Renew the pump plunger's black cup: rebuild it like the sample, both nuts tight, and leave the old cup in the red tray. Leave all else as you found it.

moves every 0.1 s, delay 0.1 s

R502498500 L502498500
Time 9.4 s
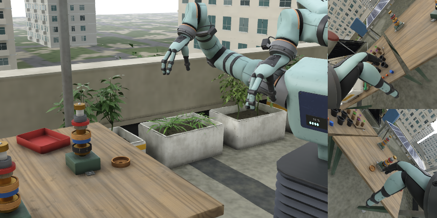C516 R510558580500600500427500431081t513490603i518589604m503590605e553556650 L558559484500600500573500569081t513510603i518411604m503410605e629523448

R502496501e504492502 L502496500e502496502
R503490501e514476505 L503490501e507483506
R504482501499500501500e521462507 L504482502499500501500e510473510
R504476502e521455507 L504476502e511469511
R503473502e517452504 L503472501e510468511
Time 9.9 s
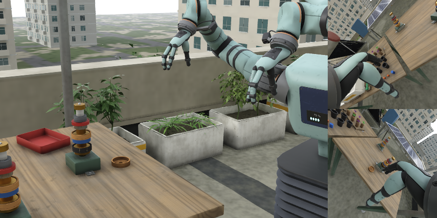C516 R511552580499600500427499431081t513490603i518589604m503590605e559547652 L559554484500600499573501568081t513510603i518411604m503410605e632516450

R502473500e512455503 L502473500e509470510
R501477499e508461502 L501477499e507474508
R500479499e506466502 L500480499e505477507
R500479499e505468502 L500480500e504478507
R501480500e504470502 L501481500e504479506
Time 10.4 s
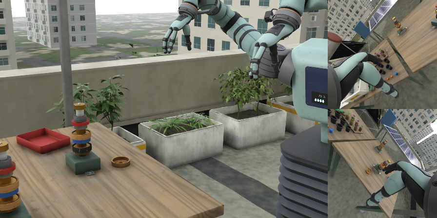C516 R511539580500600499427499431081t513490603i518589604m503590605e566524654 L559540485500600499573501568081t513510603i518411604m503410605e637500456

R502481500e504471502 L502480500500500501500e504479505
R502480500e503470501 L502480499e504479505
R501478499e502470501 L502479499e504478506
R501479499e501471500 L501481499e503479506
R501480499e502471500 L500481499e502480506
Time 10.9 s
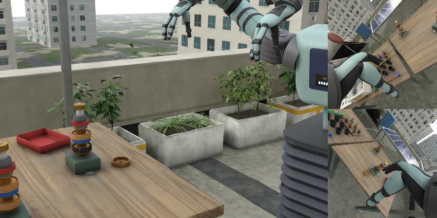C516 R511528580499600499427499431081t513490603i518589604m503590605e568507655 L559530485499600499573501568081t513510603i518411604m503410605e640487460

R500480499e502471500 L500480499e502480506
R500481499e502471499 L501482499501500500500e502480505
R501486499e502472499 L501486499e501482504
R501492499500500500500e502478499 L501492499e500488503
Re501488498 L501498499500500500500
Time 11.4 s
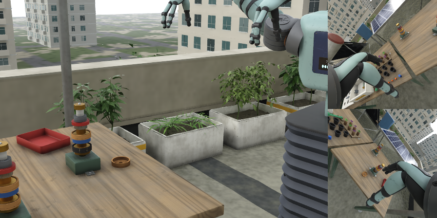C516 R510520580500600500427499431081t513490603i518589604m503590605e569491655 L558521484500600500573500568081t513510603i518411604m503410605e641476463

hold
hold
hold
hold
B502500500
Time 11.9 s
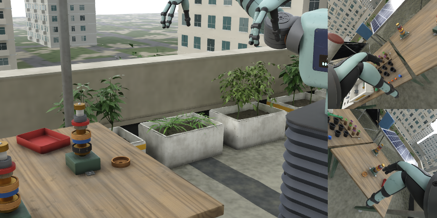C516 R510520580500600500427500431081t513490603i518589604m503590605e570488655 L558522484500600500573500568081t513510603i518411604m503410605e641475463

B511500498
R501498499 B524499496
B536498494
R494501493501500499500 B546498492
B554498490
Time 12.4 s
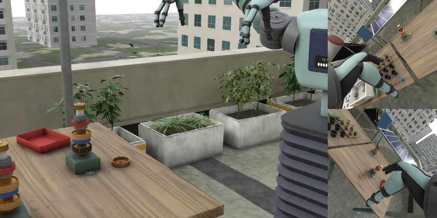C516 R503520575499600499426499432081t513490603i518589604m503590605e564488649 L549521478499600500574501567081t513510603i518411604m503410605e633475457

B559497490
B560497490
B558497490
B552498491
B545498492
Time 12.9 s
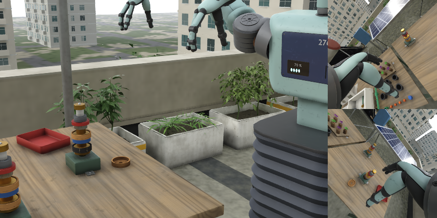C516 R477520559500600500424500435081t513490603i518589604m503590605e543488632 L520522460500600500576500565081t513510603i518411604m503410605e605475437

B535499494
B523499496
B510500498
hold
hold
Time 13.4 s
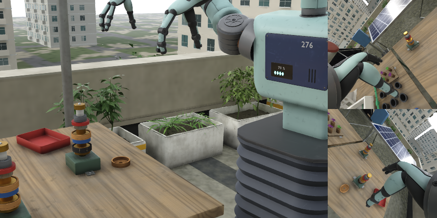C516 R467520552500600500423500437081t513490603i518589604m503590605e533488624 L508522454500600500577500563081t513510603i518411604m503410605e591474427

hold
R498500498
hold
hold
hold
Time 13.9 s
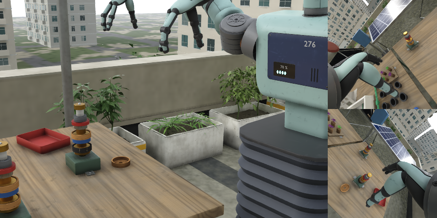C516 R467520553500600500423500437081t513490603i518589604m503590605e532488623 L509522454500600500577500563081t513510603i518411604m503410605e590475427

hold
L504498501
R500500498501500500500
R495504493503500500500
R489510487506500500500
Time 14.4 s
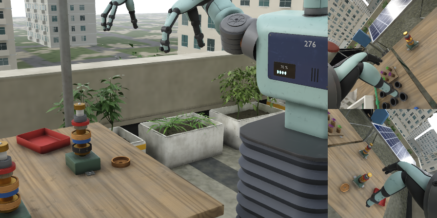C516 R467521553500600501423501437081t513490603i518589604m503590605e532488623 L509522454500600500577500563081t513510603i518411604m503410605e591475427

R483515481508500500500
R478519476508501501500
R474524473506504503500
R472528472503507504500
R471531475499511504500e454551477
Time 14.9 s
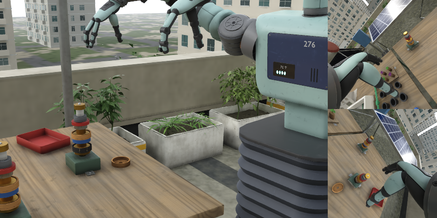C516 R455532541499599514420507440081t513490603i518589604m503590605e510497615 L509522454500600500577500563081t513510603i518411604m503410605e590475427

R471533480496515503500e462558478
R473535487493518502500e472563480 L502498500e499501500
R476534494493520502500e482561482
R481532502494520501500e491555486
R487526505495516500500e497544490
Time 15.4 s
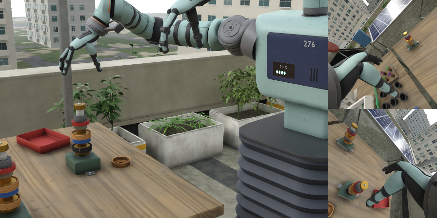C516 R440551533499600505405501468081t513490603i518589604m503590605e492527604 L509522454500600500577500563081t513510603i518411604m503410605e591475427

R493519505496511500500e500530494
R498508503498506501500e500515496
hold
hold
hold
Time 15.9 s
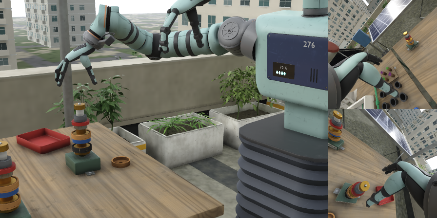C516 R436558535500600500402500482081t513490603i518589604m503590605e492541601 L509522454500600500577500563081t513510603i518411604m503410605e591475427

hold
hold
R502497500
R503496500
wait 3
R502501499t500501500
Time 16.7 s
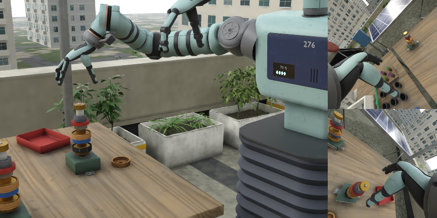C516 R437557535500600500402500481081t513490603i518589604m503590605e492540601 L509522454500600500577500563081t513510603i518411604m503410605e591475427

R502503499500500499500t500511503i500493502m500496501
R502504499t500501501i500498501m500498500
R502504498t500504501i500495501m500496500
R502504498t500502500i500497500m500496500
R502504499t500504500i500496500m500496500
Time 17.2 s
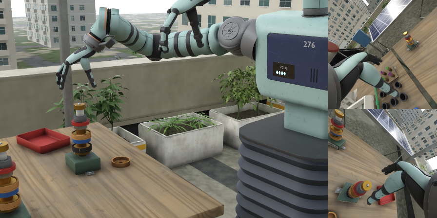C516 R437560534501600500402501481078t513494605i518584606m503586605e492541601 L509522454500600500577500563081t513510603i518411604m503410605e591475427

R502504499t500503500i500497500m500496500
R502504499i500496500m500496500
R502503499m500496500
R502503498t500503499i500497500m500496500
R502504498t500505499i500497500m500496500
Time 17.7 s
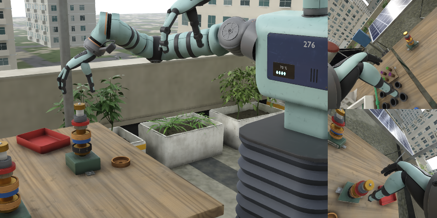C516 R437563533501600500402501481067t513499605i518578606m504580606e492543601 L509522454500600500577500563081t513510603i518411604m503410605e591475427

R502505499t500503500i500497500m500495500
R502504499t500503500i500497500m500495500
R502504499t500503500i500497500m500495500
R502505499i500497500m500495500
R502506499t500503500i500497500m500495500
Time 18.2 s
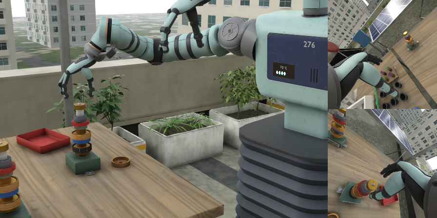C516 R437567533501600500402501481056t513505605i518573606m504572606e493545601 L509522454500600500577500563081t513510603i518411604m503410605e591475427

R502509498t500503500i500497500m500495500
R502511499t500503500i500496500
R502512500t500503500i500496500
R502511500t500503500
R502506500t500503500
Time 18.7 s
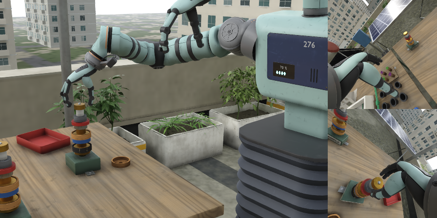C516 R438573532501600500402501481046t513509605i517568606m504567606e494548601 L509522454500600500577500563081t513510603i518411604m503410605e591475427

Rt501511499i500492499m500496499
Rt500501500i500500499m500500499
Rt500508499i500494499m500496499
Rt501523494i500484497m500490498
Rt500504500i500496501m500496501
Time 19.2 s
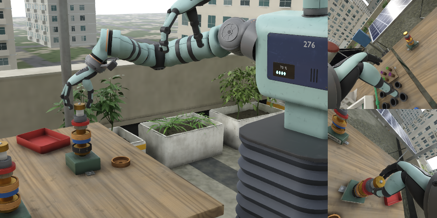C516 R438575532501600500402501481033t513517604i517562605m504564605e494549601 L509522454500600500577500563081t513510603i518411604m503410605e591475427

Rt500497501i500503501m500497501
Rt500506499i500496499
Rt502527490i499482494m500492497
Rt506544477i499470487m500485494
Rt507546472i499468485m500484493
Rt507546471i499467484
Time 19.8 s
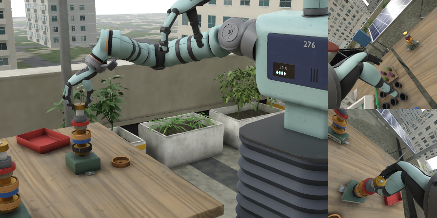C516 R438575532501600500402501481024t512521604i517558605m503557604e494549601 L509522454500600500577500563081t513510603i518411604m503410605e591475427

Rm501485493
Rt508545472m501485494
Rt507543475i499470486m501486494
Rt506539479i499473488m501488495
Rt505535484i499476492m501490497
R500497500500495500500t505532486i500478492m501491497
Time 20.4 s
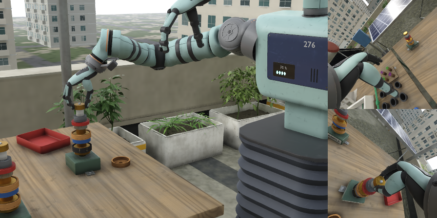C516 R438575532501600500402501481023t512522604i516558605m503557604e494549601 L509522454500600500577500563081t513510603i518411604m503410605e591475427

R500497500500488500500t505530488i501479493m501492497e503506501
R501498500500480501500t503528489i500481493m501493497
R501498499500473501500t502526491i500482495m501494498
R501498499500462500500t501525491i499483495
R501498499500452500500t501521493i500486496m501495498e502508498
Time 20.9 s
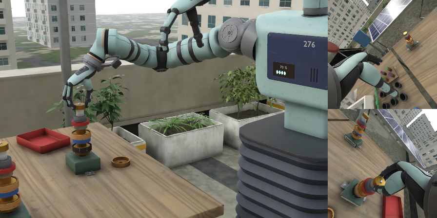C516 R438575532501600500415501448024t513521604i518558605m503556605e496551603 L509522454500600500577500563081t513510603i518411604m503410605e590475427

R501498499500448500500t501508499i500495499m500498500
R501498499499451501500t501500500i499500500m499500500e491505482
R501498499499469501500t500501500i499500500
hold
R502498500t498504499i501498499m501500500
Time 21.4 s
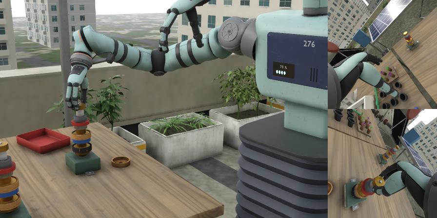C516 R437575532500600500473500404027t515518605i517559605m503557605e495554599 L509522454500600500577500563081t513510603i518411604m503410605e591475427

Rt499515497i501492498m501497499
R502498500500498500500t501526492i500484496m501493498
R502498500500488500500t503536484i499477491m501488495
R501498500500477500500t503536484i499476491
R501498499500469500500t502532487i499479492m501489496
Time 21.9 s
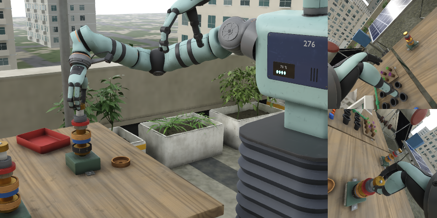C516 R438575532500600500486500401023t515521604i518558605m503556605e494554598 L509522454500600500577500563081t513510603i518411604m503410605e591475427

R502498499501465500500t501527490i499482494m500491497
R502498499500463501500t501521493i498487496m500494498
R502498500500462501500t500516496i499490498m500496499
R502497500500462500500t499512497i500493498m501497499
R502497500501464500500t499508499i500495499m501498500
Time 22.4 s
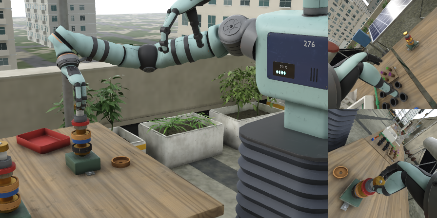C516 R438575532500600500551500414024t515520605i517558605m503556605e487548585 L509522454500600500577500563081t513510603i518411604m503410605e591474427

R502498500501474501500t500503500i500498500m500499500
R502497500500488501500t501500500i499500500m499500500
R502498500500515500500t500499500i500501500m500501500
R502499500501541500500t499499499m500502499
R502498501501552500500t500499499i500502499m500503499
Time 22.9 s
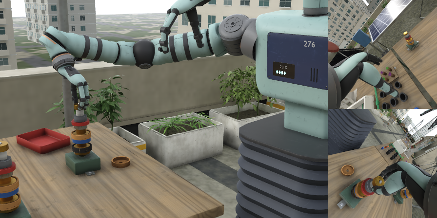C516 R438574532500600500561500420028t515518605i518560606m503557605e484544578 L509522454500600500577500563081t513510603i518411604m503410605e591474427

R502497501500555500500t500496499i500505500m500505500
R501498500500555501500t499496500m500505500e522512539
R501498500500555501500t498498500
R501498500499555500500t498500500i500499500e515498527
R502498499499554501500i500499500
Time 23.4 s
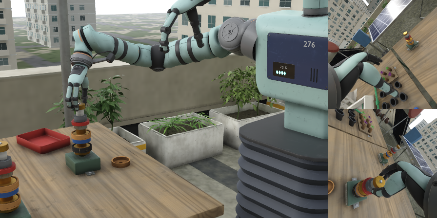C516 R438574532501600502463502407037t514514604i518564606m503563605e494550600 L509522454500600500577500563081t513510603i518411604m503410605e591475427

R502498499500553501500e502489508
R502498500500553500500t500501500
R501498500499554500500
R501498499499555500500t500503500i500496499m501498500
R501498499500555500500t500505500i500494499m501496500
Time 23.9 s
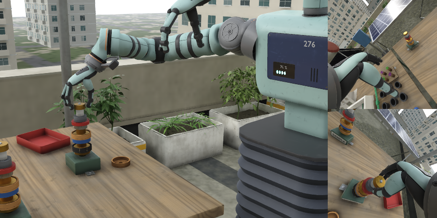C516 R438575532501600500401501483036t513515604i518563606m503564605e494544604 L509522454500600500577500563081t513510603i518411604m503410605e591475427

R501498500501552501500i500495500
R501497500501536501500t500504500i500501500m500496500e486498472
R502497500500516500500t499500500i500501500m500501500
R502498500500486499500t502519495i499488497m500495499
R502498501500461500500t504536484i499476491m500489496
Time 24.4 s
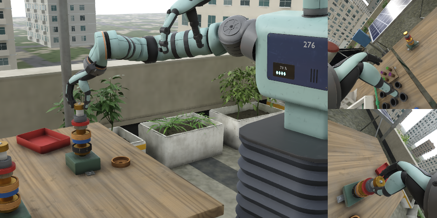C516 R438574532501600500409501542029t512519604i518560605m504560605e487542591 L509522454500600500577500563081t513510603i518411604m503410605e591475427

R502498501499450500500t505541479i499472489m500486495
R501498501499447500500t505542475i499469486m501486494
R501497500499446501500t505543474i498469485e516508521
R500497500499446501500t504539478i496473488m501487495
R500497500499447500500t504533484i497478491m500490496
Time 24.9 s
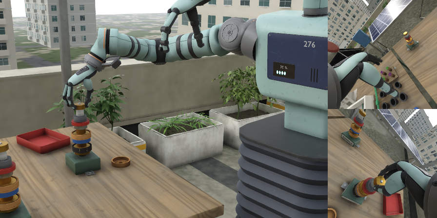C516 R438575532501600501413501451022t513523604i520557605m504558604e495546605 L509522454500600500577500563081t513510603i518411604m503410605e591475427

R500497500499448500500t503526489i497482494m500492497e497513490
R500497499499447501500t502519493i496487496m501495498
R500497499499447501500t500511497i496492498m501498499
R500497499499447500500t499507498i497495499m501499500
R501497499499447500500t499510497i499493498
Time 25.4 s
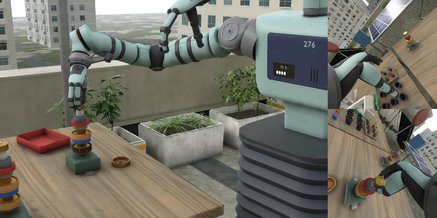C516 R438574532500600501493501400025t514521604i518559605m503559604e494550599 L509522454500600500577500563081t513510603i518411604m503410605e591475427

R501497499499446500500t499516496i499489497m500496499
R501497499500449500500t499514496i499490497
R501497498500464500500t500505499i500497499m500499499
Rt500499500i500501500m500501500
R502497499500514500500t499498500i500501500m500502500
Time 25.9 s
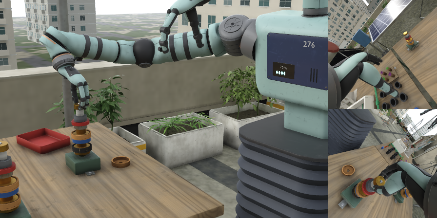C516 R438574532500600500568500427026t515521604i518559605m503559604e484543579 L509522454500600500577500563081t513510603i518411604m503410605e591475427

R502497500500539500500t499498500i500502500m500503500e514519531
R502498500500550500500t499498500i500503500m500503500
R502498500500553501500t500498500
R502498500500553501500
R502498500499553500500t500498500e518501531
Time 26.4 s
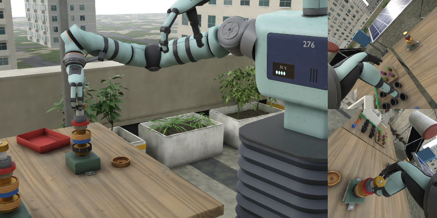C516 R438574532500600502497502400033t514517604i518563605m503562604e491549595 L509522454500600500577500563081t513510603i518411604m503410605e591475427

R501498499499552500500t499499500
R501498499500552500500t499499500e507490515
R502499500500552500500m500501500
R501498500499552501500
R501498499500553501500e488493485
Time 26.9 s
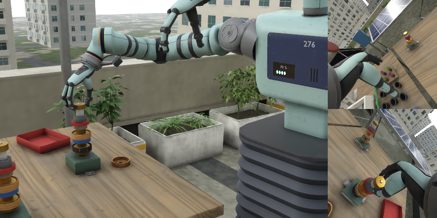C516 R438574532501600501415502447035t513516604i518563605m503563605e496545606 L509522454500600500577500563081t513510603i518411604m503410605e591475427

R501498499500553500500t500502500i500498500m500498500
R501498500500553500500t500504500i500496500m500496500
R501498500500550500500
R501497500501536501500t500504500i500496500m500496500
R502497500501516500500t500499500i500501500m500499501
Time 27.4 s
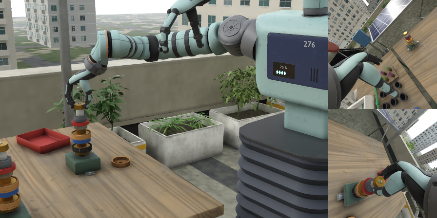C516 R438574532500600499408501538029t513518604i518560605m503560605e488541594 L509522454500600500577500563081t513510603i518411604m503410605e591475427

R502498500500486499500t501517496i499490498m501496499
R502498500500461499500t504533487i499479493m501491497
R502498501499449500500t505542477i499471487m501486494e518509531
R501498501499447501500t506544473i499469485m500484493
R501497500499447501500t505542475
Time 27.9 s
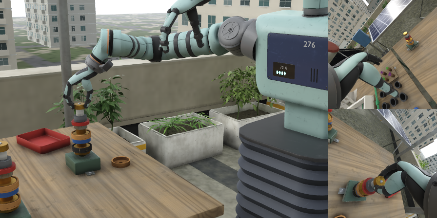C516 R438574532501600500401501489023t514523604i518558605m503558605e492543600 L509522454500600500577500563081t513510603i518411604m503410605e591475428

R500497500500447500500t504538479i499473488m501487494e511509512
R500497500499447500500t502532484i499477491m502490496
R500497500499447500500t500526489i500481493m502493497
R500497500499447501500t499519493i501486496m501496498e491513481
R500497500499447500500t497511497i501491498m501498499
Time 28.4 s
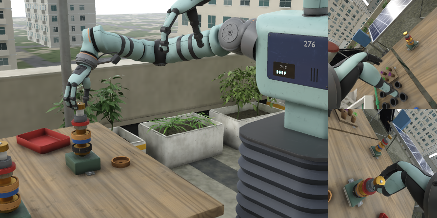C516 R438574532501600502455502411023t515522604i518559605m503558604e496547605 L509522454500600500577500563081t513510603i518411604m503410605e591475427

R501497499499447500500t497508498i499493499
R501497499499447500500t497512497i499490498m501496499
R501497499499446500500t499517495i499487497m501495499
R501497499499449500500t500516496i499489497
R501497498500464500500t500505499i500496499m500498499
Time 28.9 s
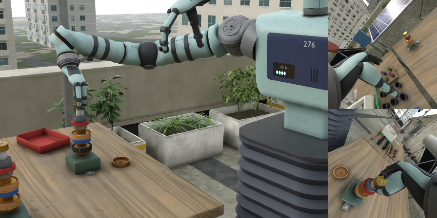C516 R438574533500600500551500414025t513522604i518559605m504559605e487546587 L509522454500600500577500563081t513510603i518411604m503410605e591475427

R502497498500481500500t500499500i500501500m500501500
R502497499500492500500t500498500i500502500
Rt499498500i500502500m500503500
Rt499498500i500503500m500503500
Rt499497500i500503500m500503500
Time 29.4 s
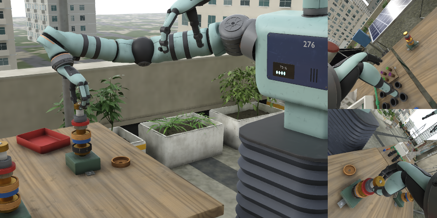C516 R438574532500600500572500430030t514518604i518561605m503561605e483542577 L509522454500600500577500563081t513510603i518411604m503410605e591475427

R502498499500503501500t500498500i500502500m500501500
R502498500500522500500t500498500
R502498501500542500500i499500500e515519535
R502498501500551500500t499499500
R502498501500553500500m500501500
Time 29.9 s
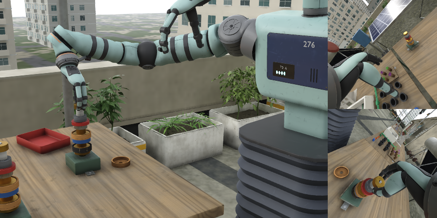C516 R438574532500600501537501407035t513516604i518564605m503563605e486546586 L509522454500600500577500563081t513510603i518411604m503410605e591475427

R501498501500553501500
R501498500499553501500e518500532
R501497499499553501500
R502498499500552500500e507488516
R502498499499552500500
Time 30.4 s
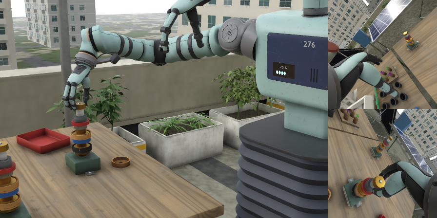C516 R438574532500600501441501419035t513515604i518563605m503563605e496546605 L509522454500600500577500563081t513510603i518411604m503410605e591475427

R502498499499552500500
R501498500500553500500e488493484
R501498500500553500500t500502500i500497500m500498500
R501497499500553501500t500505500i500495500m500496500
R501498500501550501500i500495500
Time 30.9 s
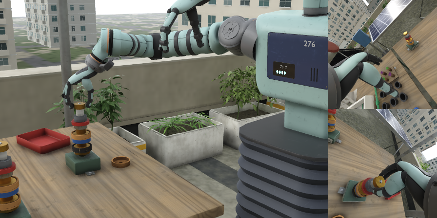C516 R438574532501600500400501505033t513516604i517562605m503562605e492541601 L509522454500600500577500563081t513510603i518411604m503410605e591474427

R501498499501536500500t500504500i500496500m500496500
R502497499500516500500t501508499i500494499m500498500
R502498500500486500500t503528491i499482494m500492498
R502498501500460499500t506542477i499471486m500486494
R502498501500449500500t507544474i499469485m501485494e518509531
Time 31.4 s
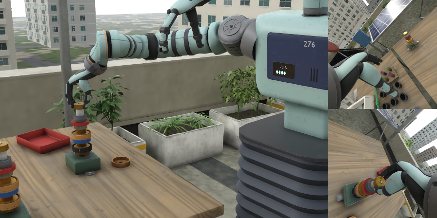C516 R438574532501600500404501528024t513521604i517558605m503558605e488540593 L509522454500600500577500563081t513510603i518411604m503410605e591474428

R501498501499447501500t505542477i499469486m501485494
R501497501499447500500t504537481i498473489m501487495
R501497501500447500500t503532485i498477491m501489496
R500497500499447501500t502525491i498481494m501492498e505514502
R500497500499447500500t501517494i498486496m501495498
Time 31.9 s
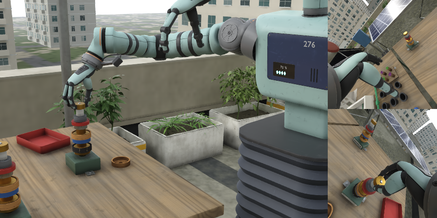C516 R438574532501600501424502435023t514522604i518558605m503557605e496542607 L509522454500600500577500563081t513510603i518411604m503410605e591475427

R500497500499447500500t499512497i500490498m501497499
R500498500499447500500t498509498i499492498m501498499
R501498500499447500500t497507499i499493499
R501497499499447500500t497506499i499494499m501498500
R501498499499446500500t498510498i499491498m500497500
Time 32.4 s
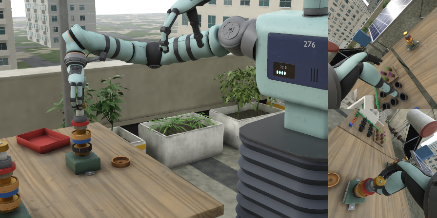C516 R438574532500600501513501401025t514520605i518559606m503558605e491547597 L509522454500600500577500563081t513510603i518411604m503410605e591475427

R501498499499449500500i499492498m500497499
R501497499500464500500t500503499i500497499m500499499
R501497499500484501500t500499500i500501500m500501500
R502498499500513500500t500498500i500501500m500502500
R502498500500539500500t499498500i500502500m500502500e514517532
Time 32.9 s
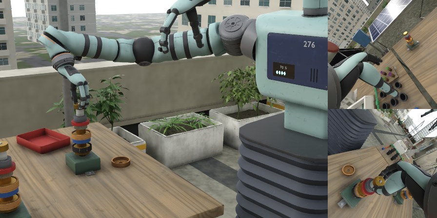C516 R438574532500600500566500425028t515519605i518560606m503559605e484542579 L509522454500600500577500563081t513510603i518411604m503410605e591475427

R502498501500551500500t499498500i500503500m500503500
R502497501500553500500t500496500i500504500m500504500
R502498500500553501500m500502500
R501498499499553501500t500498500m500501500e518498532
R501498499499552500500t499500500
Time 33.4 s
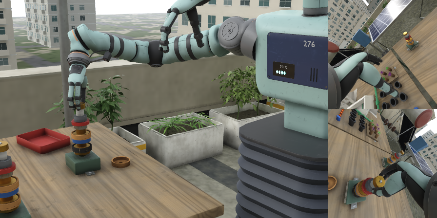C516 R438574533500600502477502403036t514514605i518564606m503563605e493546600 L509522454500600500577500563081t513510603i518411604m503410605e591474427

R502498499499552500500i500499500e507487516
R502499499500552500500
R502499500500553500500
R501497500500553501500m500501500
R501498500500553501500t500504499i500496499m500498500e484501475
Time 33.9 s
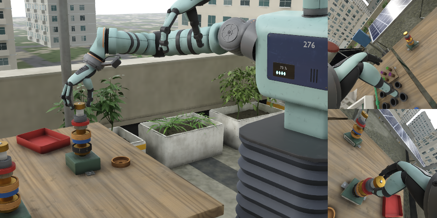C516 R438574532501600501406501466036t513515605i518563606m503563605e495539606 L509522454500600500577500563081t513510603i518411604m503410605e591475427

R501498500500553500500t500506499i500493499m500495500
R501498499500550500500t500505500i500494500
R501497499500536500500t500504500i500501500m500496500
R502497500500516500500t501509498i499495498m500498499
R503498501500486500500t503528490i499482494m501492497
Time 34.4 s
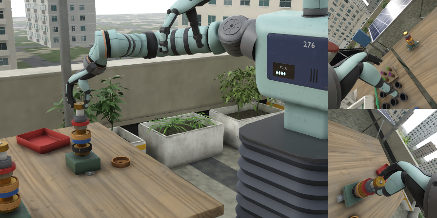C516 R437574532501600499410501544028t512519604i518560605m503558605e487538592 L509522454500600500577500563081t513510603i518411604m503410605e591475427

R502498501500461500500t505535484i499476491m501489495
R502498501500449500500t504535483i499475490m501489495
R501498500499447501500t504538480i498472488m500487495e518505528
R501497500499446501500t504539478i498471487
R501497500499446500500t504537481i498474489
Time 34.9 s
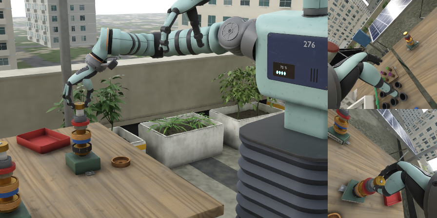C516 R438574532501600500405501470022t514523604i520558605m503558604e493540604 L509522454500600500577500563081t513510603i518411604m503410605e591475427

R500497500499447500500t503530486i496479492m501490496e505512503
R500497500499448501500t502523491i497483495m502493498
R500497500499447501500t501517495i499487497m502495499
R500497500499447500500t499513496i500490497m502497499e485513471
R500498499499447500500t498509498i500492498m501498499
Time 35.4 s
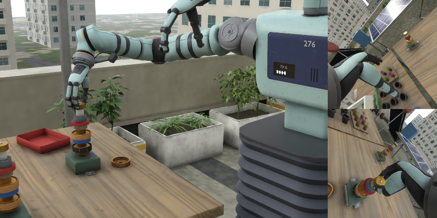C516 R438574533500600501474501404024t515522604i518559605m503558605e495545604 L509522454500600500577500563081t513510603i518411604m503410605e591475427

R501498499499446500500t498508498
R502497499499446500500t498511497i499490498m501497499
R501497499499450500500t499512497
R501497498500464501500t500504499i500497499m500499499
R502497498500484501500t501499500i500501500m499500500
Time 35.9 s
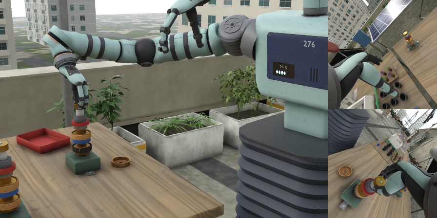C516 R438574532500600500563500422025t514521604i518559605m504558605e485543583 L509522454500600500577500563081t513510603i518411604m503410605e591475427

R502497499500514500500t500499500i500502500m500501500
R502498500500539500500t499499500i500502500m500503500
R502498501500550500500t500499500i500503500
R502497501500553500500t500498500m500503500e521511541
R501497500499553501500t500497500i500501500
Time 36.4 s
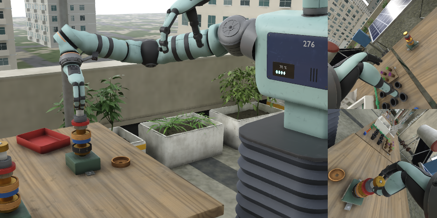C516 R438574532501600502518502402031t514518604i519562605m503561604e488545592 L509522454500600500577500563081t513510603i518411604m503410605e591474427

R501498499499553501500
R501498499500552500500t499499500i499501500
R502499499500552500500e507484516
R502499500499552501500m500501501
R501498500499553501500
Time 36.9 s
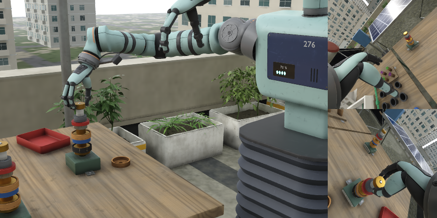C516 R438574532501600501427502432035t513516604i518563605m503562605e496541607 L509522454500600500577500563081t513510603i518411604m503410605e591475427

R501497500500553500500
R501498499500553500500t500502500i500498500m500497500
R501498499500553500500t500505500i500495500m500495500
R501498500500550500500m500495500
R501497500501536501500t500504500i500495500m500496500
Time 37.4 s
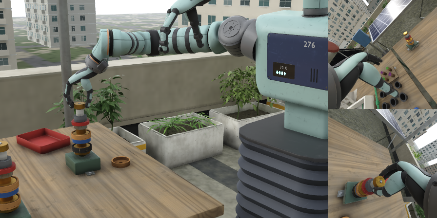C516 R438574532501600499403501524029t513518604i518560605m503560605e490537598 L509522454500600500577500563081t513510603i518411604m503410605e591475427

R502497500501520500500t500508499i500495499m500497499
Rt503528490i499483494m501491496
R502498500500502500500t505535485i499478492m501489495
Rt505531487i499480493
Ri499479492m500489496
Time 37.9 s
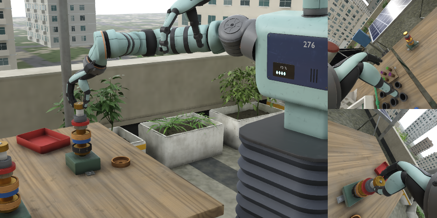C516 R438574532500600500413500549024t512521604i518558605m504557605e486536591 L509522454500600500577500563081t513510603i518411604m503410605e591475428

R501498500500496500500t504526490i499482494m500491497e501506500
R501498500500478500500t503521493i500485496m500492498
R502498500500459500500t503519494i500487496m500494498
R502498500500449500500t503515496i500489498m500495499
R501498500499447500500t502513497i500490498m500496499
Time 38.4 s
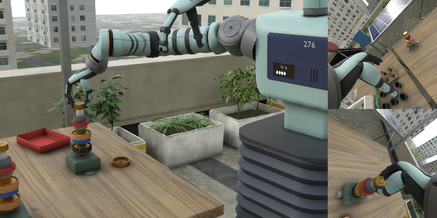C516 R438574532501600500400501509024t513521604i517559605m503557605e489538597 L509522454500600500577500563081t513510603i518411604m503410605e591475427

R501498500499447500500i500491498
R502498499500447500500t500513497m501497499e511507514
R502498499500447500500t500512497
R501498500499448500500t500514496i500489497m501496499
R501498500499448500500t501517495i499488496m500495498
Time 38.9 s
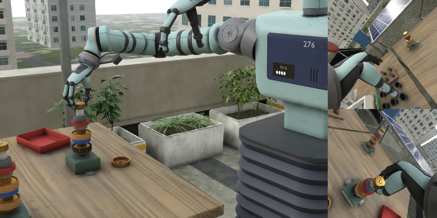C516 R438574532501600501439502421025t513520604i518559605m503557605e496540608 L509522454500600500577500563081t513510603i518411604m503410605e591475427

R502498500500447501500t501519494i499487496m500494498e486516472
R502498499500446501500t502523492i499484495m500493497
R502498499500446500500t502527490i500481494m501491497
R502497499500447500500t502528489i500480493
R503497499500450501500t501522493i499485496m501493498
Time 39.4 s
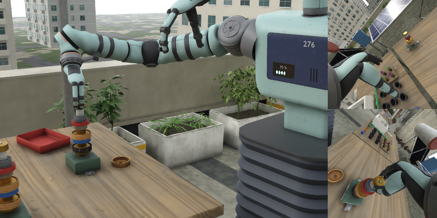C516 R438574532501600500533500406024t514521604i518559605m503557605e489545592 L509522454500600500577500563081t513510603i518411604m503410605e591475427

R503497499500465501500t500507498i499495499m500498499
R502497500501484501500t500499500i499501500m499501500
R503498500502514500500t500499500i500502500m499502500
R503498501502540500500t500499500i500502500m500502500
R502498502501551500500t500499500i500503500m500503500
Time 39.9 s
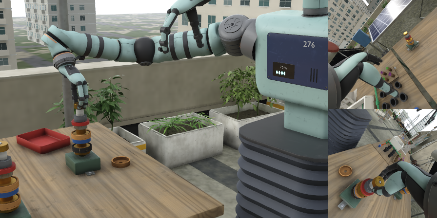C516 R438574532500600501554500416029t513517605i518560605m503558605e484542582 L509522454500600500577500563081t513510603i518411604m503410605e591474427

R501498501500553501500t501499500i500503500m500504500e521509542
R501498500500553501500t500498500i500501500
R501498500500553500500i500501500m500503500
R502499499500553500500e513486525
R502499499500552501500t499499500
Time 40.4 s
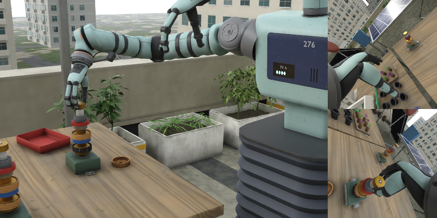C516 R438574532501600501459502409034t513516604i518563605m503562605e494543604 L509522454500600500577500563081t513510603i518411604m503410605e591475427

R502498500500552501500
R502498500499552500500m501500500e495491495
R501498500499553500500
R501498499500553500500t500503500i500497500m500497500
R501498499501553500500t500505500i500495500m500495500
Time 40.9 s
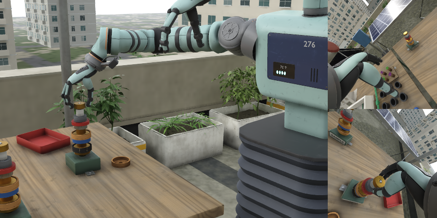C516 R438574532501600500401501485035t513515605i518563605m504563605e494536605 L509522454500600500577500563081t513510603i518411604m503410605e591475427

R501498499501551501500t500505500
R502497499501536501500t500502500i500498500m500498500
R502497500501515500500t502519495i500488497m500495498
R502498501500486499500t505537483i499477491m500489495
R502498501500461500500t507546472i499469485m501484493
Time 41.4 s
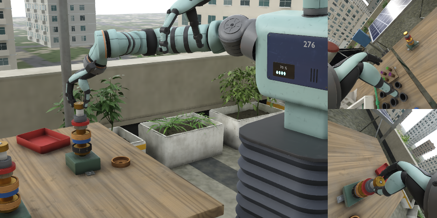C516 R438574532501600500409501542025t512520604i518558605m503558605e487536592 L509522454500600500577500563081t513510603i518411604m503410605e591475428

R502498501500449500500t507543475i499470486m501486494
R501498500500446500500t506542476m501485495e518502529
R501498500499447500500t505538480i499473488m500486495
R501498500499447500500t503532486i499477492m500490497
R501497499499447501500t502526490i498482494m500492497e505511505
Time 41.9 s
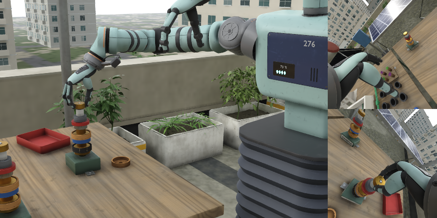C516 R438574532501600501413502451023t513522604i519558605m503557604e495536606 L509522454500600500577500563081t513510603i518411604m503410605e591474427

R500497500499447501500t501518494i498487496m501495498
R500498500499447500500t500512497i499491498m501497499
R500498500499447500500t499508498i499493499m501498500
R501498499499446500500t498507499i499494499
R502498499499446500500t498509498i499492498
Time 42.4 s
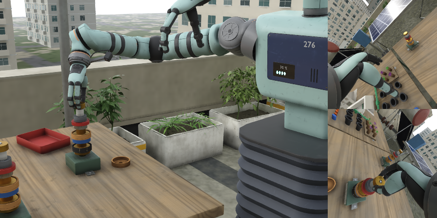C516 R438574532500600501493501400025t514521604i518559606m503558605e493543602 L509522454500600500577500563081t513510603i518411604m503410605e591475427

R502498499499446500500t498514496i499489497m501496499
R501498499500449500500t499513497i499490498
R501497499500464501500t500504499i500497499m500499499
R502497499500484501500t500499500i500501500m500501500
R502498499500513500500t500498500i500502500
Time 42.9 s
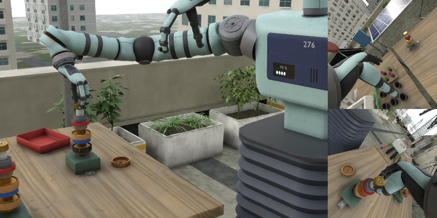C516 R438574532499600500568501427026t515520604i518559605m503558605e484541580 L509522454500600500577500563081t513510603i518411604m503410605e591475427

R502498500500539500500t499498500i500502500m500502500
R502498501500551500500t500498500i500503500m500503500e519513543
R502497501500553500500t500497500i500504500m500504500
R501497500500553500500i500502500
R501498499499553501500t499498500m500502500e517492532
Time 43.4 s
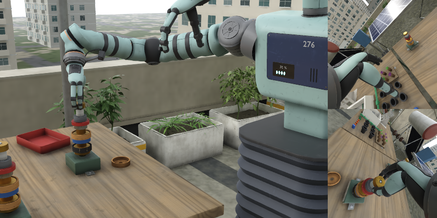C516 R438574533501600502497502400034t514516605i518564605m503562605e490544597 L509522454500600500577500563081t513510603i518411604m503410605e591475427

R501498499499552501500
R502498499499552500500t499500500
R502498500500552500500e500484503
R502499500500552500500
R501498500500553501500
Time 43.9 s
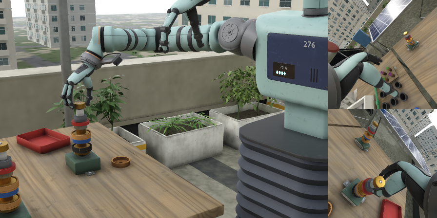C516 R438574532501600501415502447036t513515605i518564605m503563605e496536608 L509522454500600500577500563081t513510603i518411604m503410605e591475427

R501498499500553501500t500503500i500497500m500497500
R501498499500553500500t500505500i500495500m500495500
R501498500500550500500t500505500i500495500m500495500
R501497500501536501500t500505500i500495500m500496500
R502497500501516500500t501519495i499488497m500495498
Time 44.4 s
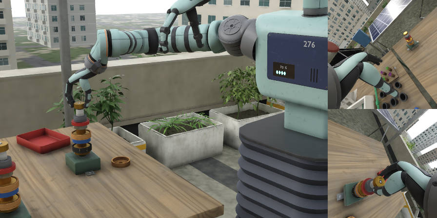C516 R438574532500600499408501538028t513518605i518560606m503558605e488535595 L509522454500600500577500563081t513510603i518411604m503410605e591475427

R502498500500486500500t505537483i499477491m501489495
R502498500500461500500t507543476i499472487m501486494
R502498501500449500500t506538481i499475489m501488495
R501498500499447500500t505533484i499477491m500489496e518499530
R501497499499447500500t503528488i500480493m500492497
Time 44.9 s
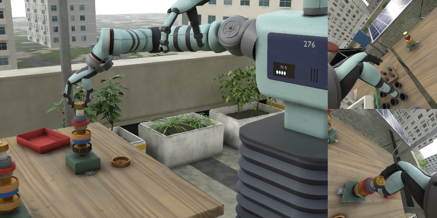C516 R438574532501600500401501489023t514522604i517559605m504557604e491535601 L509522454500600500577500563081t513510603i518411604m503410605e591475428

R501497499499447500500t501521492i500484495m500494498e511506514
R501497499499447500500t500514496i500489497m500497499
R501497499500447501500t501511497i500492498m500498500
R501497500500447501500t501510498i500493499m501499500
R501497500500447501500i499493498
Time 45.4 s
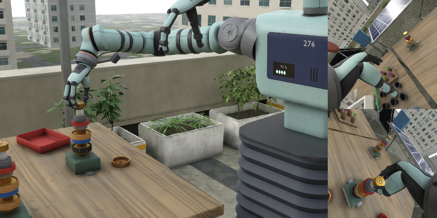C516 R438574532501600501455501410025t513521604i518559605m503558605e496539607 L509522454500600500577500563081t513510603i518411604m503410605e591475427

R502497499499447500500t501514497i499490498m500497499
R502498499500447500500t501521493i499485495m500494498
R502498499500447501500t501525491i500483494m500493497
R503497499500449501500t501519494i500487496m500495498
R503497499501464501500t500506499i500496500m500499500
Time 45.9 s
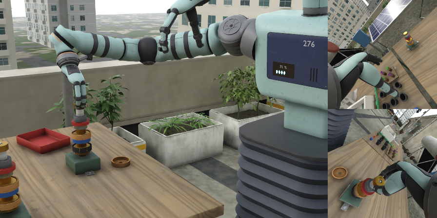C516 R438574532500600499550499414024t513521604i518558605m503557604e487543589 L509522454500600500577500563081t513510603i518411604m503410605e591474427

R502497500502481501500t501499500i499501500m500501500
R503497500501491501500t500499500i499502500m500502500
R503498500501497500500t499498500i500502500m500503500
Rt499499500i500503500m500504500
Rt499498499i500503500m500504500
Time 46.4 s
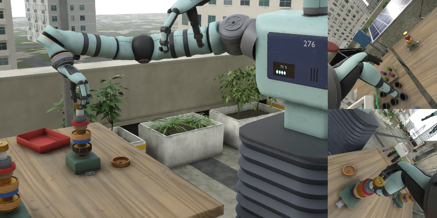C516 R438573532500600500572500431030t514517605i518561605m503559605e483539578 L509522454500600500577500563081t513510603i518411604m503410605e591474427

R501498500501504501500t500498500
R502498501501522500500
R502498501500542500500t499499500
R502498502500551500500m500501501e519513545
R502498502500553501500
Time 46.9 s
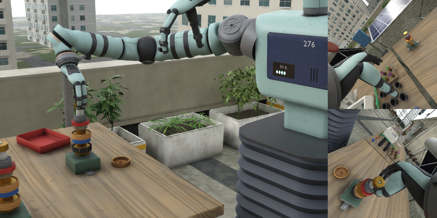C516 R438573532500600501537501407035t514515604i518563605m503563605e486542587 L509522454500600500577500563081t513510603i518411604m503410605e591474427

R501498500500553501500
R501497499499553500500
R502498499499553500500e513483524
R502499499500553501500
R502498499500552501500
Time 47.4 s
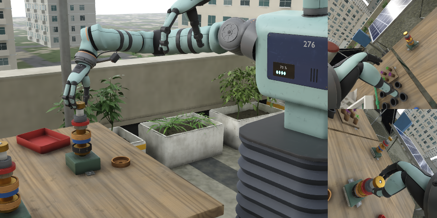C516 R438573532501600501441502419036t513515604i518563605m503564606e495538607 L509522454500600500577500563081t513510603i518411604m503410605e591475427

R502498500499552500500
R501498500499553500500
R501498500500553500500t500503500i500497500m500497500
R501498499501553500500t500505500i500495500m500494500
R501498499501550501500i500495500
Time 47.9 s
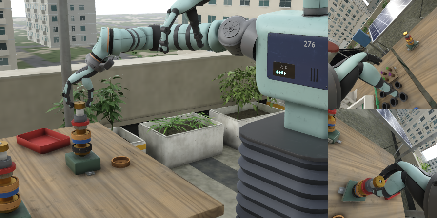C516 R438574532501600500400501505033t513516604i518562605m503562606e492533602 L509522454500600500577500563081t513510603i518411604m503410605e591475427

R502497499501536501500t500504500i500496500m500496500
R502497500501516500500t501508499i500495499m501497499
R502498500500486499500t503528490i499482494m501491496
R502498501499461500500t506543477i499472487m501485493e514507527
R502498501499450500500i499472487m500485493
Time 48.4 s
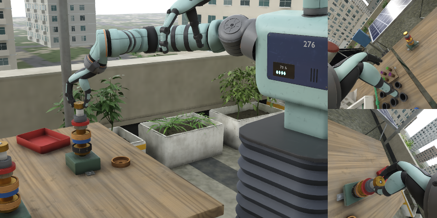C516 R438574532501600500404501528024t513521604i517558605m504557605e487534594 L509522454500600500577500563081t513510603i518411604m503410605e591474428

R501498500500447500500t505540479m500485494
R501497499500446501500t504535483i498475490m501486495
R501497499499446501500t504530488i498479493m501489497
R501497500499447500500t503523492i500484495m501492498
R501497500499448500500t501515495i502489497m501495498e498519494
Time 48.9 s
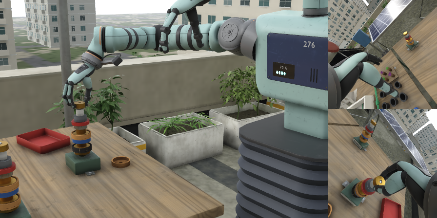C516 R438574532501600501425501434023t514521604i517559605m503556605e496534608 L509522454500600500577500563081t513510603i518411604m503410605e591475427

R501498499499448500500t500511497i499491498m501496498
R502498499499447500500t499508498i499493499m500497499
R502497499500447500500t499506499i499495499m500498500
R502497499500447501500t499509498i500492498m500497499
R502498500500447501500t500516496i500488497m500494498
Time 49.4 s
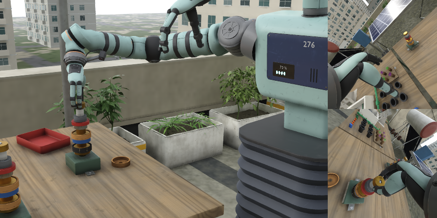C516 R438573532500600501514501401026t514520604i518559605m503557605e491542598 L509522454500600500577500563081t513510603i518411604m503410605e591475427

R502498500500450500500t500515496i500490497m500495498
R502497500500464500500t500505499i499497499m500499499
Rt500499500i499501500m500501500
R502497500502515501500t500498500i500502500m500502500
R503498501502540500500t499498500i500502500m500503500
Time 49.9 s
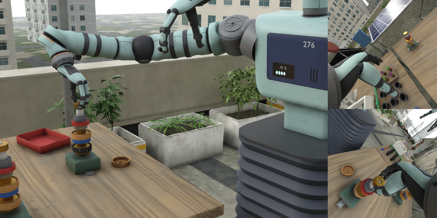C516 R438573532500600500566500425028t514518604i517560605m503557605e483540580 L509522454500600500577500563081t513510603i518411604m503410605e591475427

R502498501500550500500t500498500i500503500m500503500
R501498501500553501500t500497500i500503500m500504500e521505543
R501498500500554501500t500498500m500504500
R501498500500553500500t499499500
R502498499499553500500
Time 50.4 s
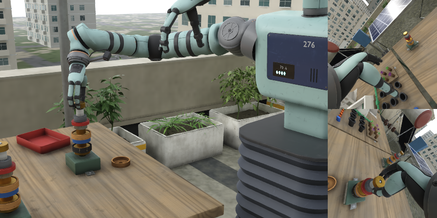C516 R438573532500600502478502403035t514515604i518563605m503563605e492542602 L509522454500600500577500563081t513510603i518411604m503410605e591475427

R502498499499553501500m501500500e508479515
R502498500500552501500
R502498500500552500500
R501498499499553500500
R501498499500553500500t500503500i500497500m500498500
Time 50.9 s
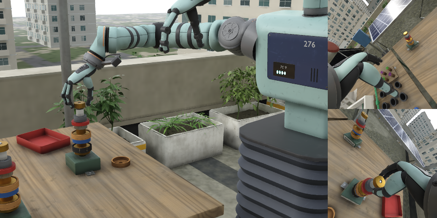C516 R438573532501600501406501465036t513515604i518563605m504563605e495532607 L509522454500600500577500563081t513510603i518411604m503410605e591475427

R501498500500553500500t500505500i500495500m500495500
R501498500501550501500t500505500i500495500
R502498499501535501500t500504500i500496500m500495500
R502497499501516500500t501509498i500494499m500498499
R502498500500486499500t504529490i499482494m500492497
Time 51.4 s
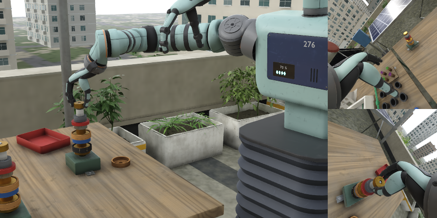C516 R438573532500600500410500544028t512518605i518559605m504558605e487533593 L509522454500600500577500563081t513510603i518411604m503410605e591475427

R502499500500461499500t507543477i499471487m500486494
R502498501499449500500t507543476i499471486m500486494
R502497500499447500500t506542477i499470486m501485494
R501497500500447501500t504537481i499473488m501487495e516499524
R501497499499446501500t503532486i498477491m501490496
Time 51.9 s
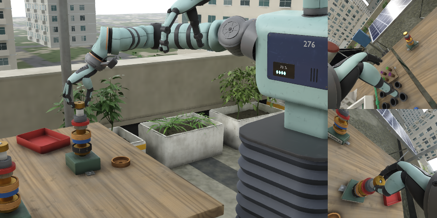C516 R438573532501600501405501470023t513522604i519558605m504557604e493532605 L509522454500600500577500563081t513510603i518411604m503410605e591475427

R501497499499447500500t502525491i498482494m500492498
R501497500499448500500t502518495i499487497m500495499
R501497500499447501500t501512497i500490498m500497499
R501496500499447501500t500509498i500492498m500498499
R502496499500447500500t499507499i500494499
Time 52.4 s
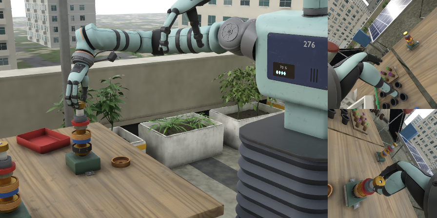C516 R438573532501600500474500403025t513521604i517559606m503558605e495538606 L509522454500600500577500563081t513510603i518411604m503410605e591475427

R502496499500447500500t499506499m500498500
R502495499500447501500t499511498i500491498m500497500
R502495500500450501500t500516496i500488497m500495499
R502495500501464501500
R502496500502480501500t501513497i499491498m501496499
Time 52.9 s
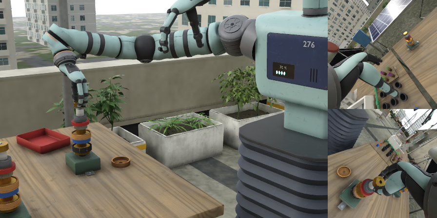C516 R438572532500600499563499422025t512520605i518558606m503557605e485540584 L509522454500600500577500563081t513510603i518411604m503410605e591475427

R502497500502491501500t501511497i499493498m501497499
Rt501509498i499494498m500498499
Rt501508498
Rt501510498i500493498
R502497500t501516496i500489497m500496498
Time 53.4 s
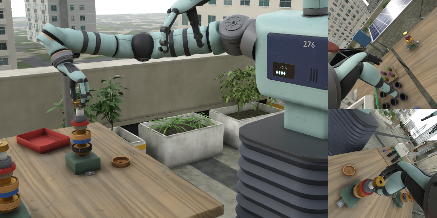C516 R438572532500600500572500431026t512520605i517558605m503557605e483538578 L509522454500600500577500563081t513510603i518411604m503410605e591475427

R502495500t502520494i500487496m501495498
R502492500500501500500
R502489500500502500500t502520494i499487496m500494498
R502488501500504500500
R502490501500504500500
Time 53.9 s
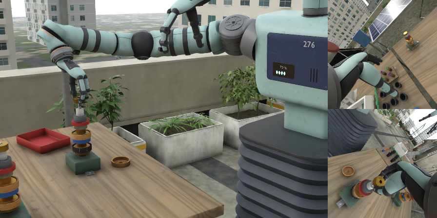C516 R438569532500600500570500429024t512521604i518558605m503557605e483537579 L509522454500600500577500563081t513510603i518411604m503410605e591475427

R502492500500503500500
hold
hold
hold
R501498494500503500500
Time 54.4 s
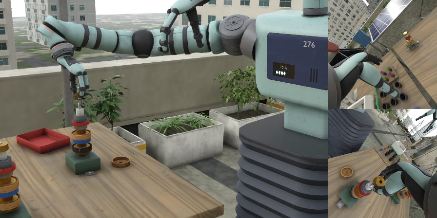C516 R438567532500600500568500426024t512520604i518558605m503557605e483536580 L509522454500600500577500563081t513510603i518411604m503410605e591475427

R499497486500506500500
R498498478500510500500
R497500473500514501500
R497503475499517501500
R498507481499518500500
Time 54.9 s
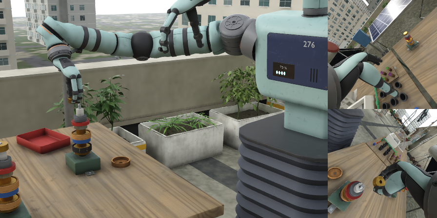C516 R436567522500600501553501415024t512521604i518558605m503557605e482537576 L509522454500600500577500563081t513510603i518411604m503410605e591475427

R499510487500518500500
R500512490500518501500
R500512491499518501500
R500512491499518501500
R500513491500518500500
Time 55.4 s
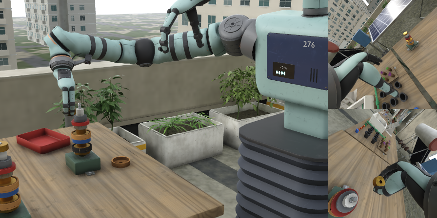C516 R434575515500600500522500402024t512520604i518558605m503557605e484543579 L509522454500600500577500563081t513510603i518411604m503410605e591475427

R500513491500518500500
R500512491500517500500
R500512491500517500500
R500513491500518501500e504512501
R500513491500518501500e504511501
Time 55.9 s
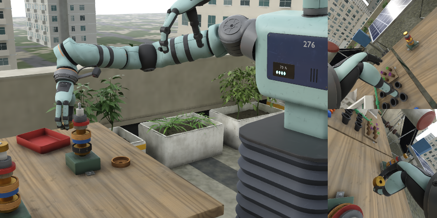C516 R434583510500600501488501401024t512520604i518558605m503557605e486547583 L509522454500600500577500563081t513510603i518411604m503410605e591475427

R500512490499518500500
R500512490499518500500
R500512491500518500500
R500513491501517501500
R500513491500517501500
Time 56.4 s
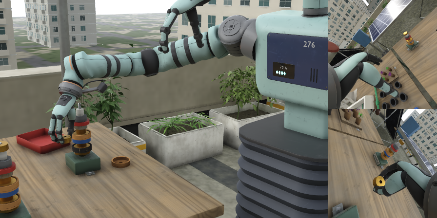C516 R433591505500600500455500411024t512520604i518558605m503557605e487552583 L509522454500600500577500563081t513510603i518411604m503410605e591475427

R501513491500518500500
R501512491500518500500
R500512491500518501500
R500513490500518500500
R499513490500518500500
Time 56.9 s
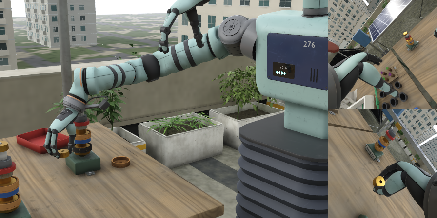C516 R432599500500600500428500431024t512520604i518558605m503557605e488555579 L509522454500600500577500563081t513510603i518411604m503410605e591475427

R500515491500518500500
R500518491500517501500
R500524492500514501500
R501528494500511500500
R502527497500506500500
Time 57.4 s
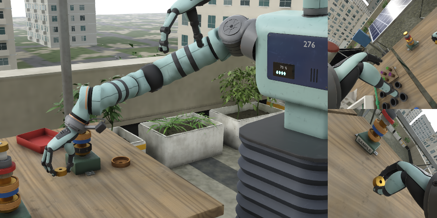C516 R431611495500600500410500456024t512520604i518558605m503557605e489562571 L509522454500600500577500563081t513510603i518411604m503410605e591475428

R502523499
R502515500
R502507501
hold
R501499500
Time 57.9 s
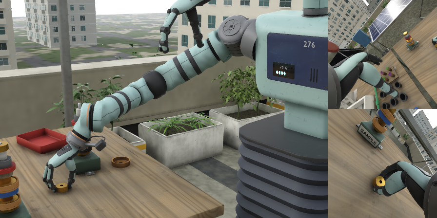C516 R431621495500600500409500459024t512520604i518558605m503557605e492567567 L509522454500600500577500563081t513510603i518411604m503410605e591475428

hold
hold
R502498500500502500500t502515496i499489497m501496499
R502498500500503500500t500505499i500496499m500499500
Rt500499500i500501500m500501500
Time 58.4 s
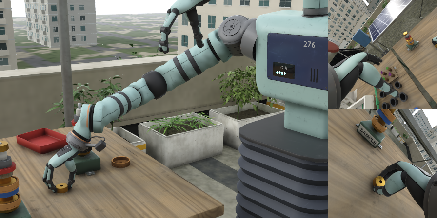C516 R431621495500600500408500460025t512520604i518558605m503557605e492567567 L509522454500600500577500563081t513510603i518411604m503410605e591475428

R501497500t500499500i500501500m500501500
Rt500499500i500502500m500502500
R501496500t500498500i500502500m500503500
R502489500t500494500i500506500m500506500
R502481502500501500500t500497500i500503500m500503500
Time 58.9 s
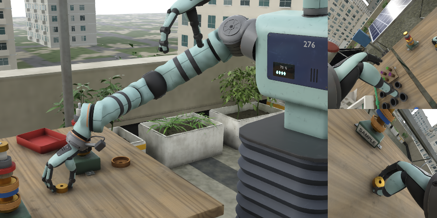C516 R431620495500600500408500461031t512517605i518561605m503560605e492567567 L509522454500600500577500563081t513510603i518411604m503410605e591475428

R503470508500502500500t501496500i500505500m500505500
R504461516500503500500t501499500i500501500m500502500
R506457523500504500500i500501500m500502500
R507455527501504500500i500499500m501500500
R507455529501504500500
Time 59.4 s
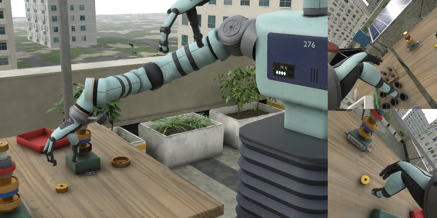C516 R432602502500600500406500466040t513513605i518566605m503565605e490562575 L509522454500600500577500563081t513510603i518411604m503410605e591475428

R507455529500505500500t500501500
R507454529500506499500t500505500i500498500m500499500e498472526
R507454530501505499500t500502500m499498500
R507454530501505500500t500504500i500498500
R507456529500505500500t500501500m500498500
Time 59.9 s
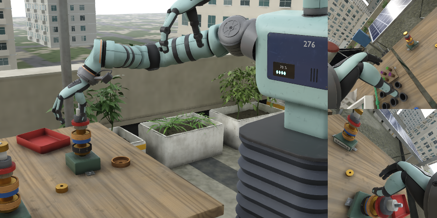C516 R435578519500600500403500475035t513516605i518563605m503564605e489548591 L509522454500600500577500563081t513510603i518411604m503410605e591475427

R507462528500505499500
R506472526500505499500m500501500
R505493518m500499500
R503512511501502500500
R501523505m500499500
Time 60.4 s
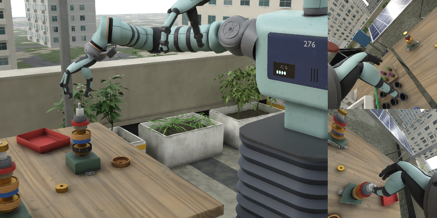C516 R438567531500600500402500482033t513517605i518563605m503563605e492535602 L509522454500600500577500563081t513510603i518411604m503410605e591475427

R501525501
R502521500500500500500
R502514500
R502507500
hold
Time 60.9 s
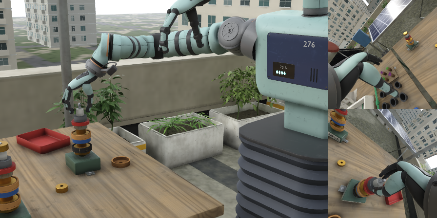C516 R438578532500600500401500483033t513517605i518563605m503562605e494541604 L509522454500600500577500563081t513510603i518411604m503410605e591475427

hold
Rt500503500i500497500m500498500
Rt500509500i500492500m500492500
Rt500512500i500488500m500488500
Rt500506500i500493500m500494500
Rt500504498i500497499m500500499
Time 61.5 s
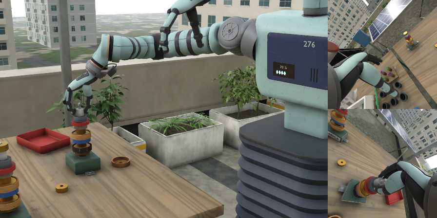C516 R438579532500600500401500483019t513524605i518556606m503555605e494541603 L509522454500600500577500563081t513510603i518411604m503410605e591475427

Rt501509497i499496498m500501499
Rt501511497i499495498m500499499
hold
Ri500493498m500497499
hold
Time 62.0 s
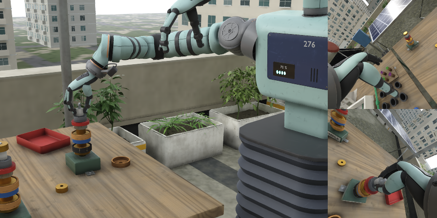C516 R438578532500600500401500483016t513526604i517555605m503554605e494541603 L509522454500600500577500563081t513510603i518411604m503410605e591475427

hold
R501493500t501510497
R501487500500502500500
R502478500500506500500
R502472500500508500500
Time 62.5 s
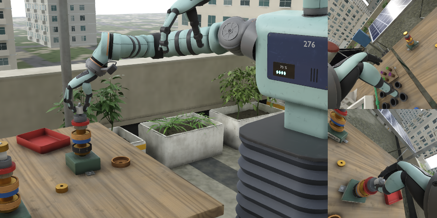C516 R438576532500600500401500484016t513526604i518555605m503554604e493540603 L509522454500600500577500563081t513510603i518411604m503410605e591475427

R501475500500507500500
R501482500500505500500
R501489500500503500500
hold
R502498500
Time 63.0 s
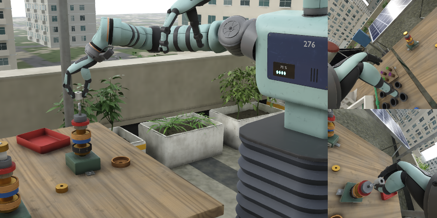C516 R438566532501600500400501495015t513526604i518555605m503554604e491535601 L509522454500600500577500563081t513510603i518411604m503410605e591475427

hold
R502498499
R503498494500497501500
R504498486500494501500
R505500476500492500500
R506505468500490500500
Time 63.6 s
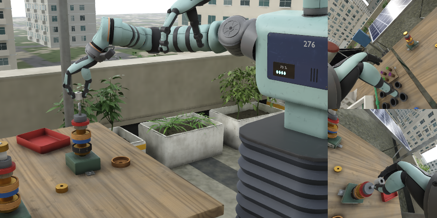C516 R438566529500600500400500491015t513526604i518555605m503554604e491536600 L509522454500600500577500563081t513510603i518411604m503410605e591475427

R507515465500492500500
R508526465e494528472
R508532466
R507534467
R507534466
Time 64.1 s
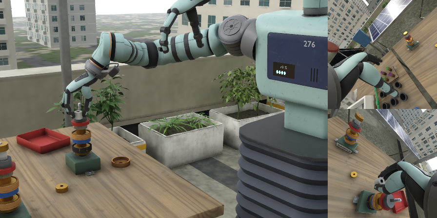C516 R441577511501600500402501481015t513526604i518555605m503554604e487547586 L509522454500600500577500563081t513510603i518411604m503410605e591474427

R508534466
R508534466
R507534467
R506535469499499501500
R506535473
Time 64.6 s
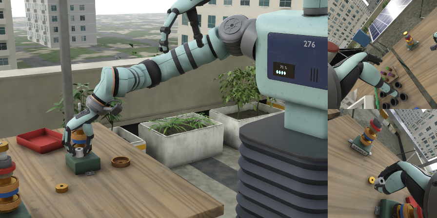C516 R445597492501600500402501481015t513526604i518555605m503554604e488560569 L509522454500600500577500563081t513510603i518411604m503410605e591474428

R505534481
R503532490
R502527497
R502522500
R501514501
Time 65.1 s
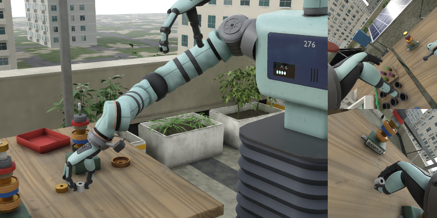C516 R447616483500600500402500480015t513526604i518555605m503554604e492568560 L509522454500600500577500563081t513510603i518411604m503410605e591474428

R501506501
R501501500
hold
hold
R501498500500502500500t500507498i500495498
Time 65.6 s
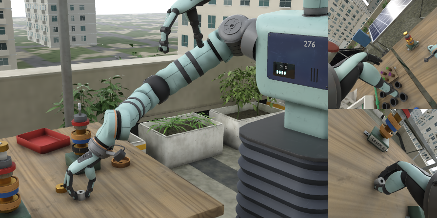C516 R446620483500600500402500480015t513526604i518555605m503554604e493569560 L509522454500600500577500563081t513510603i518411604m503410605e591474428

R501498500500503500500t500502500i500498500m500499500
Rt500499500i500501500m500501500
Rt500499500i500501500m500502500
Rt500499500i500502500m500502500
R502496500t500498500i500502500m500503500
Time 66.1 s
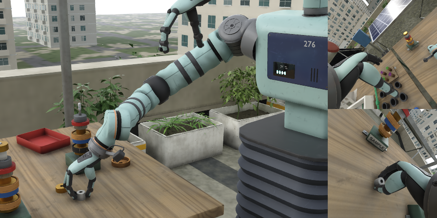C516 R446620483500600500402500483019t513524604i518556605m503555605e494569559 L509522454500600500577500563081t513510603i518411604m503410605e591474428

R502490500t500494500i500506500m500506500
R501482502t500497500i500502500m500502500
R500473508500501500500t500494500i500504500m500504501e493490507
R499467514t500497500i500501500m500502501e491487514
R497464524500502500500t500495500i499503500m500504500
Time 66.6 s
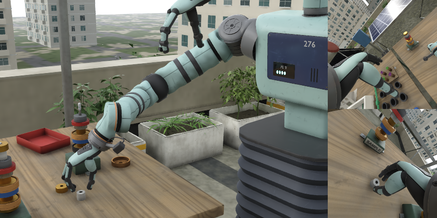C516 R446613485500600500401500483028t513520605i518561605m503560605e492567561 L509522454500600500577500563081t513510603i518411604m503410605e591474428

R495463533501502500500t500498500i499501500m500502500
R495462536501502500500t500496500i500503500m500504500
R496463536500503500500t500498500m500502500
R495463536500503500500t500496500i500504500m500503500
R495463536501502499500t500498500i500502500
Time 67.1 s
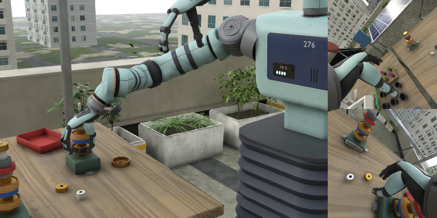C516 R443594501499600499401499487037t512515605i518564605m503565605e489559577 L509522454500600500577500563081t513510603i518411604m503410605e591475428

R495462536501502499500t500497500i500503500m500503500
R495462536500503500500
R495462536500503500500t500497500i500503500m500503500
R495464535501503500500
R497474531t500497500i500502500m500502500
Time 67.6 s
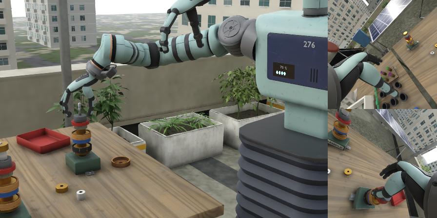C516 R440575521500600499400500491044t512511605i518568605m503568605e489545593 L509522454500600500577500563081t513510603i518411604m503410605e591475427

R498487524500501500500
R499508514500501500500
R500524506
R501527502
R501523501
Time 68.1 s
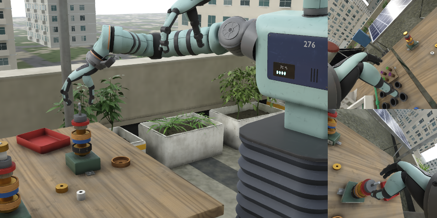C516 R438573532500600500400500493049t512508605i518570605m503570605e492541601 L509522454500600500577500563081t513510603i518411604m503410605e591475427

R502518500
R502513500
R502505500
hold
R501499499
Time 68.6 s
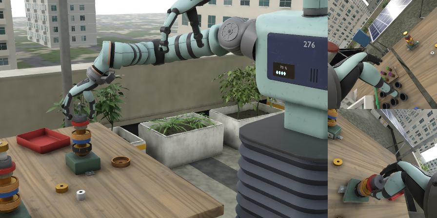C516 R438583532500600500400500493049t512508605i518570605m503570605e494546602 L509522454500600500577500563081t513510603i518411604m503410605e591475427

Rt501503500i500497500m500497500
Rt501509500i500491500m500492500
Rt500512500i500488500m500488500
Rt500502500i500497500m500497500
Rt500505499i500498499m500499499
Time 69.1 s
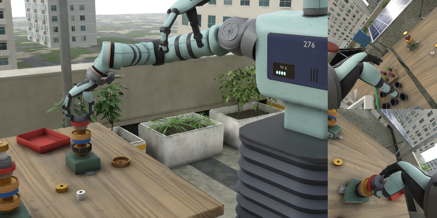C516 R438583532500600500400500493035t513515605i518562605m503563605e494546602 L509522454500600500577500563081t513510603i518411604m503410605e591475427

Rt501512497i499493498m501498498
Rt502519495i499488497m501495498
hold
Rt501518496i500487497m500494499
Rt501517496
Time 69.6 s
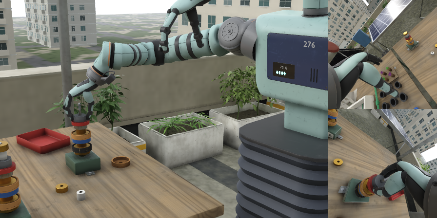C516 R438583532500600500400500493031t513518604i518562605m504562604e494546602 L509522454500600500577500563081t513510603i518411604m503410605e591475427

hold
hold
R502494500
R502489500500501500500
R501481500500502500500
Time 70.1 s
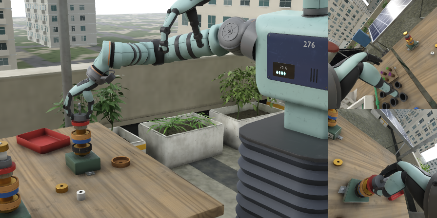C516 R438582532500600500400500494031t513518604i518561605m503561605e494546602 L509522454500600500577500563081t513510603i518411604m503410605e591475427

R501474500500503500500
R502471500500504500500
R502470500500503500500
R501476500500502500500
R501485500500502500500
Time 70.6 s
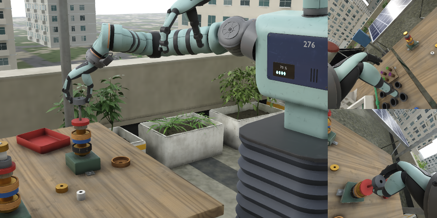C516 R438569532500600500400500499031t513518604i518561605m503561605e491539601 L509522454500600500577500563081t513510603i518411604m503410605e591475427

R501492500
hold
hold
R506497494500497500500
R510497486500494500500
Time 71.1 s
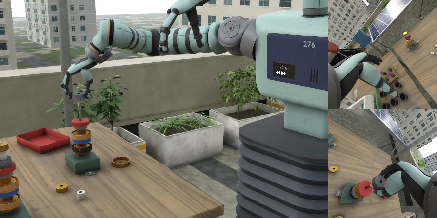C516 R438567532500600500400500500031t513518604i518561605m503561605e491537600 L509522454500600500577500563081t513510603i518411604m503410605e591475427

R516499476500490500500
R521503467500487500500
R522513464500488500500
R522525465500491500500
R521531466500493500500
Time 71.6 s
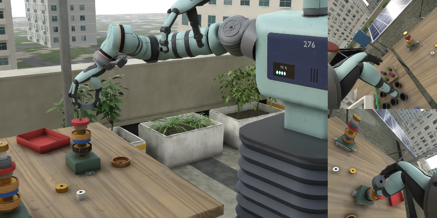C516 R447572517500600500402500481031t513518604i518561605m503561605e488542593 L509522454500600500577500563081t513510603i518411604m503410605e591475427

R521533467500494500500
R522533467499495500500
R522533467499495500500
R521533467500494500500
R521533466500494500500
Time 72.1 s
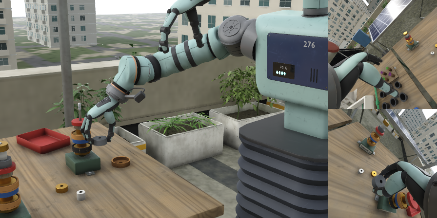C516 R458591498500600500404500470031t513518604i518561605m503561605e488556581 L509522454500600500577500563081t513510603i518411604m503410605e591475428

R521533467499494501500
R519534471499495501500
R514534479500497500500
R509533488500498500500
R505529496
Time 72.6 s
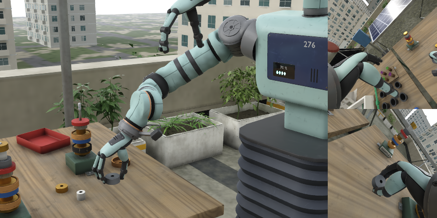C516 R467611483500600501407500462031t513518604i518561605m503561605e493569568 L509522454500600500577500563081t513510603i518411604m503410605e591475428

R502524500
R501515501
R501507501t503518496
R501502500
hold
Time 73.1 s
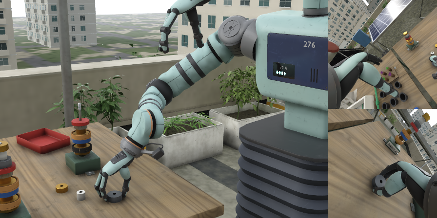C516 R468621483500600500408500462031t513518604i518561605m503561605e496573567 L509522454500600500577500563081t513510603i518411604m503410605e591475428

hold
R501499500500501500500t501513497i499491498m500496499
R501499501500502500500t500505500i500497500m500499500
R501498501500502500500t500499500i500501500m500501500
R501498500t500499500i500501500m500502500
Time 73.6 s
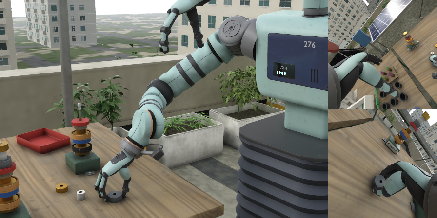C516 R468621483500600500407500464033t514517605i518562605m503561605e496574567 L509522454500600500577500563081t513510603i518411604m503410605e590475428

Rt500499500i500502500m500502500
R501497500t500498500i500502500m500503500
R501490500t500494500i500506500m500505500
R500481501t500497500i500503500m500502500
R497473508500501500500t499495500i500505500m500505500
R492468516500502500500t499498500i500501500m500503500
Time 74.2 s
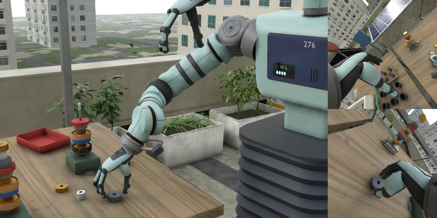C516 R468617483500600500407500464043t514512605i518567605m503566605e496573567 L509522454500600500577500563081t513510603i518411604m503410605e591475428

R487465524500503500500t499496500i500504500m500505500
R483465531500504500500t499498500i500502500m500502500e490478524
R481465534500504500500t500497500i499503500m500503500
R481464534500504500500t500497500
R481464534501504500500t500497500i500503500m500503500
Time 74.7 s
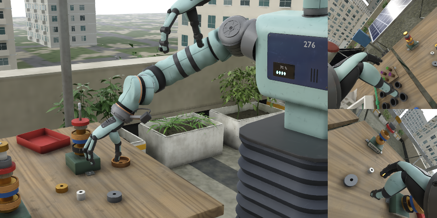C516 R459599497500600500405500469051t513508605i518571605m503571605e491563579 L509522454500600500577500563081t513510603i518411604m503410605e591475428

R481464534501504500500t500497500
R482464534500504500500i500502500m500502500
R482465534500504500500t500497500i500502500m500503500
R481465534501505500500t500498500i500502500
R481465533501505500500t500498500i500502500
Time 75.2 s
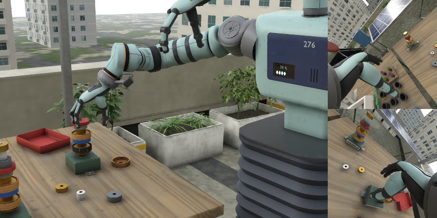C516 R448581516500600500403500477058t513504605i518575605m503575605e490548593 L509522454500600500577500563081t513510603i518411604m503410605e591475427

R483468531500504500500
R485475528500503500500i500501500m500501500
R490494520t500499500i500501500
R494513512501502501500
R498524505
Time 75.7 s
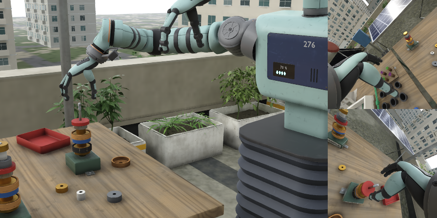C516 R439568531500600500401500483062t513502605i518577605m503577605e492537603 L509522454500600500577500563081t513510603i518411604m503410605e591475427

R501528501
R502525500500500500500
R502520500
R502516500
R501512500
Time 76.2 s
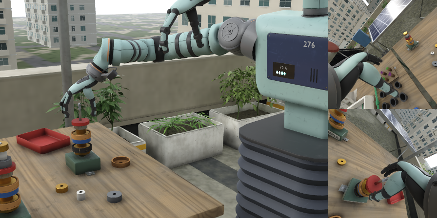C516 R438582532500600500401500484063t513502605i518577605m503577605e494544603 L509522454500600500577500563081t513510603i518411604m503410605e591475427

R501506499
hold
R502498500
Rt500502500i500497500m500497500
Rt500507500i500491500m500491500
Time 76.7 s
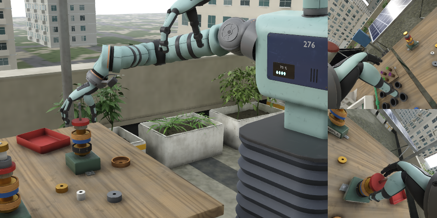C516 R438586532500600500401500484063t513502605i518577605m503577605e495546603 L509522454500600500577500563081t513510603i518411604m503410605e591475427

Rt500511500i500487500m500488500
Rt500510500i500495500m500493500
Rt500503500m500495500
Rt500502500i500497500m501500500
Rt500510499i500491499m501497499
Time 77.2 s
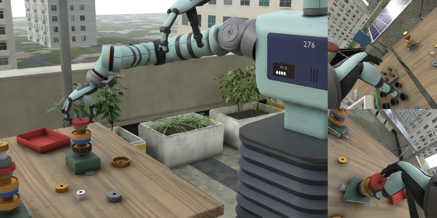C516 R438586532500600500401500484047t513509605i518569605m503567605e495546603 L509522454500600500577500563081t513510603i518411604m503410605e591475427

Rt501518498i499487499m500495499
Rt501518497i499487498m500494499
Rt502520497i499486498m500492499
Ri500485498
hold
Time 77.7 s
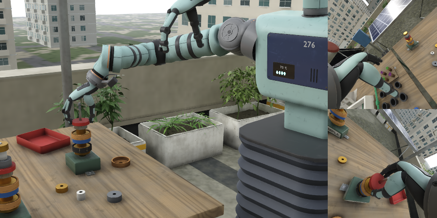C516 R438586532500600500401500484044t513510605i518567605m503567605e495546603 L509522454500600500577500563081t513510603i518411604m503410605e591475427

hold
R502494500
R502488500500501500500
R502479500500503500500
R502471499500505500500
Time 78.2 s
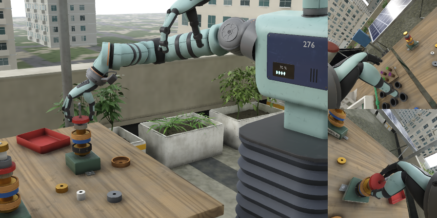C516 R438583532500600500401500485044t513510605i518567606m503566605e494545603 L509522454500600500577500563081t513510603i518411604m503410605e591475427

R502466499500506500500
R502466500500506500500
R502474500500505500500e495493494
R502483500
R501491500500501501500
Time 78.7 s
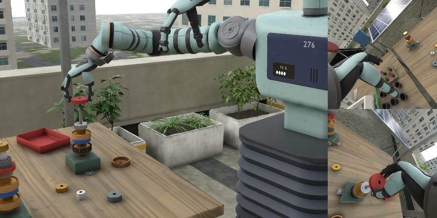C516 R438568532500600500400500495044t513510605i518567606m503566605e492538601 L509522454500600500577500563081t513510603i518411604m503410605e591475427

hold
hold
hold
R503498492500498499500
R504497483500494499500
R506498470500490500500
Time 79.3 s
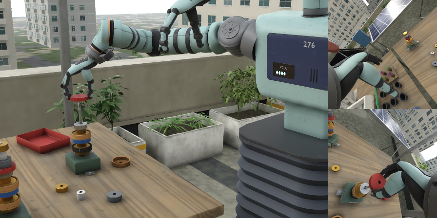C516 R438567531500600500400500494044t513510605i518567606m503566605e491538600 L509522454500600500577500563081t513510603i518411604m503410605e591475427

R507502459500488500500
R507511456500490500500
R508520458500494501500
R508525459499496501500
R508527460
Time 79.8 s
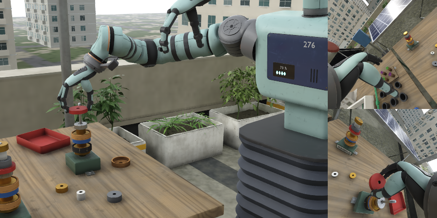C516 R441573511501600501402501478044t513510605i518567606m503566605e486546585 L509522454500600500577500563081t513510603i518411604m503410605e591475427

R508528461500498500500
R507529461500498500500
R507529460499498500500
R508529460499498501500
R508529461499498501500
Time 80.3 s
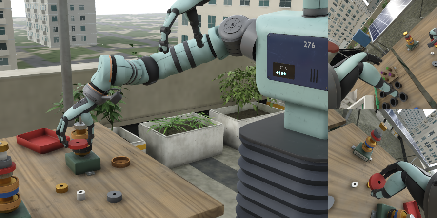C516 R445589489501600501404501474044t513510605i518567606m503566605e486557566 L509522454500600500577500563081t513510603i518411604m503410605e591475428

R507529462499498501500
R507530464
R506530467500498500500
R505532477
R503531488
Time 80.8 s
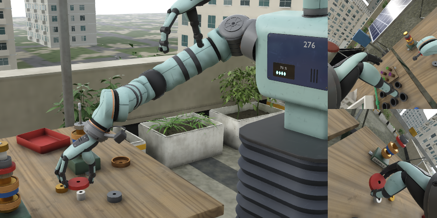C516 R448606468501600501405501470044t513510605i518567606m503566605e491563547 L509522454500600500577500563081t513510603i518411604m503410605e591475428

R501528496499500501500
R501522500
R501514501
R501507501
hold
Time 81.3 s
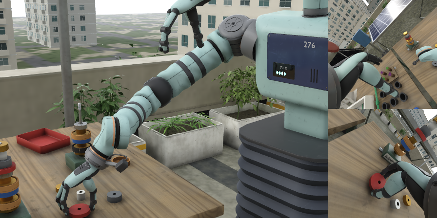C516 R449620465500600500405500469044t513510605i518567606m503566605e495567543 L509522454500600500577500563081t513510603i518411604m503410605e591475428

hold
hold
R501500501500502500500t501515498i499489498m500495499
R501500501500503500500t500505500i500496500m500498500
R501499501t500499500i500501500m500501500
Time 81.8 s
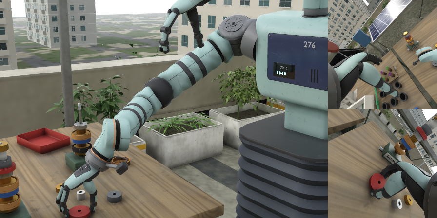C516 R449621464500600500404500471045t513509605i518567605m503566605e495568542 L509522454500600500577500563081t513510603i518411604m503410605e591475428

Rt500499500i500502500m500502500
Rt500499500i500503500m500502500
R500497501t500499500i500503500m500503500
R500490501t500495500i500507500m500508500
R500481503500501500500t500497500i500505500m500506500
R500473513500503500500t500496500i499506500m500506500e492492512
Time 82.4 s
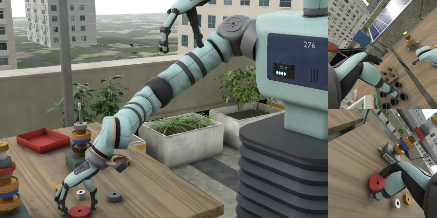C516 R448619465500600500404500472055t513504605i519573606m503572605e495568542 L509522454500600500577500563081t513510603i518411604m503410605e591475428

R499468524500505500500t500499500i499502500m500502500
R497466534500507500500
R495466541500508499500t500502500i500499500m500499500
R494467543501509499500t500509500i500494500m500496500
R494466543501510500500t500501500i500499500m500498500
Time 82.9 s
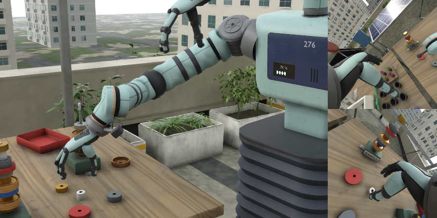C516 R446602481500600499401500483059t513504605i518575606m503575605e491564556 L509522454500600500577500563081t513510603i518411604m503410605e591475428

R495466543501510500500t500506500i500496500m500497500
R495466544501509500500t500498500i500501500m501500500e495485530
R495465544501509500500t500505500i500497500m500498500e495482530
R495465544500510499500t500498500i500501500m500499500
R495466543500510499500t500504500i500497500m500498500
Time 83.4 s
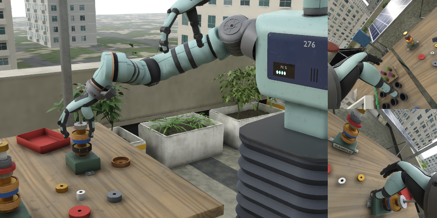C516 R442584505500600500400500501050t513509605i518571606m504572605e488558573 L509522454500600500577500563081t513510603i518411604m503410605e591474428

R495466543501509500500t500498500i500501500m500499500
R495466543501509500500t500506500i500496500m500498500
R495469541501509500500t500499500i500499500m500499500
R496481533501507500500
R498498524500506499500
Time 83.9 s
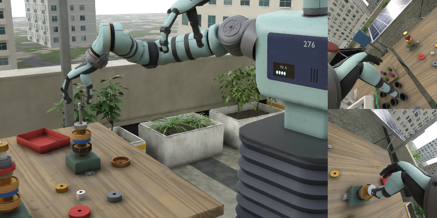C516 R438568527500600500402500517046t513511605i518569606m504570605e488546590 L509522454500600500577500563081t513510603i518411604m503410605e591475427

R499516513
R501529504
R502529500i500501500
R502522500
R502519500
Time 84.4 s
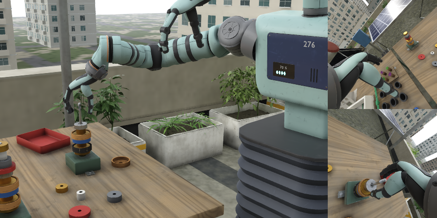C516 R438579532501600500402501521048t513509605i518570606m504570605e491549595 L509522454500600500577500563081t513510603i518411604m503410605e591475427

R502518500
R501516500
R501513500
R502507500500500501500
R502501500
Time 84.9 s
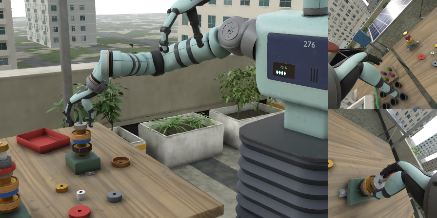C516 R438589532501600500402501521049t513509605i518570606m504570605e493554595 L509522454500600500577500563081t513510603i518411604m503410605e591475427

hold
Rt500501500i500498500m500497500
Rt500506500i500492500m500491500
Rt500510500i500489500m500489500
Rt500510500i500493500m500495500
Rt500504500i500499500
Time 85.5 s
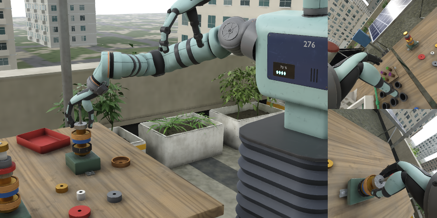C516 R438589532500600500402500521037t513513605i518564606m504562605e493554595 L509522454500600500577500563081t513510603i518411604m503410605e591475427

Rt501508498i500492498m500496499
Rt503528490i499479493m500489496
Rt505544478i499468487m500482493
Rt506547472i499465484m501481492
Rt506547472i499464484
Rt506545475i499466485m501483493
Rt505540480i499470488m500485494
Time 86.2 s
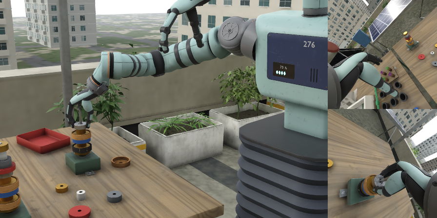C516 R438589532500600500402500521029t513519604i518561605m503559605e493554595 L509522454500600500577500563081t513510603i518411604m503410605e591475427

Rt503534486i498475491m500487496
Rt502527490i498479494m501490497
Rt502519494i500484496m501493498
R501497500500497500500t501511497i500489498m501495499
R502497500500491500500t501508498i500491498m501496499
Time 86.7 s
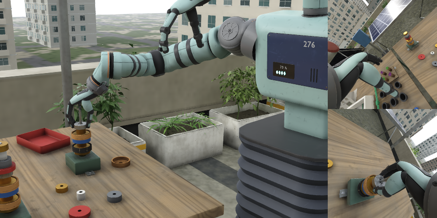C516 R438589532500600500402500521030t512518604i518561605m503560605e493554595 L509522454500600500577500563081t513510603i518411604m503410605e591475427

R502497500500484500500t501511498
R502497499500478500500t501519496i500486497m500493498
R502497499500468500500t502532489i499477493m500489496
R502498500500456500500t505546476i499467486m501483493
R502498500500450500500t505541480i499470488m501485494e511496518
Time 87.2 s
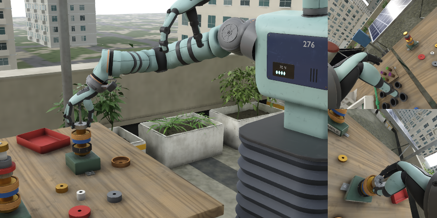C516 R438589532501600501403501477030t512518604i518561605m503559605e496552602 L509522454500600500577500563081t513510603i518411604m503410605e591475427

R502497500499447500500t504534486i500475491m501488495
R502497500499459500500t503527491i501480494m501490497
R501497500499480501500t501519495i500485496m501493498
R502497499t501512497i498490498m501496499
Rt500506499i498494499m500497500
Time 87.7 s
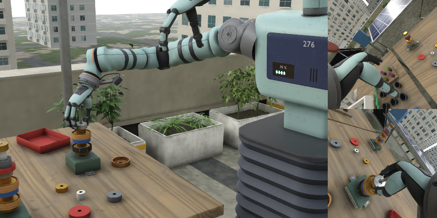C516 R438589532500600500438500421030t512517605i518561605m503559605e499550607 L509522454500600500577500563081t513510603i518411604m503410605e591475427

Rt500505499i500495499m500498499
R502497500500494500500m500498499
R502497500500483500500
R502497500500472500500t501509499i499492499m501497499
R502498500500464500500t502515497i499489498m501494499
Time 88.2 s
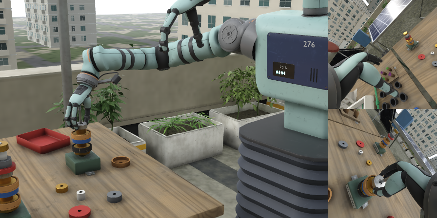C516 R438589532500600500453500412032t512516604i518561606m503560605e498551606 L509522454500600500577500563081t513510603i518411604m503410605e591475427

R502498500500460500500t502522494i499484496m501492498
R502497500500458501500
R502497500500457501500t502518496i500487497m500493498
R502497500500458500500t501514497i500488497m500494498
R502497500500458500500t501512498i499490498m500495499
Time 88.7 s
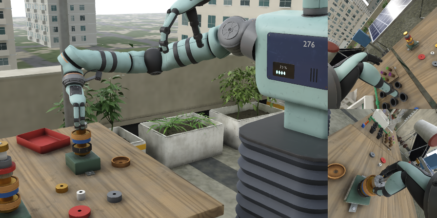C516 R438589532500600500528500404030t513517604i518561606m503559605e491552593 L509522454500600500577500563081t513510603i518411604m503410605e591475427

R503497500501458501500t501509499i499492499m500496499
R502497500501465501500t500505499i500496499m500498499
R502498500501478500500t500501500i501500500m501500500
R502498501501501500500t499500500i501501500m500501500
R502498501501530500500t499499500i500502500m500502500
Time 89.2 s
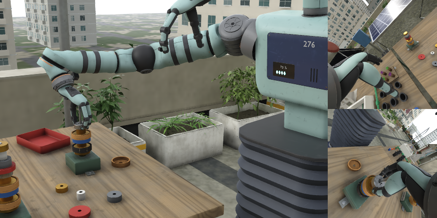C516 R438589532500600500576500435033t513515605i518562606m503560606e484547574 L509522454500600500577500563081t513510603i518411604m503410605e591474427

R502498501501548500500t500499500i500502500m500503500e519516546
R502498502500554501500t501498500i500503500m500503500
R502498501500555501500t501496500i500504500m500505500
R501498500500555500500t500498500e522502539
R501498499499555500500i499501500
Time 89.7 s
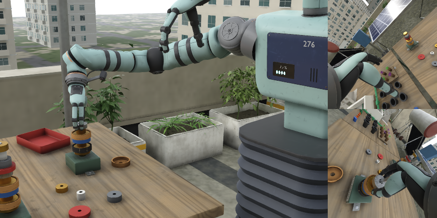C516 R438589532500600502496502400041t513512605i518566606m503565606e493552596 L509522454500600500577500563081t513510603i518411604m503410605e591475427

R502498499499555501500e513490525
R502498499499554501500
R502498499499554500500
R502498500500554500500e493503489
R501498500500554501500
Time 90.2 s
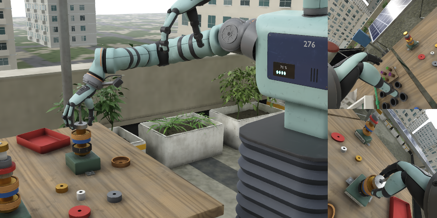C516 R438589532501600501412502453042t513512605i517566606m503567606e498547607 L509522454500600500577500563081t513510603i518411604m503410605e591475427

R501498499500555501500t500506500i500494500m500494500
R501498499501555500500
R501497499501545500500t500506500i500495500m500494500
R502497499501527501500t500505499i500495499m500499499
R502498500501501500500t502519495i500487497m500495498
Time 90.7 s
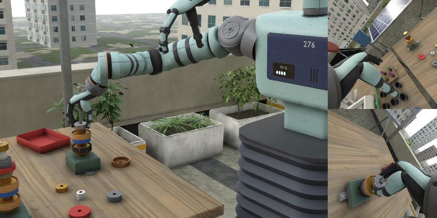C516 R438589532500600499409500541034t512516605i518562606m503562606e491552592 L509522454500600500577500563081t513510603i518411604m503410605e591475427

R502498501500473499500t504531489i499479493m500491496
R502498501500455500500
R502497501500448500500i499479493m501489497
R501497500500447500500t502526491i500480494m501491498
R501497500499447500500t501523493i500481495
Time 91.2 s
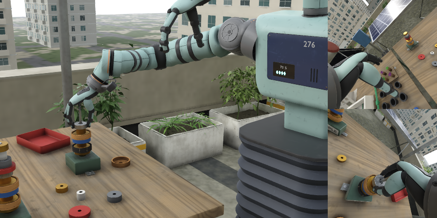C516 R438589532501600501402501479030t514519604i517562605m503561605e495550602 L509522454500600500577500563081t513510603i518411604m503410605e591475427

R501497500499448500500t500518495i500485496m501494498e507498511
R501497500499448500500t500513497i500488498m501495499
R501497500499448500500t500510498i500491498m500497499
R501497500499448500500t500508499i500492499
R502497500499448500500t499507499i499493499m500498500
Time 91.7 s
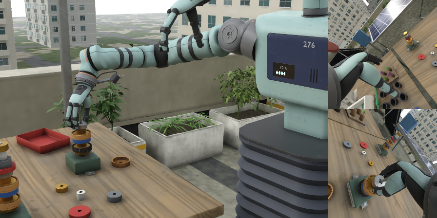C516 R438589532501600501463501407031t513517605i518562606m503561605e497549606 L509522454500600500577500563081t513510603i518411604m503410605e591475427

R502497499499448500500t499511498i499491498m500497499
R502498499500448501500t500513497i499489498m501495499
R502498499500448501500t500514497
R502497499500457500500t500507499i500495499m500498500
R502497499500474500500t500499500i500501500m500501500
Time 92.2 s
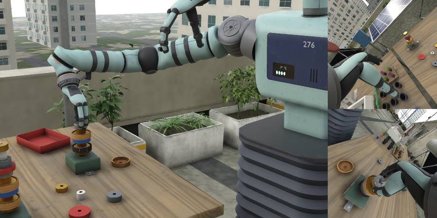C516 R438589532500600500556500417031t513517605i517561606m504560605e487550586 L509522454500600500577500563081t513510603i518411604m503410605e591475427

R502497500501499500500m500502500
R502498501502528500500t499499500i500502500m500503500
R502498501501546500500t499499500i500503500m500503500
R502498501500552501500t500498500i500503500m500503500e522509545
R502498501500553501500t500497500i500503500m500503500
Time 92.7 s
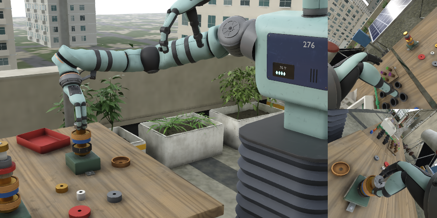C516 R438589532501600501526501403037t513514605i518564606m503564606e489550590 L509522454500600500577500563081t513510603i518411604m503410605e591475427

R502498500500553501500
R501498499500552500500t500499500e514490527
R501498499499552500500
R502498499499551501500
R503498499500551501500e498497498
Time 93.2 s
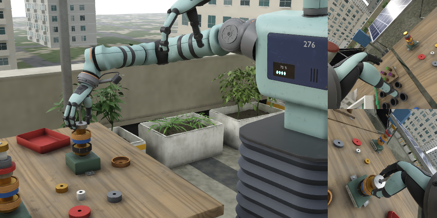C516 R438589532501600501433502425042t513512605i518567606m503566606e497546607 L509522454500600500577500563081t513510603i518411604m503410605e591475427

R502498500500552500500
R501498500500552500500
R501498499500552501500t500506500i500495500m500494500
R501498499501553501500
R501498499501543500500t500506500i500494500
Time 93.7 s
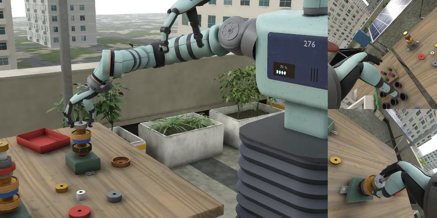C516 R438589532501600499401501513037t513515605i518564606m503563606e493548600 L509522454500600500577500563081t513510603i518411604m503410605e591475427

R501498499501526500500t500505499i500496499m500499499
R502498500501501500500t502521494i500487496m500494497
R503498501500473500500t505535487i499478493m500489496
R502498501500455500500t505535485i499477492m501488496
R501497501500448500500t504535486i499476492m501487496
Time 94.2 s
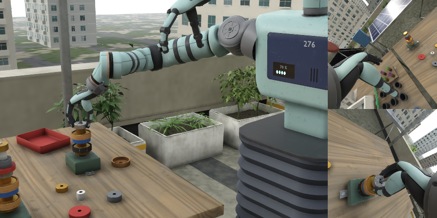C516 R438589532501600500402501518030t513519604i518562605m503561605e491549595 L509522454500600500577500563081t513510603i518411604m503410605e591474428

R501497500500447500500t503532488i499477493m501488497
R501497499499447500500t502527490i499480494m500490497e511494519
R501497500499448500500t502521494i500485497m500493498
R501497500499448500500t501515496i500489498m500495499
R501497500499448500500t501511497i500491498m501496499
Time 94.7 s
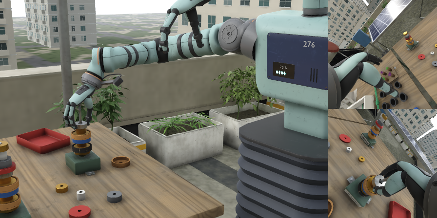C516 R438589532501600501431501428030t513519604i518562605m503560605e497545608 L509522454500600500577500563081t513510603i518411604m503410605e591475427

R501497499499448501500t500508499i500493499m501497500
R502497499499448501500t499506499i500494499m501498499
R502497499500448500500t499511498i500492499m500497499
R502498499500448500500t500514497i499491498m500495499
R502497499500448500500t500518495i499488497m500494498
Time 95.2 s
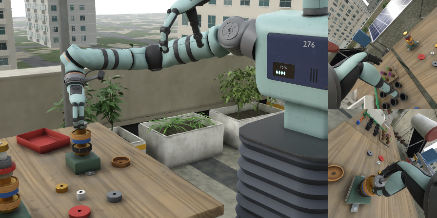C516 R438589532500600500522500402031t513517605i518562606m503561605e492549596 L509522454500600500577500563081t513510603i518411604m503410605e591475427

R502497499500457501500t500509498i500494499m500497499
R502497499500473501500t500499500i501500500m500501500
R503497500501487501500i500502500m500502500
Rt499499500i500502500m500503500
R502498500501499500500t499499500i500503500m500503500
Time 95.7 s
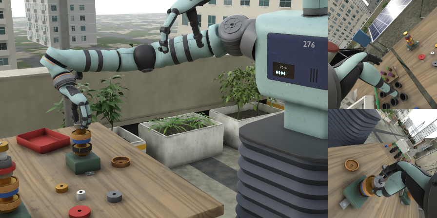C516 R438589532500600499570500428035t514515605i518563605m503561605e485547579 L509522454500600500577500563081t513510603i518411604m503410605e591475427

Rt499498500i500503500m500503500
Rt500496500i500503500m500504500
R502498500501501500500t500497500
R502498501501516500500
R502499501500537500500t499500500
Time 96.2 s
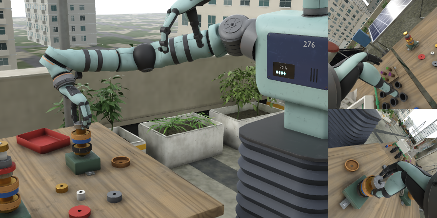C516 R438589532500600501567500426042t513512605i518566605m503566605e484547578 L509522454500600500577500563081t513510603i518411604m503410605e591475427

R502498501500549500500t500501500
R501497502500552501500e521506544
R501497501500552501500
R501498499499552501500
R501498499499552501500
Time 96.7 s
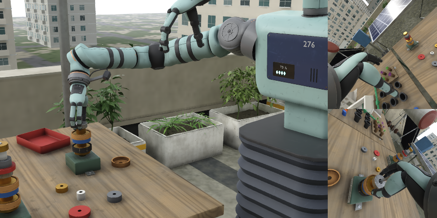C516 R438589533500600502482502402042t513512605i518567605m503567605e494549600 L509522454500600500577500563081t513510603i518411604m503410605e591475427

R502498499499552500500e508485517
R503498499499551500500
R502498499500551501500
R501498500500552501500
R501497499499553501500t500501500i500499500m500499500
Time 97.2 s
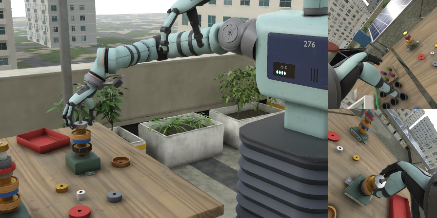C516 R438589532501600501409501459042t513512605i518567605m503567605e496542607 L509522454500600500577500563081t513510603i518411604m503410605e591475427

R501498499500552500500t500505500i500495500m500495500
R501498500501551500500
R501497500501540500500t500505500i500495500m500495500
R502497499501523500500t500507498i499495499m500498499
R502498500501495500500t503528491i499483495m501493497
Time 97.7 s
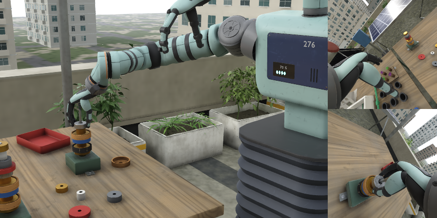C516 R438589532500600499409501542034t512516605i518562606m503562605e489547593 L509522454500600500577500563081t513510603i518411604m503410605e591475427

R502499500500467500500t506543479i499472489m501486495
R502498501499452500500t506543478i499470488m501486495
R501497500500448500500t506543478i498469488m500484495
R501497499500448500500t506538482i496473490m500486496
R501498499499448500500t505532487i497477492m500489497
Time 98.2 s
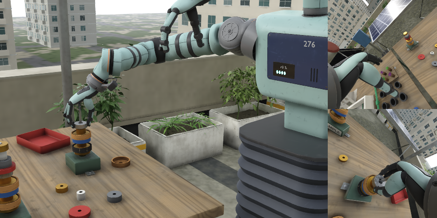C516 R438589532501600501403501475029t512519604i519561605m503560605e494544603 L509522455500600500577500563081t513510603i518411604m503410605e591475427

R501498500499448500500t504525492i500482495m501492498e507499510
R501497500499448500500t501518495i503487497m501495499
R501497500499448500500t500512497i501491498m501497499
R501498500499448501500t499509498i501493499m501498499
R502498499499448501500t499506499i500494499m501499500
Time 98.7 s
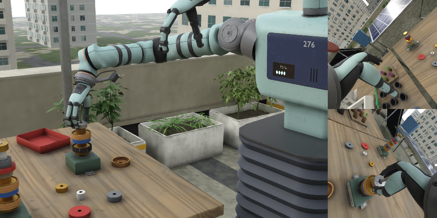C516 R438589532501600501467501406031t514518604i517562605m503560605e496544606 L509522454500600500577500563081t513510603i518411604m503410605e591475427

R502497499500448500500t499509499i500492499m501498500
R502498499500448500500t500516497i500488498m501495499
R502498499500448500500t501522494i500485496m500493498
R502497499500460501500t500510498i500494499m500497499
R503497499501477501500t500499500i499501500m500501500
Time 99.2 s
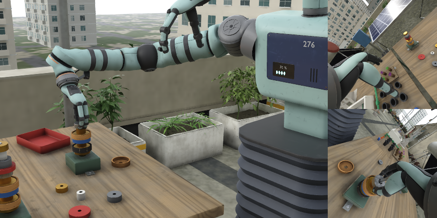C516 R438589532500600499558499419030t513518605i518561605m503560605e487548585 L509522454500600500577500563081t513510603i518411604m503410605e591475427

R503498500501505500500t500499500i499502500m500502500
R502498501501533500500t500499500i500503500m500503500
R502498502501548500500t500499500i500504500m500504500
R502498501501552500500t501498500i500504500m500504500
R502498500500552500500t500497500i500502500m500503500
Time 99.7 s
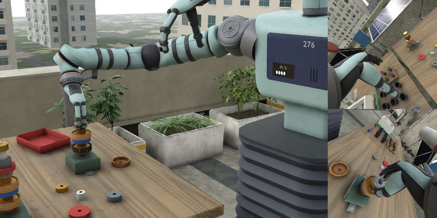C516 R438588532500600501522501402038t513514605i518565605m503564605e489548592 L509522454500600500577500563081t513510603i518411604m503410605e591475427

R501498500500553501500t500498500m500502500e517490533
R501498500500552501500
R502498499500551501500
R503499499500551500500
R502498499499552500500e496500495
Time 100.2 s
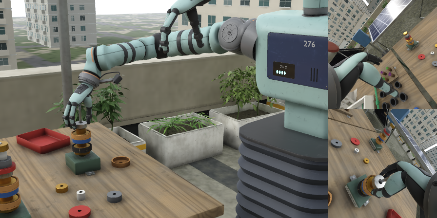C516 R438589532501600502431502428042t513512605i518566605m503566605e497541608 L509522454500600500577500563081t513510603i518411604m503410605e591475427

R501498500499552501500
R501498500500552501500t500502500i500499500m500499500
R501498499501553500500t500506500i500495500m500495500
R501498499501552500500
R501497499501540501500t500505500i500495500m500495500
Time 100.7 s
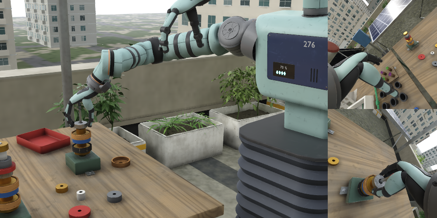C516 R438589532501600499402501518036t513515605i518564605m503564605e492544600 L509522454500600500577500563081t513510603i518411604m503410605e591475427

R502497500501522501500t500508498i500495499m500499499
R502498500501495500500t503528490i499483495m500493497
R502498500500468499500t506543479i499472489m501487495
R502498501500453499500t506542479i499472489m501486496
R501497501500448500500i498470488m501485495
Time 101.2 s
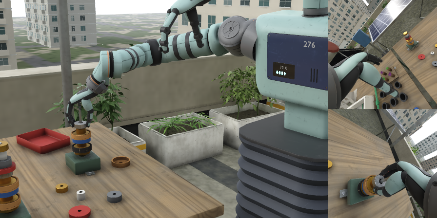C516 R438589532501600500401501514029t512519604i520561605m504561604e490545596 L509522454500600500577500563081t513510603i518411604m503410605e591475428

R501497500499447500500t506537483i497474490m500487496
R501497499499447500500t504530488i498478493m500490497
R501497499499447500500t504523493i498483496m500492499
R501497500499448500500t503516496i497489497m500495499
R501497500499449501500t503511498i499492499m500497500
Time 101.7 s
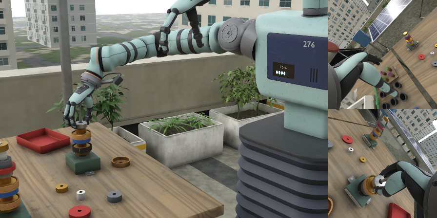C516 R438588532501600501434501425030t513519604i518562605m503561605e496539608 L509522454500600500577500563081t513510603i518411604m503410605e591475427

R501498499499448501500t501508499i500493499m500498500
R502498499500447500500t499506499i500495499m501499500
R502498499500448500500t499508499i500494499
R502498499500448500500t499511498i500492499m501498499
R503497499500448501500t500513497i500491498m500496499
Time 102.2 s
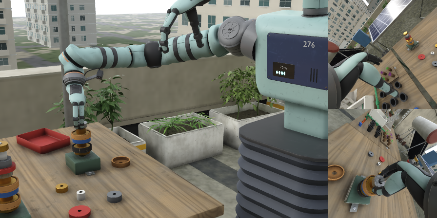C516 R438588532501600500525500403032t514517605i518562605m504561605e491547596 L509522454500600500577500563081t513510603i518411604m503410605e591475427

R503497499500459501500t500506499i500496499m500498499
R502497500501477501500t501500500i500501500m500501500
R502497500502505500500t500499500i500502500m500502500
R503498500502533500500t499498500i500502500m500503500
R503498502501548500500t499498500i500503500m500503500
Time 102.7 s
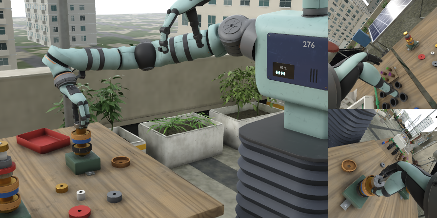C516 R438588532500600500556500417035t514514605i518563605m503562605e485546582 L509522454500600500577500563081t513510603i518411604m503410605e591475427

R502498502500552500500t500498500i500504500m500504500
R501498501500552501500t500497500i500502500
R501498500500552501500t499498500m500502500e517488533
R502498499500552501500t499500500
R502499499499551500500
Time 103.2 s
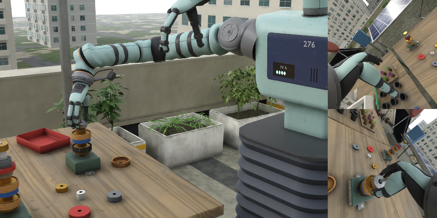C516 R438588532500600502463502407042t514512605i518566605m503566605e495543605 L509522454500600500577500563081t513510603i518411604m503410605e591475427

R502499499499551500500
R502498499500552500500e496499495
R501497500500552501500
R501498500500552501500t500501500i500499500m500499500
R501498500500553500500t500505500i500495500m500495500
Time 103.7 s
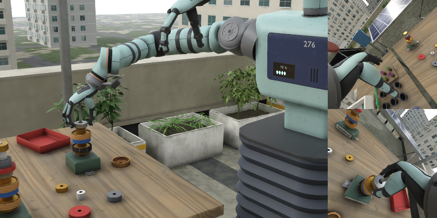C516 R438588532501600500402501478041t513512605i518566605m503566605e495538606 L509522454500600500577500563081t513510603i518411604m503410605e591475427

R501498499501552500500
R501498499502540501500t500505500i500495500m500495500
R502497499502523501500t500508498i499495499m500499499
R502497500501511500500t503528490i499483495m500493497
R502498501t506543479i499472489m500486495
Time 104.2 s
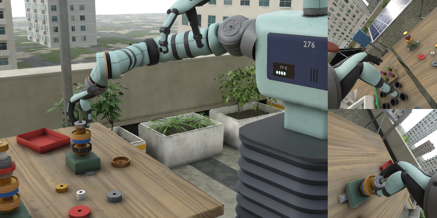C516 R438588532500600500411500546032t512517604i518562605m503562605e488544591 L509522454500600500577500563081t513510603i518411604m503410605e591475427

Ri499472489
Ri497471488m501485495
R501497500500499500500t505536484i496475491m501488496
R501498500499484500500t505529489i495480494m501490498
R501498500499464500500t505522493i494485496m500493498
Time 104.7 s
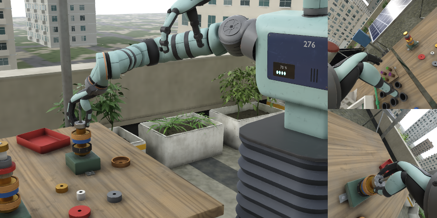C516 R438588532500600500410500544029t511519604i522560605m504561605e488544591 L509522454500600500577500563081t513510603i518411604m503410605e591475427

R501498500500452500500t505515497i496490498m500496499
R501498500500448500500t503510498i498493499m500498500
R502498499499447500500t501507499i499494499
R502498499499447500500t500505499i499495499m500499500
R502498499499448500500t499508499i500493499m500498500
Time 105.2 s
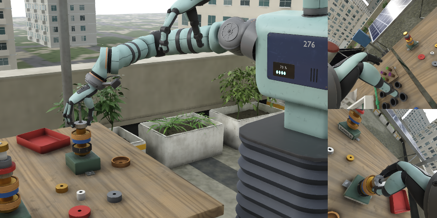C516 R438588532501600501410501456032t515518605i517563605m503561605e495539606 L509522454500600500577500563081t513510603i518411604m503410605e591475427

R501498500499448500500t500513497i500489498m500496499e501510499
R501497500499448501500t501522494i500484496m501493498
R501498500499448501500t501525492i500483495m501492497
R502498499500448500500t501524493
R502497499500448500500t500522494i499484496
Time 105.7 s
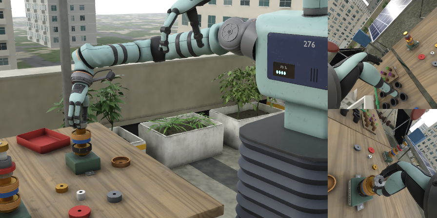C516 R438588532500600500486500401030t514518604i518562605m504560605e495543604 L509522454500600500577500563081t513510603i518411604m503410605e591475427

R502497499500447500500t501521494m500493498
R503498499500448501500t500518495i499487497m500494498
R503497499500460501500t500509498i500494499m500497499
R502497499501477500500t500501500i501500500m501500500
R502497500501505500500t500499500i501501500m500502500
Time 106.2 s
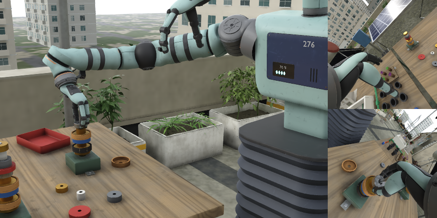C516 R438588532500600499565499424031t514517605i517561605m503560605e485546582 L509522454500600500577500563081t513510603i518411604m503410605e591475427

R502498500501533500500i500502500m500502500
R502498502501548500500t500499500i500503500m500503500
R502498502501552501500t501498500i500504500m500504500
R502498501500552501500t500497500i500504500m500504500
R501498499500552501500i500502500
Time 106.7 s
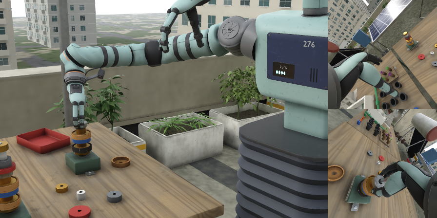C516 R438588532500600501502501400039t514514605i518566605m503564605e491546597 L509522454500600500577500563081t513510603i518411604m503410605e591474427

R501498499500553500500t499499500
R502498499499552500500
R503498499499551501500
R503498499500551501500
R501498500500552501500
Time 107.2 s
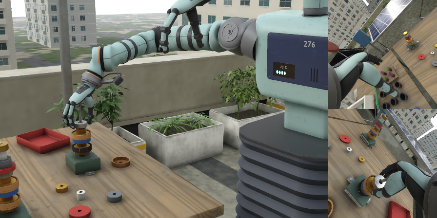C516 R438588532501600501418501442042t513512605i518567605m503566605e496535608 L509522454500600500577500563081t513510603i518411604m503410605e591475427

R500498500500552501500t500502500i500499500m500499500
R501498499500552500500t500506500i500495500m500495500
R502498499500552500500
R501497499501540501500t500505500i500495500m500495500
R502497499501523500500t500507498i500495499m500498499
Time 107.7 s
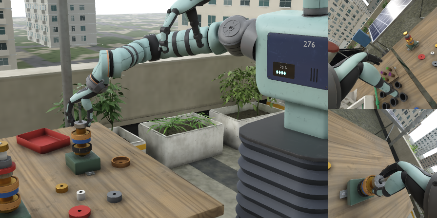C516 R438588532500600499406501533034t513516605i518563605m503562605e489541596 L509522454500600500577500563081t513510603i518411604m503410605e591475427

R502498500501495500500t503528491i499483496m500492498
R502499501500467500500t506543479i499472490m500486495
R502498501500453500500t506544477i499471488m501485494
R501498501500448500500t506542478i499470488m501484494
R501498500500447500500t505537484i497474491m501487496
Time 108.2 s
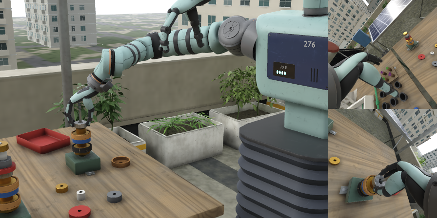C516 R438588532501600500400501495029t512520604i520561605m504561605e491540600 L509522454500600500577500563081t513510603i518411604m503410605e591474428

R501498499500447500500t504530489i498479494m500489497
R501498500499448500500t502523493i501484496m500492498e506498509
R501497500499448500500t501515496i500489498m501495499
R501498500499448500500t500511497i500491498m501496499
R501498499499448500500t500508498i500494499m501497499
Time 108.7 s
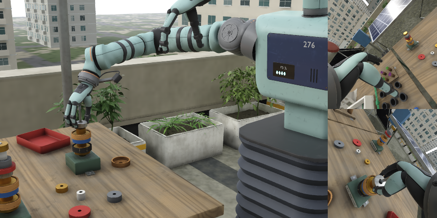C516 R438588532501600501450501414030t514518604i518562605m503561605e496536608 L509522454500600500577500563081t513510603i518411604m503410605e591475427

R501497499499448501500t500507499
R502498499499448501500t500512498i499492499m500496499
R502498499500448500500t501520495i499487497m500494498
R502498499501448500500t501526493i499483496m500492498
R502497499501460501500t500512498i500493499m500497499
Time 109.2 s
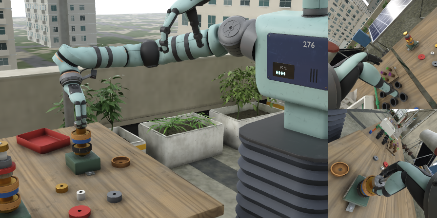C516 R438588532500600500543499410031t514518604i517562605m503560605e488546592 L509522454500600500577500563081t513510603i518411604m503410605e591475427

R502497499501477501500t500499500i500501500m500501500
R503498500501505500500t500498500i500502500m500502500
R502498501501533500500t499498500i500502500m501503500
R502498501501548500500t500499500i500503500m500503500
R502498501501552500500t500498500i500504500m500504500
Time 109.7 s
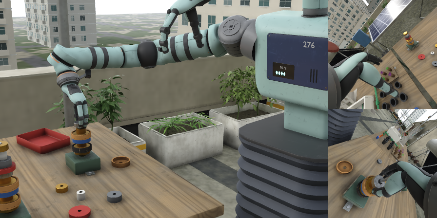C516 R438588532500600500540500409036t513514605i518563605m503562605e487545587 L509522454500600500577500563081t513510603i518411604m503410605e591475427

R501498501500552501500i500502500
R501498500500552501500i500501500
R502498499500553500500m500501500
R502498499499552501500
R502498499499551501500
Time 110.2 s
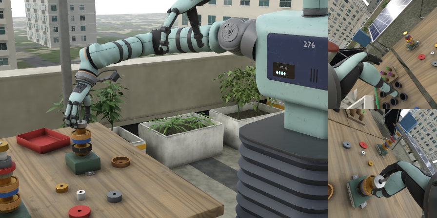C516 R438588532501600502446502416041t513512605i518566605m503566605e495537607 L509522454500600500577500563081t513510603i518411604m503410605e591475427

R502498500500551500500
R501498500500552500500t499500500
R501498500500552501500t499502500i500499500m500499500
R501498499500552501500t500505500i500495500m500495500
R501498499501552500500t500506500
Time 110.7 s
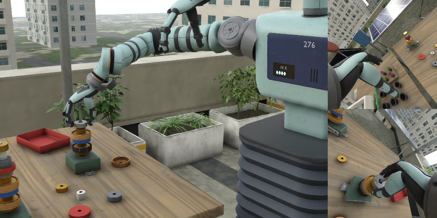C516 R438588532501600499400501497040t513513605i518565605m503565605e493536603 L509522454500600500577500563081t513510603i518411604m503410605e591475427

R501497499501540500500i500495500m500495500
R502497499501523501500t500508499i500495499m500499500
R502498501501496500500t503528491i499483495m501493498
R502499501501467499500t506543479i499472489m501487495
R502498501500452500500t506539482i499474491
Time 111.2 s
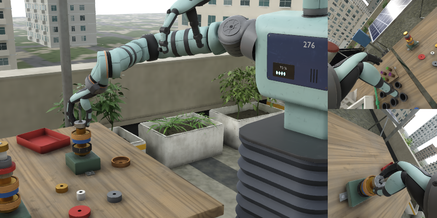C516 R438588532501600500405501532030t512518604i517561605m503561605e488540593 L509522454500600500577500563081t513510603i518411604m503410605e591475428

R502498501499448500500t505536485m500487496
R501498500499447500500t504530488i499478493m500489497
R501498499500447501500t501522493i500483496m500492498
R501497500499447501500t500516496i501487498m501495499
R501497500499448500500t499512497i501490498m501496499e502508501
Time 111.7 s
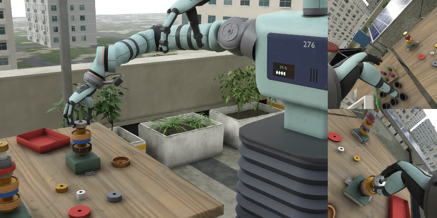C516 R438588532501600501420501439030t514519605i517562605m502560605e495534608 L509522454500600500577500563081t513510603i518411604m503410605e591475427

R501498500499449500500t499508498i501492498m501497499
R501498500499448500500t499507499i500494499m501498500
R501498499500447501500t499506499
R502498499500447501500t500512498i500490499m500496499
R502498499500448500500t501520495i500486497m500493498
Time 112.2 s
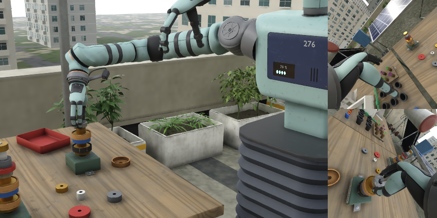C516 R438588532500600500506500400032t513517605i518562605m504561605e492542601 L509522454500600500577500563081t513510603i518411604m503410605e591475427

R502498499500449500500m500494498
R502497499500460501500t500509499i499494499m500498500
R502497500501476501500t500499500i499501500m500501500
R502497500501489500500t500499500i499502500m500502500
R502498500t499498500i500503500m500503500
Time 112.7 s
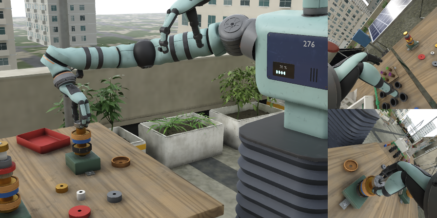C516 R438588532500600499569499427033t514516605i518562606m503561605e484544580 L509522454500600500577500563081t513510603i518411604m503410605e591474427

Rt499498500i500503500m500503500
R502498500501500501500t500497500i500504500m500504500
Rt500497500m500504500
hold
Rm500501500
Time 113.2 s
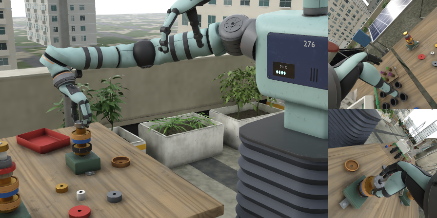C516 R438588532500600500570500428042t513512605i518567606m503566605e484544579 L509522454500600500577500563081t513510603i518411604m503410605e591474427

R502498501500515500500i500499500
R502498501501537500500
R502498501500549500500t500501500
R502498501499552500500
R501498500500552500500
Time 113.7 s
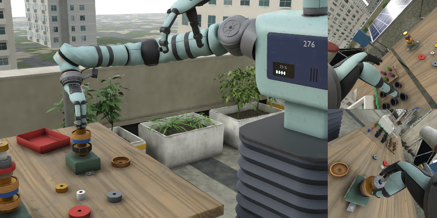C516 R438588532500600501522501402042t513512605i518566606m503567605e489545593 L509522454500600500577500563081t513510603i518411604m503410605e591474427

R501498500500552501500
R502498499499552501500
R502498499499552501500
R503498499500551500500
R502498499499551500500
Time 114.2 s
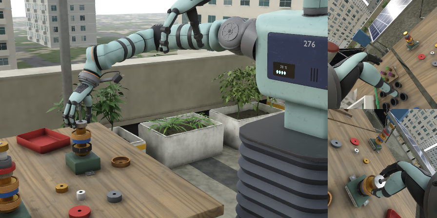C516 R438588532501600502431502428042t513512605i518566606m503567605e496533608 L509522454500600500577500563081t513510603i518411604m503410605e591475427

R501498500499552501500
R500498500500553501500t499501500i500498500m500499500
R500498499500553500500t499505500i500494500m500495500
R501498499501552500500
R502497499501540501500t500505500i500496500m500495500
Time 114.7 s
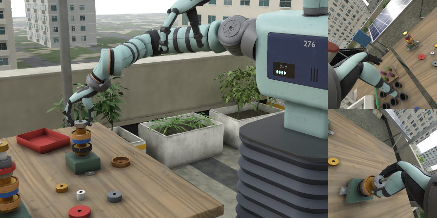C516 R438588532501600499402501517036t512515605i518563606m503564605e491537600 L509522454500600500577500563081t513510603i518411604m503410605e591475427

R502497499501522501500t501513497i500491498m500497499
R502498500501495500500t504531489i499479493m501491497
R502498501500468499500t506540481i499472489m501487495
R502498501500453500500t505534486i499476492m501490497
R502498501500448500500t504529489i499479493m500492497
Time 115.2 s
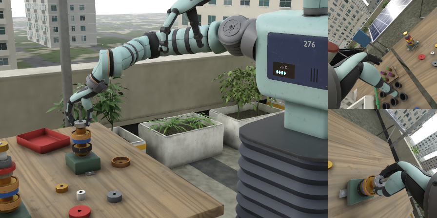C516 R438588532501600500401501514029t512519604i519561605m504561605e489539597 L509522454500600500577500563081t513510603i518411604m503410605e591474428

R501497500499447500500t503523492i498483495m500494498
R501497499499447500500t501515496i499487497m500497499
R501497500499448500500t501510498i499491498m500498500
R501497500499448500500t501507499i499493499m500499500
R501497500499448501500t500505499i499494499
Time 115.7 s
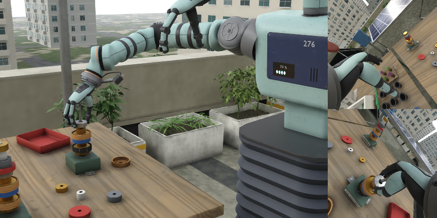C516 R438588532501600501434502425031t513518604i518562605m503561605e496532608 L509522454500600500577500563081t513510603i518411604m503410605e591475427

R501497500499448500500t500508498i500492498
R501498499499448500500t500515496i500488497m500497499
R502498499499448500500t501524493i500482495m501493498
R502497499500448501500t503534487i499476492m501490497
R502497499500448501500t503532488
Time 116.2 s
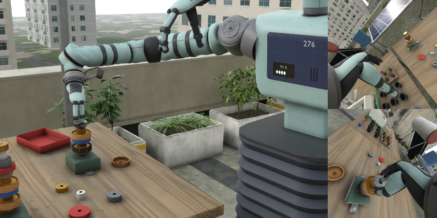C516 R438588532501600500525499403030t513518604i518561605m503561605e490543597 L509522454500600500577500563081t513510603i518411604m503410605e591475427

R502497499501459500500t501515497i499489498m500496499
R503497499501477500500t500499500i500501500m500501500
R503497500501505501500t500499500i500502500m500502500
R502498500501533501500t500499500i500502500m500503500
R502498501501548500500t500499500i500503500m500503500
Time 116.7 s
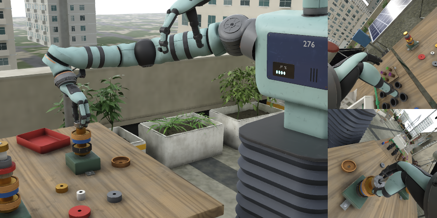C516 R438588532500600500557500417035t513515605i518563605m504562605e485544583 L509522454500600500577500563081t513510603i518411604m503410605e591474427

R502498502501552500500t501499500i500503500m500503500
R502498501500553500500
R501498499500552501500t500498500m500502500
R501498499500552501500
R502499499499552500500
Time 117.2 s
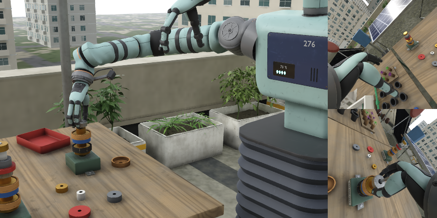C516 R438588532500600502464502407040t513513605i518566605m504565605e494538605 L509522454500600500577500563081t513510603i518411604m503410605e591475427

R503499500499551500500
R502498500500551500500
R501497499500552501500
R501497499500553501500t500502500i500499500
R501498500500553501500t500506500i500495500m500496500
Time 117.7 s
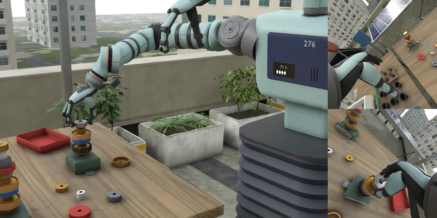C516 R438588532501600500402501478041t513513605i518566605m504566605e494532605 L509522454500600500577500563081t513510603i518411604m503410605e591475427

R501498500501552501500
R501498499501540500500i500495500m500496500
R502497499501522500500i499498499m500500501
R502498500501495500500t503524493i499486496m500494498
R502498501500467500500t506541481i499474490m500487495
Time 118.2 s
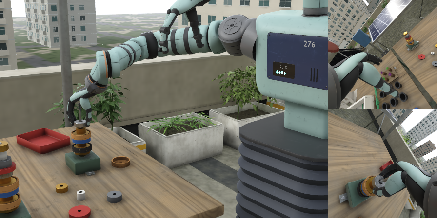C516 R438587532500600499410500543033t512517605i518562605m504563605e487538592 L509522454500600500577500563081t513510603i518411604m503410605e591474427

R502498501500452500500t507546475i499469488m500485494
R501498501500448500500t506542478i499471489m501487495
R501497500500447500500t505539481i498472490m501486496
R501498500500447500500t502533486i502475492m501489497
R501497499499448500500t498526491i504480495m501492498
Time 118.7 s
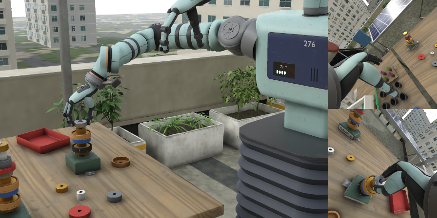C516 R438588532501600501410502456029t516520604i515563605m502560604e494533606 L509522454500600500577500563081t513510603i518411604m503410605e591475427

R501497499499448500500t497518495i501485497m501495499
R500497499499449501500t498512497i500490498m501497499
R501496499499448501500t499509498i500492499m501498499
R501496499499448500500t499507499i500494500m500499500
R501496499499447500500i500494499
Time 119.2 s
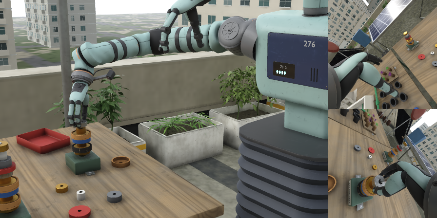C516 R438587532500600501486501401032t512518605i518562605m504562605e494537605 L509522454500600500577500563081t513510603i518411604m503410605e591475427

R502496499500447500500t500514497i500491498m500496499
R502496499500448501500t501519495i499488497m500495498
R502495499501460501500t502519495
R502495500501476501500t503521495i499487497m500494499
R502496500501489500500t502522494i499486497m500494499
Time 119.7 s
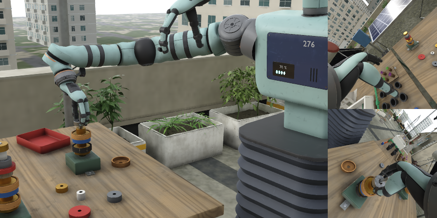C516 R438586532500600499565499424031t512518604i518561605m503561605e485543583 L509522454500600500577500563081t513510603i518411604m503410605e591474427

R502497501501496500500
Rt502519495i499487497
Rt503517496i499488497m501495498
Rt503515497i499489498
R502495499t503519495i499486497m501494498
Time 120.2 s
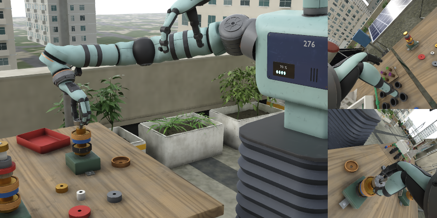C516 R438586532500600499570499429031t512518605i518562606m503561605e484542579 L509522454500600500577500563081t513510603i518411604m503410605e591474427

R502490500501501500500t502520495
R502481500501505500500
R502472500500509501500
R502467501500511501500
R502465501500512500500
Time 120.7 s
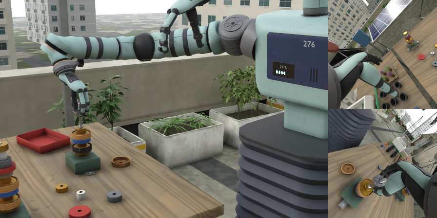C516 R438577532499600500563501422031t513518605i518561606m504561605e484539583 L509522454500600500577500563081t513510603i518411604m503410605e591474427

R502470500500510500500
R502480499500506500500
R502489499499503500500
hold
hold
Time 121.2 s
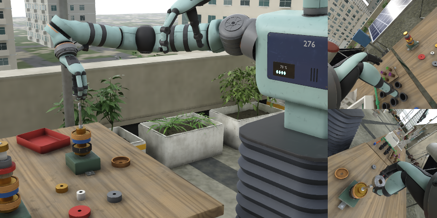C516 R438567532500600500552500415031t513518605i518561606m504561605e485533587 L509522454500600500577500563081t513510603i518411604m503410605e591474427

hold
hold
R497498494500503500500
R492497488500506500500
R487496482500510500500
R485497480500514500500
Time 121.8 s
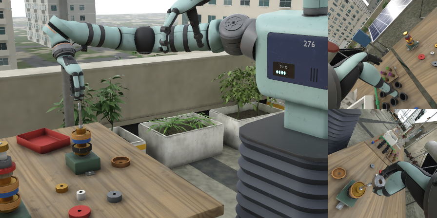C516 R436567530500600500548500413031t513518605i518561606m504561605e484533585 L509522454500600500577500563081t513510603i518411604m503410605e591474427

R488497483501517500500
R493497488500518500500
R496497493500518501500
R497497496500519501500
R498498496500519501500
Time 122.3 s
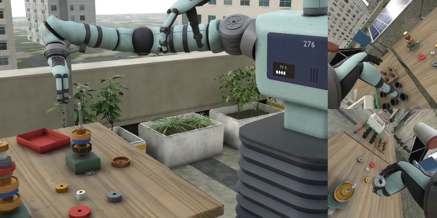C516 R429566522501600501520500402031t513518605i518561606m504561605e483533581 L509522454500600500577500563081t513510603i518411604m503410605e591474427

R499499496500518500500
R499499496499518500500
R500501497500519500500
R500502498500519501500
R499504497500518501500e503496508
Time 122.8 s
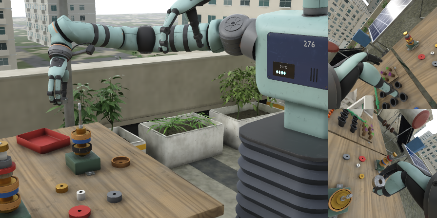C516 R428567520501600500484501401031t513518605i518561606m504561605e485533588 L509522454500600500577500563081t513510603i518411604m503410605e591474427

R499505497500518500500
R499506497500518500500t503521494
R500508497500518500500
R500510496500518500500
R499511497500518501500
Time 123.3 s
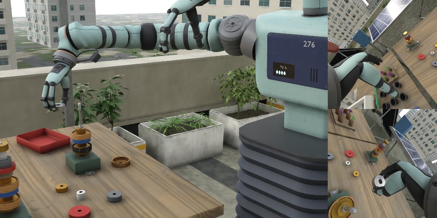C516 R426572518501600500451501413030t513518605i518562606m504561605e486531592 L509522454500600500577500563081t513510603i518411604m503410605e591475427

R499512497500518501500
R500513497500518500500
R500514497500519500500
R499514497500519500500
R499513497500518500500
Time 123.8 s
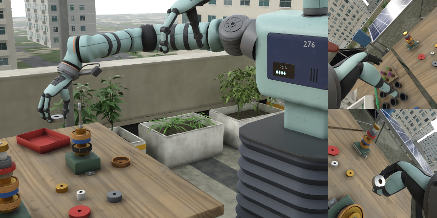C516 R425580516501600500424501435030t514518605i518562606m504561605e486532591 L509522454500600500577500563081t513510603i518411604m503410605e591475427

R499513497500518500500
R500513496500519501500
R500513496500519501500
R499514497500518500500t501520495i499485496m500494499
R499514498500518500500
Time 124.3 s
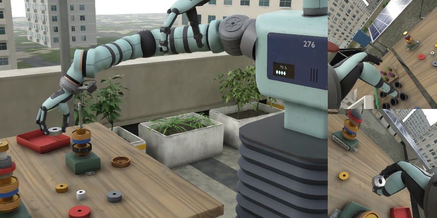C516 R424588514500600500406500466030t514518605i518562606m504561605e485537586 L509522454500600500577500563081t513510603i518411604m503410605e591475427

R499514497500519500500
R499513496500519500500
R500513497500518501500
R500514497501518501500
R499514497501518500500
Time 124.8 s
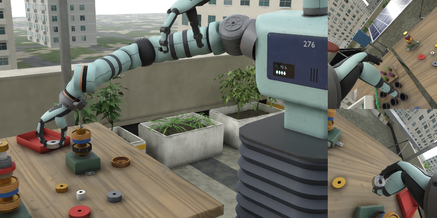C516 R422597513500600499400500500030t513518605i518561606m503560605e484543578 L509522454500600500577500563081t513510603i518411604m503410605e591475427

R499516496500518500500
R500519496500518500500
R500524497500516501500
R500529498500513501500
R501528499500507500500
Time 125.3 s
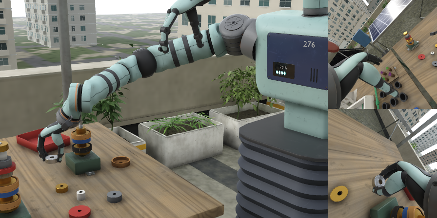C516 R421609511500600500406501533030t513518605i518561605m503560605e484550566 L509522454500600500577500563081t513510603i518411604m503410605e591474428

R502523500
R502515500
R502508501500500501500
hold
hold
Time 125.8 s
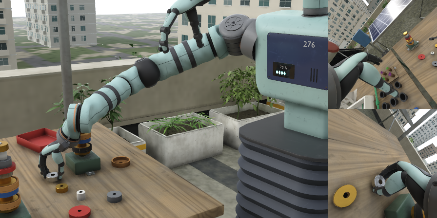C516 R421621511500600499408501539030t513518605i518561605m503560605e486556560 L509522454500600500577500563081t513510603i518411604m503410605e591474428

R501498500
hold
Rt501516496i500490498m500496499
R502498500500502500500t500505499i500496499m500499499
R502498500500503500500t500499500i500501500m500501500
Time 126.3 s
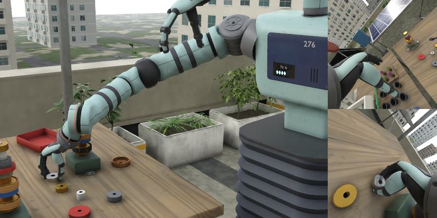C516 R421621511500600499408500540031t513518605i518561605m503560605e486556560 L509522454500600500577500563081t513510603i518411604m503410605e591474428

Rt500499500m500501500
Rt500499500i500502500m500502500
R501497500t500498500i500503500m500503500
R501496500t500494500i500506500m500506500
R501490500t500492500i500507500m500507500
R502481501t500498500i500501500m500502500e496490504
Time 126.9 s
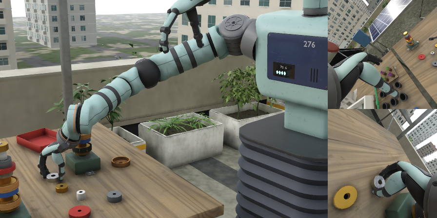C516 R421621511500600500409500542039t513513605i518566605m503565605e486556559 L509522454500600500577500563081t513510603i518411604m503410605e591474428

R504470503t500497500i500503500m500503500
R505460505499499501500m500503500
R506453508498498501500
R506450510497498501500t500498500i499502500m500502500
R507449510497498501500
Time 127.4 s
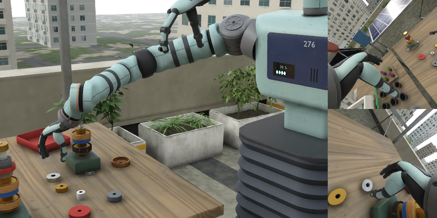C516 R422604513499600498409500540050t513508605i518571606m503571605e484548568 L509522454500600500577500563081t513510603i518411604m503410605e591474428

R507448510497497501500m500501500
R507448510497497501500i500501500e499473520
R507449511497498501500t500498500i500502500m500502500
R509451514496497500500
R511455517496496501500t500497500i500503500m500503500
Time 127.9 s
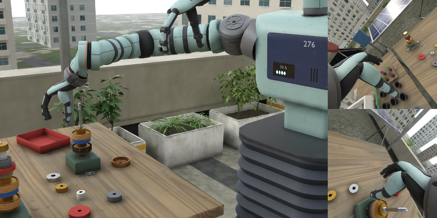C516 R425577519496600492407499536053t513507605i517572606m503572605e483534581 L509522454500600500577500563081t513510603i518411604m503410605e591475427

R514468525493495502500
R517482532491494502500t500496500i500504500m500504500
R520499535490493503500
R520515535490493503500t500496499i500503499m500504500
R518528530492493502500
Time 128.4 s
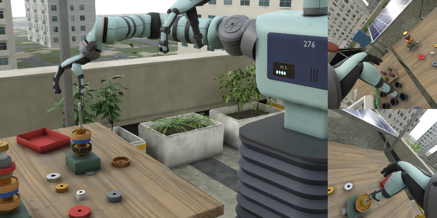C516 R432564533494597477404500526062t513502605i517577606m503577605e493521604 L509522454500600500577500563081t513510603i518411604m503410605e591475428

R514538524493494501500t500497500i500502500
R511541518494495501500
R510539512495496500500m500501500
R506531498496498500500
R502523485498499500500
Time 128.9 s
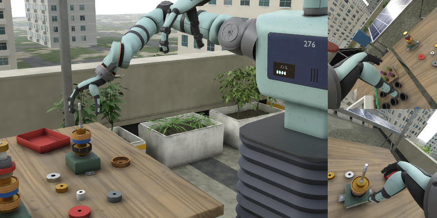C516 R439584544494593465401500516069t512498605i518580605m503579605e502515614 L509522454500600500577500563081t513510603i518411604m503410605e591475427

R499517477
R498513476
R499510480
R499506486
R500502493
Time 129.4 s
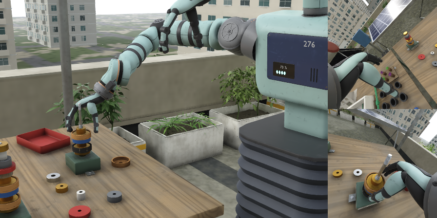C516 R438595534495593463401501515069t512498605i517580605m503580605e497531610 L509522454500600500577500563081t513510603i518411604m503410605e591475427

hold
hold
Rt500501500i500497500m500497500
R502498500t500507500i500492500m500491500
Rt500510500i500488500m500488500
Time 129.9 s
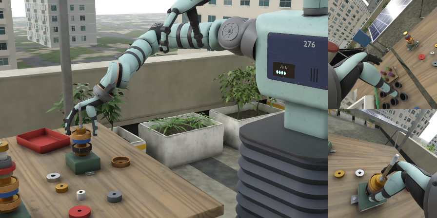C516 R438596532495593463401500515068t512498605i517579605m503579605e496533609 L509522454500600500577500563081t513510603i518411604m503410605e591475427

Rt500510500i500490500m500495500
Rt500498500i501500500m501500500
R502498500t500503500i500497500m501499500
Rt501511500i500492500m500496500
Rt501517499i499488499m500494499
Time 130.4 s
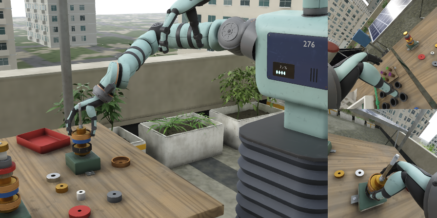C516 R438596532495593463401500515054t513506605i518572605m504572605e496533609 L509522454500600500577500563081t513510603i518411604m503410605e591475427

hold
Rt501517498i500486499m500492499
Rm500492499
hold
Rt501518498
R502497500
R502493500
R502487500
R502477500
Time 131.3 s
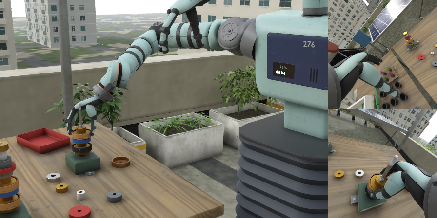C516 R438594533495593463401501515051t513507605i518571606m503571605e496532609 L509522454500600500577500563081t513510603i518411604m503410605e591475427

R502468500
R502461500
R502458500
R501458500
R501462500
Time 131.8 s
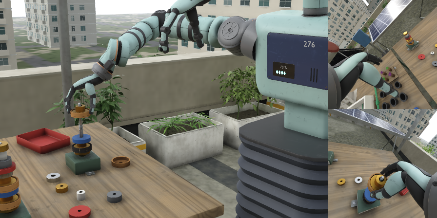C516 R438577533495593463401500515051t512507605i518570606m503570605e497522610 L509522454500600500577500563081t513510603i518411604m503410605e591475427

R501471500
R501482500
R501490500
hold
hold
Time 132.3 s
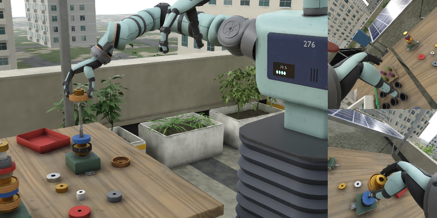C516 R438566533495593463401501515051t512507605i518570606m503570605e499516611 L509522454500600500577500563081t513510603i518411604m503410605e591475427

hold
R504498504500501501500
R506497510500503501500
R508497520500506500500
R510497527500508500500
R511500528500508500500
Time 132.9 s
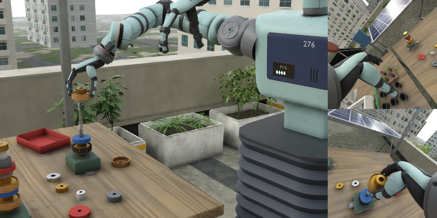C516 R439566537492593463402500520051t512507605i518570606m503570605e502511613 L509522454500600500577500563081t513510603i518411604m503410605e591475427

R510506525500507500500
R508516520
R506525515500502500500
R506536514
R506544516
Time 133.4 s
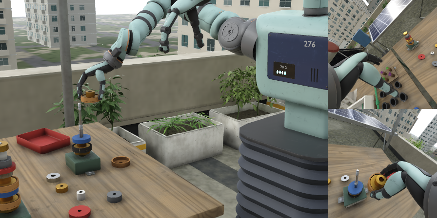C516 R443574550489592463405500530051t512507605i518570606m503570605e508502615 L509522454500600500577500563081t513510603i518411604m503410605e591475427

R507547517501500500500
R508548517
R507547515
R506544513
R505540509e495530501
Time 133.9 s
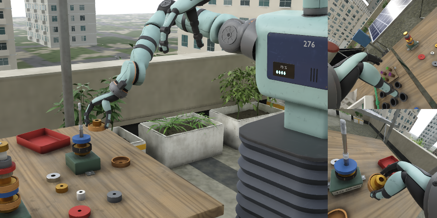C516 R445600558489593464405500530051t512507605i518570606m503570605e504515617 L509522454500600500577500563081t513510603i518411604m503410605e591475427

R503534504
R502526501
R502518501
R502510500
R502505500
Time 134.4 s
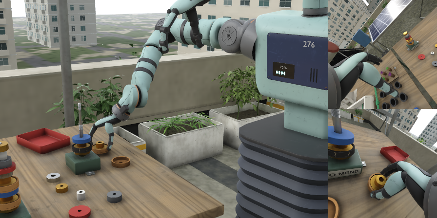C516 R446619561489593464405500530051t512507605i518570606m503570605e503529617 L509522454500600500577500563081t513510603i518411604m503410605e591475427

R501501500
hold
hold
hold
R501500500500501500500t501510500i499494500m500497500
R502499500500503500500t500501500i500501500m500500501
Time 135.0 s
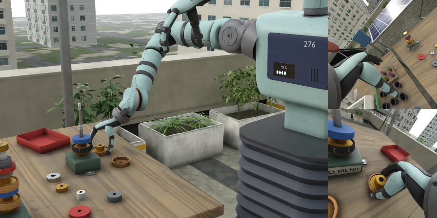C516 R446620561488593464405499530051t512506605i518570606m504570605e502531617 L509522454500600500577500563081t513510603i518411604m503410605e590475427

R502499500t500499500m500501500
Rt500499500i500502500m500502500
Rt500499500i500502500m500503500
R501497500t500498500i500503500m499504500
R501491500t500493500i500507500m499511500
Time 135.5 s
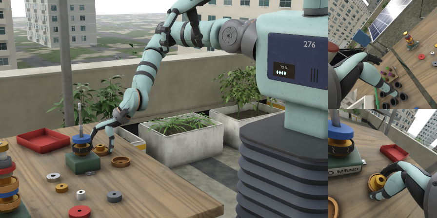C516 R446620561487593465405499532055t512504605i518572606m504571605e502531617 L509522454500600500577500563081t513510603i518411604m503410605e590475427

R501483499i500507500
R500473498499499500500t500497500m500505500
R498465494499498500500m500499500
R495461486500494500500t500505500i500497500m500497500
R491460478500491500500t500501500i500499500
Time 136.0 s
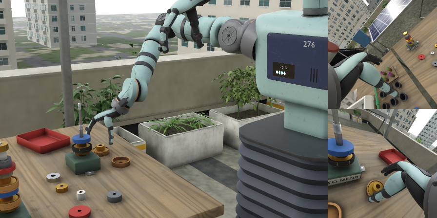C516 R446610559488592464405500531070t512498605i518580606m504580605e503522617 L509522454500600500577500563081t513510603i518411604m503410605e591475427

R489463473500491500500t500502500
R489468471500491500500t500509500i499495500m500497500
R490482470500493500500t500502500i500499500m500499500
R493496468500496500500t500498499i500501499m500501500
R496505470
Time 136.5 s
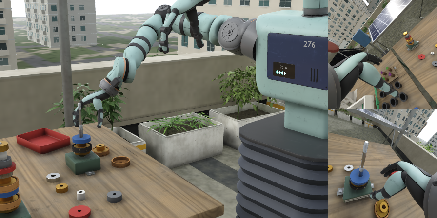C516 R440594545494593463401500516059t513505605i518576606m504577605e501519614 L509522454500600500577500563081t513510603i518411604m503410605e591475427

R497509475t500497500
R498509482
R500507487
R501503493
hold
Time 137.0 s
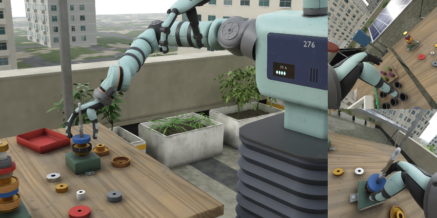C516 R438599533495593463401500515065t512500605i518578605m504578605e495531608 L509522454500600500577500563081t513510603i518411604m503410605e591475427

hold
Rt500502500i500495501m500497501
Rt500507500i500493501m500491501
Rt500511500i500494500m500489500
Ri500496500m500495500
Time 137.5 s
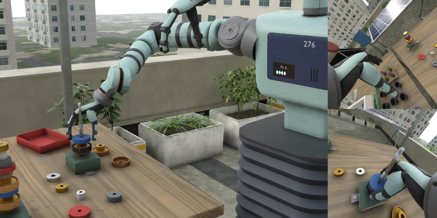C516 R438599532494593463401500515056t512504605i518573606m504573606e495532608 L509522454500600500577500563081t513510603i518411604m503410605e591475427

Rt500503500i500496500
Rt500499500i500499500m500499500
Rt501506500i500495500m500496499
Rt501515498i500491499m500493498
Rt501519497i499488499m500492498
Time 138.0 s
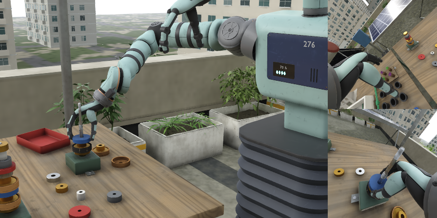C516 R438599532494593463401500515049t513509605i518570605m503570605e495532608 L509522454500600500577500563081t513510603i518411604m503410605e591475427

hold
Rt501520497i499487499m500491499
hold
Rt500519497
R501497500
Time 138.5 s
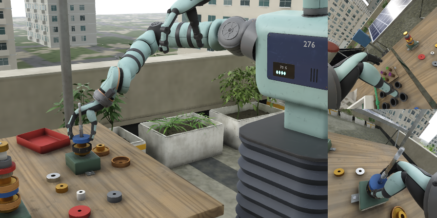C516 R438599532494593463401500515047t513510605i518569606m503569605e495532608 L509522454500600500577500563081t513510603i518411604m503410605e591475427

R502493500
R502486500
R501475500
R501465500
R502459500
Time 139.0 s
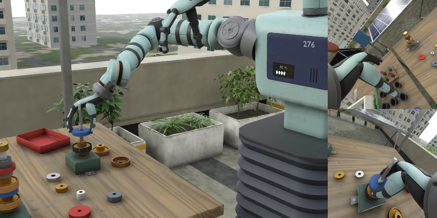C516 R438592532494593463401500515047t513510605i518569606m503569606e496528608 L509522454500600500577500563081t513510603i518411604m503410605e591475427

R502456500
R501456499
R501460500
R501469500
R501480500
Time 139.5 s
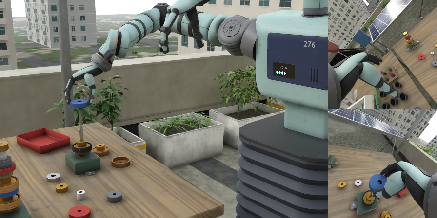C516 R438570533494593463401500515047t513510605i518569606m503569606e498516610 L509522454500600500577500563081t513510603i518411604m503410605e591475427

R501489500
hold
hold
hold
R502498507500502500500
R503498516500505500500
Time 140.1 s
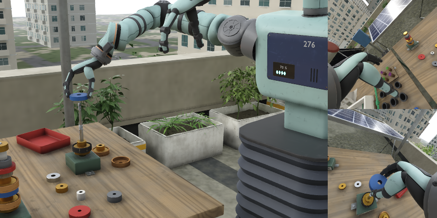C516 R438567533494593463401500515047t513510605i518569606m503569606e499514611 L509522454500600500577500563081t513510603i518411604m503410605e591475427

R504499529500510500500
R504501539500513500500
R504511540500511500500
R503523537500508500500
R502531535501506500500t499520497m501491498
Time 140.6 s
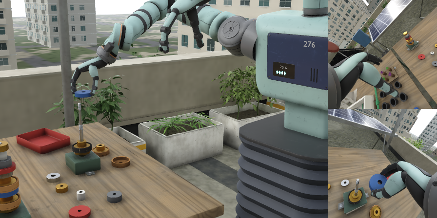C516 R438569549488592464405500531047t513510605i518569606m503569606e506504615 L509522454500600500577500563081t513510603i518411604m503410605e591475427

R502534534501505500500
R503535534500505500500
R503535535500505500500
R504536535501505500500
R504536534501505500500
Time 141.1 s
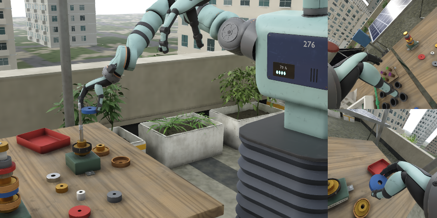C516 R438589568485592465409500541047t511510605i518569606m503569605e508503616 L509522454500600500577500563081t513510603i518411604m503410605e591475427

R503536532500505501500
R503536529500505501500
R503535520t502520497i500488498
R502532511501502500500
R502527504
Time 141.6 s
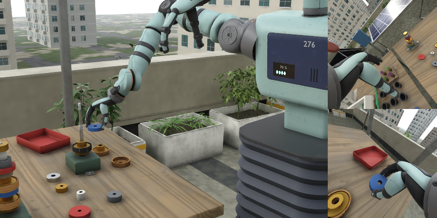C516 R439609584482592466412500548047t511510605i518569606m503569605e505514618 L509522454500600500577500563081t513510603i518411604m503410605e591475427

R502521501e494521498
R501513500e495513497
R501506499
R502502499
hold
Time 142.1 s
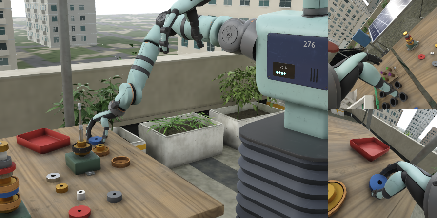C516 R439620585481593467413500549046t512510605i518568605m504569605e503523617 L509522454500600500577500563081t513510603i518411604m503410605e591475427

hold
R502500499499501500500t502515498i499491499m500493499
R502500499499502500500t500505500i500497500m500498500
R502500499500502499500t500499500i500501500m500501500
Ri500501500
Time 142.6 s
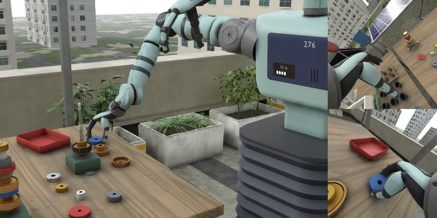C516 R439620585480593468414499550048t512508605i518569605m504569605e503523617 L509522454500600500577500563081t513510603i518411604m503410605e590475427

R501499500t500499500i500502500m500502500
R501497500t500499500i500503500m499503501
R501491499t500495500i500506500m499507501
R501483497t500497500i500503500
R501477490499497500500t500496500i499503500m500504500
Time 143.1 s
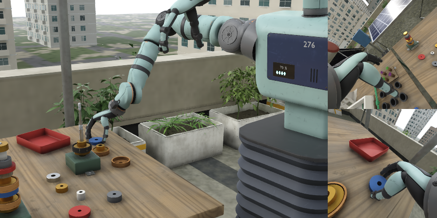C516 R439619584481593468414500551057t512504605i518574605m503574605e503522617 L509522454500600500577500563081t513510603i518411604m503410605e590475427

R502474481500494500500t501500500i499499500m500499500
R502476474500492500500t501506500i499496500m500497500
R501479469500491500500t501501500i500498500m500498500
R501481467500490500500t500501500i500499500
R501481466499489500500t500505500i500496500m500497500
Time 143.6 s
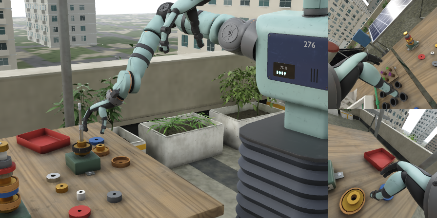C516 R439607572485593466408500539055t513506605i518572605m503574605e504515616 L509522454500600500577500563081t513510603i518411604m503410605e591475427

R501481466499490500500t500501500i500498500m500498500
R502480465500490500500t500504500i500495500m500495500
R502481464500490500500t500504500i500496500m500495500
R501483463499490500500i500496500m500495500
R498492462499492500500t500504500m500496500
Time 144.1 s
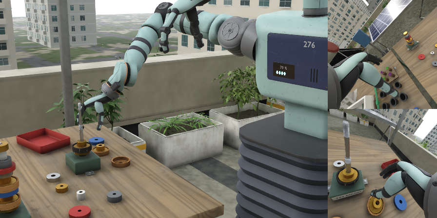C516 R440598552492593463402500521045t513510605i517567605m504568605e502515614 L509522454500600500577500563081t513510603i518411604m503410605e591475427

R497501462500495500500t500503500i500497500m500498500
R497507466t500510499i500493499m500497499
R497510473t500501500i500499500m500499500
R499509481i500502500
R500507488e493511490
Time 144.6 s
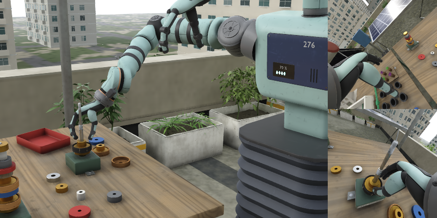C516 R438601535495593463401501515035t513516604i517563605m504565605e495526608 L509522454500600500577500563081t513510603i518411604m503410605e591475427

R501503494
R501500498500500501500
R501499500m500501500
Rt500503500i500498500m500497500
Rt500509500i500492500m500492500
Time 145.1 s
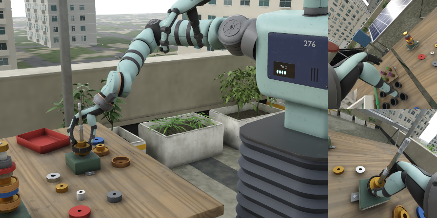C516 R438602532494593463401500515038t513514605i517565605m504564605e493529605 L509522454500600500577500563081t513510603i518411604m503410605e591474427

Rt500512500i500488500m500488500
Rt500506500i500493500m500495500
Rt500505498i500498499m500499499
Rt501511496i500496498m500498498
Rt501516495i500492497m500496498
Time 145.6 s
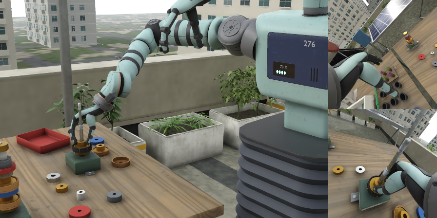C516 R438602532494593463401500515023t513522605i518557605m504557605e493529605 L509522454500600500577500563081t513510603i518411604m503410605e591474427

Ri500491498
Rt501515496i499490498m500494499
Rt502516495m500493498
Rt502517495i499489497
R502497500
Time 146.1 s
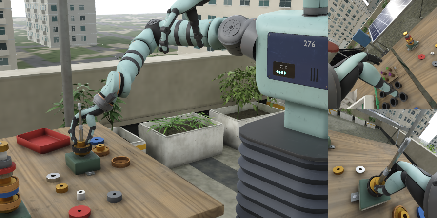C516 R438602532494593463401500515021t513523604i517557605m503557605e493529605 L509522454500600500577500563081t513510603i518411604m503410605e591474427

R502493500
R501487500
R501477500
R502468500
R502461500
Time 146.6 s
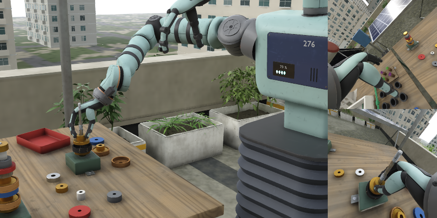C516 R438596532494593463401500515021t513523604i517557605m503556605e494526606 L509522454500600500577500563081t513510603i518411604m503410605e591474427

R501458500
R501457500
R502457500
R501459500
R501462499
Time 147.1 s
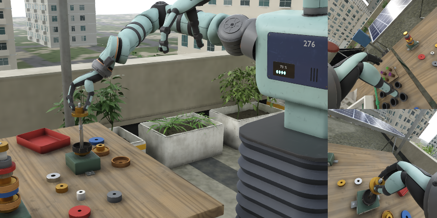C516 R438574533494593463401500515021t513523604i517557605m503557605e497515609 L509522454500600500577500563081t513510603i518411604m503410605e591474427

R502471499
R502482500
R501490501
R501495500
hold
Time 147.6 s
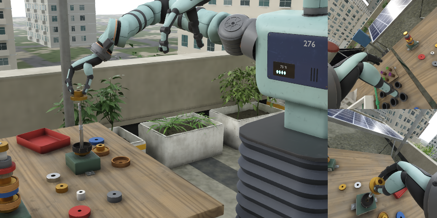C516 R438564533494593463401500515021t513523604i517557605m503557605e499510610 L509522454500600500577500563081t513510603i518411604m503410605e591474427

hold
R506498493500497500500
R511498486500494500500
R517498477500490500500
R521502471500488500500
R520514472499489500500
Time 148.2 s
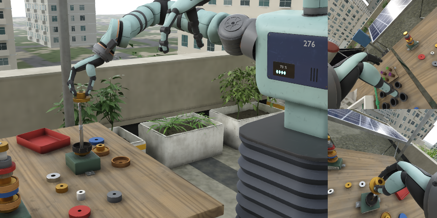C516 R442564527498593463400500506021t513523604i517557605m503557605e498511609 L509522454500600500577500563081t513510603i518411604m503410605e591474427

R517527477499491500500
R515537480500493500500
R514543482500494500500e488528486
R515545482500494500500e489529485
R515544482500495500500e491531486
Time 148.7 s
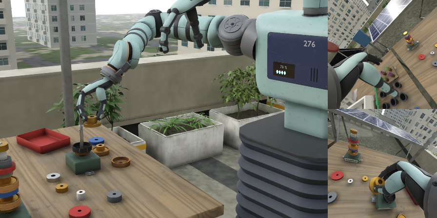C516 R451581514504593463401500490021t513523604i517557605m503557605e492523603 L509522454500600500577500563081t513510603i518411604m503410605e591475427

R514544482499495500500
R513544484500495501500
R510540489500496501500
R506535494
R503529498
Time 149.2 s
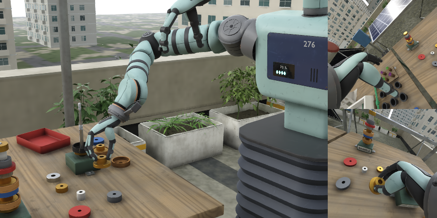C516 R457606505507593463402500480021t513523604i517557605m503557605e489541596 L509522454500600500577500563081t513510603i518411604m503410605e591475427

R502523500500500500500
R502514500
R502507500t500517495m501493498
hold
hold
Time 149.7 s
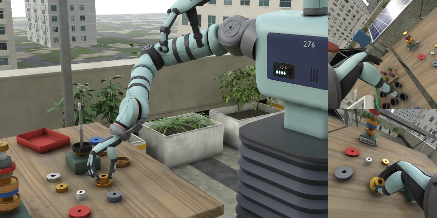C516 R458618504508593463402500480021t513523604i517556605m503556605e490549593 L509522454500600500577500563081t513510603i518411604m503410605e591475427

hold
R501499500500502500500t501513496i500491497m500495498
R501499500500503500500t500505499i500497499m500498499
Rt500499500i500501500m500501500
Rt500499500i500502500m500502500
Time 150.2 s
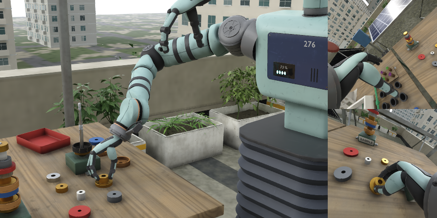C516 R458618505507593463402500482021t512522604i518556605m503556605e491550593 L509522454500600500577500563081t513510603i518411604m503410605e590475428

Rt500499500i500502500m500502500
R501497500t500498500i500502500m500503500
R501490500t500494500i500505500m500506501
R501483501t500496500i500503500m500504501e497487502
R502477509500502500500t501493500i500506500m500506500
R504474519500504500500t501498500i500502500m500502500
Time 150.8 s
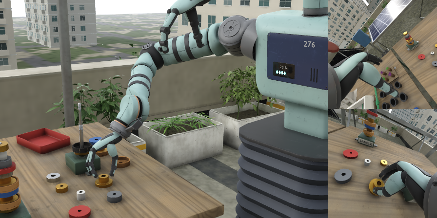C516 R458615505507593463402500482033t512517604i518562605m503562605e490547594 L509522454500600500577500563081t513510603i518411604m503410605e591475427

R505475530500505500500t501494500i500506500m500506500
R506478538500506500500t500498500i500502500m500502500
R505479540500507500500t500493500i500506500m500506500
R502481539500508500500t500498500i500502500m500501500
R495484536500507500500t500493500i500507500m500506500
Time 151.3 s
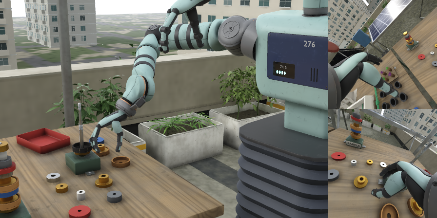C516 R459603522503592462400500493044t513511604i518568605m503568605e495532607 L509522454500600500577500563081t513510603i518411604m503410605e591475427

R487488532501507500500t500498500i500502500m500502500
R479493530501508500500t500493500i500506500m500507500
R474497528500507500500t500498500i500502500m500502500
R471499524500507500500t500493500i500506500m500506500
R472500518500507500500t500498500i500502500m500502500
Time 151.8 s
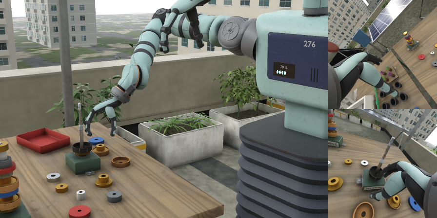C516 R450598539498592462400500507058t513504605i518575605m503575605e500520613 L509522454500600500577500563081t513510603i518411604m503410605e591475427

R479505503500505500500t500495500i500505500m500505500
R486509488501503501500
R492511478e487522486
R496510476e488521485
R499509480
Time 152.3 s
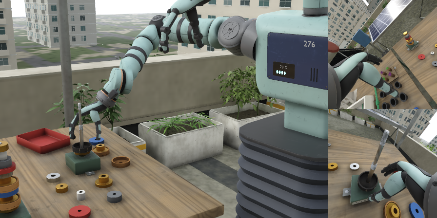C516 R439602539495593463401500515069t512499605i518580605m503580605e496527609 L509522454500600500577500563081t513510603i518411604m503410605e591475427

R500507487
R501503494
hold
hold
Rt500502500i500497500m500497500
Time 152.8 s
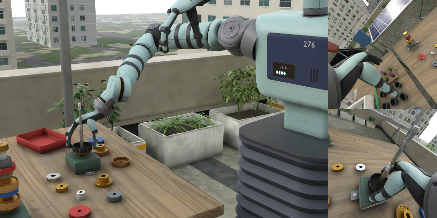C516 R438606532494593463401500515070t512498605i518580605m503580605e494533605 L509522454500600500577500563081t513510603i518411604m503410605e591475427

Rt500508500i500491500m500492500
Rt500512500i500488500m500488500
Rt500511500i500490500m500490500
Rt500501500i499499500m500501500
Rt500505500i499497500m500501499
Rt500509500i499495500m500500499
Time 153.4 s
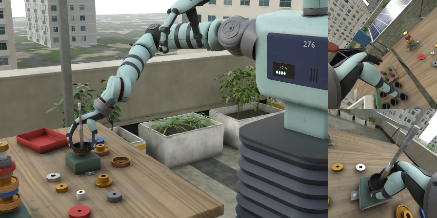C516 R438606532494593463401500515054t513506605i518572605m503572606e494533605 L509522454500600500577500563081t513510603i518411604m503410605e591475427

Rm500498500
Rt501510500i500491500m500495500
hold
hold
R501493500t500510499
R501487500
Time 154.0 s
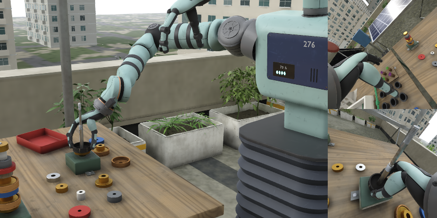C516 R438606532494593463401500515050t513508605i518571606m503571605e494533605 L509522454500600500577500563081t513510603i518411604m503410605e591475427

R502477499
R502467499
R501461500
R501458500
R502457500
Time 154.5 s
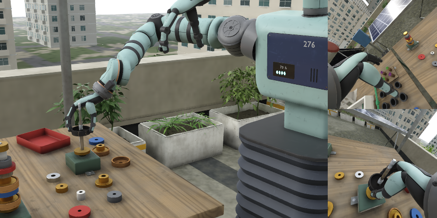C516 R438591532494593463401500515049t512508605i518570606m503570605e495525607 L509522454500600500577500563081t513510603i518411604m503410605e591475427

R501457500
R501459499
R501462499
R502471500
R502481500
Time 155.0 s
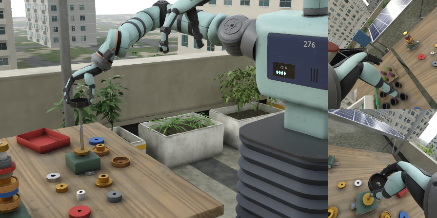C516 R438570532494593463401500515049t512508605i518570606m503570605e498514610 L509522454500600500577500563081t513510603i518411604m503410605e591475427

R501490500
R501496500
hold
hold
R497498505499502500500
R491498512499505500500
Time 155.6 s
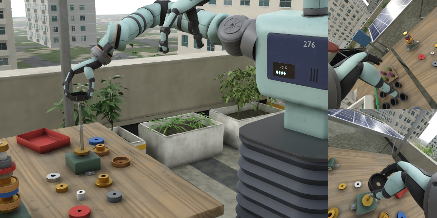C516 R438567532494593463401500515049t512508605i518570606m503570605e499512610 L509522454500600500577500563081t513510603i518411604m503410605e591475427

R483498522500509500500
R476500530500512500500
R474509532500511500500
R475519531501507500500
R476525530501504501500
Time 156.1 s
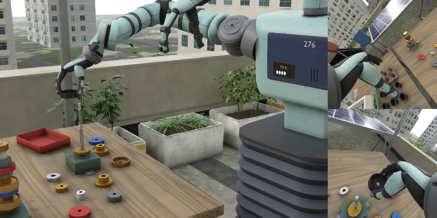C516 R427568545489592463405501530049t512508605i518570606m503570605e500512611 L509522454500600500577500563081t513510603i518411604m503410605e591475427

R476528530500503501500
R476529530500503501500
R477528529500503501500
R477529529500503500500e491520493
R477529529e490521490
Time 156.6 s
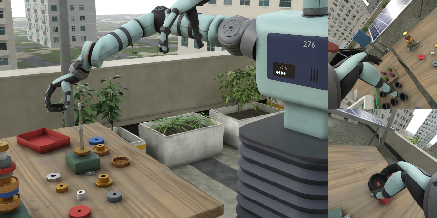C516 R412584561487592464407501536049t512508605i518570606m503570605e497519610 L509522454500600500577500563081t513510603i518411604m503410605e591475427

R477528527501502501500
R479525525501503501500
R485519520
R491511512500501501500
R496504505
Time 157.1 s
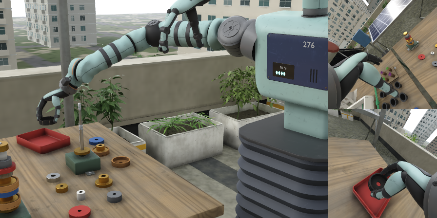C516 R400599575486593465408501540049t512508605i518570606m503570605e493531605 L509522454500600500577500563081t513510603i518411604m503410605e591475427

hold
hold
hold
R497501503
R493505507
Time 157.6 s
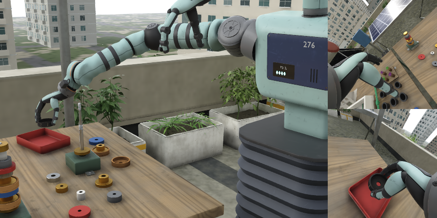C516 R398601576485593465408500540049t512508605i518570606m503570605e492533604 L509522454500600500577500563081t513510603i518411604m503410605e591475427

R490512508
R490518508
R494524505
R500528502
R502524500
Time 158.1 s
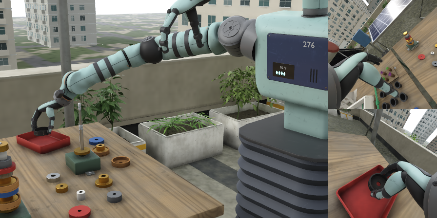C516 R393612580486592465408501540049t512508605i518570606m503570605e490543597 L509522454500600500577500563081t513510603i518411604m503410605e591475427

R502516500
R503509500
R502505500
R502501499
hold
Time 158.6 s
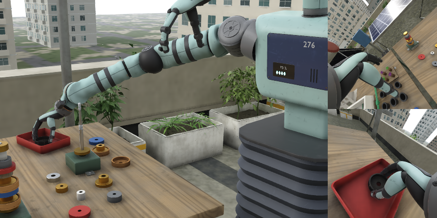C516 R393619580485592465408500540049t512508605i518570606m503570605e490551591 L509522454500600500577500563081t513510603i518411604m503410605e591475427

hold
R502500499500502500500t501508500i500495500m500498500
R502500499500503500500t500503500i500498500m500499500
R503499499t500499500i500501500m500501500
Rt500499500i500502500m500502500
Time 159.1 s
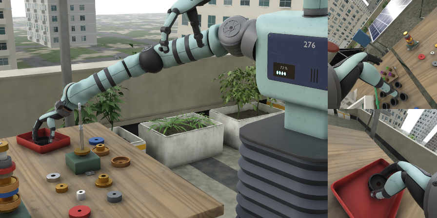C516 R393619580483592466410500543050t512507605i518570606m504570604e490550591 L509522454500600500577500563081t513510603i518411604m503410605e591475427

Rt500499500i500502500m500503500
R502497499t500498500i500503500m499504501
R502490499t500495500i500505500m499508501
R502482499t500493500i500507500m499511501
R505474498m500507500
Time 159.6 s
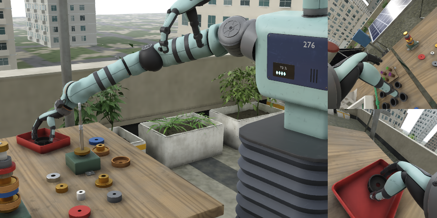C516 R393617580484593466410500543061t512503605i518575606m503576605e490549592 L509522454500600500577500563081t513510603i518411604m503410605e591475427

R509471496500499500500m500502500
R520479491500497500500
R531489485500496500500
R540496480499494499500
R546499477499493499500
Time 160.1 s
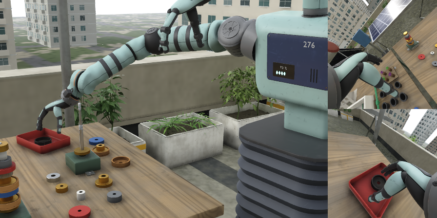C516 R403608575485593466408499539069t512498605i518579606m503580605e493536604 L509522454500600500577500563081t513510603i518411604m503410605e591475427

R549499476500493499500
R549499475500492500500
R548500476499492500500
R548500476499493499500
R548500476500493499500e506489506
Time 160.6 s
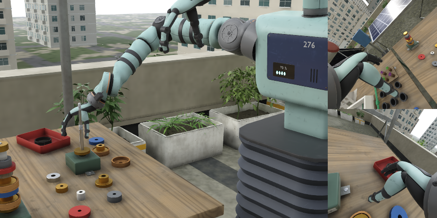C516 R428609563489593464403499526069t512498605i518579606m503580605e500527614 L509522454500600500577500563081t513510603i518411604m503410605e591475427

R548501476500492499500e504492503
R548501476499492499500
R548504476500493499500
R546503476500493499500
R543503478500493499500
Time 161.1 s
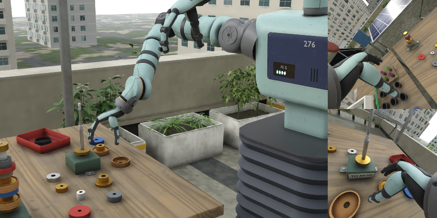C516 R454610550495593463401500513069t512498605i518579606m503580605e503523617 L509522454500600500577500563081t513510603i518411604m503410605e591475427

R533501484499495500500
R521500490499497500500
R511500494
hold
hold
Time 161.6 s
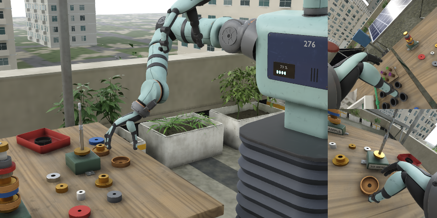C516 R466611544498592462400500507069t512498605i518579606m503580605e503527617 L509522454500600500577500563081t513510603i518411604m503410605e591475427

hold
hold
R501502495
R500507491501500500500
R500512489
R500514489
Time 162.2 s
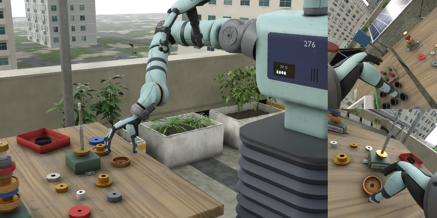C516 R466614541498593463400500507069t512498605i518579606m503580605e502530616 L509522454500600500577500563081t513510603i518411604m503410605e591475427

R500513493
R501511498
R502506500
Re498500498
hold
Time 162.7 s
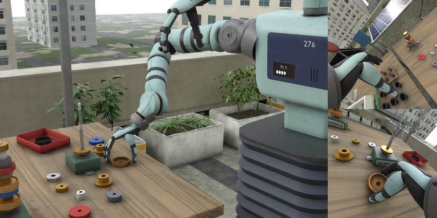C516 R466620539498593463400500507070t512498605i518579606m503580605e502539615 L509522454500600500577500563081t513510603i518411604m503410605e591475427

Rt501502500i500499500m500497500
Rt501508500i500493500m500491500
Rt500511500i500490500m500488501
Rt500511500i500490500m500488501
Rt500502500i499500500m500499500
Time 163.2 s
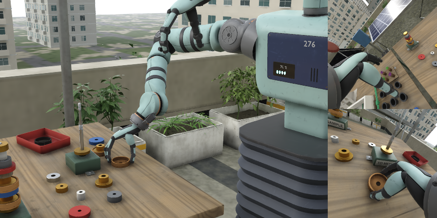C516 R466620539497593463400500507054t513506605i518572606m504573605e501538614 L509522454500600500577500563081t513510603i518411604m503410605e590475427

Rt501505500i499499500m500500499
Rt501510500i499496500m500499499
hold
Rt500510499i500492499m500495500
hold
Rt500510499i500492499m500494500
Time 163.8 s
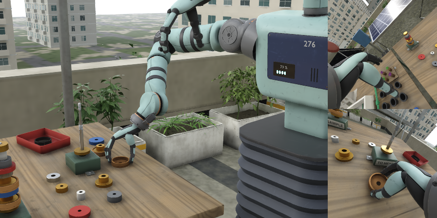C516 R466620539498593463400500507051t513508605i518572606m504572605e501538614 L509522454500600500577500563081t513510603i518411604m503410605e590475427

Ri500493500m500495500
hold
R502497500
R501490500500501500500
R501481499500503500500
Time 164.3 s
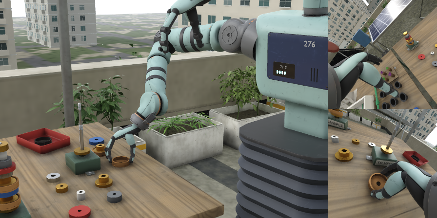C516 R466620539498593463400500507050t513508604i518571605m504571605e501538614 L509522454500600500577500563081t513510603i518411604m503410605e591475427

R500471499500505500500
R498462499500505500500
R493454498
R488449497500499500500
R486447496500498500500
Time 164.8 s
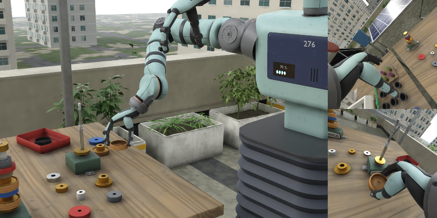C516 R464604538495593463401500513050t513508604i518571605m504570605e501526615 L509522454500600500577500563081t513510603i518411604m503410605e591475427

R486447496500497500500
R485447497500497501500
R485448497500497501500
R485455496
R482465496
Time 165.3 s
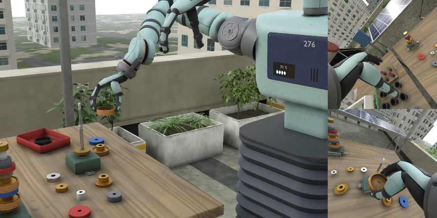C516 R456576536497593463400500508050t513508604i518571605m504570605e505506615 L509522454500600500577500563081t513510603i518411604m503410605e591475427

R473480494500502500500
R466493493500505500500
R470500494500505500500
R479501495500504501500
R491500497
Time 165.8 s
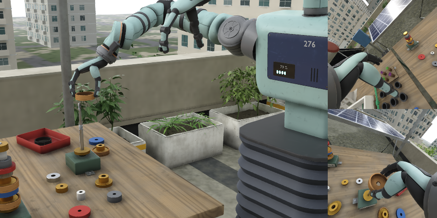C516 R441567533496593463401501513050t513508604i518571605m504570605e500513612 L509522454500600500577500563081t513510603i518411604m503410605e590475427

R499498499
hold
hold
R502503500
R502507499
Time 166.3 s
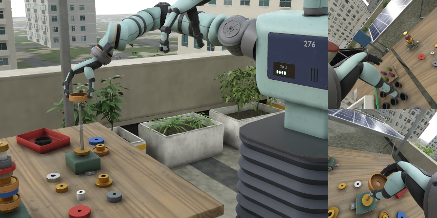C516 R438567533495593463401500515050t513508604i518571605m504570605e499515611 L509522454500600500577500563081t513510603i518411604m503410605e591475427

R502509499
R502511500
R502518500
R502526500
R501527500
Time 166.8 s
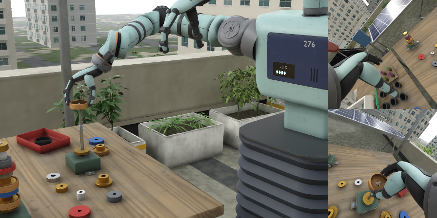C516 R438574532495593463401500514050t513508604i518571605m504570605e498519610 L509522454500600500577500563081t513510603i518411604m503410605e591475427

R501525500e497513498
R502518500
R502511500
R502510500
R502514500
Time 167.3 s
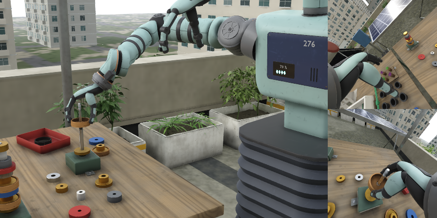C516 R438587532495593463401500514050t513508604i518571605m504570605e496525609 L509522454500600500577500563081t513510603i518411604m503410605e591474427

R501522500
R501529500
R502530500
R502527500
R502518500
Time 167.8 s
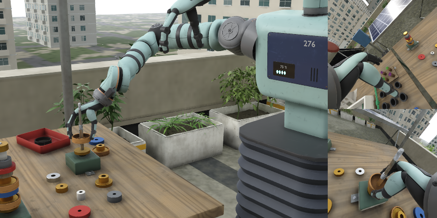C516 R438600532495593463401500514050t513508604i518571606m504570605e496534608 L509522454500600500577500563081t513510603i518411604m503410605e591475427

R502509500
R501503500
hold
hold
hold
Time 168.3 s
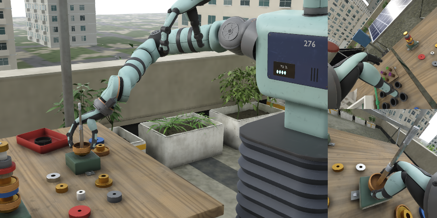C516 R438606532494593463401500515050t513508604i518571606m504570605e496539607 L509522454500600500577500563081t513510603i518411604m503410605e591474427

R502499500500501500500t501505500i500497500m500498500
R502499500500503500500t500501500i500501500m500500501
Rt500499500m500501500
Rt500498500i500501500m500502500
R501498500t500498500i500502500m500502499
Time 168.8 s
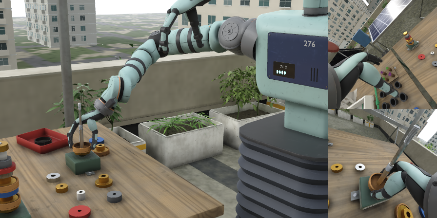C516 R438606532494593463401500517053t513507604i518572605m504572606e496539607 L509522454500600500577500563081t513510603i518411604m503410605e590475427

R501496501t500497500i500503500m500503500
R502493506t500492500i500508500m500507500
R504490512i500506500
R506486521
R507483527t499500500i499500500m500501500
R513485522500498500500
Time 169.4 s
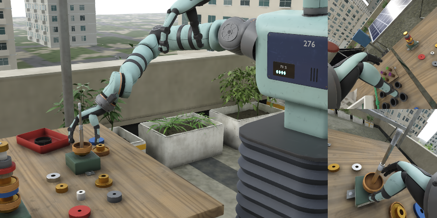C516 R439603538493593463401500517068t513499605i518580606m504579605e498533611 L509522454500600500577500563081t513510603i518411604m503410605e591474427

R518489511500496500500t500503500i500498500m500498500
R524494497500494500500i500499500m500499500
R528497485500493499500t500507501i500496501m500498500
R528499479500492499500t500504500i500497500m500496500
R526501477500491500500t500503500m500495500
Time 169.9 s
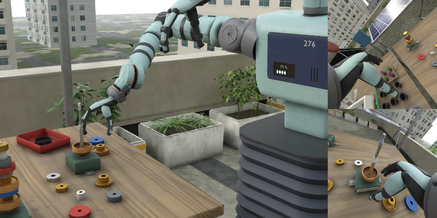C516 R449598541497593463400500509063t513502605i518578606m504578605e501523615 L509522454500600500577500563081t513510603i518411604m503410605e591475427

R521504475500492500500t500502499m500495499e494516494
R514506472499492500500t500503500i500497500m500495500e491520490
R507509468499491500500t500504500m500495500e490528487
R501511466500492500500t500504500i500494500m500495500e488532481
R497512465500492500500t500504500i500497500m500496500e488531478
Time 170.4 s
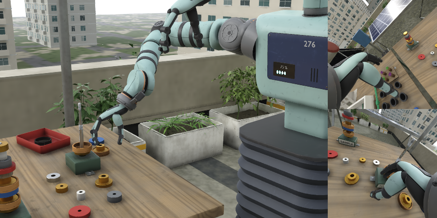C516 R458602526503593462400500493052t513508605i518573606m504571605e498533611 L509522454500600500577500563081t513510603i518411604m503410605e590475427

R496513466500492500500t500504500i500497500m500496500
R497510473500494500500i500496500
R499505482499496500500t500502500
R500501492i500500499
R501499498t500505500i500498500m500498500
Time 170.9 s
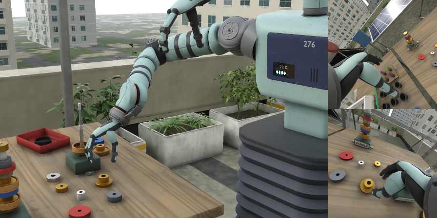C516 R457609511508593463402501481041t513512605i518567606m504565605e493546601 L509522454500600500577500563081t513510603i518411604m503410605e591475427

Rt500501500m499500500
Rt500503500i500496500m500499500
R502499499t500498500i500499500m500501500
R502503495
R503507491501500501500
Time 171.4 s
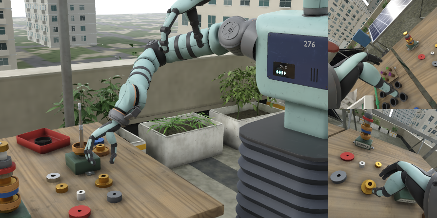C516 R457609510508592463402500481037t513515605i518564605m504564605e493547600 L509522454500600500577500563081t513510603i518411604m503410605e591475427

R504511489
R503514489
R503513493
R502511497
hold
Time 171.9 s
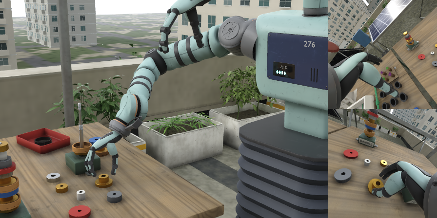C516 R458616505507593463402500480039t513513605i518565606m504565605e493554596 L509522454500600500577500563081t513510603i518411604m503410605e591475427

R501500500
hold
Rt500506500i500494500m500495500
Rt500512500i500488500m500489500
Rt500512500i500488500m500488500
Rt500503499i500497499m500499499
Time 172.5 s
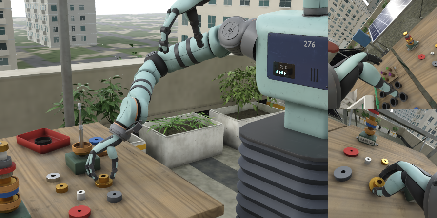C516 R458618505507593463402500481029t513518605i518559606m504560605e494555595 L509522454500600500577500563081t513510603i518411604m503410605e591475427

Rt501507498i500495498m500500499
Rt501515495i499491496m500498498
Rt502518494i499489496m500496498
hold
Rt502517495i500487497m500494499
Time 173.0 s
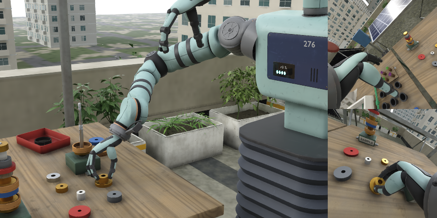C516 R457618505507593463402500481021t513523604i517557605m503557604e494555595 L509522454500600500577500563081t513510603i518411604m503410605e591475427

hold
hold
hold
hold
R502490500500502500500
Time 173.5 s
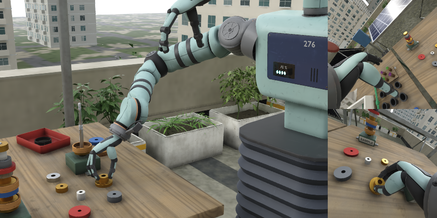C516 R458618505507593463402500481021t513523604i518556605m503556605e494555595 L509522454500600500577500563081t513510603i518411604m503410605e591475427

R502480501500505500500
R500469502500508500500
R499461504500508500500
R495454509500506500500e494471507
R491450514500504500500e496463512
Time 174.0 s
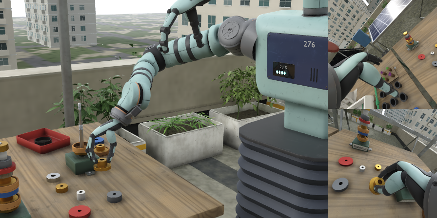C516 R457604506503593463400500491021t513523604i518556606m503556605e492550597 L509522454500600500577500563081t513510603i518411604m503410605e591475427

R489449518e500462514
R488448519500501500500e503461514
R488448518500502500500e504461511
R488449518
R488454518500502500500
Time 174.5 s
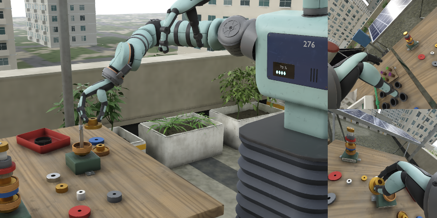C516 R450577516501593462400500496021t513523604i518556606m503556605e493529604 L509522454500600500577500563081t513510603i518411604m503410605e591475427

R488462520500504500500
R484477526500508500500
R481490530500511500500
R484498525500511500500
R490500518501508501500
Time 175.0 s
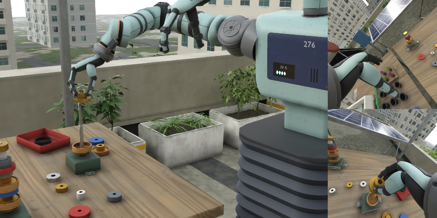C516 R440564529497593462400500509021t513523604i518556606m503556605e498515610 L509522454500600500577500563081t513510603i518411604m503410605e591475427

R495499510501505501500
hold
hold
hold
R503502499
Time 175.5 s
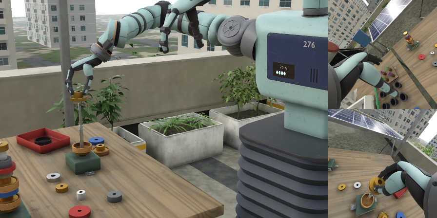C516 R438565533494593463401500515021t513523604i518556606m503556605e499514611 L509522454500600500577500563081t513510603i518411604m503410605e591475427

R503506499
R502507499
R502509499
R502518500
R502525500
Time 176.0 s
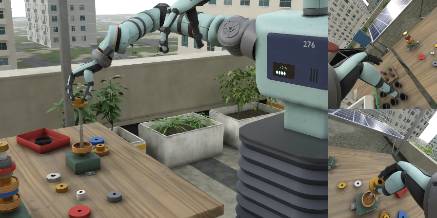C516 R438570532494593463401500515020t513523604i518556606m503556605e498516611 L509522454500600500577500563081t513510603i518411604m503410605e591475427

R502526500
R502524500m501494497
R502517500
R502511500500500500500
R502509500
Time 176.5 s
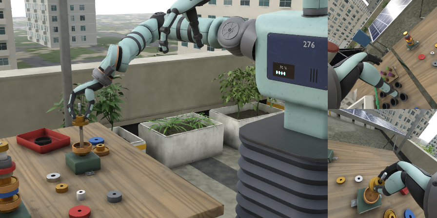C516 R438583532494593463401500515020t513523604i518556606m504556604e497523610 L509522454500600500577500563081t513510603i518411604m503410605e591475427

R501512500
R502520500
R502528500
R501529500
R502525500
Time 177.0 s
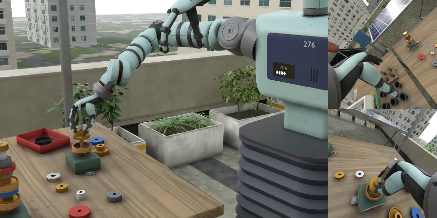C516 R438595532495593463401500515020t513523604i518556606m504556604e496531609 L509522454500600500577500563081t513510603i518411604m503410605e591475427

R502516500
R502508500
R502502500
Rt503517495i498487496m500495498
hold
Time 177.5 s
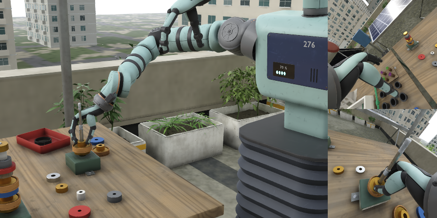C516 R438602532494593463401500515020t513523604i518556606m504556604e496537608 L509522454500600500577500563081t513510603i518411604m503410605e591475427

hold
R502499500500501500500t501509498i500493498m500497499
R502499500500502500500t499500500i501500500m501500500
R502498500500502500500t500499500i501501500m500501500
Rt500499500i500501500m500502500
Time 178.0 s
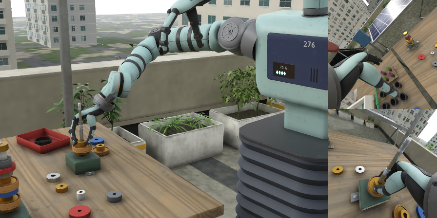C516 R438602532494593463401500517023t513521604i518557606m504557604e496537608 L509522454500600500577500563081t513510603i518411604m503410605e591475427

Rt500498500i500502500m500502500
R501497501t500497500i500502500m500503500
R502494505t500493500i500508500m500508501
R503490512i500507500m500506501
R505485523i500504500
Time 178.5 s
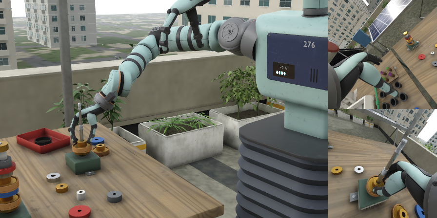C516 R438601534494593463402500517034t513517604i518563606m504563605e496536608 L509522454500600500577500563081t513510603i518411604m503410605e591475427

R507483533500501500500
R508489540500503500500t500497500i500502499m500502500
R506497544500505500500
R505506542500507500500t500496500i499504500m500504500
R504512539500508500500t500498500i499502500
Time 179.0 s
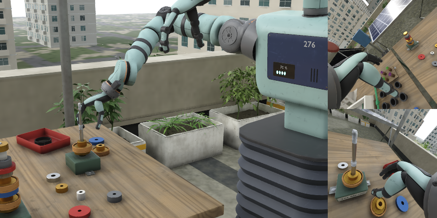C516 R440597554491593463403500523042t513512604i518567605m504566605e503519616 L509522454500600500577500563081t513510603i518411604m503410605e591475427

R503513538501509500500t500495500i500504500m500505500
R503513538501509500500t500498500i500502500m500502500
R504513537500508500500t500494500i500505500m500505500
R504513537500508500500t500498500i500502500m500502500
R504513537500509500500t500494500i500506500m500506500
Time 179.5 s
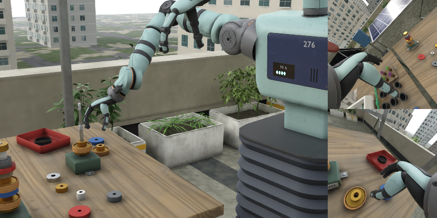C516 R441606575486592465407500538053t513507604i518572605m503572605e506513618 L509522454500600500577500563081t513510603i518411604m503410605e591475427

R504512536501509500500t500498500i500502500m500502500
R504509528501506500500t500495500i500504500m500505500
R502505518500504500500m500503500
R502502508
Ri500501500
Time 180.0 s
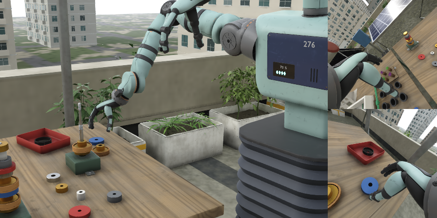C516 R442611590482593466412501548064t513501604i518577605m503578605e507513619 L509522454500600500577500563081t513510603i518411604m503410605e591475427

R502498500
hold
R501499500
R499502496
R497506491
R496511489501500501500
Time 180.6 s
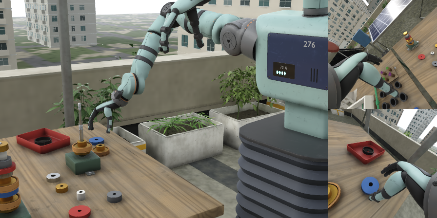C516 R441613588482593467413501548065t513501604i518578605m503578605e507515620 L509522454500600500577500563081t513510603i518411604m503410605e591475427

R497515490e495525500
R498514493
R500510497
R502506500
hold
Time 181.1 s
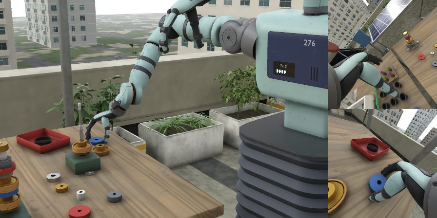C516 R439620585481593468412499548065t513501604i518578605m504578605e506525620 L509522454500600500577500563081t513510603i518411604m503410605e591474427

hold
Rt500503500i500497500m500497500
Rt500509500i500492500m500491500
Rt500502500i500499500m500499500
Rt500508500i500496500m500496500
Rt501515499i500491500m500493500
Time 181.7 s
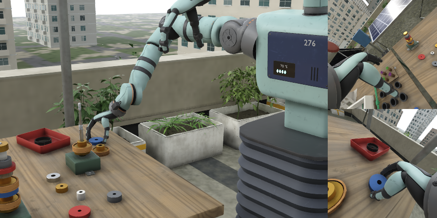C516 R439620585481593468412499548056t513506605i518573605m504575605e506526620 L509522454500600500577500563081t513510603i518411604m503410605e590474427

Rt501520498i500487499m500491500
Ri500488499
Rt501518497i499485498m499492499
Ri499485498
hold
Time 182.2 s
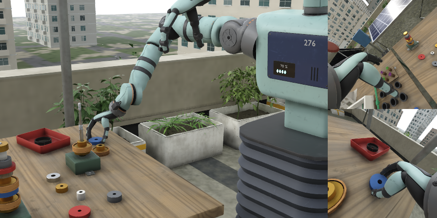C516 R439620585481593468412499548047t513511604i518571605m504571605e506526620 L509522454500600500577500563081t513510603i518411604m503410605e591474427

Rm500493500
hold
hold
R501491500499498499500
R501481499499495499500
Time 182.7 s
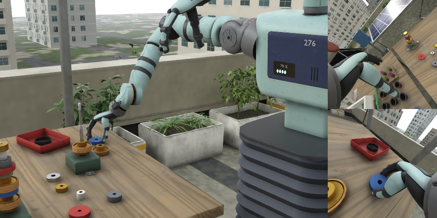C516 R439620585481593468412499548047t513511605i518570605m504570605e506526620 L509522454500600500577500563081t513510603i518411604m503410605e591474427

R501471497500493500500
R501464493500492500500
R501459482500493500500
R500458473500496500500
R500459468500498500500
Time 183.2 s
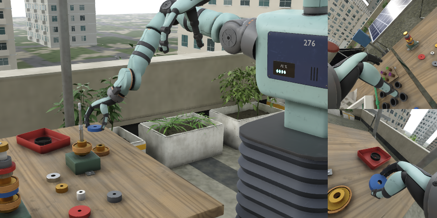C516 R439605581486593466407500538047t513511605i518570605m504570605e507511618 L509522454500600500577500563081t513510603i518411604m503410605e591474427

R499459466499498500500
R499458466500498500500
R500458466500498500500
R501459466
R500460466499498500500
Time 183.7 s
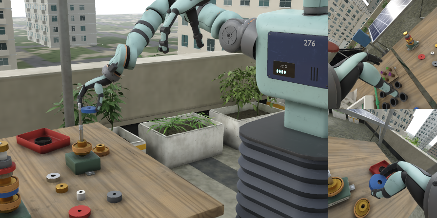C516 R438583563487593465406499534047t513511605i518570605m504570605e508501615 L509522454500600500577500563081t513510603i518411604m503410605e591474427

R500463466499497500500
R499469465500496500500
R499481462500492500500
R499493460500488500500
R499499467499489500500
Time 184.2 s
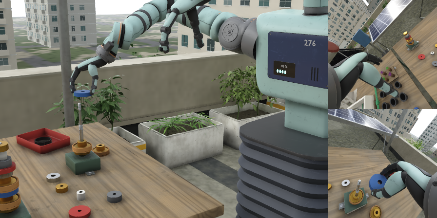C516 R438567543490593465404500527047t513511605i518570605m504570605e504509615 L509522454500600500577500563081t513510603i518411604m503410605e591474427

R500500477499492501500
R502499488
hold
hold
hold
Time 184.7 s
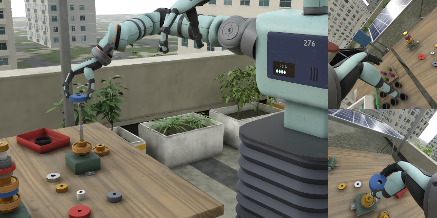C516 R438567532494593463401500515047t513511605i518570605m504570605e499520612 L509522454500600500577500563081t513510603i518411604m503410605e591474427

hold
hold
R501499500
R501499501
hold
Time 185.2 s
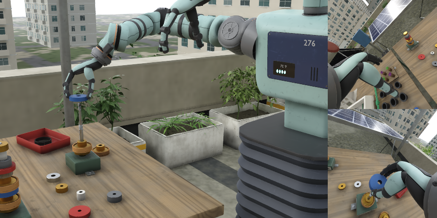C516 R438567532494593463401500515047t513511605i518570605m504570605e499520612 L509522454500600500577500563081t513510603i518411604m503410605e591474427

hold
hold
R502502499
R502506498
R502508499500500499500
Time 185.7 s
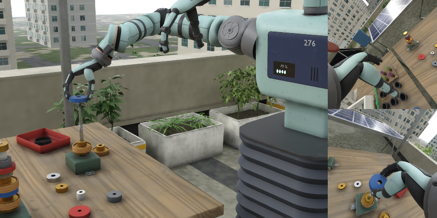C516 R438568532494593463401500515047t513511605i518570605m504570605e498520612 L509522454500600500577500563081t513510603i518411604m503410605e591474427

R502511500
R502520500
R502527500
R502527500
R502523500
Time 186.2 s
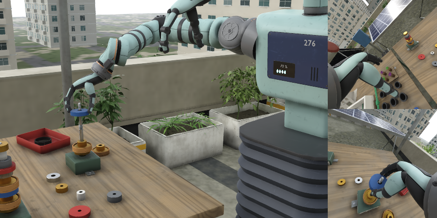C516 R438580532495593463401501515047t513511605i518570605m504570605e498526611 L509522454500600500577500563081t513510603i518411604m503410605e591474427

R502516499
R501510500
R501511500
R502515500
R502520500
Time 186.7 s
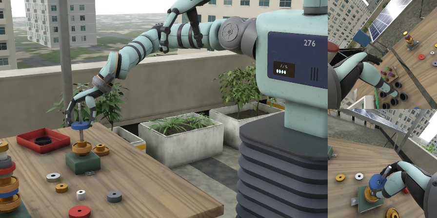C516 R438589532495593463401500515047t513511605i518570605m504570605e497533610 L509522454500600500577500563081t513510603i518411604m503410605e591474427

R501523500
R501518500
R502509500
R502502500
R502499500
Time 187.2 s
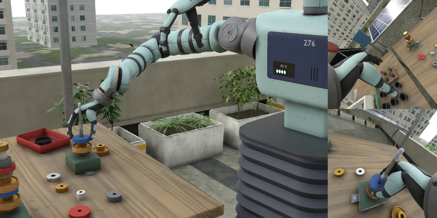C516 R438599532495593463401500515047t513511605i518570605m504570605e498540609 L509522454500600500577500563081t513510603i518411604m503410605e591474427

hold
hold
R501499500500501500500t500510499i499493500m500497499
R501499500500502500500t499500500i500499500m500499500
R502499500500502500500t500499500i500501500m500501500
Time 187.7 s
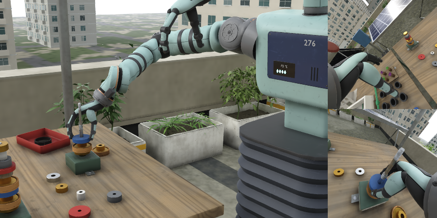C516 R438599532494593463401500516048t513510605i518570605m504570605e498540609 L509522454500600500577500563081t513510603i518411604m503410605e591474427

R502498500t500499500i500502500m500502500
Rt500499500i500502500m500503500
R501497501t500498500i500503500m500503500
R502494505t500492500i500507500m500507500
R503490511i500505500m500505500
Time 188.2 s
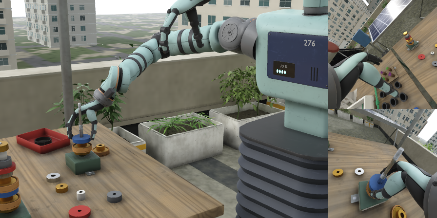C516 R438598533494593463402501517054t513507605i518574605m504574605e498540609 L509522454500600500577500563081t513510603i518411604m503410605e591474427

R505485522
R507484530i500501500m500501500
R509491533500501500500
R511501533500503500500t500499500i500501500m500501500
R513514532500504500500m500501500
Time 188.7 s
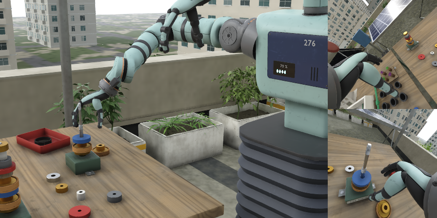C516 R441594547493593463402500519066t513500605i518579605m504578605e503526617 L509522454500600500577500563081t513510603i518411604m503410605e591474427

R514525532501505500500t500499500i500501500m500502500
R515529530500506500500t500499500
R514528528500506500500i500501500
R511520521501504500500
R508512513501502500500
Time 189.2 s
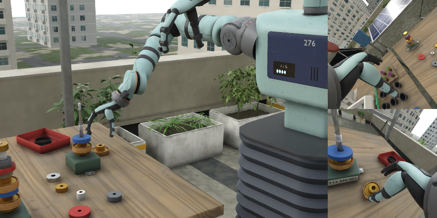C516 R447608563490593464404501528069t512499605i518580605m504580605e508523622 L509522454500600500577500563081t513510603i518411604m503410605e591474427

R505505506500501500500
hold
R501498500
hold
R501499500
R500503495
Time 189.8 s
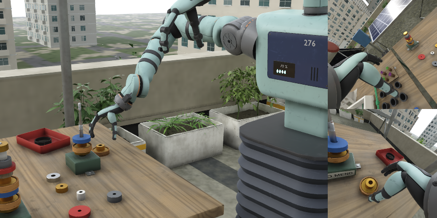C516 R448610565490593464404501529069t512499605i518580605m504580605e509525623 L509522454500600500577500563081t513510603i518411604m503410605e591474427

R498507489
R498512488
R499516490
R499515494500500501500
R501512497
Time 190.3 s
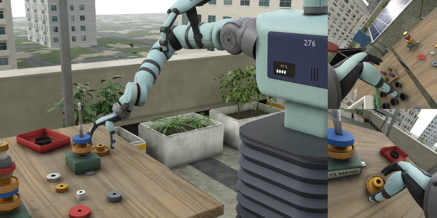C516 R447617561490593464404501529069t512499605i518580605m504580605e509535622 L509522454500600500577500563081t513510603i518411604m503410605e591474427

R502506500
hold
R501498500
Rt500503500i500497500m500497500
Rt500508500i500492500m500491500
Rt500512500i500488500m500488500
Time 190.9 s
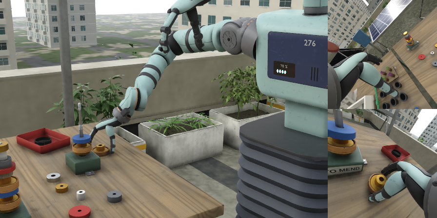C516 R447620560489593464404500529068t512499605i518579605m504580605e509540622 L509522454500600500577500563081t513510603i518411604m503410605e591474427

Rt500501500i500499500m500499500
Rt500506500i500496500m500499500
Rt501514499i499492500m500498500
Rt501519498i499488499m500495499
Rm500495499
Rt501519497i500485498m500492499
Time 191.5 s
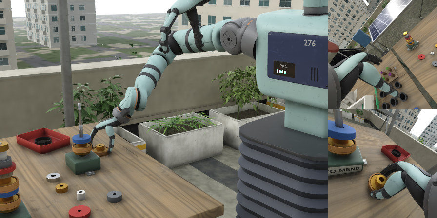C516 R447620560489593464404500529051t512508604i518572605m504572605e509540622 L509522454500600500577500563081t513510603i518411604m503410605e591474427

Ri500485499
hold
Rt501520498
hold
hold
R502497500
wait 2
R501493499500499500500
R501488499500497500500
R501479500500495500500
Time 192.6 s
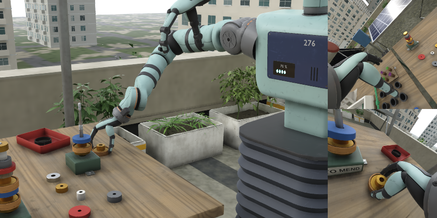C516 R447619560489593464404500529051t512508605i518571605m504571605e509539622 L509522454500600500577500563081t513510603i518411604m503410605e591474427

R501470500500493500500e495466499
R500463496500494500500e494460495
R499458492e495458493
R498453489500500500500t503521497e496458490
R497449487500503500500e498458488
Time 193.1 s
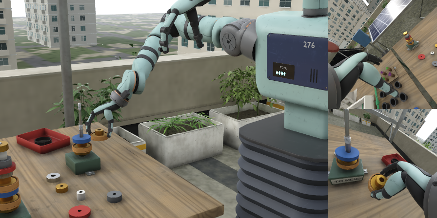C516 R446604559493593463402500520051t512507605i518571605m503571605e507521620 L509522454500600500577500563081t513510603i518411604m503410605e591475427

R497449486500504500500
R497449485500504500500
R496451485500504500500
R497456487500503500500e504481493
R498464488e502492497
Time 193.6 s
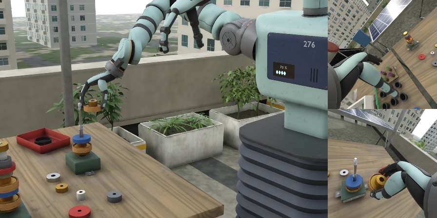C516 R444577551490593464404500527051t513508605i518571606m503571605e507499613 L509522454500600500577500563081t513510603i518411604m503410605e591475427

R498473487e498508503
R495483483500497501500e489547513
R493491479500495501500e482573513
R491498478499494500500e481569502
R492500473499492500500
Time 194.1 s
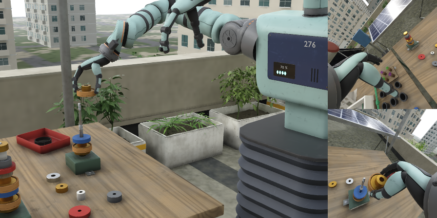C516 R441566542491593464403500524051t513508605i518571606m503571605e505513616 L509522454500600500577500563081t513510603i518411604m503410605e591475427

R496500478500494501500t500520497
R499499486500496501500
R501498494
hold
hold
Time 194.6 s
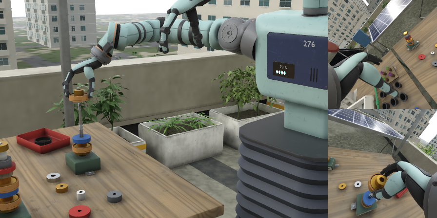C516 R438566532494593463401500515051t512508604i518571606m503571605e498528612 L509522454500600500577500563081t513510603i518411604m503410605e591474427

hold
hold
hold
R502501499
R502505498
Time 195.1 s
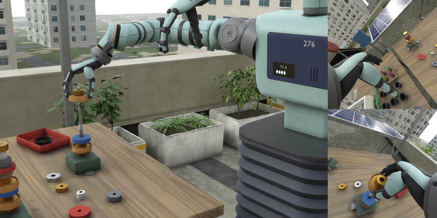C516 R438567533494593463401500515051t512508604i518571606m503571605e498528612 L509522454500600500577500563081t513510603i518411604m503410605e591474427

R502507499
R501509500
R502516500
R502523500
R502525500
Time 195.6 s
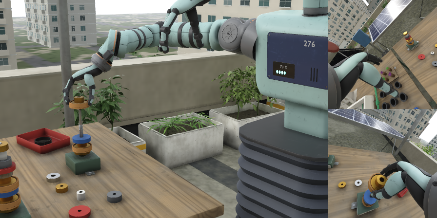C516 R438573532494593463401500515051t512508604i518571606m503571605e498532612 L509522454500600500577500563081t513510603i518411604m503410605e591474427

R502525500
R502518500
R502511500
R502509500
R502510500t503520497i499486498
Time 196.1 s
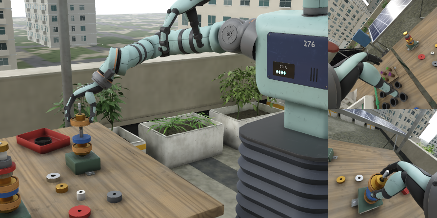C516 R438586532494593463401500515051t512508604i518571606m503571605e499540611 L509522454500600500577500563081t513510603i518411604m503410605e591474427

R502514500
R501518500
R502515500
R502508500
hold
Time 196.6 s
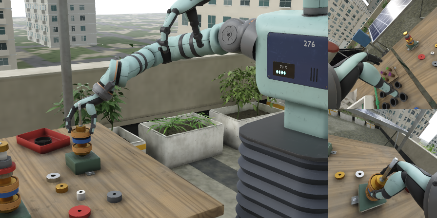C516 R438594532494593463401500515051t513508604i518571605m503571605e500546610 L509522454500600500577500563081t513510603i518411604m503410605e591475427

hold
R502498500
hold
Rt501515499i499490500m501495500
R502498500500501500500t500505500i500496500m500498500
R502498500500503500500t500499500i500501500m500501500
Rt500499500i500501500m500501500
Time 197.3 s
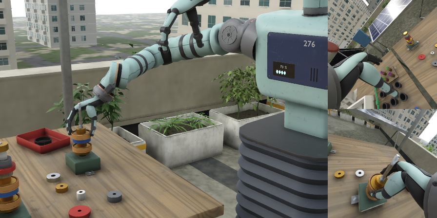C516 R438595532494593463401500516052t513507604i518572605m504571605e500546610 L509522454500600500577500563081t513510603i518411604m503410605e591474427

R501498499t500498500i500501500m500502500
Rt500498500i500502500m500502500
R502497501t500494500i500505500m500505500
R503493506t500492500i500507500m500507500
R503489513t500494500i500505500m500505500
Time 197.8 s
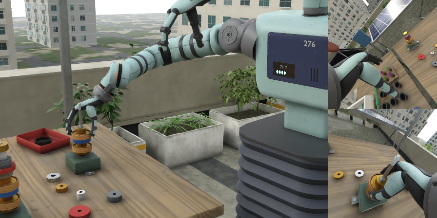C516 R438595532493593463402500518059t513504604i518575605m504575605e500547610 L509522454500600500577500563081t513510603i518411604m503410605e591475427

R505485523t500498500
R506480530i499500500
R504475523502501500500t500501500
R501469511503502499500t500502500i500498500m500499500
R496462498504502499500t500505500i500497500m500498500
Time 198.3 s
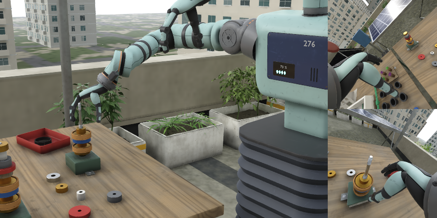C516 R439587543493593464402500518069t513498604i517580605m503580605e504532618 L509522454500600500577500563081t513510603i518411604m503410605e591474427

R492456487506503499500t500502500i500498500
R489456479508505498500t500503500i500498500
R486462474509506497500t500509500i500494500m500496500
R483474468510506497500t500503500i500496500
R482485464512507497500t500505500i500497500
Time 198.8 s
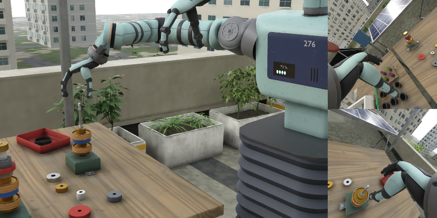C516 R434566537494597476403501526060t513504605i518576605m504577605e495529608 L509522454500600500577500563081t513510603i518411604m503410605e590475427

R482497463512507497500t500501500i500498500m500498500
R484509466511506497500t500502500m500499500
R489524476508505498500t500508500i500494500m500497500
R494536486505503500500t500501500i500499500m500499500
R498545494502502500500t500505500i500496500m500497500
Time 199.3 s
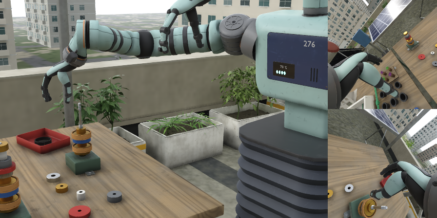C516 R425569520499600496407501537050t513510605i517571605m504573605e483537579 L509522454500600500577500563081t513510603i518411604m503410605e591474427

R499549498501501500500t500497500i500501500
R500549498
R500549496501501501500
R500548496t500498500
R500544497501500500500
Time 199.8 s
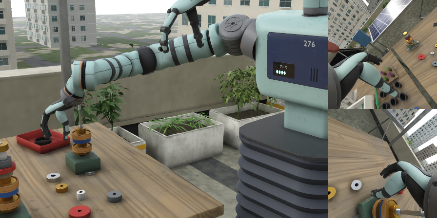C516 R423596517500600499408500539048t513509605i518570605m504571605e485550573 L509522454500600500577500563081t513510603i518411604m503410605e591474428

R501532498
R501520500
R501509500
hold
hold
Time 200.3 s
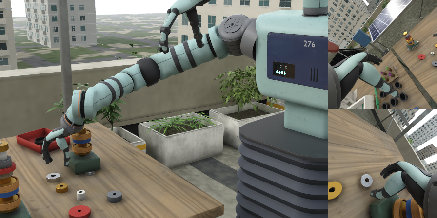C516 R423612516500600500408500539049t513509605i518570605m504570605e487557569 L509522454500600500577500563081t513510603i518411604m503410605e591474428

hold
R500502495
R498506491
R497511489
R497514489
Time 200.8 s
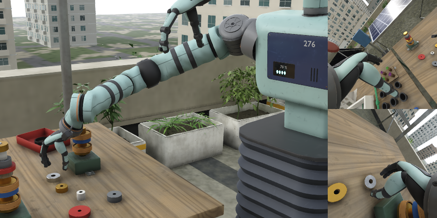C516 R422615513500600500408500539049t513509605i518570605m504570605e487557566 L509522454500600500577500563081t513510603i518411604m503410605e591474428

R499513493
R501510498
R501505500
hold
hold
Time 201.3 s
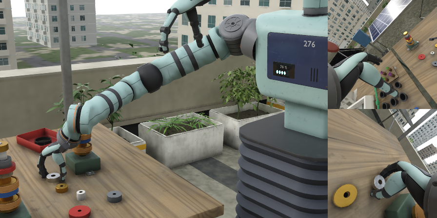C516 R421621511500600500408500539049t513509605i518570605m504570605e488560560 L509522454500600500577500563081t513510603i518411604m503410605e591474428

Rt500502500i500497500m500497500
Rt500508500i500492500m500492500
Rt500511500i500488500m500488500
Rt500511500i500490500m500489500
Rt500504499i500497499m500499499
Rt501511497i500494498m500500499
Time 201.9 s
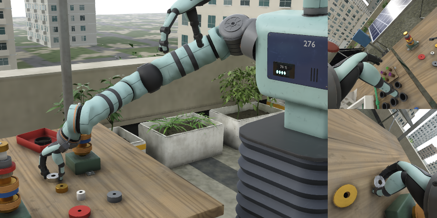C516 R421621511500600500408500539032t513516605i518561606m504560606e488560560 L509522454500600500577500563081t513510603i518411604m503410605e591474428

Rt501518495i500490497m500497498
Rt501518496i500488498m500495499
Rt501518496i499486497m500493499
hold
hold
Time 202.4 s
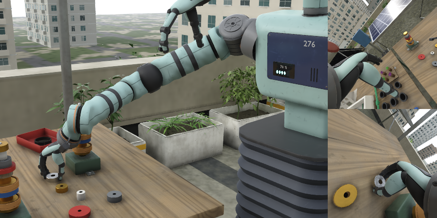C516 R421621511500600500408500539031t512518604i518561605m503561605e488560560 L509522454500600500577500563081t513510603i518411604m503410605e591474428

Rt502518496
hold
R502497500
R502490500500498500500
R502481501500495500500
R502471502500491500500
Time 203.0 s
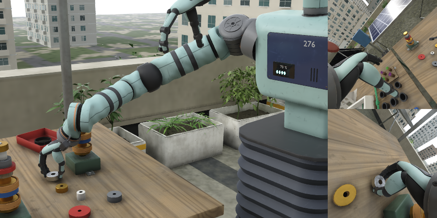C516 R421619511500600500407500537031t513517604i517561605m503560605e488560561 L509522454500600500577500563081t513510603i518411604m503410605e591474428

R503464502500488500500e493483521
R505461504500485500500
R507462506500483500500
R508464508500482500500
R508465508500482500500
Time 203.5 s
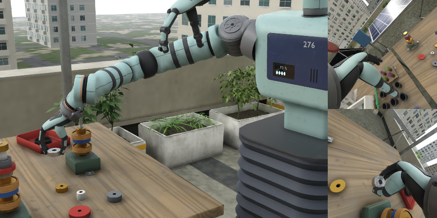C516 R423600513500600500401500511031t513517604i517561605m503560605e485551574 L509522454500600500577500563081t513510603i518411604m503410605e591475428

R508465508500482500500
R508465508500482499500
R508465508500482499500
R508465508499482500500
R508465509499482500500
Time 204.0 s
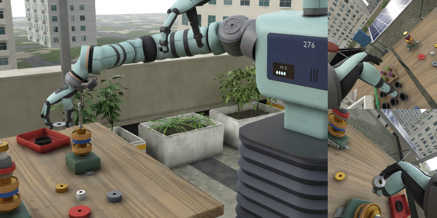C516 R426583518500600500403500477031t513517604i517561605m503560605e486541588 L509522454500600500577500563081t513510603i518411604m503410605e591475427

R508465509500482500500
R510468510500482499500
R512473513500482499500
R516483519500483500500
R520493523499485500500
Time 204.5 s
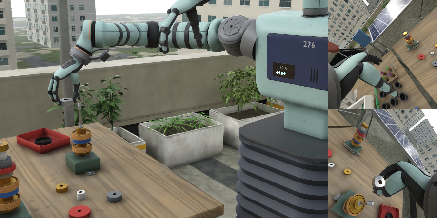C516 R431567524500600500416500446031t513517604i517561605m503560605e489530599 L509522454500600500577500563081t513510603i518411604m503410605e591475427

R518498521499489500500
R513499515500493499500
R507499507500496499500
R503499502
hold
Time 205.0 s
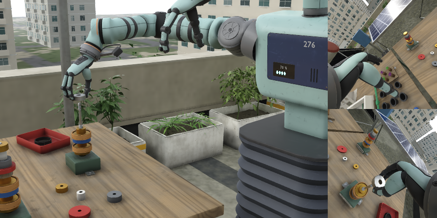C516 R438567532500600500425500433031t513517604i517561605m503560605e496523609 L509522454500600500577500563081t513510603i518411604m503410605e591475427

hold
R502501500
R503505501
R503508501
R502511500
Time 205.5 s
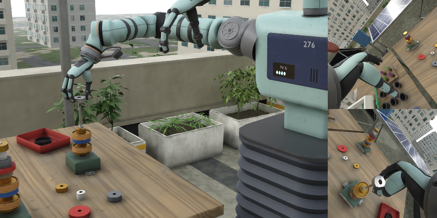C516 R438570532500600500425500434031t513517604i517561605m503560605e497523609 L509522454500600500577500563081t513510603i518411604m503410605e591475427

R501519499
R501526500
R502528500
R502526500
R502518500
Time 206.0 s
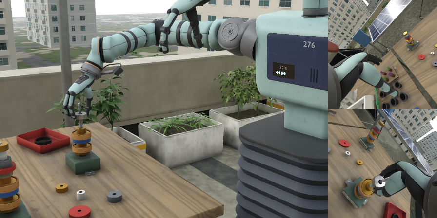C516 R438583532500600500425500433031t513517604i517561605m503560605e496529609 L509522454500600500577500563081t513510603i518411604m503410605e591475427

R502509500
R502502500
R502499500
hold
hold
R502498500501512500500t502516496i500488497
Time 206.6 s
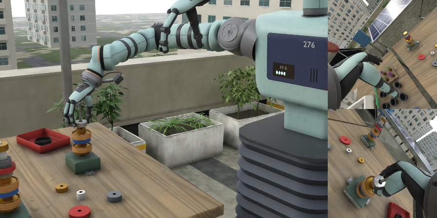C516 R438587532500600500425500433031t513518604i517561605m503560605e496532609 L509522454500600500577500563081t513510603i518411604m503410605e591475427

R502498500501524500500t501514497i500489498m501495498
R502498500500533500500t501513497i500490498
R502498500500539500500
R502498500501541500500t502513497i499489497
R502498500501542500500t502516496i499487497m500494498
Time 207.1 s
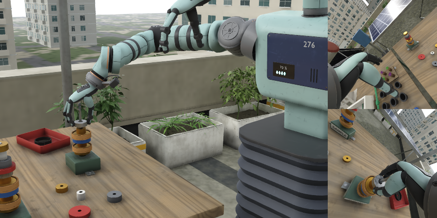C516 R438587532501600500402501481031t512518604i518561605m504561605e494534605 L509522454500600500577500563081t513510603i518411604m503410605e591475427

R502498500500542500500t503518496i499486497m500493498
R502498500501540501500t502515497i499489498m500495499
R502498500501529501500t500505499i500496499m500498499
R502498500501513500500t499500500i500501500m500501500
R502498501500485499500t500499500i500502500m500502500
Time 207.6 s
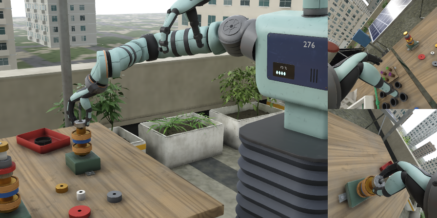C516 R438587532500600500410500544032t513517604i518562605m504561605e487540592 L509522454500600500577500563081t513510603i518411604m503410605e591475428

R501498501500460500500t500498500i500502500m500502500
R501497501499448501500t500498500i500502500m500503500
R502497500499445500500t500496500i500503500m500504500
R502497499499445500500i500502500m500503500
R501498499499445500500t500498500
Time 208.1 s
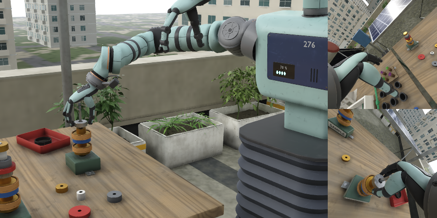C516 R438588533501600501406502467040t513513605i518566605m504565605e493536605 L509522455500600500577500563081t513510603i518411604m503410605e591475427

R500497500499445501500
R499496500499446501500
R500497500499446500500
R501498500498446500500
R501498499498445500500
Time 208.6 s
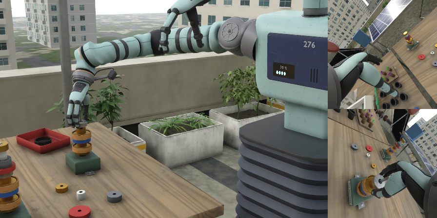C516 R438587533500600501479501402042t513512605i518566605m504566605e494538606 L509522454500600500577500563081t513510603i518411604m503410605e591475427

R502498498499445500500t500503500i499497500m500498500
R502498498500445500500t500506500i499495500m500495500
R502497499501448501500i500495500
R502497499501464501500t500505500i500496500m500495500
R502497500501484501500t501518496i500488497m500495499
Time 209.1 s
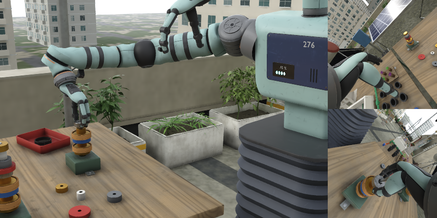C516 R438587532500600499570499428034t513516605i518563606m504562605e485544582 L509522454500600500577500563081t513510603i518411604m503410605e591475427

R502498502502513500500t503537485i499476492m500490496
R502498502502539500500t505545476i499469487m500486494
R502498501501550501500t506540481i499473490m500489496
R502497501500552501500t506536484i499474491m500488496
R502497500500553500500t506530489i499478494m500491498
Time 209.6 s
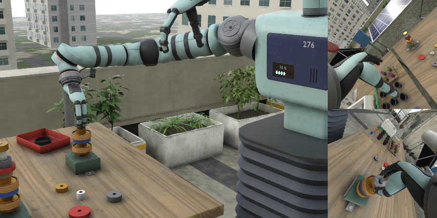C516 R438588532500600501528501404029t510519604i518561605m503560604e488544591 L509522455500600500577500563081t513510603i518411604m503410605e591475427

R501498500500553500500t505522493i499483495m500493498
R502498500500552501500t505515496i499488497m500496499
R502498500500552501500t504511498i499490498m500497500
R502498500500552500500t503508499i499492499m501498500
R503498499500551500500t503507499i499493499m501499500
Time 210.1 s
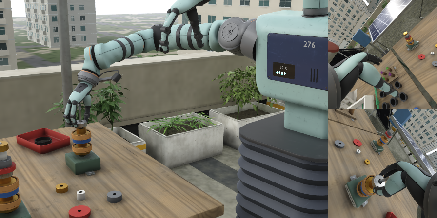C516 R438588532501600501435501424031t512518604i518562605m503560605e496533608 L509522454500600500577500563081t513510603i518411604m503410605e591475427

R502498499500552501500t503505499i499494499
R502498500500553501500t503506499
R502498500500552501500t503510498i499491498m500497499
R502498499501549501500t502510498i499492498
R502498499501535501500t500503500i500497500m500499500
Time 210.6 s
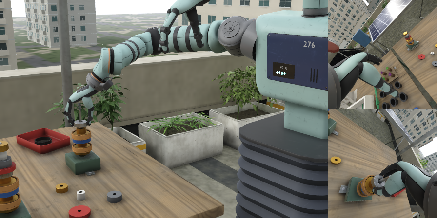C516 R438588533501600500401501510031t513517605i518562605m504560605e491536601 L509522454500600500577500563081t513510603i518411604m503410605e591475427

R501497499501516501500t499499500i500501500m500501500
R501498500500487501500t500499500i500502500m500502500
R502498500499462500500t501498500i500502500m500503500
R502498500499451500500t500498500i500503500m500503500
R501497500500448501500t500496500i500504500m500504500
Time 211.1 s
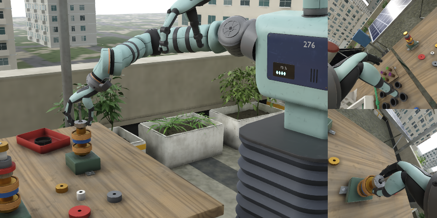C516 R438588532501600500400501496036t513515605i518564605m504563605e491537600 L509522454500600500577500563081t513510603i518411604m503410605e591475428

R501497500500447501500i500503500
R501497500499447500500t500498500i500501500
R500497500498448500500i500499500
R499497500498449501500
R500498500499449501500
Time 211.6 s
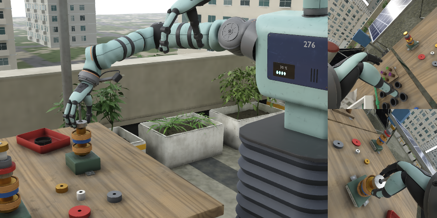C516 R438587533501600501448501415042t513512605i518567605m504567605e495532608 L509522454500600500577500563081t513510603i518411604m503410605e591475427

R501498500499448500500
R502498499499448500500
R503498498500448500500t500503500i500497500m500497500
R503498498500448500500t500505500i500495500m500495500
R502497499500451501500t500505500i500495500
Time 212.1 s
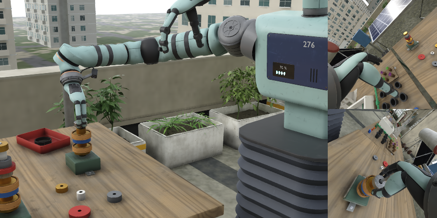C516 R438588533500600500542499409040t513513605i518565606m504565605e488543593 L509522454500600500577500563081t513510603i518411604m503410605e591475427

R502497500501465501500t500505500i500496500m500496500
R502497500502484501500t501514497i500491498m500496499
R502498501502514500500t503533488i499478493m500490497
R502498501501539500500t505546475i499468486m500485494
R502498501500550500500t505541480i499472489m500488495
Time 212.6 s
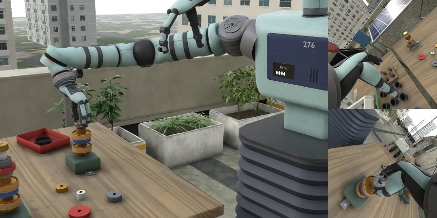C516 R438588532500600500561500421030t512518604i518561605m503560605e484543581 L509522454500600500577500563081t513510603i518411604m503410605e591475428

R502497501500552501500t506537483i499473490m501487496
R501497500501552501500t506531488i500477493m501490497e519483542
R501498500500552500500t505524492i500482495m501492498
R501498500500553500500t504516496i499487497m500495499
R502498500500552501500t503512497i498490498m500496499
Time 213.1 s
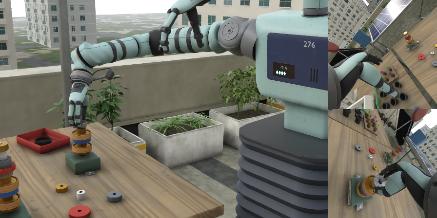C516 R438588532501600501469501405030t512519604i519561605m503560605e494537604 L509522454500600500577500563081t513510603i518411604m503410605e591475427

R503498500500551501500t502509499i499492499m500498500
R503498500499552500500t502507499i499493499
R502498500499552501500t502506499i499493499
R502498500500552501500t502507499
R502498500501553501500t502510498i499490498
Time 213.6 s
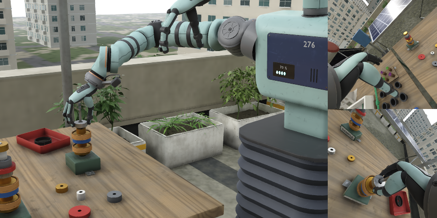C516 R438588532501600500404501472031t513518605i518562606m503561605e494530606 L509522454500600500577500563081t513510603i518411604m503410605e591475427

R501498499501550501500t501509498i500492498
R501498499501535501500t500503500i500497500m500499500
R502497499501519501500t500499500i500501500m500501500
R502498500500509501500i500502500m500502500
Rt501499500i500503500m500503500
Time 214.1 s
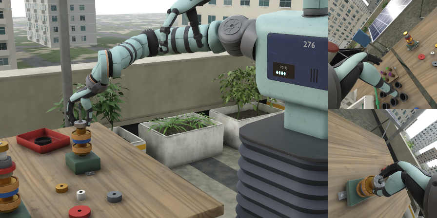C516 R438588532500600500406500535034t512516605i518563606m503561605e488537594 L509522454500600500577500563081t513510603i518411604m503410605e591475428

R502498500500500500500t501498500i500503500m500503500
Rt501496500i500504500m500504500
Rt500496500
R501498500500497500500t500498500i500501500
R501498500500479500500
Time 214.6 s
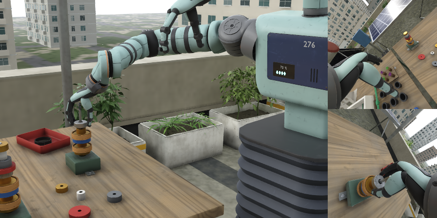C516 R438588532500600500406500535042t513512605i518567605m503566605e488537594 L509522454500600500577500563081t513510603i518411604m503410605e591475427

R501498500500459500500
R502498501499450500500i500499500
R502497501499448500500
R502497500499447501500
R501497499499447501500
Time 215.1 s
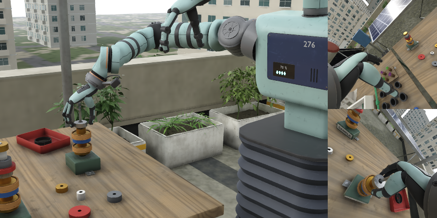C516 R438588533501600501409502458042t513512605i518566605m503566605e494531606 L509522454500600500577500563081t513510603i518411604m503410605e591475427

R500497499499448501500
R499497500499449500500
R500497500499449500500
R501498500499448500500
R502498499499448500500
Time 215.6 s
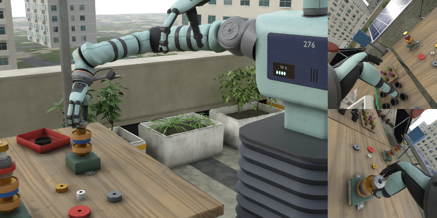C516 R438588533500600501484501401042t513512605i518566605m503566605e494535605 L509522454500600500577500563081t513510603i518411604m503410605e591475427

R502498498499448500500t500503500i500497500m500497500
R503498499500448500500t500505500i500495500m500495500
R503498499501451501500t500505500i500495500m500495500
R502497499501465501500t500505500i500496500m500496500
R502497500501484500500t501514497i499491498m500496499
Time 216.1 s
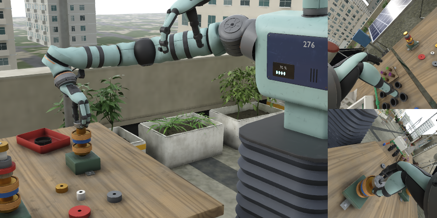C516 R438588532500600499569499428034t513515605i518562606m503561605e485543582 L509522454500600500577500563081t513510603i518411604m503410605e591475427

R502498501501513500500t503533488i499478493m501490496
R502498501501539500500t505544478i499470488m501486494
R502498501501550500500t504538483i499474491m501489496
R502497501501552501500t504532487i499478493m500491497
R502497500501552501500t504526491i500482495m500493498
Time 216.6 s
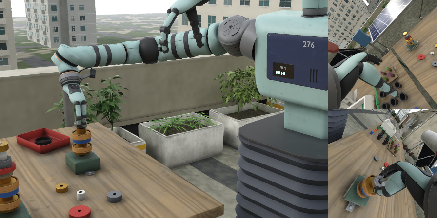C516 R438588532500600500527500404029t512519604i518561605m504560605e488543592 L509522455500600500577500563081t513510603i518411604m503410605e591475427

R501498500500552501500t504518495i500487497m500495499
R501498500499552501500t503512497i499491498m500498499
R502498500499552500500t503508499i499493499m500499500
R503498500500551500500t502505499i499495499m501500500
R503498500500550500500t502506499i499494499m500499500
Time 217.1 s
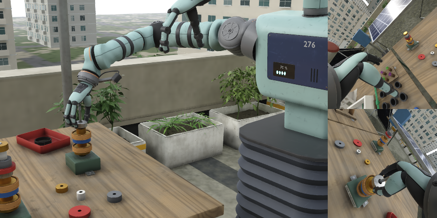C516 R438588532501600501435501424031t512518604i518562606m503561605e495531608 L509522454500600500577500563081t513510603i518411604m503410605e591475427

R502498499500550501500t502510498i499490498m500496499
R502498499500551501500t503517495i499486496m500494498
R502498500500552501500t504526491i499481494m500491497
R501498500501551501500t503521494i499485496m500494498
R501497499501537501500t501508499i499494500m500498500
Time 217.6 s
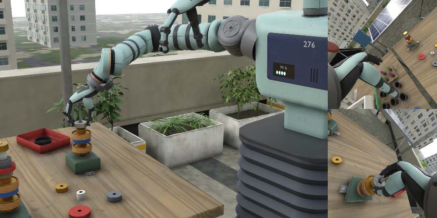C516 R438588533501600499400501509030t513519604i518562605m503560604e491533601 L509522454500600500577500563081t513510603i518411604m503410605e591475427

R501497499501518501500t499499500i500501500m500502500
R501498500501489500500t500499500i500502500m500502500
R502498500500463500500t500499500i500503500m500503500
R502498501500451500500t500498500i500503500m500503500
R501497501500448500500t500497500i500503500m500504500
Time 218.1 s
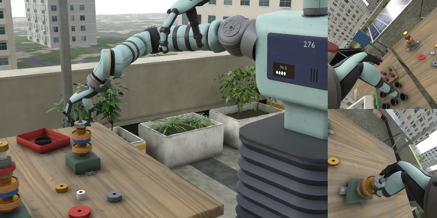C516 R438588532501600500400501498036t513516605i518564605m503563605e490535600 L509522454500600500577500563081t513510603i518411604m503410605e591475428

R501498500499448500500t500496500i500501500m500502500
R501498499499448500500t500498500m501502500
R500497500499449501500t500499500
R500497500499450501500
R500497500499450500500
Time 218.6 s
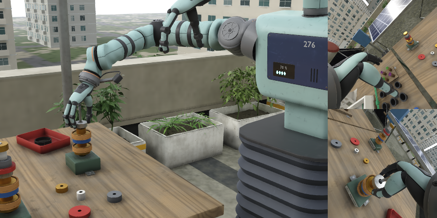C516 R438588533500600502445502416041t512513605i518566605m504566605e495530608 L509522454500600500577500563081t513510603i518411604m503410605e591475427

R501498500499449500500m500500501
R502498499499448500500
R502498498499448500500t500502500i500498500m500499500
R502498498500448500500t500505500i500495500m500495500
R502498499500449500500m500495500
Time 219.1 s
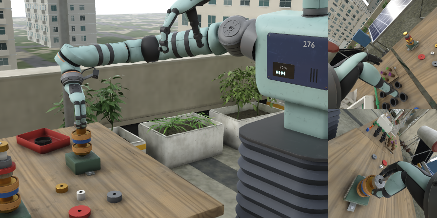C516 R438588533500600499538499407040t512513605i518565605m504566605e489542594 L509522454500600500577500563081t513510603i518411604m503410605e591475427

R502497500501462501500t500505500i500495500m500495500
R502497500501479501500t501514497i499491498m500496499
R503498501502508500500t503533488i499478493m500491496
R503498501502536500500t506545476i499469487m500486494
R502497501501549501500t506542479i499472489m500488495e516497549
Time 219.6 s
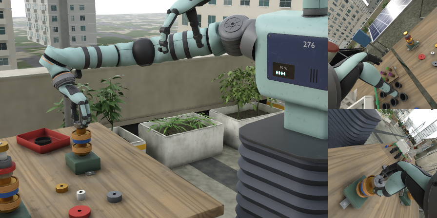C516 R438588532500600500564500423029t511518604i518561605m504560604e484542580 L509522454500600500577500563081t513510603i518411604m503410605e591475428

R502497501500552501500t507540481i499472490m501487496
R502497500500552500500t506534486i500475492m501489497
R501497500500552500500t505527491i500480495m501491498
R501498500500552501500t505519495i499485497m500494499
R502498500500550501500t505513497i498490498m500496499
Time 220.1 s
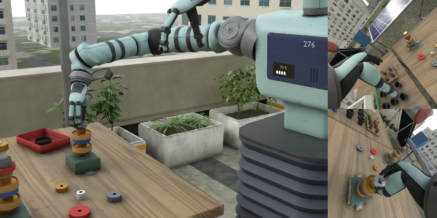C516 R438588532501600501473502404029t511519604i519561605m504560605e493536604 L509522454500600500577500563081t513510603i518411604m503410605e591475427

R503498500500549500500t504509498i498493498m500498499
R503498500499549500500t503506499i499494499m500499500
R502498499499550501500t502504499i500495499
R502498499500552501500t502509498i500491498m500497499
R502498499501553501500t502518496i499486497m500494499
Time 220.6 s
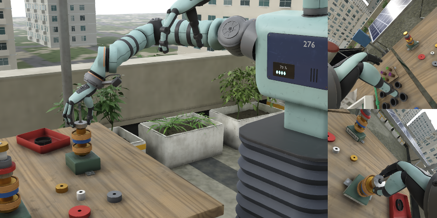C516 R438588533501600500407501465032t513517604i518562605m504561605e494528606 L509522454500600500577500563081t513510603i518411604m503410605e591475427

R502498499501552501500t503525493i499482496m500492498
R502497499500541501500t501512497i499492498m500497499
R501497499500525501500t500499500i500501500m500501500
R501498500500499501500t501498500i500502500m500502500
R502498500500470501500t501498500i500503500m500503500
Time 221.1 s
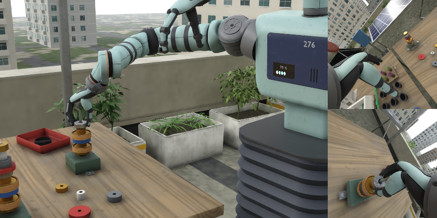C516 R438588532501600500405501532033t511516604i518562605m503561605e488535595 L509522454500600500577500563081t513510603i518411604m503410605e591475427

R502498500500453500500t501498500i500503500m500503500
R502497500500448500500t500497500i500503500m500504500
R502497500499448500500t500497500i500502500
R501498500499449500500i500501500
R500497499499450501500
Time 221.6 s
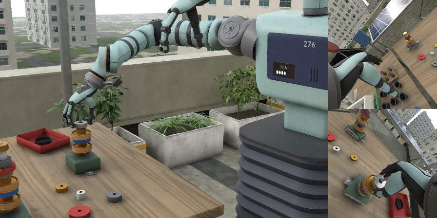C516 R438588533502600502415502448041t513513604i518567605m503566605e494529606 L509522454500600500577500563081t513510603i518411604m503410605e591475427

R500497499498451501500
R500497500498451500500
R500498500499450500500i499500500
R501498499499448501500
R502498499499448501500
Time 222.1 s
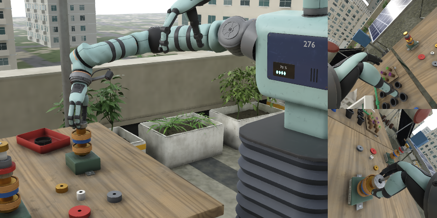C516 R437588533500600501492501400042t513512604i518567605m503566605e493535604 L509522454500600500577500563081t513510603i518411604m503410605e591475427

R503498499500448500500t500505500i500495500m500495500
R503498499500448500500
R502497499501456500500t500505500i500495500m500495500
R502497499501472501500i500498500m500499500
R502497500501486501500t502521495i500486497m500494498
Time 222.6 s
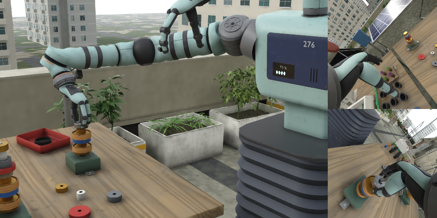C516 R438588532500600499572499431034t513516605i518563605m503561605e484542580 L509522454500600500577500563081t513510603i518411604m503410605e591475427

Rt504539483i499474491m501488495
R502498501501499500500t506546475i499468487m501484494
Rt505541479i500471488m501486495
Rt504539481i500472489
R503497500501510501500t503532487i501476493m500488497
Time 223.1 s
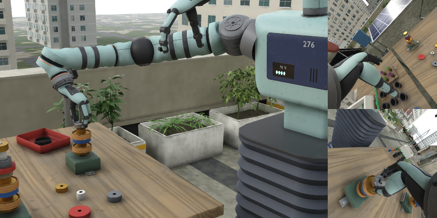C516 R437588532500600499577499437029t513519604i513562605m503560604e483541576 L509522454500600500577500563081t513510603i518411604m503410605e591474427

R502498500501530500500t501525491i503481495m501491498
R502498501500546500500t501518495i500487497m500494499e515498548
R502498501500552501500t501512497i500491498m500497499
R502498501500552501500t502509498i500494499m500497499
R501498501500552500500t503506499i500495499m500498499
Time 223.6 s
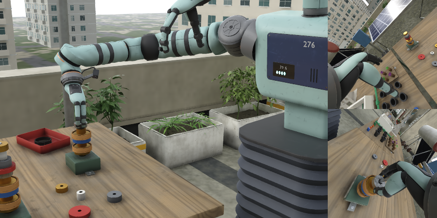C516 R438588532500600501520501402031t511518604i518562605m503561605e488540594 L509522454500600500577500563081t513510603i518411604m503410605e591475427

R501498500500552500500t503507499m501497499
R502498500500552501500t503512498i499491498m501495499
R503498501499552501500t503521495i499485497m500493498
R503498500499550500500t504531489i499479494m500489497
R502498499500550500500t504529490
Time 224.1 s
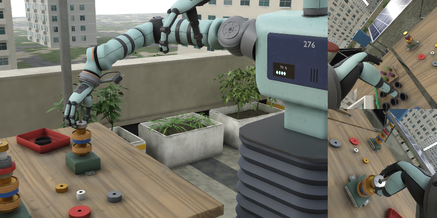C516 R438588533501600501430501429030t512519604i518562605m503561605e495527608 L509522454500600500577500563081t513510603i518411604m503410605e591475427

R502498499500551501500t505526491i499480494m501490497
R502498500500552501500t505522493i499483495m501492497
R501498500500552501500t504518495i498486497m500494498
R501498499501546501500t502510498i499492499m500496499
R501498499501530501500t499503500i500499500m500499500
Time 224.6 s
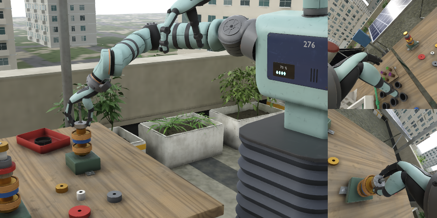C516 R438588532501600500401501515030t513518604i518561605m503560605e490532600 L509522454500600500577500563081t513510603i518411604m503410605e591475427

R501498500501508501500t499500500i501501500m500501500
R502498500500479500500t500500499i500502500m500502500
R502498500500457500500t500500499i500502500m500503500
R502498501500449500500t500499500i500502500m500503500
R502497500499448500500t500495500i500505500m500505500
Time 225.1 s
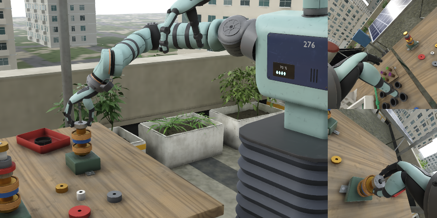C516 R438588532501600501401501490035t512516604i519564605m503563605e491532601 L509522454500600500577500563081t513510603i518411604m503410605e591475428

R501497499499449500500t501496500i499504500m500503500
R500497499499450500500i499503500
R499497500499451501500i499499500
R499497500498451501500i500498500
R500497500498450500500
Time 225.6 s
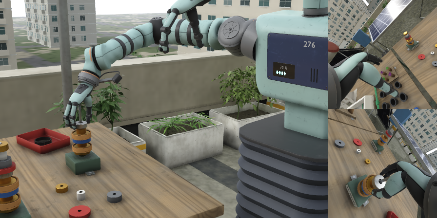C516 R438588533500600502450502414043t512512604i518568606m503566605e495528607 L509522454500600500577500563081t513510603i518411604m503410605e591475427

R502498500499448500500
R502498499499447500500
R502498498500448500500t500503501i500496500m500497500
R502498498500448501500t500505501i500495500m500495500
R502498499500452501500t500505500i500494500m500495500
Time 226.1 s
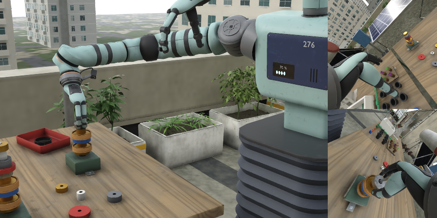C516 R438588532500600499543499410039t513513604i518565606m503565605e488540593 L509522454500600500577500563081t513510603i518411604m503410605e591475427

R502497500501467500500t500505500m500496500
Rt501512497i499492498m501497499
R502498501502516501500t503531490i499479494m501491497
R503498501501540501500t505544478i499469487m501486494e512497543
R502497501500550500500t505540481i499472489m500487495
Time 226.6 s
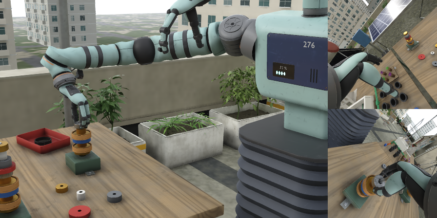C516 R437588532500600500560500420030t512518604i518561605m504560605e484542581 L509522454500600500577500563081t513510603i518411604m503410605e591475428

R502497501500553500500t506538483i499473490m500487496
R502497500501553501500t506531488i500478493m500490497
R501497500500552501500t505523492i500482495m501492498
R502498500499550500500t506517496i497487497m500494499
R502498500500548500500t505511498i498491498m500497499
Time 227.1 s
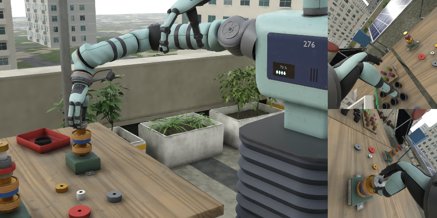C516 R438588532500600501468501405030t511519604i518561605m503560605e493533605 L509522454500600500577500563081t513510603i518411604m503410605e591475427

R503498500500548500500t503508499i499493499m500498500
R503498500500549500500t503505499i500494499m500499500
R502498500500550501500i500494499
R502498499500551501500t502507499i500492499m501497499
R502498499500552501500t502513498i499489498m501495499
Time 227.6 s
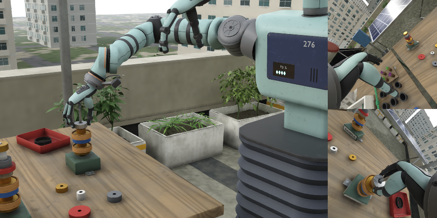C516 R438589533501600501405502468032t513517604i518562605m503561605e494526606 L509522454500600500577500563081t513510603i518411604m503410605e591475427

R502498499500552501500t502515497i499488498
R502497499501539501500t501506499i500495499m500498500
R501498499501521501500t500499500i500501500m499501500
R501498500500493501500t500499500i500502500m499502500
R502498500500465501500t501498500i500503500m500503500
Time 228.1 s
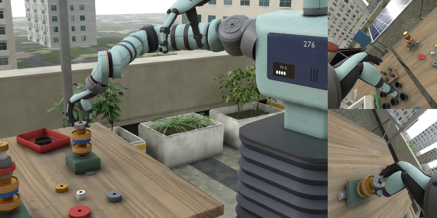C516 R438588532501600500405501531033t512516605i518562606m503561605e487533594 L509522454500600500577500563081t513510603i518411604m503410605e591475427

R502498500500451500500t501498500i500503500m500503500
R502497500500448500500t500496500i500504500m500504500
R501497500499449500500i500502500
R501498500499450500500t500498500
R500497500499451501500
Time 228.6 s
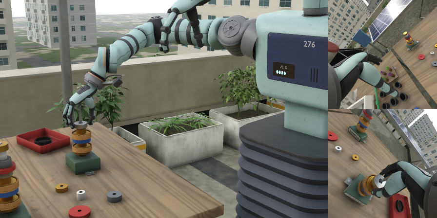C516 R438589533501600502417502445042t513512605i518567606m503566605e494527606 L509522454500600500577500563081t513510603i518411604m503410605e591475427

R499497500499452501500m501501500
R500497500498452500500
R501498499499450500500i499499500
R502498499499449500500
R502498498499448500500
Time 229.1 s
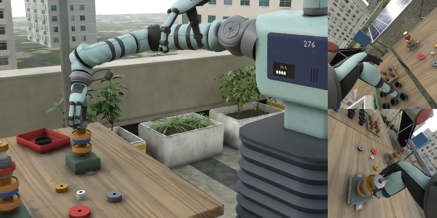C516 R438589533500600501494501400042t513512605i518567606m504567606e492533604 L509522454500600500577500563081t513510603i518411604m503410605e591475427

R502498498500448500500t500505500i500495500m500495500
R502498499500448500500i500495500
R503497499501457500500t500505500i500495500m500494500
R502497499501473501500t500504499i500496499m500498499
R502497501501499501500t501523494i500484496m500493498
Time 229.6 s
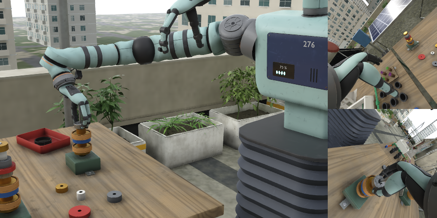C516 R438588532501600499573499431034t513515605i518562606m504561606e484541580 L509522454500600500577500563081t513510603i518411604m503410605e591475427

R502498501502528500500t503540483i499473490m500488495e508497529
R502498502501546500500t505544478i499470488m500486495
R502497501501552501500t506541480m500486495
R501497500501553501500t506536485i500474491m501488496
R501498500500552500500t506529489i499479493m501490497
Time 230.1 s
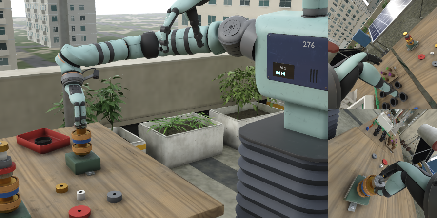C516 R438589532500600501518501402029t510519604i518561605m503560605e488538595 L509522454500600500577500563081t513510603i518411604m503410605e591475427

R501498500500552501500t505522493i499484496m501493498
R502498501500551501500t504515496i500488497m500495499
R503498501499549500500t503510498i500492499m500497500
R503498500499548500500t502507499i500493499m500498500
R503498499500548500500t502504500i499494500m500498500
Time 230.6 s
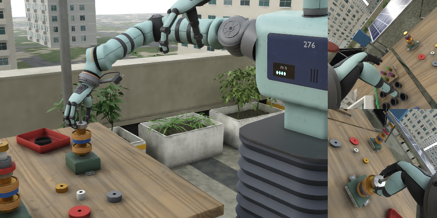C516 R438589533501600501430502428031t513518604i518562605m503560605e495525607 L509522454500600500577500563081t513510603i518411604m503410605e591475427

R502498499500549501500t502505499i499493499
R502498500500551501500t502510498i499490498m500496499
R502498499500553501500t502511498
R502498499501548501500t501507499i500494499m500498499
R502498499501532501500t500501500i500499500m501500500
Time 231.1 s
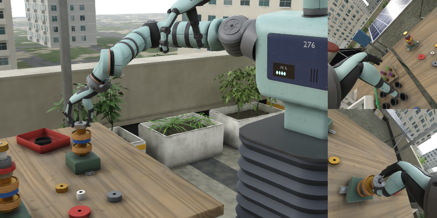C516 R438589533501600500401501514031t513517605i518562606m503560605e490530600 L509522454500600500577500563081t513510603i518411604m503410605e591475427

R502498499501516501500t500499500i500501500m500501500
R502498500500507501500t500499500i500502500m500502500
Rt501498500i500503500m500503500
Rt501497500i500503500m500503500
Rt500496500i500504500m500505500
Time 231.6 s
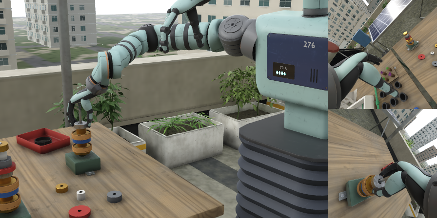C516 R438589533500600500407500536036t513515605i518564606m503563605e487533594 L509522454500600500577500563081t513510603i518411604m503410605e591475428

R501498499t500498500i500502500
R501498499500493500500m500502500
R501498500500474500500
R502498501500457500500
R502497501499450500500
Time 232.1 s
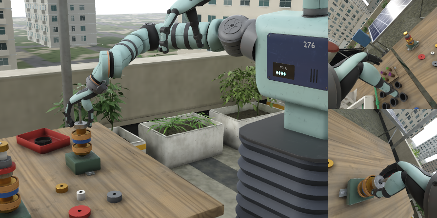C516 R438589532501600500401501511042t513512605i518567606m503567605e488532597 L509522454500600500577500563081t513510603i518411604m503410605e591475427

R502497500499448500500
R502498500499450500500
R501498500499452500500
R500497500499453501500
R499497500499453501500
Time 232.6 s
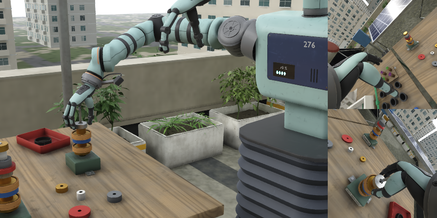C516 R438589533501600502432502426042t513512605i518567606m503567605e495525607 L509522454500600500577500563081t513510603i518411604m503410605e591475427

R500498500499452500500
R501498500499449500500
R502497499499448500500
R502498498499448500500t500502500i500498500m500498500e481519459
R502498499500448500500t500505500i500495500m500495500
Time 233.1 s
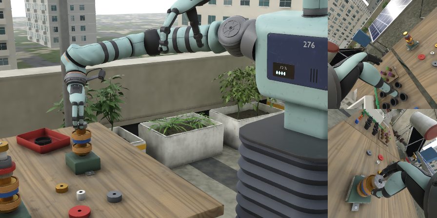C516 R438589533500600500519500402042t513512605i518567606m503566605e490536599 L509522454500600500577500563081t513510603i518411604m503410605e591475427

R503498499500449500500t500505500i500495500m500495500
R503498499501462501500t500505500i500495500m500495500
R502497500501479501500t500510498i499492498m500497499
R502497501501507500500t502530490i499480494m500492497
R502498501502535500500t505544478i499470488m501486494
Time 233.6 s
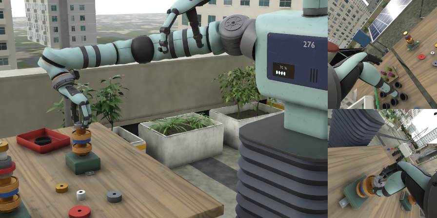C516 R438589532500600499574499433032t513517605i518561605m503560605e483540578 L509522454500600500577500563081t513510603i518411604m503410605e591475427

R502498501501549500500t505540480i499472489m501488495
R502497501500552501500t506538483i499473490m500487496e518487547
R502497500500552501500t506532487i499477492m500489497
R501498500500552500500t505524492i498482495m500492498
R502498500500551500500t506517496i496487497m500495499
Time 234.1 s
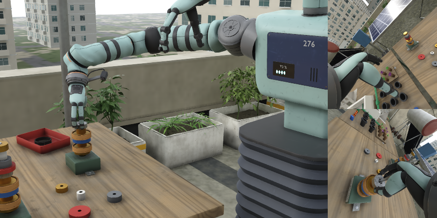C516 R438589532500600501493501400029t510519604i520561605m503560605e491535600 L509522454500600500577500563081t513510603i518411604m503410605e591474427

R502498500501549500500t505512497i497490498m500497499
R502498500500547500500t504509499i499492499m500498500
R503498500500547501500t503507499i499493499
R503498500500548501500t502505499i499494499m501499500
R502498499500550501500
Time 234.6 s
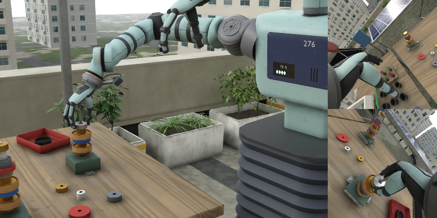C516 R438589533501600501417501445031t513518605i518562606m503561605e494524607 L509522454500600500577500563081t513510603i518411604m503410605e591474427

R502498499500552501500t501507499i499492499m501498500
R502498499500552501500t502513497i499489497m500496499
R502498499501545501500t501508499i500494499m500498500
R501498499501529501500t500501500i500499500m500501500
R501497500501504501500t500499500i500501500
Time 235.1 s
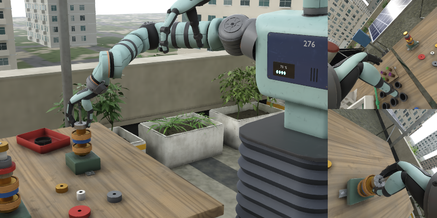C516 R438589532501600500404501529032t513517605i518562605m503560605e488531596 L509522454500600500577500563081t513510603i518411604m503410605e591474427

R502498500500475500500t501498500i500502500m500502500
R502498500500456500500t501498500i500503500m500503500
R501497500499449500500t500497500i500503500m500503500
R502497500499449500500t500497500i500503500m500504500
R502498500499451500500
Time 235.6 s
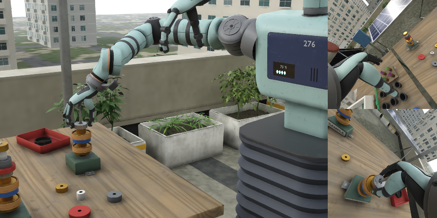C516 R438589532501600501405501469039t513514605i518566606m503564605e492527603 L509522454500600500577500563081t513510603i518411604m503410605e591474427

R501498500499452500500t500499500
R499497500499453501500i500499500
R499497500499453501500i500499500
R500498500499451501500
R501498499499449500500
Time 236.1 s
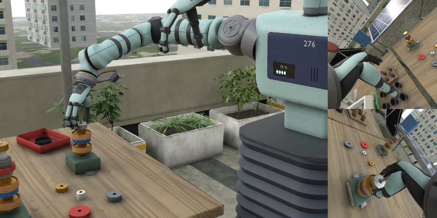C516 R438589533500600502465502406042t513512605i518566606m503567605e494527606 L509522454500600500577500563081t513510603i518411604m503410605e591475427

R502498499499448500500e482524467
R503497498499447500500t499503500i500497500m500497500
R503497498500448500500t499505500i500495500m500495500
R502498499501451500500i500494500m500495500
R502498500501465501500t500502500i500498500m500498500
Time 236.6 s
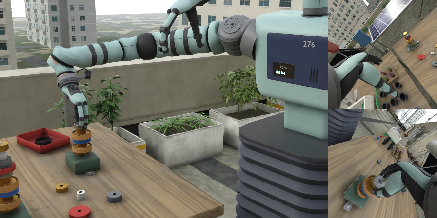C516 R438589532500600499558499419036t512515605i518563606m503563605e486539588 L509522454500600500577500563081t513510603i518411604m503410605e591475427

R502497500501484501500t502519495i500487497m500495498
R502498501502513500500t504537485i499475491m500489496e504505510
R502498501501539500500t506545476i499468486m501485494
R502498501501550500500t506540480i499471488m501488496
R502497501500552500500t506538483i499473490m501488496
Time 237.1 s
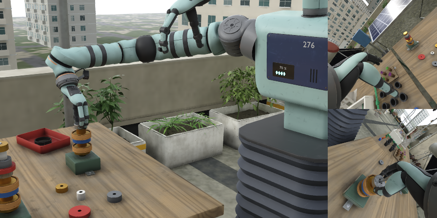C516 R438589532500600500546500411029t511519604i518561605m503560604e485541587 L509522454500600500577500563081t513510603i518411604m503410605e591475428

R502497500500553501500t506531487i498477492m500490497
R502498500500553501500t506524492i499482495m500492498
R501498500500552500500t505517495i500487497m500495499
R502498500500550500500t504511498i500491498m500497500
R503498500500548500500t503508499i499493499m500498500
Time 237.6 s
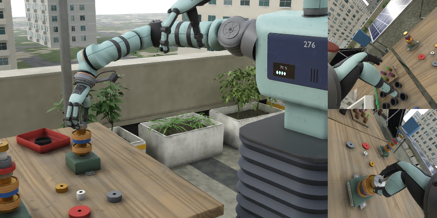C516 R438589532501600502452502412030t512518604i518562605m503560605e494530606 L509522454500600500577500563081t513510603i518411604m503410605e591475427

R503498500499547500500t502505499i499494499m500499500
R503498499500549501500
R502498499500551501500t502510498i499490498m500497499
R502498499500552501500t503517496i499485497m500494499
R502498499501552501500t503523494i499482496m500493498
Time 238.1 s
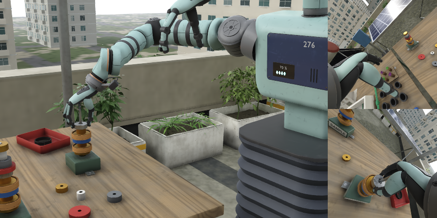C516 R438589533501600500401501486031t513518604i518562605m503560605e492528604 L509522454500600500577500563081t513510603i518411604m503410605e591475427

R502498499501540501500t501510498i500492499m500497499
R502498499501523501500t499500500i500501500m500502500
R502498500500495501500t500499500i500502500m500503500
R501498500499467500500t500498500i500503500m500503500
R502498500499453500500t500498500i500503500m500503500
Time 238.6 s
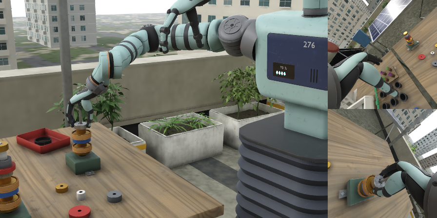C516 R438589532501600500402501519034t513516604i518564606m503562605e488533596 L509522454500600500577500563081t513510603i518411604m503410605e591475428

R502497500500449501500t500497500i500503500m500503500
R501497500500448501500t500497500i500502500m500503500
R501498500499449500500
R500498500499451500500
R500497500499452500500
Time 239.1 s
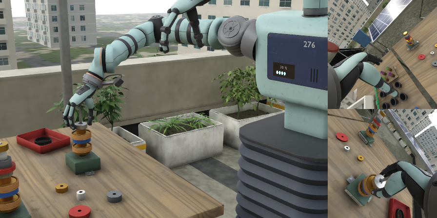C516 R438589533501600502427502432041t512512604i518567606m503566605e494526607 L509522454500600500577500563081t513510603i518411604m503410605e591475427

R500497499498452500500m501500500
R501497499498450500500
R502498499499449500500
R502498499499448500500
R502498499500448500500t500505500i500495500m500496500
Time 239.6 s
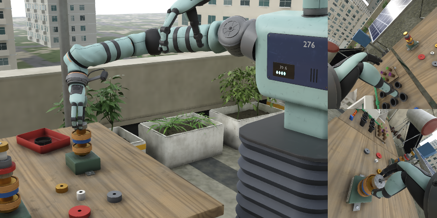C516 R438589533500600500511500401042t512512604i518567606m504566605e491536601 L509522454500600500577500563081t513510603i518411604m503410605e591475427

R502498498500448501500
R503498498500456501500t500505500i500494500m500496500
R502497499501472501500i500497499m499500500
R502497501502486501500t502522494i499486496m500494498
Rt504539483i499474491m500488496
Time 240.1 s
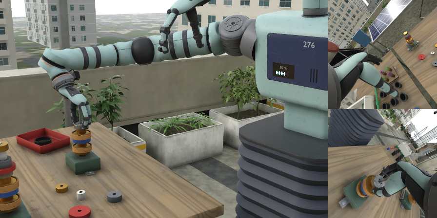C516 R437589532500600499576499435034t513516605i518563605m503562605e483541578 L509522454500600500577500563081t513510603i518411604m503410605e591475427

R502498501501499500500t506547473i499467485m501484494
Rt506543477i499468487m501486496
R503497500t506541479i499469488m501485495
R503497500501510500500t506535485i498474491m500488497e502497509
R503498500501531500500t506529490i497479494m499491498
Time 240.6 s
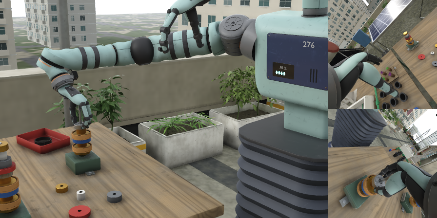C516 R437589532500600500576500435029t510519604i519561605m504560604e483541576 L509522454500600500577500563081t513510603i518411604m503410605e591475427

R502498500500547500500t506522493i498484496m499493498
R502498501500553501500t506514497i498489498m500496499
R502498501500554501500t505509498i499492498m500498499
R501498500500553500500t504507499i499493499m500499500
R501498500500552500500t504505499i499494499
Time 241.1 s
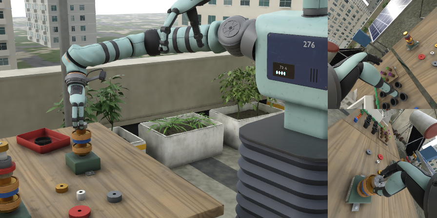C516 R438589532500600501498501400031t511518604i518562605m503561605e490537599 L509522454500600500577500563081t513510603i518411604m503410605e591475427

R502498500500549501500t504508499i499492499
R503498500500547501500t505514497i499489498m500496499
R503498500499546500500t506522494i499483496m501493498
R502498500499547500500t507524493i499482495m501492497
R502498500500550501500t508522494
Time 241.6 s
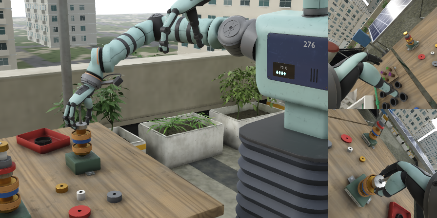C516 R438589532502600501420502440030t509519604i519562606m503561605e494525607 L509522454500600500577500563081t513510603i518411604m503410605e591475427

R501498500500552502500t509523493m500491497
R500498501500545502500t510533486i497475491m500486495
R501497502501535501500t512535485i497475491
R501497501501530500500m500487496
R501497500501529500500t515531487i497477492m501491497
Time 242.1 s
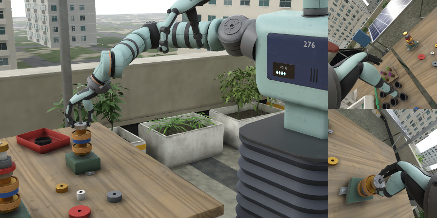C516 R438589533501600500401501514027t505520603i520561605m503558604e490531599 L509522454500600500577500563081t513510603i518411604m503410605e590475428

R502497497500519501500t516525491i498482494m500495499
R501497496500508501500t517518495i498486496m500501500
Rt515511498i497490498m500502501
Rt513507499i497492498m500503501
Rt510505500i498494499
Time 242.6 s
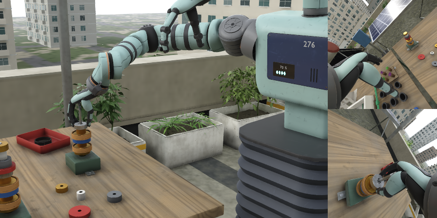C516 R438589533500600500407500536027t505520603i519561605m503558604e487533594 L509522454500600500577500563081t513510603i518411604m503410605e591475427

R501498496500502500500t505503500i500497500m500499500
R501498496500503500500t500501500i501500500m500499499
Rt500501500i501501500
R501497498t500500499m500501499
Rt501499500i501502500m500501500
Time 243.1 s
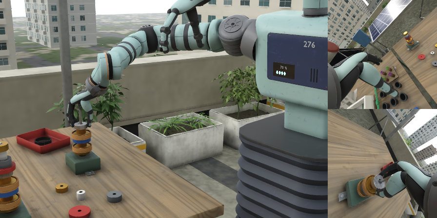C516 R438589532500600501408500538031t504518604i519563606m503560604e487533593 L509522454500600500577500563081t513510603i518411604m503410605e591475427

R501496499t501496500i501504500m500503500
R502491500t505489501i500509500m501511501
R502485500t507490501i499507500m501512501
R502478500t506494501i498503500m501507501
R501473500t504499500m500501500
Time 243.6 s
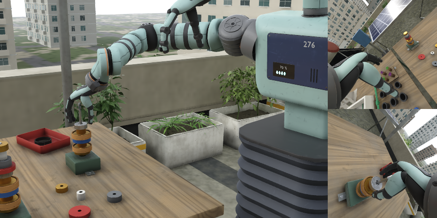C516 R438585532500600500408500538051t510508604i519571606m503571605e487532593 L509522454500600500577500563081t513510603i518411604m503410605e591475427

R501468500500497500500m500498500
R502464499500494500500t501501500
R502467497500492500500
R502474493500491500500m500501500
R503488486500490500500t500499500m500501500
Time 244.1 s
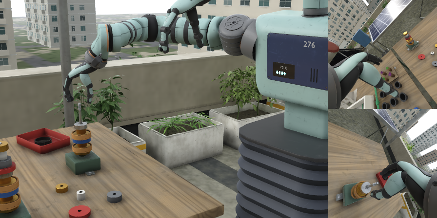C516 R438569531500600500404500529049t512508605i518570606m503570605e487524595 L509522454500600500577500563081t513510603i518411604m503410605e591475427

R504504478500491500500i500501500m500502500
R505517470500491500500
R506525464500490500500t500498500i500502500m500502500
R507528461500490500500e492522474
R508529460499489500500t500498500i500502500e493522472
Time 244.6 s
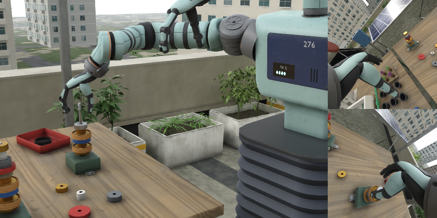C516 R440576517500600501401500511053t512507605i518572606m503572605e484530588 L509522454500600500577500563081t513510603i518411604m503410605e591475427

R508529460499489500500m500501500
R508530461499490500500t500498500i500502500m500502500
R507529460499490501500
R507530460500489501500t501498500i500502500m500502500
R507529460500489501500t501498500
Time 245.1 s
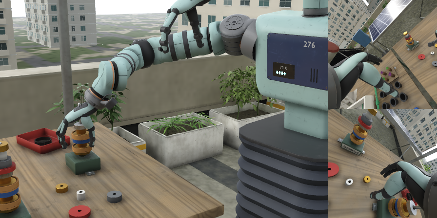C516 R443593494501600500400501491057t512505605i518574606m503574605e482543572 L509522454500600500577500563081t513510603i518411604m503410605e591475428

R507529460499490500500t500498500i500502500m500502500
R506529462499490500500t500498500
R506527463499490501500t500498500i500502500m500502500
R506521471499492501500m500501500
R504513481499495501500
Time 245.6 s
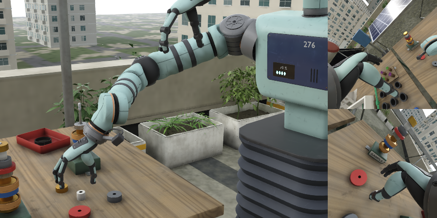C516 R447609473501600501404501473062t513502605i518577606m503577605e485553554 L509522454500600500577500563081t513510603i518411604m503410605e591475428

R502506491500497501500
hold
hold
hold
hold
R503502495499500500500
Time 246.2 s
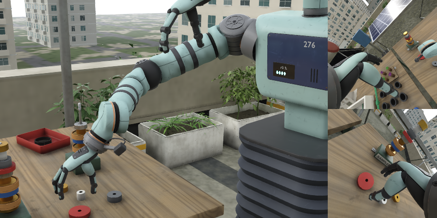C516 R447612470500600501405500469063t513502605i518577606m503577605e487555549 L509522454500600500577500563081t513510603i518411604m503410605e591475428

R505507490
R506512489
R505515490
R503514494
R502511497
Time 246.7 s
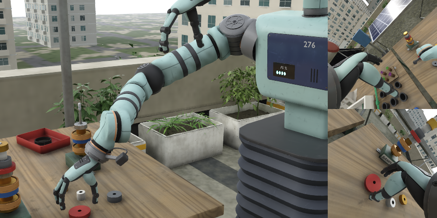C516 R449618465500600500405500469063t513502605i518577606m503577605e489558544 L509522454500600500577500563081t513510603i518411604m503410605e591475428

R502505500
hold
hold
Rt500502500i500499500m500497500
Rt500508500i500494500m500492500
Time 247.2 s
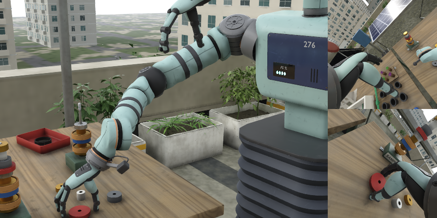C516 R449621465500600500405500469063t513502605i518577606m503577605e491560543 L509522454500600500577500563081t513510603i518411604m503410605e591475428

Rt500512500i500490500m500488500
R501498500t500511500i500490500m500489500
Rt500503500i500492500m500495500
Rt500502500i500500499m500499500
Rt500511499i500497499m500498499
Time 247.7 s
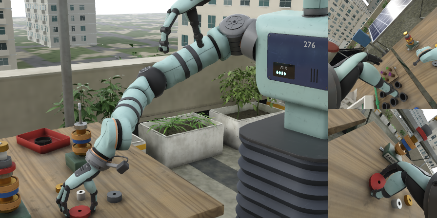C516 R449621465500600500405500469046t513509605i518568606m503567606e491560543 L509522454500600500577500563081t513510603i518411604m503410605e591475428

Rt501519497i499493499m500496499
Rt501520497i499490499m500494499
Rt501520496i499487498m501491498
Rm501490498
hold
hold
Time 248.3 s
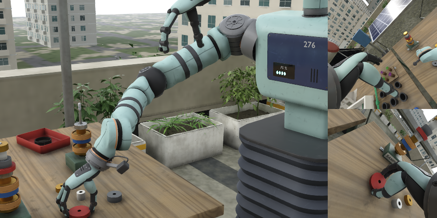C516 R449621465500600500405500469044t513511604i517569605m503567605e491560543 L509522454500600500577500563081t513510603i518411604m503410605e591475428

R501490500500501500500e498494498
R501481501500502500500e496490500
R501473504500502500500e494489505
R500466509500503500500e492487511
R498464520
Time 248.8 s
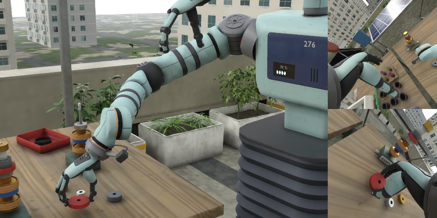C516 R449612466500600500404500472044t513511604i517568605m503567605e489556545 L509522454500600500577500563081t513510603i518411604m503410605e591474428

R496464531500500500500
R495465538
R495465540500499499500
R495466540
R495466540501499500500
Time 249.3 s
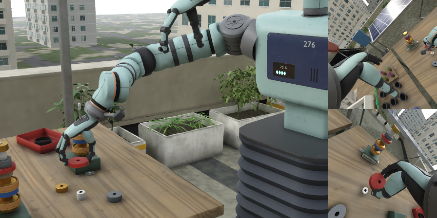C516 R446594484500600499404500472044t513511604i517568605m503567605e483547563 L509522454500600500577500563081t513510603i518411604m503410605e591474428

R495466540
R495466540
R495465540500499499500
R495465541
R495468541
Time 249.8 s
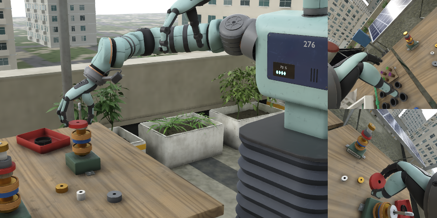C516 R442576506500600499405500470044t513511604i517568605m503567605e484535584 L509522454500600500577500563081t513510603i518411604m503410605e591475428

R495472541
R495482543501501500500
R495493542501502500500
R496498533500503500500
R497499522
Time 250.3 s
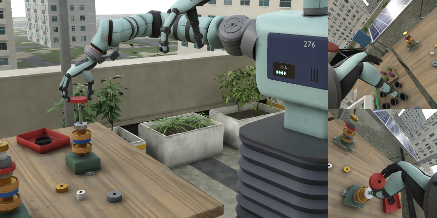C516 R438567528500600500404500472044t513511604i517568605m503567605e492521602 L509522454500600500577500563081t513510603i518411604m503410605e591475427

R499499511
hold
hold
hold
R503502500
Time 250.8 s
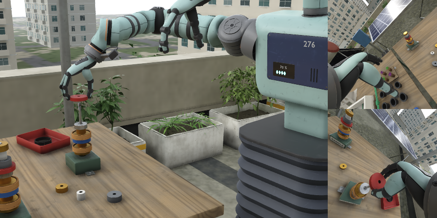C516 R438568532500600499404500473044t513511604i517568605m503567605e494519606 L509522454500600500577500563081t513510603i518411604m503410605e591475427

R504506500
R503507500
R502506500
hold
hold
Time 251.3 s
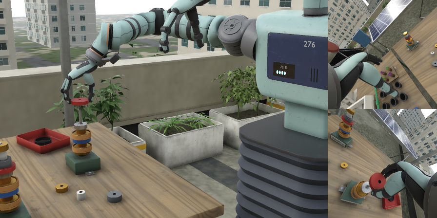C516 R438570532500600499404500473044t513511604i517568605m503567605e494520606 L509522454500600500577500563081t513510603i518411604m503410605e591475427

hold
R501499500
R501497500
R501495500
R501494500
R502495500
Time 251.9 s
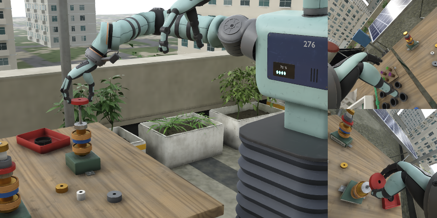C516 R438570532500600499404500473044t513511604i517568605m503567605e494519606 L509522454500600500577500563081t513510603i518411604m503410605e590475427

hold
hold
hold
R501500500
R501502500
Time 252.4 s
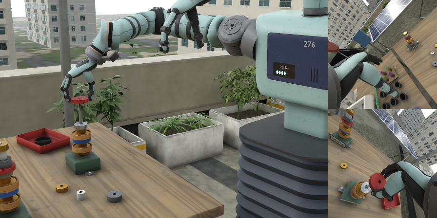C516 R438569532500600499404500473044t513511604i517568605m503567605e494519606 L509522454500600500577500563081t513510603i518411604m503410605e591475427

R501503500t500521496i500488499m500492498
R501502500
hold
hold
R502498500
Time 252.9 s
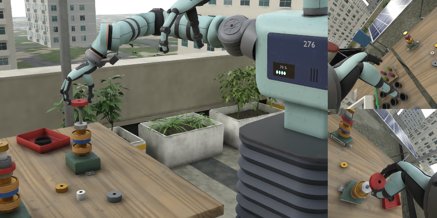C516 R438571532500600499404500473044t512511604i518568605m503567605e494520606 L509522454500600500577500563081t513510603i518411604m503410605e591475427

hold
R501499500
R501503500
R502509500
R502517500
R502523500e497509497
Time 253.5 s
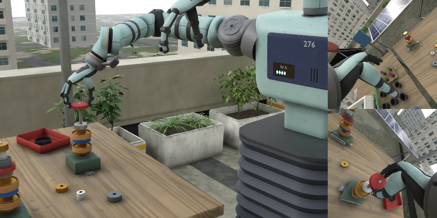C516 R438574532500600499404500473044t512511604i518568605m503567605e494521606 L509522454500600500577500563081t513510603i518411604m503410605e591475427

R502523500
R501519499t502520497
R501512500
R502506501
R502502500
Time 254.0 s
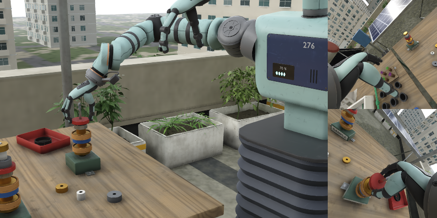C516 R438585532500600499404500473044t512511604i518568605m503567605e493525605 L509522454500600500577500563081t513510603i518411604m503410605e591475427

hold
hold
hold
R501498500500502500500t501511499i500494500m500496499
R502498500500503500500t500501500i500499500m500499500
R502498500t500499500i500501500m500501500
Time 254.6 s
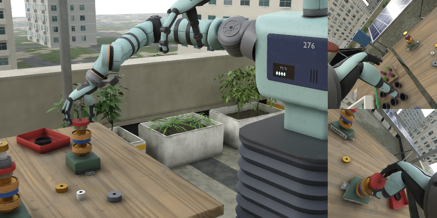C516 R438586532500600499403500475045t513510605i518569605m503567605e493526605 L509522454500600500577500563081t513510603i518411604m503410605e591475427

Rt500499500i500502500m500502500
R502497500t500498500i500502500m500502500
R501496501t500498500i500503500m500503500
R500493506t500492500i500508500m500508500
R498490512500499500500t500493500i500506500
R496486521500495500500
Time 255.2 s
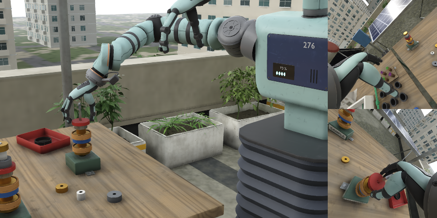C516 R438585533500600499403500476054t512506605i518574606m503572605e493525605 L509522454500600500577500563081t513510603i518411604m503410605e591475427

R495482527500491500500t500499500i499500500m501501500
R498478521500491501500
R502475507500493501500t500501500i500499500
R509472489t501504500i500497500m500498500
R515470475t500501500i500499500
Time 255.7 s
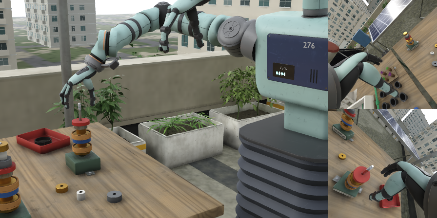C516 R436575543500600499407500463062t512502605i518577605m504577605e499514611 L509522454500600500577500563081t513510603i518411604m503410605e591475427

R517473468t500503500i500498500m500498500
R518480467t500509500i500494500m500496500
R518495468500499500500t500502500i500499500m500499500
R518512469t500508500i500495500m500496500
R517525470t500497500i500502500m500501500
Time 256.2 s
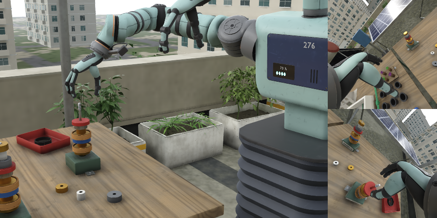C516 R444565527500600500407500462051t513509605i518572606m504573605e494518606 L509522454500600500577500563081t513510603i518411604m503410605e591475427

R517532469i500501500m500501500
R517536469m500501500
R518536469500500500500t500499500i500499500m500499500
R518535470i500499500
R517535470t500501500m500498500
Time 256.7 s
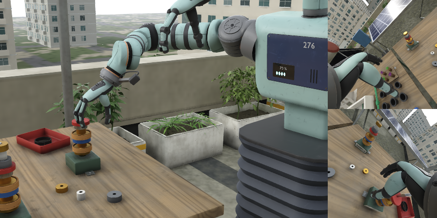C516 R453583511500600500407500462054t512506605i518572606m504573605e487533594 L509522454500600500577500563081t513510603i518411604m503410605e591475427

R517536470t500504500i500498500
R518535471t500501500
R517534471t500503500i500498500m500498500
R515531473t501508499i500494499m500496499
R512523479t500502500i500498500m500499500e503517478
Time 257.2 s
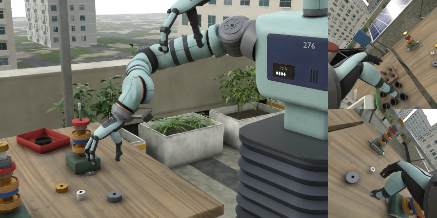C516 R462604494500600500407500462049t513509605i518570606m504571605e486551578 L509522454500600500577500563081t513510603i518411604m503410605e591475428

R509514487t500498500i500502500m500501500
R505506494
Ri500502500
hold
hold
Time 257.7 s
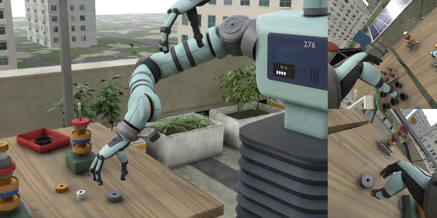C516 R465612488500600500407500462048t513509605i518570605m504570605e487557571 L509522454500600500577500563081t513510603i518411604m503410605e591475428

hold
R503502495
R505507491
R506511489
R506514490
R504514494
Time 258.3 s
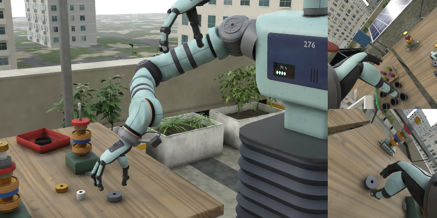C516 R467615485500600500407500462048t513509605i518570605m504570605e488559568 L509522454500600500577500563081t513510603i518411604m503410605e591475428

R503511497
R502505500
hold
R501499500
Rt500503500i500497500m500497500
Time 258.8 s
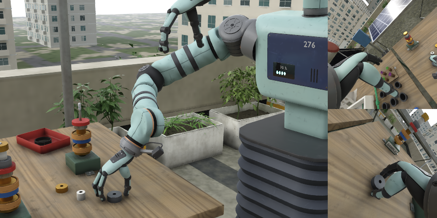C516 R468620483500600500407500462048t513509605i518570605m504570605e489562566 L509522454500600500577500563081t513510603i518411604m503410605e591475428

Rt500509500i500492500m500492500
Rt500512500i500488500m500488500
Rt500501500i500499500m500499500
Rt500506499i500497500m500500499
Rt501513497i500492498m500498499
Rt501518495i500488497m500495498
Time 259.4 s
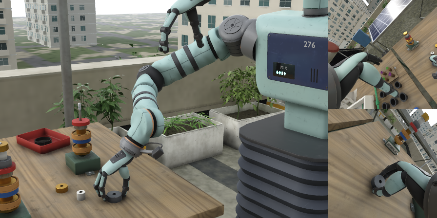C516 R468620483500600500407500462035t513516605i518563606m504564605e489562566 L509522454500600500577500563081t513510603i518411604m503410605e591475428

Rm500496499
Rt502518496i499486497m500494499
Rt502517496
hold
R501496500
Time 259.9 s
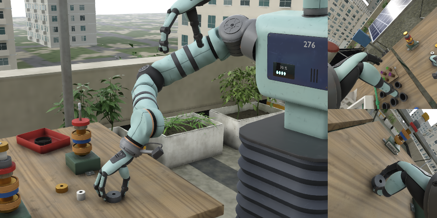C516 R468620483500600500407500462031t512518604i518562605m503561605e489562566 L509522454500600500577500563081t513510603i518411604m503410605e591475428

R501489500501502500500
R501481501501505500500
R500472503500507500500
R496463507500507500500
R490460518e491477514
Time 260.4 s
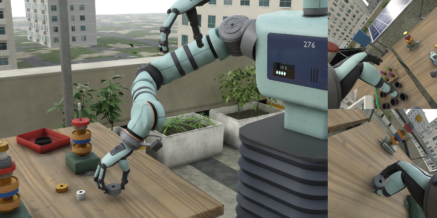C516 R467613484500600500405500468031t513518604i518562605m503561605e488560566 L509522454500600500577500563081t513510603i518411604m503410605e591475428

R486460527500500500500e492471526
R483460532500498500500
R481460534500497500500
R481460533500497500500
R482460533500497500500
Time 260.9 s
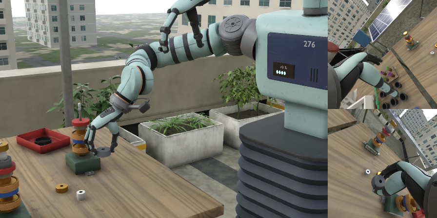C516 R459593498500600500405500469031t513518604i518562605m503561605e485545580 L509522454500600500577500563081t513510603i518411604m503410605e591474428

R482461533501497500500
R482461533501497500500
R482462532500498500500
R482466533
R481477535500503500500
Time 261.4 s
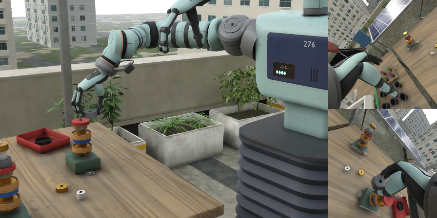C516 R448572516500600500407500464031t513518604i518562605m503561605e488528597 L509522454500600500577500563081t513510603i518411604m503410605e591475427

R480488535500506501500
R484496528501507501500
R490499519501506500500
R496500510500504500500
hold
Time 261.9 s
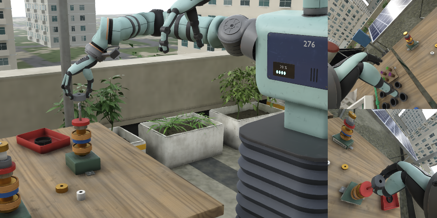C516 R438567532500600500404500472031t513518604i518562605m503561605e494520605 L509522454500600500577500563081t513510603i518411604m503410605e591475427

hold
hold
R502501500
R503505500
R503506500
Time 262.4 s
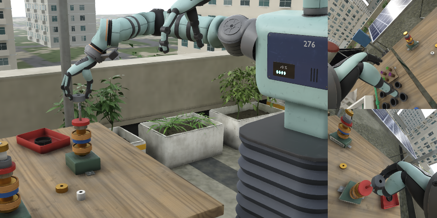C516 R438568532500600500404500473031t513518604i518562605m503561605e494520606 L509522454500600500577500563081t513510603i518411604m503410605e591475427

R502505500
R502502500
hold
hold
R501505500
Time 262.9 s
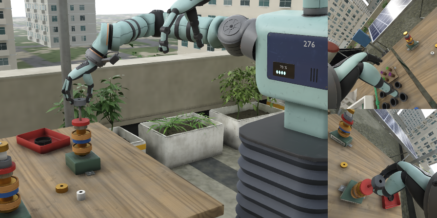C516 R438571532500600500404500473031t513518604i518562605m503561605e494521606 L509522454500600500577500563081t513510603i518411604m503410605e591475427

R501513500
R502521500
R502524500
R502518500
R502509499
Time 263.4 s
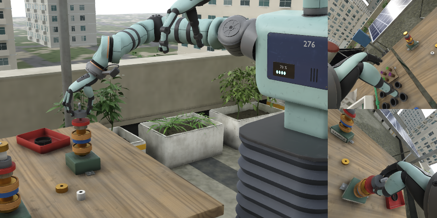C516 R438581532500600500404500473031t513518604i518562605m503561605e494525606 L509522454500600500577500563081t513510603i518411604m503410605e591475427

R502503500
hold
hold
hold
R501498500500501500500t500509498i500493499m500497499
R501498500500502500500t500501500i500500501m500500501
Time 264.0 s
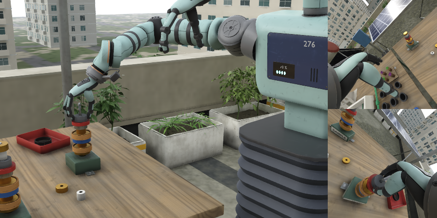C516 R438583532500600500404500473031t513518604i518562605m503561605e493527605 L509522454500600500577500563081t513510603i518411604m503410605e591475427

R502498499500502500500t500499500i500501500m500501500
Rt500499500i500502500m500502500
R501498500t500498500m500502500
R501497501t500498500i500502500m500503500
R500493506t500492500i500506500m500507500
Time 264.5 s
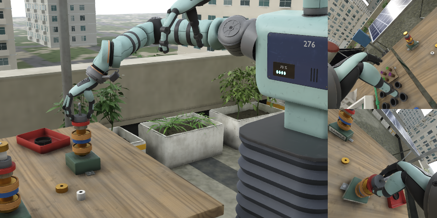C516 R438583532500600500403500476036t512516604i518565606m503563605e493527605 L509522454500600500577500563081t513510603i518411604m503410605e591475427

R499490512500498500500t500493500
R496486522500495500500
R494482528500492500500t500499500i500501500m500501500
R496478519500492501500
R499476504500494501500t500501500i500498500m500499500
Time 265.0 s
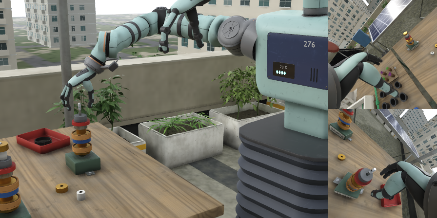C516 R435576542500600500406500467048t512509604i518570606m503570605e498519610 L509522454500600500577500563081t513510603i518411604m503410605e591475427

R502475484t501506500i500497500
R505476468t500502500i500499500m500498500
R507485463500502500500t500504500i500498500
R507497464t500509499i500494499m500496500
R507514465500502500500t500501500i500499500m500499500
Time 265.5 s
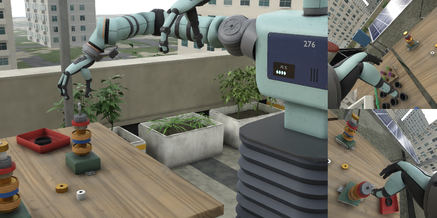C516 R437567530500600500406500465042t513513604i518567606m503568605e494520606 L509522454500600500577500563081t513510603i518411604m503410605e591475427

R508528466500502500500t500506499i500496499m500497499
R508534467t500496500i500501500m500499500
R507536468500502500500t500498500i500499500m500498500
R507537468
R507536468500501501500i500499500m500498500
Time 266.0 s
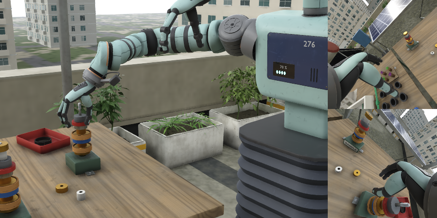C516 R440584512501600500405501468037t513515604i518564605m503565605e487536592 L509522454500600500577500563081t513510603i518411604m503410605e591475427

R507536468500501501500t500504500i500498500m500499500
R507536468500502500500t500501500m500499500
R507535469t500505500i500497500m500499500
R506533471499501501500t500499500i500499500
R505525478499501501500t500504500i500497500m500499500
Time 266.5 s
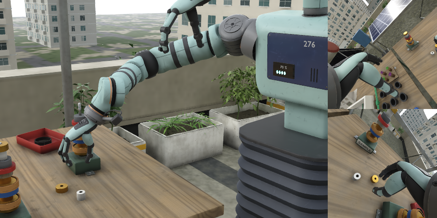C516 R443605494501600501404501471032t513518604i518561605m503563605e485552575 L509522454500600500577500563081t513510603i518411604m503410605e591474428

R504515487t500498500i500501500e501508484
R503506494
hold
hold
hold
R502502495
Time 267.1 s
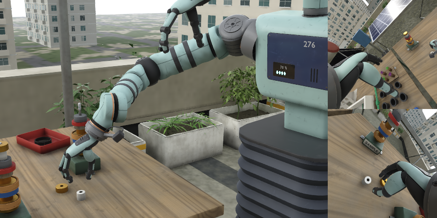C516 R444611489500600500404500472033t513516604i518562605m503562605e486556568 L509522454500600500577500563081t513510603i518411604m503410605e591475428

R504507490
R505512489
R505515490
R503514494
R502510497
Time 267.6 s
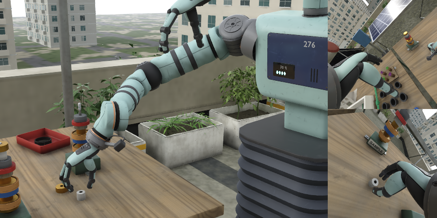C516 R446617484500600500404500472033t513516604i518562605m503562605e488560563 L509522454500600500577500563081t513510603i518411604m503410605e591475428

R502505499
hold
hold
Rt500502500i500498500m500498500
Rt500508500i500492500m500493500
Rt500511500i500488500m500489500
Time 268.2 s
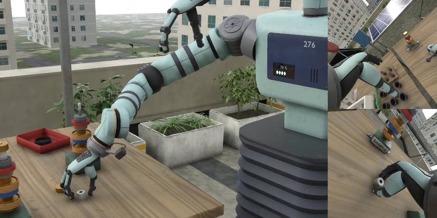C516 R446620484500600500404500471033t513517604i518562605m503562605e489561562 L509522454500600500577500563081t513510603i518411604m503410605e591475428

Rt500511500i500489500m500489500
Rt500502500i500498500m500499500
Rt501505498i500497498
Rt502509497i499495497m500501499
hold
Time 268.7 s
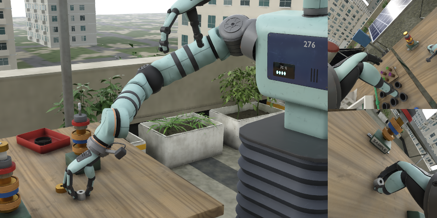C516 R446620484500600500404500471018t512524605i518554606m503554605e489561562 L509522454500600500577500563081t513510603i518411604m503410605e591475428

Rt501509498i499492498m500497499
hold
hold
hold
R501491500500501500500
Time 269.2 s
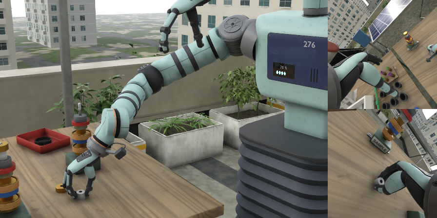C516 R446620484500600500404500471016t513525604i517554605m503553604e489561562 L509522454500600500577500563081t513510603i518411604m503410605e591475428

R501482501
R501473503500501500500
R500466506
R499462515
R498460525e493477525
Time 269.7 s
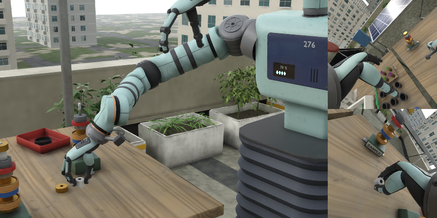C516 R446610485500600500404500473016t513525604i517554605m503553604e487557564 L509522454500600500577500563081t513510603i518411604m503410605e591475428

R496460531e495475530
R496461533e497474530
R496460534
R496460533
R496461533
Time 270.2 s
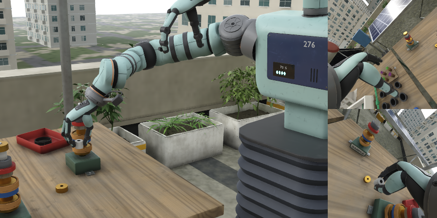C516 R443589501500600500404500473016t513525604i517554605m503553604e484544581 L509522454500600500577500563081t513510603i518411604m503410605e591475428

R496461533500499500500
R496462532
R496465532
R496476535
R496488535501501500500
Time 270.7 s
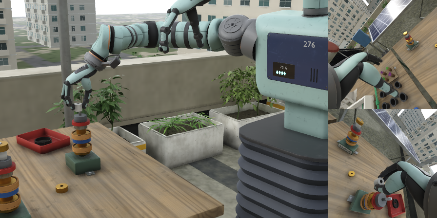C516 R440569519499600499404499472016t513525604i517554605m503553604e488528597 L509522454500600500577500563081t513510603i518411604m503410605e591475427

R497495528
R498499520500501500500
R500499510
R501499503
hold
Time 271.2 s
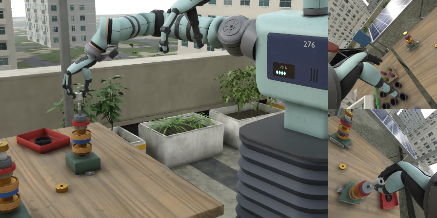C516 R438567532500600500404500473016t513525604i517554605m503553604e494521606 L509522454500600500577500563081t513510603i518411604m503410605e591475427

hold
R503502499
R504505499
R503506499
R502505499
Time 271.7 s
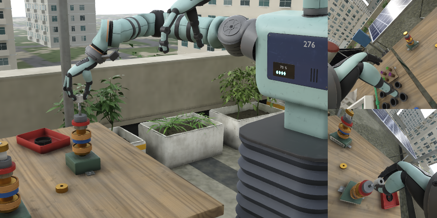C516 R438569532500600500404500473016t513525604i517554605m503553604e494521606 L509522454500600500577500563081t513510603i518411604m503410605e591475427

R501503500
R501500500
hold
R502497499500500500500
hold
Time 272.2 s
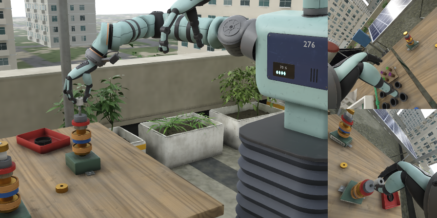C516 R438570532500600500404500473015t513525604i517554605m503553604e494522606 L509522454500600500577500563081t513510603i518411604m503410605e591475427

R502499500
R502503500
R502508500
R501513500
R502515500t500507498i500493498m500499500
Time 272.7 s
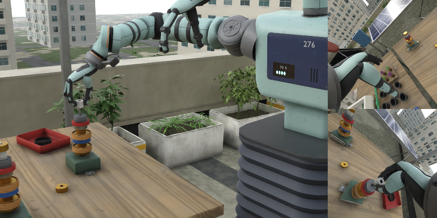C516 R438573532500600500404500473015t512525604i517554605m503553604e494523606 L509522454500600500577500563081t513510603i518411604m503410605e591475427

R502512500t500506498i500495498m501500500
R502507500
Ri500495499m500499500
Rt501506499
hold
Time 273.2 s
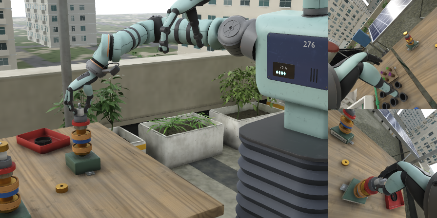C516 R438578532500600500404500473016t511525604i518554605m504554605e494526606 L509522454500600500577500563081t513510603i518411604m503410605e591475427

hold
R501498500500502500500t501504499i500495499
R501498500500503500500t500501500i500499500m500499500
Rt500499500i500501500m500501500
Rt500499500i500502500m500502500
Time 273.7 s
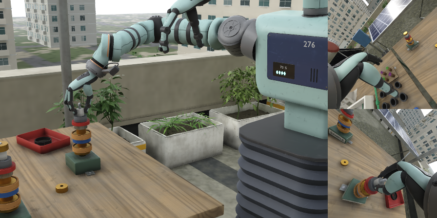C516 R438578532500600500403500476017t511524604i518554606m503554605e493526605 L509522454500600500577500563081t513510603i518411604m503410605e591475427

Rt500498500i500502500m500503500
R501497501t500498500i500503500m500503500
R500493505t500495500i500506500m500506500
R499489512500499500500t501494500m500506500
R496486522500495500500
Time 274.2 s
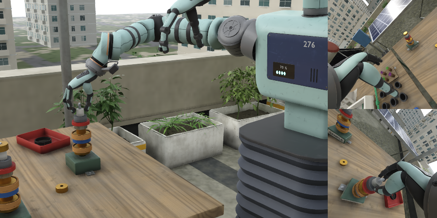C516 R438577534500600500403500476027t511520604i518560606m503559605e494525606 L509522454500600500577500563081t513510603i518411604m503410605e591475427

R493483527500491500500t501498500i499500500m500501500
R489484518500491500500t501498500i499501500m500501500
R484488504500493500500t501498500i500502500m500502500
R478493484500496500500
R475498468500498500500t500498500
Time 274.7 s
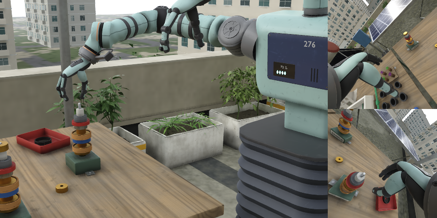C516 R431570541501600500407501463034t513516604i518563606m503563605e497518610 L509522454500600500577500563081t513510603i518411604m503410605e591475427

R476503461t500498500i500501500m500501500
R481509460500499501500t500498500i500502500m500502500
R491520463
R501530467t500498500
R508537471
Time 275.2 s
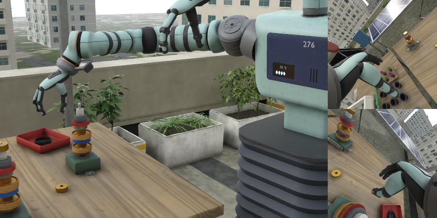C516 R421578521501600500408501461039t513514604i518565606m503565605e487534592 L509522454500600500577500563081t513510603i518411604m503410605e591475427

R511540473500499501500i500501500m500501500
R511541474
R511541474t500499500i500501500
R511540474
R510537477t500499500i500501500m500501500
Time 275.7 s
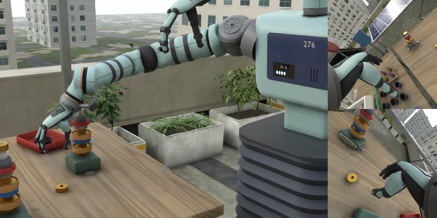C516 R426601506501600500408501460041t512513604i518566606m503566605e485548581 L509522454500600500577500563081t513510603i518411604m503410605e591475427

R508527483500499501500
R506516489
R504506494
hold
R502498500
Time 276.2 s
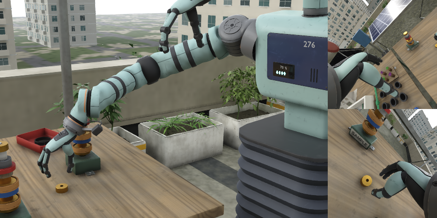C516 R428612499500600500409500459043t512512604i518567606m503567605e487556573 L509522454500600500577500563081t513510603i518411604m503410605e591475428

hold
R501499500
R503502496
R506506491
R507511489
R507514490
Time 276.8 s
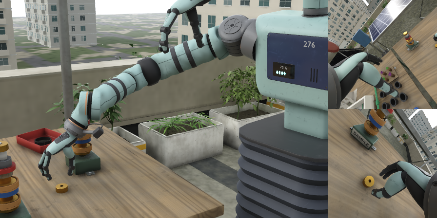C516 R429614498500600500409500459043t512512604i518567606m503567605e487557572 L509522454500600500577500563081t513510603i518411604m503410605e591475428

R505514494
R503511497
R502505500
R502500500
R501498500
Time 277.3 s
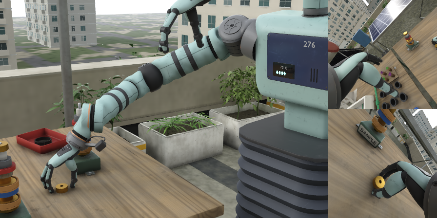C516 R431621495500600500409500459043t512512604i518567606m503567605e489561568 L509522454500600500577500563081t513510603i518411604m503410605e591475428

Rt500503500i500497500m500497500
Rt500509500i500491500m500491500
Rt500512500i500488500m500488500
Rt500502500i500498500m500499500
Rt501507498i499495498m501499499
Rt502514496i499491497m501497498
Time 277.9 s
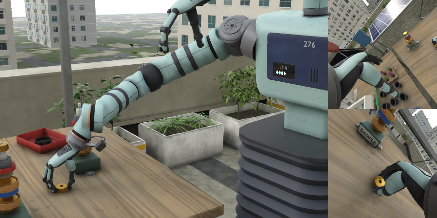C516 R431621495500600500409500459028t512519605i518560606m503559606e489561568 L509522454500600500577500563081t513510603i518411604m503410605e591475428

Rt502518495i499487496m500494498
hold
Rt501517496i500486497m500495499
Ri500487497
hold
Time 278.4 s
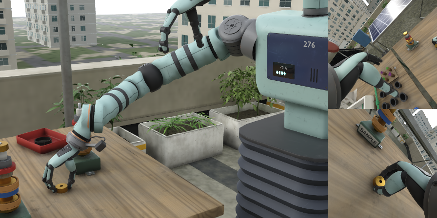C516 R431621495500600500409500459025t513521604i518559605m503558604e489561568 L509522454500600500577500563081t513510603i518411604m503410605e591475428

R501497500
R501490500500498500500
R502481500500495500500e495488505
R502472502500491500500
R502465505500488500500
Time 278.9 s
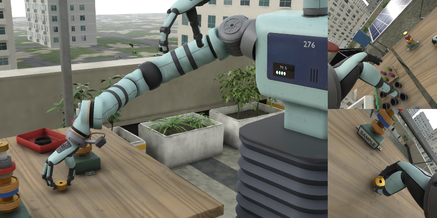C516 R431617495500600500410500456025t512521604i518559605m503558605e488559569 L509522454500600500577500563081t513510603i518411604m503410605e591475428

R503462510500485500500
R504462515500483500500
R505464518500482500500
R505466519500482499500
R505466519500482499500
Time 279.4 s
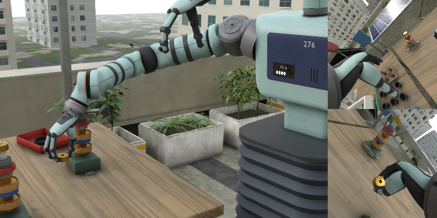C516 R432599501499600500426500433025t512521604i518559605m503558605e485547581 L509522454500600500577500563081t513510603i518411604m503410605e591475428

R505465519500482500500
R505465519500482500500
R505466519500482499500
R505466519500482499500
R505466519500482500500
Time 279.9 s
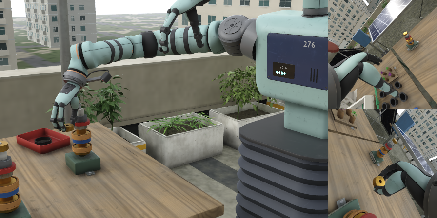C516 R434581511500600500453500412025t512521604i518559605m503558605e487537592 L509522454500600500577500563081t513510603i518411604m503410605e591475427

R505468521500482500500
R506472523500482499500
R507483528500483499500
R507493532500484500500
R506498527500487500500t503517495m500495498
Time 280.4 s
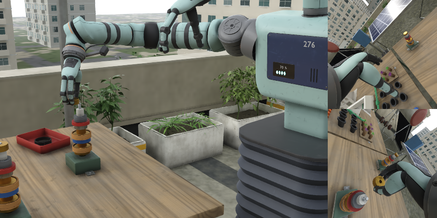C516 R436567524500600500484500401025t512521604i518559605m503558605e489530598 L509522454500600500577500563081t513510603i518411604m503410605e591475427

R505499518500492500500
R503499509500496500500
hold
hold
hold
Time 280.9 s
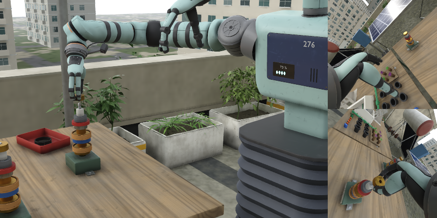C516 R437568532500600500498500400025t513521604i518559605m503558604e491530602 L509522454500600500577500563081t513510603i518411604m503410605e591475427

R503502501
R503506502501500500500
R502506501
R502505500
R502503500
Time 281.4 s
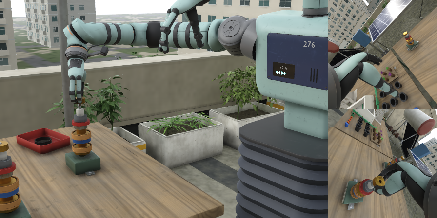C516 R438570533500600501498501400025t513521604i518559605m503558604e491531602 L509522454500600500577500563081t513510603i518411604m503410605e591475427

hold
hold
hold
R502499500t503525491i499482495m500493498
R502501500t503526490i499481494
R502503500t503528489i499479493m501491497
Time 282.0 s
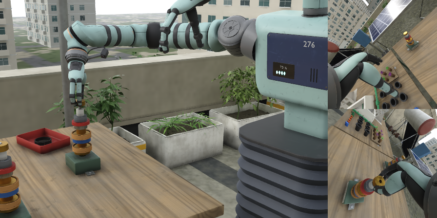C516 R438572533500600501498501400024t513522604i518559606m503558605e492531602 L509522454500600500577500563081t513510603i518411604m503410605e591475427

R502503500500502500500t503526490i499480493
R502500500500512500500t503524491i498482494
R502498500500524500500t504520494i498484496m500492498
R502499501500537500500t504517495i498487497m500494498
R502499501500546500500t504515496i499489497
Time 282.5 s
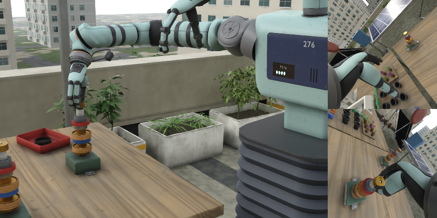C516 R438573532500600501473501404024t512522604i518559606m504558605e493529605 L509522454500600500577500563081t513510603i518411604m503410605e591475427

R502499500500550500500t502511498i499490498m500496499
R502499500500551500500t502509498i500491498
R502499500500551500500t502512497i500489497m500495499
R502499500500551500500t502514496i499488497
R502499500500552501500t502517495i499486496m500493498
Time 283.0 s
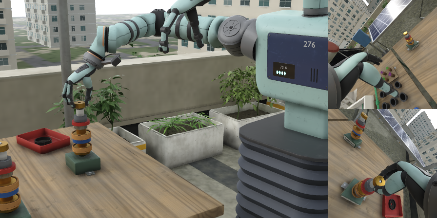C516 R438573532502600500406502465025t512521604i518559606m503558605e495521607 L509522454500600500577500563081t513510603i518411604m503410605e591475427

R502499500501552501500t503520494i499484496
R502499500501552500500t503521493i499483495m500493497
R502499500501549500500t502516496i499488497m500495498
R501499500502534500500t500506499i500496499m500499500
R501498500501515500500t499500500i500501500m500501501
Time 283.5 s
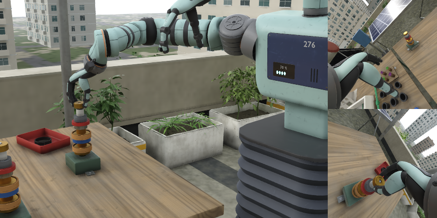C516 R438573532501600499416501554024t513521604i518559606m503557604e486527592 L509522454500600500577500563081t513510603i518411604m503410605e591475428

R502499500500489500500t500499500i500502500m500502500
R502499500500465500500t500499500i500502500m500502500
R502498501500454500500t500498500i500502500m500503500
R501497500500452501500t500496500i500504500m500504500
R501497499499452501500i500503500
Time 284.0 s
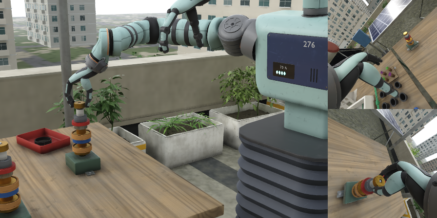C516 R438574533501600500401501512031t512518605i518562606m503560605e489527598 L509522454500600500577500563081t513510603i518411604m503410605e591475428

R501498499499452500500i500501500
R501498500499453500500
R501497500499453500500
R501497500499453500500
R500497500499453500500i500499500
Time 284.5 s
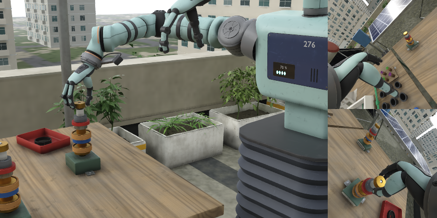C516 R438573532501600501429502429036t512515605i518564606m503563605e496522609 L509522454500600500577500563081t513510603i518411604m503410605e591475427

R500498500499453501500
R501498500499452501500
R502498499500452500500
R502498499500452500500t500503500i500496500m501498500
R502498499500452500500t500506500i500494500m501495500
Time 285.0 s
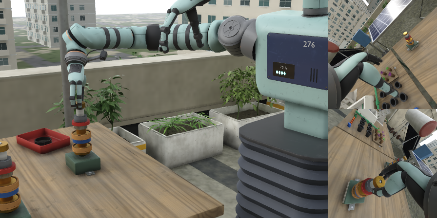C516 R438573533501600500511500401035t512515605i518563606m503563605e491533601 L509522454500600500577500563081t513510603i518411604m503410605e591475427

R502498499500455500500i500494500
R502498499501467501500t500502499i500498499m500498500
Rt502519494i499486496m500496498
R502498501502515500500t504536485i499476491m500490496
R502498501501540500500t504537483i499475490m500490496
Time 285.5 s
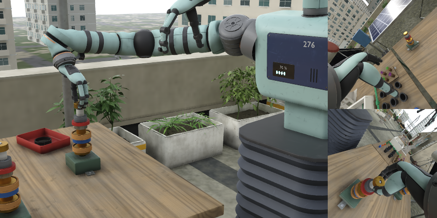C516 R438573532500600500559500419025t513520604i518558605m504557604e484536584 L509522454500600500577500563081t513510603i518411604m503410605e591475427

R502497501501551501500t504535485i498476491e521489547
R502497501500554501500t505535484i496475490m500490497
R502498500500555501500t506532486i497477491
R501498500500554500500t506528489i497480493m501492498
R501498500500554500500t508521493i493486495m501494498
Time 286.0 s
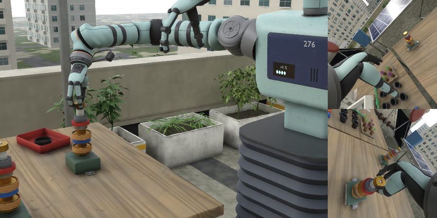C516 R438574532501600501467501406022t509522604i523556605m503558605e493529605 L509522454500600500577500563081t513510603i518411604m503410605e591475427

R501499500500554500500t507515496i496489497m501496499
R502499500500553500500t505511497i497491497m501498499
R502498500500554501500t504508498i497493498
R501498500501554501500t503505499i498493498m500499500
R501498500501551501500t502504499i499494499
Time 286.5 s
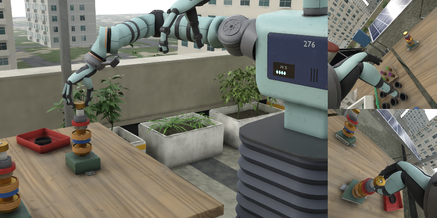C516 R438574532502600499402501478025t514521604i518559605m503558605e494521606 L509522454500600500577500563081t513510603i518411604m503410605e590475427

R502498500501536501500t499502500i500498500
R502498501501516501500t499501500i501501500m500501500
R502498501501486500500t499500500i501501500m500502500
R502498501500460500500t500499500i500502500m500502500
R502498501500448500500t499498500i500502500m500503500
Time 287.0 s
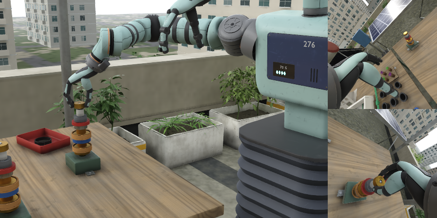C516 R438574532501600500400501502028t513519605i519561606m503560605e490525600 L509522454500600500577500563081t513510603i518411604m503410605e591474428

R502498501500445500500t499496500i500504500m500503500
R501497499499445500500i500503500m500501500
R500497499499446501500i500503500
R499497499499446501500i500500499
R500498499499446500500i499499500m500501500
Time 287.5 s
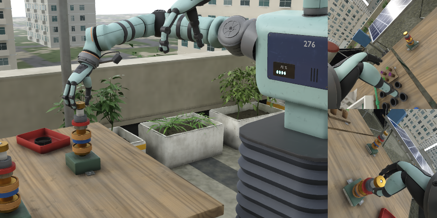C516 R438574533501600502446502416036t513516605i519566606m503562605e496521609 L509522454500600500577500563081t513510603i518411604m503410605e591475427

R501498500499446500500i499498500
R502498500499446500500t500503500i499498500m500497500
R502498499499446500500t500505500i499495500m500495500
R502497498500449500500t500505500i499495500
R502497498501464501500t500504500i500495500m501500500
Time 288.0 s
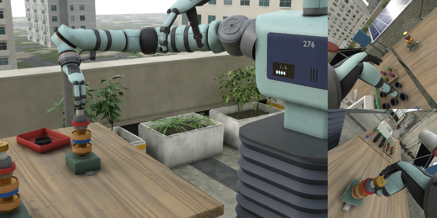C516 R438574533501600500543499410030t513519605i518561605m503560605e487535593 L509522454500600500577500563081t513510603i518411604m503410605e591475427

R502498500501484501500t501509498i500494499m501497499
R503498501501514500500t503529489i499482494m501491497
R503498501501541500500t505543477i499472487m500485494
R502498501501552500500t507543476i499472487m500486494
R502497501501554501500t507541478m500485495
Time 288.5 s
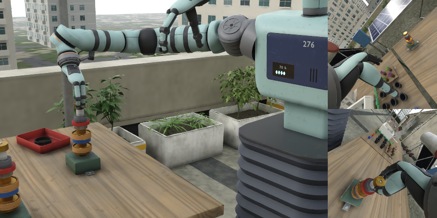C516 R438574532501600501528500404023t511522604i517558605m503557604e487535593 L509522454500600500577500563081t513510603i518411604m503410605e591474427

R502497500500555501500t507536482i499475490m501487495e520472535
R502498500500555501500t506530488i499480493m501489497
R502498500500554500500t505523492i499485496m501492498
R503498500500554500500t504516496i499490498m500495499
R503499500500554500500t504511497i499492498m500496498
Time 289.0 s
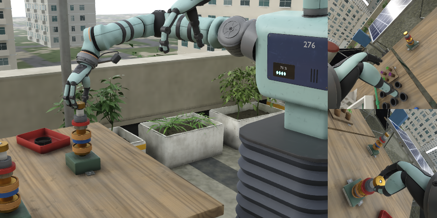C516 R438574532502600501433502426024t512522604i518559605m504558605e496522608 L509522454500600500577500563081t513510603i518411604m503410605e591475427

R502498500500554501500t503508499i499493499m500496499
R502498500500555501500t502506499i500495499m500497499
R502498499500552501500t501505499i500495499
R502498499500537502500t500502500i500498500m500499500
R502498499501520502500t499500500i500501500m500501500
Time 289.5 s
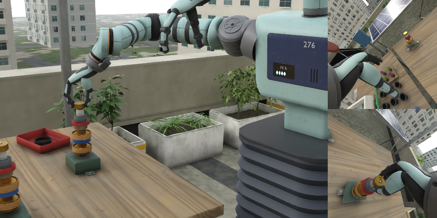C516 R438574532501600499401502513026t513520605i518560606m503558605e491524601 L509522454500600500577500563081t513510603i518411604m503410605e591475427

R502498500501508501500t500500499i500502500m500502500
R502498500500503500500t501499500i500502500m500502500
Rt501498500i500503500m500503500
Rt500495500i500504500m500504500
Rt500496500i500502500m500503500
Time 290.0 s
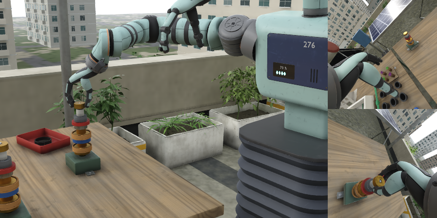C516 R438574532501600499403501525032t513518605i518563606m503561605e488525597 L509522454500600500577500563081t513510603i518411604m503410605e591475427

R501498500500494500500t500498500i499500500
R501498500500475500500
R502498500500456500500
R502498501499448500500
R502497501499446500500
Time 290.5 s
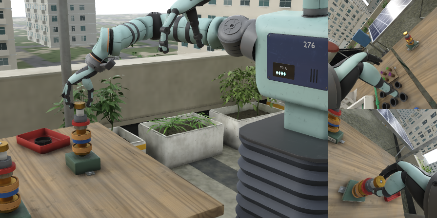C516 R438574532502600501402502480036t513515605i517564606m503563605e492523603 L509522454500600500577500563081t513510603i518411604m503410605e591475427

R501497500499445501500
R500497499499446501500
R499497499499447500500
R500497499499446500500
R501498500498446500500
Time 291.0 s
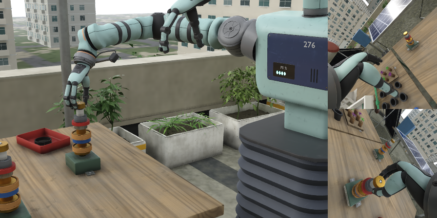C516 R438574532501600502465502406036t513515605i517564606m503563605e495524607 L509522454500600500577500563081t513510603i518411604m503410605e591475427

R502498500499446500500t500504500i500495500m500497500
R503498499500446500500t500506500i500494500m500495500
R503498498500450500500i500494500m500495500
R502498499500465501500t500501500i500497499m500500499
R502498500501487501500t501515496i500488497m500496499
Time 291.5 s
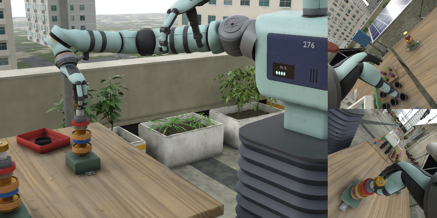C516 R438574532501600499557499418028t513519605i517559606m503559605e485535588 L509522454500600500577500563081t513510603i518411604m503410605e591475427

R503498501502517500500t502532487i500478492m500491497
R502498501501542500500t502534486m500490497
R502497501501552501500t503526490i499483494m501495498e520487545
R502497500501555501500t505526490i497482494m501494498
R501497500500555500500t505525491i497483494
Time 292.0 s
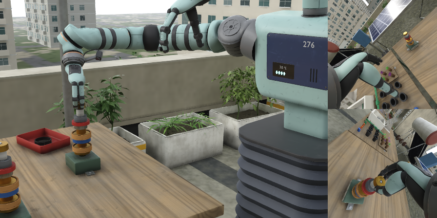C516 R438574533501600502506502400023t511522604i520558605m503558605e489533598 L509521455500600500577500563081t513510603i518411604m503410605e591475427

R501497500499554501500t505522492i498484495
R501498500500554501500t504521493i499484495m500494498
R502498500500554500500t503518494i499487496m500496498
R502498500500553500500t503515496i499488497m500497499
R502498500500554501500t503513496i499489497
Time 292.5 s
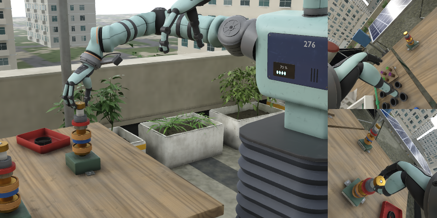C516 R438574532502600501418502443024t513522604i518559605m503558604e496520608 L509522454500600500577500563081t513510603i518411604m503410605e591475427

R501498500500555501500
R501498500501550501500t501510497i499491498m500497499
R501497500501534501500t500503500i500498500m500499500
R501497500501513501500t499500500i500501500m500501500
R502498501500483500500t499500500i500502500m500502500
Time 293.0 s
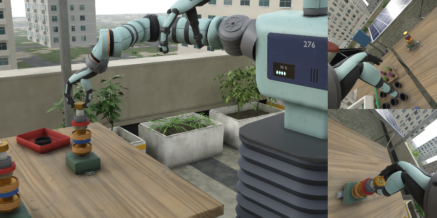C516 R438574532500600499402500520026t513520604i519559605m503558604e489525598 L509522454500600500577500563081t513510603i518411604m503410605e591475427

R502498501500458499500t500500499i500503500m500503500
R502498501500447500500t500499500i500503500m500503500
R502498500499445500500t500497500i500504500m500504500
R501497499499445500500m500501500
R500497499499446501500
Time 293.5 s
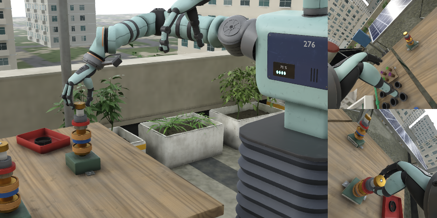C516 R438574533502600501418502443033t513518604i519564606m503563604e495520607 L509522455500600500577500563081t513510603i518411604m503410605e591475427

R499497499498446501500t500498500i499499500
R500497500498446500500m500501501
R501498500499446500500
R502498499499446500500t500503500i500497500m501498501
R503498499500446500500t500505500i500494500m501495500
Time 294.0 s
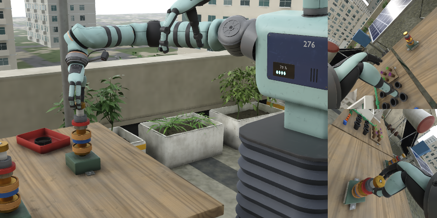C516 R438574533501600501506501400035t513516604i518564605m503563605e492530602 L509522454500600500577500563081t513510603i518411604m503410605e591475427

R503498498500450501500m500495500
R502498498500465501500t500504500i500495500m500499500
R502497500501487501500t500510498i500493498m500497499
R502498501502518500500t503530488i499481493m500490496
R502498501501542500500t505541479i499473488m500486494e515493539
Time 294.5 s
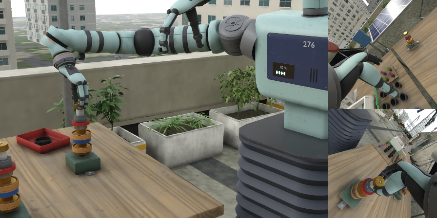C516 R438574532500600500558500419026t513520604i518558605m504558605e484535585 L509522454500600500577500563081t513510603i518411604m503410605e591475427

R502497501500552500500t504534485i499478492m500490496
R502497501500555500500t505536483i500476490m501489496
R502497500500555501500t505535483
R502498500500554501500t505529488i497480493m501491497
R503497499500554500500t508521492i492486495m500494498
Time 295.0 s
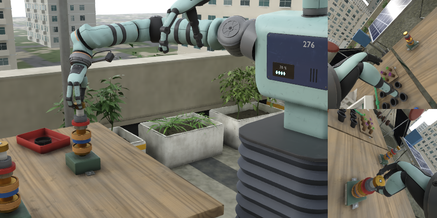C516 R437574533501600501466501406020t507523603i525556605m503557604e494526606 L509522454500600500577500563081t513510603i518411604m503410605e591475427

R504497499500554500500t510514496i492490497m500497499
R503498499500554500500t509509498i496492498m501498499
R502498499500554501500t507507499i498493499m501499500
R502498499500554501500t505509498i498490498m501498499
R502497499500550501500t502508498i499492498
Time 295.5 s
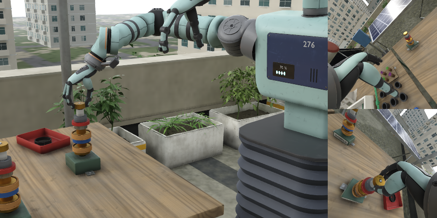C516 R438574533502600500402502480025t514521604i518560605m503558605e494520606 L509522454500600500577500563081t513510603i518411604m503410605e591475427

R501497498501535501500t499503500i500498500m500499500
R501497499501514501500t498500500i501501500m500501500
R502498500500483501500t499500500i501502500
R502498500500458500500t500499500i500503500m500502500
R502498501500448500500t500498499i500503500m500503500
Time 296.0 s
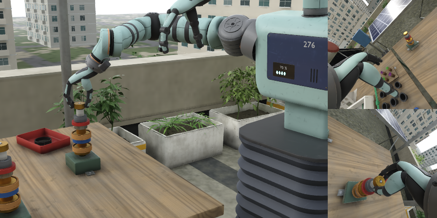C516 R438574532501600500400501499028t513520604i519562605m503559605e490523600 L509522454500600500577500563081t513510603i518411604m503410605e591475427

R502498500499446500500t500496499i500504500m500504500
R501497499499446500500i500503500m500504500
R499497499499446501500m500502500
R499497500498446501500i500499500
R500497500498446500500t500499501i500498500m500499500
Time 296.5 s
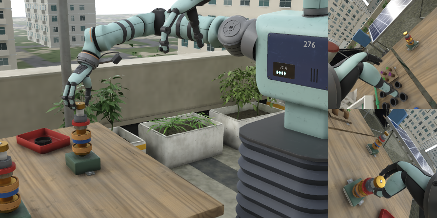C516 R438574532501600501447502415036t513516603i519566605m503564605e496520608 L509522454500600500577500563081t513510603i518411604m503410605e591475427

R502498500499446500500i499498500
R502499499499446501500t500502501i499497500m501497500
R502498498500445501500t500505500i499494500m501496500
R503498498501449500500m500496500
R503498499501465500500t500504500i500495500m500496500
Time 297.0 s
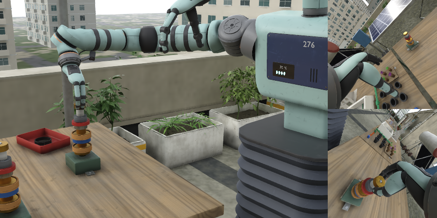C516 R438574532500600500544499410030t513518604i517561606m504560605e487534593 L509522454500600500577500563081t513510603i518411604m503410605e591475427

R502498500501482501500t500504499i500495499m500499500
R502498501501493501500t502525492i500483495m500493498
Rt504541480i499473488m500488495
Rt506545473i499469484m501485493
Rt506543475i497469485m501484493
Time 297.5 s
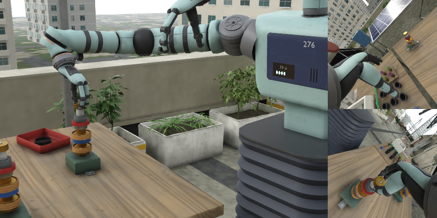C516 R438574533500600500565500424023t512522604i520557605m503557604e483535583 L509522454500600500577500563081t513510603i518411604m503410605e591475427

Rt506539480i496472488m501485495
R502497499t505533485i497476491m501489496
R502497499500514500500t505527490i497481494m501491498
R502498499501536500500t504520494i499486496m500494498
R501498500501550500500t502512497i500490498m500497499e519489545
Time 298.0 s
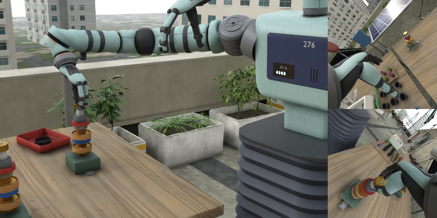C516 R438574532500600501552500415024t513521604i517558606m503557605e484535586 L509522454500600500577500563081t513510603i518411604m503410605e591475427

R501498501500553500500t501507499i500494499m500499500
R501498501500554501500t500506499i499495499
R501498500500554501500t500505499
R501499501499554501500t500504499i499495499
R502499501499554500500t501505499m501498499
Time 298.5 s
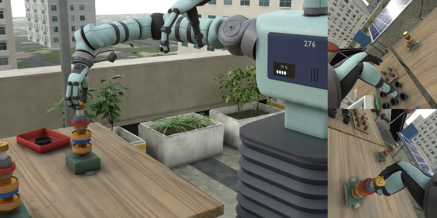C516 R438574532501600502456502410026t513520605i518558606m503558605e494524606 L509522454500600500577500563081t513510603i518411604m503410605e591475427

R503499501500553500500t501509498i499493498m501497499
R502499501500554500500t502513497i499489497m501495498
R501499501500555501500t502519494i499484495m501492497
R501498501501554501500t503522493i499483495m500491497
R501498501501543501500t501510497i499492498m500496499
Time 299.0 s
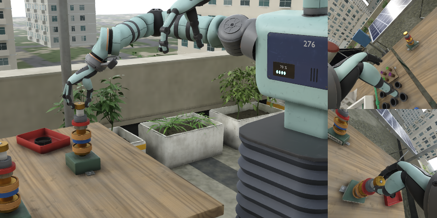C516 R438574532501600499401501490024t513521604i518558606m504558605e493520605 L509522454500600500577500563081t513510603i518411604m503410605e591474427

R501498501501526501500t499499500i500501500m500501500
R502498501501498500500t499499500i500502500m500502500
R502498501501468500500t499499500i500502500m500503500
R502498501500451500500t499498500i500502500m500503500
R502498501500446500500t499497500i500503500m500504500
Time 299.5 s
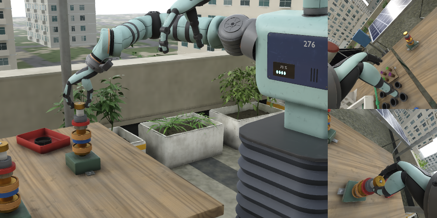C516 R438574532501600500400501490029t513519604i518561606m503560605e491522602 L509522454500600500577500563081t513510603i518411604m503410605e591474428

R501498500499445500500t500497500i500503500
R500497499499445500500
R500496499499446501500
R500497499498446501500
R500497500498446500500i499499500
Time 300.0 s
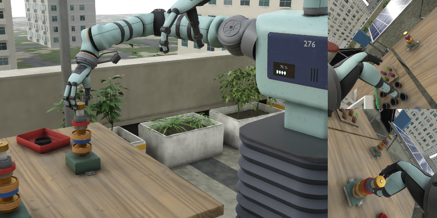C516 R438574533501600502456502410036t513516604i518565606m503564605e495521608 L509522454500600500577500563081t513510603i518411604m503410605e591475427

R501498500499446500500t500501500i499498499
R502498499499446500500t500505500i500493499m500495500
R503498498500446500500i500494500
R502498498500457501500t500504500i500501500
R502498499501474501500t500501500i499500500m500501500
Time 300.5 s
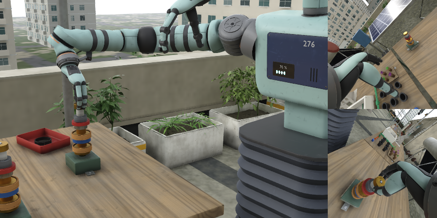C516 R438574532501600500552499415028t513519605i518560605m503560605e486534591 L509522454500600500577500563081t513510603i518411604m503410605e591475427

R502498500502502500500t501521493i499487496m500495498
R502498501502532500500t504539481i499474490m501488495e511494530
R503498501501549501500t505541478i500473489m501486495
R503497501500554501500t505535483i500476491m501490497
R502497500500554500500t506538480i502473489m500489496
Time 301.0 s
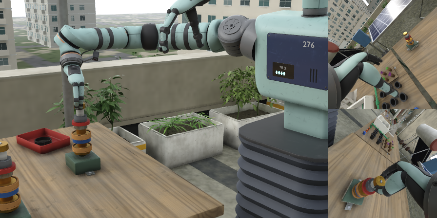C516 R438574533500600501516501401023t512522604i514559604m503558604e488532596 L509522454500600500577500563081t513510603i518411604m503410605e591475427

R501497499500554500500t506539479m501488495
R502497499500553501500t505536482i501475490m501489496
R503498499500552501500t507529487i496481493m501492497
R503498499500552500500t510521493i493486496m500495499
R503497499500553500500t511514496i494491497m500498499
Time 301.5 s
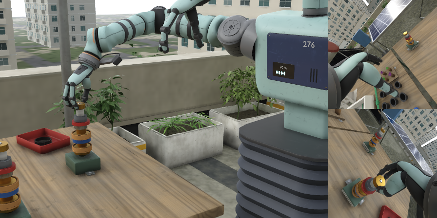C516 R438574533501600501426502433022t507524603i522558605m504558604e496518608 L509522454500600500577500563081t513510603i518411604m503410605e591475427

R502498499500554501500t510508499i496494499m500499500
R501498499500555501500t507506499i498494499
R501497498501545501500t502504499i499496499m501500500
R501497498501528501500t496501499i501499500m500499500
R501498499501501501500t496501499i501501500m500501500
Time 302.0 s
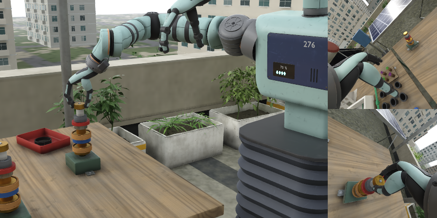C516 R438574532501600499401501517026t514521604i518560605m503559605e490523599 L509522454500600500577500563081t513510603i518411604m503410605e591475427

R501498500500471501500t498500500i501502500m499501500
R502497501500453500500t499500500i501502500m500502500
R502497501500447500500t500499500i501503500m500503500
R501497500499446500500t500497500i500503500m500504500
R500497500499445501500i500503500
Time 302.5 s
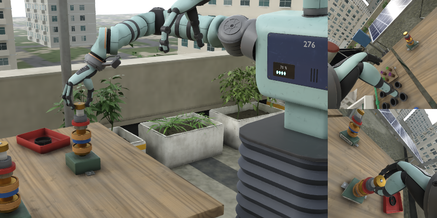C516 R439574533502600501412502453031t511519604i520564605m503562605e494519606 L509522455500600500577500563081t513510603i518411604m503410605e591475427

R499497500499446501500i500501500
R499498499499447500500t501497500i499499500m500499500
R500498499499446500500i499498500
R502498500499445500500i499498500m501499500
R503498500499446500500t501504500i499495500m501496500
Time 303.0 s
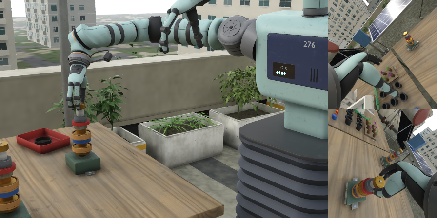C516 R438574533501600501493501400036t512515604i519564605m503563605e493526604 L509522454500600500577500563081t513510603i518411604m503410605e591475427

R502498499499446500500
R502498498500455501500i500495500m500496500
R502498499501472501500t500503500i500501500m500496500
R502497500502499500500t501507499i500495499m500498500
R503498501502530500500t502527491i499482494m500492497e509493527
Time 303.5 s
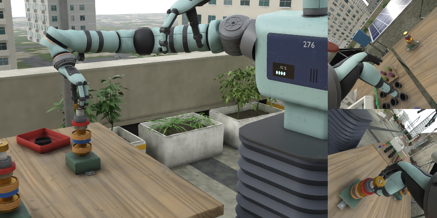C516 R438574532500600500562499422028t513518604i518560605m504558605e484534585 L509522454500600500577500563081t513510603i518411604m503410605e591475427

R503498502501548500500t505542479i499472488m500487494
R502498501500553501500t506542476i499472487m500487494
R501497500500554501500t508543474i499469486m501485494
R501497500500554501500t507540477i500471487m502486494
R501498500500554500500t506535483i499475490m502489496
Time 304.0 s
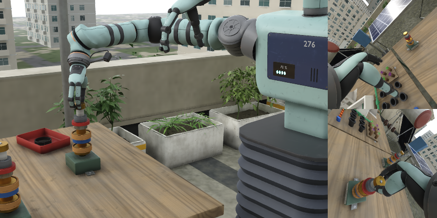C516 R438574533501600501478501403023t512523604i518558605m503557604e492526604 L509522454500600500577500563081t513510603i518411604m503410605e591475427

R502498500500552500500t504528488i498480493m501491497
R502498500500552500500t503522492i501484495m500494498
R502498500500553500500t501514496i504488498m501497499
R502498500500554501500t501507499i502493499m500499500
R502498499500554501500t502507498m500498499
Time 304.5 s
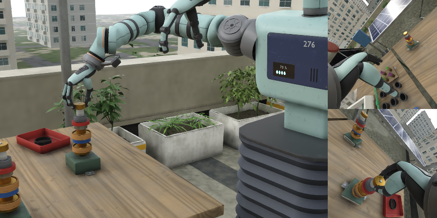C516 R438574533502600500406502466025t512522604i518560605m503558605e495518607 L509522454500600500577500563081t513510603i518411604m503410605e591475427

R502498499501546501500t501504499i500496499m500499499
R501498499501529501500t500501500i499499500m500499500
R501498499501515501500t501500500i499501500m500501500
Rt501500500i500502500m500502500
R502498500t501499500i500503500m500503500
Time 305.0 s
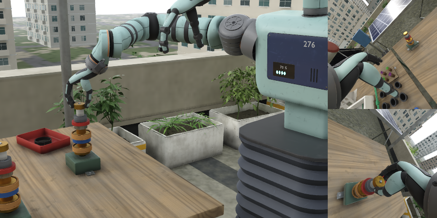C516 R438574532500600499403500524028t511520604i518561605m503559605e489523597 L509522454500600500577500563081t513510603i518411604m503410605e591475427

Rt501498500i500503500m500503500
Rt501496500i500503500
R501498500500490500500t500496500i500501500
R501498500500469500500t500497500i500499500m500501500
R502498500500453500500t501499500i500499500
R503498501499446500500
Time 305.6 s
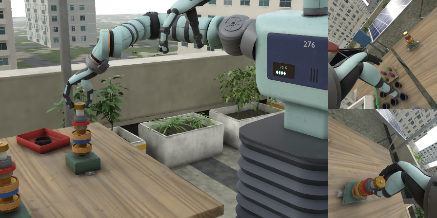C516 R438574532501600500400501503035t512515604i518564605m503562605e491522601 L509522454500600500577500563081t513510603i518411604m503410605e591475427

R502497501499446500500
R500497500499447500500
R499497499499448500500
R500497499499448500500
R501498499499447501500
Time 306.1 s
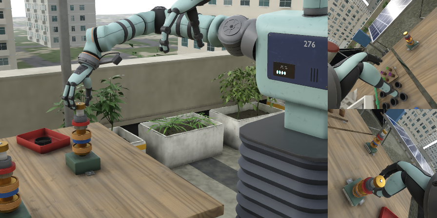C516 R438574533501600501443502418035t513515604i518563605m503563605e496519608 L509522454500600500577500563081t513510603i518411604m503410605e591475427

R502498499499446500500
R502498500499445500500t500504500i500496500m500496500
R502498499499446500500t500505500i500495500
R502498498500453500500i500495500m500496500
R502498499501469501500t500504501i500501500m500497501
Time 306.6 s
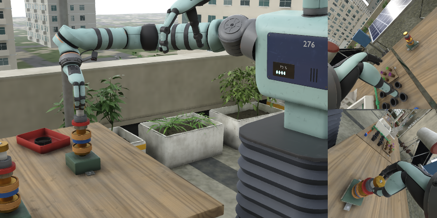C516 R438574533501600500539499408030t513518604i518561605m503560605e487533592 L509522454500600500577500563081t513510603i518411604m503410605e591475427

R503498500501492501500t501513497i499491498m500497499
R503498501501523500500t503533487i499478492m501491496e507494521
R502498501501545500500t505542478i499472488m501487494
R502498501501553500500t506541477i499473488
R502497500501555500500t506540479i498472488m500486495
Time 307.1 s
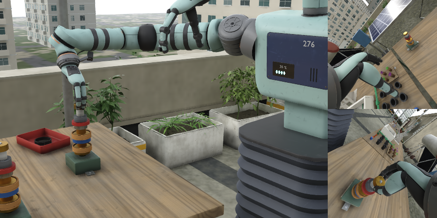C516 R438574532501600501532500405023t512522604i518558605m504557604e487531595 L509522454500600500577500563081t513510603i518411604m503410605e591474428

R501498500500554501500t506535483i498475490m500487496
R501498500500553501500t505529488i497479493m500489497
R502498500500553500500t505522492i496484495m501493498
R503498499500552500500t506515496i495489497m501496499
R502499500500552500500t505509498i498492498m501497499
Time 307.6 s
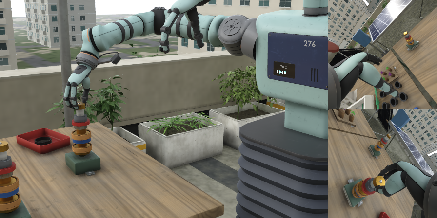C516 R438574532501600501437502423023t511522604i519558605m503557605e496518608 L509522454500600500577500563081t513510603i518411604m503410605e591475427

R502498500500554501500t504507499i498493499m501498500
R502498500501554501500t503505499i499494499
R502498499501549501500t501504499i499496499m500499500
R502498499501533501500t500501500i500499500
R502498500501510500500t499500500i500501500m500500499
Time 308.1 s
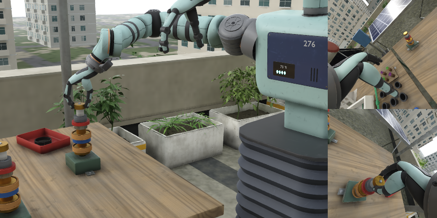C516 R438574532501600499400501509026t514520605i518559606m503558605e490522600 L509522454500600500577500563081t513510603i518411604m503410605e591474427

R502499501501480500500t500499500m500501500
R502498501500456500500t500499500i500502500m500502500
R502498500500447500500t500498500i500503500m500503500
R502498500500446500500t500495500i500504500m500505500
R501498499499447500500t500496500i500504500
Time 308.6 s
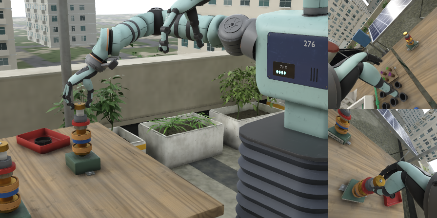C516 R438575533501600501405502468031t513518605i518563606m503560605e494519606 L509522454500600500577500563081t513510603i518411604m503410605e591474427

R500497499498448500500i499502500
R499497500499447501500t499500500i499499500m501500500
R500498500499446501500i500497500
R501498499499446500500
R502498499499446500500t500504500i500496500m500497500e480525466
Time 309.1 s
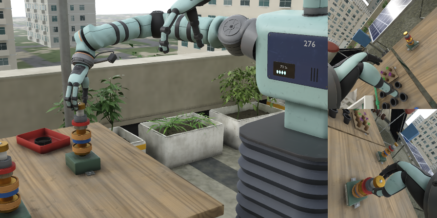C516 R438574533501600501476501403037t513515605i518564606m504564605e493524605 L509522454500600500577500563081t513510603i518411604m503410605e591475427

R502498499499446500500t500506500i500493500m500495500
R502497499500450500500m500495500
R502497499501465501500t500501500i500497499m499500500
R502498499501487501500t501515496i499489497m500496499
R503498501501518500500t503529489i499480493m500492497
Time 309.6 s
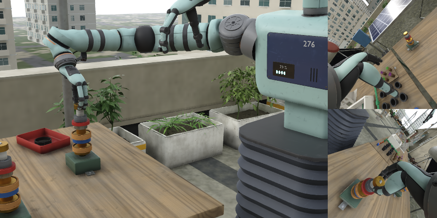C516 R438574532500600499560499420028t513519605i518560606m504559605e484533586 L509522454500600500577500563081t513510603i518411604m503410605e591474427

R503498502501542500500t502526491i499484495m500493498
R502497501501552500500t503521494i499485496
R502497500501554500500t505522493i499483495m500494498e521475538
R502498500500554501500t505523493m501493498
R502498500500554501500t505521493i499484495m501494498
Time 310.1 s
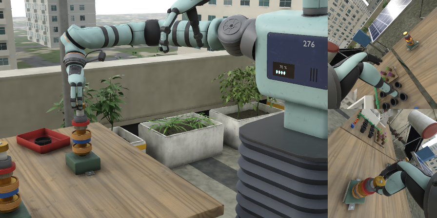C516 R438574532501600501496501400024t511521604i518559606m503558605e491526602 L509522454500600500577500563081t513510603i518411604m503410605e591474427

R502498500500553500500t504519494i499485496
R503498500500552500500t504516496i500487497m500496499
R503498500500552500500t504514496i500489497m500497499
R502498500500554501500t504511497i500489497
R502498500500555501500t503509498i499490498m500497499
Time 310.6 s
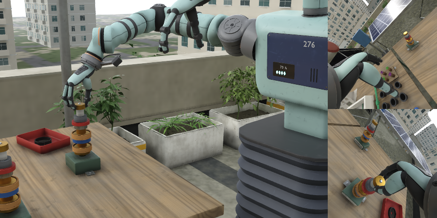C516 R438574532502600501414502449025t512522604i518559606m503558605e495517607 L509522454500600500577500563081t513510603i518411604m503410605e591475427

R502498499500552502500t502507499i499493499m500498500
R502498499501536502500t500503500i500498500m500499500
R502498499501516501500t499500500i500501500m500501500
R502498500500486500500i500502500m500502500
R501498500500460500500t500499500i500502500m500502500
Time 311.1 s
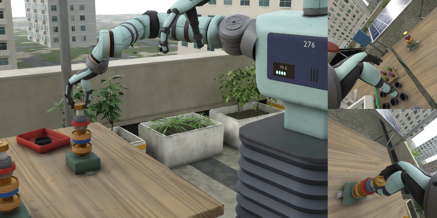C516 R438574532500600500402501520027t512520605i519560606m503559605e489522598 L509522454500600500577500563081t513510603i518411604m503410605e591475427

R502498501500448500500t500498500i500502500m500503500
R502498501499446500500t500496500i500504500m500504500
R501497499499447500500
R500497499499448501500m500501500
R499497500499448501500t500498500i500500499m500499500
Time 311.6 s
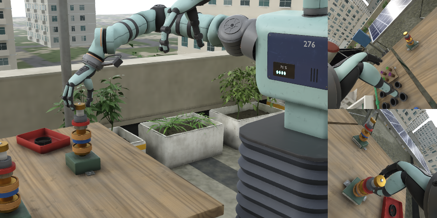C516 R439575533502600501423502437035t512517605i518565606m503563605e496517608 L509522454500600500577500563081t513510603i518411604m503410605e591475427

R499497499498447500500t501499500i500498500m500499500
R501498499498446500500i499498500
R502498499499446500500t501503500i499498500m500498500
R502498499500446500500t500506500i500493500m500495500
R503498499500447501500
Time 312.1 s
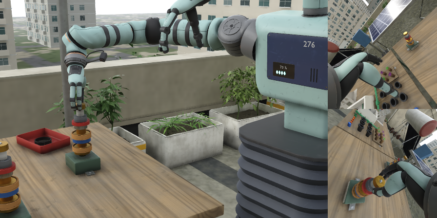C516 R438574533501600500512500401035t513516605i518564606m503562605e490529599 L509522454500600500577500563081t513510603i518411604m503410605e591475427

R503498499500461501500t500501500i500498500m501500500
R502498499501479500500t501511497i499492498m500498499
R502498500501491500500t502527490i499483494m500493497
Rt504538481i499475489m500487495
Rt503536483i499476490m501489496
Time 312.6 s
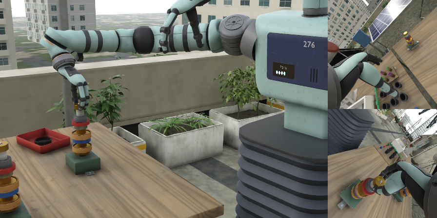C516 R438575532501600499566499424025t514521604i518558605m503559605e483533583 L509522454500600500577500563081t513510603i518411604m503410605e591475427

Rt502529488i500479493m501490497
R502497499501503501500t501528489
R502497499501521500500t501526490i500482494m500491497e507495520
R502497500501542500500t500519494i499488497m500494499
R502497501500551500500t500514496i498491498m500497499
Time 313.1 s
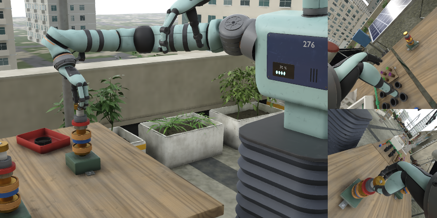C516 R438575532500600501555500417023t513521604i519557605m503557604e485532587 L509522454500600500577500563081t513510603i518411604m503410605e591475427

R502497501500553501500t500512497i499493498
R501498500500554501500t501510498i499494498m501497499
R501498500500554501500t501509498
R501498500500553500500t502514497i499491498m500496499
R502498500500552500500t503522493i499485496m500493498
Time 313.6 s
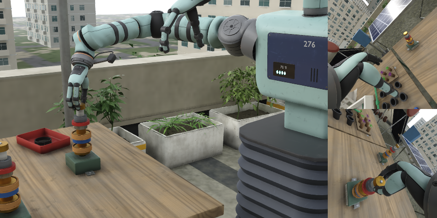C516 R438575532501600502460502408025t512521604i518559605m504559605e495521607 L509522454500600500577500563081t513510603i518411604m503410605e591475427

R502498501500552500500t504529489i499480494m500490497
R501498501500553501500i499481494
R501498501500554501500t504525491i498482494
R501498501501554501500t503520494i498486496m501492498
R501498501501540501500t501509498i499494499m500497499
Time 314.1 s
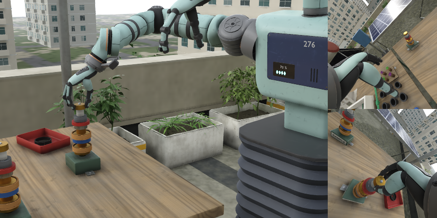C516 R438575532502600499401501483023t512522604i519558605m503558605e493519604 L509522454500600500577500563081t513510603i518411604m503410605e591475427

R501498501501521501500t499500500i501500500m500501500
R502498501501492500500t499500500i500501500m500502500
R502498501500464500500t500499500i500502500m500502500
R502498501500449500500t500499500i500502500m500503500
R501498501500445500500t500497500i500504500m500504500
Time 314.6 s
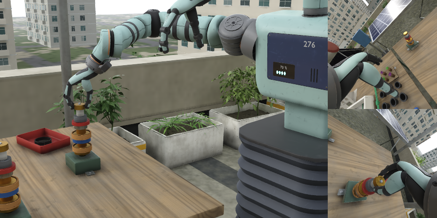C516 R438575532501600500400501496028t512520605i519561606m503560605e492520602 L509522454500600500577500563081t513510603i518411604m503410605e591474428

R501498500499446500500m500503500
R500497499499448501500m500501500
R499496499499448501500t500498500
R499497499499447500500i499499500e490518489
R501498499498446500500
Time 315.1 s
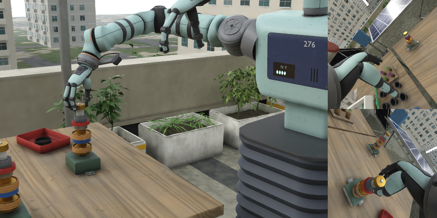C516 R438575533501600502449502414035t512517605i520565606m503563605e495519607 L509522454500600500577500563081t513510603i518411604m503410605e591475427

R502497499498446500500t501502500i498498500m500499500
R502499499499446500500t501506500i499494500m500495500
R502498499500446500500i499494500
R502498499500458501500i500495500m500495500
R502497499501477501500t501513497i500491498m501497499
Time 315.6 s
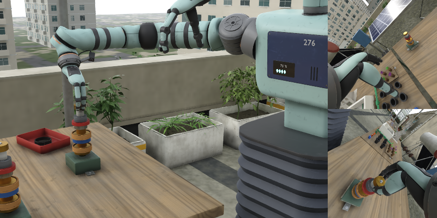C516 R438575533501600500547499412028t513520605i518560606m503560605e486531590 L509522454500600500577500563081t513510603i518411604m503410605e591474427

R503497500502503500500t501530488i499481493m501492497
R503498501501529500500t503538481i499476490m501490496
R502497501500543500500t503533486i499480493m500492497e516489540
R502497500500547501500t504526490i500484495m500494498
R502497499501547501500t505524491i500484495
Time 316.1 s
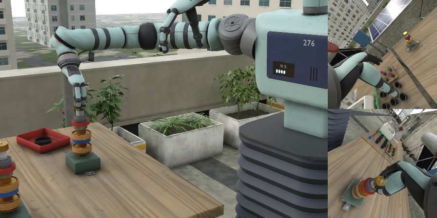C516 R438575533501600501530500405024t511522604i517559605m504558605e488530595 L509522454500600500577500563081t513510603i518411604m503410605e591474427

R501497499500547500500t505521493i500486496m500495498
R501497500499547500500t506516495i499490497m500496499
R501497500500546501500t505508498i498496499m500499500
R501497500500546500500t506508498
R501498500500547500500t506510498i498493499m500497499
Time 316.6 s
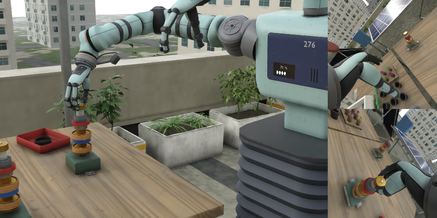C516 R438575532501600501446501416025t510522604i519559605m503559605e496518607 L509522454500600500577500563081t513510603i518411604m503410605e591475427

R501499500500547500500t507517495i498488497m500494498
R501498500500547501500t507526490i499481494m500490496
R500498501500542501500t508539479i498472488m501485494
R500498501500534501500t509544472i498468484m501483493
R500498502500530500500t511545471i496468484m501482493
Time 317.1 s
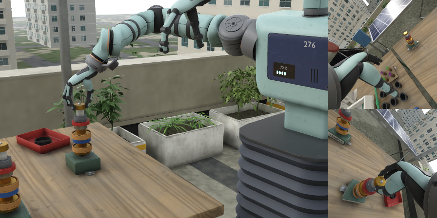C516 R438575532501600500401501484023t510523604i520557605m503559605e493518603 L509522454500600500577500563081t513510603i518411604m503410605e591475427

R500498503500529500500t513543474i496470486
R501497503501521500500t515540477i496473488m500484494
Rt516535483i496478491m500487495
Rt517529488i496483494m500489497
Rt518522493i497488496m500492498
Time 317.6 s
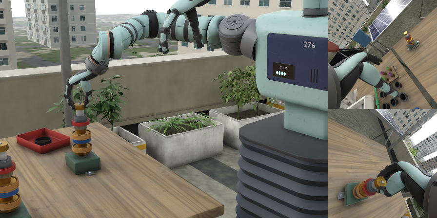C516 R438575531500600500403500523022t505523603i520556605m504560605e488521597 L509522454500600500577500563081t513510603i518411604m503410605e591475428

Rt512514497i499491498m499495499
R501499501500503500500t502507499i499495499m500499500
R501499499500504500500t494501499i499498500m500503500
Rt495500499i500499500m501504500
Rt497499499i500500499m500504500
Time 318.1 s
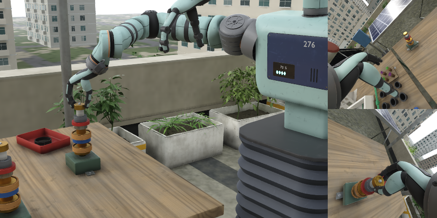C516 R438574533500600500403500526026t509521604i518560606m503558605e488521596 L509522454500600500577500563081t513510603i518411604m503410605e591475428

Rt499499499i500501499m500503500
R502497501t500497499i500503499m500504500
R502492500t503490500i500509500m500509500
R501487499500499500500t504491501i500509500
R502482499500496500500t504495501i500504500m500504500
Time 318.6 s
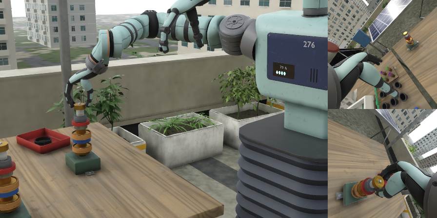C516 R438573533500600500404500527036t507516603i518564605m504565605e488521596 L509522454500600500577500563081t513510603i518411604m503410605e591475428

R502477500500493500500m500500501
R508478502500490500500t502499500m500499500
R517483504500489500500i500501500
R528486507500489500500t501497500i500502500m500502500
R539489509500489500500t501499500i500501500m500501500
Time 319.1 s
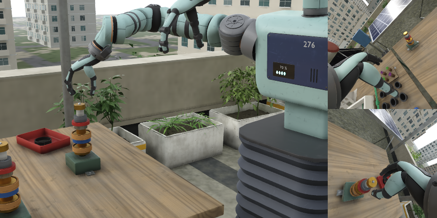C516 R441564533500600500401500513045t512511604i518568605m504568605e492516601 L509522454500600500577500563081t513510603i518411604m503410605e591475427

R544491510500489499500t501496500i500503500m500504500
R543492510500490499500t500499500i500501500m500501500
R535494509500492499500t500497500i500503500m500503500
R524496506500495499500
R513497502500498499500
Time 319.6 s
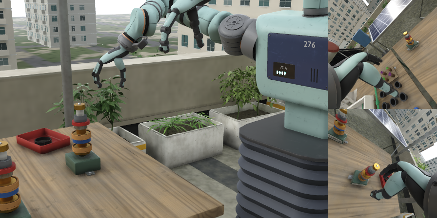C516 R461560539500600500400500493051t513508604i518571605m503572605e503504612 L509522454500600500577500563081t513510603i518411604m503410605e591475427

R505498500500499499500
hold
hold
hold
hold
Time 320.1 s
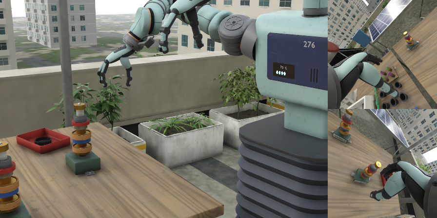C516 R464560539501600500400501491054t512506604i518573605m503573605e505503614 L509522454500600500577500563081t513510603i518411604m503410605e590475427

hold
hold
hold
hold
hold
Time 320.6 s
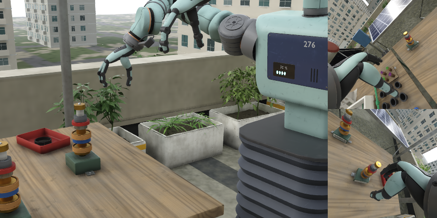C516 R464560540501600500400501491054t512506604i518573605m503573605e505503614 L509522454500600500577500563081t513510603i518411604m503410605e591475427

hold
hold
hold
hold
hold
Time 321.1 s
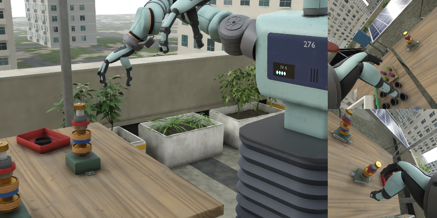C516 R464560539501600500400501491054t512506604i518573605m503573605e505503614 L509522454500600500577500563081t513510603i518411604m503410605e591475427

done
